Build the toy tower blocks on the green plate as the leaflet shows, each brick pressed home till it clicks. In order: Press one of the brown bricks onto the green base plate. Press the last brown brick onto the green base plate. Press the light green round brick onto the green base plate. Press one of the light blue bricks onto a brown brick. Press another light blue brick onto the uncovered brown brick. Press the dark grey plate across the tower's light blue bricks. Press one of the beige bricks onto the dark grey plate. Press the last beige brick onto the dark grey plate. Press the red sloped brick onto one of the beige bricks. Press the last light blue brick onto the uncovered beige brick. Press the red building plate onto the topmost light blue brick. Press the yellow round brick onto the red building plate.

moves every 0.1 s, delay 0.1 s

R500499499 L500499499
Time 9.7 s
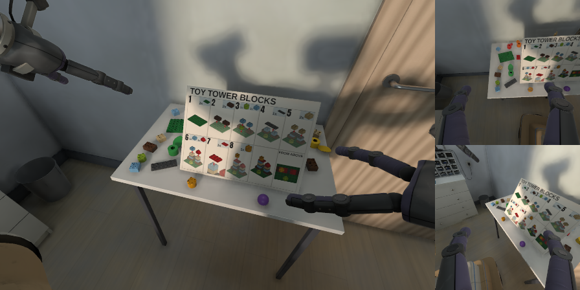C543 R542556300440550563574504567126t500426646i500574647e632528233 L439542343516573566597501475126t500575646i500426647e381493269 E525543

R500497498 L500497498
R500493498e500500502 L500493498e500494501
R500487498e499498503 L500487498e500488502
R500482499e499494504 L500482499e500482502
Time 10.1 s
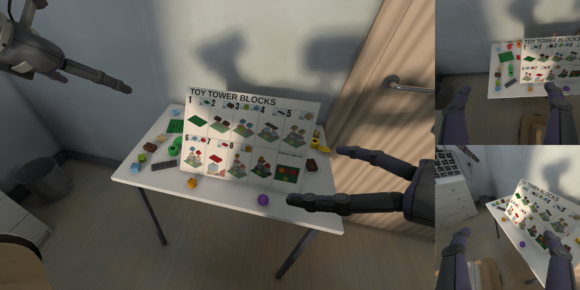C543 R542555300440550563574504567126t500426646i500574647e632529234 L439542343516573566597501475126t500575646i500426647e381493269 E525543

R500478499e498488503 L500477499e501479501
R500473499e498484503 L500473499e502477499
R500476498e498485502 L500476498e501478500
R500477499e499484502 L500477498e501478501
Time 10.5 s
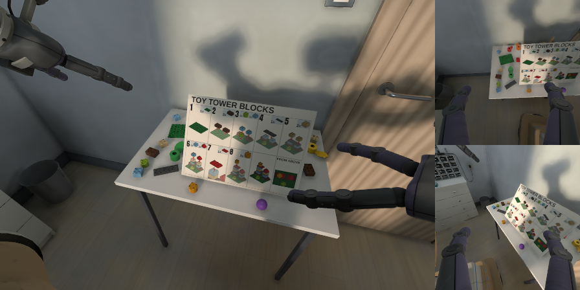C543 R542554300440550563574504567126t500426646i500574647e632531236 L439540344516573566597501475126t500575646i500426647e382493269 E525543

R500478499e499484501 L500477499e500478501
R500478499e499484501 L500477499e501478501
R500479498e499484501 L500479499e500479501
R500479498e499484501 L501479498e500479501
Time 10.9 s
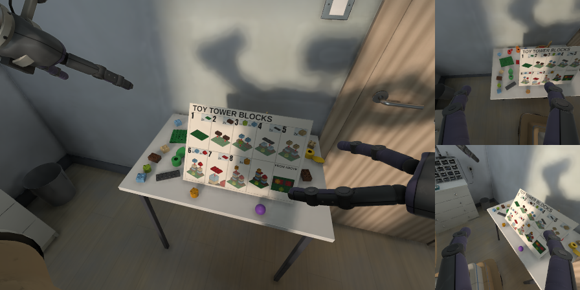C543 R542554301440550563574504567126t500426646i500574647e632533237 L439540345516573566597501475126t500575646i500426647e382493269 E525543

R500479499e499484501 L501479498e500479502
R500478499e499483501 L500477498e500478501
R500477499e499483501 L500477499e500478501
R500478498e499483501 L500478499e500478501
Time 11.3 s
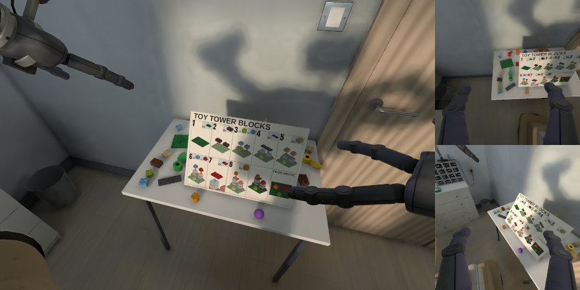C543 R542554301440550563574504567126t500426646i500574647e631535237 L440540345516573566597501475126t500575646i500426647e382494270 E525543

R500479498e499483501 L500478499e500478501
R500478498e499483501 L500478498e500478501
R500477499e499482501 L500477498e501478501
R500479499e499484501 L500479498e501479502
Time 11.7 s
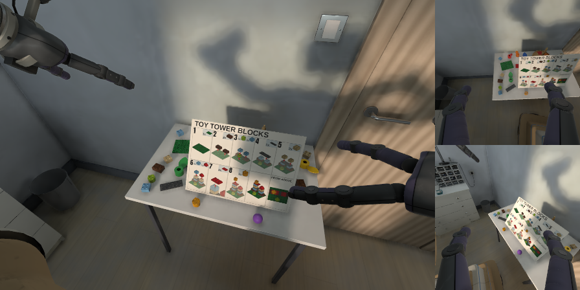C543 R542554302440550563574504567126t500426646i500574647e631537238 L440540345516573566597501475126t500575646i500426647e382494270 E525543

R500478499e499483502 L500478499e501478501
R500478498e499484502 L500478499e501479501
R500479498e499485502 L500479498e500480502
R500481498e499486501 L501480498e500479503
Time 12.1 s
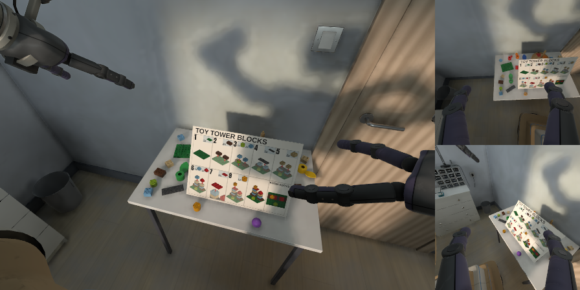C543 R543554302440550563574504567126t500426646i500574647e631537239 L440540345516573566597501475126t500575646i500426647e382493270 E525543

R500485499e499489501 L500484498e499480504
R500490499e499494501 L500490498e500487503
Re499501502
R501498498
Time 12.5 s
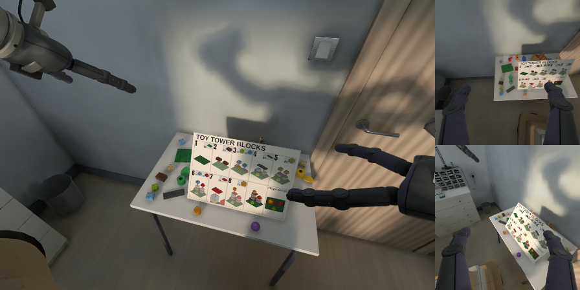C543 R542556302440550563574504567126t500426646i500574647e630540240 L440543346516573566597501475126t500575646i500426647e382493271 E525543

hold
hold
hold
B500501499
B501507493
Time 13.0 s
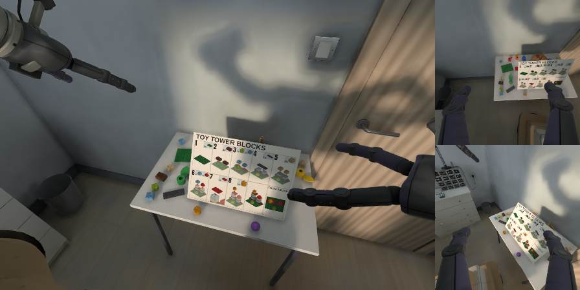C543 R543556302440550563574504567126t500426646i500574647e630541240 L440542345516573566597501475126t500575646i500426647e382493271 E525543

L500498499 B503517482
B506528469
B509538458
B511547449
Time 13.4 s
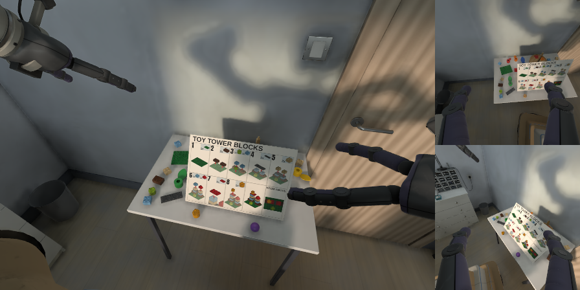C542 R542556303440550563574504567126t500426646i500574647e627541241 L439542346516573566597502475126t500575646i500426647e380493276 E525543

B513555440
B515560434
B516565428
B517566427
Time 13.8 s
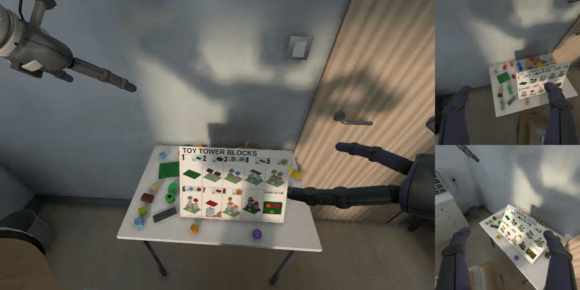C542 R543556302440550563574504567126t500426646i500574647e627541239 L440542346516573566597501475126t500575646i500426647e380493278 E525543

B516564429
R500499499 B515562432
B514557437
B512551444
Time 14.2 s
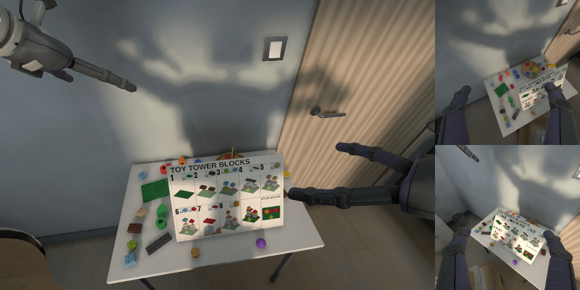C543 R543556302441550563574504567126t500426646i500574647e629541238 L440542346516574566597501475126t500575646i500426647e382493275 E525543

B510544451
B507533464
B505524474
B503511488
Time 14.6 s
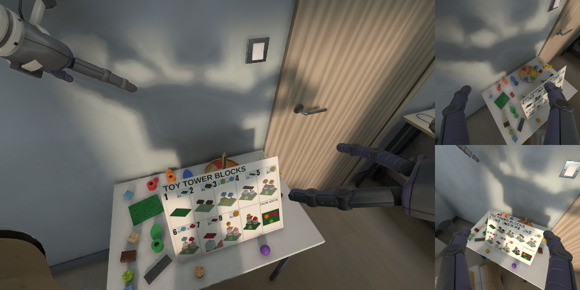C543 R543556302440550563574504567126t500426646i500574647e631541238 L440542345516573566597501475126t500575646i500426647e383492272 E525543

hold
hold
hold
hold
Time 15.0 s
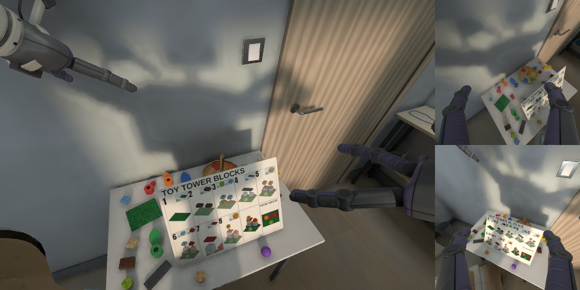C543 R543556302440550563574504567126t500426646i500574647e630541240 L440542345516573566597502475126t500575646i500426647e382493271 E525543

hold
hold
hold
hold
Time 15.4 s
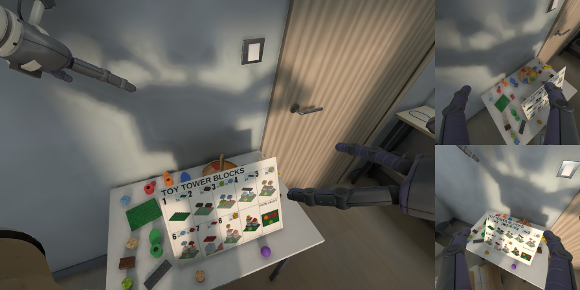C543 R543556302440550563574504567126t500426646i500574647e630541240 L440542346516573566597501475126t500575646i500426647e382493271 E525543

E504504
E521522
E544545
E559560
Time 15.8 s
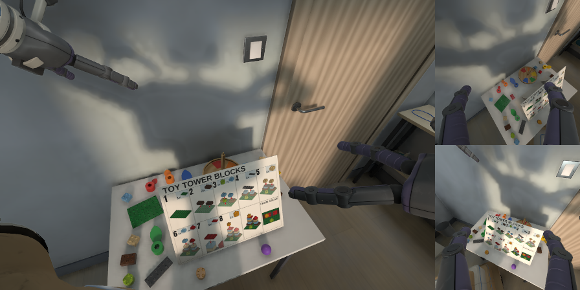C545 R545555301443550565577504564126t500426646i500574647e630540235 L445541349519573565596501471126t500575646i500426647e384492277 E528546

E553554
hold
hold
hold
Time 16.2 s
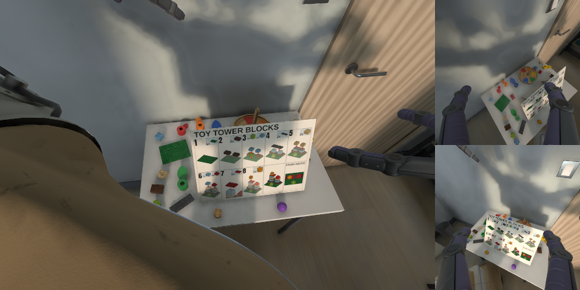C557 R558552294457550575588504547126t500426646i500574647e628536213 L469538361532573560588501452126t500575646i500426647e395489303 E539557

hold
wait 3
L500499499
L503502501498499498500
L508509504495498494500
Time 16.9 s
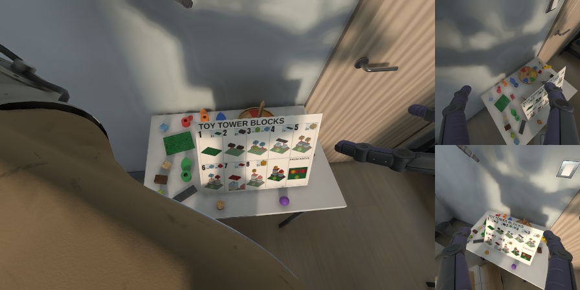C557 R559552294458550576588504546126t500426646i500574647e628536212 L470538362532573560588501452126t500575646i500426647e396489305 E540558

L513517508491496490500e502514526
L516526513487493487500e503522536
L517536516483490485500e504531540
L517547517480486483500e504540541
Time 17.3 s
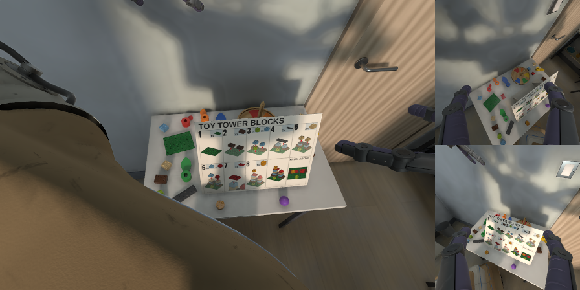C557 R559552294458550576588504546126t500426646i500574647e628537212 L476547367540576551590480460126t500575646i500426647e397498318 E540558

L514560516477480482500e504551540
L507571513474475483500e502560533
L499584507472470484500e500568523
L489597499470465487500e497573512
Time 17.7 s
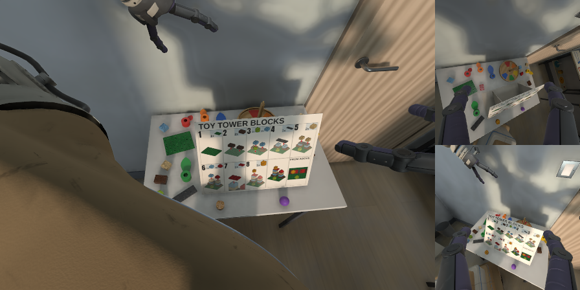C558 R559551294458550576588504546126t500426646i500574647e628536212 L481570372546580538588453493126t500575646i500426647e398514330 E540558

L478604487469462492500e496573499
L468608473470460496500e493571485
L457605459472460501500e490563472
L453595448475463505500e490553465
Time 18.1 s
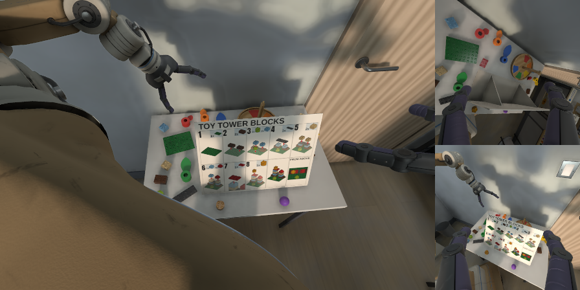C558 R559551293458550576588504546126t500426646i500574647e628536211 L472619366540589522562456566126t500575646i500426647e395552326 E540558

L450586439476465508500e491545461
L454568438480470509500e492535462
L460553441484475509500e494526465
L468537451488481508500e496517472
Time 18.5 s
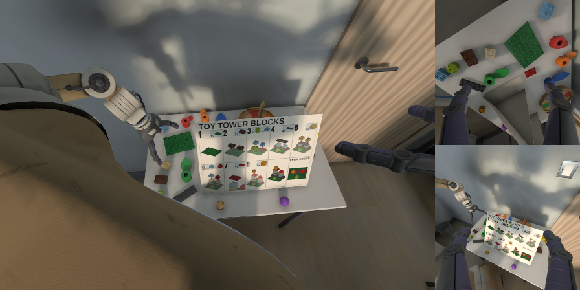C557 R559552293458550576588504547126t500426646i500574647e628536212 L454651344525596508528485595126t500575646i500426647e392565313 E540558

L477523463492487507500e499511481
L488511480496493504500
L496503492498498502500
hold
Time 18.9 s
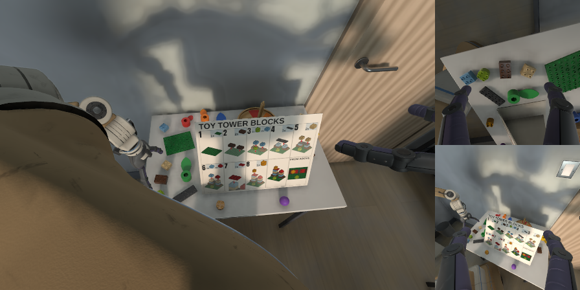C557 R559552294458550576588504546126t500426646i500574647e628536212 L443663329516599499508500600126t500575646i500426647e390570304 E540558

hold
hold
hold
hold
L500497498
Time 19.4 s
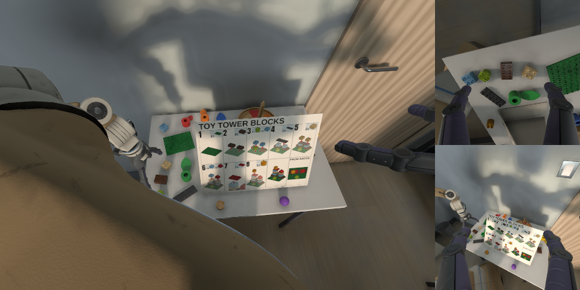C557 R559552294458550576588504546126t500426646i500574647e628536212 L443663329515599498508500600126t500575646i500426647e391570305 E540558

L500496498
hold
hold
L500512499t500497500i500504500
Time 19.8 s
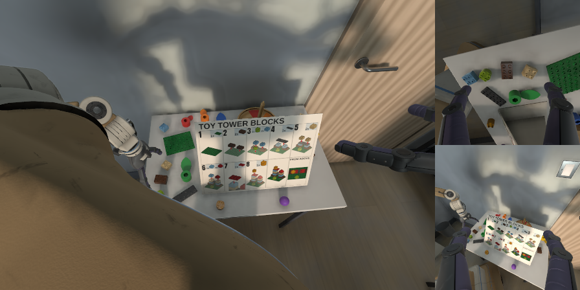C557 R559552294458550576588504546126t500426646i500574647e628536212 L443663328515599498508500600126t500575646i500426647e390570305 E540558

L500525499t500488500i500512500
L500529498t500488500i500512500
L500525498501500499500t500489500i500511500
L500514498t500493500i500511500
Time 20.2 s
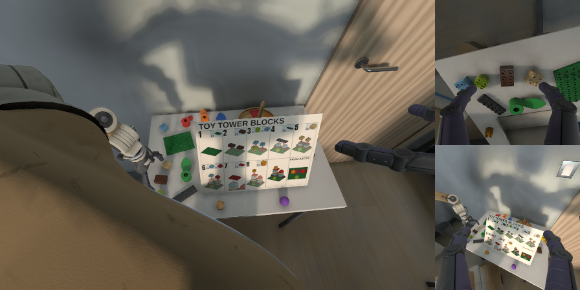C557 R559552294458550576588504546126t500426646i500574647e628536212 L443674328516599498508500600107t500562646i500439647e394576302 E540558

L500504499501500500500t500494500i500511500
L500499499t500495500i500511500
Lt500494500i500511500
Lt500493500i500511500
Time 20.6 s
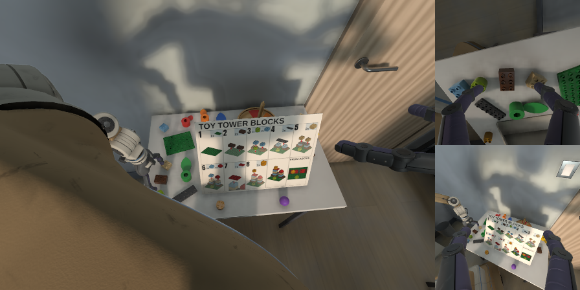C557 R559552294458550576588504546126t500426646i500574647e628536212 L443676328516599499508500600087t500555646i500451647e394577301 E540558

Lt500492500i500511500
Lt500492500i500511500
Lt500492500i500512500
Lt500492500i500505500
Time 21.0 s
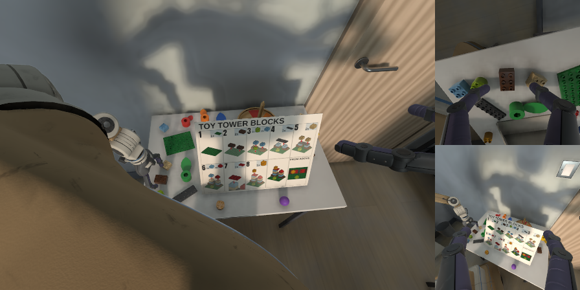C557 R559552294458550576588504546126t500426646i500574647e628536212 L443676328516599499508500600068t500546646i500462647e394577301 E540558

Lt500492500i500505500
Lt500489500i500503500
Lt500498499i500506499
Lt500488497i500521494
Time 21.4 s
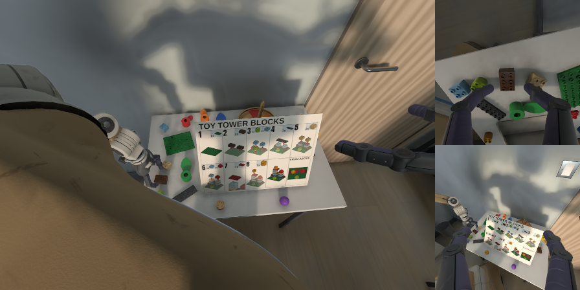C557 R559552294458550576588504546126t500426646i500574647e628536212 L443675328516599499508500600051t500536646i500468647e394577301 E540558

Lt500498500i500502500
Lt500489498i500511497
L500500499t500501501i500490502
L501506499
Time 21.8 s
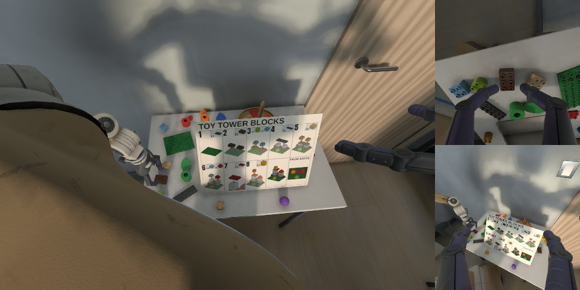C557 R559552294458550576588504546126t500426646i500574647e628536212 L443676328516599499508500600033t500528645i500479645e394577301 E540558

L503513498t500501501i500493502
L502514498
L500512499
L499506499
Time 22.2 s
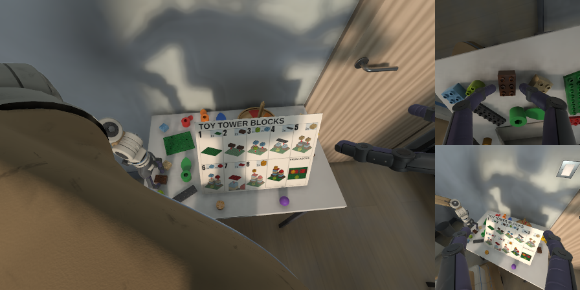C557 R559552294458550576588504546126t500426646i500574647e628536212 L444682328516599499508500600040t500529646i500472646e397581300 E540558

hold
hold
Lt500494500i500505500
Lt500491500
Lt500496500i500505500
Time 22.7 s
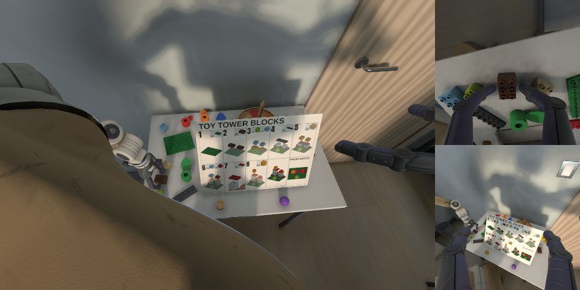C557 R559552294458550576588504546126t500426646i500574647e628536212 L444682328516599499508500600038t500528646i500472646e397581300 E540558

Lt500496500i500505500
Lt500494498i500510497
Lt500481493i500526489
Lt500472486i500540478
Lt500472486
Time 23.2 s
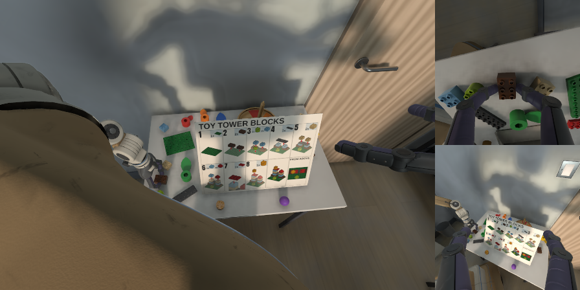C557 R559552294458550576588504546126t500426646i500574647e628536212 L444682328516599499508500600026t500521645i500478646e397581300 E540558

L501496500t500473487i500539480
L503484502500498500500t500474488i500538480
L508475507500496500500
L522477515500494500500e510505513
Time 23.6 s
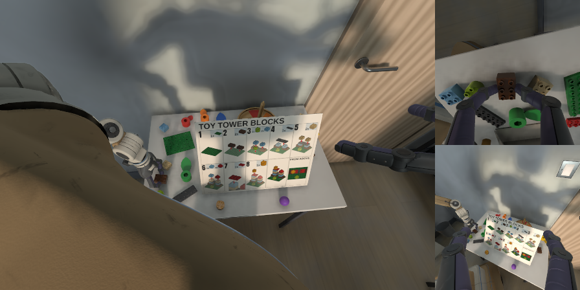C557 R559552294458550576588504546126t500426646i500574647e628536212 L445678329516599499506500600025t500519645i500478646e396579302 E540558

L535485524500492500500t500475488i500538481e525517518
L538492533500491500500e534521524
L534496539499491500500e537517527
L527498543500491500500e537512528
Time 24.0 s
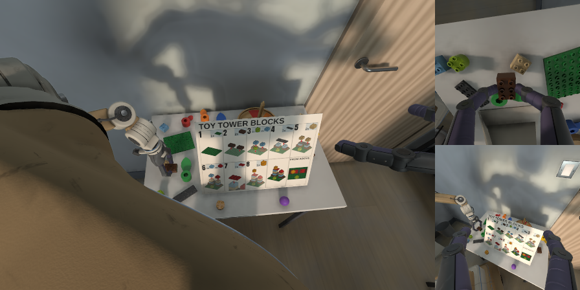C557 R559552294458550576589504546126t500426646i500574647e628536212 L458673341516599501494500600025t500520645i500478646e408586311 E540558

L521498546500491500500e536507527
L515498549500490500500
L509498550500490500500
L501499548501491500500
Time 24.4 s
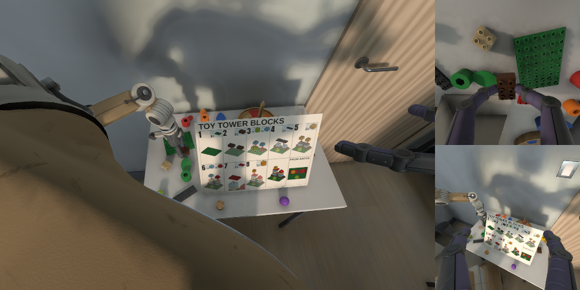C557 R559552294458550576588504546126t500426646i500574647e628536212 L466673359516599502482501598025t500520645i500478646e419588320 E540558

L495502544501492500500
L494508534501493501500
L496511520501495501500
L498507508501497501500
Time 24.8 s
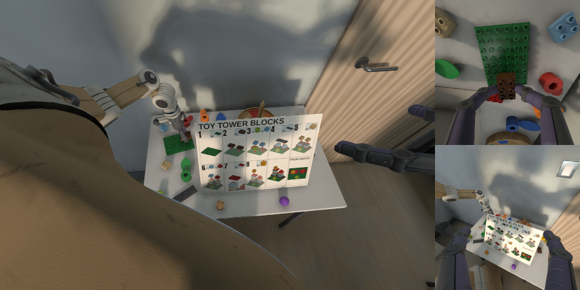C558 R559552293458550576588504546126t500426646i500574647e628536211 L465676378515599504470501595025t500520645i500478646e433584331 E540558

hold
hold
L499499498
hold
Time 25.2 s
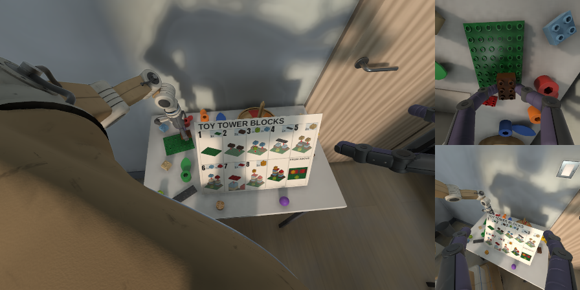C558 R559552293458550576588504546126t500426646i500574647e628536212 L464677380515599505468500595025t500520645i500478646e433584332 E540558

hold
L500501498
L500504498
L501504498
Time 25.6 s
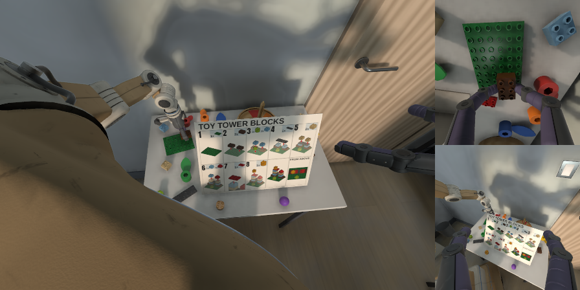C558 R559552293458550576588504546126t500426646i500574647e628536212 L464678380514599505468500595025t500520645i500478646e434584332 E540558

L501502499
L500501499
L500501498
L500504498
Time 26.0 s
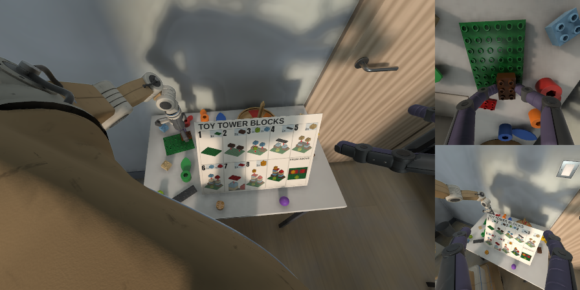C558 R559552293458550576588504546126t500426646i500574647e628536212 L464680380515599505468500595025t500519645i500478646e435584332 E540558

L500507498
L499508498
L500507498
L500508497500500500500t500475488i500539480
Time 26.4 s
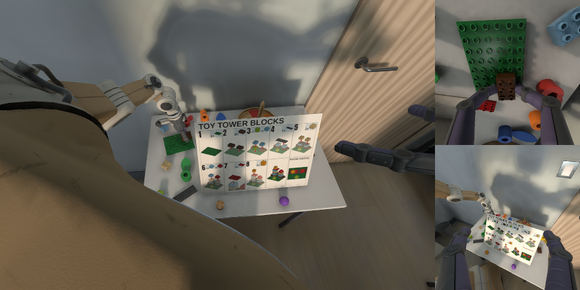C557 R559552294458550576588504546126t500426646i500574647e628536212 L464681381515599505468500595024t500519644i500478645e437584333 E540558

L500507497t500474488i500540479
L500502497
L500498497t500473487i500542478
L500498498t500472486i500542477
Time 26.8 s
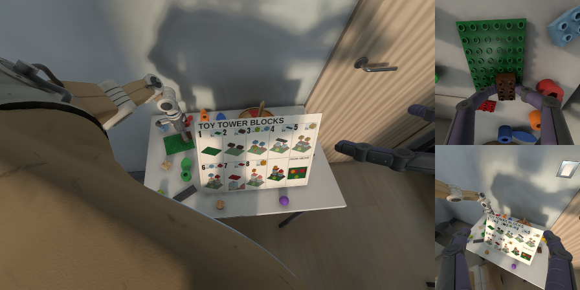C557 R559552294458550576588504546126t500426646i500574647e628537212 L464681381515599505468500595024t500519644i500478645e436584333 E540558

hold
Li500541478
hold
Lt500479491i500532486
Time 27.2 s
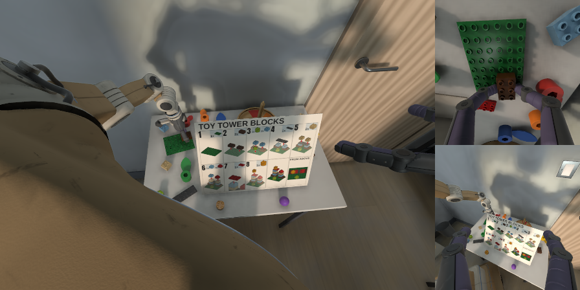C558 R559552293458550576588504547126t500426646i500574647e628536212 L464681380515599505468500595026t500520645i500477646e436584332 E540558

Lt500493498i500512497
Lt500501500i500499500
Lt500503500i500497500
Lt500503500
hold
L499496498i500499500
L495485499502498499500
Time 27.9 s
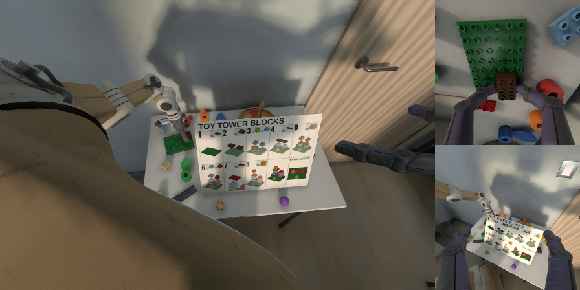C558 R559552293458550576588504546126t500426646i500574647e628536211 L464681380515599505468500595031t500523645i500475646e436584332 E540558

L488475501503494498500t500502500
L472478502505490497500t500503501
L458485504506486496500t500505501i500497501
L458478508507484495500t500505501e460494481
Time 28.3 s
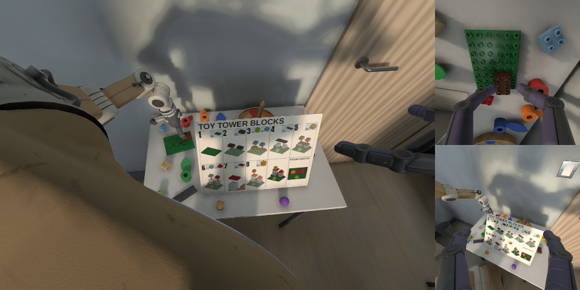C558 R559552293458550576588504547126t500426646i500574647e628536211 L456674381516598512458496591034t500525645i500474646e420583326 E540558

L467465511507483495500e465491483
L478455512507483496500e470489487
L487449513507483496500i500499500e476488490
L493448512507484495500e482490493
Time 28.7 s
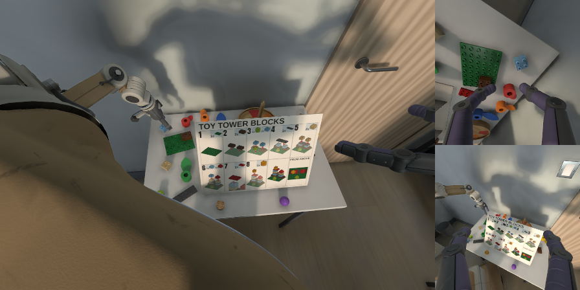C558 R559552293458550576588504547126t500426646i500574647e628536211 L445661386518595525439491579041t500529646i500472647e409580321 E540558

L496448512507484495500
L499448512507483495500
L501447513508483496500e493486506
L505447515508483496500e492475514
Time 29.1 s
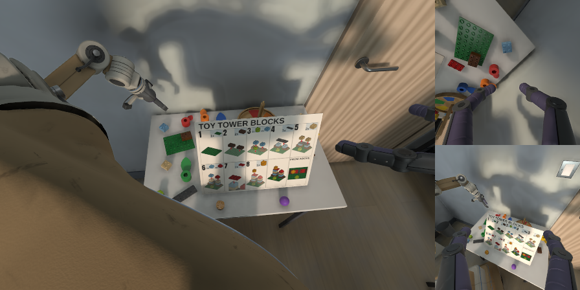C558 R559551294458550576588504547126t500426646i500574647e628536212 L442637393516590541420488558041t500529646i500471647e402574319 E540558

L511451517507484495500e494467522
L522461519507484495500e506474527
L532474521507484495500e521489529
L536488520506485495500e529504524
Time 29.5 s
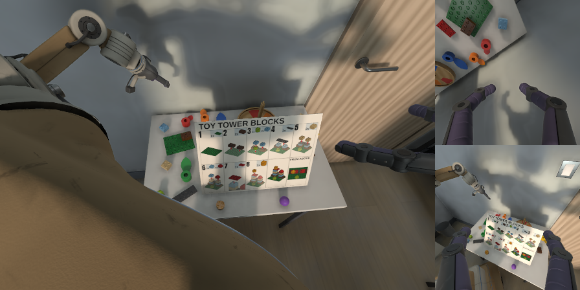C557 R559552294458550576588504546126t500426646i500574647e628536212 L447620400511585552409488539041t500529646i500471647e401565326 E540558

L534498517506487496500e533514517
L521501508504492498500
L508500501
hold
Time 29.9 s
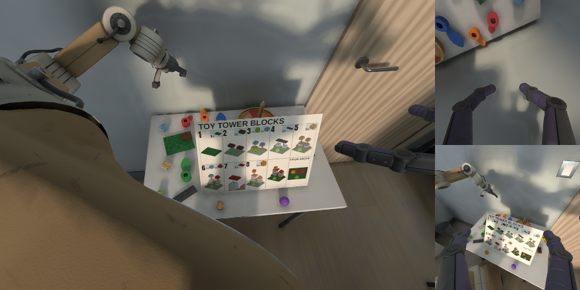C558 R559552293458550576588504546126t500426646i500574647e628536211 L459618407505580560403490521042t500529646i500471647e412568333 E540558

hold
hold
hold
B501499500
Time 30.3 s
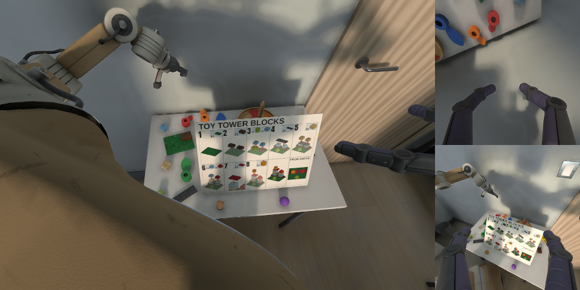C558 R559552293458550576588504547126t500426646i500574647e628536211 L460619407505580560403490521042t500529646i500471647e412569333 E540558

B503494500
B506487500
B510479500
B514473500
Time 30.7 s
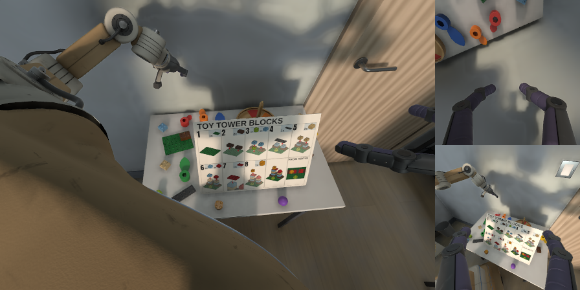C558 R559551293458550576588504546126t500426646i500574647e631537210 L460619407505580560403490521042t500529646i500471647e415569333 E540558

B517467500
L500498499 B520460500
B523454500
B525449500
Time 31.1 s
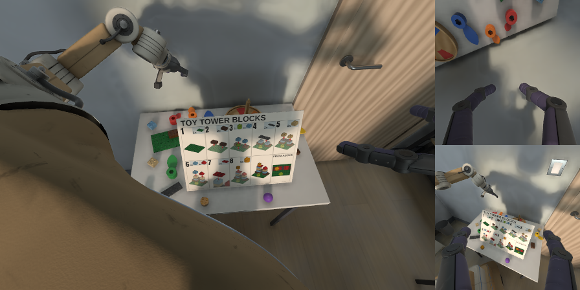C558 R559552293458550576588504546126t500426646i500574647e632536210 L460619407505580560403490521042t500529646i500471647e416569332 E540558

B527445500
B529442499
B531438499
B531437500
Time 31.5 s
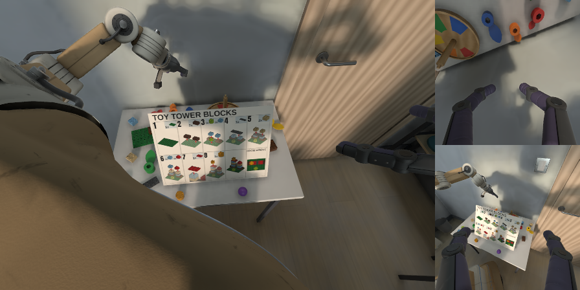C558 R559552293458550576588504546126t500426646i500574647e632536210 L460618407505580560403490521042t500529646i500471647e416569333 E540558

B533434500
B534433500
B533434500
B532435500
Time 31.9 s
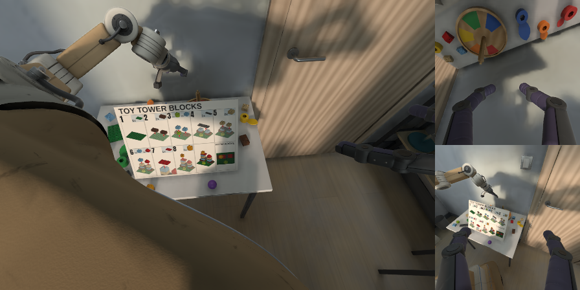C558 R559552293458550576588504546126t500426646i500574647e632536210 L460619407505580560403490521042t500529646i500471647e416569332 E540558

B531437499
B530439499
B528443500
B527447500
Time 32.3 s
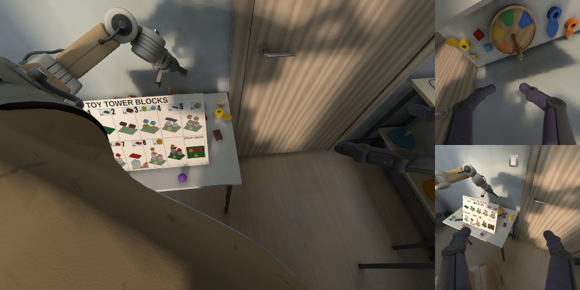C558 R559552293458550576588504547126t500426646i500574647e631536211 L459618407505580560403490521042t500529646i500471647e415569332 E540558

B524452500
B522456500
B518463500
B515469500
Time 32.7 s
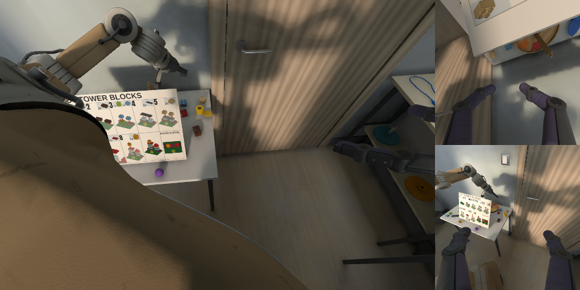C557 R558552293458550576588504547126t500426646i500574647e629536211 L459618407505580560403490521042t500529646i500471647e413569333 E540558

B512475500
B509482500
B506489500
hold
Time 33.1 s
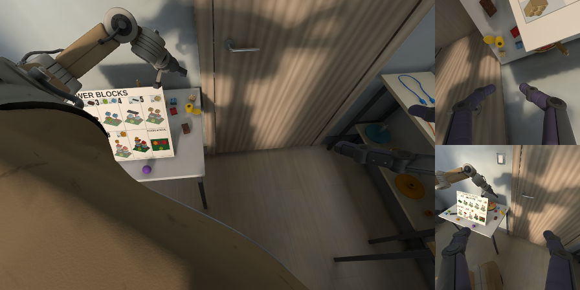C557 R558552293458550576588504547126t500426646i500574647e627536212 L459618407505580560403490521042t500529646i500471647e411569333 E540558

hold
hold
hold
hold
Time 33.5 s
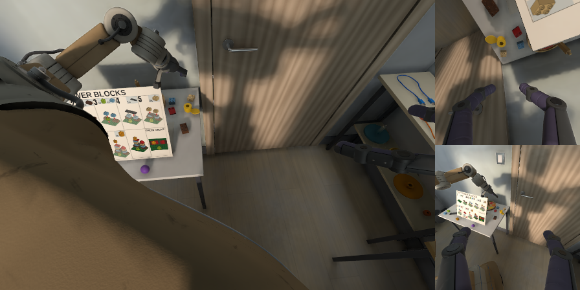C558 R559552293458550576588504547126t500426646i500574647e628536211 L460619407505580560403490521042t500529646i500471647e412569333 E540558

hold
hold
hold
L500499497
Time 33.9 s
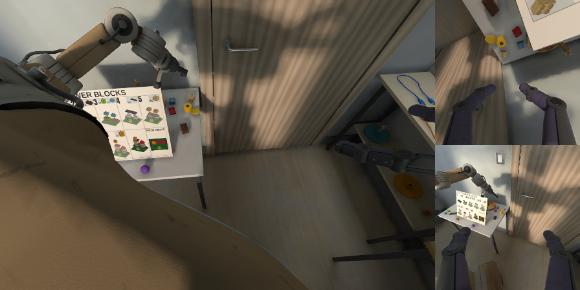C558 R559552293458550576588504546126t500426646i500574647e628536212 L460619407505580560403490521042t500529646i500471647e412569333 E540558

L502501490499497499500
L505507483498493499500e508506502
L513520485497490499500
L520535491495488499500
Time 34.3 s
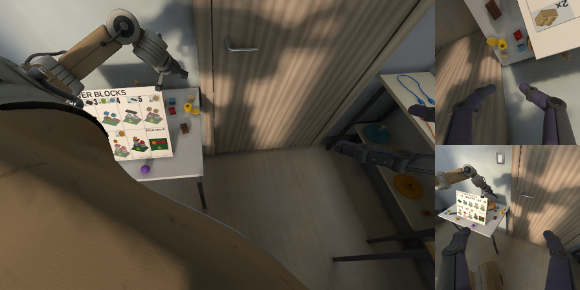C558 R559552293458550576588504547126t500426646i500574647e628536211 L461621403502581559401491515042t500529646i500471647e415571334 E540558

L517545497495487499500
L509547498495487499500
L504548491496487498500
L503545484497488498500
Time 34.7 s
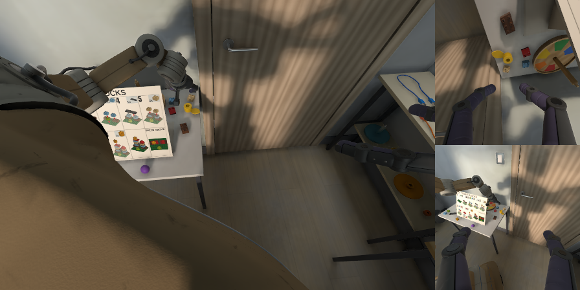C558 R559552293458550576588504546126t500426646i500574647e628536211 L467641402493586551400494496042t500529646i500471647e425580332 E540558

L502544480497488497500
L499544480497489496500
L490542482497489496500
L481539485497489497500
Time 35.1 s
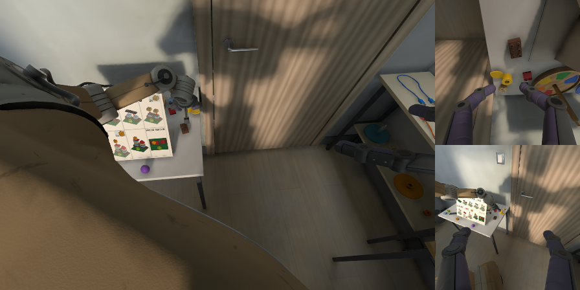C558 R559551293458550576588504546126t500426646i500574647e628536212 L467661395488589545402497479042t500529646i500471647e428585328 E540558

L484533491498491497500
L491527496498493498500
L497514499499496499500
hold
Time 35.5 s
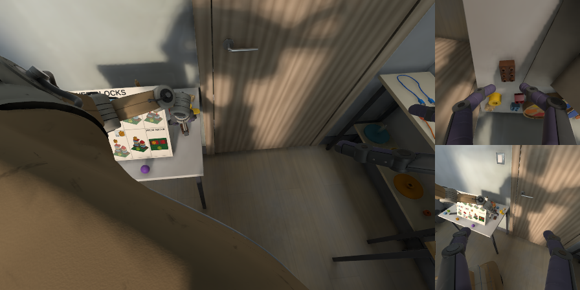C558 R559551293458550576588504546126t500426646i500574647e628536212 L462674392486590540405500468042t500529646i500471647e430587327 E540558

hold
hold
L499505498
L499513498t500499500i500501500
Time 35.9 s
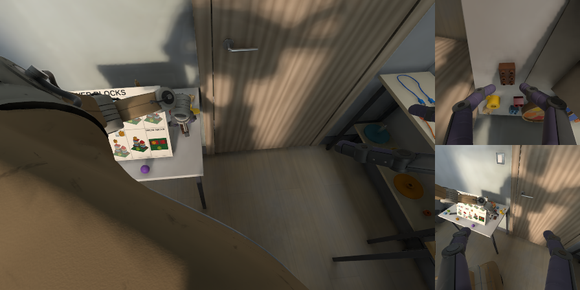C558 R559551293458550576588504547126t500426646i500574647e628536212 L461675392486590540406500467042t500529646i500471647e431588326 E540558

L499515499500500500500t500496499i500506499
L500512499t500499500i500501500
L500506498t500496499i500507499
Lt500501500i500499500
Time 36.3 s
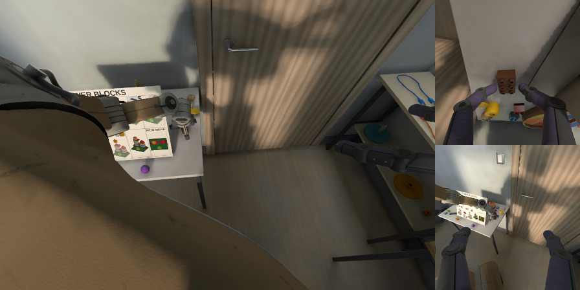C558 R559551293458550576588504546126t500426646i500574647e628536212 L461682392486591540406500467037t500527646i500474646e434589326 E540558

hold
L500498499t500497501i500504501
Li500504501
hold
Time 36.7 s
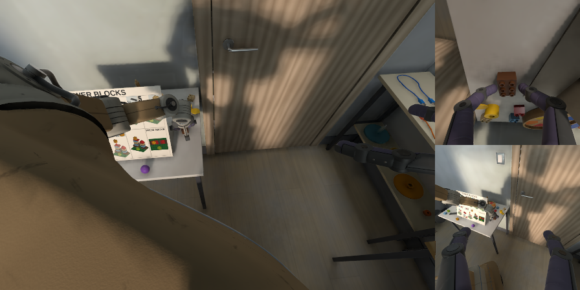C558 R559551293458550576588504547126t500426646i500574647e628536212 L461682391486591540406500467036t500527646i500475646e434589326 E540558

Lt500495500i500505500
Lt500494498i500509497
Lt500484494i500523490
L501496498t500477489i500535482
L505485497500503500500t500479491i500531485
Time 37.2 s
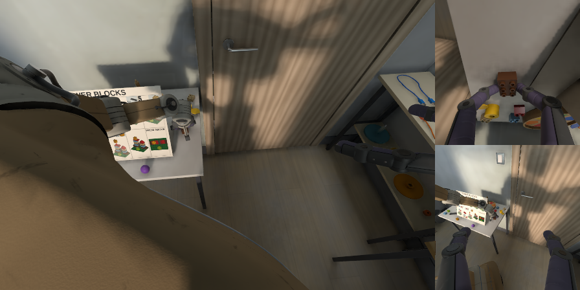C558 R559551293458550576588504546126t500426646i500574647e628536212 L461682391486591540406500467026t500522646i500479646e434589326 E540558

L512475494500506500500
L526475488500510500500
L541481482500514500500i500531486
L546479480500516500500
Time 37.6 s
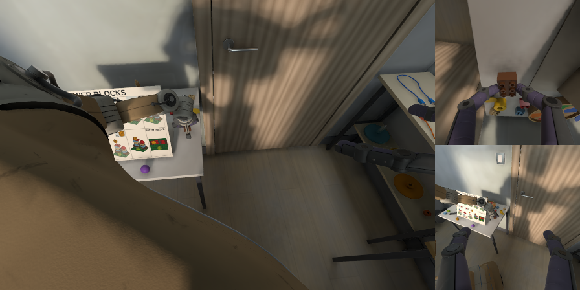C558 R559551293458550576588504547126t500426646i500574647e628536212 L470674388491591541403500478025t500521645i500480646e431588326 E540558

L545474481500516500500
L544473482499516500500
L546477482499517500500
L543488482500515500500
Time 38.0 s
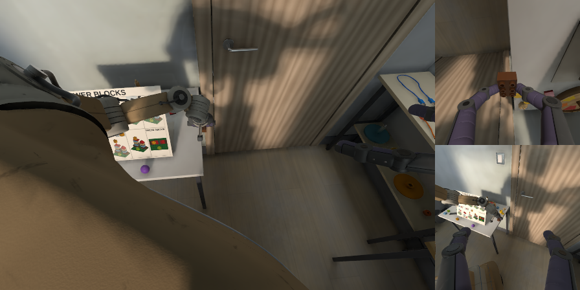C558 R559551293458550576588504546126t500426646i500574647e628536212 L489664381500591542400500501025t500521645i500480646e436589326 E540558

L537499484500512500500
L523502490500508500500
hold
L500498499
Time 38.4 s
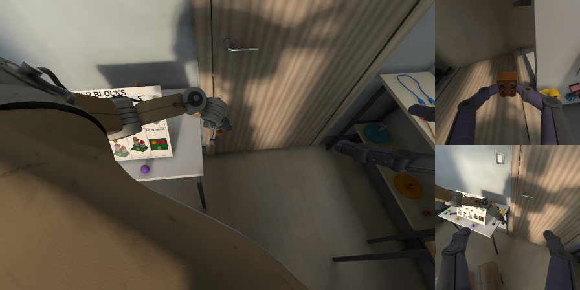C558 R559552293458550576588504546126t500426646i500574647e628536212 L502663376506591542401499517025t500521645i500480646e441590327 E540558

hold
hold
hold
B499500500
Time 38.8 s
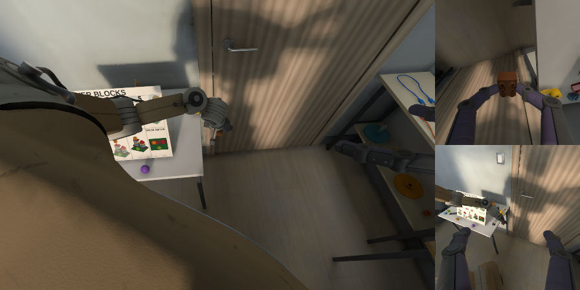C558 R559551293458550576588504547126t500426646i500574647e628536212 L502663376507591541401500517025t500521645i500480646e441590327 E540558

B497502498
B493504497
B489506495
B486508493
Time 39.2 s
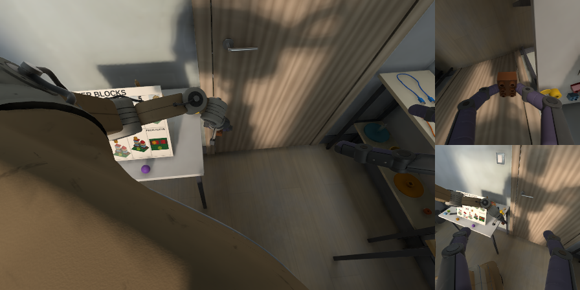C558 R558552293458550576588504547126t500426646i500574647e627536211 L502663376507591541401500517025t500521645i500480646e440590326 E540558

B482510492
B478512490
B475514488
B472516487
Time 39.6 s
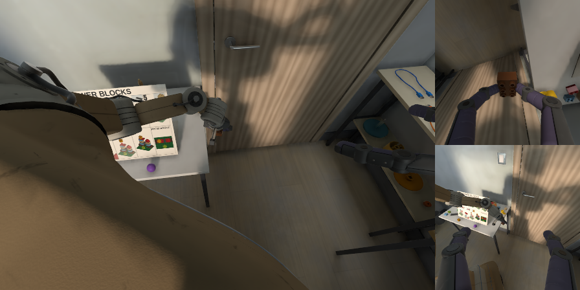C558 R558551293458550576588504547126t500426646i500574647e627536212 L502663376507591541401500517025t500521645i500480646e440590327 E540558

B468518486
B464520484
B462522482
B458524480
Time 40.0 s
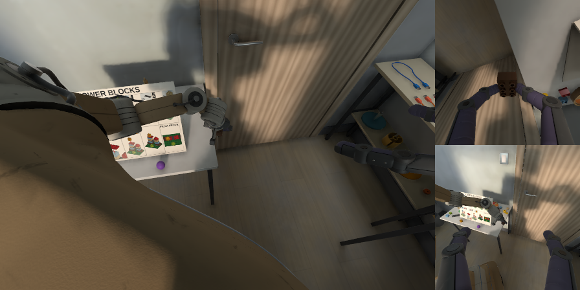C558 R558552293458550576588504547126t500426646i500574647e627536211 L502663376507591541401500517025t500521645i500480646e440590327 E540558

B456525480
B453527478
B450529477
B449530476
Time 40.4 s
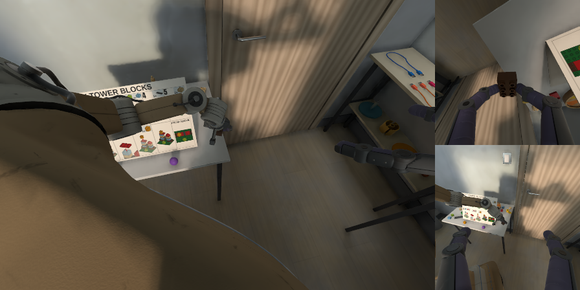C558 R558552293458550576588504547126t500426646i500574647e627536212 L502663376507591541401500517025t500521645i500480646e440590327 E540558

B447531475
B443533473
B442533473
B440535472
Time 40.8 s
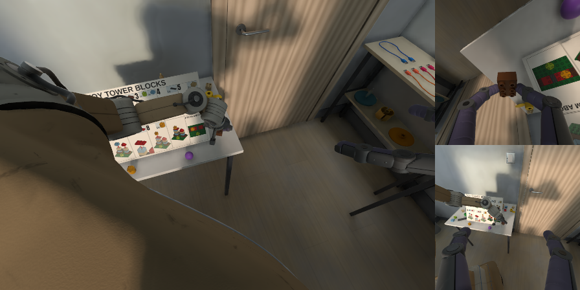C558 R558552293458550576588504547126t500426646i500574647e627536212 L502663376507591541401500517025t500521645i500480646e440590327 E540558

B439536472
B438536471
B436538470
B435538470
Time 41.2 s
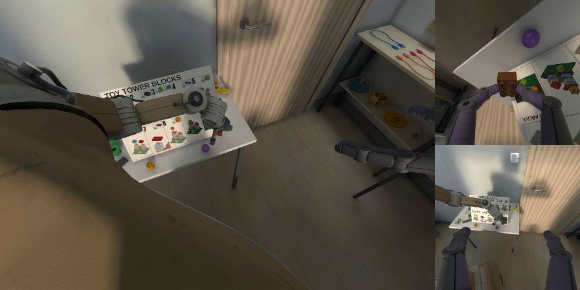C558 R559552293458550576588504546126t500426646i500574647e631536215 L502663376507591541401500517025t500521645i500480646e443590327 E540558

B435538470
B434539469
B435539469
B435538469
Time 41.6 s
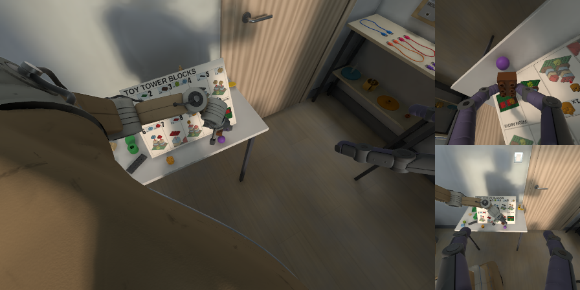C557 R559551293458550576588504547126t500426646i500574647e632536215 L502663376507591542401500517025t500521645i500480646e444590328 E540558

B434538469
B434539469
B435538470
B435538470
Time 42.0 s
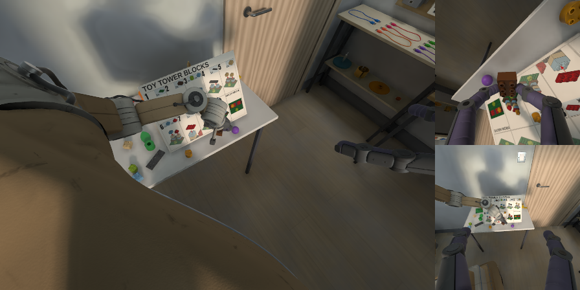C557 R559551293458550576588504547126t500426646i500574647e628536212 L502663376507591542401500517025t500521645i500480646e441590327 E540558

B435538470
B438537471
B439536471
B440535472
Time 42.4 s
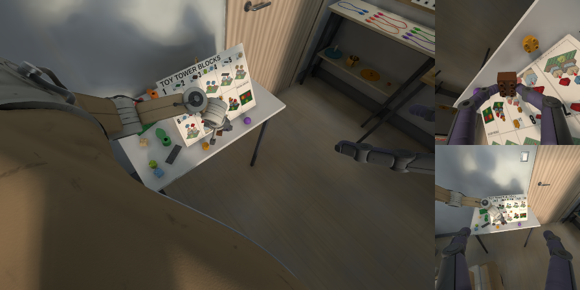C557 R559551294458550576588504546126t500426646i500574647e632536215 L502663376507591541401500517025t500521645i500480646e444590328 E540558

B443533473
B444533474
B446532475
B449529476
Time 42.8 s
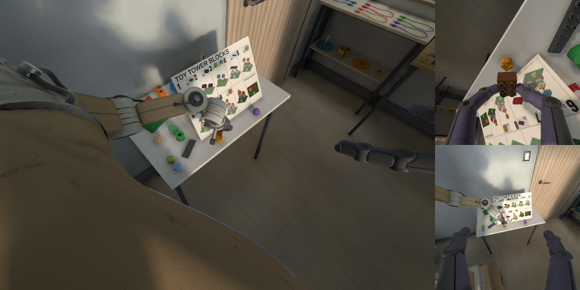C557 R559551294458550576588504546126t500426646i500574647e631536214 L502663376507591542401500517025t500521645i500480646e443590328 E540558

B451528477
B454527479
B456525480
B458524480
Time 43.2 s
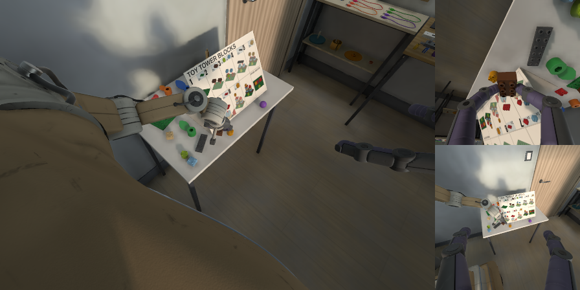C558 R559552294458550576588504546126t500426646i500574647e628536212 L502663376507591541401500517025t500521645i500480646e441590327 E540558

B462522482
B465520484
B469518486
B471516487
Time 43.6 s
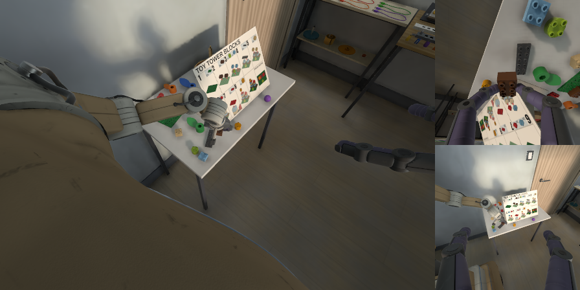C557 R559551294458550576588504546126t500426646i500574647e628536212 L502663376507591541401500517025t500521645i500480646e442590327 E540558

B475514488
B478512489
B482510492
B486508494
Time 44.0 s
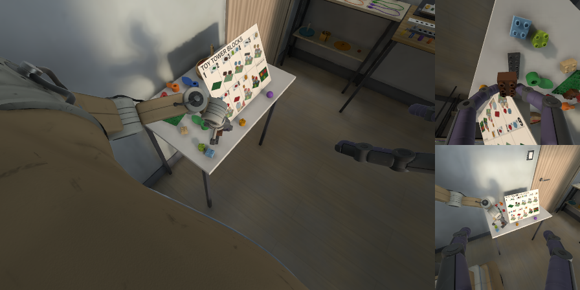C557 R559551294458550576588504546126t500426646i500574647e628536212 L502663376507591541401500517025t500521645i500480646e442590327 E540558

B490506495
B493504496
hold
B499505500
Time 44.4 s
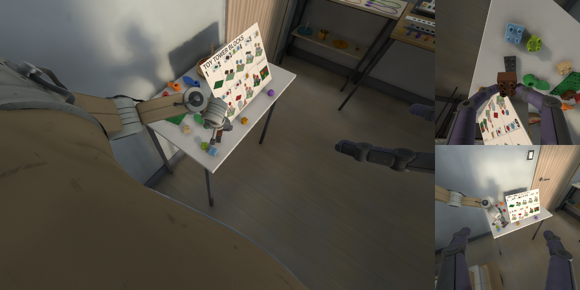C557 R559551294458550576588504546126t500426646i500574647e628536212 L502663376507591541401500517025t500521645i500480646e442590327 E540558

B500514501
B499527502
B499538503
B499547504
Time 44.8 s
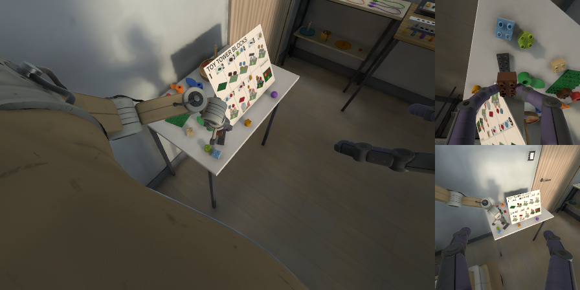C557 R558552294458549576588504547126t500426646i500574647e628536212 L501663377506591542401499517025t500521645i500480646e441590327 E540558

B498555504
B498561504
B498562504
B498562505
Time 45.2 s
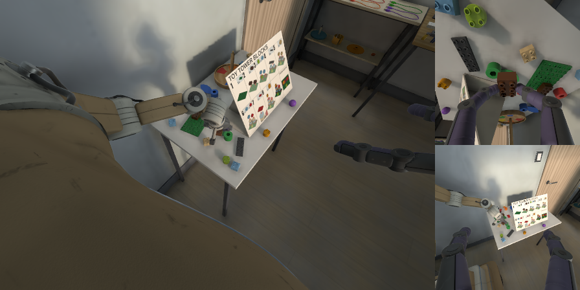C558 R558551293458550576588504547126t500426646i500574647e630536210 L502663376507591541401500517025t500521645i500480646e444590325 E540558

B498559505
B498555504
B498548503
B498538503
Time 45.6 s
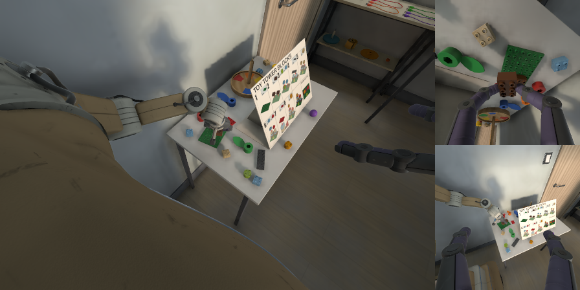C558 R559551293458550576588504546126t500426646i500574647e629536211 L502663376507591541401500517025t500521645i500480646e442590326 E540558

B499526502
B500514501
hold
L501498498
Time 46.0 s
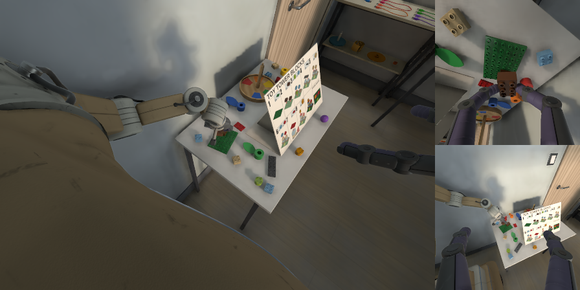C558 R559551293458550576588504546126t500426646i500574647e629536210 L503663375507591541401500517025t500521645i500480646e442590326 E540558

hold
hold
hold
hold
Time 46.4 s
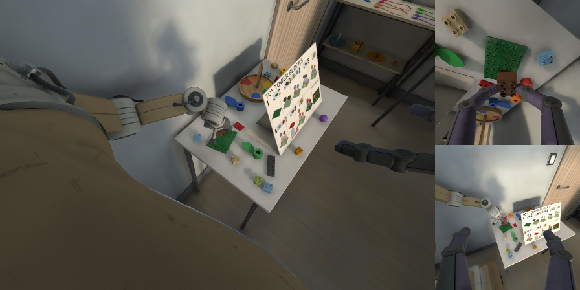C557 R559552293458550576588504546126t500426646i500574647e628536212 L502663376507591541401500517025t500521645i500480646e441590327 E540558

hold
hold
L500485498500501500500
L499471498500503500500
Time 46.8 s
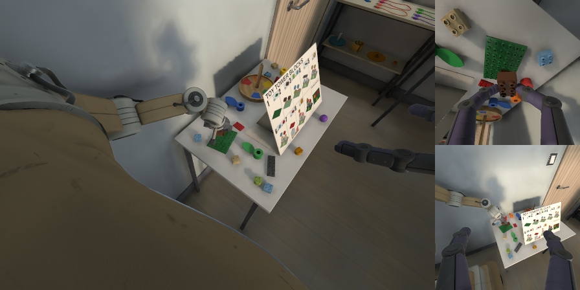C558 R559551293458550576588504547126t500426646i500574647e628536212 L502663376507591541401500517025t500521645i500480646e441590327 E540558

L499459499500504500500
L499455499500505500500
L500458499500505500500e528511487
L501463500501504500500e544521469
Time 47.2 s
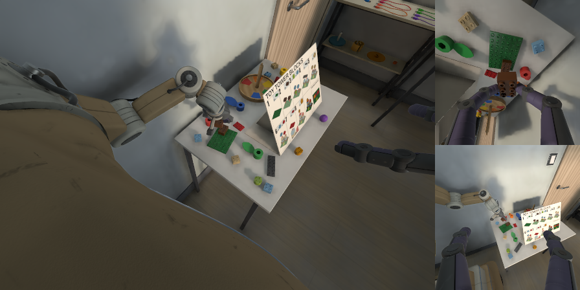C558 R559551293458550576588504547126t500426646i500574647e628536212 L502644376511591541403501524025t500521645i500480646e445593323 E540558

L500470498501503501500e557523454
L493483492499503502500e545516458
L488503485499504502500e501510477
L488520486501504501500e455505499
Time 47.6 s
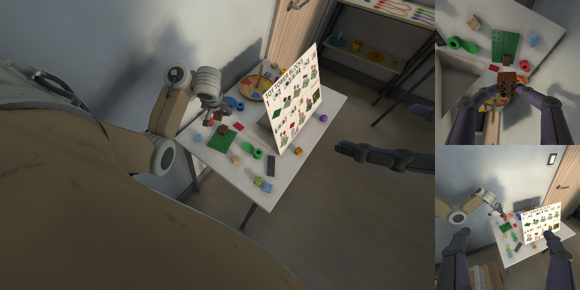C557 R558552293458550576588504547126t500426646i500574647e627536212 L500638374513591540404500529025t500521645i500480646e459601308 E540558

L492536491501505500500e429494521
L496545496500506499500
L497551498499506499500
L497549498500506499500
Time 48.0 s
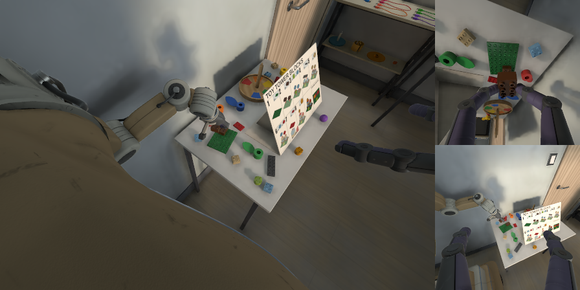C558 R559551293458550576588504547126t500426646i500574647e628536212 L499653371514591539407499536025t500521645i500480646e439598314 E540558

L498547499500506499500
L498542499501505499500
L498534500501504499500
L499523500501503499500
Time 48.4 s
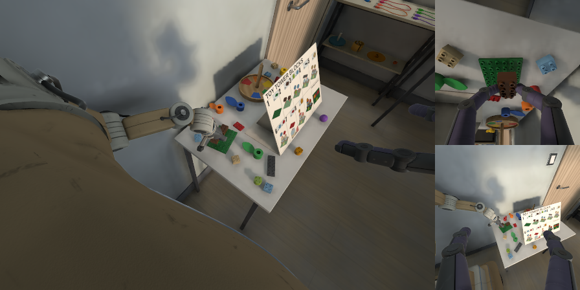C557 R559551293458550576588504546126t500426646i500574647e628536212 L498673371518591538410500543025t500521645i500480646e433594319 E540558

L500510500
hold
L500498499500500500500
hold
hold
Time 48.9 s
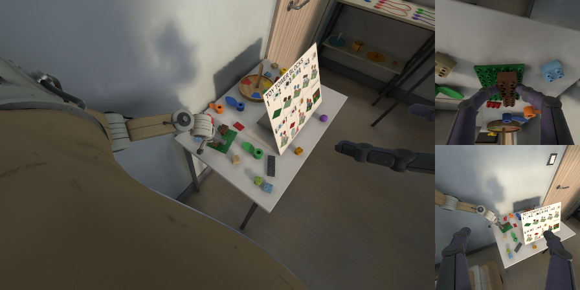C557 R559551293458550576588504547126t500426646i500574647e628536212 L499677371519591538410500544025t500521645i500480646e435594319 E540558

L498502499
L498505498500501500500
L498505498
L499503499
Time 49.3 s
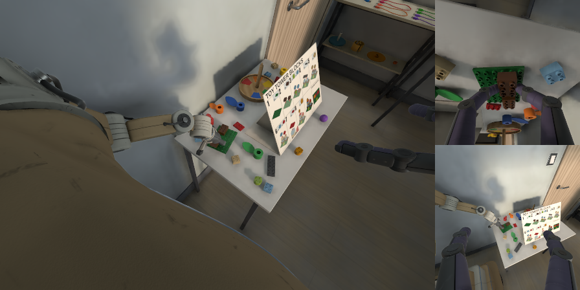C557 R559551293458550576588504546126t500426646i500574647e628536212 L498679371519591538411500545025t500521645i500480646e435595319 E540558

L500501499
L500501499
L500504499
L500507499
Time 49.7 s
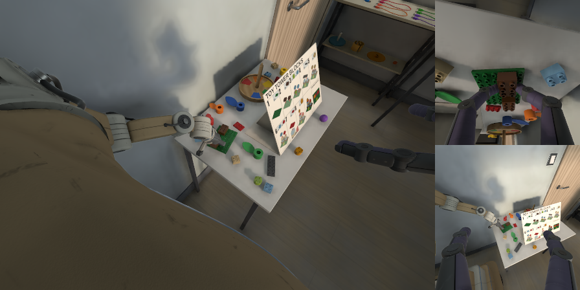C557 R559551294458550576588504547126t500426646i500574647e628536212 L498680371519590538411500545025t500521645i500480646e436595319 E540558

L499509498
L499508498i500532485
L499508498t500478491i500533484
L499507499t500476490i500535483
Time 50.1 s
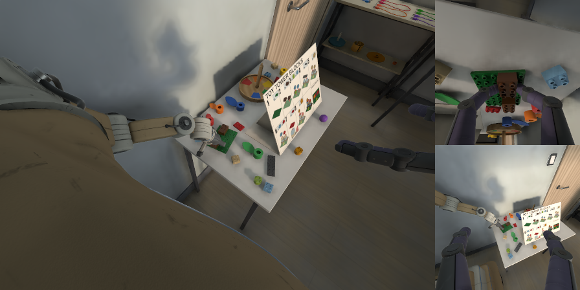C557 R559551294458550576588504546126t500426646i500574647e628536213 L498681372520590539411500545025t500522645i500480645e436595319 E540558

L499503499t500474489i500537481
L499498499t500473488i500538480
L499498499
hold
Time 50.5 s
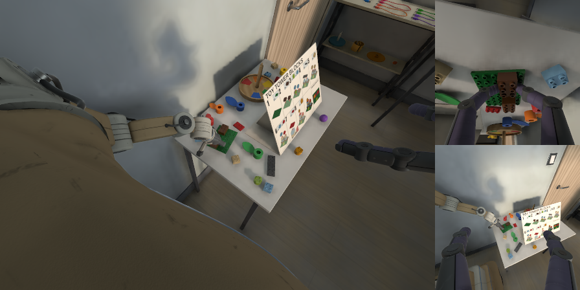C557 R559551294458550576588504546126t500426646i500574647e628536212 L498681371519591538411500545024t500521645i500480646e436595319 E540558

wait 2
Lt500474489i500537481
hold
Lt500487496i500520493
Lt500500499i500501500
Lt500502500i500498500
Lt500504500i500496500
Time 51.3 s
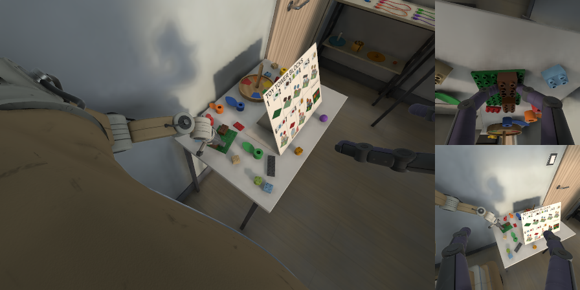C557 R559551293458550576588504547126t500426646i500574647e628536212 L498681371519591538411500545026t500522645i500479646e436595319 E540558

hold
hold
L500498499t500501500i500498500
Li500498500
L501493498500501500500t500504500i500495500
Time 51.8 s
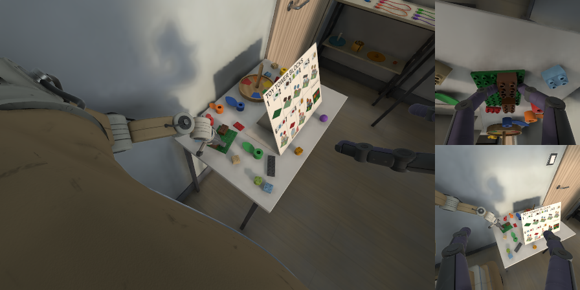C558 R559551293458550576588504546126t500426646i500574647e628536212 L498681371519591538411500545034t500526645i500475646e436595319 E540558

L503484496500504500500t500504501i500495500
L507480491500509500500t500504501
L514483484500514500500
L519489478500517500500
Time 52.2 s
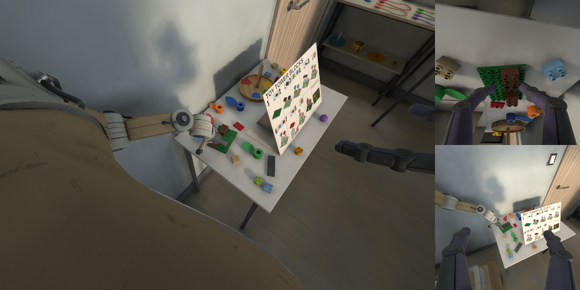C558 R559551293458550576588504547126t500426646i500574647e628536212 L500675368523591536415500553043t500530646i500470646e433594319 E540558

L522494476500518500500
L522497476500518500500
L522499476500518500500
L523499476500518499500
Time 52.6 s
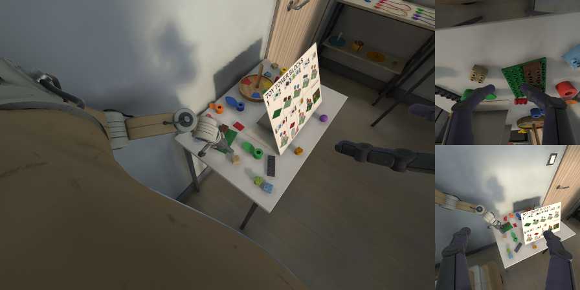C557 R559551293458550576588504546126t500426646i500574647e628536212 L509673360530591530429500571044t500531646i500470646e434594320 E540558

L523499476500518500500
L523499476500519500500
L522499477500518500500
L522499475499518500500
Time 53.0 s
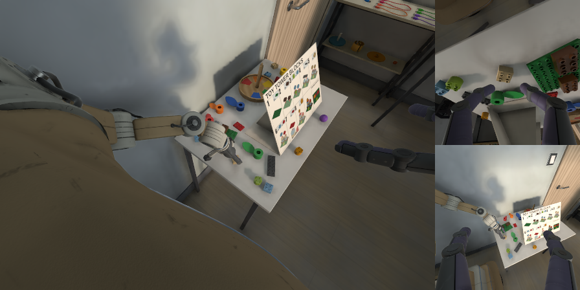C557 R559551293458550576588504546126t500426646i500574647e628536212 L520673349537591520454499589044t500531646i500470646e440594321 E540558

L522498476499518500500
L522498476500518499500
L522499476500518499500
L523499476500518500500
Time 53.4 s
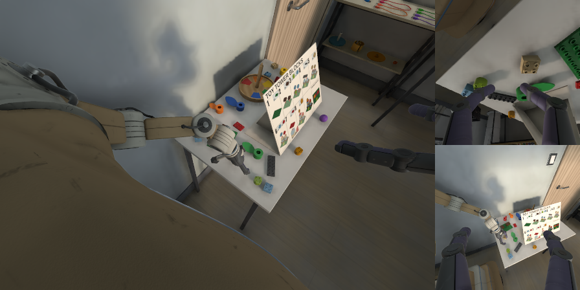C557 R559551293458550576588504546126t500426646i500574647e628536212 L530673339542590510478500598044t500531646i500470646e447594322 E540558

L522499477500518500500
L519501479500516500500
L515503483500513500500
L509502490500508500500
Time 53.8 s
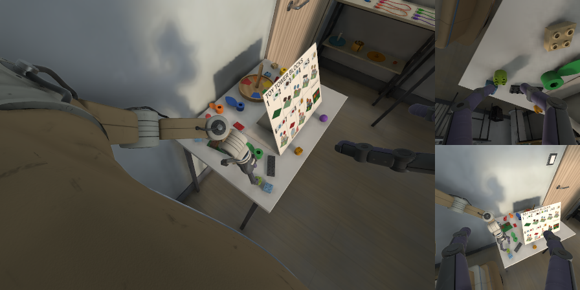C557 R559551293458550576588504546126t500426646i500574647e628536212 L539674330543590499503500600044t500531646i500470646e456593322 E540558

L503500495500504500500
hold
hold
L499499500
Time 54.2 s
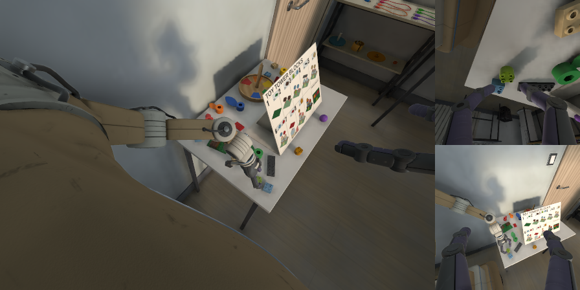C557 R558551293458550576588504547126t500426646i500574647e628536212 L541675328543590497508500600044t500531646i500470646e458593322 E540558

L499503500
L499510500
L498515499t500497500i500503500
L498515499t500492498i500511498
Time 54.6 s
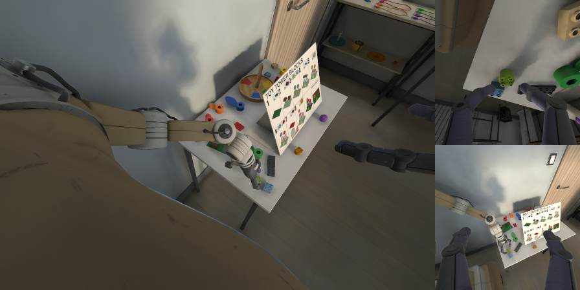C557 R559551293458550576588504546126t500426646i500574647e628536212 L541678328543590497508500600044t500531646i500470646e458593322 E540558

L499510499t500497499i500504499
Lt500501500i500500501
L499499500500500500500t500503501i500496501
hold
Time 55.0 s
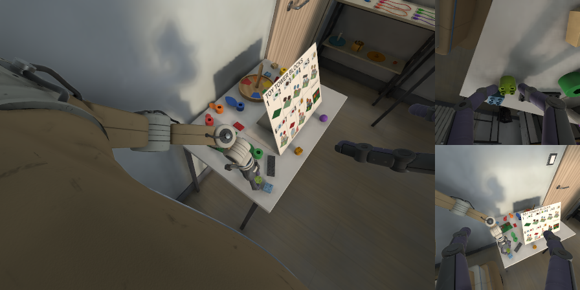C557 R559551293458550576588504546126t500426646i500574647e628536212 L540682328542590496508500600038t500528646i500473646e460594320 E540558

Lt500496500i500505500
Li500505500
Lt500495500
Lt500496500i500505500
Lt500496500
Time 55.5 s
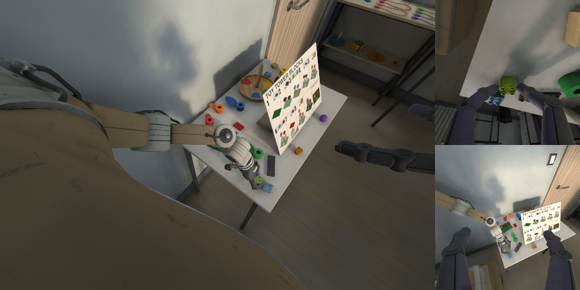C557 R559551293458550576588504547126t500426646i500574647e628536212 L540682328542590496508500600030t500524646i500477646e460594320 E540558

Lt500495498i500509497
Lt500483493i500526489
Lt500473487i500539478
L499493500500499500500t500474488i500537480
L498483501500496500500i500537480
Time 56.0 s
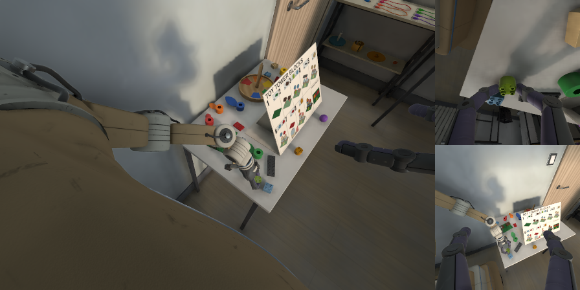C557 R559551293458550576588504546126t500426646i500574647e628536212 L540681328542591497508500600025t500521645i500480646e460594321 E540558

L495475505500491500500
L492473511500486500500
L488477518500483500500
L485486523500482500500
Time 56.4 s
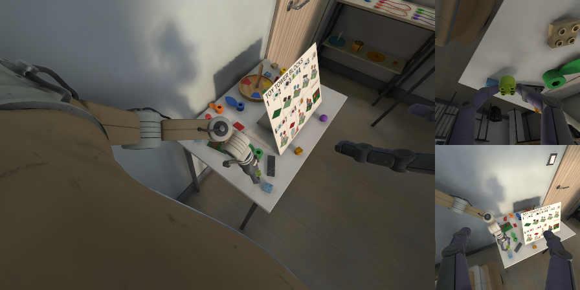C557 R559551293458550576588504547126t500426646i500574647e628536212 L537671333542591505489500599025t500521645i500480646e453594322 E540558

L484493526500482500500
L483497528500481500500e489502497
L482499529500481500500
L482499527500482500500
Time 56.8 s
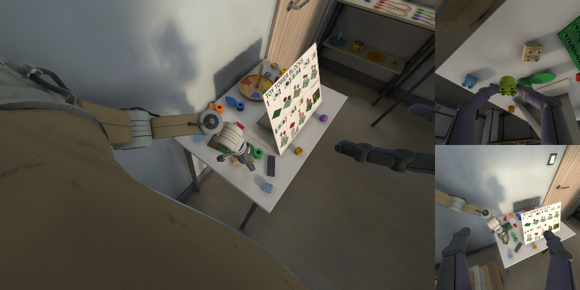C557 R559551293458550576588504547126t500426646i500574647e628536212 L530670345539591515463500593025t500521645i500480646e447594322 E540558

L483499528501482500500
L483499528501481500500
L483498528501481500500
L483498528500481500500
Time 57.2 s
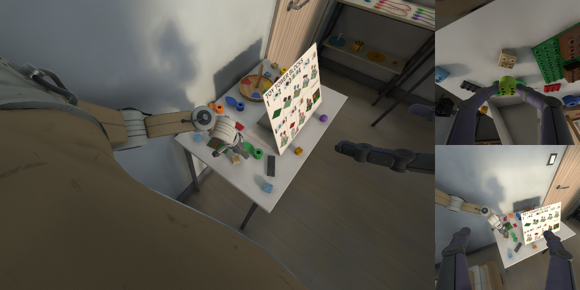C557 R559551293458550576588504546126t500426646i500574647e628536212 L524670356534591525442500582025t500521645i500480646e445594322 E540558

L483499527500482500500
L483499528501482500500
L484503525501482500500
L486510523500482500500
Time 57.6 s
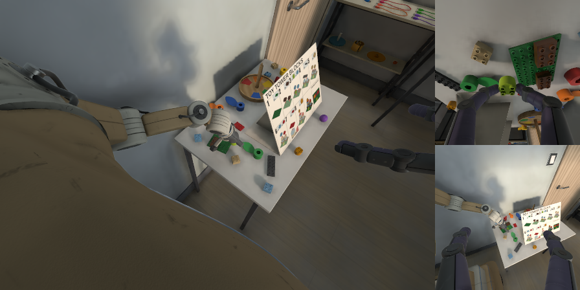C558 R559551293458550576588504546126t500426646i500574647e628536212 L516671369526591534421500561025t500521645i500480646e445594322 E540558

L490514516500485500500
L494514510501488500500
L497511504501492500500
hold
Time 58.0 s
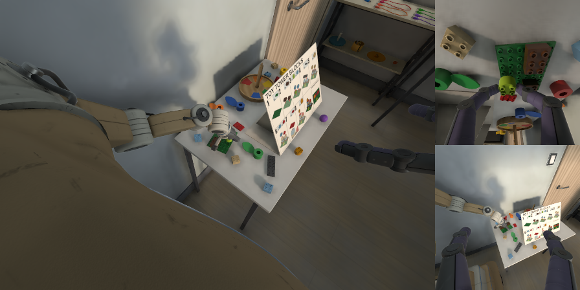C558 R559551293458550576588504546126t500426646i500574647e628536212 L513677375519591538411500545025t500521645i500480646e449594321 E540558

hold
hold
hold
L500502499
L501505499
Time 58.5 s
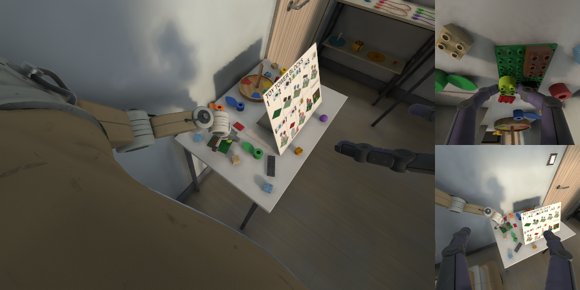C557 R559551293458550576588504547126t500426646i500574647e628536212 L513677375519590538411500545025t500521645i500480646e449595321 E540558

L501504499
L500502499
L499501499
L499501499
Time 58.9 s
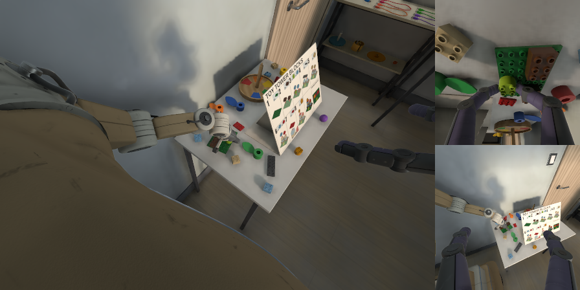C558 R559551293458550576588504546126t500426646i500574647e628536212 L513680375519590538411500545025t500521645i500480646e451595321 E540558

L499503499
L499506499
L499507499
L499506499
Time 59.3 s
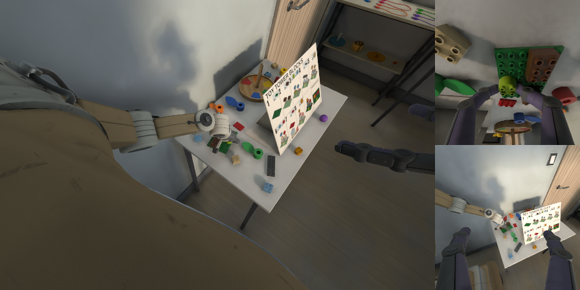C557 R559551293458550576588504546126t500426646i500574647e628536212 L513681375519590538411500545024t500521645i500480645e452595321 E540558

Lt500474488i500539479
L499505499499500500500
L499502499t500472487i500540478
L499498499
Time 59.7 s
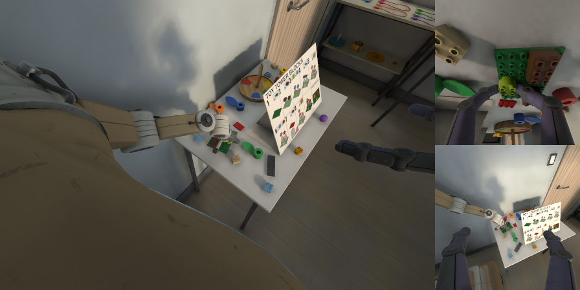C557 R559551294458550576588504546126t500426646i500574647e628536213 L513681376519590538411500545024t500521645i500480645e452595322 E540558

L499498499
hold
hold
Lt500479492i500531486
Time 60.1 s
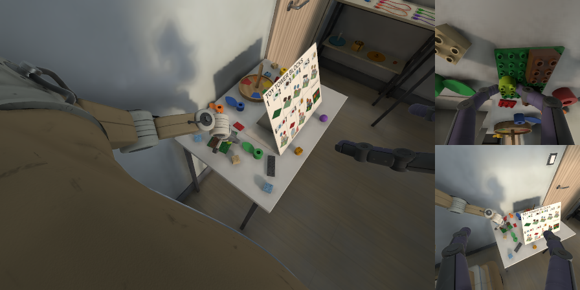C558 R559551293458550576588504547126t500426646i500574647e628536212 L513681375519591538411500545024t500521645i500480645e451595321 E540558

Lt500493498i500511497
Lt500501500i500499500
Lt500503500i500497500
Lt500503500i500497500
hold
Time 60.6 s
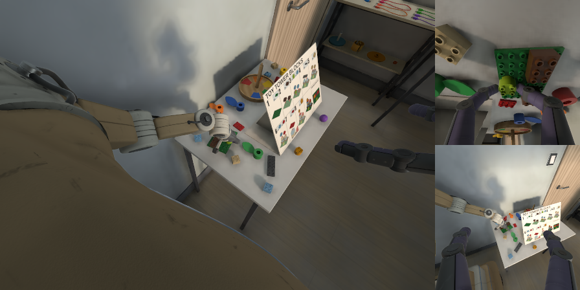C557 R559551293458550576588504547126t500426646i500574647e628536212 L513681375519591538411500545030t500524645i500477646e451595321 E540558

hold
Lt500499500
L499496499t500504500i500495500
L498487499500498500500t500505501
L494478499500494500500i500495501
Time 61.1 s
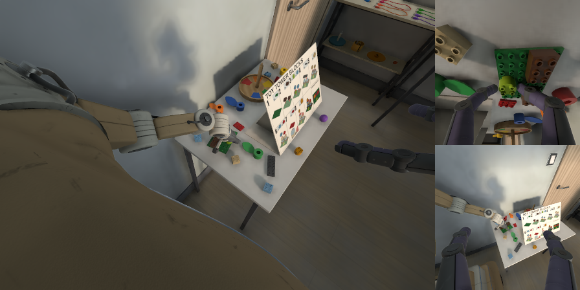C558 R559551293458550576588504547126t500426646i500574647e628536212 L513680374519591538411500545035t500526645i500474646e451595321 E540558

L484477501500489500500t500503501
L474482502500485500500
L466489503500483500500i500499500
L463496503500482500500
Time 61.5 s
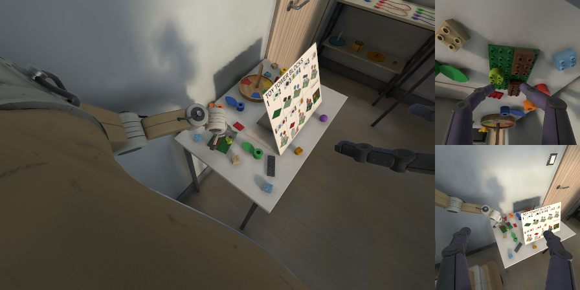C557 R559551293458550576588504547126t500426646i500574647e628536212 L503672375511591541403501525043t500530646i500470647e442596319 E540558

L462499504501482501500
L462499504501482501500
L462499504500483500500
L465500503500484500500
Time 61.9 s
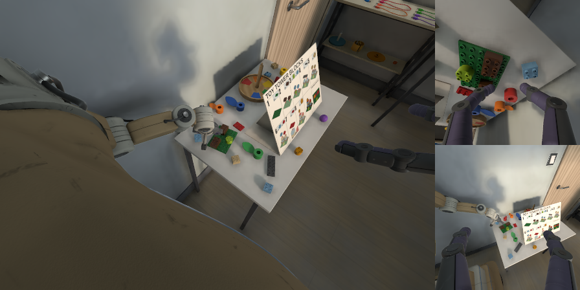C557 R559551293458550576588504547126t500426646i500574647e628536212 L487672377500591542400500500044t500530646i500470647e434596316 E540558

L473504502500486500500
L482508501501489500500
L491506500
hold
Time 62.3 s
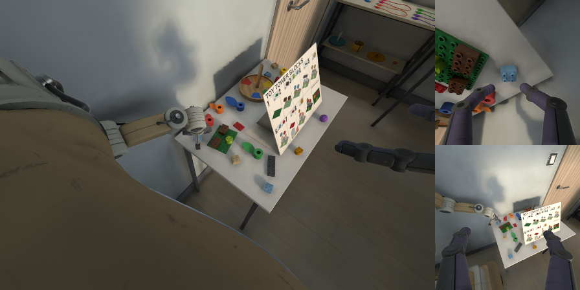C557 R559551294458550576588504546126t500426646i500574647e628536212 L479675378494590542401500484044t500530646i500470647e433597314 E540558

L499499499
hold
L500500499
L500506499
L499513499t500499500i500501500
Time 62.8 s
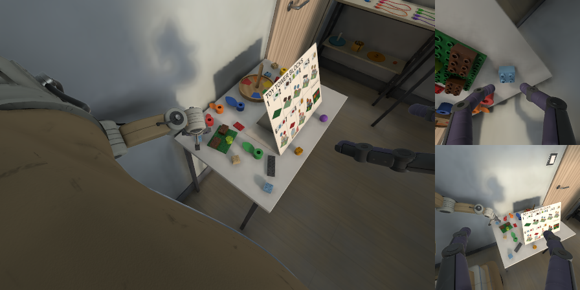C557 R559551293458550576588504547126t500426646i500574647e628536212 L478675378494590543401500484044t500530646i500470647e433597314 E540558

L500515498499500500500t500495499i500507499
L500512499t500499500i500501500
L500506498500500500500t500495499i500507499
Lt500501500i500499500
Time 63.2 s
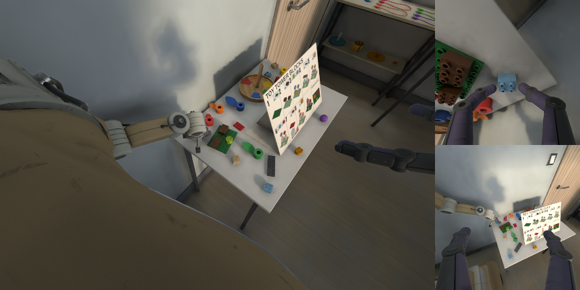C558 R559551293458550576588504546126t500426646i500574647e628536212 L478682378493591541401500484038t500528646i500473646e435597315 E540558

L500499499
Lt500496500i500504500
Lt500496500i500504500
hold
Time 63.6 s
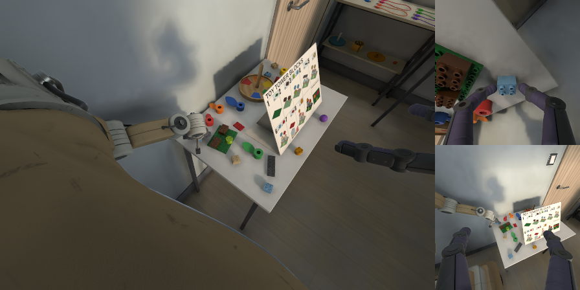C557 R559551293458550576588504547126t500426646i500574647e628536212 L478682378493591542401500484036t500527646i500474646e436597315 E540558

Lt500496500i500504500
Lt500501500i500504500
Lt500489497i500516495
Lt500478491i500532485
Lt500469485i500540476
L500496499t500472487i500538479
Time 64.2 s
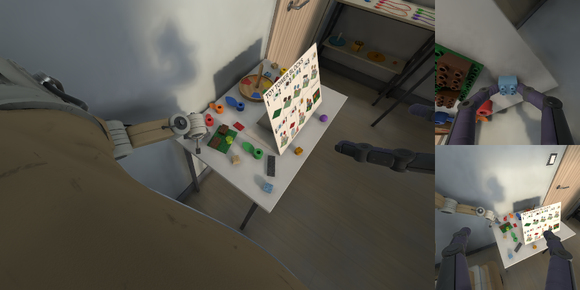C557 R559551293458550576588504546126t500426646i500574647e628536212 L478682378493591542401500484025t500522645i500480646e436597315 E540558

L501488500500503500500i500537480
L503479501500506500500t500474488i500537481
L510477502500511500500t500475489i500536482
L518480505500515500500
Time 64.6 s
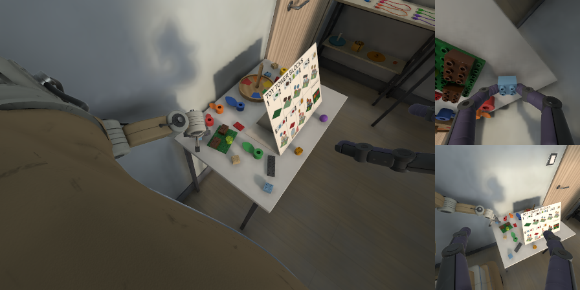C557 R559551293458550576588504547126t500426646i500574647e628536212 L480676378496591542400500491025t500521645i500480646e433596315 E540558

L525487508500517500500
L529493509500518500500i500535482
L531495509500518500500i500534483
L530494509500518500500t500476490
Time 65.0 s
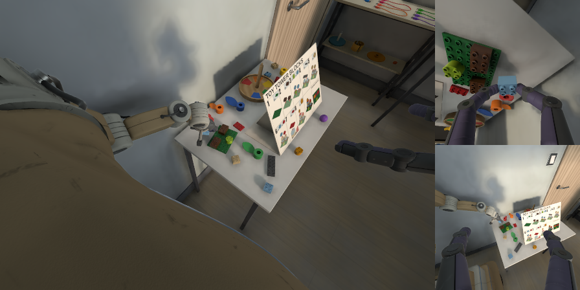C557 R559551294458550576588504546126t500426646i500574647e628536212 L491672382506591542401500516025t500521645i500480646e438594320 E540558

L529495508500517500500
L527497507500516499500
L522500506500513499500
L515502504500510500500
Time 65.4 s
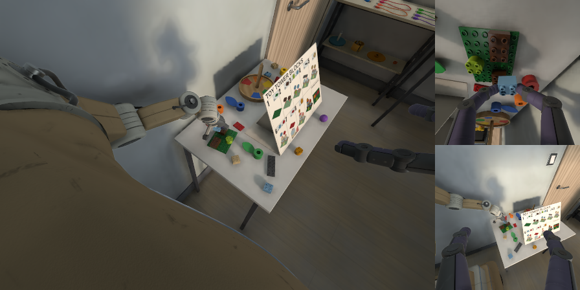C558 R559551293458550576588504546126t500426646i500574647e628536212 L503671386517591539408500539025t500521645i500480646e445591325 E540558

L507501501500505500500
hold
L499499499
hold
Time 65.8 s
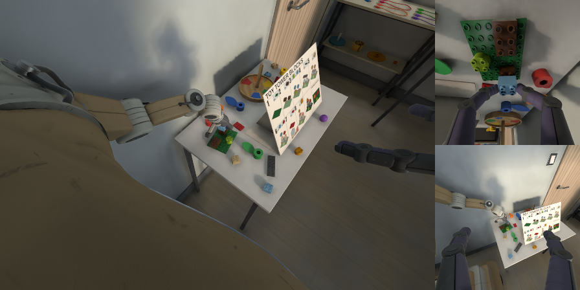C558 R558551293458550576588504547126t500426646i500574647e628536212 L506672387519591538411500545025t500521645i500480646e447591326 E540558

hold
L500502499
L500505498
L500504498
L500502499
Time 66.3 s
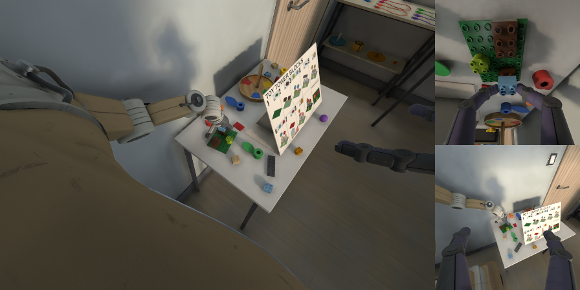C558 R559551293458550576588504546126t500426646i500574647e628536212 L506674387519591538411500545025t500521645i500480646e449591326 E540558

L500501499
L500501499
L499503499
L499506499
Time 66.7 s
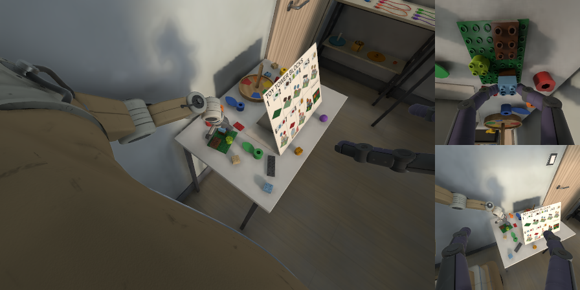C557 R559551293458550576588504547126t500426646i500574647e628536212 L506675387519591538411500545025t500521645i500480646e449591326 E540558

L499507499
L500506499
hold
Lt500475489i500535482
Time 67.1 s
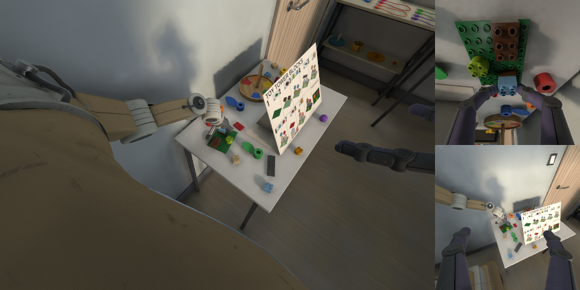C557 R559551294458550576588504546126t500426646i500574647e628536213 L506676388519590539410500544025t500521645i500480645e451591327 E540558

L499502499
L499499499
L499498499
hold
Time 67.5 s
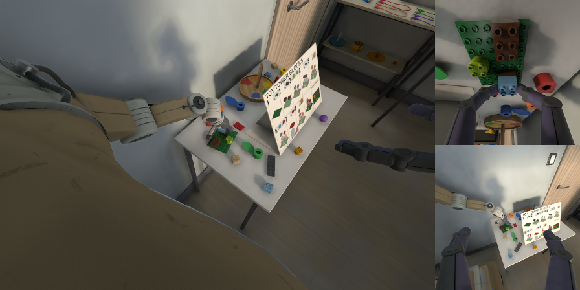C557 R559552294458550576588504546126t500426646i500574647e628536212 L506676387519591538410500545025t500521645i500480645e450591326 E540558

hold
Lt500480492i500528487
Lt500493498i500510497
Lt500501500i500499500
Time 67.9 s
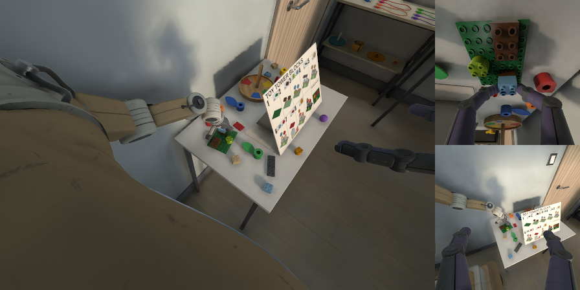C557 R559551293458550576588504547126t500426646i500574647e628536212 L506676387519591538410500545025t500522645i500479646e450591326 E540558

Lt500503500i500497500
Lt500504500i500497500
hold
Lt500501500
Li500498500
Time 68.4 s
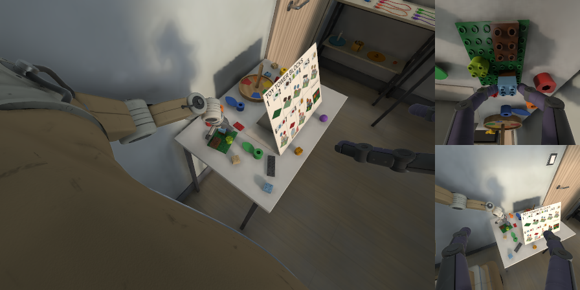C558 R559551293458550576588504546126t500426646i500574647e628536212 L506676387519591538411500545033t500526645i500476646e450591326 E540558

L500496498t500504500i500495500
L503487493i500495501
L508478485t500504501i500495501
L517479472
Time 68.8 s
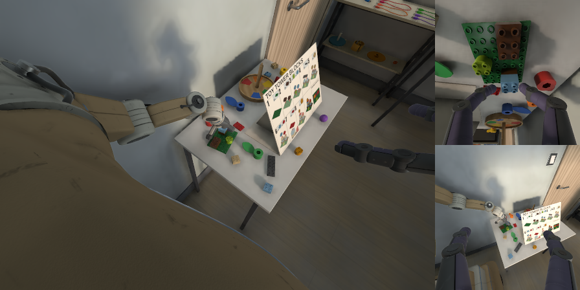C558 R559551293458550576588504547126t500426646i500574647e628536212 L508672384519591538411500545041t500529646i500471646e447592325 E540558

L525487460
L529496453t500501500
L530501452500499500500
L530504453
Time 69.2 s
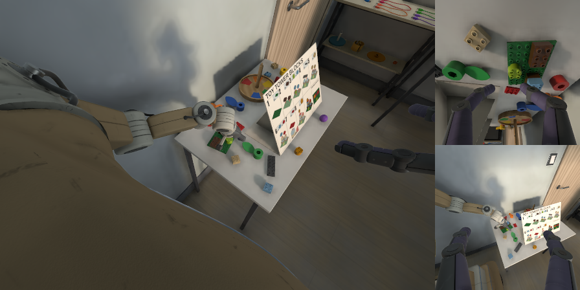C557 R559551293458550576588504547126t500426646i500574647e628536212 L518669369519591538410500544044t500531646i500470647e448595321 E540558

L530505453
L529505454
L529505453500499499500
L529504453
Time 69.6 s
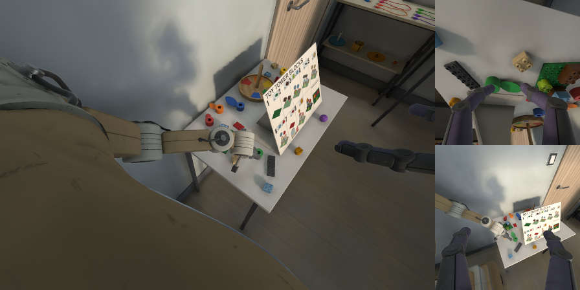C557 R559551293458550576588504546126t500426646i500574647e628536212 L533672347519590538410500543044t500531646i500470647e457598314 E540558

L529504452
L529502453501500500500
L528501455501499500500
L523502462
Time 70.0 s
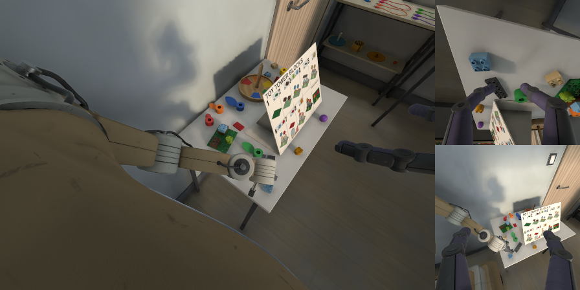C557 R559551293458550576588504546126t500426646i500574647e628536212 L545674327518590539409500542045t500531646i500470647e470598307 E540558

L517503472
L509502484
hold
hold
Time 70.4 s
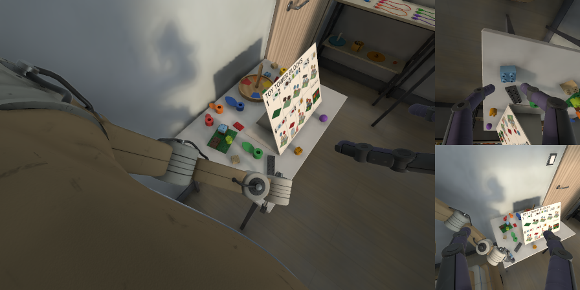C557 R558551294458550576588504546126t500426646i500574647e627536212 L550675320518590540409500542045t500531646i500470647e476598303 E540558

hold
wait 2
L498499500
L497499501
L497499501
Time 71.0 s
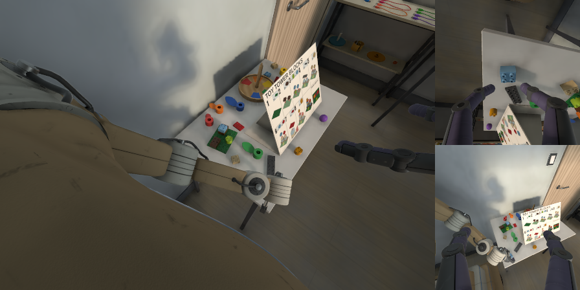C557 R559551293458550576588504547126t500426646i500574647e627536212 L550675320518590539409500542045t500531646i500470647e476598303 E540558

hold
hold
hold
L498507500
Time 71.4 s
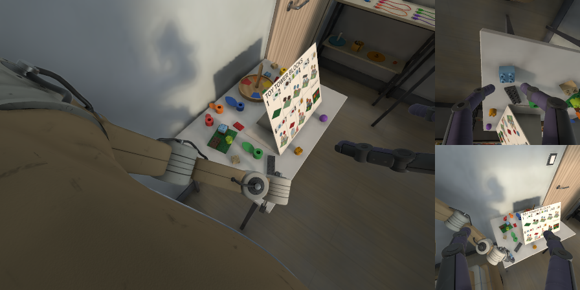C557 R559551293458550576588504547126t500426646i500574647e627536212 L550675320518590539409500542045t500531646i500470647e476598303 E540558

L498514500i500501500
L499515499t500495499i500507498
L500513499t500497500i500502500
L499507500t500494499i500509498
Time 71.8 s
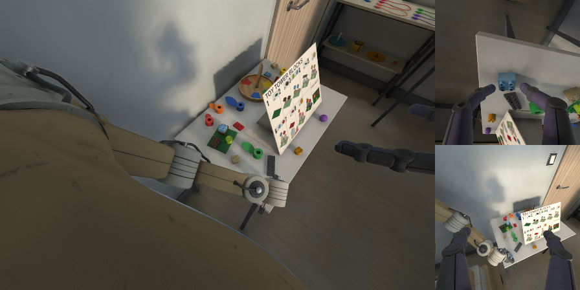C557 R559551293458550576588504546126t500426646i500574647e627536212 L550681320518590539409500542038t500528646i500474646e479597300 E540558

Lt500500501i500499501
L498499500t500501500
Lt500496500i500503501
Lt500495500
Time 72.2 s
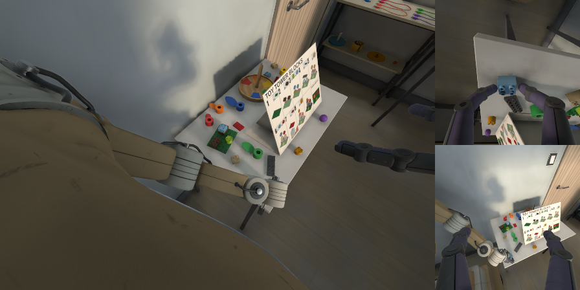C557 R559551293458550576588504546126t500426646i500574647e627536212 L550682320518590539409500542036t500527646i500474647e479597300 E540558

hold
Lt500496500i500505500
Lt500494498i500509497
Lt500483493i500525489
Lt500474488i500538480
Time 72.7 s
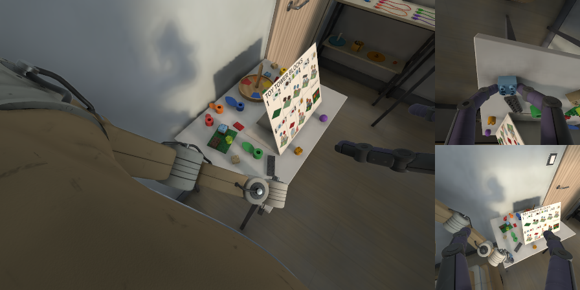C557 R559551293458550576588504546126t500426646i500574647e627536212 L550682320518590539409500542026t500522646i500479646e479597300 E540558

Lt500476489i500535482
L498491502
L496476505t500477490i500534483
L492469516
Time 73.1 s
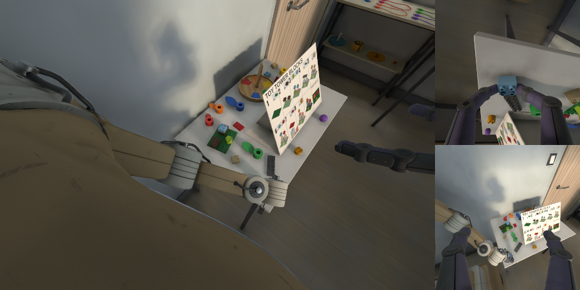C557 R559551293458550576588504547126t500426646i500574647e627536212 L550680321518590539409500542025t500521645i500479646e478597301 E540558

L487472532
L482481545500501500500
L478490551
L473497550
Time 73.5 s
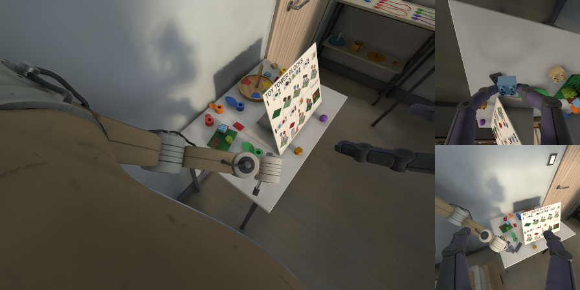C557 R559551293458550576588504547126t500426646i500574647e627536212 L543670338518590539410500543025t500521645i500479646e466598311 E540558

L468499546
L463499544
L459499542500501500500
L457498538
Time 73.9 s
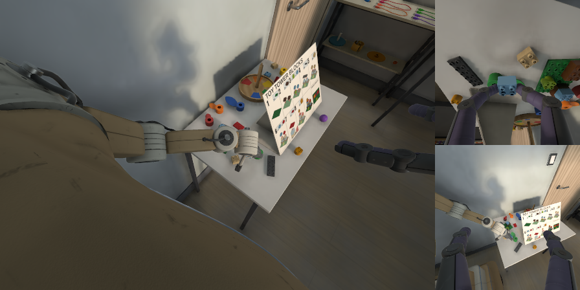C557 R559551293458550576588504547126t500426646i500574647e628536212 L528670356519590539410500544025t500521645i500479646e454597316 E540558

L454499535
L453499529
L450500523501501500500
L455502517
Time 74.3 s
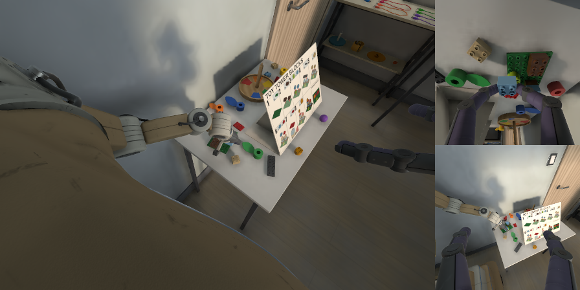C558 R559551293458550576588504547126t500426646i500574647e628536212 L508670369519590539411500545025t500521645i500479646e439596318 E540558

L466505513
L479506508
L491503503
L499499500500500500500
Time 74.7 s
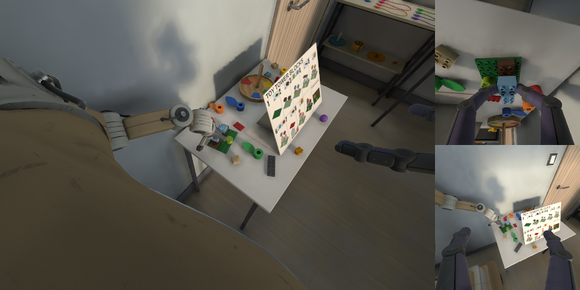C558 R559551293458550576588504546126t500426646i500574647e628536212 L498673373519590539411500545025t500521645i500479646e433594319 E540558

hold
hold
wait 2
L501498498
hold
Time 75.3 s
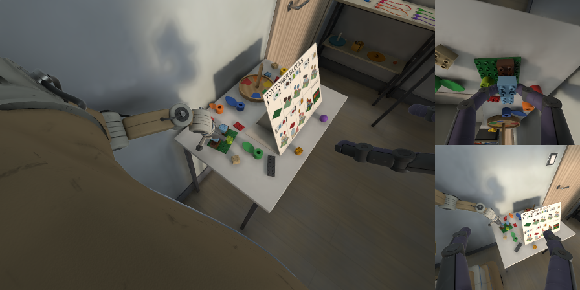C557 R559551293458550576588504547126t500426646i500574647e628536212 L498673373519590539411500545025t500521645i500479646e433594319 E540558

hold
hold
L500503500
L500506500
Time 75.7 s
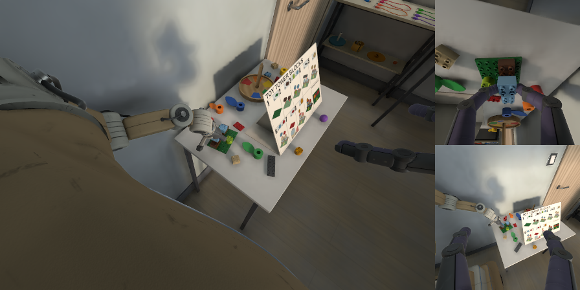C557 R559551293458550576588504546126t500426646i500574647e628536212 L499672373519590539411500545025t500521645i500479646e433594319 E540558

L500505499499501500500
L500502499
L499501499
L499502499
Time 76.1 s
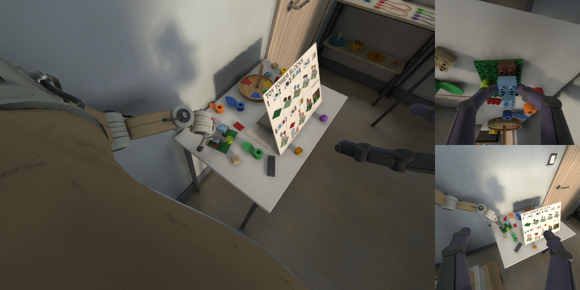C558 R559551293458550576588504546126t500426646i500574647e628536212 L499675373520590538411500546025t500521645i500479646e435594319 E540558

L499504499
L499506499
L499507499500500500500
L499506499
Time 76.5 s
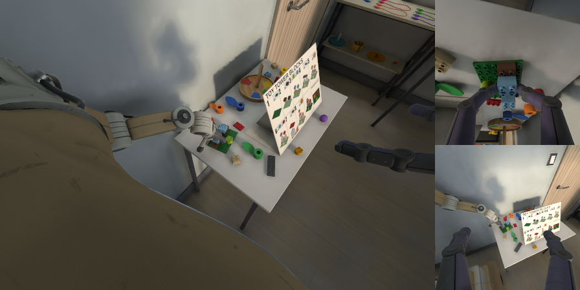C557 R559551294458550576588504546126t500426646i500574647e628536212 L499676373520590538411500545025t500521645i500479646e435594320 E540558

L499506499500500500500
Lt500477490i500536482
L499502499
L499499499t500476489
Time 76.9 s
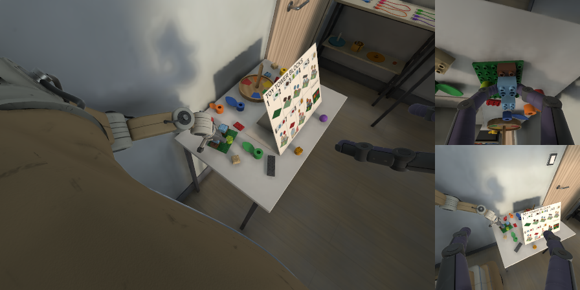C557 R559551294458550576588504546126t500426646i500574647e628536213 L499676374520590539411500545025t500521645i500480646e435594320 E540558

L499499499
L499499499
hold
hold
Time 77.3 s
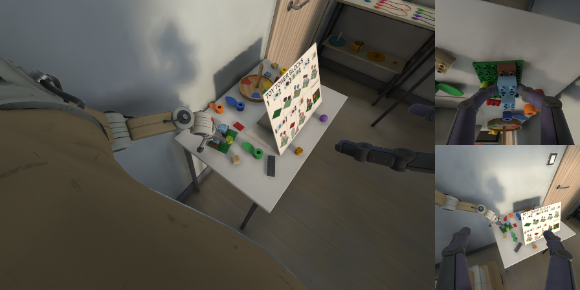C557 R559551294458550576588504547126t500426646i500574647e628536212 L499676373520590538411500545025t500521645i500479646e435594319 E540558

Lt500480492i500532485
Lt500488497i500521492
Lt500509505i500499503
Lt500536506i500469506
Lt500547502i500458503
Lt500541497i500454498
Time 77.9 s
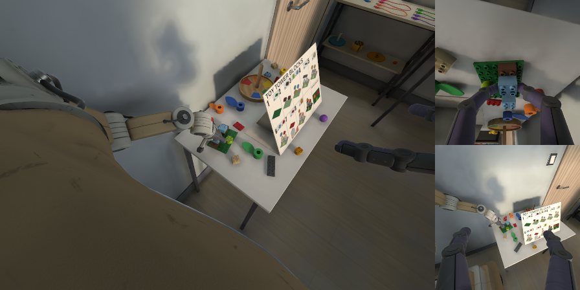C557 R559551294458550576588504547126t500426646i500574647e628536212 L499676373520590538411500545057t500541652i500467651e435594319 E540558

Lt500522495i500468494
Lt500510497
Li500492498
Lt500504499
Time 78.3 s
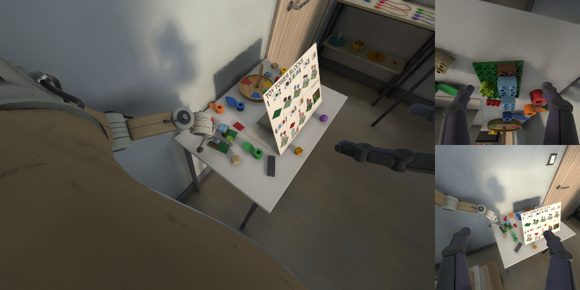C558 R559551293458550576588504546126t500426646i500574647e628536212 L499676373520590538411500545126t500572647i500429647e435594319 E540558

hold
L500494497t500491500i500510500
L500483491499501501500t500487500i500512500
L500476481498502501500i500511500
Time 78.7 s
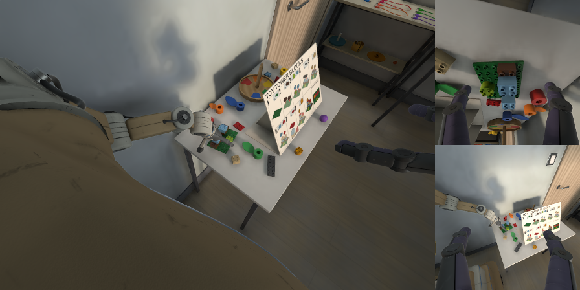C558 R559551293458550576588504546126t500426646i500574647e628536212 L499676373520590538411500545126t500574646i500428647e435594319 E540558

L501481465497503502500t500491499i500510499
L502488452496503503500t500494500i500511500
L502489446495503503500t500494500i500511500
L502488446495504503500t500494500i500512500
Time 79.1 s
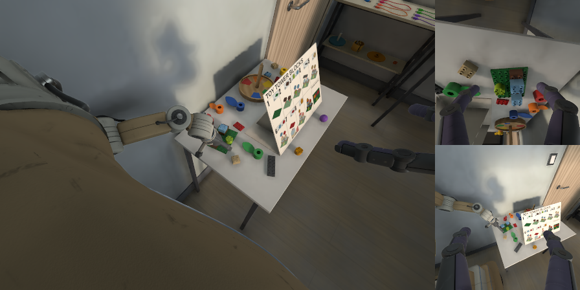C557 R559551293458550576588504547126t500426646i500574647e628536212 L500668357518593533413500549097t500559646i500445647e430596313 E540558

L502488445495504504500t500493500i500511498
L502488446495504504500t500493500i500511494
L502490447495504503500t500493500i500512488
L502495447495504503500t500492499i500512486
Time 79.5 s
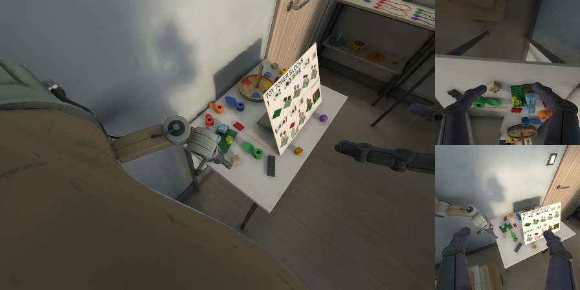C557 R559551294458550576588504547126t500426646i500574647e628536212 L500664337516595527415499553078t500552646i500457645e431601303 E540558

L502501453495503504500t500492496i500511489
L502504463496503503500t500492492i500503494
L501503481t500491489i500503498
L499501493t500488487
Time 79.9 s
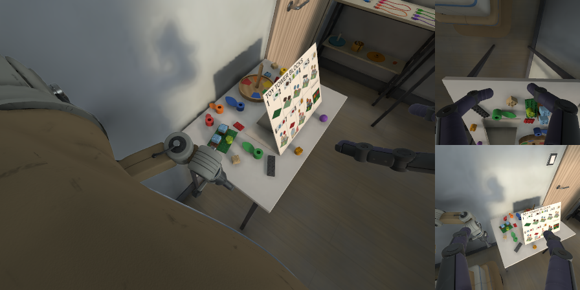C557 R559551294458550576588504546126t500426646i500574647e628536212 L501664317513597519419499558054t500540641i500470631e433604292 E540558

Lt500490493
Lt500492501i500512496
Lt500505504i500501500
Lt500502497
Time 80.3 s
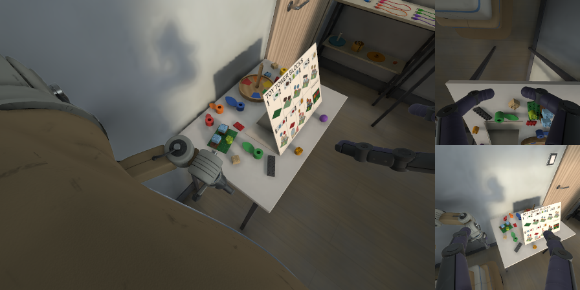C557 R559551294458550576588504546126t500426646i500574647e628536212 L501664316513597519419499558037t500529634i500475629e433604291 E540558

Lt500501495
L499500500t500497496
Lt500497499i500506498
Lt500502500i500499500
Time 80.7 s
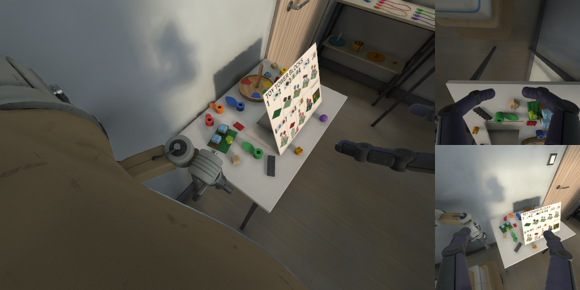C557 R559551294458550576588504546126t500426646i500574647e628536212 L501664316513597519419499558041t500530630i500472631e433604292 E540558

Lt500499499
hold
Lt500498500 B500497502
B501490505
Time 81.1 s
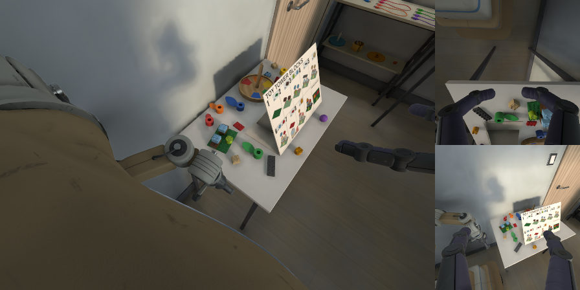C557 R559551294458550576588504546126t500426646i500574647e628536212 L501664316513597519419500558041t500530630i500472630e433604292 E540558

B501481509
B502471513
B502463517
B503455520
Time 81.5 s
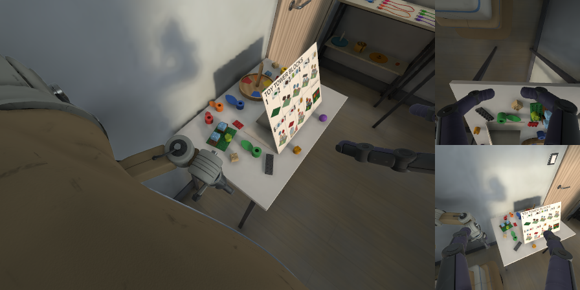C558 R559551293458550576588504546126t500426646i500574647e631536210 L502664316513597519419500558040t500529630i500472630e436604289 E540558

B503449523
B504442526
B505437529
B505433531
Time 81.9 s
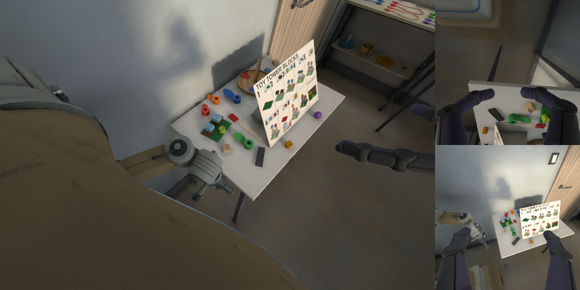C558 R559551294458550576588504546126t500426646i500574647e632536211 L502664316513597519419500558040t500529630i500472630e436604289 E540558

B505432531
B505429532
B506430532
B506430532
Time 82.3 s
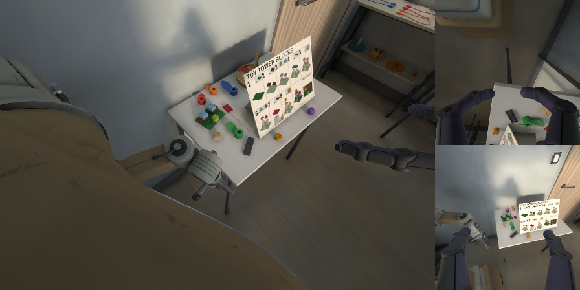C557 R559551294458550576588504546126t500426646i500574647e631536212 L501664317513597519419500558040t500529630i500472630e436604289 E540558

B505432531
B504435530
B504440528
B504446525
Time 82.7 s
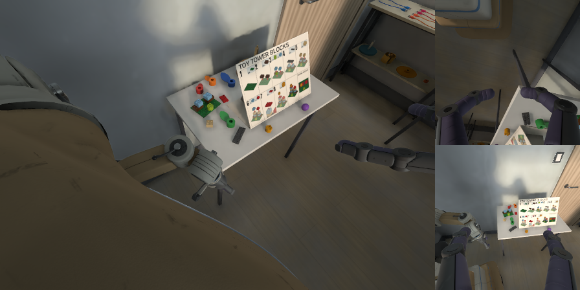C557 R559551294458550576588504547126t500426646i500574647e630536212 L501664317513597519419499558040t500529630i500472630e435604290 E540558

B504452522
B503459518
B502466515
B501475511
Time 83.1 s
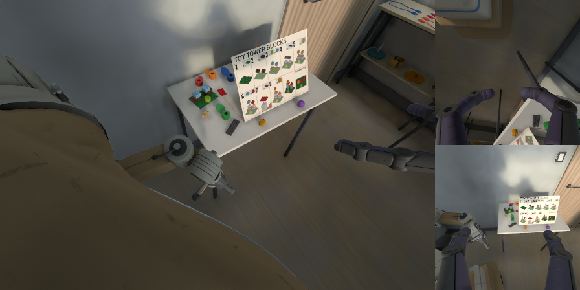C557 R558551294458550576588504547126t500426646i500574647e627536213 L501664317513597519419499558040t500529630i500472630e432604292 E540558

B501484507
B501493503
B502499502
B506501502
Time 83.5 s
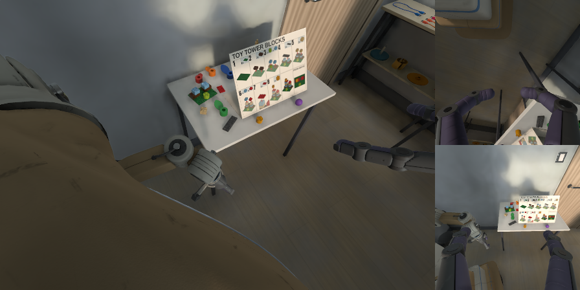C557 R558551294458550576588504547126t500426646i500574647e627536214 L501664317513597519419499558040t500529630i500472630e432604293 E540558

B511500502
B516500503
B521500504
B526499506
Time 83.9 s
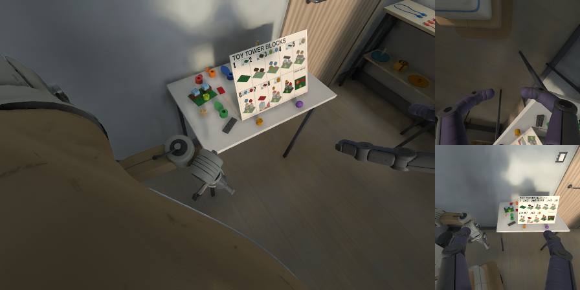C557 R559551294458550576588504546126t500426646i500574647e629536214 L502664317513597519419499558040t500529630i500472630e434604293 E540558

B530499507
B533500507
B537500508
B540500509
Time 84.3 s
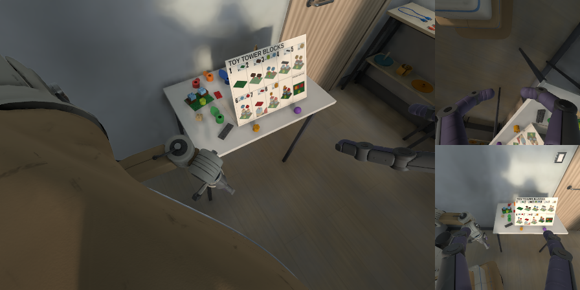C557 R559551294458550576588504546126t500426646i500574647e628536212 L502664317513597519419499558040t500529630i500472630e433604292 E540558

B543499509
B546499510
B548500510
B549500511
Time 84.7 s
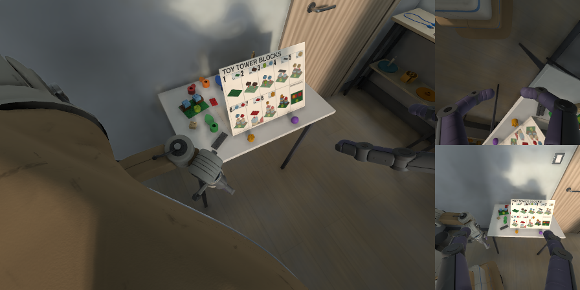C557 R559551294458550576588504546126t500426646i500574647e628536212 L502664317513597519419499558040t500529630i500472630e433604292 E540558

B549499511
B550499511
B549500510
B549500510
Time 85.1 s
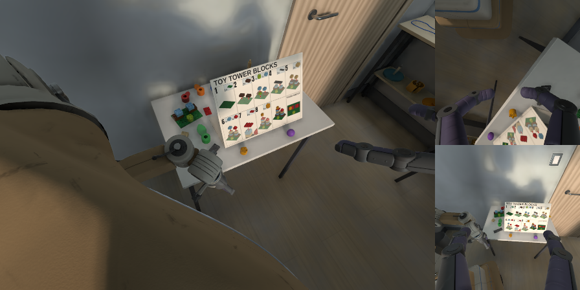C557 R559551294458550576588504546126t500426646i500574647e629536214 L501664316513597519419499558040t500529630i500472630e434604294 E540558

B548500510
B547499510
B544499510
B541500509
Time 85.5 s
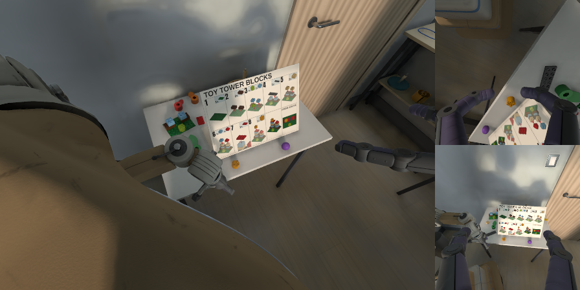C558 R559552294458550576588504546126t500426646i500574647e629536214 L501664316513597519419500558040t500529630i500472630e434604293 E540558

B538500508
B535499508
B532499507
B528500506
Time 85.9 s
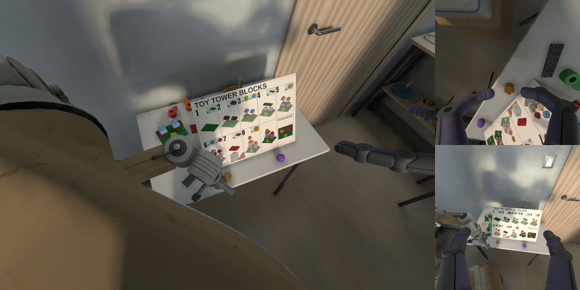C557 R559551293458550576588504547126t500426646i500574647e628536212 L501664316513597519419500558040t500529630i500472630e433604292 E540558

B523500505
B519500504
B514500503
B509500502
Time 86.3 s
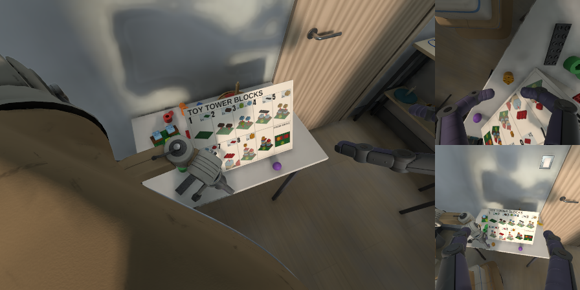C558 R558551293458550576588504547126t500426646i500574647e628536212 L501664316513597519419499558040t500529630i500472630e433604292 E540558

hold
hold
hold
L489497502499501500500
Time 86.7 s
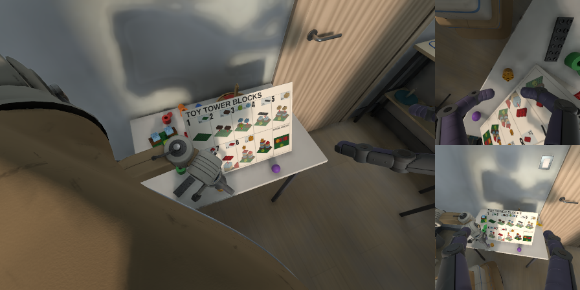C557 R558551293458550576588504547126t500426646i500574647e628536212 L501664316513597519419499558040t500529630i500472630e433604292 E540558

L478496505498501501500
L469505505498501502500
L465517506498502502500
L464527507498502502500
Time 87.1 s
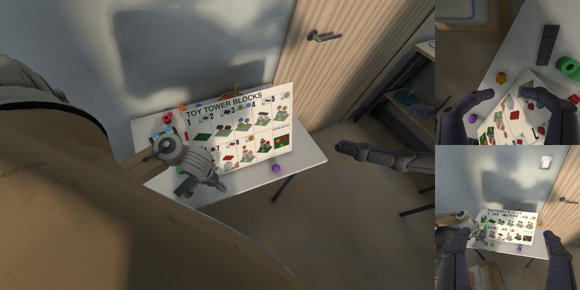C557 R559551294458550576588504547126t500426646i500574647e628536212 L492665318512598516420500559040t500529630i500472630e426602289 E540558

L465532507497502502500
L464529507497502502500
L464520506497502502500
L468513505498502502500
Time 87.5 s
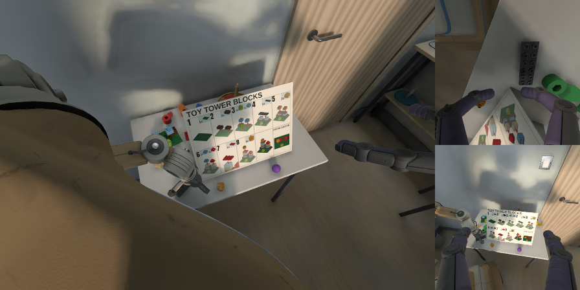C557 R559551294458550576588504546126t500426646i500574647e628536212 L479677320509599512421500562040t500529630i500472630e416596298 E540558

L476507503498501501500e488492501
L486503502499501500500e494496499
hold
hold
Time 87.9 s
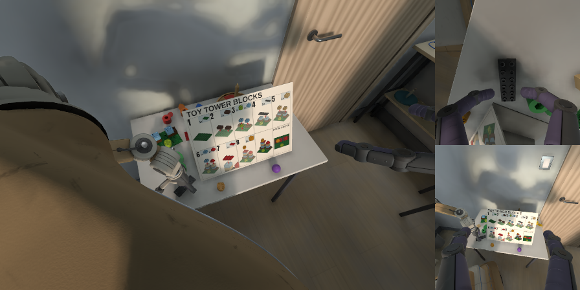C557 R559551294458550576588504547126t500426646i500574647e628536212 L469681322508599509423501563040t500529630i500472630e410592299 E540558

hold
hold
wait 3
L500507499
L501514499
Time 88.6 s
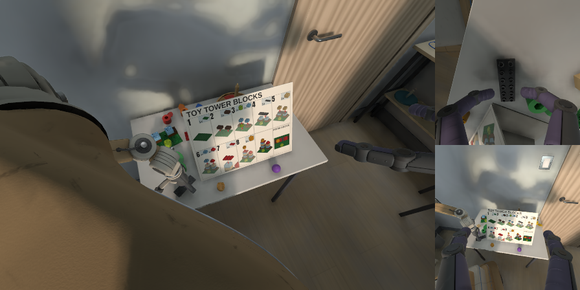C557 R559551294458550576588504546126t500426646i500574647e628536212 L468681322508599509423500563040t500529630i500472630e410592299 E540558

L501516499
L500512499
L500507499
hold
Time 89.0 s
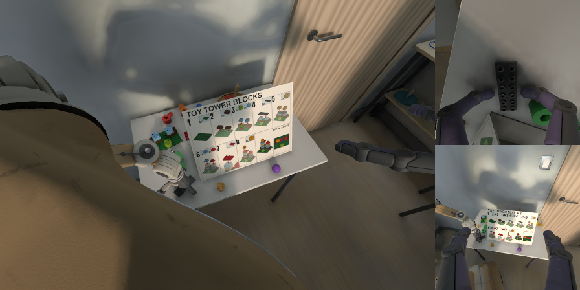C557 R559551294458550576588504546126t500426646i500574647e628536212 L469688322508599509423500563040t500529630i500472630e412594299 E540558

hold
Lt500494500i500505501
Lt500488500i500511501
Li500511500
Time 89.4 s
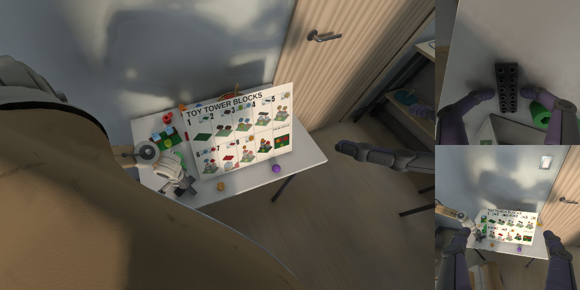C557 R559551294458550576588504546126t500426646i500574647e628536212 L469688323508599509423500563036t500526630i500473630e412594299 E540558

Lt500500499i500502499
Lt500499498i500506497
Lt500497497i500509495
L499499499i500508497
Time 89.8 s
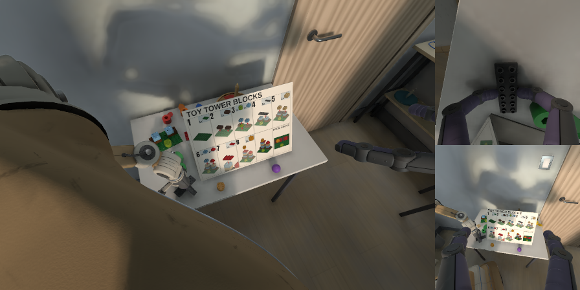C557 R559551294458550576588504546126t500426646i500574647e628536212 L469688322508599509423500563026t500522629i500479629e412594299 E540558

Lt500494498i500510497
hold
Lt500493498
Lt500492497i500511496
L499498500
L498490502500501501500t500491496i500513495
L496481506500502501500t500491496i500514494
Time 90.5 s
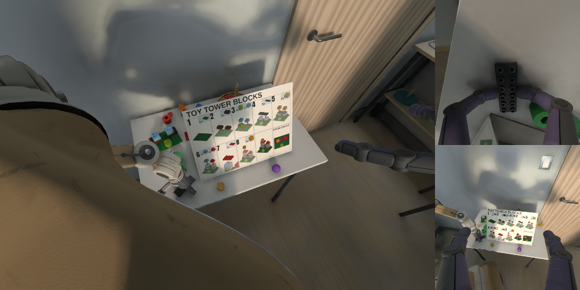C557 R559551294458550576588504546126t500426646i500574647e628536212 L469687323508599509423500563025t500521630i500479630e412594299 E540558

L489478520499504501500i500513494
L482480535499505501500t500493497i500512495
L477485545498506501500t500492496i500513494
L475488549498507502500t500493497i500512495
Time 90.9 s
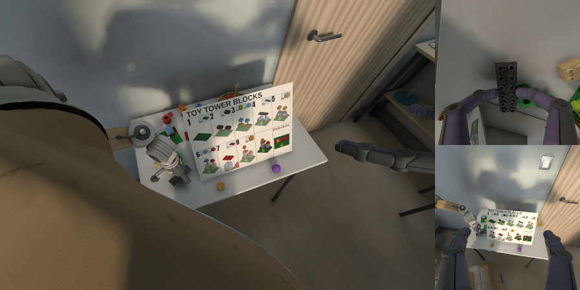C557 R559551294458550576588504546126t500426646i500574647e628536212 L462679336507599508428500569025t500521630i500479630e409589307 E540558

L474487551498508502500t500496498i500507497
L475485549499508502500
L475484549499507501500
L476486548499507502500
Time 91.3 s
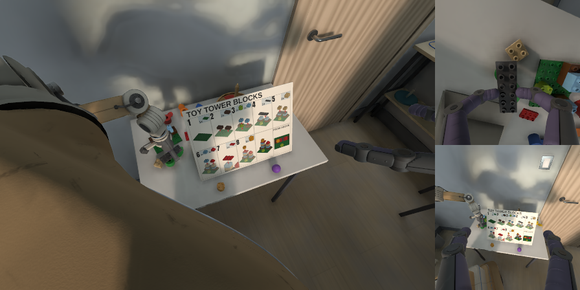C558 R559551294458550576588504546126t500426646i500574647e628536212 L451674357506600504436500577025t500521630i500479630e410582319 E540558

L475490548499507502500
L477495547499507502500
L480500538499506502500t500494497i500508496
L486503526500504502500t500493497i500510496
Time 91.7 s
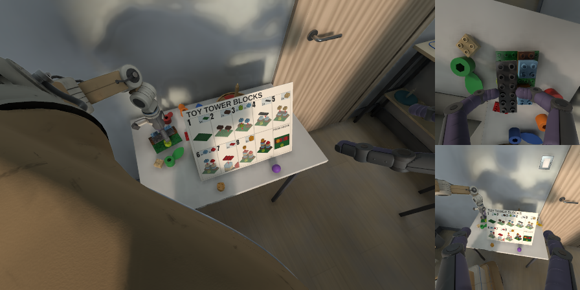C558 R559551293458550576588504546126t500426646i500574647e628536211 L441672376504600502444501583025t500521630i500479630e418577331 E540558

L492502513500502501500t500492496i500511495
Li500513494
Li500512495
Lt500496498i500507497
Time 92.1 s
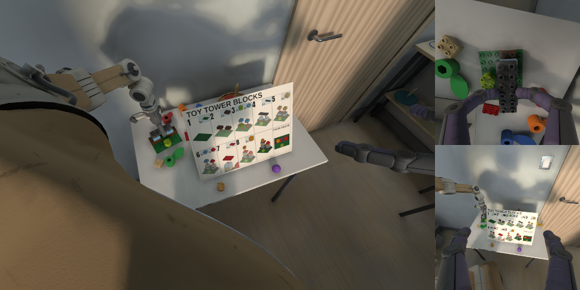C558 R559551293458550576588504546126t500426646i500574647e628536211 L439673380503600501445501584025t500521630i500479630e422576334 E540558

hold
hold
L501498498
L501497498
hold
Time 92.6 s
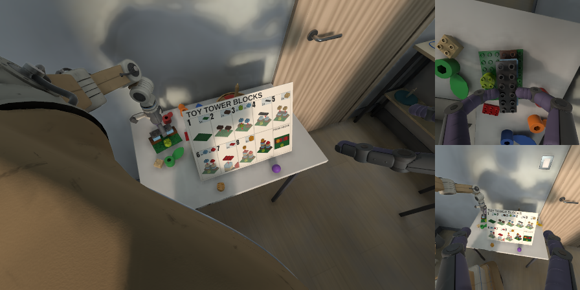C558 R559551293458550576588504546126t500426646i500574647e628536211 L439673380503600501445501584025t500521630i500479630e422576334 E540558

hold
hold
L500500501499499501500
L500501503498499503500
L500500502
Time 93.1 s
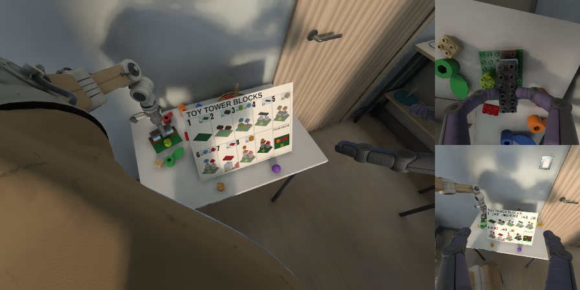C558 R559551293458550576588504546126t500426646i500574647e628536212 L439673380503600501445501583025t500521630i500479630e423576334 E540558

hold
hold
hold
hold
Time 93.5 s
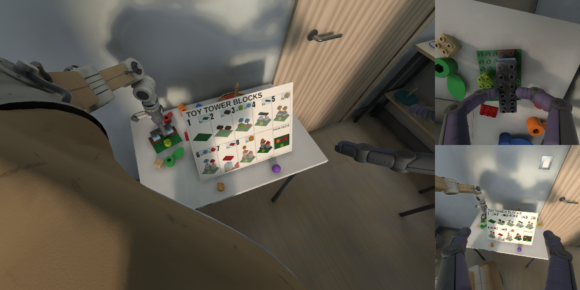C558 R559551293458550576588504546126t500426646i500574647e628536211 L439674381501600499445501583025t500521630i500479630e426576336 E540558

hold
L500499498i500505498
L500500498
L500501498
L500501499
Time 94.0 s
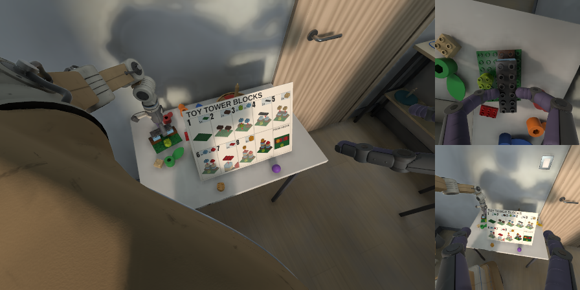C558 R559551293458550576588504546126t500426646i500574647e628536211 L439674381501600499445501583025t500521630i500480630e427576336 E540558

L500501499
L500500498
hold
hold
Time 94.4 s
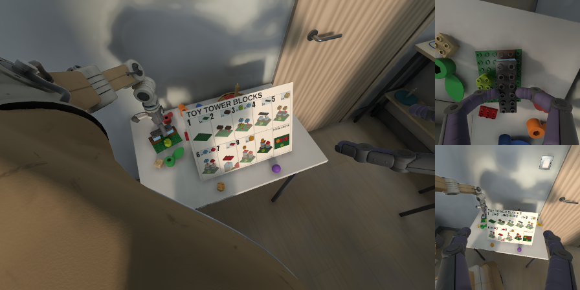C558 R559551293458550576588504546126t500426646i500574647e628536212 L439675381501600499445501583025t500521630i500479630e428576336 E540558

L501505498
L501510498
L501511498t500497500
L500511498
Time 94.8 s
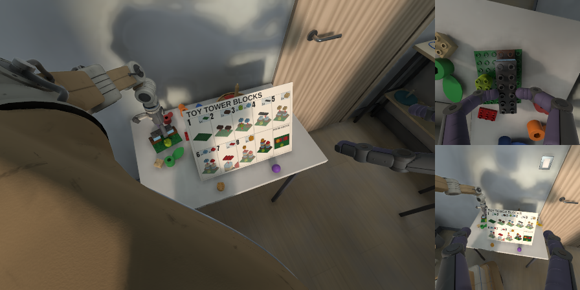C557 R559551294458550576588504546126t500426646i500574647e628536212 L439677382501600499445501583025t500521628i500479628e430576338 E540558

hold
hold
L500501499
L500495498
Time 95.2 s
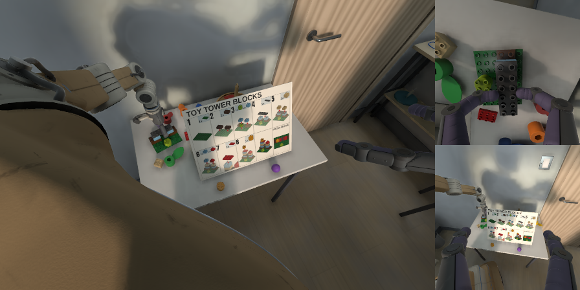C557 R559552294458550576588504546126t500426646i500574647e628536213 L439677382500600499445501583025t500521629i500479626e432576339 E540558

L500495498
hold
Li500506498
hold
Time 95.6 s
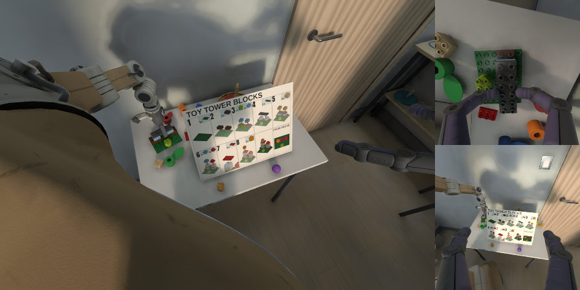C558 R559551294458550576588504547126t500426646i500574647e628536212 L439676381501600499445501583025t500521630i500480629e429576337 E540558

Li500506499
Lt500502504i500500505
Lt500520515i500482516
Lt500539517i500459519
Lt500544512i500448516
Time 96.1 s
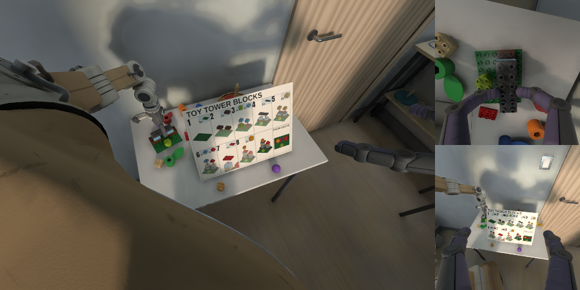C557 R559551294458550576588504547126t500426646i500574647e628536212 L439675382500600500445501583034t500531640i500479633e428576337 E540558

Lt500532503i500451512
Lt500516499i500452506
Lt500509498i500481496
hold
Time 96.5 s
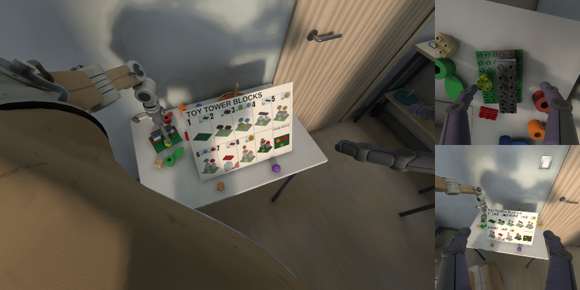C558 R559552294458550576588504546126t500426646i500574647e628536212 L439676381501600499445501583119t500569648i500434649e430576337 E540558

Lt500505499
L500495498t500496500i500505500
L500492499t500487500i500512500
L501489499t500488500
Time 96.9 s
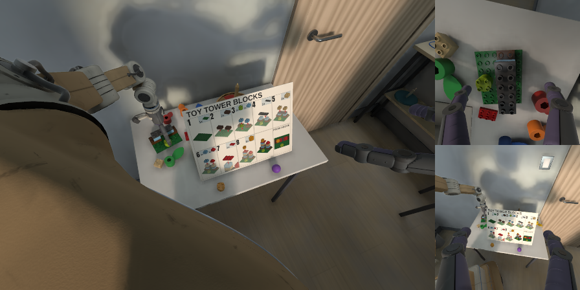C558 R559551293458550576588504546126t500426646i500574647e628536212 L439676381500600499445501583126t500572647i500429647e428576337 E540558

L501485497501501498500t500490499i500510499
L500481494501501497500t500494499i500511499
L501479491502502496500t500494500i500511500
L502479489502502495500t500495500i500512500
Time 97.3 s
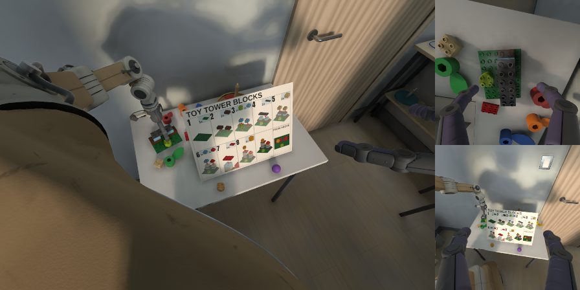C558 R559551293458550576588504547126t500426646i500574647e628536211 L439671380502600501445501584101t500560646i500442647e422575335 E540558

L504484484503502495500t500494500i500513500
L506489479503502495500t500493500i500512500
L507494476502503495500t500492500i500512500e478501482
L507497476502503494500t500492500i500505500
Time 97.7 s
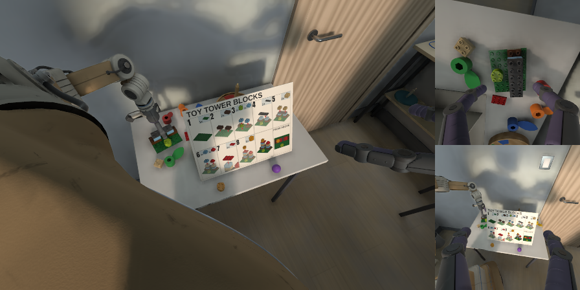C558 R559551293458550576588504547126t500426646i500574647e628536211 L441664374510599505448501586077t500551646i500458646e408573327 E540558

L507499476503502494500t500492500i500505500
L507498475503502495500t500492500i500504500
L506498476503503495500t500492500
L506499476503503495500t500498500i500505500
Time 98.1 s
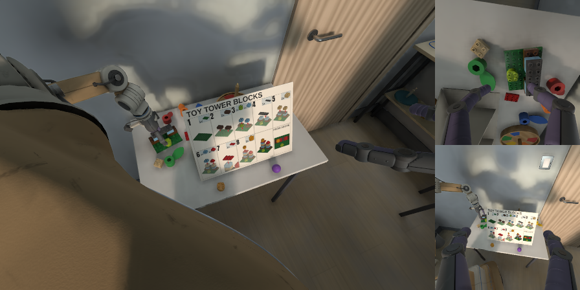C558 R559551294458550576588504547126t500426646i500574647e628536212 L445664364517598509452501587061t500542646i500464647e400572319 E540558

L507499476503502495500t500488498i500520496
L507499475502502494500t500497499i500504499
L506501476502502494500t500487498i500514497
L506505478503503495500t500502501i500489502
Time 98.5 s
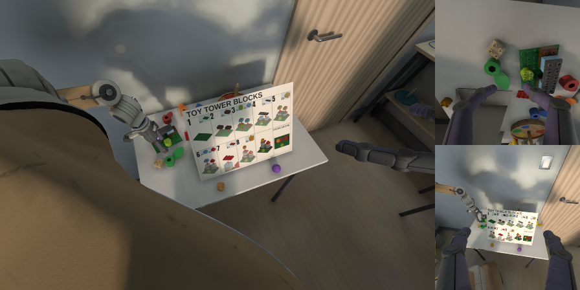C557 R559551294458550576588504547126t500426646i500574647e628536212 L448664354525596511455501589041t500533645i500475645e394571312 E540558

L504511483503503495500
L503515489503502495500
L501516493503501496500
L500515495502501497500
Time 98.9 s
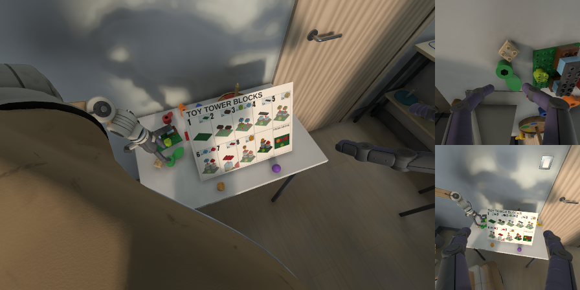C557 R559551294458550576588504547126t500426646i500574647e628536212 L450668349531594514458501591050t500534646i500467647e393573307 E540558

L500512497502502497500
L501509498
hold
L500500498
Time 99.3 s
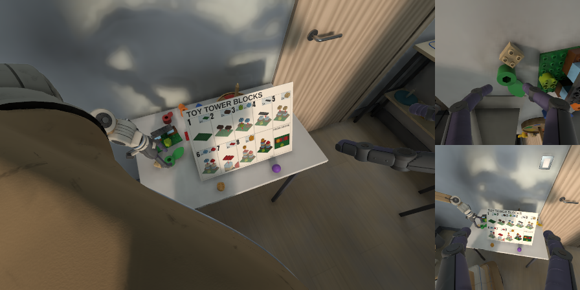C557 R559551294458550576588504546126t500426646i500574647e628536212 L450674348535592516460500591053t500535646i500465647e395576304 E540558

hold
hold
L500506499500500499500
L500513500
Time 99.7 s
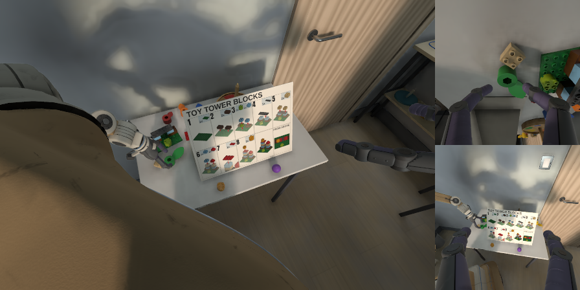C557 R559551294458550576588504546126t500426646i500574647e628536212 L450675348535592516460500591053t500535646i500465647e395577304 E540558

L500515499
L500513499
L501507499
hold
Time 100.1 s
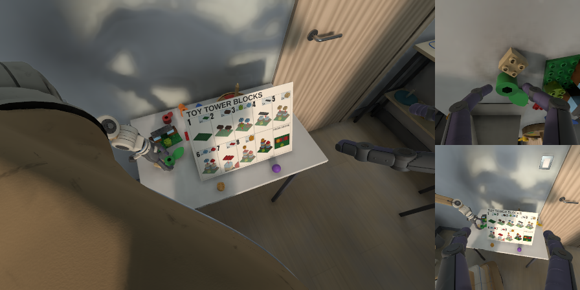C557 R559551294458550576588504546126t500426646i500574647e628536212 L450682348536592515460500591053t500535646i500465647e398581303 E540558

hold
Lt500494500i500506500
Lt500498500i500503500
Lt500491498i500514497
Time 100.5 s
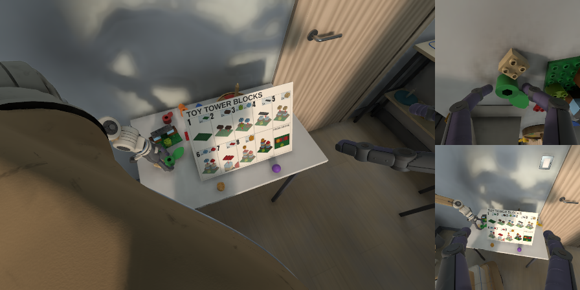C557 R559551294458550576588504546126t500426646i500574647e628536212 L450682348536592516460500591047t500532646i500468647e398581303 E540558

Lt500495500i500505500
Li500505500
Lt500498500i500504500
Lt500490497i500518495
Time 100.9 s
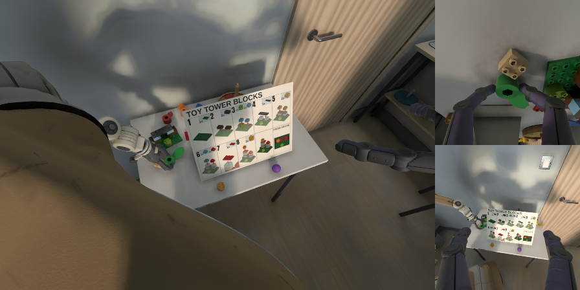C557 R559551294458550576588504546126t500426646i500574647e628536212 L450682348536592516460500591038t500528646i500473646e398581304 E540558

Lt500482494i500529489
Lt500479492i500530487
Lt500477492i500531487
Li500530488
hold
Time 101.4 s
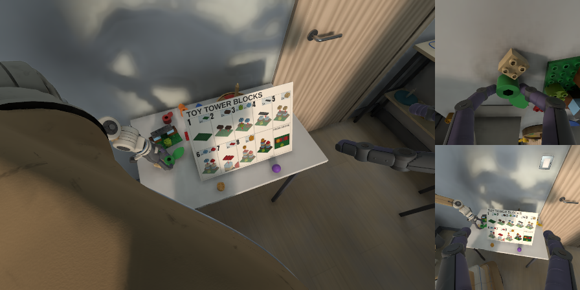C557 R559551294458550576588504546126t500426646i500574647e628536212 L450682348536592516460500591034t500527645i500476646e398581303 E540558

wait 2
Lt500479493i500530488
L501495498501498500500
L502491497501495500500
L505492495500490500500t500480493i500529488
L507495494500486500500
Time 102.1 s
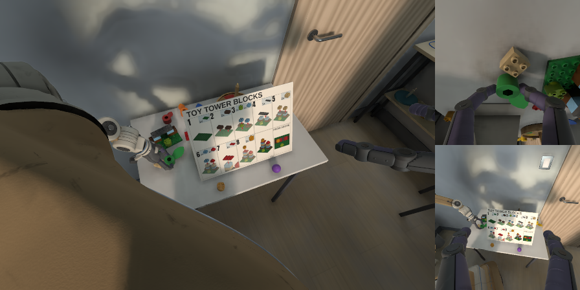C557 R559551294458550576588504546126t500426646i500574647e628536212 L450680348535592517457500590034t500526645i500475646e397580302 E540558

L508497493500483500500e503510480
L509497493500482500500
L510497492500482500500
L510498492500483500500
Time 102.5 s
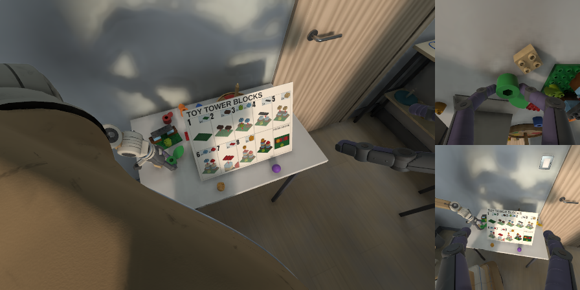C557 R559551294458550576588504546126t500426646i500574647e628536212 L454679346530592524437500578034t500527645i500475646e398584295 E540558

L509498492500482500500
L509499493501482500500
L510499493501482500500
L510499493500483500500
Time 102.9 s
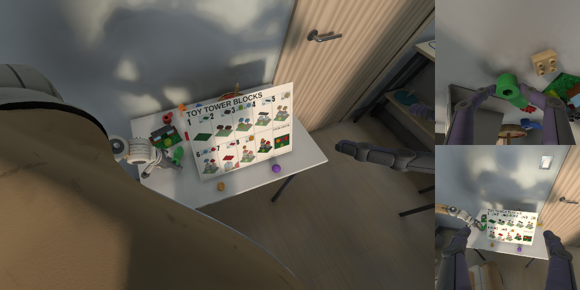C557 R559551294458550576588504546126t500426646i500574647e628536212 L458679343522592532417500556034t500527645i500475646e403590285 E540558

L509499493500483500500
L509500494501483500500
L509500494501483500500
L508501494500485500500
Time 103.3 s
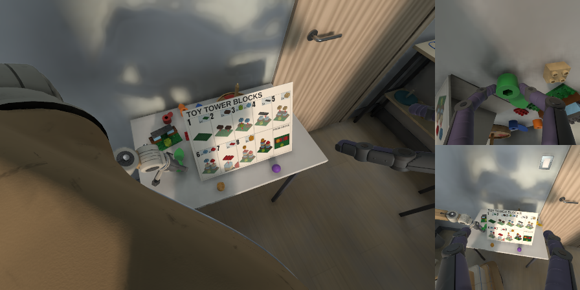C557 R559551294458550576588504546126t500426646i500574647e628536212 L462679341513592537406500534034t500527645i500475646e409594279 E540558

L505504495500489500500
L503506496500493500500
hold
L500500499
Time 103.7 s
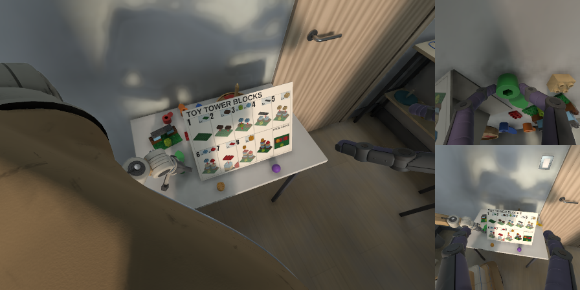C557 R559551294458550576588504546126t500426646i500574647e628536212 L463681339508592538402500520034t500527645i500475646e412596278 E540558

hold
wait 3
L499500500
hold
L499499500
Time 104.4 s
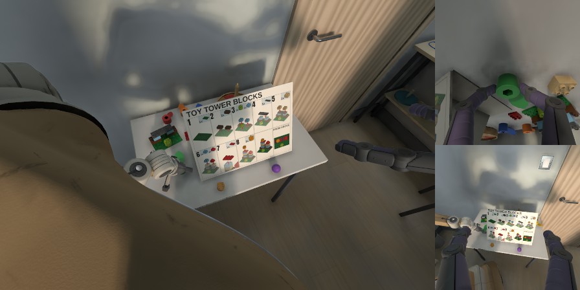C557 R559551294458550576588504546126t500426646i500574647e628536212 L463682339508592538402500519034t500526645i500475646e413597278 E540558

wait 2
Lt500485495i500522492
Lt500495499i500508498
Lt500501500i500499500
Lt500503500i500497500
Lt500505500i500495500
Lt500507500i500493500
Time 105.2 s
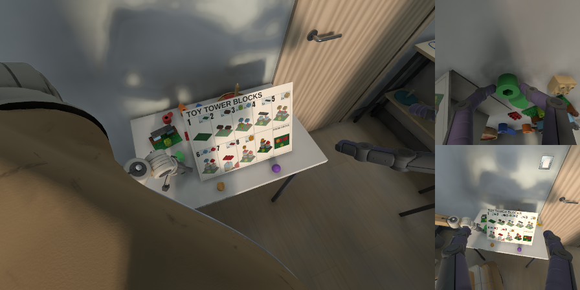C557 R559551294458550576588504546126t500426646i500574647e628536212 L463682340508592538402500519040t500529646i500473646e413597278 E540558

Lt500504500
hold
L500498499
L500494499
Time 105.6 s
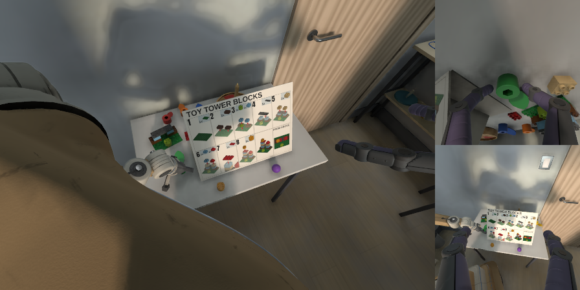C557 R559551294458550576588504546126t500426646i500574647e628536212 L463682340508592538402500519050t500534646i500467646e413597278 E540558

L500489499
L499485500
L497482500
L486485503500501500500t500494499i500509499
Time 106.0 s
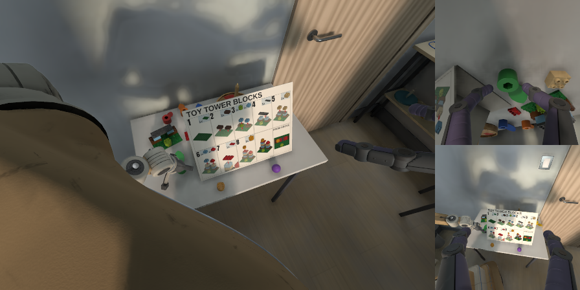C557 R559551294458550576588504547126t500426646i500574647e628536212 L463676340508592538402500519051t500534646i500467646e410595277 E540558

L472490507500503500500t500497500i500503500e485490494
L458494510500504500500t500491499i500513498e480485497
L451496512499504500500t500501501i500500501e477482503
L457500511499504500500t500501501i500498501
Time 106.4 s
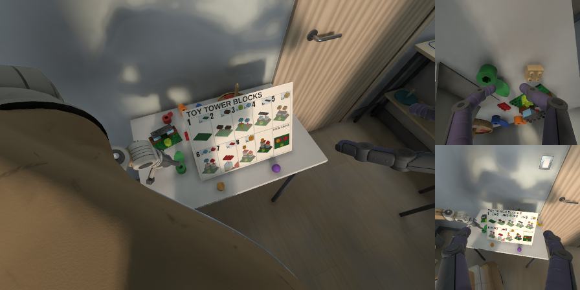C557 R559551294458550576588504547126t500426646i500574647e628536212 L450674343509592538403500523037t500528645i500474645e405591276 E540558

L468503508499503500500
L482502504500502500500
hold
hold
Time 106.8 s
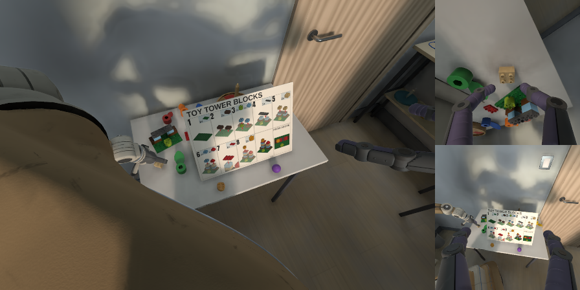C557 R559551294458550576588504546126t500426646i500574647e628536212 L439675346511593536404501527043t500530646i500471647e399586278 E540558

hold
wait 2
L501499499
hold
hold
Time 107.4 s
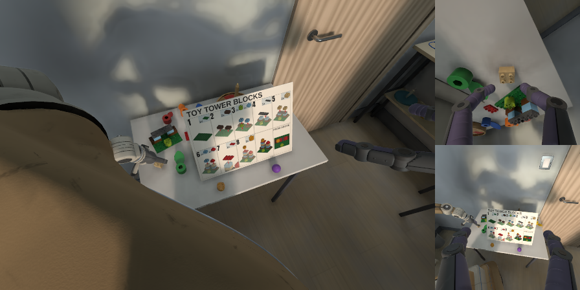C557 R559551294458550576588504546126t500426646i500574647e628536212 L439675346511592536404501527043t500530646i500470647e399586278 E540558

hold
L500506499
L500514499500500501500t500499500i500501500
L500515499t500495499i500507499
L500512499t500499500i500501500
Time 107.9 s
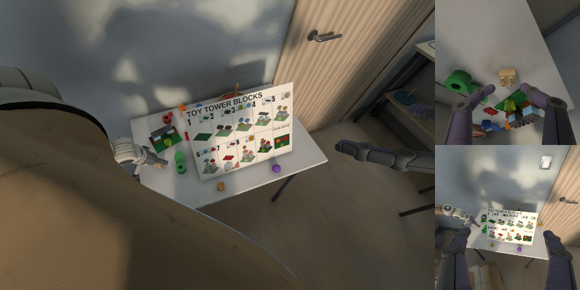C557 R559551294458550576588504546126t500426646i500574647e628536212 L439679346510593536404500527043t500530646i500471647e401588279 E540558

L499507499t500495499i500507499
Lt500501500i500498500
hold
Lt500496501i500504501
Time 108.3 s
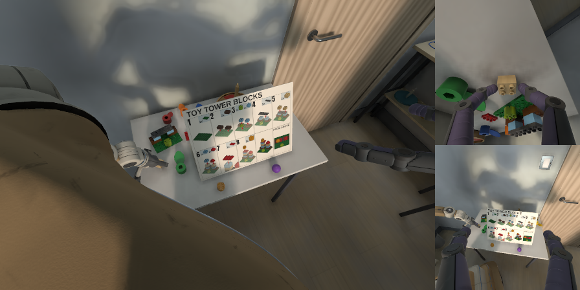C557 R559551294458550576588504546126t500426646i500574647e628536212 L439682346510593536404500527036t500527646i500475646e402589279 E540558

Lt500496500i500504500
Lt500496500
Lt500495500i500505500
Lt500489497i500517495
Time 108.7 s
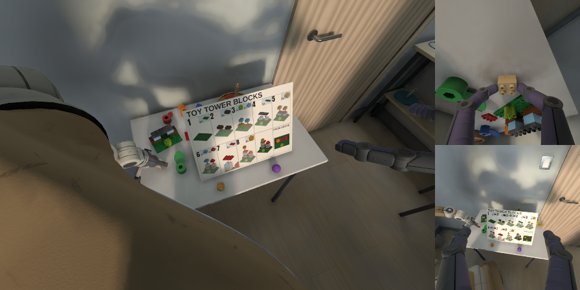C557 R559551294458550576588504546126t500426646i500574647e628536212 L439682346510593536404500527029t500523646i500477647e402589279 E540558

Lt500477491i500533485
L501497499t500471485i500541476
L503486502500503500500t500475488i500536481
L507476507500507500500t500476490i500535483
L518479517500513500500t500478491i500533484
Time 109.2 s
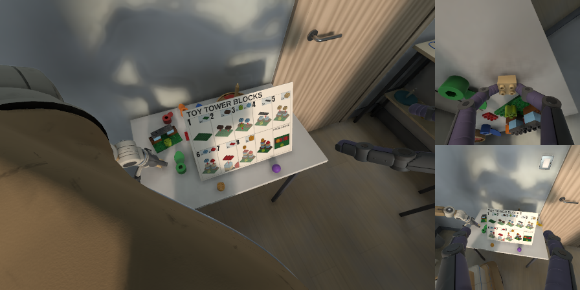C557 R559551294458550576588504546126t500426646i500574647e628536212 L440678347511593536405500530025t500521645i500479646e400587281 E540558

L528486526500517500500i500532485
L527486535500520500500t500479491
L519483539500520500500t500479492i500531486
L510479542499520499500t500480492
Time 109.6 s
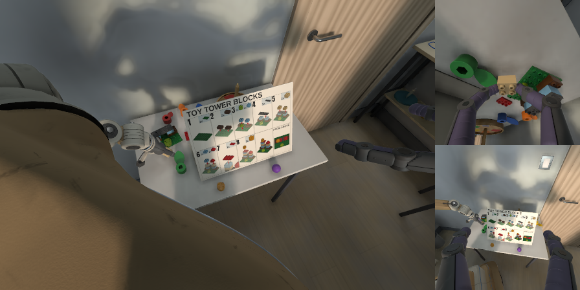C557 R559551294458550576588504546126t500426646i500574647e628536212 L450672359519592533415499553025t500521645i500479646e402587298 E540558

L502479542499519499500
L491484543500519500500i500530487
L483491540500519500500t500480492i500529487
L483497532500515500500
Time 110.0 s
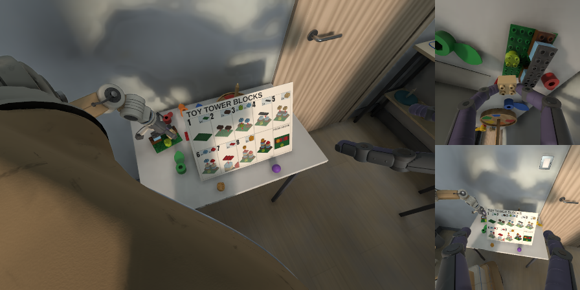C557 R559551294458550576588504546126t500426646i500574647e628536212 L449665377528593525433500575025t500521646i500479646e405580316 E540558

L487501522500511500500t500481492
L493501511
hold
hold
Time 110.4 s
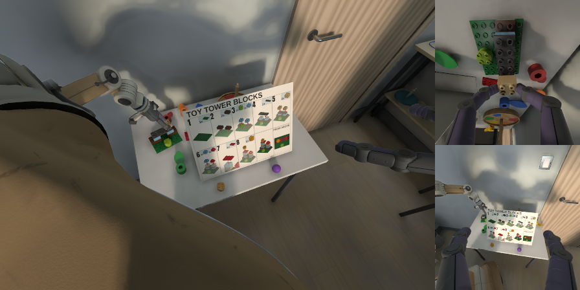C558 R559551293458550576588504546126t500426646i500574647e628536211 L445666385532593521444500583025t500521646i500479646e409578323 E540558

hold
hold
hold
L501500497502501502500
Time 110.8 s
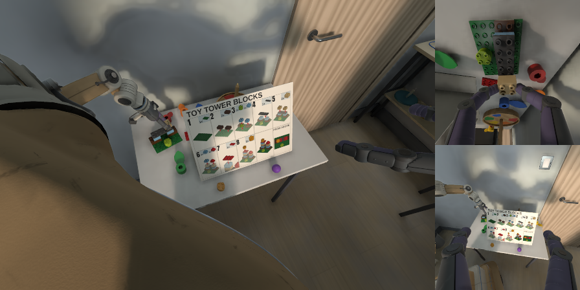C558 R559551293458550576588504546126t500426646i500574647e628536212 L445666385531593521444500583025t500521646i500479646e409578323 E540558

L503501496503501503500
L503502496502501502500
L501502497
L500501499
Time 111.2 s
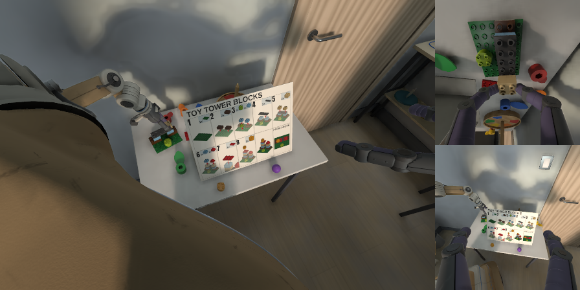C558 R559551293458550576588504547126t500426646i500574647e628536212 L445667384529593523445496584025t500521646i500479646e408579322 E540558

L500501499
L500501499
L500501499
L500504499
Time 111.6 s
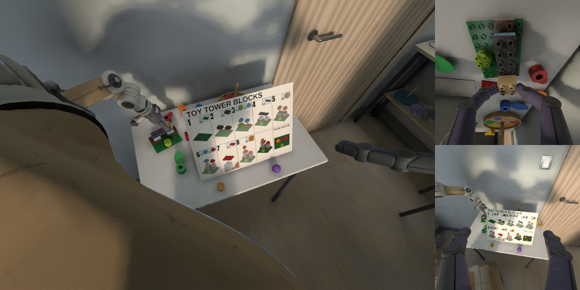C557 R559551294458550576588504546126t500426646i500574647e628536212 L445668385529593523445496583025t500521645i500479646e409579322 E540558

L499507499499500499500
L498508500498500498500
L499509500497500498500
Lt500479492i500531486
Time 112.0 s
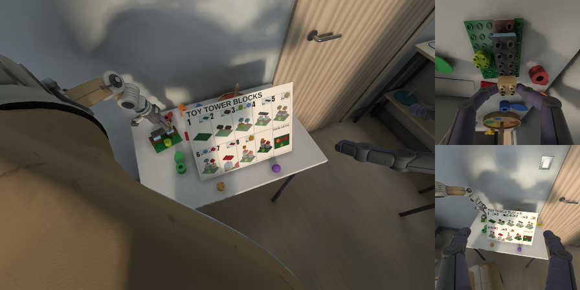C557 R559551294458550576588504546126t500426646i500574647e628536213 L445670386531592521445499583025t500520645i500479646e412579325 E540558

Lt500477491i500535484
L500503498t500474489i500538481
L500498497t500474488i500539480
L500498498
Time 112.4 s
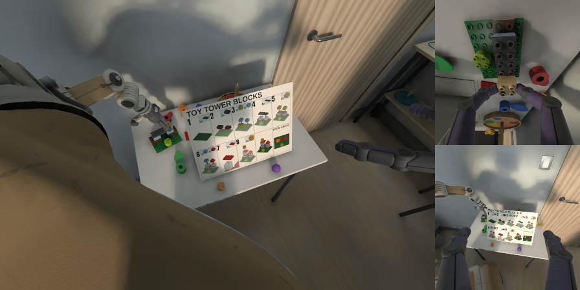C557 R559551294458550576588504546126t500426646i500574647e628536212 L445670386531593521445500583025t500520645i500479646e412579325 E540558

Li500538481
hold
hold
L500499498t500481492i500529487
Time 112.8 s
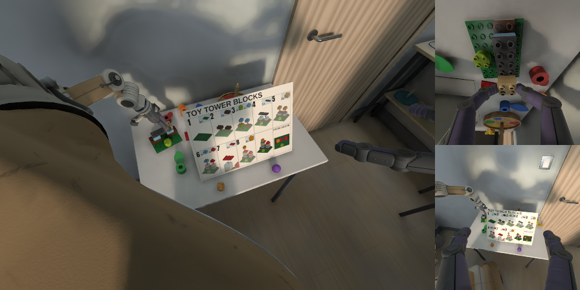C557 R559551294458550576588504547126t500426646i500574647e628536212 L445669385531593520445500583025t500520645i500479646e411579324 E540558

Lt500493498i500511497
Lt500501500i500499500
Lt500503500i500497500
Lt500504500i500496500
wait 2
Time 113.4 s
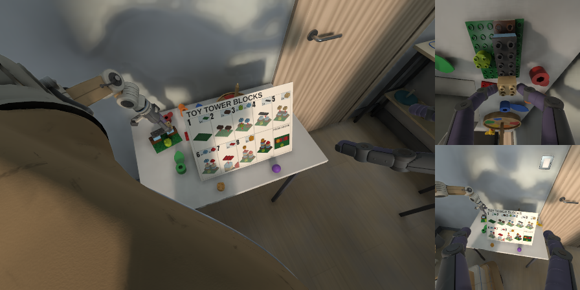C558 R559551294458550576588504546126t500426646i500574647e628536212 L445670385531593520445500584034t500525645i500475646e411579324 E540558

Lt500501500
Lt500502500i500499500
Lt500502501
hold
Li500499501
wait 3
L500497498
hold
hold
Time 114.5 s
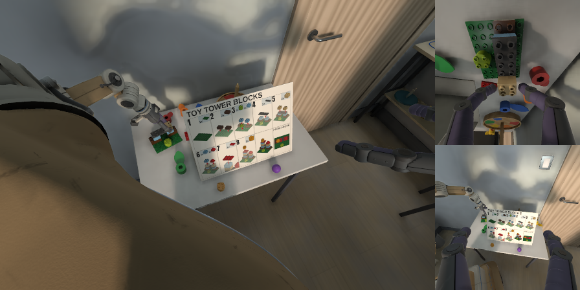C558 R559551293458550576588504546126t500426646i500574647e628536211 L445669385531593520445500583038t500527646i500473647e411579324 E540558

hold
R500499499500500501500
R500501501498501504500
R499506505495504510500
R498512511490507516500e498510506
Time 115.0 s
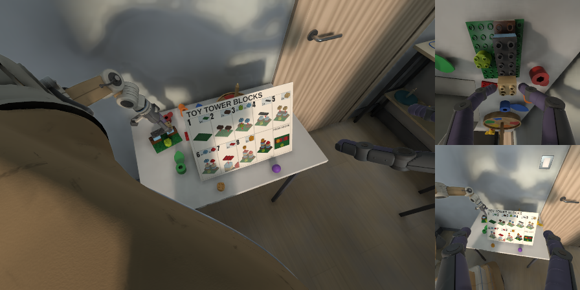C558 R559552294457550575589506546126t500426646i500574647e628537212 L445669385531593520445500583038t500527646i500473647e411579324 E540558

R499518518486510523500e497513507
R500525524483513529500e495519508
R503536528479517533500e494526508
R507549531476522537500e491530509
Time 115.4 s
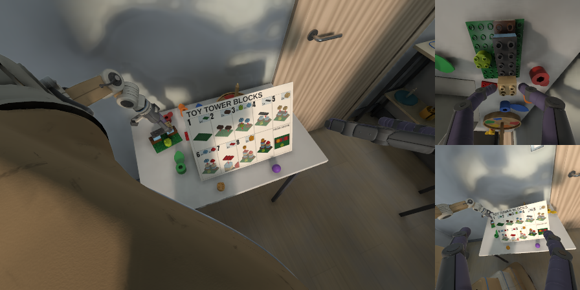C558 R558560302452550572586542529126t500426646i500574647e627543214 L445669385531593520445500583038t500527646i500473647e411579324 E540558

R512566532472527539500e489534508
R516581529470531538500e487535507
R519600523469535537500e483540506
R523617511468538534500e480543503
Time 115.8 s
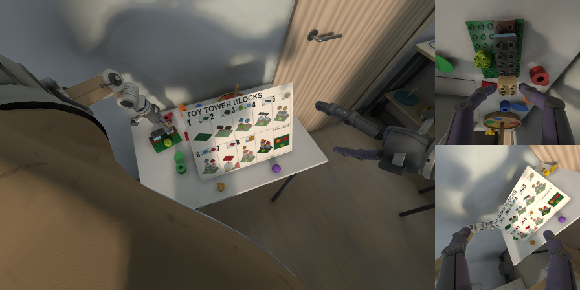C558 R563592317451552569544584468126t500426646i500574647e621560218 L445669385531593520445500583038t500527646i500473647e411579323 E540558

R525632495468541530500e476544501
R526635476470542524500e474542498
R527637457471542519500e471541495 L500498498
R527631441474540513500e469540493
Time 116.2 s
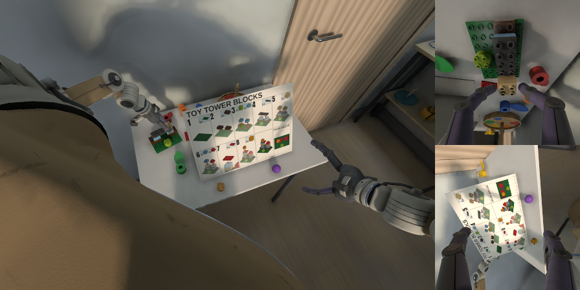C558 R572640316464565567486568428126t500426646i500574647e613573218 L445669385531593520445500583038t500527646i500473647e411579323 E540558

R526616431479537507500e468536491
R526602424482534502500e467534489
R525579425487529498500e468529488
R523562430491524496500e469525487
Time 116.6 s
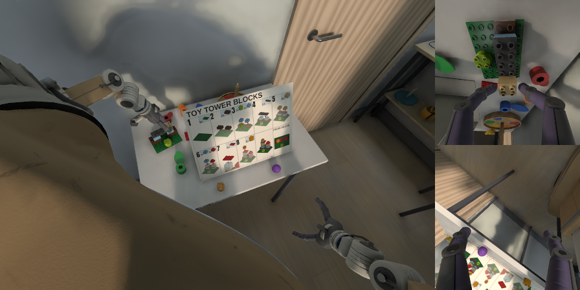C558 R586694285490583555436537433126t500426646i500574647e597592213 L445669385531593520445500583038t500527646i500473647e411579324 E540558

R520544440495520496500e470521487
R516530451498515495500e473517488
R513520460500512495500e476514489
R509512471502508496500e479511491
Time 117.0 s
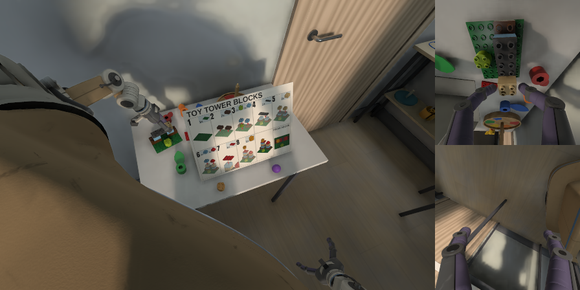C557 R594711263507586550423536448126t500426646i500574647e588598208 L445669385531593520445500584038t500527646i500473647e411579324 E540558

R506506479502506497500
R503503487502504498500
R502501492
hold
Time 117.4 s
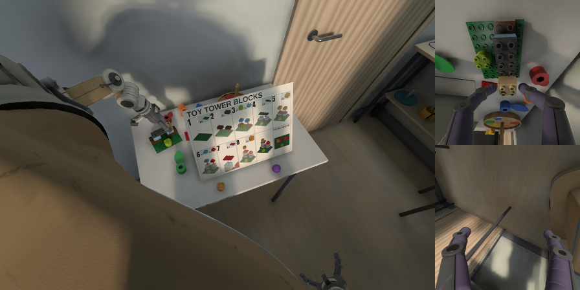C557 R597715254516584551420541456126t500426646i500574647e581602204 L445669385531593520445500584038t500527646i500473647e411579324 E540558

R500499499501500500500
hold
hold
hold
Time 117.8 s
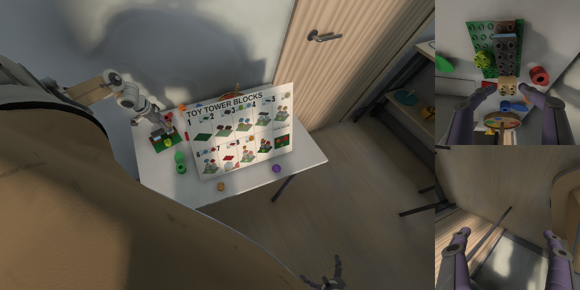C557 R597715254516584552420542457126t500426646i500574647e580602204 L445669385531593520445500584038t500527646i500473647e411579324 E540558

hold
hold
R501498498
hold
hold
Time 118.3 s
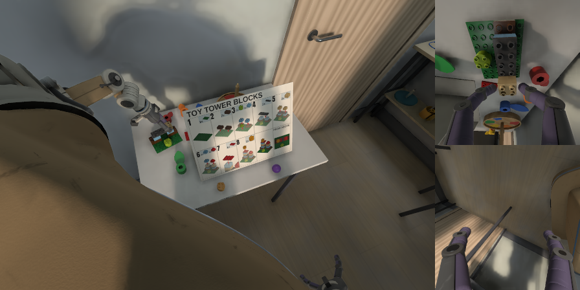C557 R598715254516584552420542457126t500426646i500574647e580602204 L445669385531593520445500584038t500527646i500473647e411579324 E540558

hold
L502486493
L505476485499499501500e484497488
L510479470499498501500
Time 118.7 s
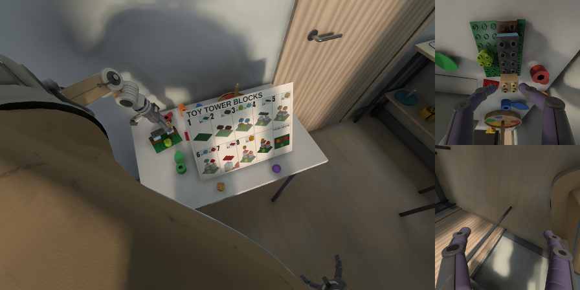C558 R598715254516584552420542457126t500426646i500574647e581602204 L446666383531593520445500583038t500528646i500473647e410578323 E540558

L516488457499498501500t500503500i500497500
L519496449499498501500
L519501449499497501500t500503500
L519505449498497501500
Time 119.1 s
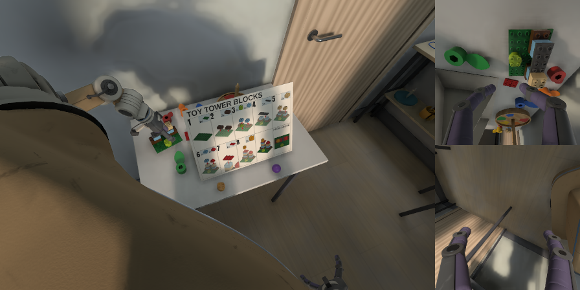C557 R598715254516584552420542457126t500426646i500574647e581602204 L453663364528594520441500581043t500530646i500470647e401580309 E540558

L519506450498497502500
L519506450e500513471
L519505449499498501500
L518503449499497501500
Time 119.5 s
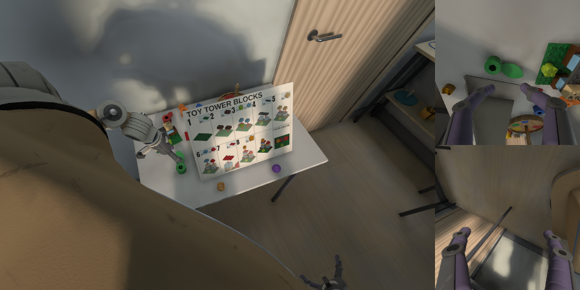C557 R598715254516584552420542457126t500426646i500574647e581602204 L461666343525595519438500579044t500531646i500470647e400585297 E540558

L518503449499497502500
L517503453499498502500
L515504461499499501500
L508503476499499500500
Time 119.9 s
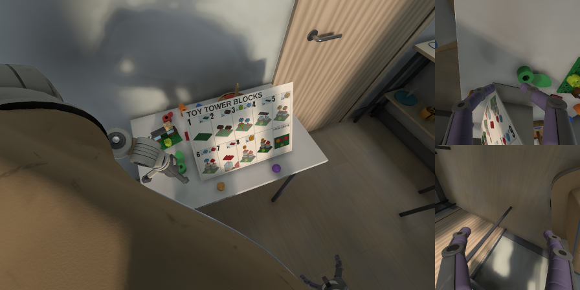C557 R598715254516584552420542457126t500426646i500574647e581602204 L468667326522596519436500577044t500531646i500470647e401588288 E540558

hold
L500499498500500500500
hold
hold
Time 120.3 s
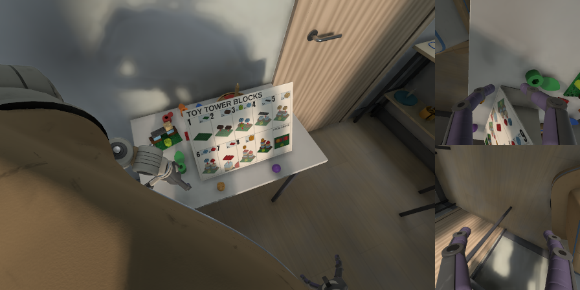C557 R598715254516584552420542457126t500426646i500574647e581602204 L469668322522596518435500576044t500531646i500470647e402589284 E540558

hold
hold
L499500500
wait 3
B501499501
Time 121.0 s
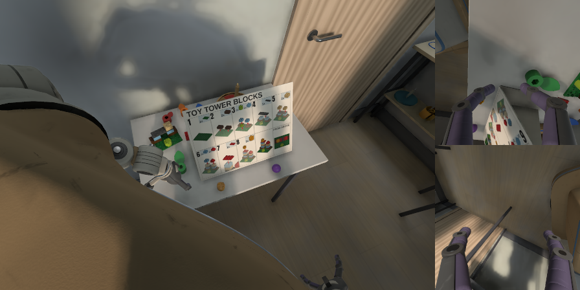C557 R598715254516584552420542457126t500426646i500574647e581602204 L469668322522596518435500576044t500531646i500470647e402589284 E540558

B503496502
B507491504
B510486506
B513482508
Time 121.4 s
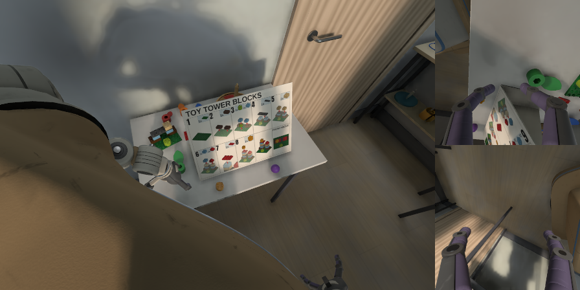C557 R598715254516584552420542457126t500426646i500574647e582602204 L470668322522596518435500576044t500531646i500470647e403589284 E540558

B516477510
B520473513
B523469515
B526465517
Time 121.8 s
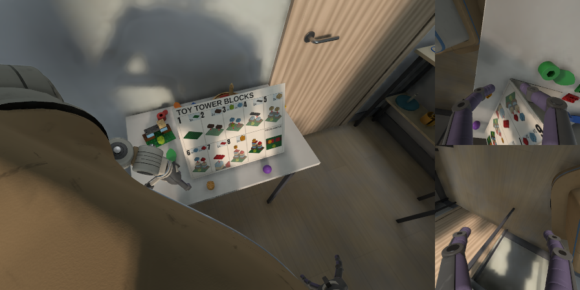C557 R598715254516584552420542457126t500426646i500574647e582602204 L470668322522596518435500576044t500531646i500470647e402589284 E540558

B529461518
B532457520
B535453521
B537451523
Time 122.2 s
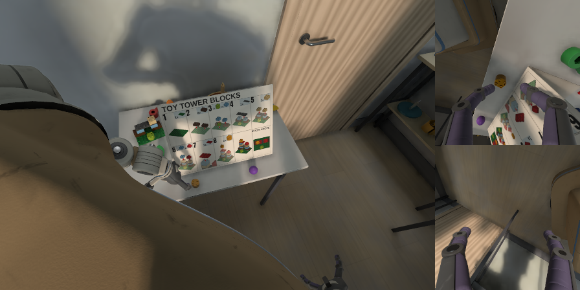C557 R598715254516584552420542457126t500426646i500574647e582602204 L470668322522596518435500576044t500531646i500470647e403589284 E540558

B538449524
B540446525
B541445525
B543442527
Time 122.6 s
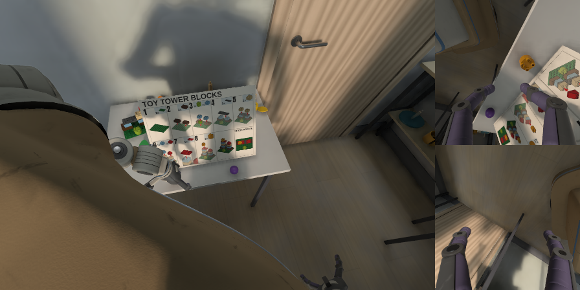C557 R598715254516584552420542457126t500426646i500574647e577602204 L469668322522596518435500576044t500531646i500470647e399589285 E540558

B544442528
B546440528
B546439528
B546438529
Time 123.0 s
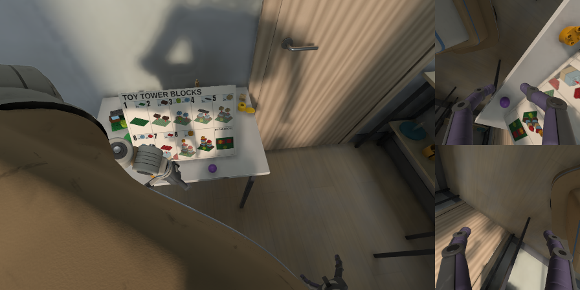C557 R598715254516584552420542457126t500426646i500574647e577602204 L469668322522596518435500576044t500531646i500470647e398589285 E540558

B544440528
B545439528
B544442527
B545441528
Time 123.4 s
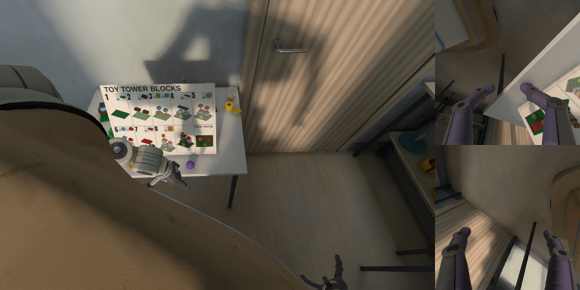C557 R598715254516584552420542457126t500426646i500574647e581602205 L469668322522596518435500576044t500531646i500470647e402589284 E540558

L500499500 B544442527
B541445526
B540447525
B538449524
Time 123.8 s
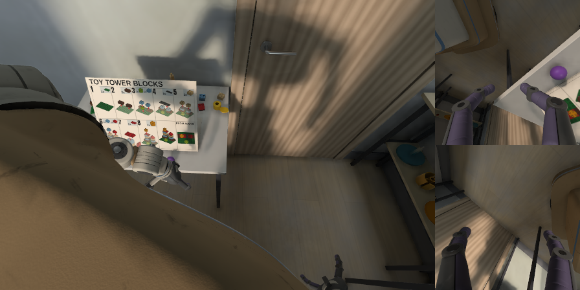C557 R597715254516584552420542457126t500426646i500574647e577602204 L469668322522596518435500576044t500531646i500470647e398589285 E540558

B535453522
B533456521
B531458519
B528462518
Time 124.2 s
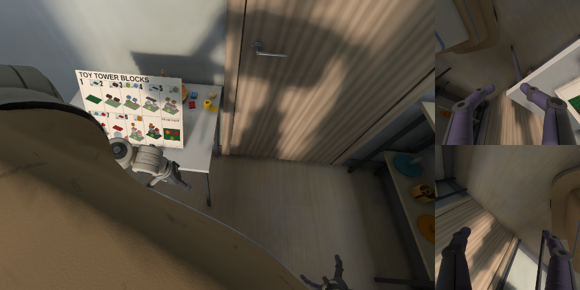C557 R597715254516584552420542457126t500426646i500574647e581602204 L469668322522596518435500576044t500531646i500470647e402589284 E540558

B524467515
B521471513
B519474512
B516479510
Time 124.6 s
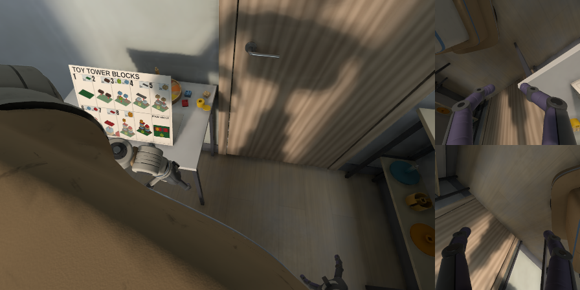C557 R597715254516584552420542457126t500426646i500574647e581602204 L469668322522596518435500576044t500531646i500470647e401589284 E540558

B512484508
B508489505
B505493503
hold
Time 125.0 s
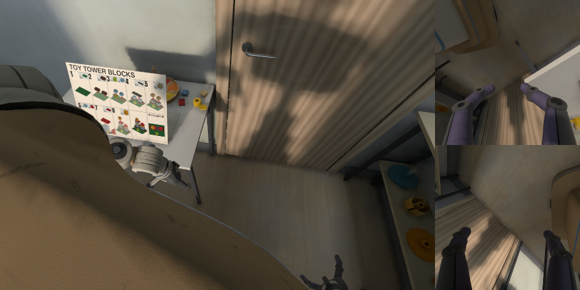C557 R597715254516584552420542457126t500426646i500574647e580602204 L469668322521596518435500576044t500531646i500470647e401589284 E540558

B505500502
B511502505
B518502508
B525503511
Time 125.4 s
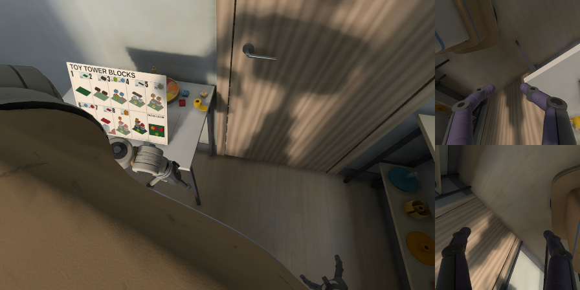C557 R598715254516584552420542457126t500426646i500574647e581602204 L469668323522596518435500576044t500531646i500470647e402589284 E540558

B531504514
B537505516
B542505518
B546505520
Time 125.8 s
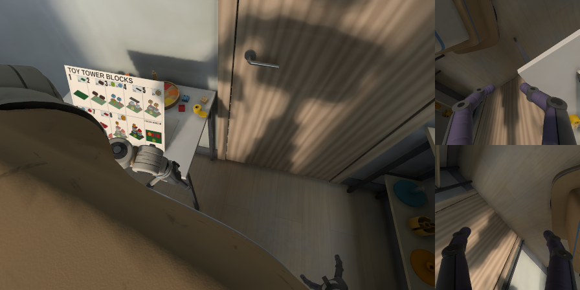C557 R598715254516584552420542457126t500426646i500574647e581602205 L469668322522596518435500576044t500531646i500470647e402589284 E540558

R500499500 B548506522
B550506522
B552507523
B552507523
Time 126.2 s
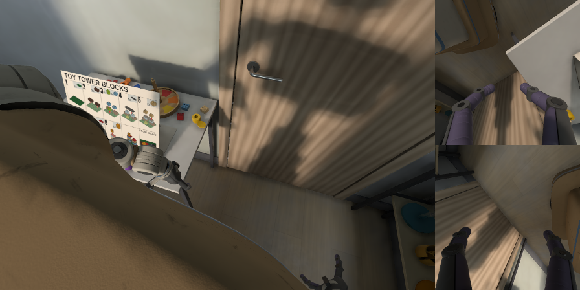C557 R597715254516584552420542457126t500426646i500574647e581602205 L469668322522596518435500576044t500531646i500470647e402589284 E540558

B552506523
B550506522
B546506520
B544505519
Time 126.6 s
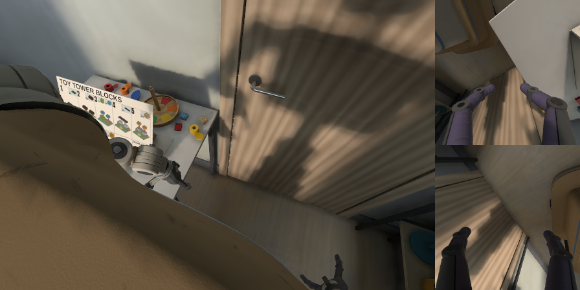C557 R597715254516584552420541457126t500426646i500574647e579602201 L469668322522596518435500576044t500531646i500470647e400589282 E540558

B539504517
B533504514
B526504511
B519502508
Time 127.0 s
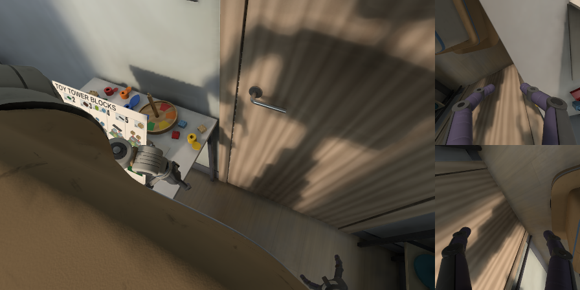C558 R597715253516584552420541457126t500426646i500574647e581602203 L469668322522596518435500576044t500531646i500470647e401589283 E540558

B513501506
B506501503
hold
hold
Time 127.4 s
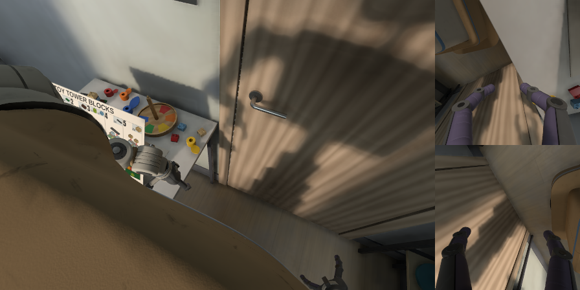C557 R597715254516584552420542457126t500426646i500574647e581602204 L469668322522596518435500576044t500531646i500470647e401589283 E540558

hold
hold
hold
L502499500
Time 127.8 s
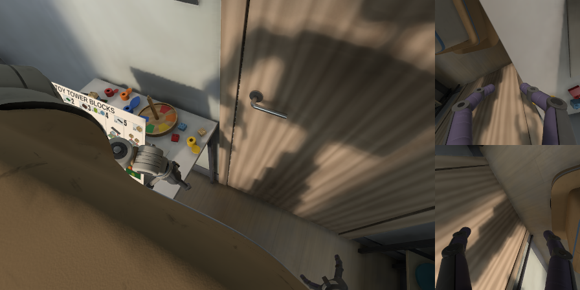C557 R598715254516584552420542457126t500426646i500574647e581602204 L469668322522596518435500576044t500531646i500470647e402589284 E540558

L506500502500501499500
L514501506500503497500e506504514
L521501511500504496500e509505524
R500499499 L526502515500505495500e513505530
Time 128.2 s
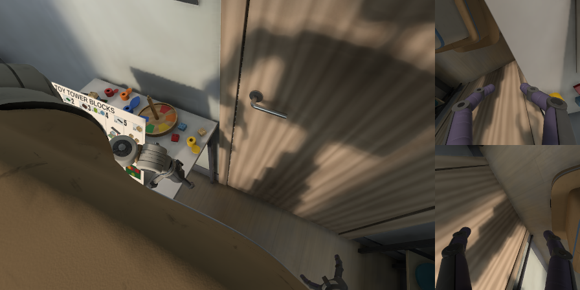C557 R598715254516584552420542457126t500426646i500574647e581602205 L473669324525595518437502578044t500531646i500470647e403590286 E540558

L529501520499506495500e517504536
L530500525499506496500e520502542
L528498531499506497500e522498547
L523495535500505498500e521492547
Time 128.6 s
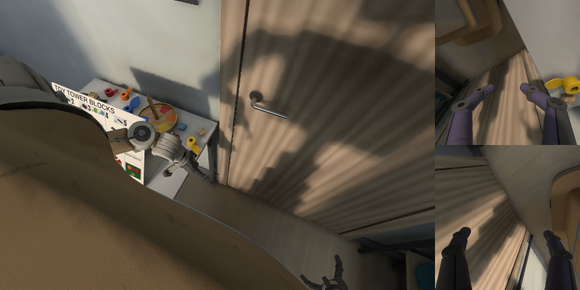C557 R597715254516584552420542457126t500426646i500574647e581602204 L486670334532594515444506583044t500531646i500470647e410592301 E540558

L517492542500504499500e521486548
L510489547500502501500e521482547
L503485550500500503500e519478544
L496480552501497504500e517474540
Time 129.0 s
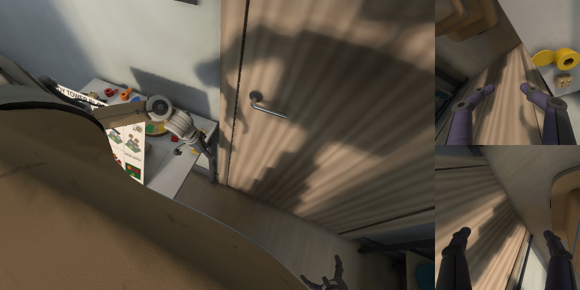C557 R597715254516584552420542457126t500426646i500574647e581602204 L492667352532594513448506585044t500531646i500470647e419587321 E540558

L491477553501495504500e514471535
L487475550501494503500e511471530
L484474545500493503500e509474524
L484475538500492503500e507477519
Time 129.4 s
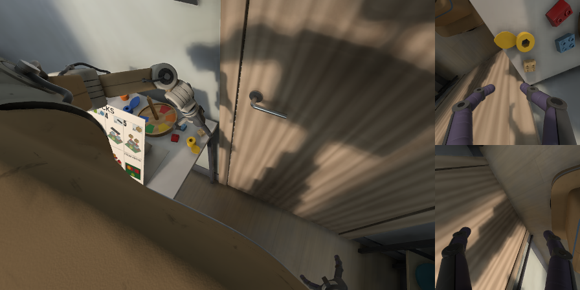C558 R597715253516584552420542457126t500426646i500574647e581602204 L487658374526595516442502581044t500531646i500470647e424575335 E540558

L486479529501493503500e506481514
L490484520501495502500e504486510
L494489511500497501500
hold
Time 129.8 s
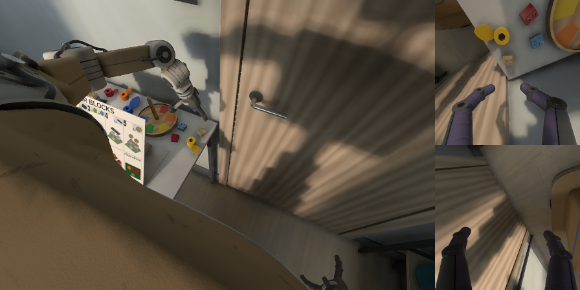C558 R597715253516584552420542457126t500426646i500574647e582602203 L481650386522596518434500575044t500531646i500470647e425566342 E540558

hold
L500498499
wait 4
L501498497
hold
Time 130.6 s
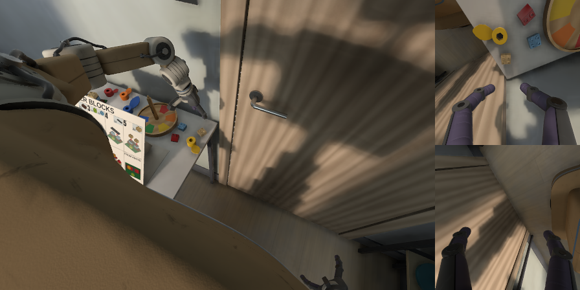C558 R597715253516584552420542457126t500426646i500574647e582602204 L481650387521596518434500575044t500531646i500470647e425566342 E540558

hold
hold
L499512499
L499528499
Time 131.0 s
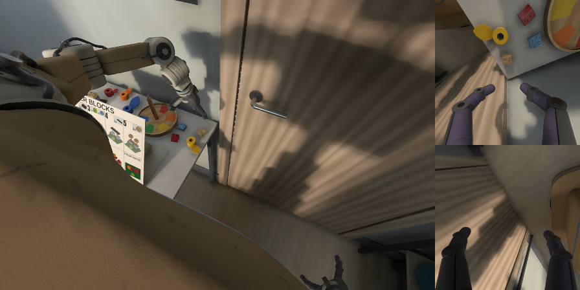C557 R597715253516584552420542457126t500426646i500574647e582602204 L481652387521596518434500575044t500531646i500470647e426567342 E540558

L500541498
L500545498501499500500
L500542498
L499532498
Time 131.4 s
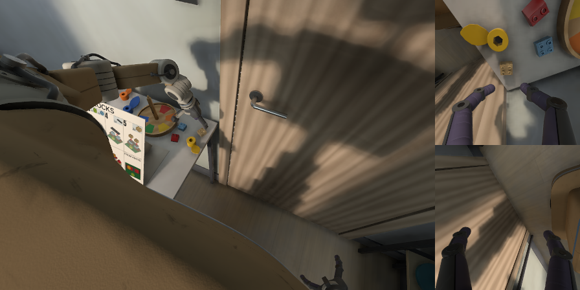C558 R597715253516584552420542457126t500426646i500574647e582602203 L481670386521596518434500575044t500531646i500470647e433575339 E540558

L500516498
L500505498
L500499499501500500500
hold
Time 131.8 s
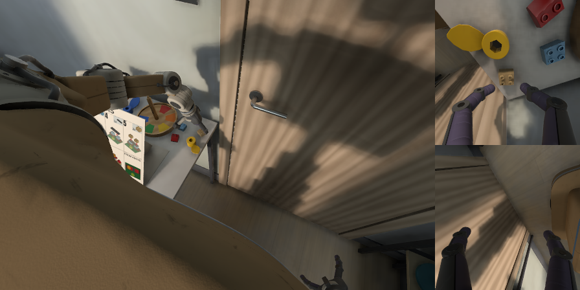C558 R597715253516584552420542457126t500426646i500574647e582602204 L481675386521596519434500575044t500531646i500470647e435577338 E540558

L500499499
L501505498
L502512498t500499500i500502500
L502515499t500495499i500507498
L501513499t500499500i500502500
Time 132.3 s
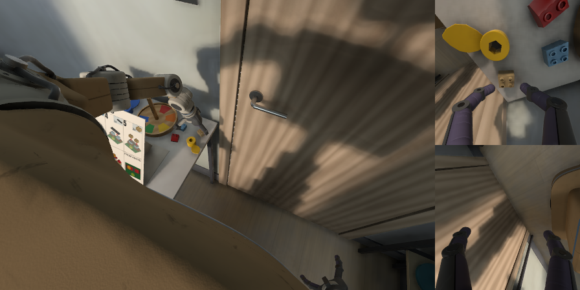C558 R597715253516584552420542457126t500426646i500574647e582602204 L482678386521596519434500575044t500531646i500470647e438578338 E540558

L500506499t500495499i500507498
L500500498t500501500i500498500
hold
Lt500496501i500503501
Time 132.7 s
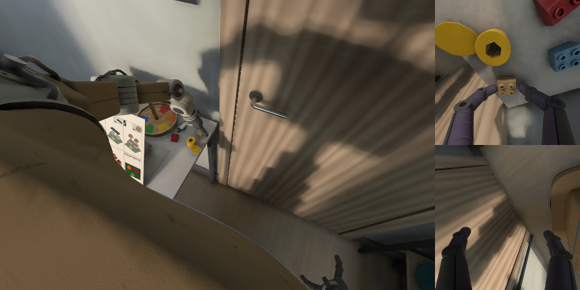C558 R597715253516584552420542457126t500426646i500574647e581602204 L482682386521596519434500575036t500527646i500475646e441580337 E540558

Lt500496501i500503501
Lt500495500
Lt500494500i500505500
Lt500494498i500507498
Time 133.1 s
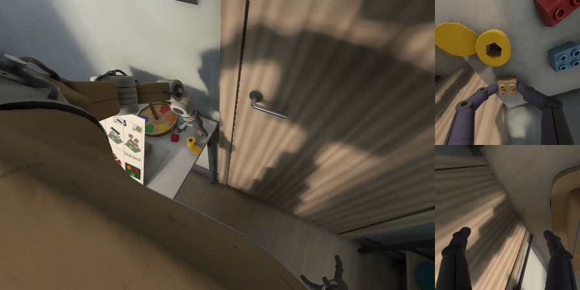C558 R597715253516584552420542457126t500426646i500574647e581602204 L482682386521596519434500575031t500524646i500476647e441580337 E540558

Lt500484494i500523491
L500496498t500475488i500536481
L502486495500499500500i500536482
L507477490500497500500t500477490i500535483
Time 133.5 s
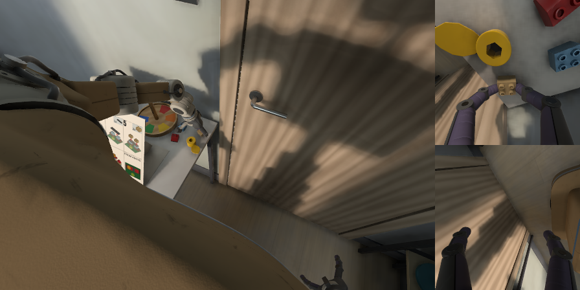C558 R597715253516584552420542457126t500426646i500574647e581602204 L482681386521596519434500575025t500520645i500478646e441580337 E540558

L519480480500493500500
L530488470500490500500
L533492461500489500500
L528492458500489500500
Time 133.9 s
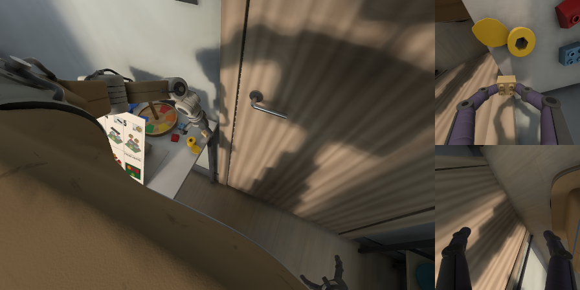C558 R597715253516584552420542457126t500426646i500574647e582602204 L491674377519596522426499567025t500520645i500478646e436581335 E540558

L518491452500489500500
L507488450500489499500
L497487450500489499500
L490486450499489500500
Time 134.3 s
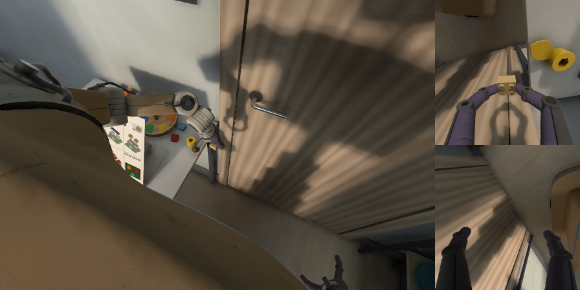C557 R597715254516584552420542457126t500426646i500574647e581602204 L497670358516596525416500554025t500520645i500478646e432586329 E540558

L483487453499489500500
L475489456500489500500
L466494464500489500500
L459498472499489500500
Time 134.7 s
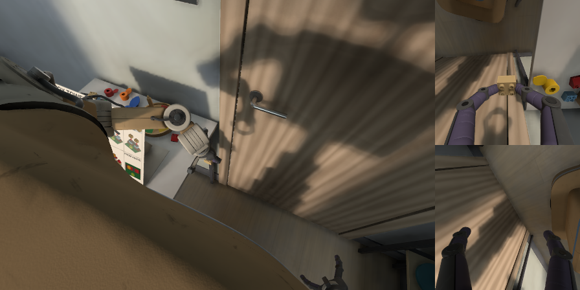C557 R597715254516584552420542457126t500426646i500574647e581602204 L491666341512596527409500541025t500520645i500478646e425588324 E540558

L459502478499490501500e469486495
L465504483500491501500
L480503490500495500500
hold
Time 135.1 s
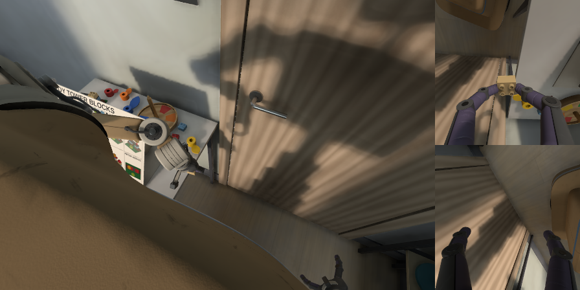C557 R597715254516584552420542457126t500426646i500574647e581602204 L475666331508596528404500527025t500520645i500478646e413583321 E540558

hold
L500499499
hold
hold
B495500498
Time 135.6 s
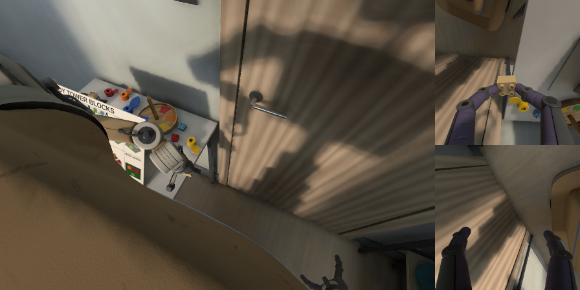C557 R597715254516584552420542457126t500426646i500574647e581602204 L473667330508596528403500526025t500520645i500478646e411582321 E540558

B487500495
B477500491
B468501487
B458501483
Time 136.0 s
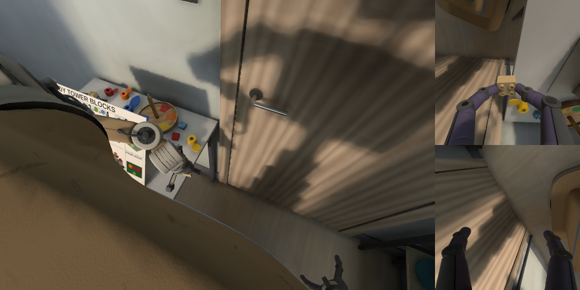C558 R597715253516584552420541457126t500426646i500574647e579602201 L473667329508596528403500526025t500520645i500478646e409581319 E540558

B450501480
B444501477
B439502475
B433502473
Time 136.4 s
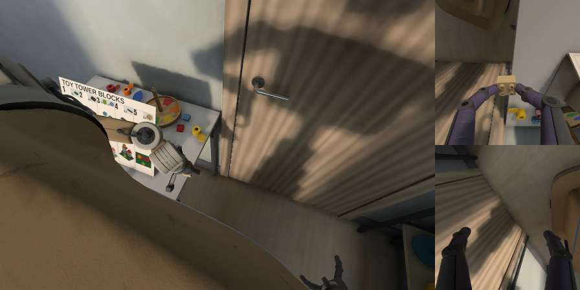C557 R597715253516584552420542457126t500426646i500574647e581602204 L473667330508596528404500526025t500520645i500478646e411582321 E540558

B430502472
B431503472
B428503471
B431502472
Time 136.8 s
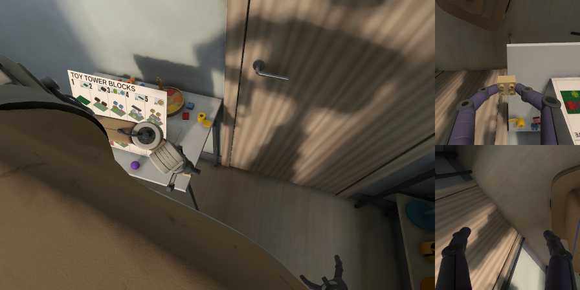C557 R597715254516584552420542457126t500426646i500574647e578602200 L473667330508596528403500526025t500520645i500478646e409582319 E540558

B434502473
B436502474
B441502477
B449501479
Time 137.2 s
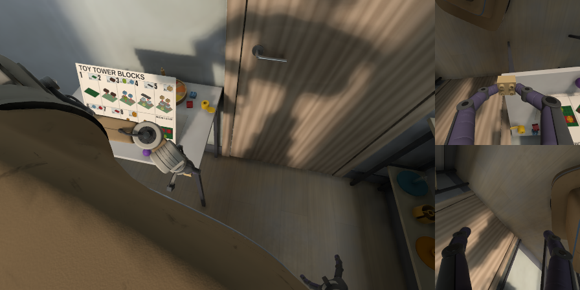C557 R597715254516584552420542457126t500426646i500574647e581602204 L473667330508596528403500526025t500520645i500478646e411582321 E540558

B456501482
B464501485
B472501489
B483500493
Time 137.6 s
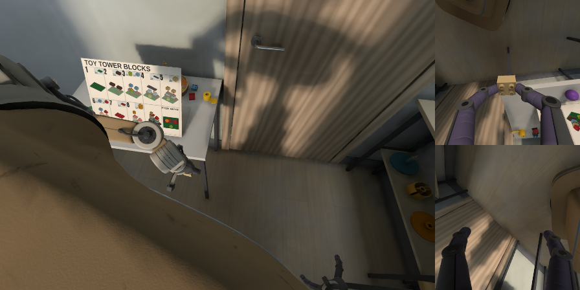C557 R598715254516584552420542457126t500426646i500574647e581602205 L474667331508596528404500526025t500520645i500478646e412582322 E540558

B493500497
B498502499
B499507501
B498512501
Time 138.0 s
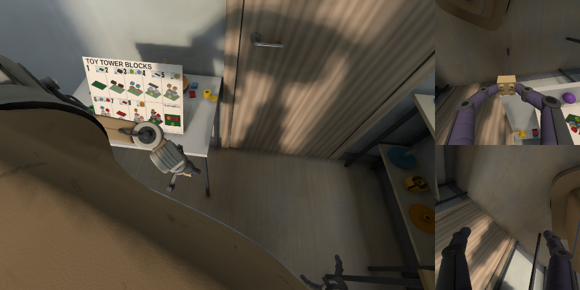C557 R597715254516584552420542457126t500426646i500574647e580602205 L473667330507596528404500526025t500520645i500478646e410582322 E540558

B497518501
B495523500
B494528501
B493533501
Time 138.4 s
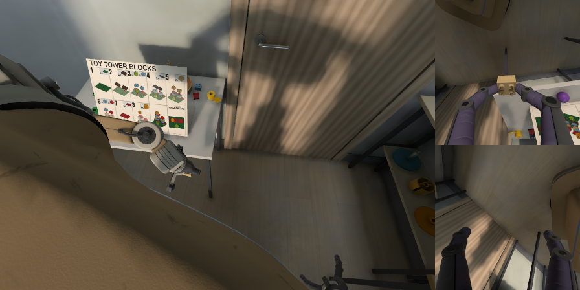C557 R597715254516584552420542457126t500426646i500574647e580602204 L473667330507596528403500526025t500520645i500478646e411582321 E540558

B493537501
B492542501
B491545502
B490549502
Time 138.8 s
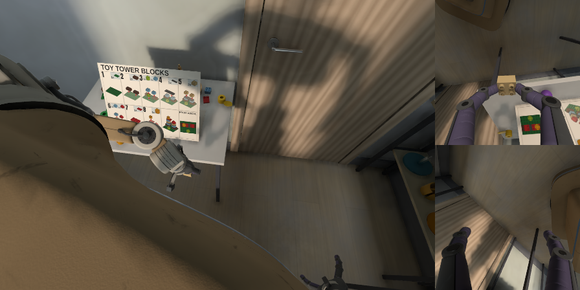C557 R597715254516584552420542457126t500426646i500574647e578602205 L473667330507596528403500526025t500520645i500478646e409582322 E540558

B489553502
B489556501
B488557501
B488560502
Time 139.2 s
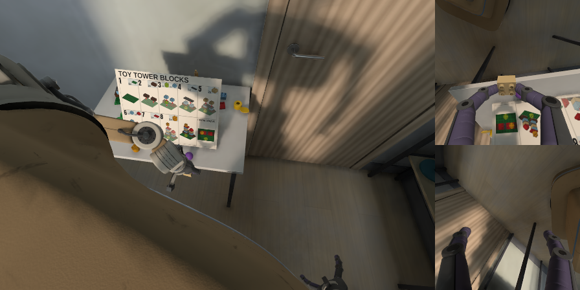C557 R597715254516584552420542457126t500426646i500574647e581602204 L473667330508596528404500526025t500520645i500478646e411582321 E540558

B487562502
B487563502
B487564502
B487563502
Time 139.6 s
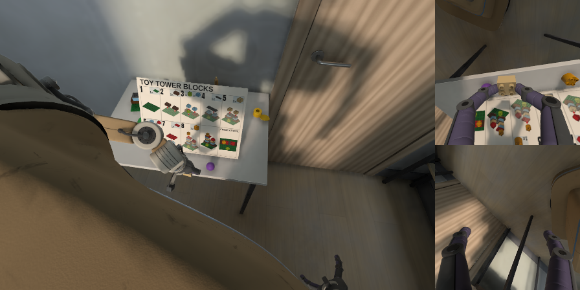C557 R597715254516584552420542457126t500426646i500574647e578602206 L473667330508596528404500526025t500520645i500478646e408582323 E540558

B487563502
B488561502
B488562502
B488559502
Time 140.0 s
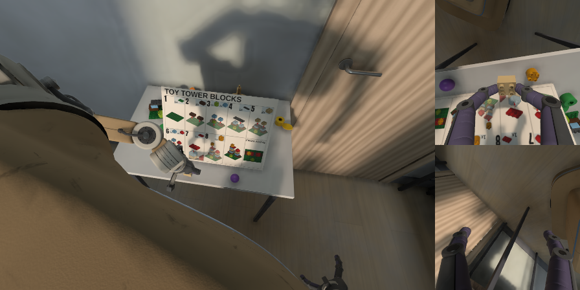C557 R597715254516584552420542457126t500426646i500574647e581602204 L473667330508596528404500526025t500520645i500478646e411582321 E540558

B488556502
B489555502
B490551501
B490547501
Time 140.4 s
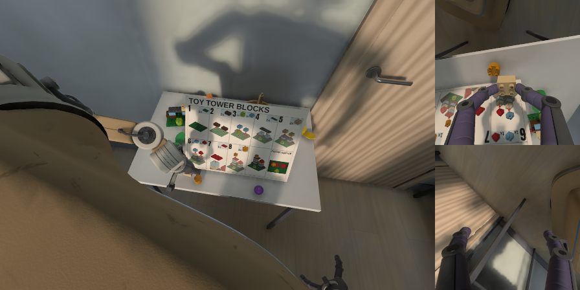C557 R598715254516584552420542457126t500426646i500574647e581602204 L473667330508596528404500526025t500520645i500478646e412582321 E540558

B491543501
B492539502
B493534501
B494530501
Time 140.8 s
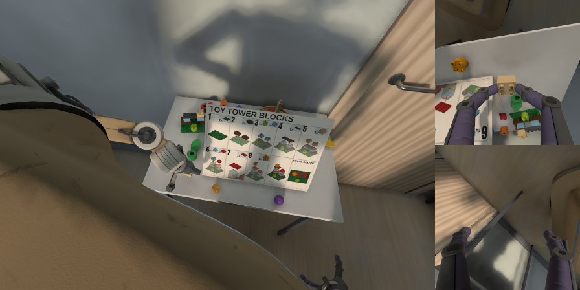C557 R598715254516584552420542457126t500426646i500574647e580602205 L474667330508596528404500526025t500520645i500478646e410582321 E540558

B495525501
B496520501
B497514500
B498509500
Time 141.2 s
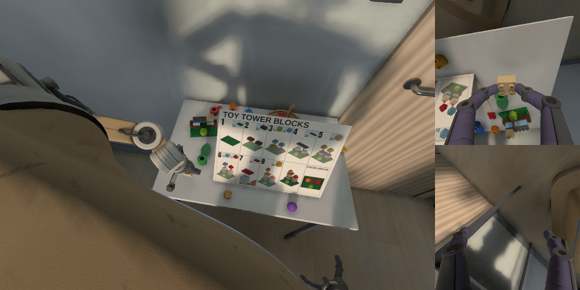C558 R598715253516584552420542457126t500426646i500574647e581602204 L474667330508596528404500526025t500520645i500478646e412582321 E540558

hold
hold
hold
L501496512500498500500
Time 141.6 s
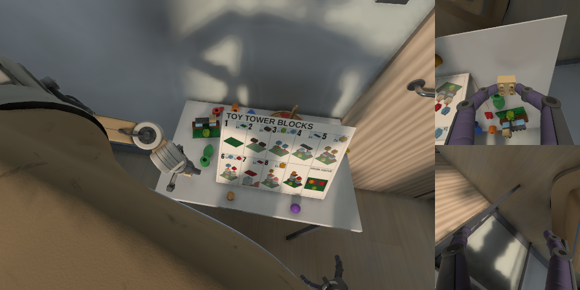C557 R598715254516584552420542457126t500426646i500574647e581602204 L473667330508596528404500526025t500520645i500478646e412582321 E540558

L502495526500496500500
L503496538500494500500
L504497545500493500500
L505497549500493500500
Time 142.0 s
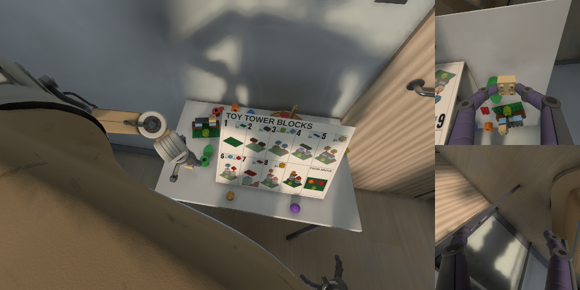C557 R597715254516584552420542457126t500426646i500574647e581602204 L474666343506596528402500520025t500520645i500478646e415582324 E540558

L506497551500493500500
L505496550500492500500
L505496550501492500500
L505496550501493500500
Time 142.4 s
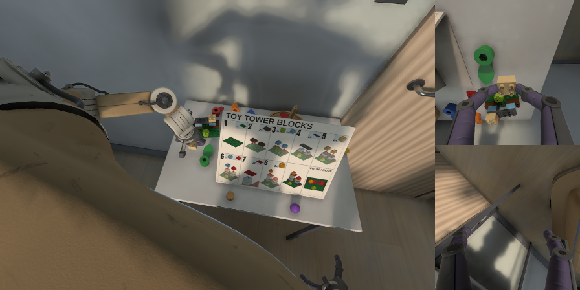C557 R597715254516584552420542457126t500426646i500574647e581602204 L476665364503596528400500509025t500520645i500478646e423582330 E540558

L505496551501493500500
L505497547501493500500
L505498544501493500500
L503500536501494500500
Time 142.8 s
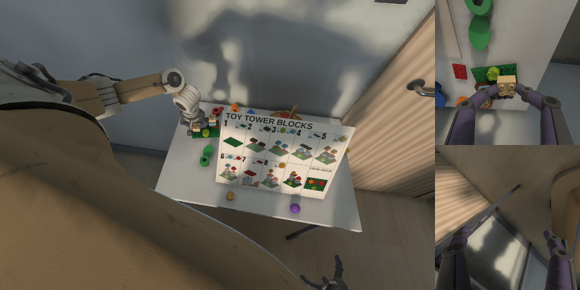C558 R597715254516584552420542457126t500426646i500574647e581602204 L478665383500596528400501500025t500520645i500478646e432580335 E540558

L502502526501496500500
L501502513501498500500
hold
hold
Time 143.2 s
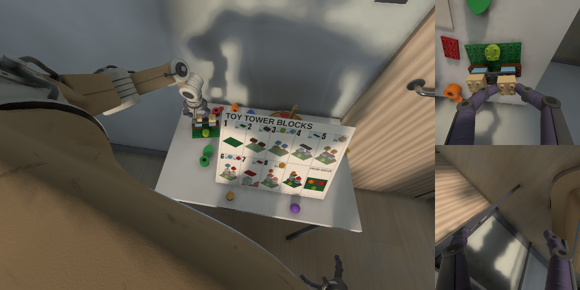C558 R597715253516584552420542457126t500426646i500574647e581602203 L479666395499596528400501493025t500520645i500478646e441578338 E540558

hold
hold
hold
L499498499
hold
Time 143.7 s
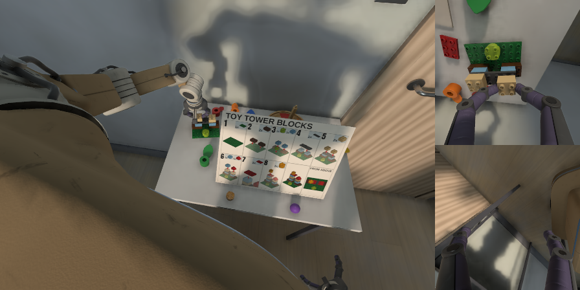C558 R597715253516584552420542457126t500426646i500574647e581602204 L479666395499596529400501494025t500520645i500478646e441578338 E540558

hold
hold
L499502499
L498504500
L498503500
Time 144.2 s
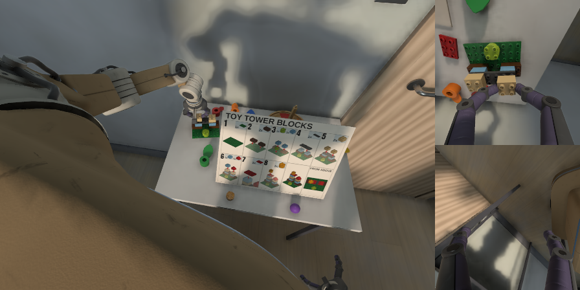C558 R597715253516584552420542457126t500426646i500574647e581602204 L478667395499596529400501494025t500520645i500478646e441579338 E540558

L499502499
L500501498
L500501498
L500504498
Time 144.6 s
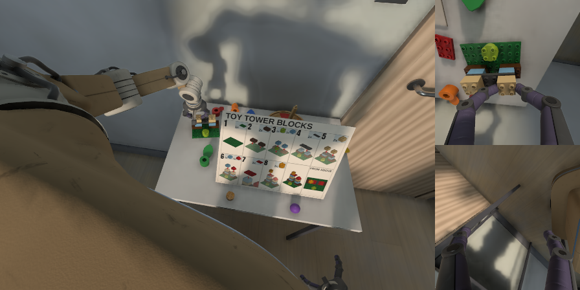C558 R597715253516584552420542457126t500426646i500574647e581602204 L478668396499596529400501493025t500520645i500478646e442579338 E540558

L500507498
L500508498
L500508498
Lt500476489
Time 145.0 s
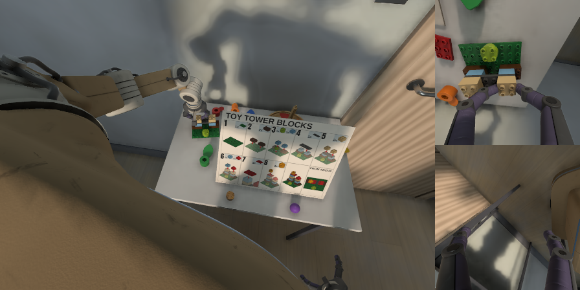C557 R597715254516584552420542457126t500426646i500574647e581602205 L478670397499596529400501493025t500520645i500479645e443579338 E540558

L500507498499500500500t500475489i500536483
L500502498i500537482
L500498498t500474488i500538481
L500498498
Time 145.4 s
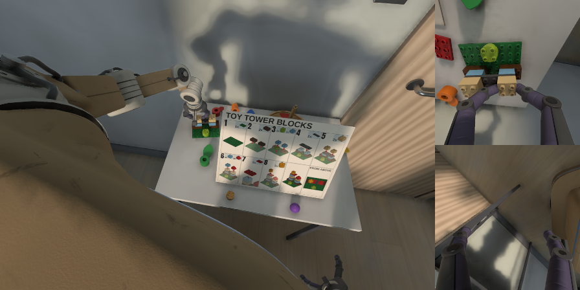C557 R597715254516584552420542457126t500426646i500574647e581602205 L478670397498596529400500493025t500520645i500479645e444579339 E540558

hold
hold
Lt500480492i500530487
Lt500493498i500511497
Lt500501500i500499500
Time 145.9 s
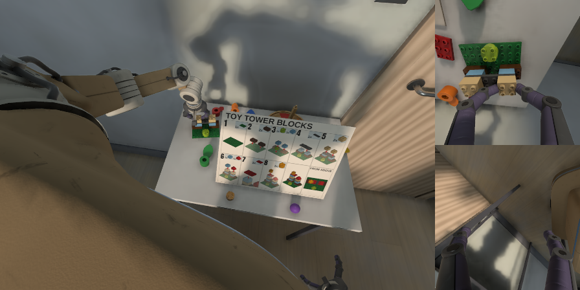C557 R597715253516584552420542457126t500426646i500574647e581602204 L478669396499596529400501493027t500522645i500478646e443579338 E540558

Lt500503500i500497500
Lt500503500i500497500
Li500498500
hold
Lt500502500i500499500
L500496499t500503500i500498500
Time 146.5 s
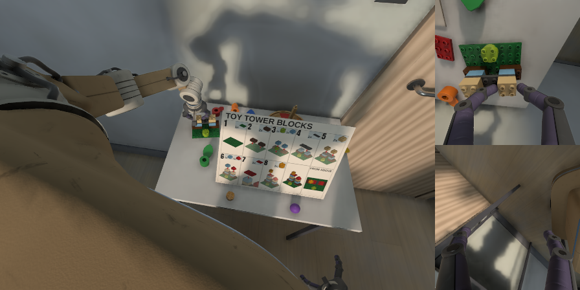C558 R597715253516584552420542457126t500426646i500574647e581602204 L478670395499596529400501493032t500524645i500475646e443579338 E540558

L499487499500503500500i500498501
L500477500500506501500
L501473503500511501500t500501501
L502472507500515501500t500503501i500497500
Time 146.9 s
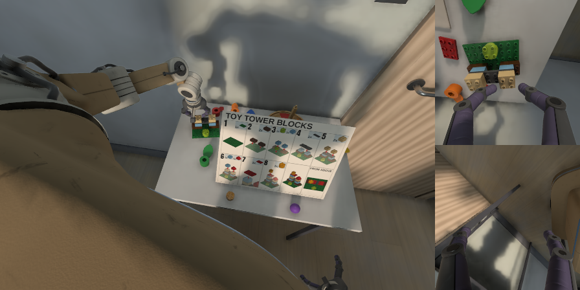C558 R597715253516584552420542457126t500426646i500574647e581602204 L478662396501596529400500502038t500527646i500473647e440577339 E540558

L501471507499517501500
L501469505499518501500
L501468503499518501500
L501467502499518501500
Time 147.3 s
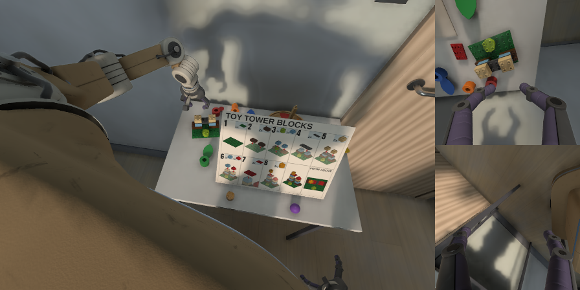C558 R597715253516584552420542457126t500426646i500574647e581602204 L479650399506596527404498528043t500530646i500471647e436570343 E540558

L501467502499518501500
L500468502499518502500
L500469502499517502500
L502469503499517501500
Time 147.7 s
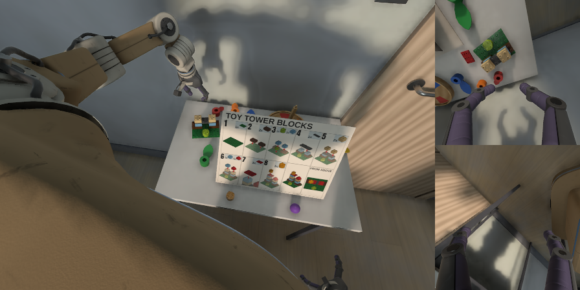C558 R597715253516584552420542457126t500426646i500574647e581602204 L479637401511597524415497552043t500530646i500470647e435563346 E540558

L502479505499516501500
L502489507500514501500
L502496504500508501500
hold
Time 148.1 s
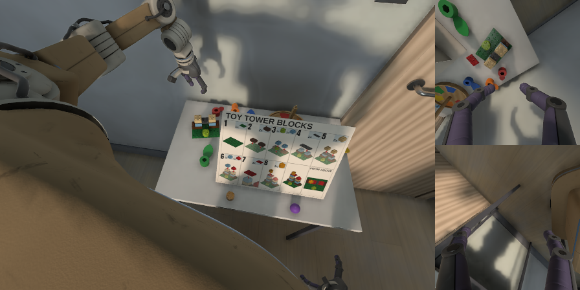C558 R597715253516584552420542457126t500426646i500574647e581602203 L480632403514597520426496567043t500530646i500470647e437559348 E540558

L500498499
hold
L500498498
hold
B501500494
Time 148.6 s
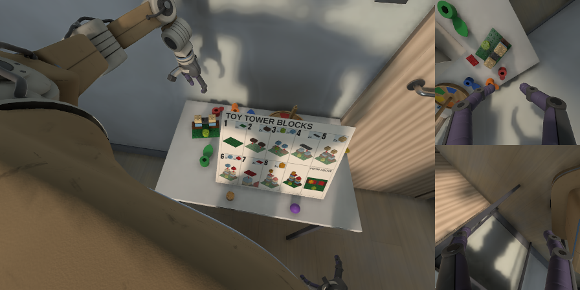C558 R597715253516584552420542457126t500426646i500574647e581602203 L480632403514597520426496567043t500530646i500470647e437559348 E540558

B504499484
B507498471
B510497460
B512497450
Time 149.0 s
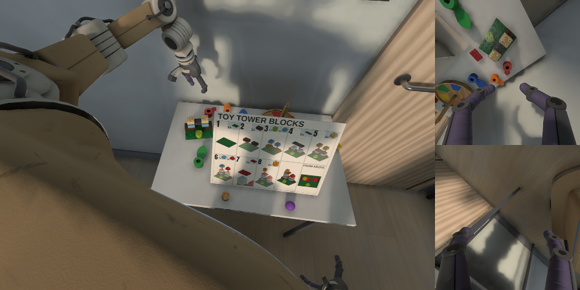C558 R598715253516584552420542457126t500426646i500574647e581602204 L481632404514597521426496567043t500530646i500470647e438559349 E540558

B514496441
B516495432
B517494428
B518494422
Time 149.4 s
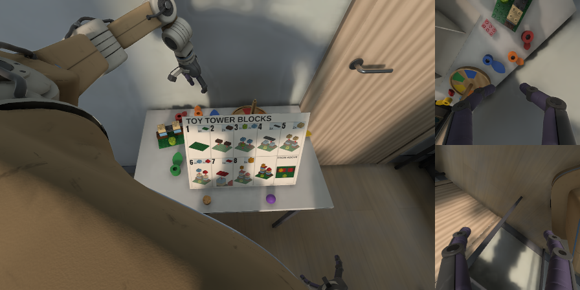C558 R598715253516584552420542457126t500426646i500574647e581602203 L480632403514597520426496567043t500530646i500470647e438559348 E540558

B519494419
B520494419
B519494422
B518494425
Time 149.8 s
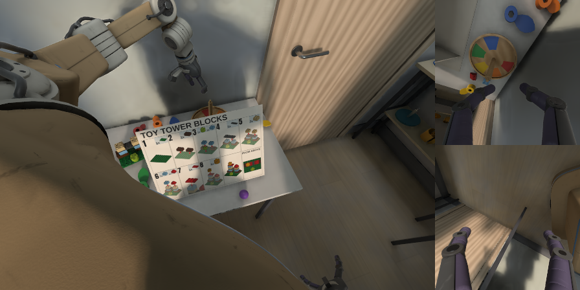C558 R597715253516584552420542457126t500426646i500574647e581602203 L480632403514597520426496567043t500530646i500470647e437559348 E540558

B517494429
B515495437
B513496445
B511497454
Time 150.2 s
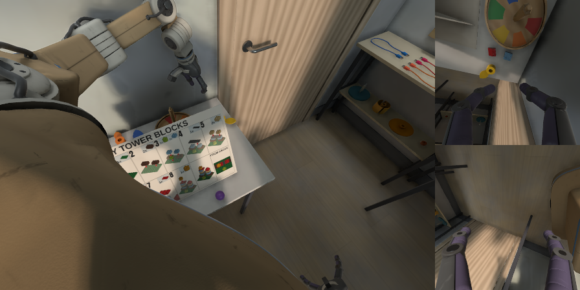C558 R597715253516584552420542457126t500426646i500574647e580602203 L480632403514597520426496567043t500530646i500470647e437559348 E540558

B508498466
B505498477
B502499489
hold
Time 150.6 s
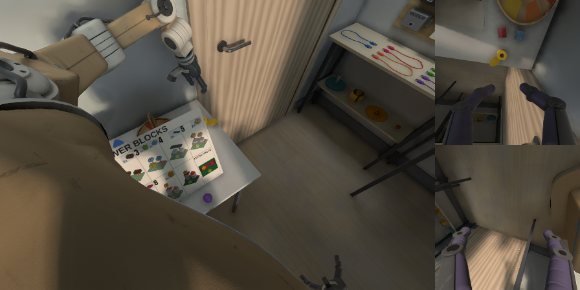C558 R597715253516584552420542457126t500426646i500574647e580602203 L480632403514597520426496567043t500530646i500470647e436559348 E540558

hold
hold
hold
hold
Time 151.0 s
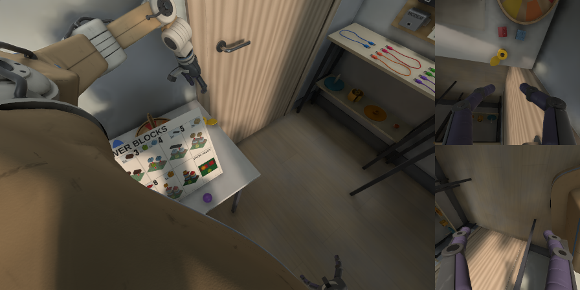C558 R597715253516584552420542457126t500426646i500574647e581602203 L480632403514597520426496567043t500530646i500470647e437559348 E540558

hold
hold
R500500499e500501501 L500499498
R500504499e500505500 L500503498e502504501
R500510499e499512498 L500509498e502510501
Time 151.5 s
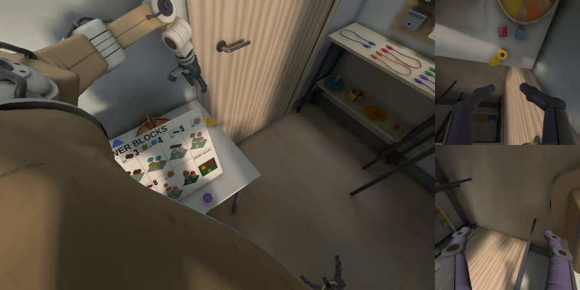C558 R597715253516584552420542457126t500426646i500574647e581602204 L480632403514597521426496567043t500530646i500470647e437559348 E540558

R500516498e499518498 L500516498e502517501
R500522499e484525504 L500522498e502521500
R500526500e470528511 L500525498e502522500
R499525499e479526509 L499524498e502523500
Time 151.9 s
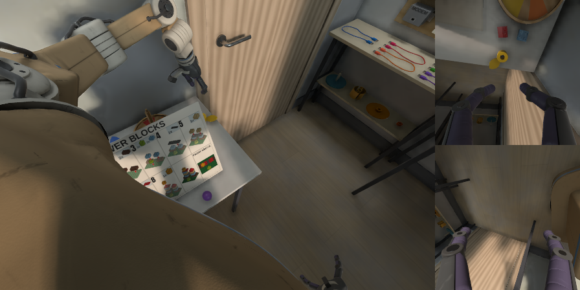C558 R597716253515584552420541457126t500426646i500574647e574604205 L480633403514597520426496567043t500530646i500470647e437559348 E540558

R500524499e493523505 L499522499e502523500
R501521499e501522501 L500519499e502522501
R500522499e500522501 L501521498e502522501
R501521499e500522501 L500520498e502521501
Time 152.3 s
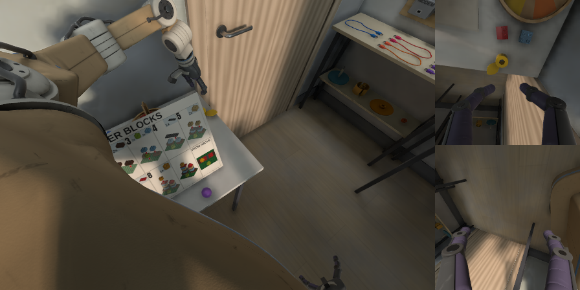C558 R597717253516584552420542457126t500426646i500574647e572604205 L480634403514597520426496567043t500530646i500470647e437559348 E540558

R500521500e500522501 L500520498e502522501
R500521500e502522500 L500520498e502522501
R500521499e501522500 L500520498e502522501
R500521498e500522501 L500520499e502522501
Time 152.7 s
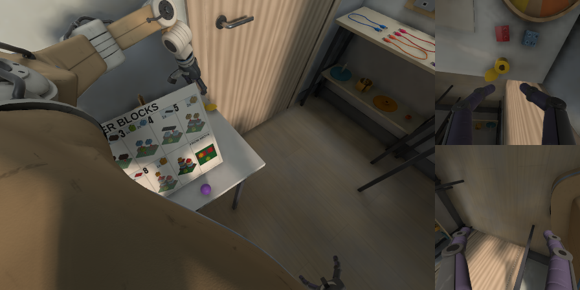C558 R597717253516584552420542457126t500426646i500574647e572604205 L480634403514597520426496567043t500530646i500470647e436559348 E540558

R500518500e511520494 L500518499e502520501
R500514500e530516481 L500514498e501518502
R501508498e527510482 L500506498e500512502
R501501499e510503493
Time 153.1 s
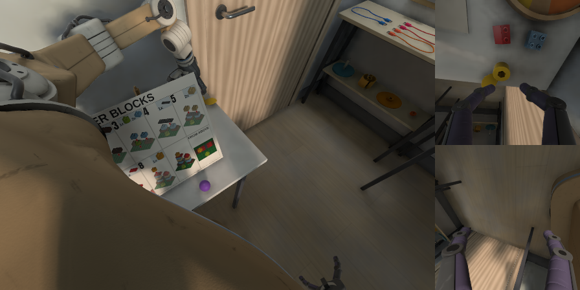C558 R596715252516584552420542457126t500426646i500574647e580602199 L479632402514597521426496567043t500530646i500470647e435558348 E540558

Re500500501
hold
hold
hold
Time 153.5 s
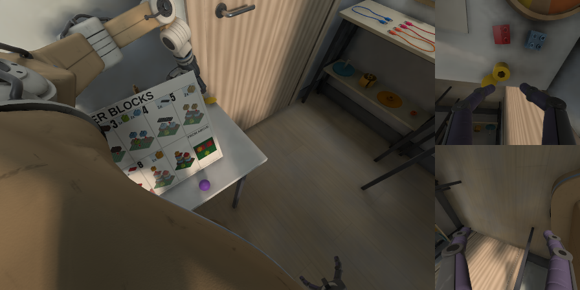C558 R597715252516584552420542457126t500426646i500574647e580602199 L479632403514597521426496567043t500530646i500470647e436558348 E540558

L499496497500505500500
L497494495500510501500
L495495493500514501500
L494497492500517501500e493493501
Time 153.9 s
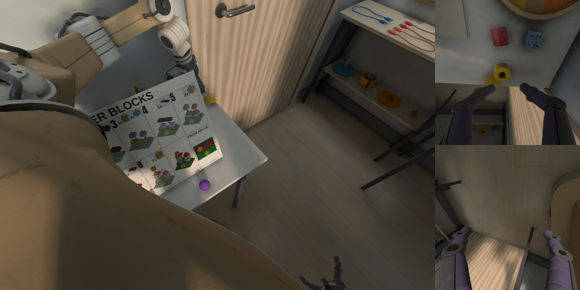C558 R597715252516584552420542457126t500426646i500574647e580602199 L478630401515597519435496576043t500530646i500470647e434557348 E540558

L494499492499518501500e495492501
L493499492499518501500e496492502
L494500492499518501500e497493502
L494502492500519501500
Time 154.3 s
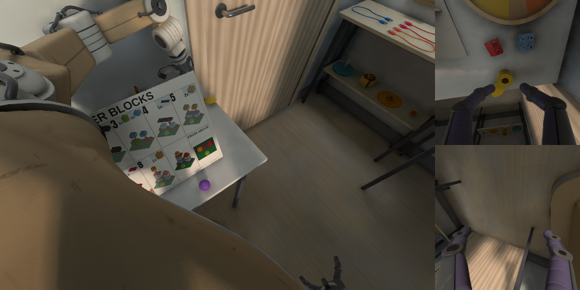C558 R596715252516584552420542457126t500426646i500574647e580602200 L476631399518597514455496589043t500530646i500470647e431555348 E540558

L495503493500519501500
L494504493499518502500
L495503493499518502500
L495504493500519501500
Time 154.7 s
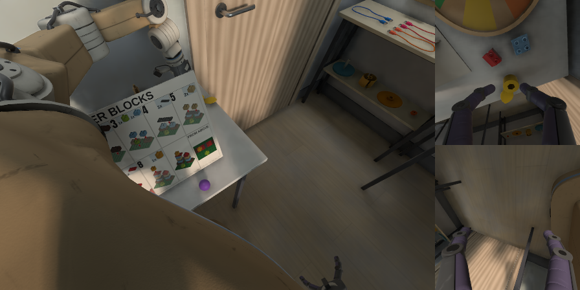C558 R597715252516584552420542457126t500426646i500574647e581602199 L473633396519598507484496599043t500530646i500470647e431553349 E540558

L495504493500519501500
L494504493499518501500
L495503493499518501500
L495503492500518502500
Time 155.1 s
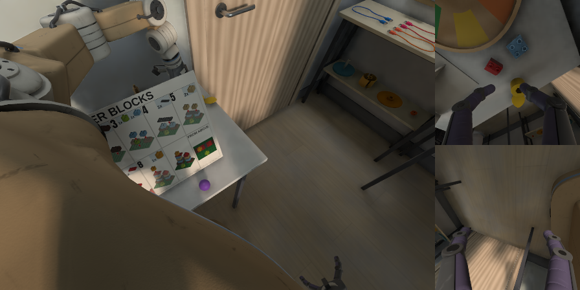C558 R597715252516584552420542457126t500426646i500574647e581602199 L471635394519598501508497600043t500530646i500470647e431553349 E540558

L495502492500519502500
L495501492499519501500
L495501492499519501500
L494500492500518501500e504494503
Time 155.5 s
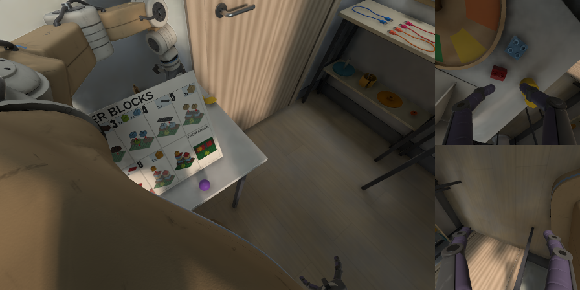C558 R597715252516584552420542457126t500426646i500574647e581602199 L469637391517599496535498594043t500530646i500470647e433552350 E540558

L494500492500518501500e504492503
L494500492500518502500e505493503
L496501494500514501500e506496503
L498502495500511501500e507496503
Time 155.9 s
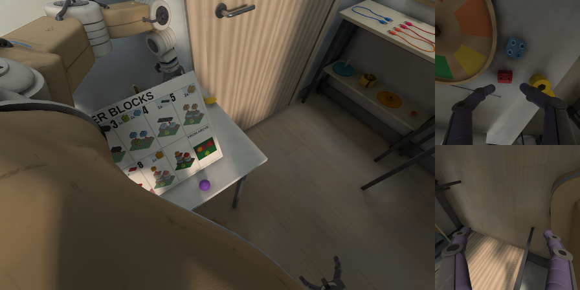C558 R597715252516584552420542457126t500426646i500574647e580602199 L467638388513599491560499580043t500530646i500470647e434549351 E540558

L499501497500506501500
hold
L500498498500500500500
hold
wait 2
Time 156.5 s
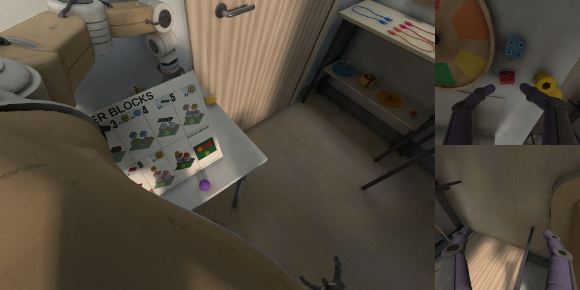C558 R597715252516584552420542457126t500426646i500574647e580603200 L467639387512599490564500577043t500530646i500470647e435549351 E540558

hold
L501498498
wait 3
L499505498
L499513498500501500500t500499500i500501500
L500515498t500495499i500506499
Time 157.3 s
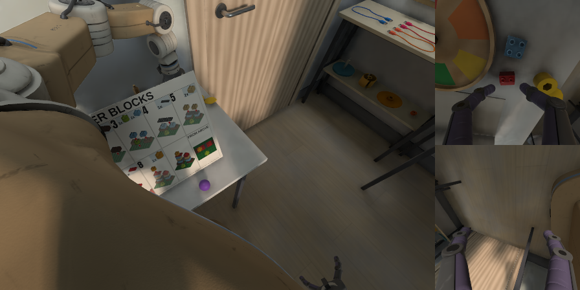C558 R597715252516584552420542457126t500426646i500574647e580603200 L466641387512599490564500576043t500530646i500470647e436549351 E540558

L500513498t500499500i500501500
L499507498t500495499i500507499
L499501499t500501500i500499500
hold
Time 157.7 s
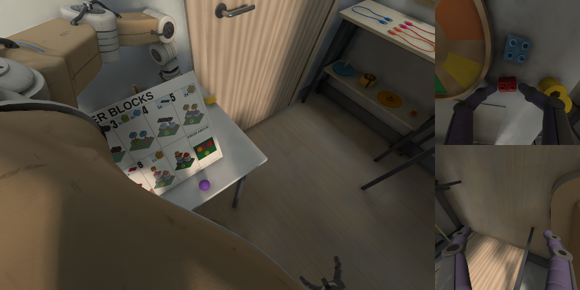C558 R597715252516584552420542457126t500426646i500574647e580603200 L466646387512599490565500576034t500526646i500475646e438552351 E540558

Lt500496500i500504500
Lt500496500i500504500
Lt500495500
Lt500496500i500504500
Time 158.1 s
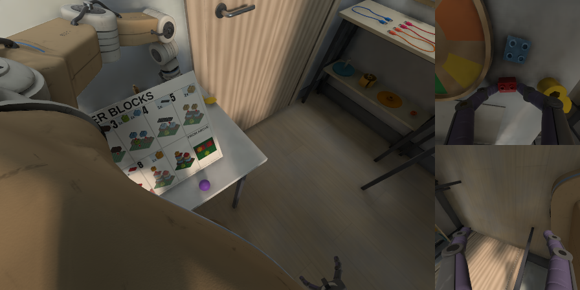C558 R597715252516584552420542457126t500426646i500574647e580603200 L466646387512599490565500576030t500523646i500477646e438552351 E540558

Lt500495498i500508498
Lt500483493i500526490
L500497498t500472487i500540479
L501488498501498499500t500472486i500540477
L502478500504496498500t500472487i500540478
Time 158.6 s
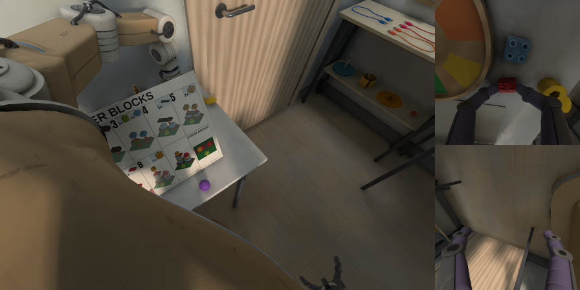C558 R596715252516584552420542457126t500426646i500574647e580603200 L466645387512599490565500576025t500521645i500479646e438552351 E540558

L507475506508493497500t500473488i500538480
L513476513510491496500t500475488i500537480
L515475515511489496500t500475489i500537481
L515475515512489496500t500476489i500536481
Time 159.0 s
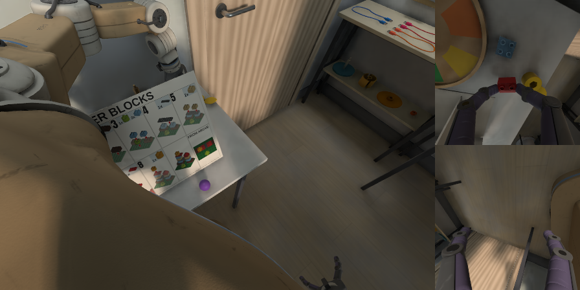C558 R597715252516584552420542457126t500426646i500574647e580603200 L471634393517598506554486583025t500520645i500479646e428548349 E540558

L514484514512490496500
L514495513510491496500t500476490i500535482
L508500508506495497500
hold
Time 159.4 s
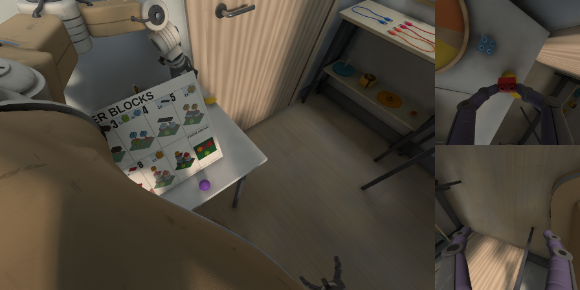C558 R597715253516584552420542457126t500426646i500574647e580603200 L476631398520596520543473586025t500521645i500479646e425547349 E540558

hold
L500498498500500500500t500477490i500535483
R500498499 Li500534483
R500495499e501496499 L500495499e503498501
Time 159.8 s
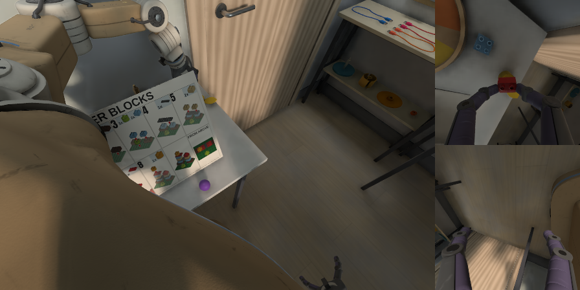C558 R597715253516584552420542457126t500426646i500574647e580603200 L476631399520596521543472586025t500521645i500479646e425548348 E540558

R500489500e500491499 L500489499e502493500
R500482500e498484500 L500482499e502487500
R500476499e502478497 L500476498e502482500
R499472498e509475492 L500471498e502480500
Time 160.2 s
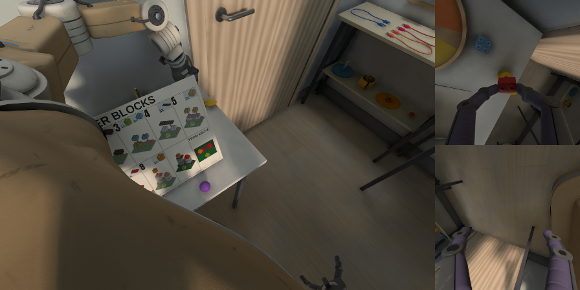C558 R597714253516584552420542457126t500426646i500574647e581602198 L476630399520596521543472586025t500521645i500479646e425548348 E540558

R500472499e508475492 L500471498e502479500
R500476499e502478498 L500476498e502481500
R500478499e498479501 L500478499e503481500
R500478499e497479501 L500478499e503481500
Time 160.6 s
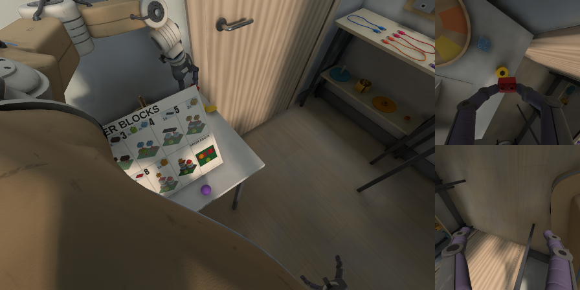C558 R597713253516584552420542457126t500426646i500574647e583602197 L477629400520596521543472586025t500521645i500479646e425549348 E540558

R499478499e497479501 L500477499e503481500
R500477499e500479500 L500477498e502481500
R500478499e499479501 L500478498e502481500
R500478499e499479501 L501477498e502480500
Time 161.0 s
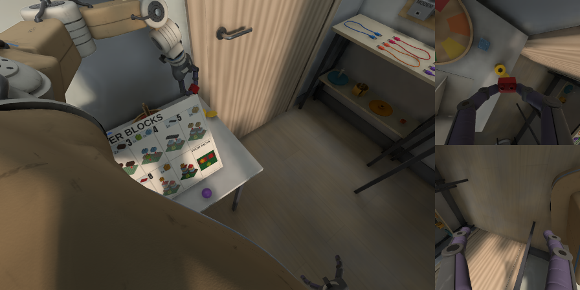C558 R597713253516584552420542457126t500426646i500574647e583602196 L477629400520596521543472586025t500521645i500479646e425550348 E540558

R499478499e499479501 L501477498e503481500
R500478499e498479501 L500477498e503481500
R500480499e494480505 L500480498e503482500
R500485499e486483513 L500485498e504485500
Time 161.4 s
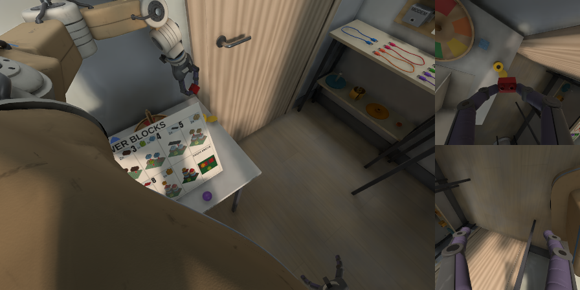C558 R597714253516584552420542457126t500426646i500574647e582602197 L477630400520596521543472586025t500521645i500479646e426551348 E540558

R500491499e489490510 L500491499
Re496497504
hold
L500497498
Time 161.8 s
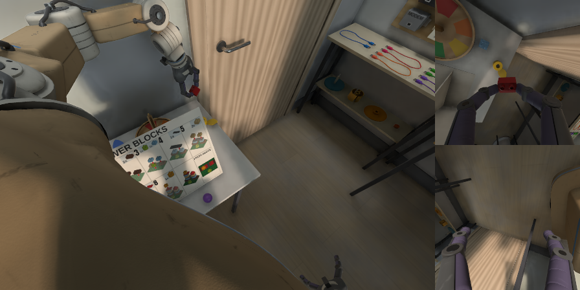C558 R597715253516584552420542457126t500426646i500574647e579603199 L477632400520596521543472586025t500521645i500479646e426552348 E540558

hold
hold
R500499499 B500500504
B499501512
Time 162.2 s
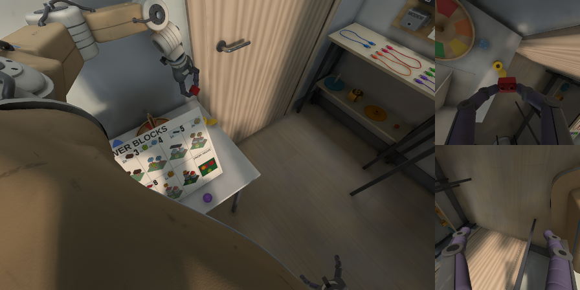C558 R597715253516584552420542457126t500426646i500574647e579603199 L477631400520596521543472586025t500521645i500479646e426552348 E540558

B497502524
B496502536
B496503546
B495503556
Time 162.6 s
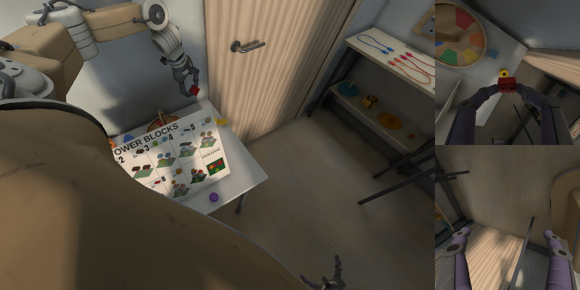C558 R597715253516584552420542457126t500426646i500574647e578603198 L477631400520596521543472586025t500521645i500479646e428551349 E540558

B493504564
B492504571
B492505576
B492505579
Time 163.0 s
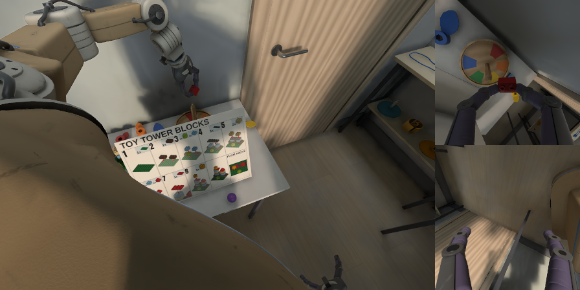C558 R597715253516584552420542457126t500426646i500574647e578603197 L477631400520596521543472586025t500521645i500479646e430551350 E540558

B492505579
B492505579
B492504577
B493504573
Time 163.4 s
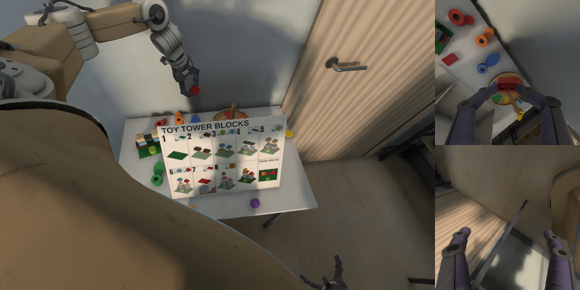C558 R597715253516584552420542457126t500426646i500574647e578603197 L477631400520596521543472586025t500521645i500479646e430551350 E540558

B493504566
B494504559
B495503551
B496503542
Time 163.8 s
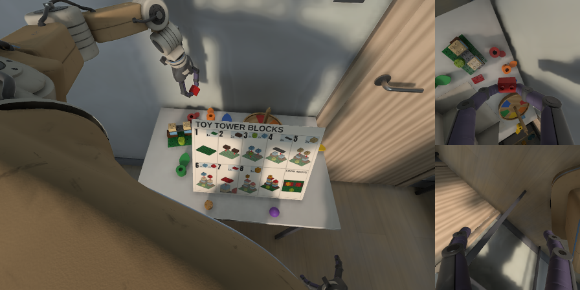C558 R598715253516584552420542457126t500426646i500574647e579603199 L477631400520596521543472586025t500521645i500479646e426552348 E540558

B497502530
B498501518
Lt500478491
hold
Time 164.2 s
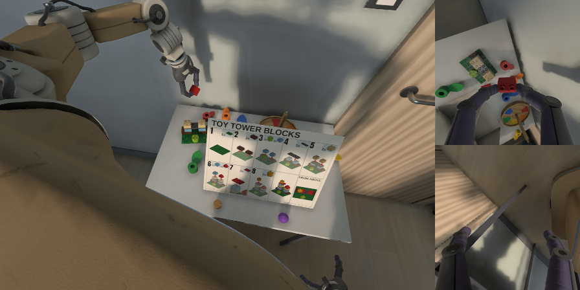C558 R598715253516584552420542457126t500426646i500574647e579603200 L477631400520596521543472586025t500521645i500479646e426552348 E540558

hold
hold
hold
L503501492498496500500
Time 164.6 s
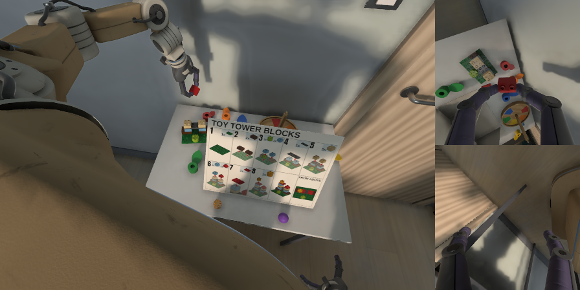C558 R597715253516584552420542457126t500426646i500574647e579603199 L477631400520596521543472586025t500521645i500479646e426552348 E540558

L506506487495491500500
L506519487492487500500
L505532489490485500500
L504538491490484500500
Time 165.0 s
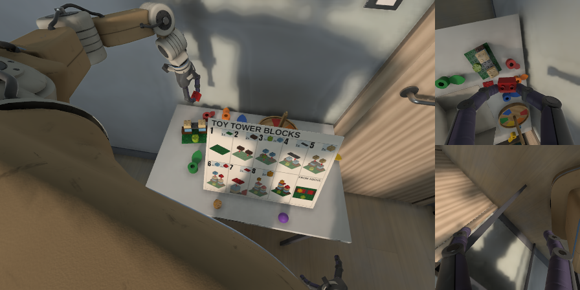C557 R597715253516584552420542457126t500426646i500574647e579603200 L479639396518597514527481594025t500521645i500479646e432556349 E540558

L503540492490483500500
L503539492490484500500
L504535491491485500500
L505526488493487500500
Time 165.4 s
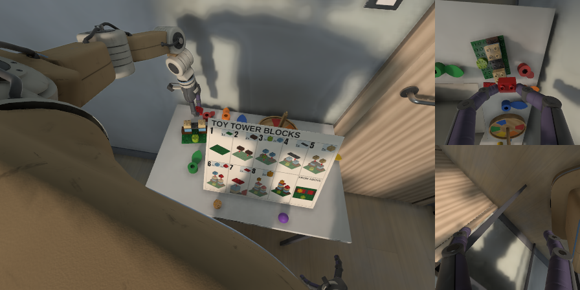C558 R597715253516584552420542457126t500426646i500574647e579603199 L481657392516599503504497600025t500521645i500479646e447563348 E540558

L504515488495490500500
L502506491
hold
L499498497500500501500
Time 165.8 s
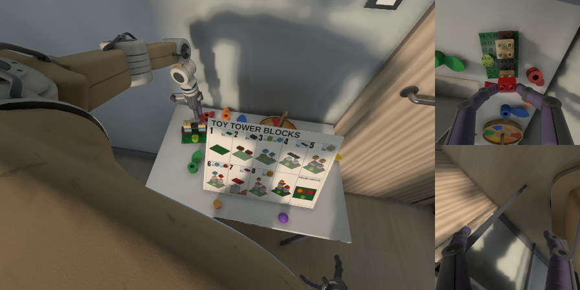C558 R597715253516584552420542457126t500426646i500574647e579603199 L482661389516599500495501600025t500521645i500479646e452565347 E540558

L500497498
L500497498500500500500
L500498498
L500501498
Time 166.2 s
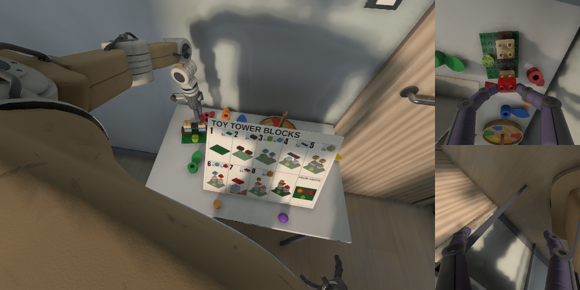C558 R597715253516584552420542457126t500426646i500574647e579603199 L482661389516599499495502600025t500521645i500479646e452565347 E540558

L501503498
L501503498
L501501498500500501500
L500500497
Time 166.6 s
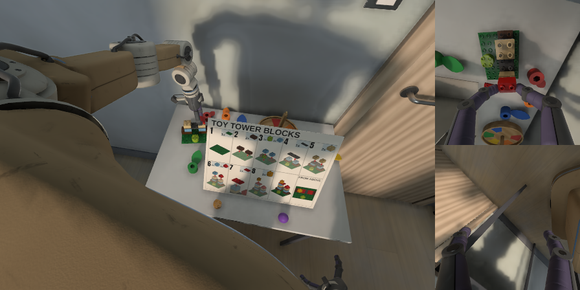C558 R597715253516584552420542457126t500426646i500574647e579603199 L482663389515599499495502600025t500521645i500479646e458566346 E540558

L499501497
L499503497
L499505497
L499507497
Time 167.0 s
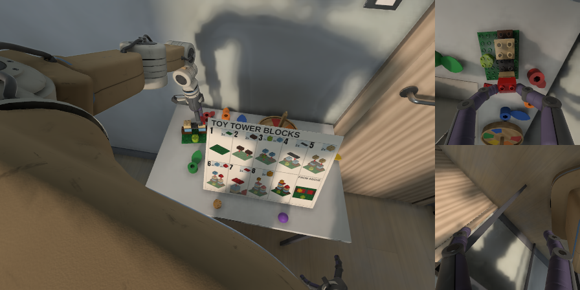C557 R597715254516584552420542457126t500426646i500574647e579603200 L482664390515599499495501600025t500521645i500479646e461566346 E540558

L499508497
L499508497499500500500t500476489i500536482
Lt500474488i500538480e497504499
L499505496t500473487i500541478
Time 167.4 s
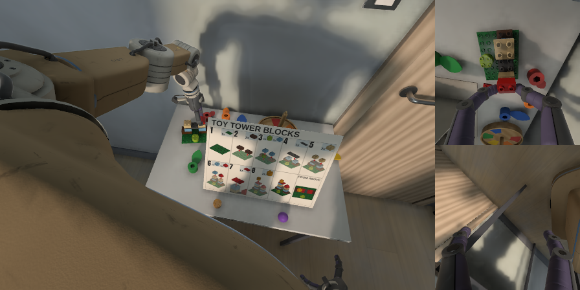C557 R597715254516584552420542457126t500426646i500574647e578603201 L482664391515599499495502600024t500519644i500478645e464566346 E540558

L499501496t500472486i500543476
L499500496t500471486i500544476
Li500544475
hold
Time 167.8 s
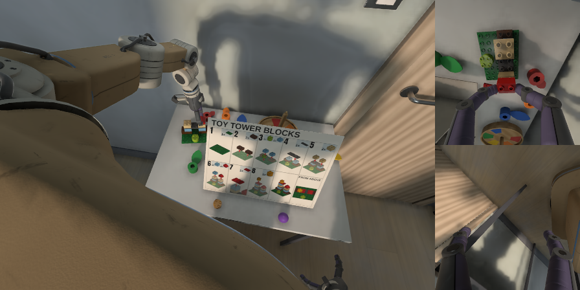C557 R597715254516584552420542457126t500426646i500574647e579603200 L483664390515599499495502600024t500519644i500478645e459565346 E540558

hold
L499498496
L499495496
L499494497
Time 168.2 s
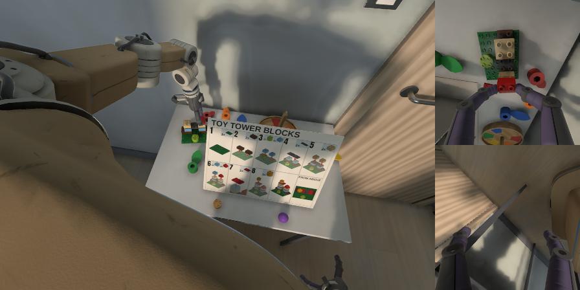C558 R597715254516584552420542457126t500426646i500574647e579603199 L482663389515599499495502600024t500520645i500479645e456564347 E540558

L499494498i500543476
hold
hold
L500497497
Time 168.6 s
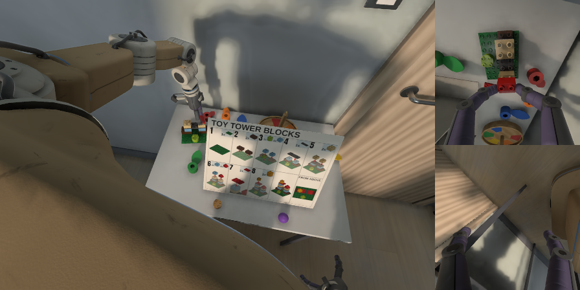C558 R597715253516584552420542457126t500426646i500574647e579603199 L482662389515599499495502600024t500520644i500478645e455564347 E540558

hold
Lt500472486i500542477
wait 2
L499498497
hold
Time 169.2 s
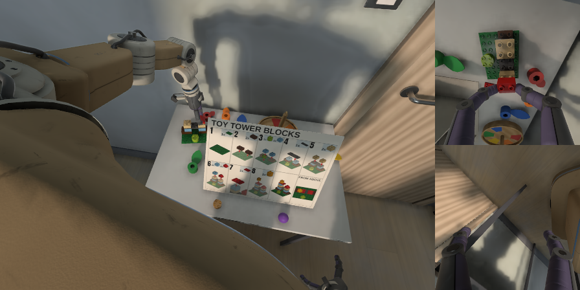C558 R597715253516584552420542457126t500426646i500574647e579603199 L482662389515599499495502600024t500520644i500478645e454564347 E540558

L498498497
hold
hold
hold
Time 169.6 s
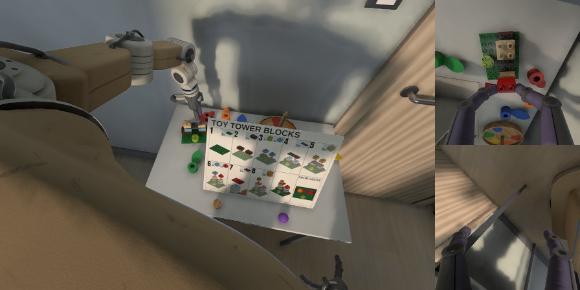C558 R597715253516584552420542457126t500426646i500574647e579603199 L482662389515599499495502600024t500520644i500478645e454564347 E540558

L501499498
L501500498
L500500498
L500500498
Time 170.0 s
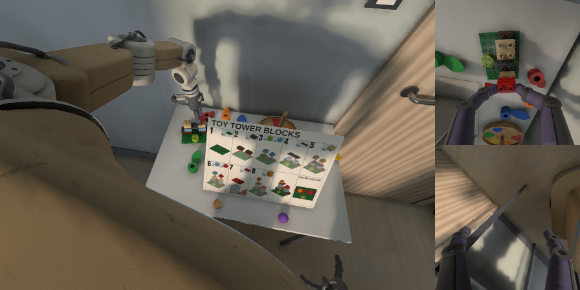C558 R597715253516584552420542457126t500426646i500574647e579603199 L482663389515599499495502600024t500520644i500478645e455564347 E540558

L500501498
L500501498
L499503497
L499505497
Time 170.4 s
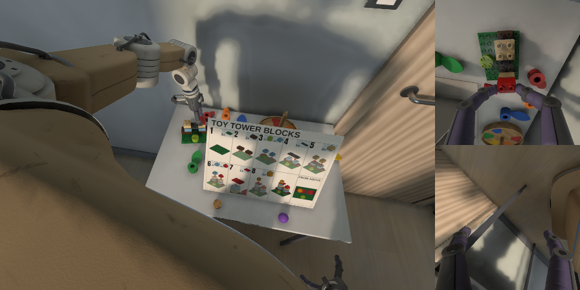C557 R597715254516584552420542457126t500426646i500574647e579603199 L482664390515599499495502600024t500520644i500478645e458565346 E540558

L499506497
L500505497
Lt500472486i500543476
hold
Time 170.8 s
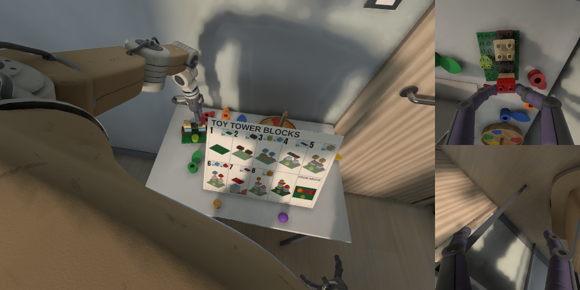C557 R597715254516584552420542457126t500426646i500574647e579603200 L482665390515599499495502600024t500519644i500478645e462566346 E540558

L499502496500499500500
L499498497
L499498497
L499498497t500471485i500544475
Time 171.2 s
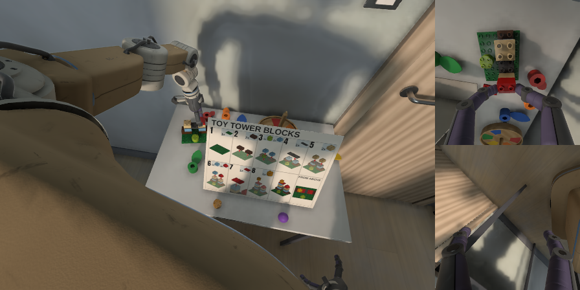C557 R597715254516584552420542457126t500426646i500574647e579603200 L482665390515599499494502600024t500519644i500478645e460566346 E540558

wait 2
Lt500477490i500535484
Lt500492497i500513496
Lt500501500i500499500
Lt500503500i500497500
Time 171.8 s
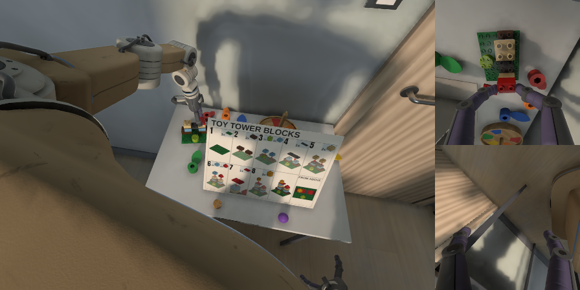C558 R597715253516584552420542457126t500426646i500574647e579603199 L482665389515599499494502600027t500521645i500478646e458565346 E540558

hold
hold
R499499499 L500497496
R492499496 L499489492500498500500
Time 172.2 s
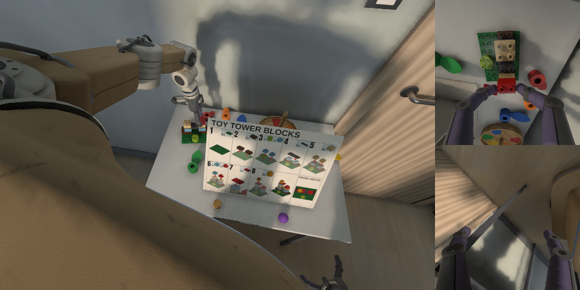C558 R597715253516584552420542457126t500426646i500574647e579603199 L482665389515599499494502600031t500523645i500475645e458566346 E540558

R485499494499500501500 L498479488501495500500
R481503492498500501500 L496478479502491499500
R479509492498500501500 L495485467502488499500t500502500i500499500e449505491
R482510493 L494492458502485499500t500506501i500495501
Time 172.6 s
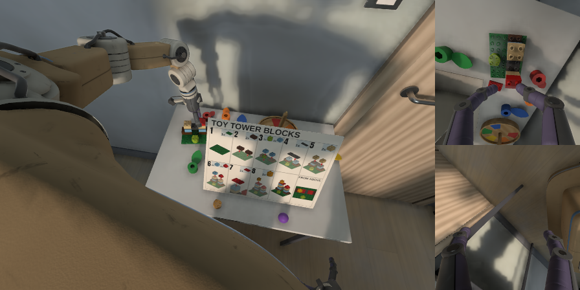C558 R590717251515585550419540456126t500426646i500574647e576604198 L481658381515599503482500598031t500523645i500475645e435565346 E540558

R491505496499501501500 L494497454502483498500t500507501
R498501498 L495501450502483498500
L495503449502483499500
L494504449502482499500
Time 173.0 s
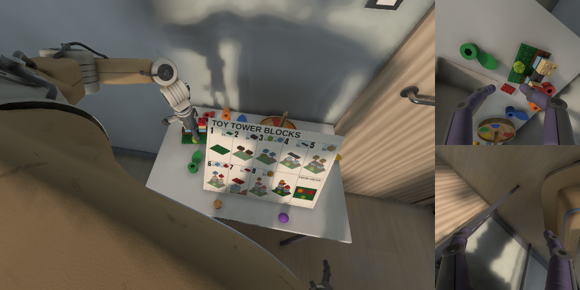C557 R588719250514586549419539456126t500426646i500574647e572605200 L478658364515598510461496592042t500530645i500471646e423567341 E540558

L493505449502482499500i500499500
L493504450502482499500
L493502450502482499500
L494502453502483499500
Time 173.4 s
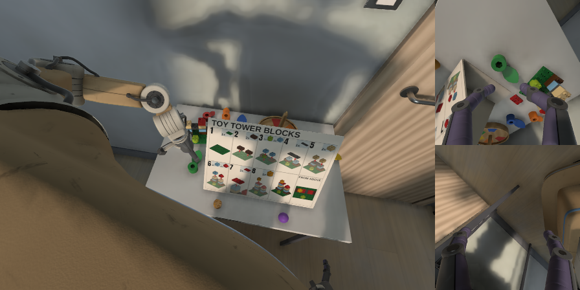C557 R588719250514586549419539456126t500426646i500574647e572605200 L475660344512598517438494578043t500530645i500470646e416570335 E540558

L495504457502484499500
L496504468502488499500
L498501483501494499500
hold
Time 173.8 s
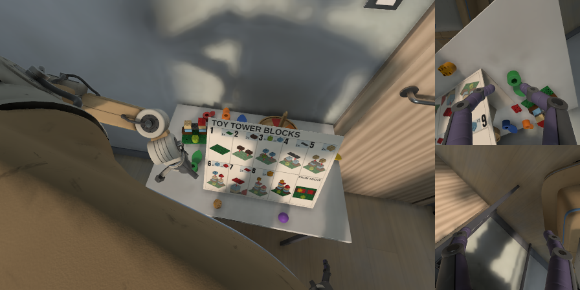C557 R588719250514586549419539456126t500426646i500574647e572605201 L474662328510597523423493564043t500530646i500470646e415576330 E540558

hold
hold
hold
L500499499
L500500500
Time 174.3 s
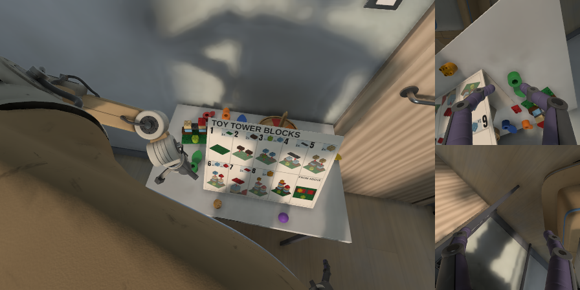C557 R588719250514586549419539456126t500426646i500574647e572605201 L474662328510597522423493564043t500530646i500470646e415576330 E540558

hold
L500499500
hold
L500499499
hold
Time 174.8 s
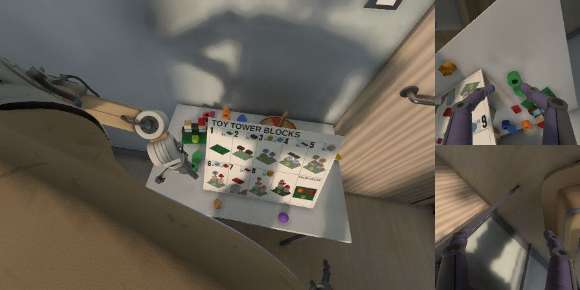C557 R588719250514586549419539456126t500426646i500574647e572605201 L474662329510597522423493564043t500530646i500470646e415576330 E540558

B500496501
B500489503
B499480505
B499470508
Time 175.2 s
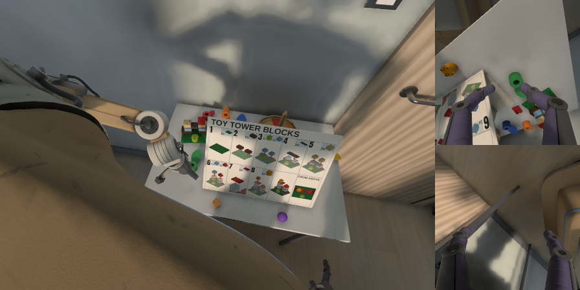C558 R588719249515586549419539456126t500426646i500574647e573605200 L474663328510597522423493564043t500530646i500470646e416576329 E540558

B499462510
B499455511
B499449512
B499442514
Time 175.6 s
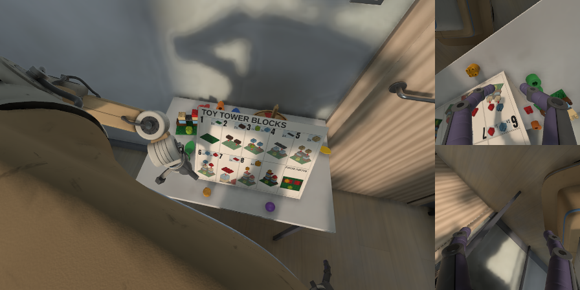C557 R588719250514586549419539456126t500426646i500574647e573605200 L474663328510597522423493564043t500530646i500470646e415576330 E540558

B498436516
B498434517
B499431517
B499429518
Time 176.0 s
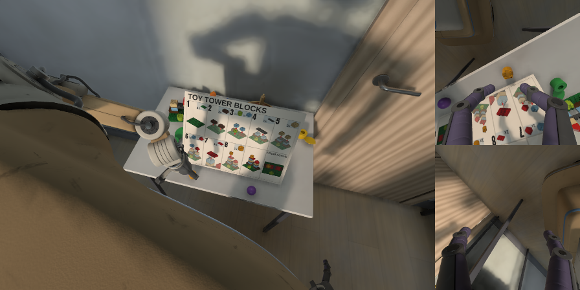C557 R588719250515586549419539456126t500426646i500574647e573605201 L474663329510597522423493564043t500530646i500470646e415576330 E540558

B498430517
B498430517
B499433517
B499436516
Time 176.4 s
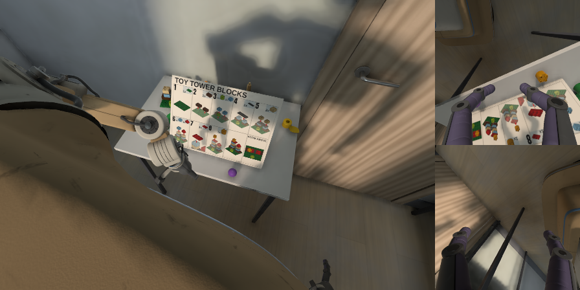C557 R588719250514586549419539456126t500426646i500574647e573605201 L474662329510597522423493564043t500530646i500470646e415576330 E540558

B499442515
B499445514
B499452512
B498460509
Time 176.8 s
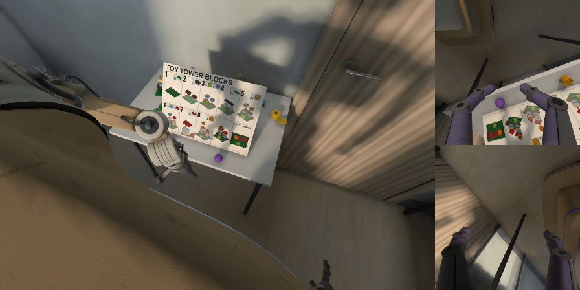C557 R587719250514586549419538456126t500426646i500574647e570605203 L473662329510597523423493564043t500530646i500470646e413576332 E540558

B499467508
L498499500500500500500 B499476506
B500485504
B500493502
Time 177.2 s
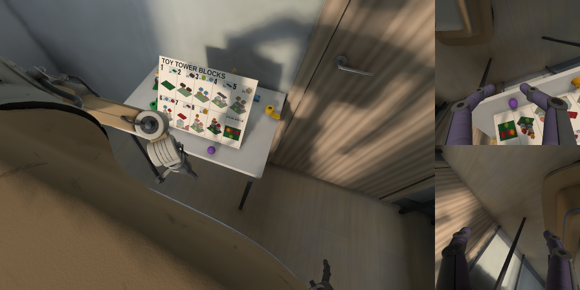C557 R587719251514586549419538456126t500426646i500574647e572605201 L473662329509597523423493564043t500530646i500470646e414576331 E540558

B504494502
B510488503
B518478505
B525470508
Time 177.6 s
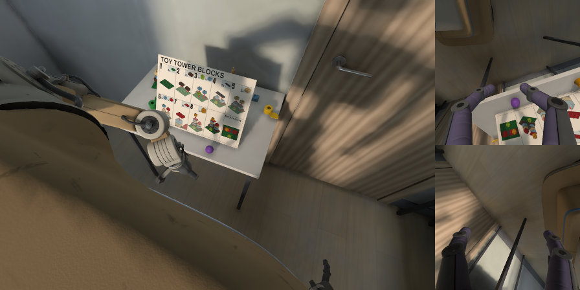C557 R589719250515586549419539456126t500426646i500574647e573605200 L474663329510597522423493564043t500530646i500470646e416576330 E540558

B531462510
B536456512
L500499500 B540451513
B542449513
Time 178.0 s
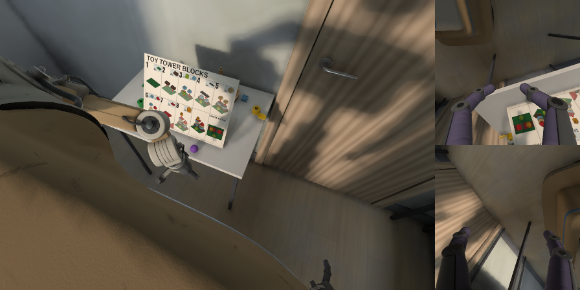C557 R588719250515586549419539456126t500426646i500574647e573605201 L474662329510597523423493564043t500530646i500470646e416576330 E540558

B542449513
B543449514
B539452513
B536456511
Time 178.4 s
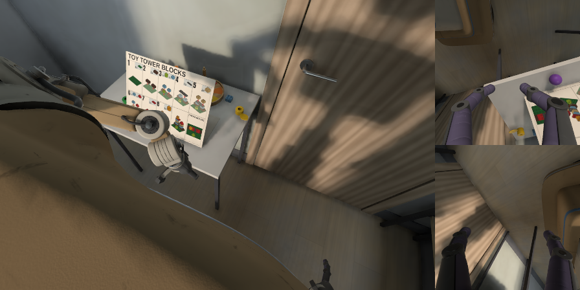C557 R588719250514586549419538456126t500426646i500574647e568605201 L474662329510597522423493564043t500530646i500470646e412576330 E540558

B531463509
B525469508
B518477506
B510487504
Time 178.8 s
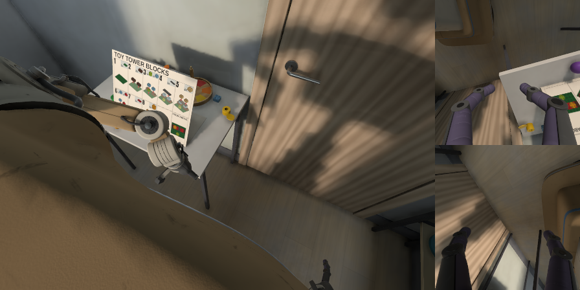C557 R587719250514586549419538456126t500426646i500574647e571605200 L473662328509597523423493564043t500530646i500470646e413576330 E540558

B505495502
B504500501
B509500502
B515499504
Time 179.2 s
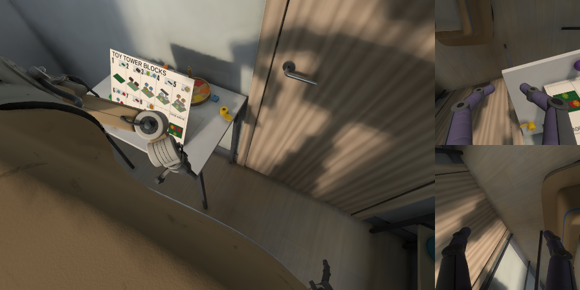C557 R588719250514586549419539456126t500426646i500574647e573605201 L474662329510597523423493564043t500530646i500470646e415576330 E540558

B520499506
B525499508
B530498509
B535498510
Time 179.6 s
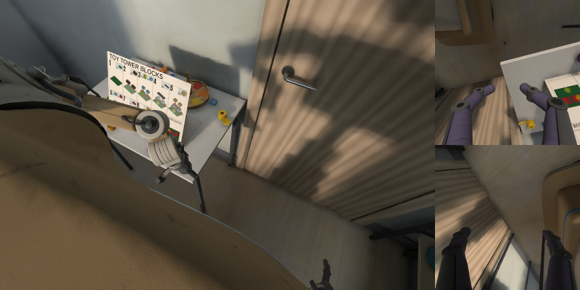C557 R588719250514586549419539456126t500426646i500574647e573605201 L474662329510597523423493564043t500530645i500470646e415576330 E540558

B539498512
B543498513
B545498513
B548497514
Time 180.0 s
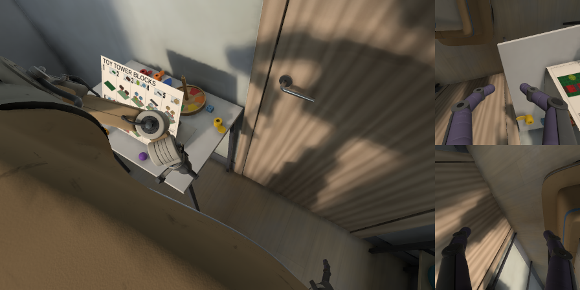C557 R588719250514586549419539456126t500426646i500574647e571605199 L474662329510597523423493564043t500530646i500470646e414576329 E540558

B549497515
B553497516
B552498515
B552498515
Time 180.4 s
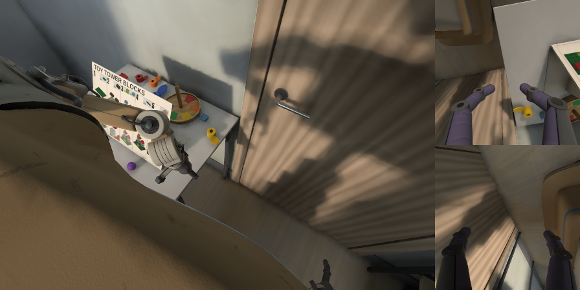C557 R588719250514586549419538456126t500426646i500574647e570605199 L474662329510597522423493564043t500530646i500470646e414576329 E540558

B552497515
B550497515
B548497515
B546498514
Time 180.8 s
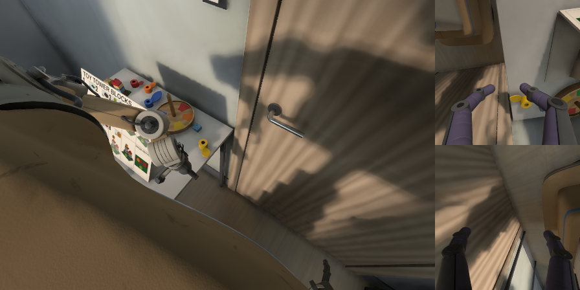C557 R588719250514586549419539456126t500426646i500574647e570605198 L473662329510597522423493564043t500530646i500470646e414576328 E540558

B544498513
B540498511
B537498511
B532498510
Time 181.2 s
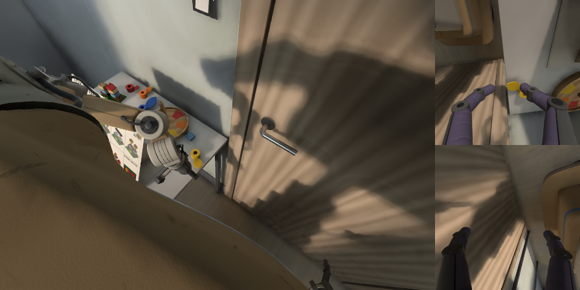C558 R587719250514586549419538456126t500426646i500574647e572605200 L473662329510597522423493564043t500530646i500470646e415576330 E540558

B527498508
B521499506
B517499505
B511499503
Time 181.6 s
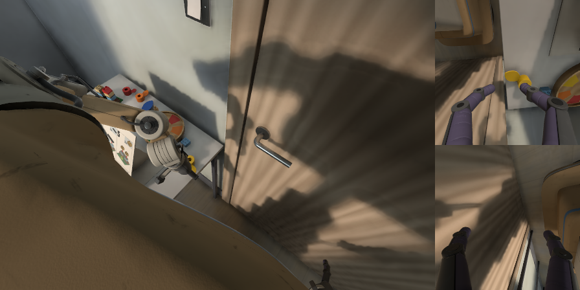C558 R587719250514586549419538456126t500426646i500574647e571605199 L473662328510597522423493564043t500530646i500470646e414576329 E540558

hold
hold
hold
L499497504501495500500
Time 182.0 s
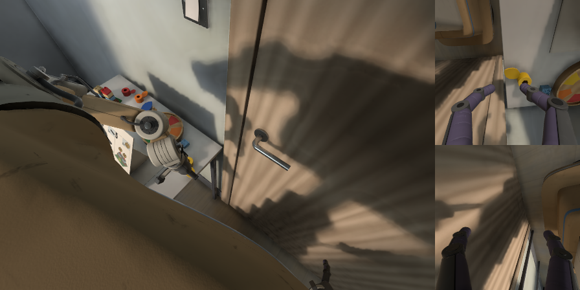C557 R587719250514586549419539456126t500426646i500574647e572605200 L473662328510597522423493564043t500530646i500470646e415576330 E540558

L499495510502490500500
L498496514503486499500
L497498516503483499500
L496499516503482499500
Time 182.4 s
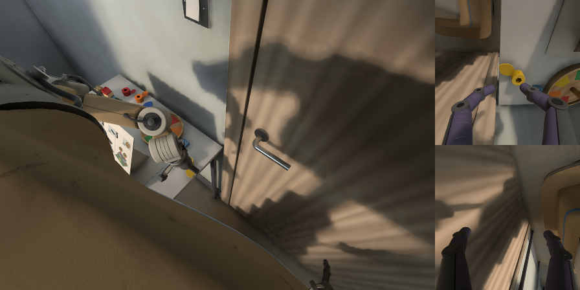C557 R588719250514586549419539456126t500426646i500574647e572605201 L472661335506596527412492548043t500530646i500470646e416577330 E540558

L496500516504481500500
L496502517504481500500
L497505516504482499500
L497507516504482499500
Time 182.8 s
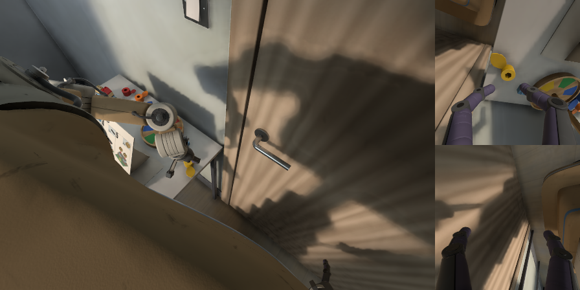C557 R588719250514586549419539456126t500426646i500574647e572605201 L470663342498594533403491521043t500530646i500470646e419579330 E540558

L497507515504482500500
L497508514504481500500
L497509514504481499500
L497509514503482499500
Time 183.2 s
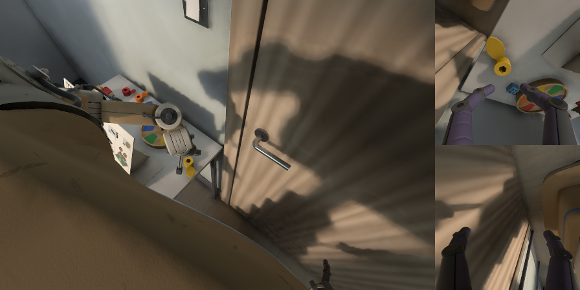C557 R588719250514586549419539456126t500426646i500574647e572605201 L469667349489593536401491493043t500530646i500470646e423583328 E540558

L497509515504482499500
L497508515504481499500
L497507515504482499500
L497506516504482499500
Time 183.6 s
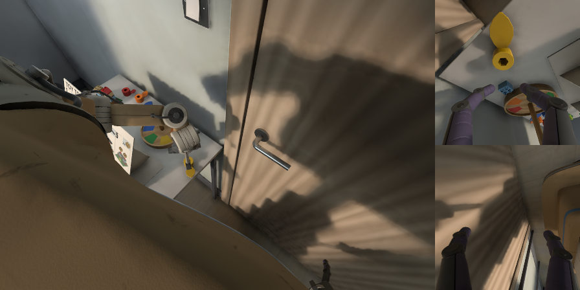C557 R588719250514586549419539456126t500426646i500574647e572605201 L467671356481591536406493467043t500530646i500470646e427586327 E540558

L497505517504481499500
L497502517504482500500
L496500518504482500500e516502503
L497500517504482499500e516501504
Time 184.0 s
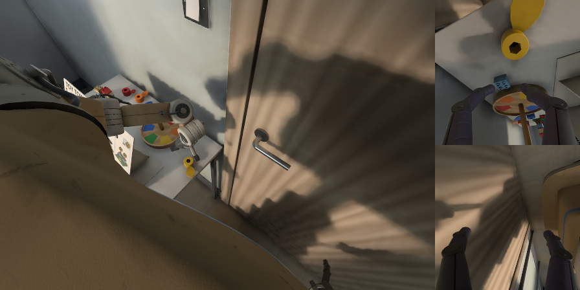C557 R588719250514586549419539456126t500426646i500574647e572605201 L465673364471589534418496442043t500530646i500470646e433588327 E540558

L497500517504482499500
L497501513503485499500
L498502509502489499500
L499501505502494500500
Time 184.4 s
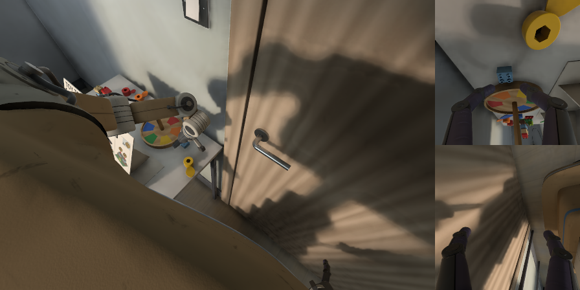C557 R588719250514586549419539456126t500426646i500574647e572605200 L464674370465589531434500425043t500530646i500470646e439589328 E540558

hold
hold
hold
hold
hold
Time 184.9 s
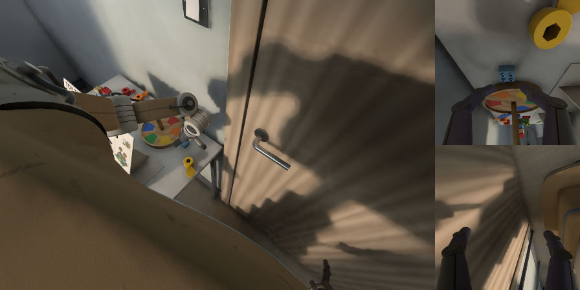C557 R588719250514586549419539456126t500426646i500574647e572605200 L464675370464588531435500424043t500530646i500470646e439589328 E540558

hold
L501498499
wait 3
L500506498
L500514498499500500500
L499516499t500496500i500507499
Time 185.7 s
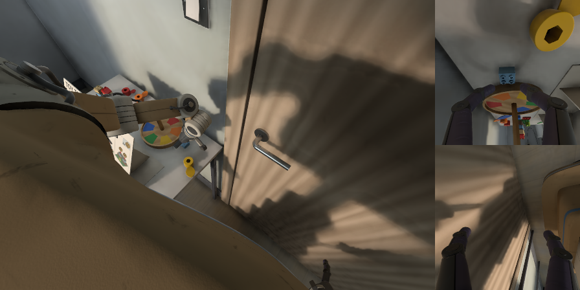C557 R588719250514586549419539456126t500426646i500574647e572605200 L464677370464588531435500424043t500530646i500470646e440589328 E540558

L499513499t500498500i500502500
L500506499t500494499i500510498
L500501499t500501501i500499501
hold
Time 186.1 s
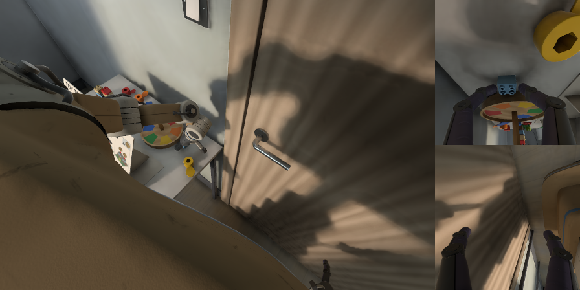C557 R587719250514586549419539456126t500426646i500574647e572605200 L464682370464588530435499424034t500526645i500476646e442589328 E540558

Lt500497501i500503501
hold
Lt500494500
Lt500495500i500505500
Lt500489497i500515495
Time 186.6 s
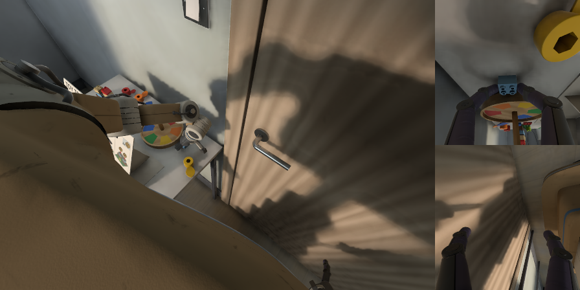C557 R588719250514586549419539456126t500426646i500574647e572605200 L464682370464588530435500424028t500523647i500478647e442589328 E540558

Lt500480491i500530486
L500496498t500476489i500535482
L500486495500502500500t500480491i500531485
L501475490500504500500t500479492i500531486
L507475477501508500500t500480492
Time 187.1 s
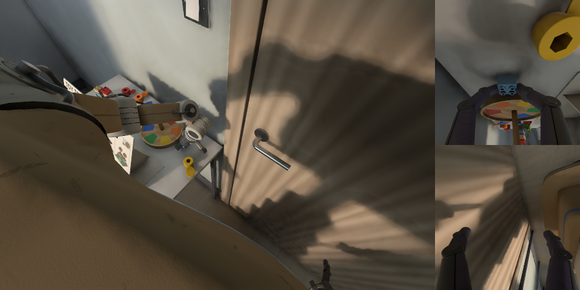C557 R587719250514586549419539456126t500426646i500574647e572605200 L464678369465588531433500426025t500521646i500479646e439589327 E540558

L512480462500511500500
L509481454500513500500i500530487
L503478453500514500500e488527450
L494473455500514500500e484530428
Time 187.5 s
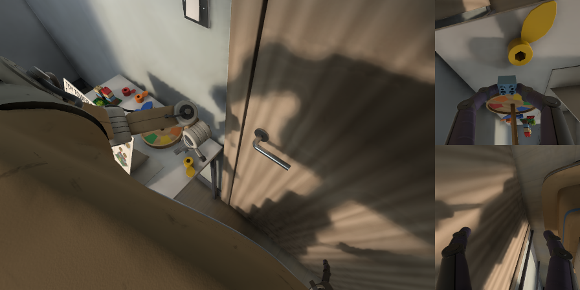C557 R587719250514586549419539456126t500426646i500574647e573605200 L468669354472589537422501438025t500521646i500479646e433597314 E540558

L482471458500512501500e476520424
L471474462501512502500e461500446
L466481465501513502500e447483475
L468492472501512501500e444469516
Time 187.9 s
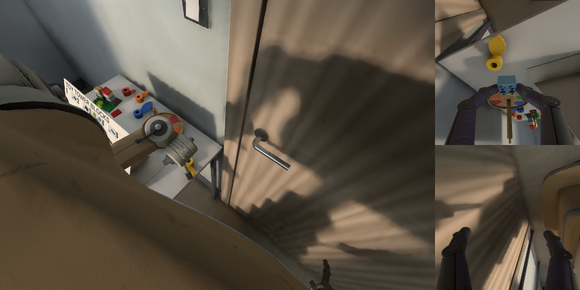C557 R587719250514586549419539456126t500426646i500574647e572605201 L461659338479588541411500454025t500521646i500479646e417598292 E540558

L471501478500510500500e456460548
L479504487499506500500e477471541
Le493487518
hold
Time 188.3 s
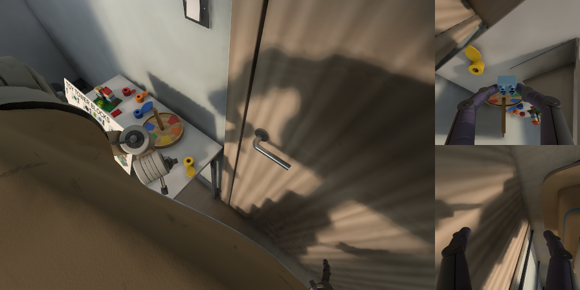C557 R588719250515586549419539456126t500426646i500574647e573604200 L451659330484588544406500465025t500521646i500479646e406587305 E540558

hold
L499499498
hold
B499500500
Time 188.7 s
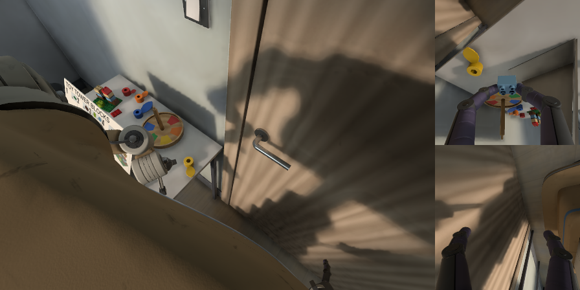C557 R588719250514586549419539456126t500426646i500574647e573605201 L451659330484588544406500465025t500521646i500479646e406587305 E540558

B493501498
B485501497
Lt500481492i500529487 B477502495
B469503493
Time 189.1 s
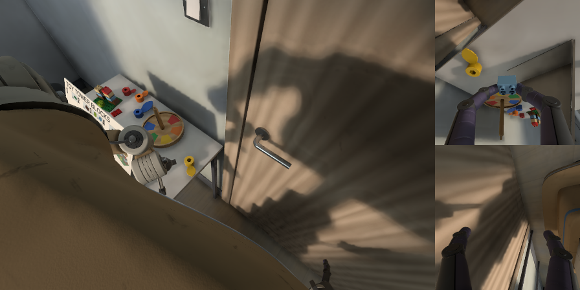C558 R587719250514586549419538456126t500426646i500574647e571605198 L450659329484589544406500465025t500521646i500479646e404587304 E540558

B461504491
B455504490
B448505489
B442506488
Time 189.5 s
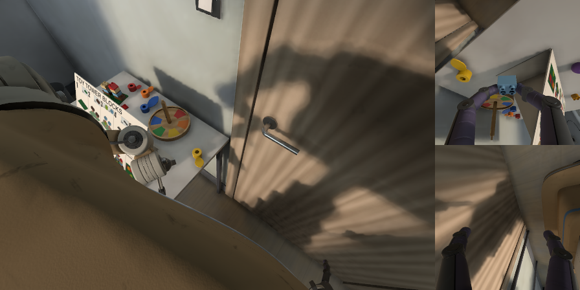C558 R587719250514586549419538456126t500426646i500574647e570605198 L450659330484588544406500465025t500521646i500479646e403587303 E540558

B438506487
B434507486
B432507485
B428507484
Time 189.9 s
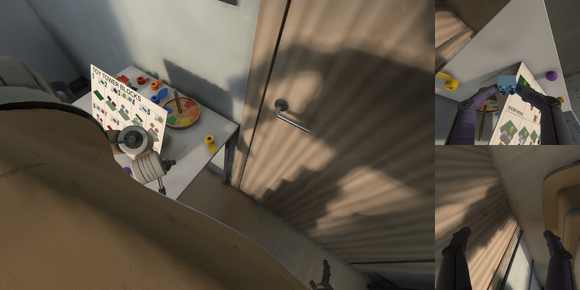C557 R587719250514586549419539456126t500426646i500574647e569605197 L450659330484588544406500465025t500521646i500479646e403587303 E540558

B428507485
B427508485
B427508484
B431507485
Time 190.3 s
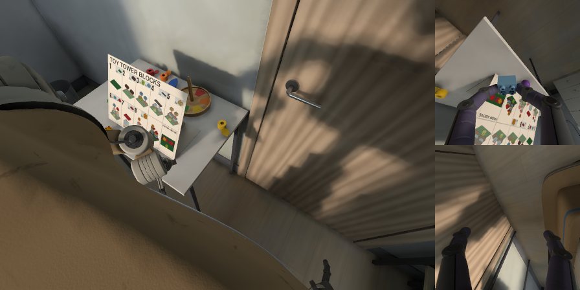C557 R587719250514586549419538456126t500426646i500574647e572605201 L450659330484588544406500465025t500521646i500479646e405587305 E540558

B431507485
B437506486
B441506487
B447505489
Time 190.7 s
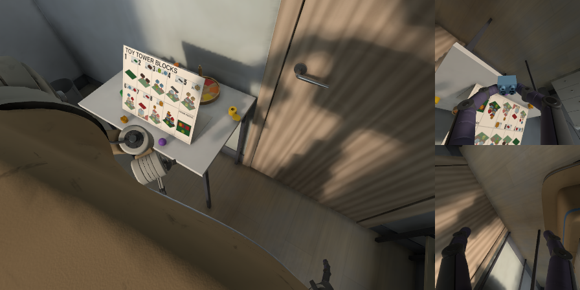C557 R588719250515586549419539456126t500426646i500574647e573605201 L451659330484588544406500465025t500521646i500479646e406587306 E540558

B452505490
B459504491
B466503493
B473503494
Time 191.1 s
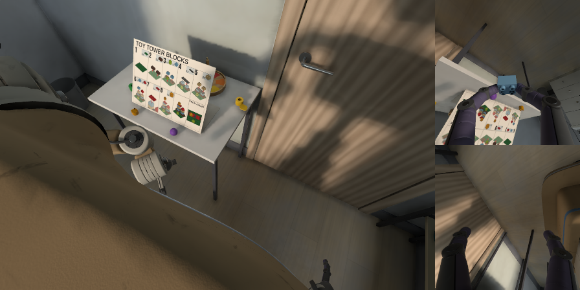C557 R588719250515586549419539456126t500426646i500574647e572605200 L451659330484588544406500465025t500521646i500479646e405587305 E540558

B482502496
B490501498
B497501499
B500504499
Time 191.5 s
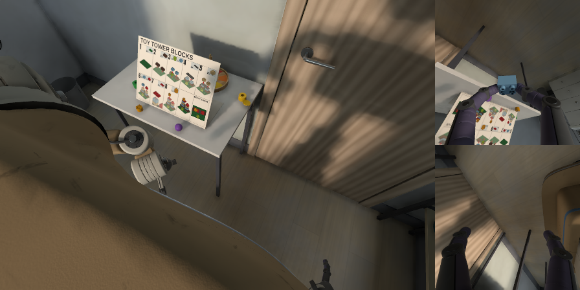C557 R588719251515586549419539456126t500426646i500574647e573605201 L451659330484588544406500465025t500521646i500479646e406587306 E540558

B500509497
B499515496
Li500530486 B499521495
B499526494
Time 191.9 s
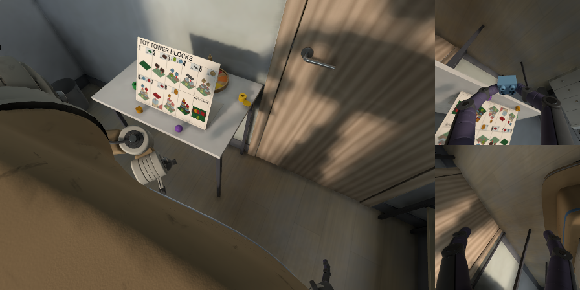C557 R587719250514586549419538456126t500426646i500574647e571605202 L450659330483588544406500465025t500521646i500479646e404587307 E540558

B499530492
B499535490
B498540489
B498544489
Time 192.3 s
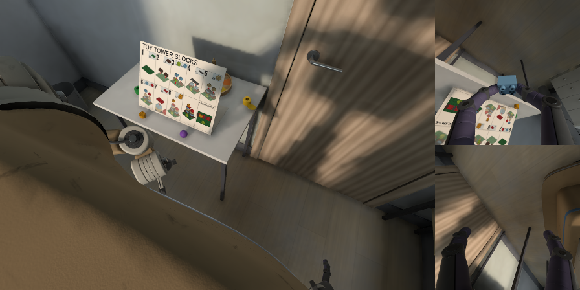C557 R588719250514586549419538456126t500426646i500574647e570605202 L451659330484588544406500465025t500521646i500479646e404587307 E540558

B498549488
B498552486
B497555485
B497559484
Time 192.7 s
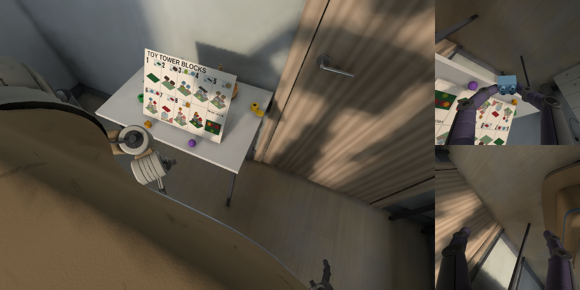C557 R588719250514586549419539456126t500426646i500574647e573605201 L451659330484588544406500465025t500521646i500479646e406587305 E540558

B497560485
L500499499 B498563484
B498565483
B497566482
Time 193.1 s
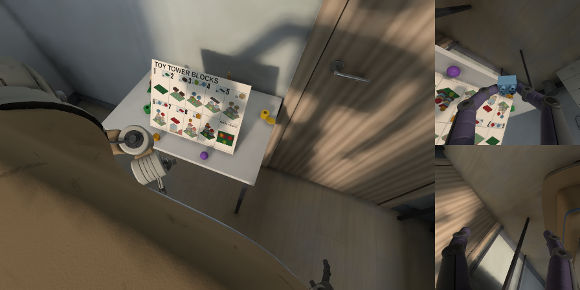C557 R588719250514586549419539456126t500426646i500574647e573605201 L451659330484588544406500465025t500521646i500479646e406587306 E540558

B497568482
B497567483
B497568483
B497566483
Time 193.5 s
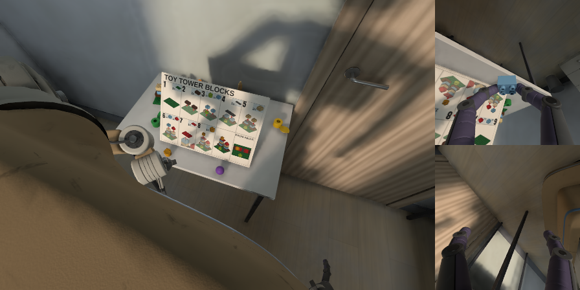C557 R588719250514586549419539456126t500426646i500574647e573605201 L451659330484588544406500465025t500521646i500479646e406587306 E540558

B498567482
B498564483
B497564483
B497560484
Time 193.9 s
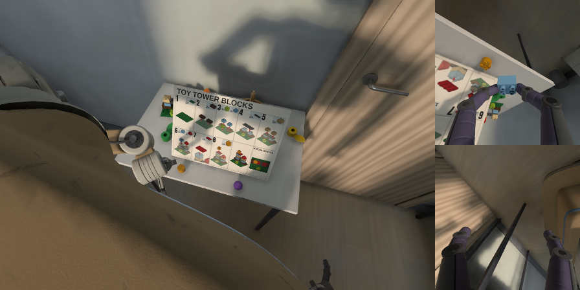C557 R588719250514586549419539456126t500426646i500574647e570605202 L451659330484588544406500465025t500521646i500479646e404587308 E540558

B498558485
B498556486
B498551487
B498548487
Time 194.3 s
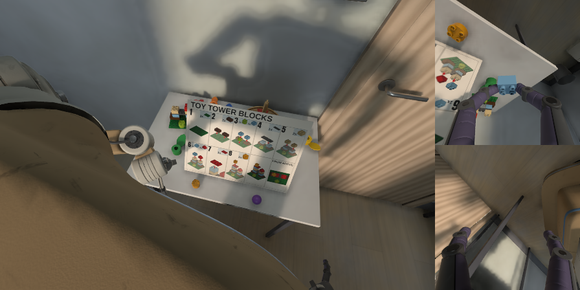C557 R588719250515586549419539456126t500426646i500574647e573605201 L451659330484589544406500465025t500521646i500479646e406587305 E540558

B498545488
B498541489
B498535491
B498532492
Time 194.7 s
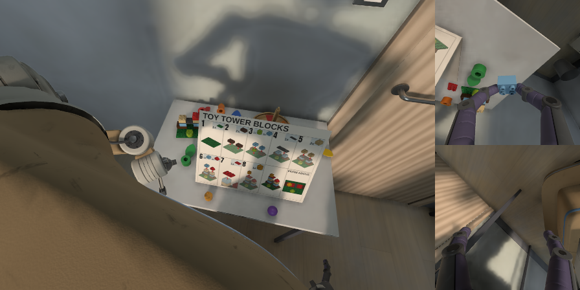C557 R588719250515586549419539456126t500426646i500574647e573605200 L451659330484589544406500465025t500521646i500479646e406587305 E540558

B499527493
B499521494
B499515496
B499510498
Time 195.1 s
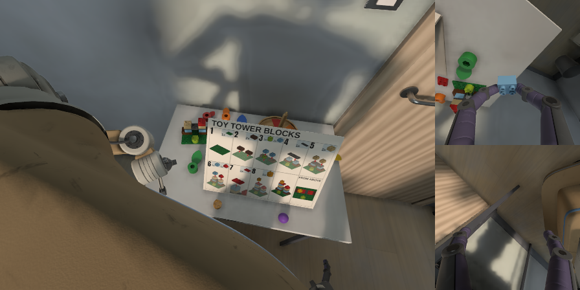C558 R588719250515586549419539456126t500426646i500574647e573605201 L451659330484589544406500465025t500521646i500479646e406587305 E540558

hold
hold
hold
L504496512500502500500e499496507
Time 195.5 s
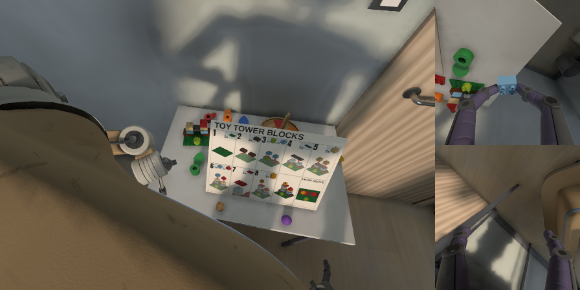C557 R588719250514586549419539456126t500426646i500574647e573605201 L451659330484588544406500465025t500521646i500479646e406587305 E540558

L509495527500505500500e501496512
L514496539500507500500e508492527
L517498546500508500500e512483544
L517500550500509500500e512474548
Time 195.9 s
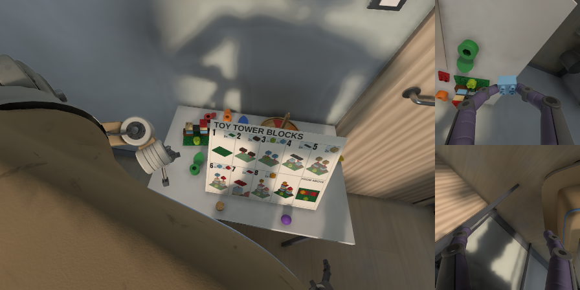C557 R588719250514586549419539456126t500426646i500574647e572605201 L455658343487588545404500472025t500521646i500479646e409583317 E540558

L516501550500509500500e509476537
L517500550500509499500
L518500549500509499500
L517500548500509499500
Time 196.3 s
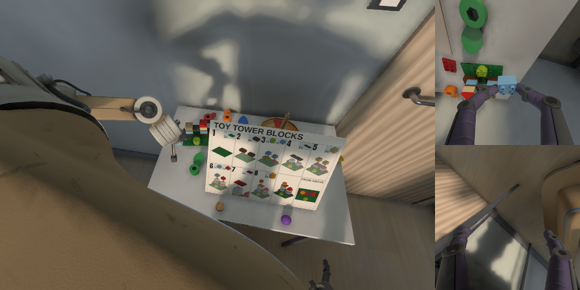C557 R588719250514586549419539456126t500426646i500574647e572605201 L461659362491588546401499483025t500521646i500479646e412577327 E540558

L517499547500509499500
L514501537500507499500
L510503526501505499500
L505502513501503500500
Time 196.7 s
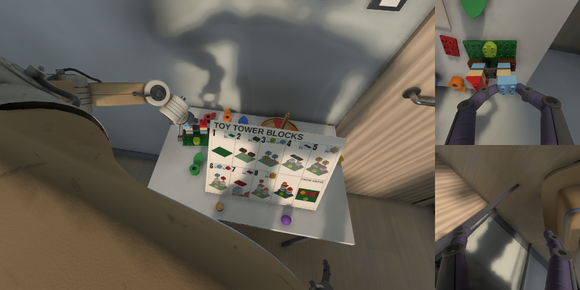C558 R588719250514586549419539456126t500426646i500574647e572605201 L468661383498589546400500495025t500521646i500479646e419576333 E540558

hold
hold
hold
hold
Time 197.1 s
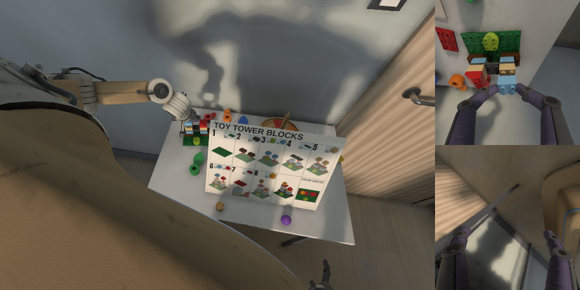C557 R588719250514586549419539456126t500426646i500574647e572605201 L469661385499588547400500497025t500521646i500479646e420576333 E540558

hold
L500502498
L500505497499500500500
L500504497
L499502498500500500500
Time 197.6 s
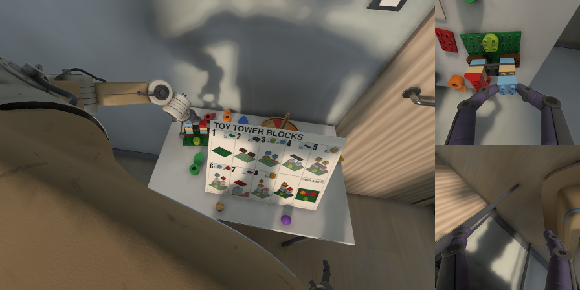C557 R588719250514586549419539456126t500426646i500574647e572605201 L469663385499589546400500497025t500521646i500479646e420576333 E540558

L499501499
L500501499
L500503498
L500506498
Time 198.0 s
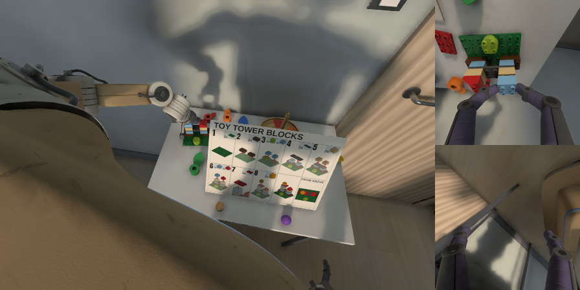C557 R588719250514586549419539456126t500426646i500574647e572605201 L469664385499589546400500497025t500521646i500479646e420577333 E540558

L500506498
L500505498t500480492i500531486
L500506498t500478491i500533484
L500505498t500477491i500534484
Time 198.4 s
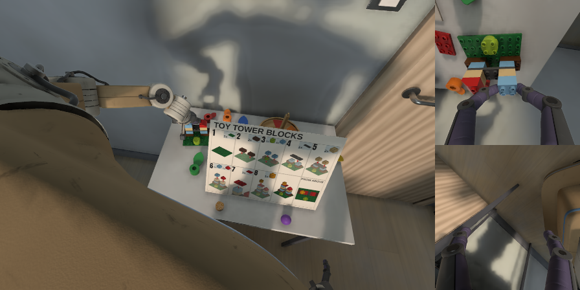C557 R588719250514586549419539456126t500426646i500574647e572605202 L469665385499588547400500497025t500521645i500480646e421577333 E540558

L500502498
L500498498
hold
hold
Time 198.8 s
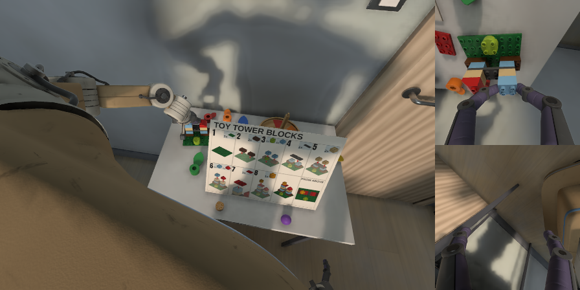C557 R588719250514586549419538456126t500426646i500574647e572605201 L469665385498589546400500497025t500521646i500480646e421577333 E540558

hold
Lt500478491i500533484
Lt500483494i500525490
Lt500494498i500509497
Lt500501500i500499500
Lt500503500i500497500
L500499499t500504500i500496500
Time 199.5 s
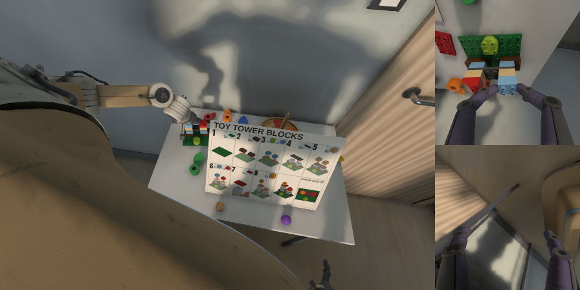C557 R588719250514586549419539456126t500426646i500574647e572605201 L469665385499589546400500497028t500523646i500478646e421577332 E540558

hold
L500498499
Lt500501500i500498500
L500496498t500501500
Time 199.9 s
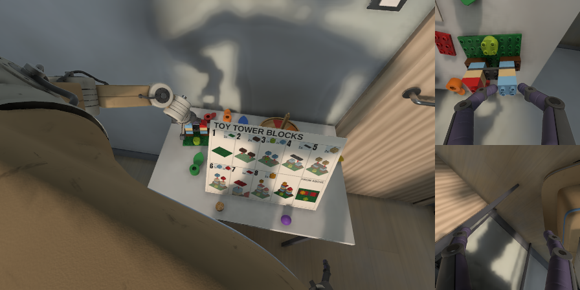C557 R588719250514586549419539456126t500426646i500574647e572605201 L469665385499589546400500497035t500526646i500475646e421577332 E540558

L498488498500503501500t500501500
L496479496499506502500
L490479490498510504500t500501500i500499500
L485486483497514505500
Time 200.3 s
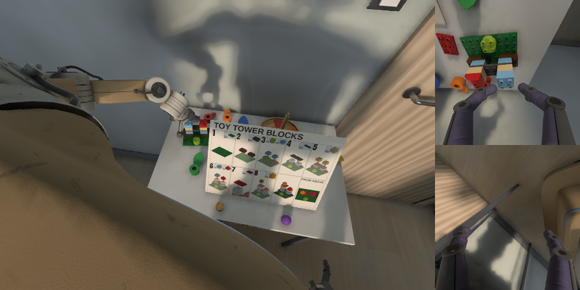C557 R588719250514586549419539456126t500426646i500574647e572605201 L467659383500589545400497506037t500527646i500474646e417573333 E540558

L481491480496516506500
L479493480496517506500
L477492484496516506500
L474489489496516506500
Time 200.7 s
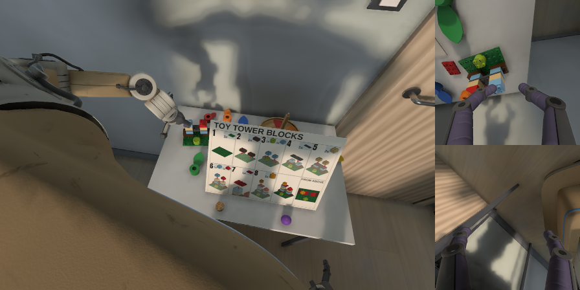C557 R588719250514586549419539456126t500426646i500574647e572605201 L459656375502592540405490529038t500528646i500473646e408565333 E540558

L473486495496516506500
L472486499496517506500
L474487503496516506500
L474489508497516506500
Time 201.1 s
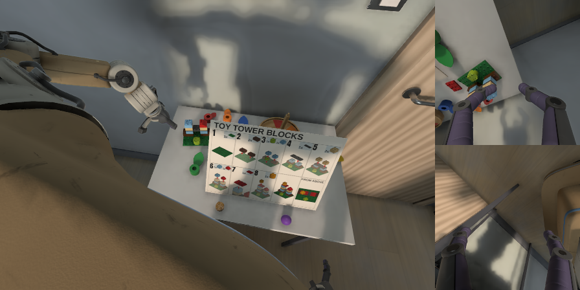C557 R588719250514586549419539456126t500426646i500574647e572605201 L447651374503594534416484552038t500528646i500473646e402553333 E540558

L476492513497516506500
L477496517496516506500
L481500517497515506500
L484503514498513505500
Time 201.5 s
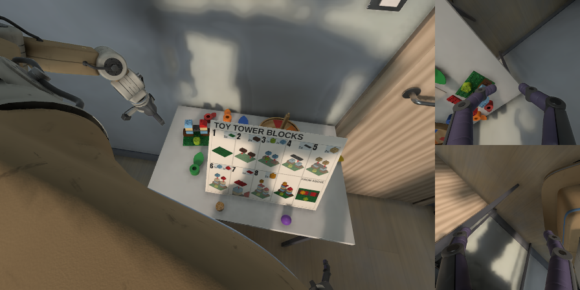C557 R588719250514586549419539456126t500426646i500574647e572605201 L438649380502596529430481568038t500528646i500473646e401549333 E540558

L491502506498508503500
hold
hold
hold
B500501497
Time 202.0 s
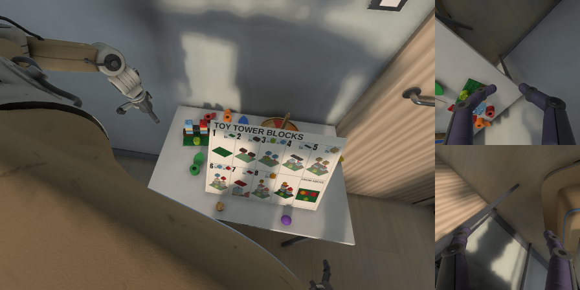C557 R588719250514586549419539456126t500426646i500574647e572605201 L435651383502596526437480576038t500528646i500473646e401550334 E540558

B499501490
B499501479
L500498499 B498501466
B497502455
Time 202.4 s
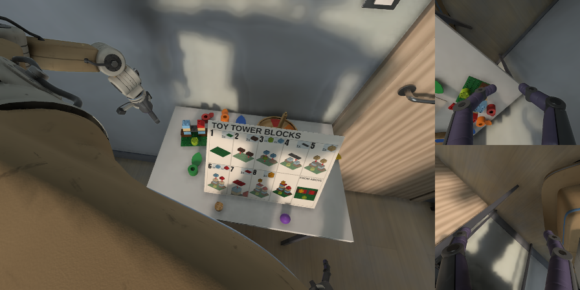C558 R588719250514586549419539456126t500426646i500574647e573605201 L435651383502596526437480575038t500528646i500473646e402550334 E540558

B497503446
B497503438
B496503430
B496503425
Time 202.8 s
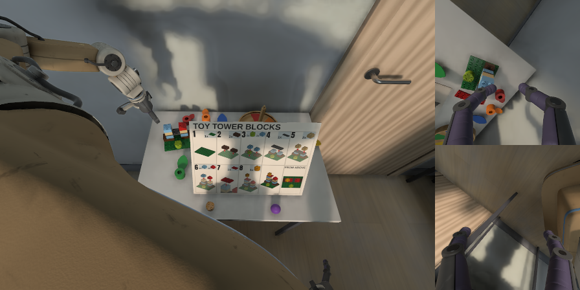C558 R588719250514586549419539456126t500426646i500574647e571605199 L435651383502596526437480575038t500528646i500473646e404550336 E540558

B496504422
B495504421
B495504419
B496503423
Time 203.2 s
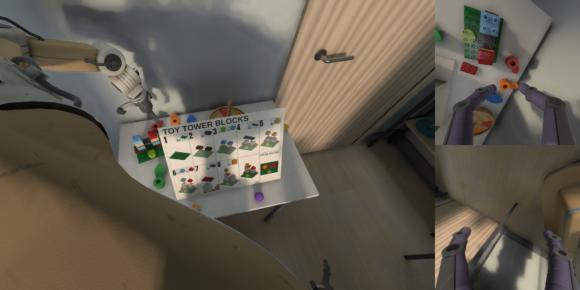C558 R588719250514586549419538456126t500426646i500574647e571605199 L435651383502596526437480575038t500528646i500473646e404550336 E540558

B496503425
B496503430
B496503437
B497503445
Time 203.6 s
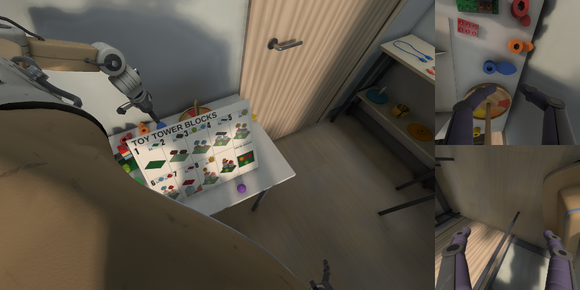C557 R588719250514586549419538456126t500426646i500574647e572605201 L435651383502596526437480575038t500528646i500473646e401550334 E540558

B497502455
B498502466
B499501478
B500501490
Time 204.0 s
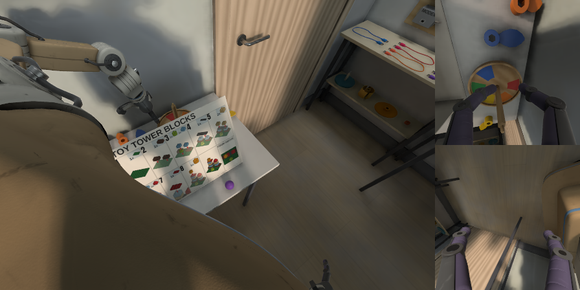C557 R588719250514586549419539456126t500426646i500574647e572605201 L435651383502596526437480575038t500528646i500473646e402550334 E540558

hold
hold
hold
hold
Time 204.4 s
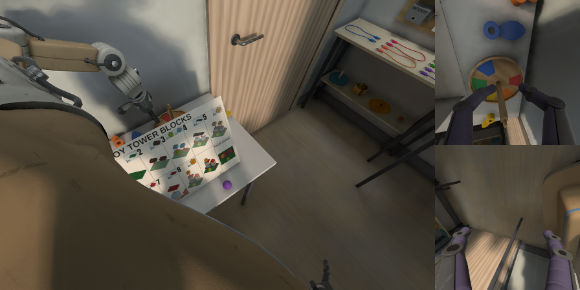C558 R588719250514586549419539456126t500426646i500574647e572605201 L435651383502596526437480575038t500528646i500473646e401550334 E540558

hold
L499496492500505500500
L498494485499510501500
L499495479498515501500
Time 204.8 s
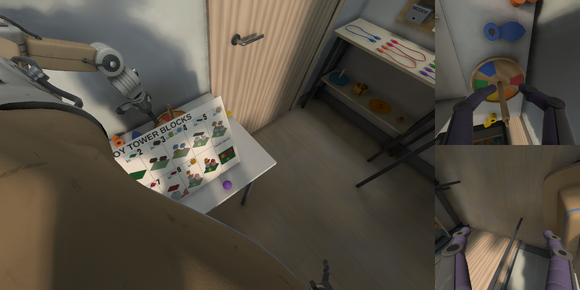C558 R588719250514586549419539456126t500426646i500574647e572605201 L435650381503596526441480578038t500528646i500473646e401549333 E540558

L501497475498517501500
L501500473498519501500
L501502474497519501500
L498506476497519501500
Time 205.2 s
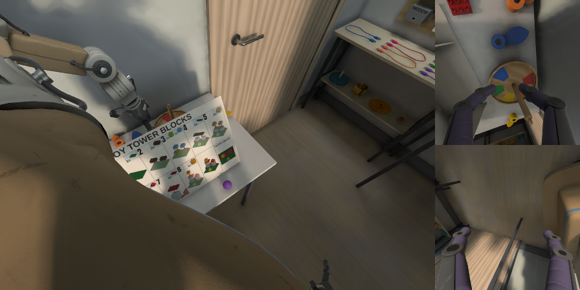C557 R588719250514586549419539456126t500426646i500574647e572605201 L435650370508597521466483592038t500528646i500473646e398543332 E540558

L496510477498519501500
L494513479498519501500
L493515480497519501500
L492516482497519501500
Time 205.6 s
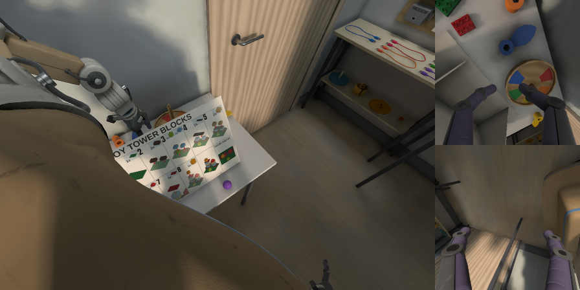C557 R588719250514586549419539456126t500426646i500574647e572605201 L434655362511598516490485598038t500528646i500473646e397543331 E540558

L491517483498520501500
L491516484498519501500
L491516484498519501500
L490517484498519502500
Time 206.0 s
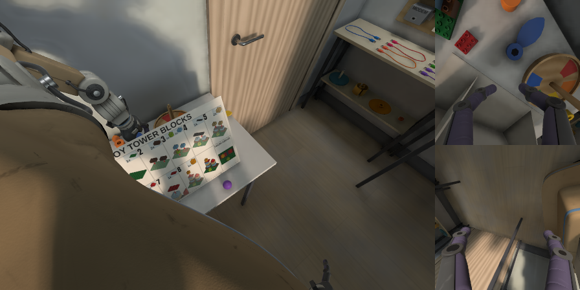C557 R588719250514586549419539456126t500426646i500574647e572605201 L430663355513599509518489598038t500528646i500473646e397546330 E540558

L489516485498518502500
L489516484498518501500
L487514485498519501500
L485513484498519501500
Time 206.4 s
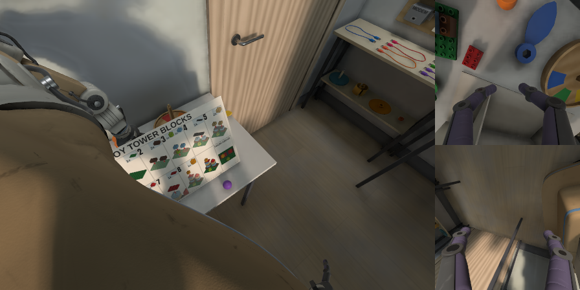C557 R588719250514586549419539456126t500426646i500574647e572605201 L425670349513599502545493589038t500528646i500473646e397551329 E540558

L483511485498519502500
L481508487498519502500
L479504488498519501500
L478501490498519501500
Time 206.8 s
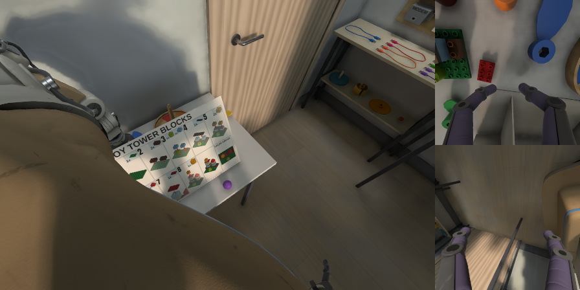C557 R588719250514586549419539456126t500426646i500574647e572605201 L417675343510599495570497571038t500528646i500473646e397554328 E540558

L478500490498518501500
L481501491498515501500
L487503492499511501500
L493502495500506501500
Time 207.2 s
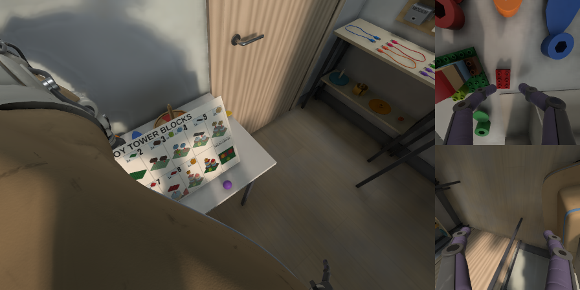C557 R588719250514586549419539456126t500426646i500574647e572605201 L409677339507599490584499554038t500528646i500473646e397554328 E540558

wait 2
L501498499500500500500
L501499498
L501505498
L500511497
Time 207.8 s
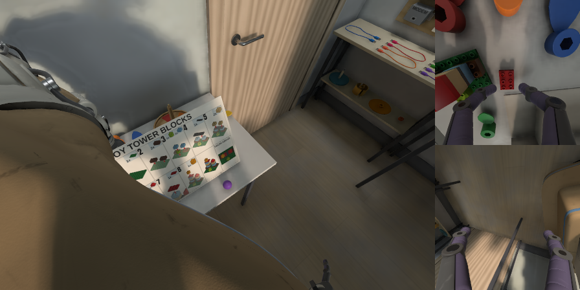C557 R588719250514586549419539456126t500426646i500574647e572605201 L409677339507599490585500552038t500528646i500473646e397555328 E540558

L500513497
L500511498500500501500
L501506498
L501501499
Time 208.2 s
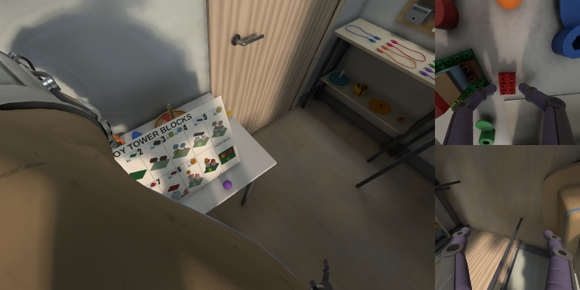C557 R588719250514586549419539456126t500426646i500574647e572605201 L409682338506599490585500552038t500528646i500473646e399560327 E540558

hold
Lt500496500i500504500
hold
Lt500496500
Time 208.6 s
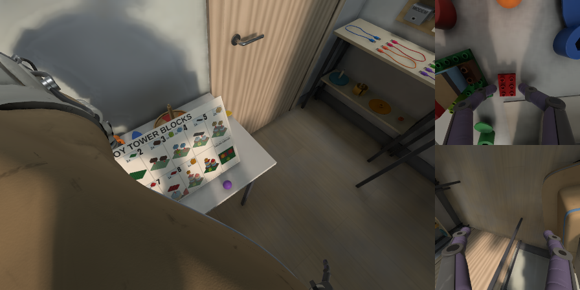C557 R588719250514586549419539456126t500426646i500574647e572605201 L409683338506599490585500552033t500525646i500475646e399560327 E540558

Lt500499500
Lt500496499i500507499
Lt500499500i500501500
Lt500496499i500506499
Lt500499500i500501500
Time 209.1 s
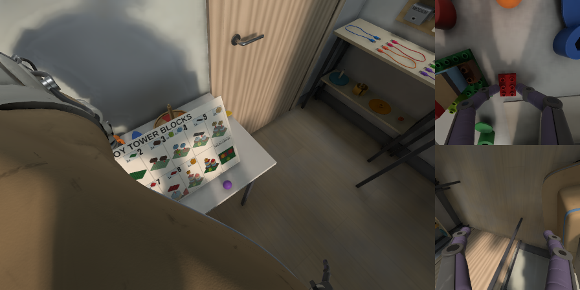C557 R588719250514586549419539456126t500426646i500574647e572605201 L409683338506599490585500552026t500522645i500480646e399560327 E540558

Lt500496499i500506498
Lt500496499i500506498
hold
Lt500498500i500503500
Lt500499500i500501500
Li500500501
Lt500499500
Li500499501
L504499501t500500501
L509499504
L513499506t500501500
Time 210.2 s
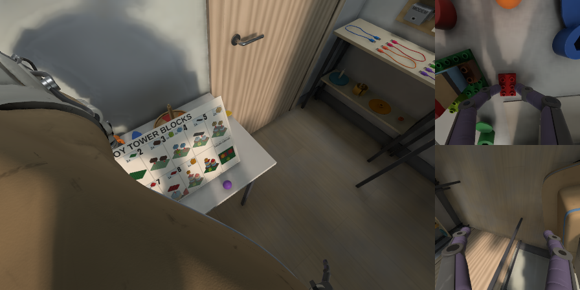C557 R588719250514586549419539456126t500426646i500574647e572605201 L409683339506599490585501552023t500520646i500481646e399560327 E540558

L512499506
Lt500503499i500498500
L503500501t500506500i500494500
Lt500508500i500491500
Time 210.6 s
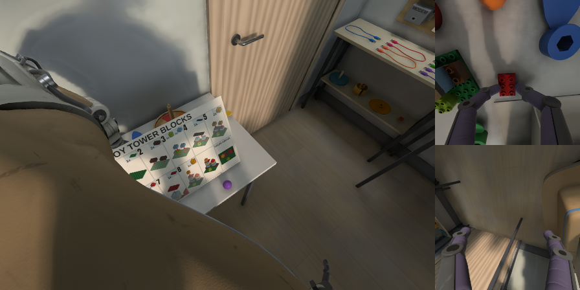C557 R588719250514586549419539456126t500426646i500574647e572605201 L413683341506599490585501552026t500522646i500480646e401562328 E540558

Li500491501
Li500492501
L500498498i500497500
hold
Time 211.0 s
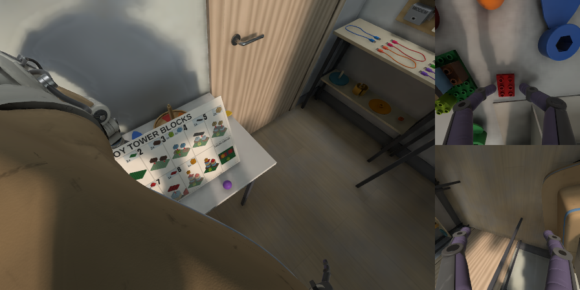C557 R588719250514586549419539456126t500426646i500574647e572605201 L413683341506599490585500552042t500529646i500471647e401562328 E540558

hold
hold
L500494499
L500489499
L500485499
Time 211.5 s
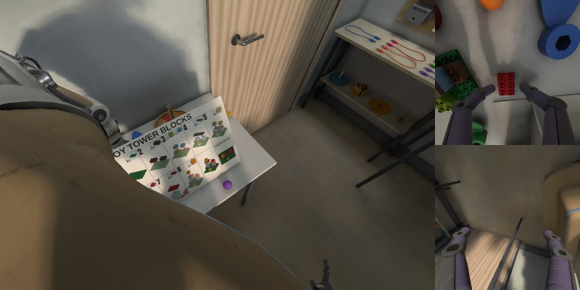C557 R588719250514586549419539456126t500426646i500574647e572605201 L413681341506599490585500552042t500529646i500471646e400560328 E540558

L500485499
L500490498
hold
hold
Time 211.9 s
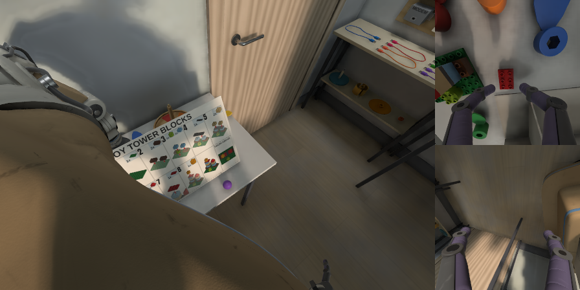C557 R588719250514586549419539456126t500426646i500574647e572605201 L413678341506599490585500552042t500529646i500471646e399556329 E540558

hold
L500499499t500503501i500498501
Lt500513504i500487504
Lt500529504i500471504
Lt500535501i500463500
Lt500530497i500467496
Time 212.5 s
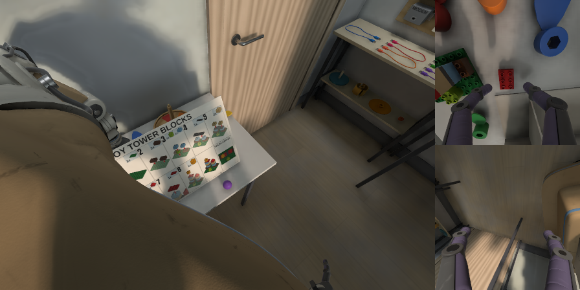C557 R588719250514586549419539456126t500426646i500574647e572605201 L413678341506599490585500552079t500549650i500453651e399557329 E540558

Lt500518496i500480496
Lt500511497
hold
Lt500502500
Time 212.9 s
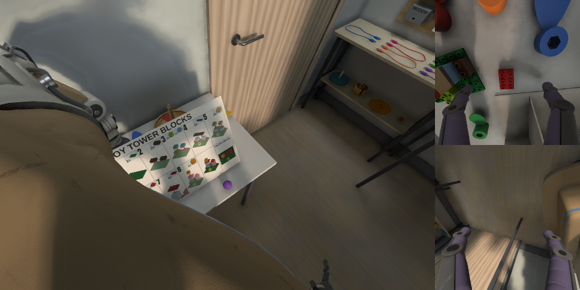C557 R588719250514586549419539456126t500426646i500574647e572605201 L413678341506599490585500552126t500573647i500427647e399557329 E540558

hold
L500498499t500487500i500512500
L500497499
L500496499i500511499
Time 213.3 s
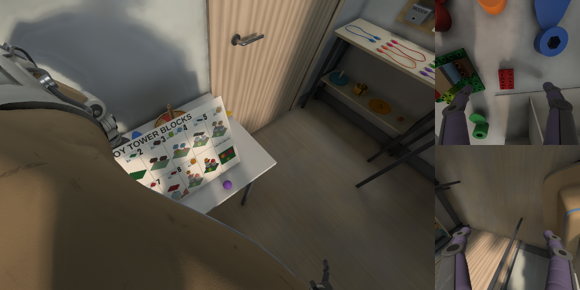C557 R588719250514586549419539456126t500426646i500574647e572605201 L413677341506599490585500552113t500565647i500435647e399556329 E540558

Lt500493499i500510499
L500497499t500494500i500511500
L500496499t500494500i500512500
L500497500t500494500i500512500
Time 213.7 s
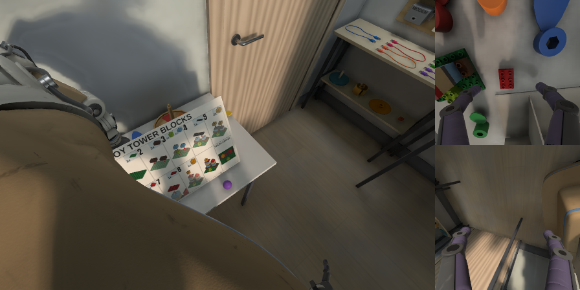C557 R588719250514586549419539456126t500426646i500574647e572605201 L413677341506599490585500552096t500558646i500446647e399556329 E540558

L499499500t500493500i500512496
L500500500t500493500i500512491
L500501499t500492500i500514485
L500501499t500492498i500511487
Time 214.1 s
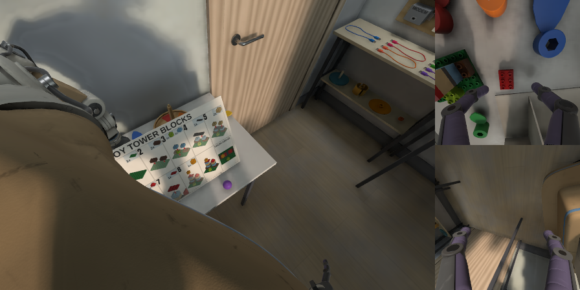C557 R588719250514586549419539456126t500426646i500574647e572605201 L413677342506599490585500552072t500550646i500461641e399556329 E540558

L499501499t500492494i500503493
L499501500t500492491i500503497
L500501500t500490488i500502499
L500501499t500489493i500501499
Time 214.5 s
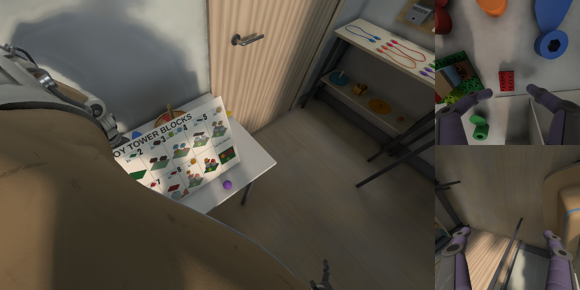C557 R588719250514586549419539456126t500426646i500574647e572605201 L413678342506599490585500552054t500540639i500469631e399557329 E540558

L500501499t500496501i500506498
L500501499t500501501i500501500
L500501500t500500495
Lt500497493i500499501
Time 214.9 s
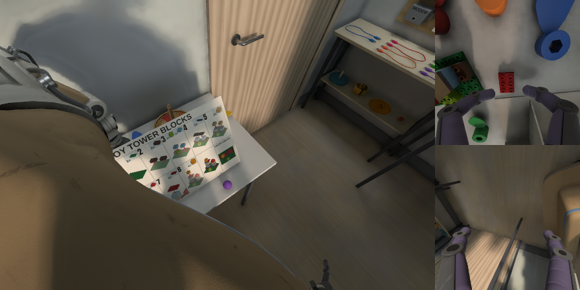C557 R588719250514586549419539456126t500426646i500574647e572605201 L413679342506599490585500552045t500534636i500473630e400558329 E540558

L499500500t500496495
L499500500t500497498
L500500499t500500501i500503499
L501500499t500499500i500499500
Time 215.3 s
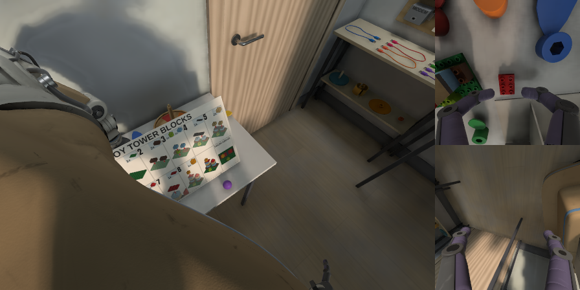C557 R588719250514586549419539456126t500426646i500574647e572605201 L412680343506599490585500552041t500530630i500472631e400559328 E540558

L500500499i500499500
L500500499
L500500499
L500500499
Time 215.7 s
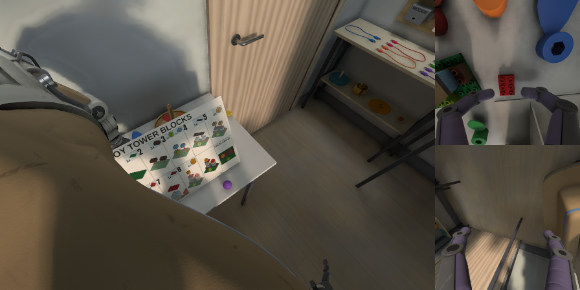C557 R588719250514586549419539456126t500426646i500574647e572605201 L412681343506599490585500552041t500529630i500471630e400560328 E540558

hold
hold
hold
L499506498500500499500
L498513498
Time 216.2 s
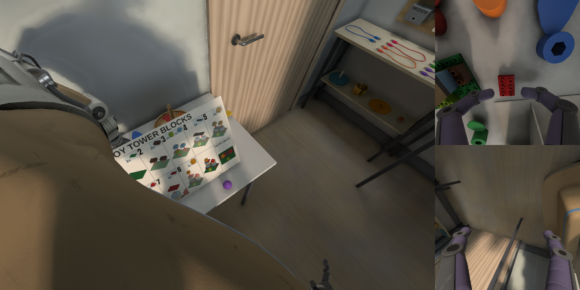C557 R588719250514586549419539456126t500426646i500574647e572605201 L412681343506599490585500552041t500529630i500471630e401561328 E540558

L499515498500499500500
L500512499
L501507498
hold
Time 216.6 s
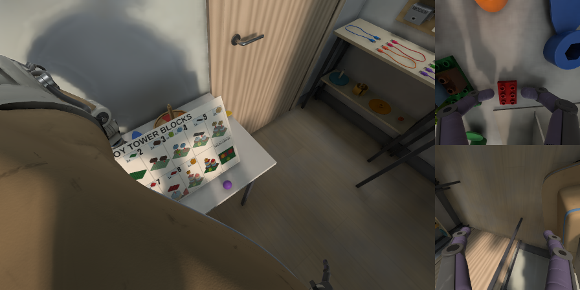C557 R588719250514586549419539456126t500426646i500574647e572605201 L412688342507599489585500553041t500529630i500471630e403567327 E540558

hold
Lt500494500i500505500
Lt500488500i500511500
Lt500488500
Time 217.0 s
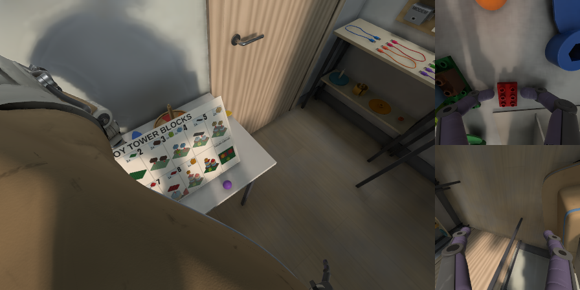C557 R588719250514586549419539456126t500426646i500574647e572605201 L412688342506599490585500553037t500527630i500473630e403567327 E540558

L500499499t500501500i500501500
Lt500500498i500505497
Lt500498497i500509496
Li500508497
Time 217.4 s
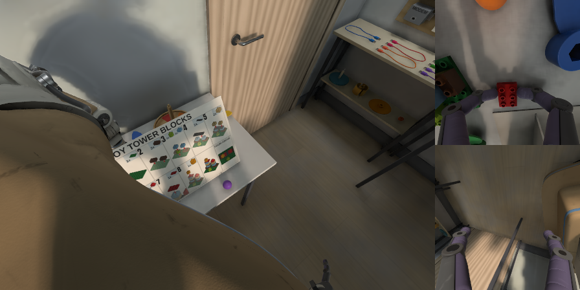C557 R588719250514586549419539456126t500426646i500574647e572605201 L412688342506599490585500553026t500522629i500479629e403567327 E540558

Lt500494498i500509497
Li500508498
hold
Lt500494498i500510497
L500498499t500493497i500511496
L501491500
L505483502500498500500t500491497i500513495
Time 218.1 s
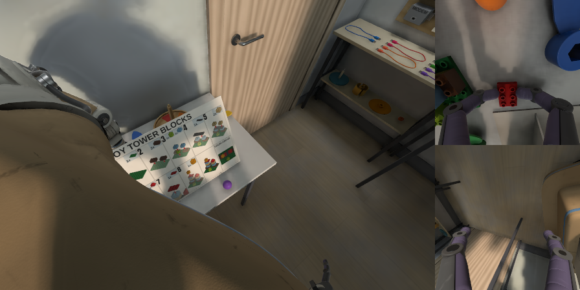C557 R588719250514586549419539456126t500426646i500574647e572605201 L412687343506599490585500553025t500521629i500479630e403567327 E540558

L517481507500495500500
L529482514501492500500t500493497i500510496
L537481518500490501500t500496498i500507497
L539478519500490501500
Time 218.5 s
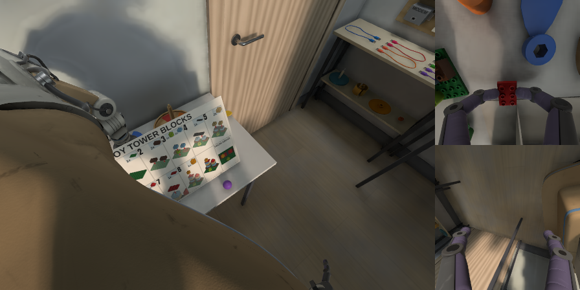C557 R588719250514586549419539456126t500426646i500574647e572605201 L421680347507599491580500560025t500521630i500479630e402562329 E540558

L537473518500490501500
L534467517500489501500
L533464516500489501500t500495498i500508497
L534466516500489500500t500494497i500509496
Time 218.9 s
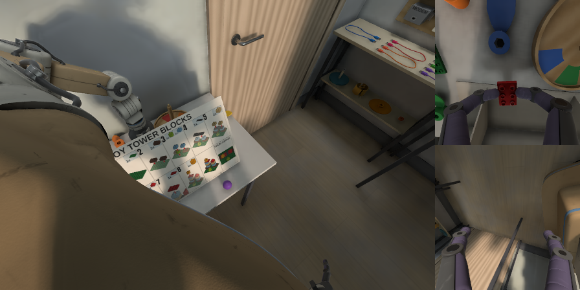C557 R588719250514586549419539456126t500426646i500574647e572605201 L437667356507599492568501573025t500521630i500479630e406558334 E540558

L538472518500489500500t500493496i500511495
L540481519500490501500t500492496i500512494
L538492518500491501500t500493496i500511495
L533500515500492501500t500496498i500507497
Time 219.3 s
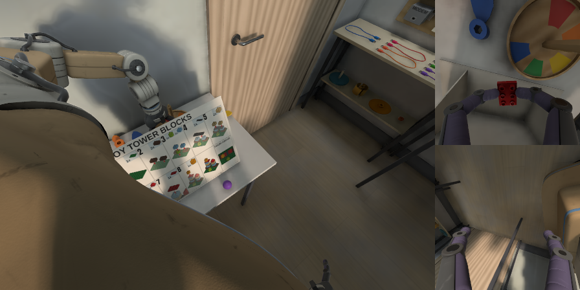C557 R588719250514586549419539456126t500426646i500574647e572605201 L451659364507600494558501581025t500521630i500479630e411560338 E540558

L520502509
hold
hold
hold
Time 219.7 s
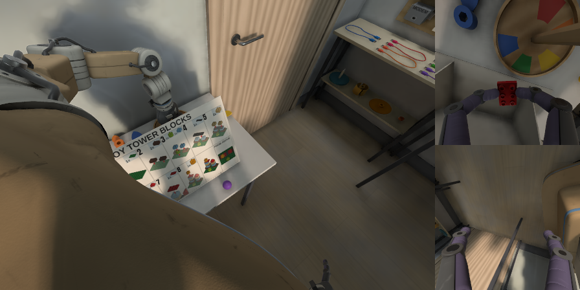C558 R588719250514586549419539456126t500426646i500574647e572605201 L458660367507600494553502584025t500521630i500479630e419564340 E540558

hold
B497500507
B493500520
B488499536
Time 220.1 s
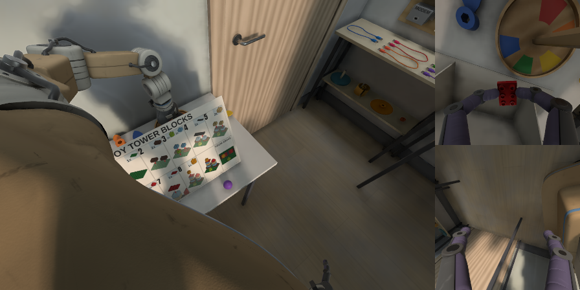C558 R587719250514586549419538456126t500426646i500574647e571605200 L458660367507600494554502584025t500521630i500479630e418564340 E540558

B483498549
B479498560
B476498567
B475498573
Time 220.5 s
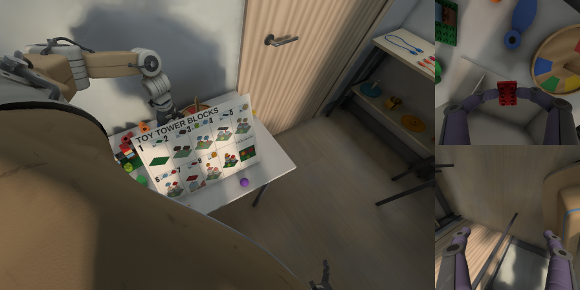C558 R588719250515586549419539456126t500426646i500574647e572605200 L458660367507600494554502584025t500521630i500479630e422564343 E540558

B474497576
B475497573
B476498570
B478498563
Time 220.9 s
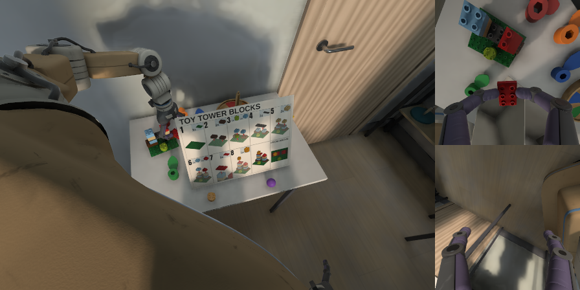C557 R588719250514586549419539456126t500426646i500574647e572605201 L458660367507600494554502584025t500521630i500479630e419564340 E540558

B481498552
B486499539
B492500524
hold
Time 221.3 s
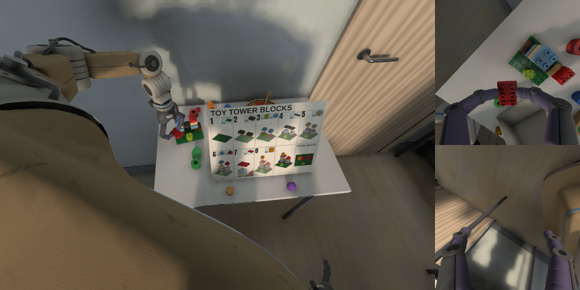C557 R588719250515586549419539456126t500426646i500574647e573605202 L459660368507600494554501584025t500521630i500479630e420564341 E540558

hold
hold
hold
hold
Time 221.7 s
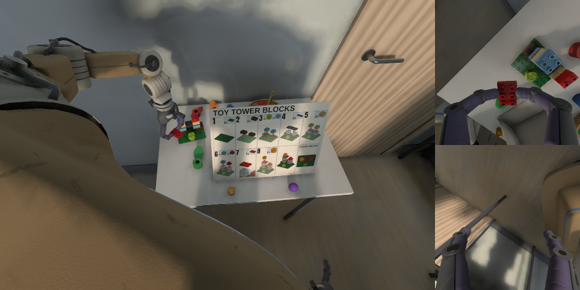C558 R588719250514586549419538456126t500426646i500574647e572605201 L458660367507600494554502584025t500521630i500479630e419564340 E540558

L500496502500495500500
L501494507500490500500
L502495512501485500500
L502497515501483500500
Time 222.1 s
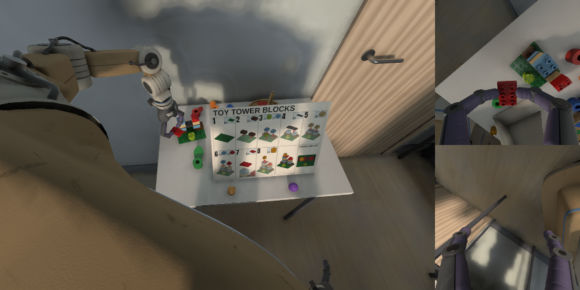C557 R588719250514586549419539456126t500426646i500574647e572605201 L458659371508600495542501591025t500521630i500479630e420564341 E540558

L502498516501481500500
L502499515501481500500
L502500515501481500500
L502500515501481499500
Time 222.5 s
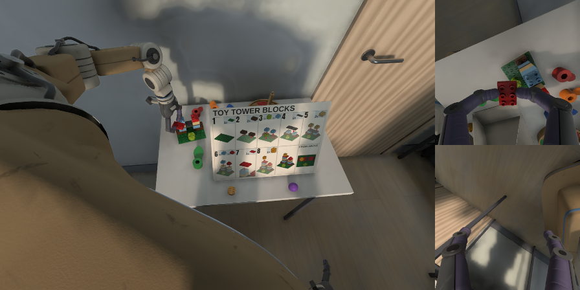C558 R588719250514586549419539456126t500426646i500574647e572605201 L459659377509600498519501598025t500521630i500479630e423565341 E540558

L502500515501481499500
L502499516501481500500
L502499515501481500500
L502500514501482500500
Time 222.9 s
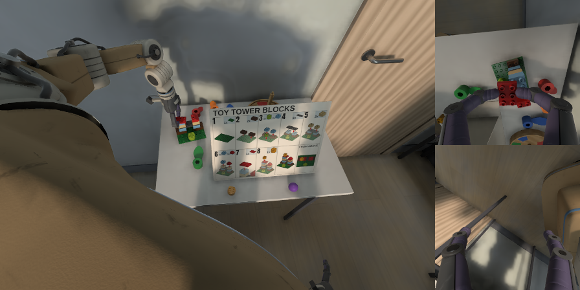C558 R588719250514586549419539456126t500426646i500574647e572605201 L460660385510600501488500599025t500521630i500479630e429566343 E540558

L501501510501485500500
L500503506501489500500
L500501502
hold
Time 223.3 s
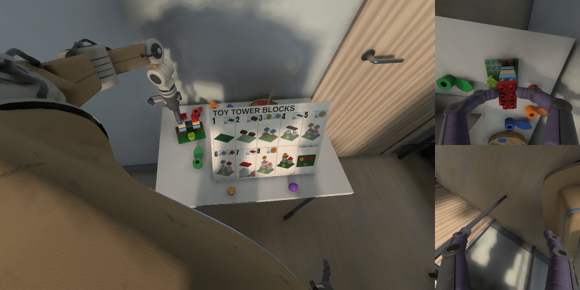C558 R588719250514586549419539456126t500426646i500574647e572605201 L460661389510599503472499596025t500521630i500479630e432567343 E540558

hold
hold
L500499498500499500500
hold
L500500498t500493497i500511495
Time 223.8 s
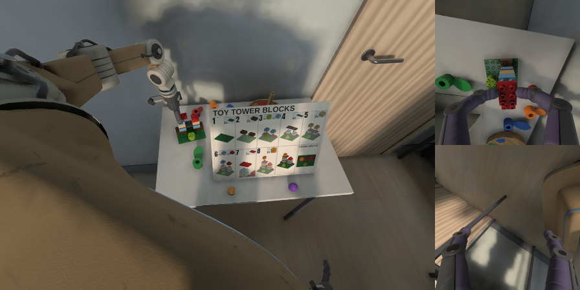C558 R588719250514586549419539456126t500426646i500574647e572605201 L460661389509599503471499596025t500521630i500479630e432567343 E540558

L500503499499501501500t500491496i500514494
L501504499i500514493
L501502499
L500501498
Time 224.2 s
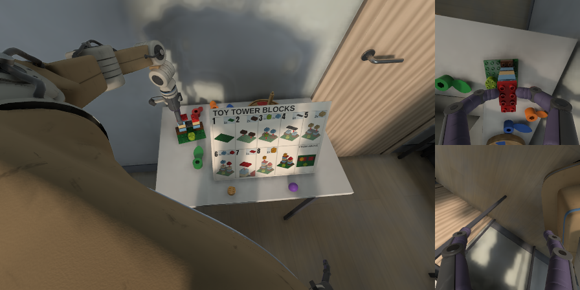C558 R588719250514586549419539456126t500426646i500574647e572605201 L460663389509600502472500596025t500521630i500479630e435568344 E540558

L500501498
L500500498
L500500498t500490495i500515493
Lt500488494i500518491
Lt500486493i500521489
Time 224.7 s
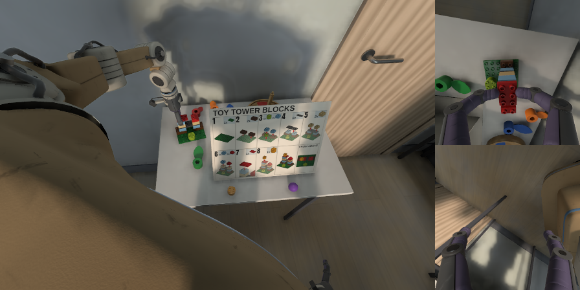C557 R588719250514586549419539456126t500426646i500574647e572605201 L460664389509600502472500596025t500521630i500479630e436568344 E540558

Lt500484491i500523487
L500502498t500482489i500527483
L500505498501500500500t500481489
L500507498
L500508498
R500499500 L500508498i500528482
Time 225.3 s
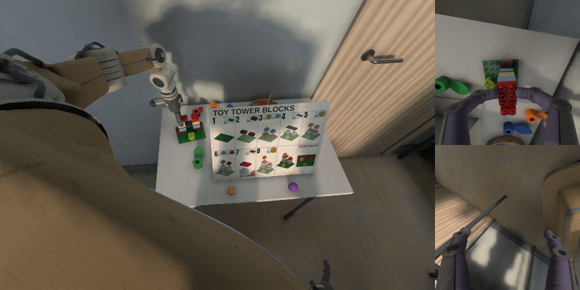C557 R588719250514586549419539456126t500426646i500574647e572605202 L460665390509600504472499596025t500521630i500479630e436569344 E540558

hold
L500505498t500481489i500530482
L500500497
L500498497
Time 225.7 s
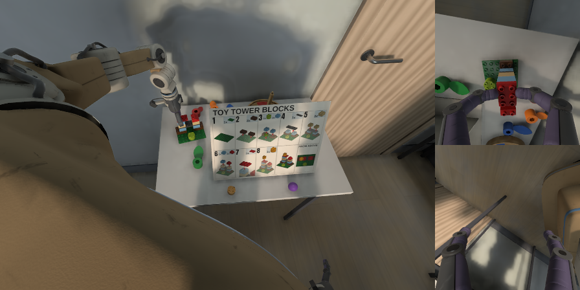C557 R588719251514586549419539456126t500426646i500574647e572605202 L460665390509600504472499596025t500521629i500478629e436569345 E540558

hold
hold
hold
L500499498t500489494i500517492
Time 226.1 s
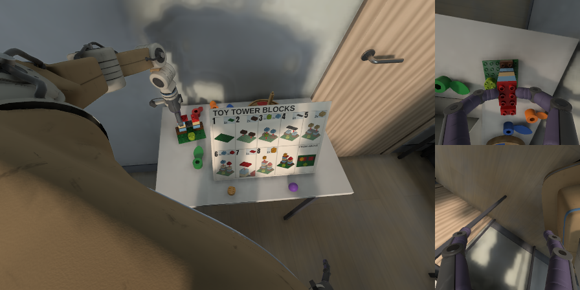C557 R588719250514586549419539456126t500426646i500574647e572605201 L460665389509600503472499596025t500521630i500479630e435569344 E540558

Lt500500499i500501500
Lt500502500i500498500
Lt500505500i500496500
Lt500507501i500493500
L500498498t500506500i500493500
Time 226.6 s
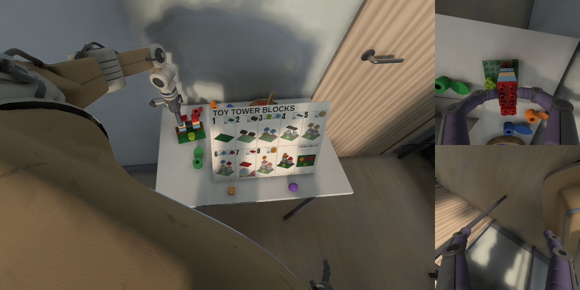C558 R588719250514586549419539456126t500426646i500574647e572605201 L460665389509600503472499596032t500525630i500476630e435569344 E540558

Lt500503500i500496501
Li500499501
hold
Li500501500
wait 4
L499498497
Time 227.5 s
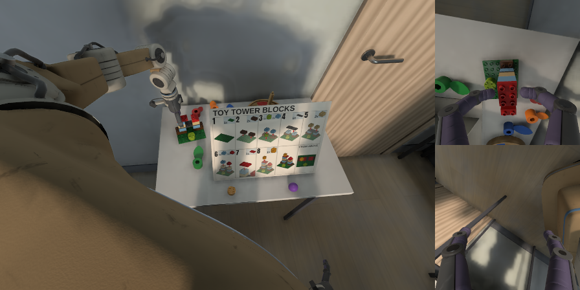C558 R588719250514586549419539456126t500426646i500574647e572605201 L460665389509600503472499596039t500528630i500473631e435569344 E540558

hold
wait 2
Lt500501502i500498502
Lt500510509i500489510
Lt500525516i500472516
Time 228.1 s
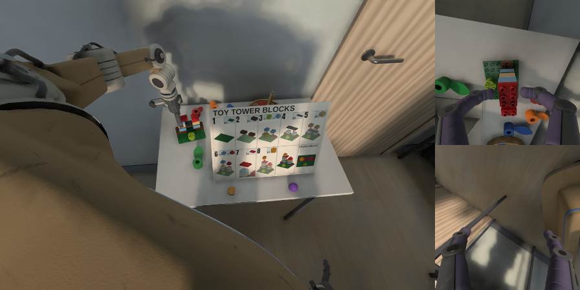C558 R588719250514586549419539456126t500426646i500574647e572605201 L460665389509600503472499596040t500529631i500472632e435569343 E540558

Lt500540514i500464514
Li500469507
Lt500521500i500478500
Lt500510498i500489499
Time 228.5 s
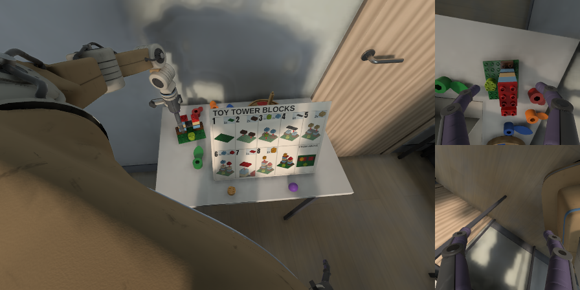C558 R588719250514586549419539456126t500426646i500574647e572605201 L460665389509600503472499596111t500565648i500437648e435569343 E540558

Lt500505499
Li500498500
hold
L499491496t500488500i500512500
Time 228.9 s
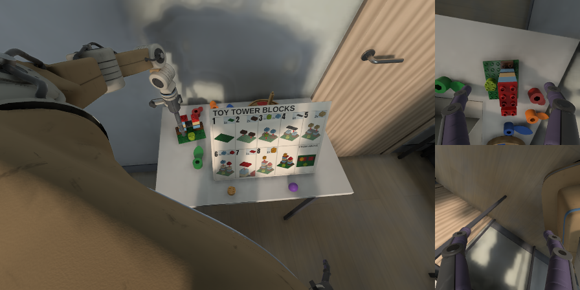C558 R588719250514586549419539456126t500426646i500574647e572605201 L460665389509600503472499596126t500575646i500426646e435569343 E540558

L497479491500501499500
L491477481500503498500t500489500i500511500
L482484466500505497500t500492499i500510499
L477492455500505496500t500494500i500511500
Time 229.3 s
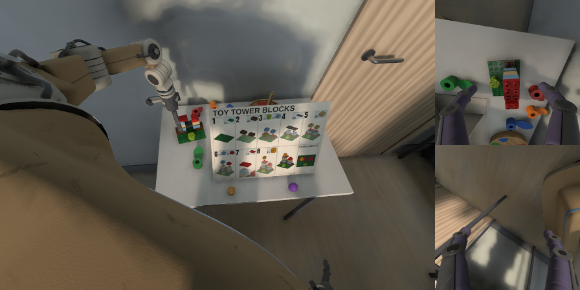C558 R587719250514586549419539456126t500426646i500574647e572605201 L458659385510599503474499597108t500563646i500438647e425566342 E540558

L478496450500505496500t500494500i500511500
L486500448500506495500t500494500i500512500
L497504448499506495500t500493500i500512500
L508507448499506495500t500493500i500512500
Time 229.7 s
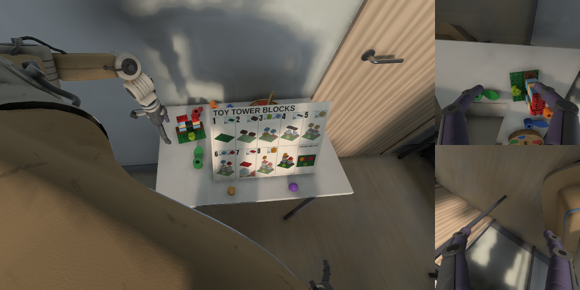C557 R588719250514586549419539456126t500426646i500574647e572605201 L451658363516599503483500599086t500554646i500452647e403558332 E540558

L516509450499506496500t500492500i500512500
L521511451500506496500t500492500i500512500
L524512454500506495500t500492500i500505500
L527512456500506495500t500492500i500505500
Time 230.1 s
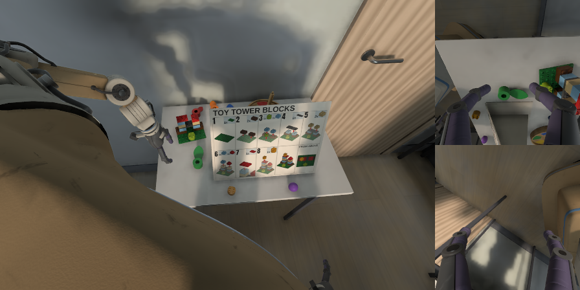C557 R588719250514586549419539456126t500426646i500574647e572605201 L458663343522598501491501600062t500545646i500465647e401561329 E540558

L531512457500506496500t500490500i500503500
L532511460500506496500t500499500i500502500
L535511461500506496500t500492499i500515497
L538511464500505496500t500495500i500501500
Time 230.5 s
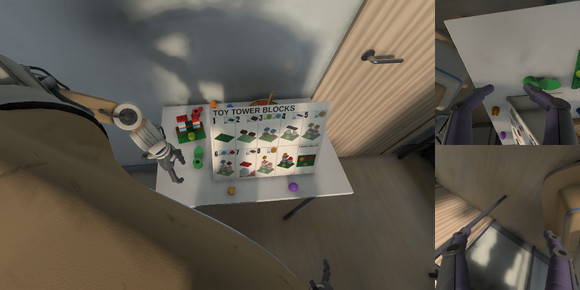C557 R588719250514586549419539456126t500426646i500574647e572605201 L471668326528596499500501600052t500537646i500468647e405573324 E540558

L541509469500505496500t500495500
L544507477500506496500t500498500
L550505486500506496500t500499500
L551503496500506496500i500499500
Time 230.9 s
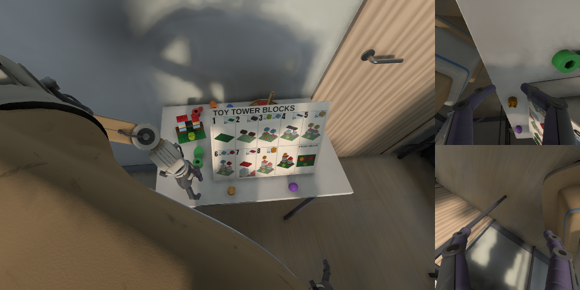C557 R588719250514586549419539456126t500426646i500574647e572605201 L490672314533594496509501600045t500532646i500470647e416585321 E540558

L551501503500506496500
L544500506500505496500
L535502506500504497500
L524502503
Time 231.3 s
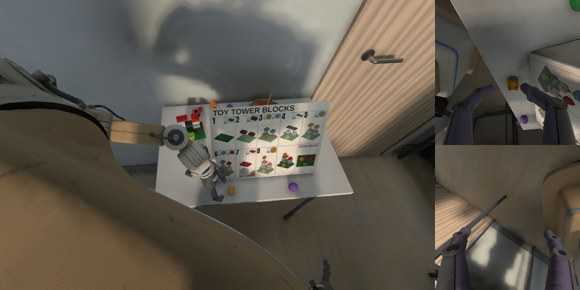C557 R588719250514586549419539456126t500426646i500574647e572605201 L510674316538592493516501599044t500531646i500470647e431592322 E540558

L510501501500501499500
hold
hold
hold
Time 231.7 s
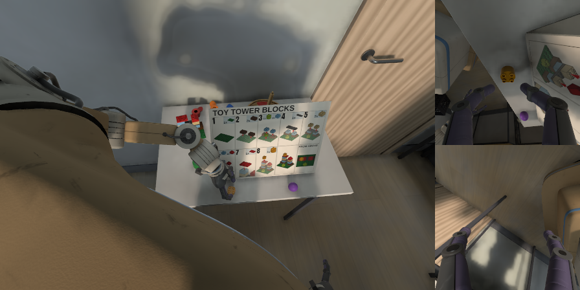C557 R587719250514586549419539456126t500426646i500574647e572605201 L514674317539592492518501598044t500531646i500470647e433592322 E540558

hold
hold
L499499500
L499500500
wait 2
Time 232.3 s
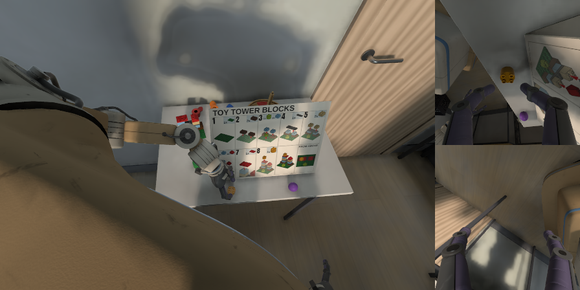C557 R588719250514586549419539456126t500426646i500574647e572605201 L514675317539592492518501598044t500531646i500470647e433592322 E540558

hold
L500506499501500500500
L501514499i500501500
L501516499t500495499i500507498
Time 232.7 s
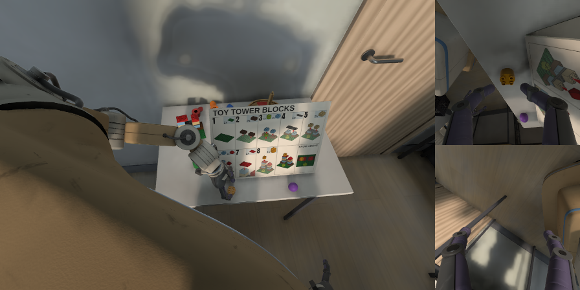C557 R588719250514586549419539456126t500426646i500574647e572605201 L514678317539592493518500598044t500531646i500470647e434593321 E540558

L500513500t500497500i500502500
L499507499t500494499i500509498
Lt500500501i500499501
hold
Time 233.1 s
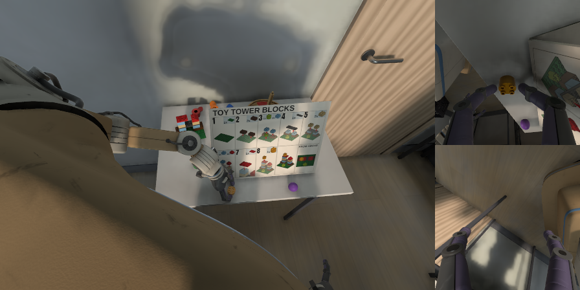C557 R587719250514586549419539456126t500426646i500574647e572605201 L514682317539592493518500598034t500526645i500475646e435594320 E540558

Lt500496501i500503501
Lt500495500
Lt500494500
Lt500495500i500505500
Lt500490496i500514495
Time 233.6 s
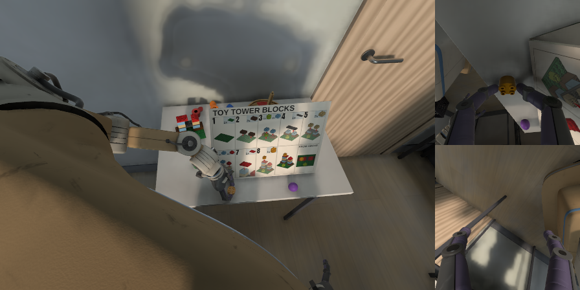C557 R588719250514586549419539456126t500426646i500574647e572605201 L514682317539592493518500598029t500523647i500477647e435594320 E540558

Lt500480492i500528488
L500497500t500477489i500534483
L499485500500499500500t500480491i500531486
L497471501500498500500t500479491
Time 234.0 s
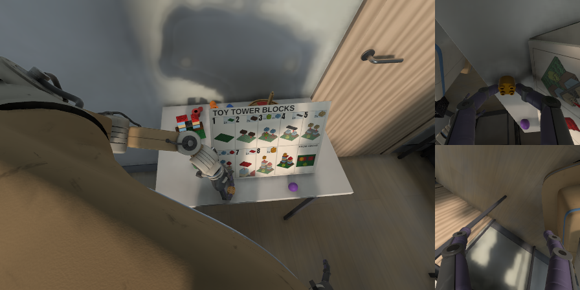C557 R588719250514586549419539456126t500426646i500574647e572605201 L514681317539592493518500598025t500520645i500479646e435594320 E540558

L494460503500496500500t500480492
L489453507500494500500i500532486
L480455511500494500500
L470463515500494500500
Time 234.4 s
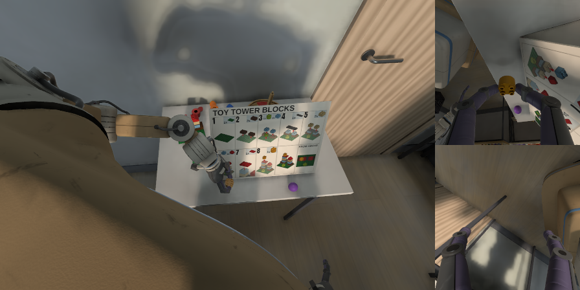C557 R588719250514586549419539456126t500426646i500574647e572605201 L511664320539592496511499599025t500520645i500479646e429590324 E540558

L462476520499494500500
L458486525499493500500
L459492531500493500500i500530486
L462495535500494500500
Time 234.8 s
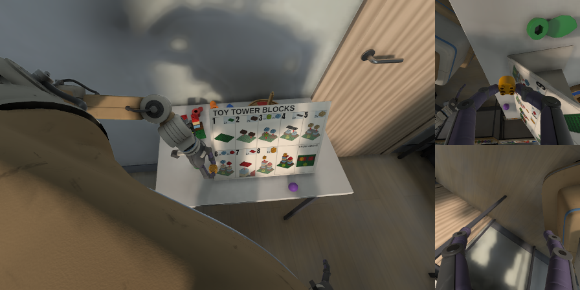C557 R588719250514586549419539456126t500426646i500574647e572605201 L493655331540592500500500600025t500520645i500479646e412575328 E540558

L465496538500494500500
L467496539500494500500
L468497540500494500500
L470497541500493500500
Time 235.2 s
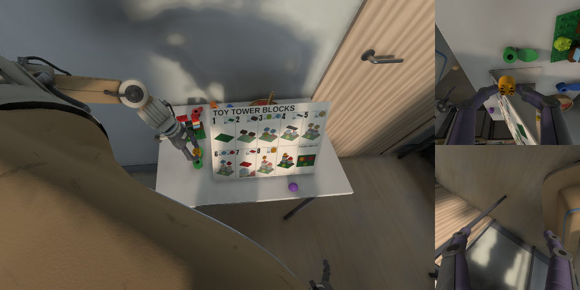C557 R588719250514586549419539456126t500426646i500574647e572605201 L480654346539592503493500600025t500520645i500479646e405566329 E540558

L471497541501493500500
L472497542501493500500
L475497544500493500500
L478497546500494500500
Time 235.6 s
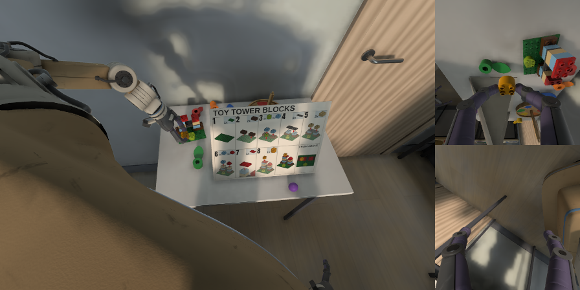C557 R588719250514586549419539456126t500426646i500574647e572605201 L466653367539592507481500598025t500520645i500479646e403560331 E540558

L484498547501494501500
L489499544501494501500
L492501536500495500500
L494503525500496500500
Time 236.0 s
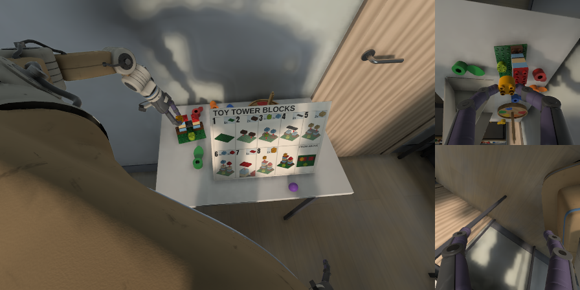C558 R588719250514586549419539456126t500426646i500574647e572605201 L460654385539592510474501596025t500520645i500479646e411563335 E540558

L496502512
L498500503501499501500
hold
hold
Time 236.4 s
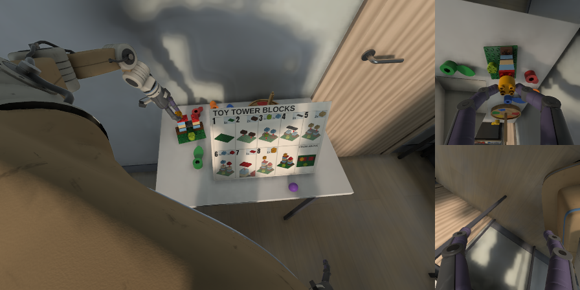C558 R588719250514586549419539456126t500426646i500574647e572605201 L459655389538592511472500596025t500520645i500479646e413564337 E540558

hold
hold
L501497498
hold
hold
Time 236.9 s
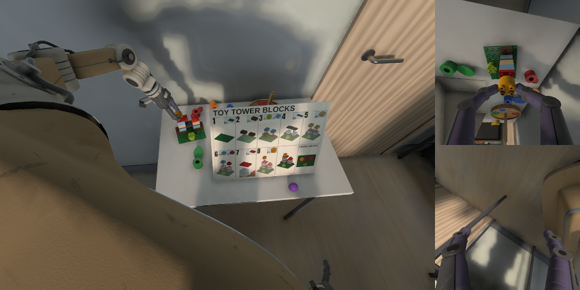C558 R588719250514586549419539456126t500426646i500574647e572605201 L459655389538592511472500596025t500520645i500479646e413564337 E540558

L500498498
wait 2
L501500499499501500500
L501501499498501500500
L502502499
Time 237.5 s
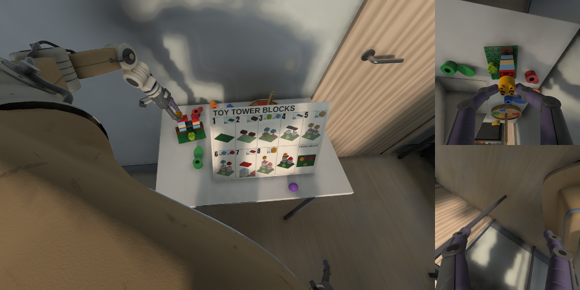C557 R588719250514586549419539456126t500426646i500574647e572605201 L460655389538592509473502596025t500520645i500479646e415565337 E540558

L501503499
L500502499
L500501498
L500501498
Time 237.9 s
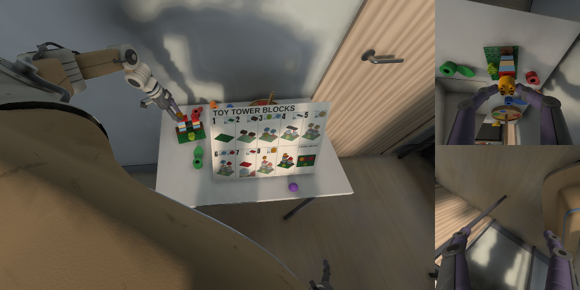C558 R588719250514586549419539456126t500426646i500574647e572605201 L460657389538592509473502596025t500520645i500479646e416566338 E540558

L500502498
L500503498
L500505498
L500507498
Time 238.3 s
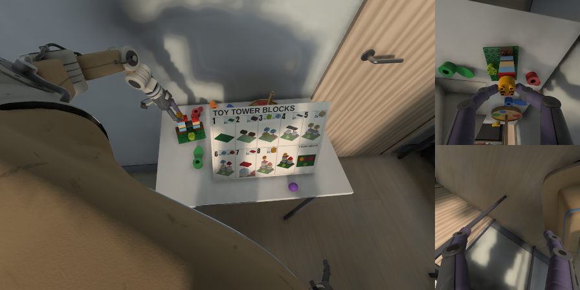C557 R588719250514586549419539456126t500426646i500574647e572605201 L460658389538592509473502596025t500520645i500479646e417566338 E540558

L500507498i500531486
hold
Lt500479492i500534484
L500502498
L500498498
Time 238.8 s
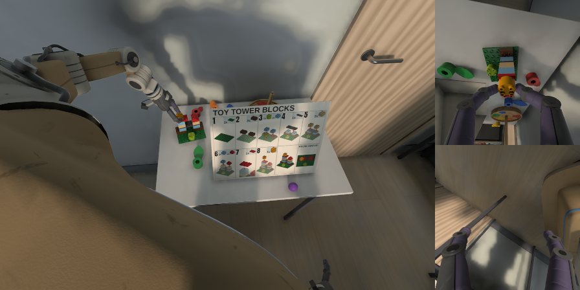C557 R588719250514586549419539456126t500426646i500574647e572605202 L460658390539592509473502596025t500520645i500479646e417567339 E540558

L500498498
hold
hold
Li500533485
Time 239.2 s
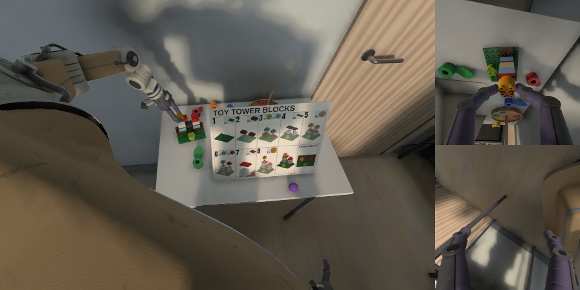C557 R588719250514586549419539456126t500426646i500574647e572605201 L460658389538592509473502596025t500520646i500479646e417566338 E540558

Lt500484494i500525490
Lt500494498i500509497
Lt500501500i500499500
Lt500503500i500497500
Lt500505500i500496500
hold
Lt500502500i500498500
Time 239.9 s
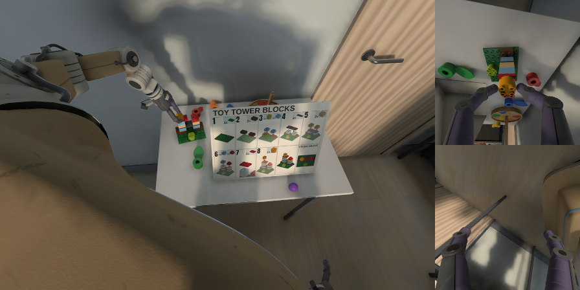C558 R588719250514586549419539456126t500426646i500574647e572605201 L460658389538592509473502596034t500525646i500475646e417566338 E540558

Lt500502500
L500495498i500499500
L499485498
L497473498t500507500i500493500
L488464496t500508500i500492500
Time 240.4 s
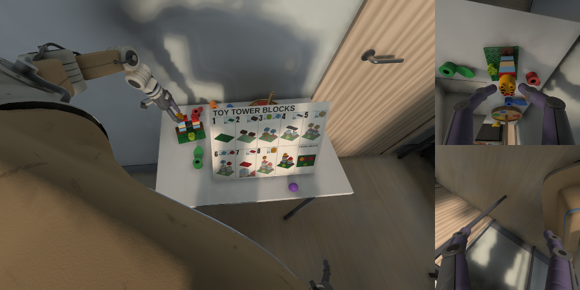C558 R588719250514586549419539456126t500426646i500574647e572605201 L459655389538592509473502596037t500527646i500473646e413563337 E540558

L478460493
L470460491
L466463491
L469469492
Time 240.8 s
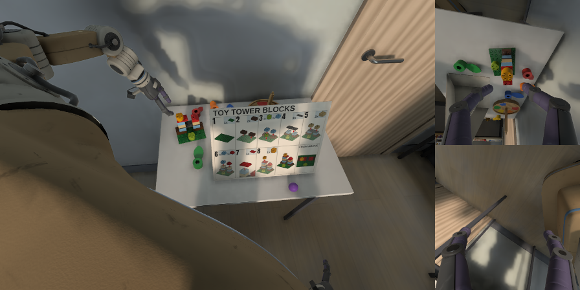C558 R588719250514586549419539456126t500426646i500574647e572605201 L450639386538592510472501596052t500535646i500466646e401548334 E540558

L476475493
L486484495
L495493496
hold
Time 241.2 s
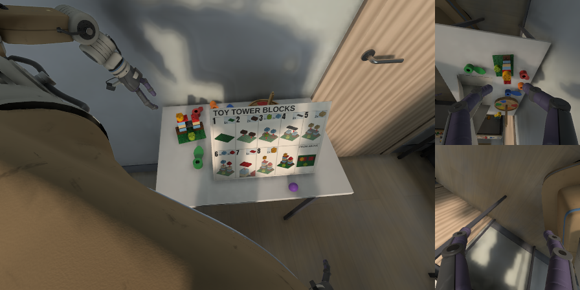C557 R588719250514586549419539456126t500426646i500574647e572605201 L441631385538592509472502596052t500535646i500466646e398538332 E540558

hold
hold
hold
hold
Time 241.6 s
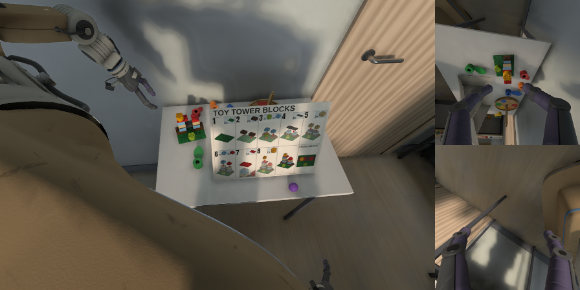C558 R588719250514586549419539456126t500426646i500574647e572605201 L441631384538592509473502596052t500535646i500466646e398538332 E540558

hold
hold
hold
hold
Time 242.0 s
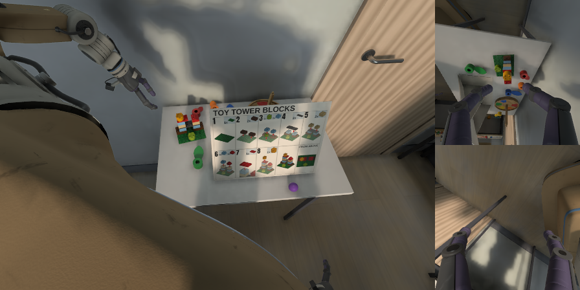C557 R588719250514586549419539456126t500426646i500574647e572605201 L441631384538592509473502596052t500535646i500466646e398538332 E540558

done
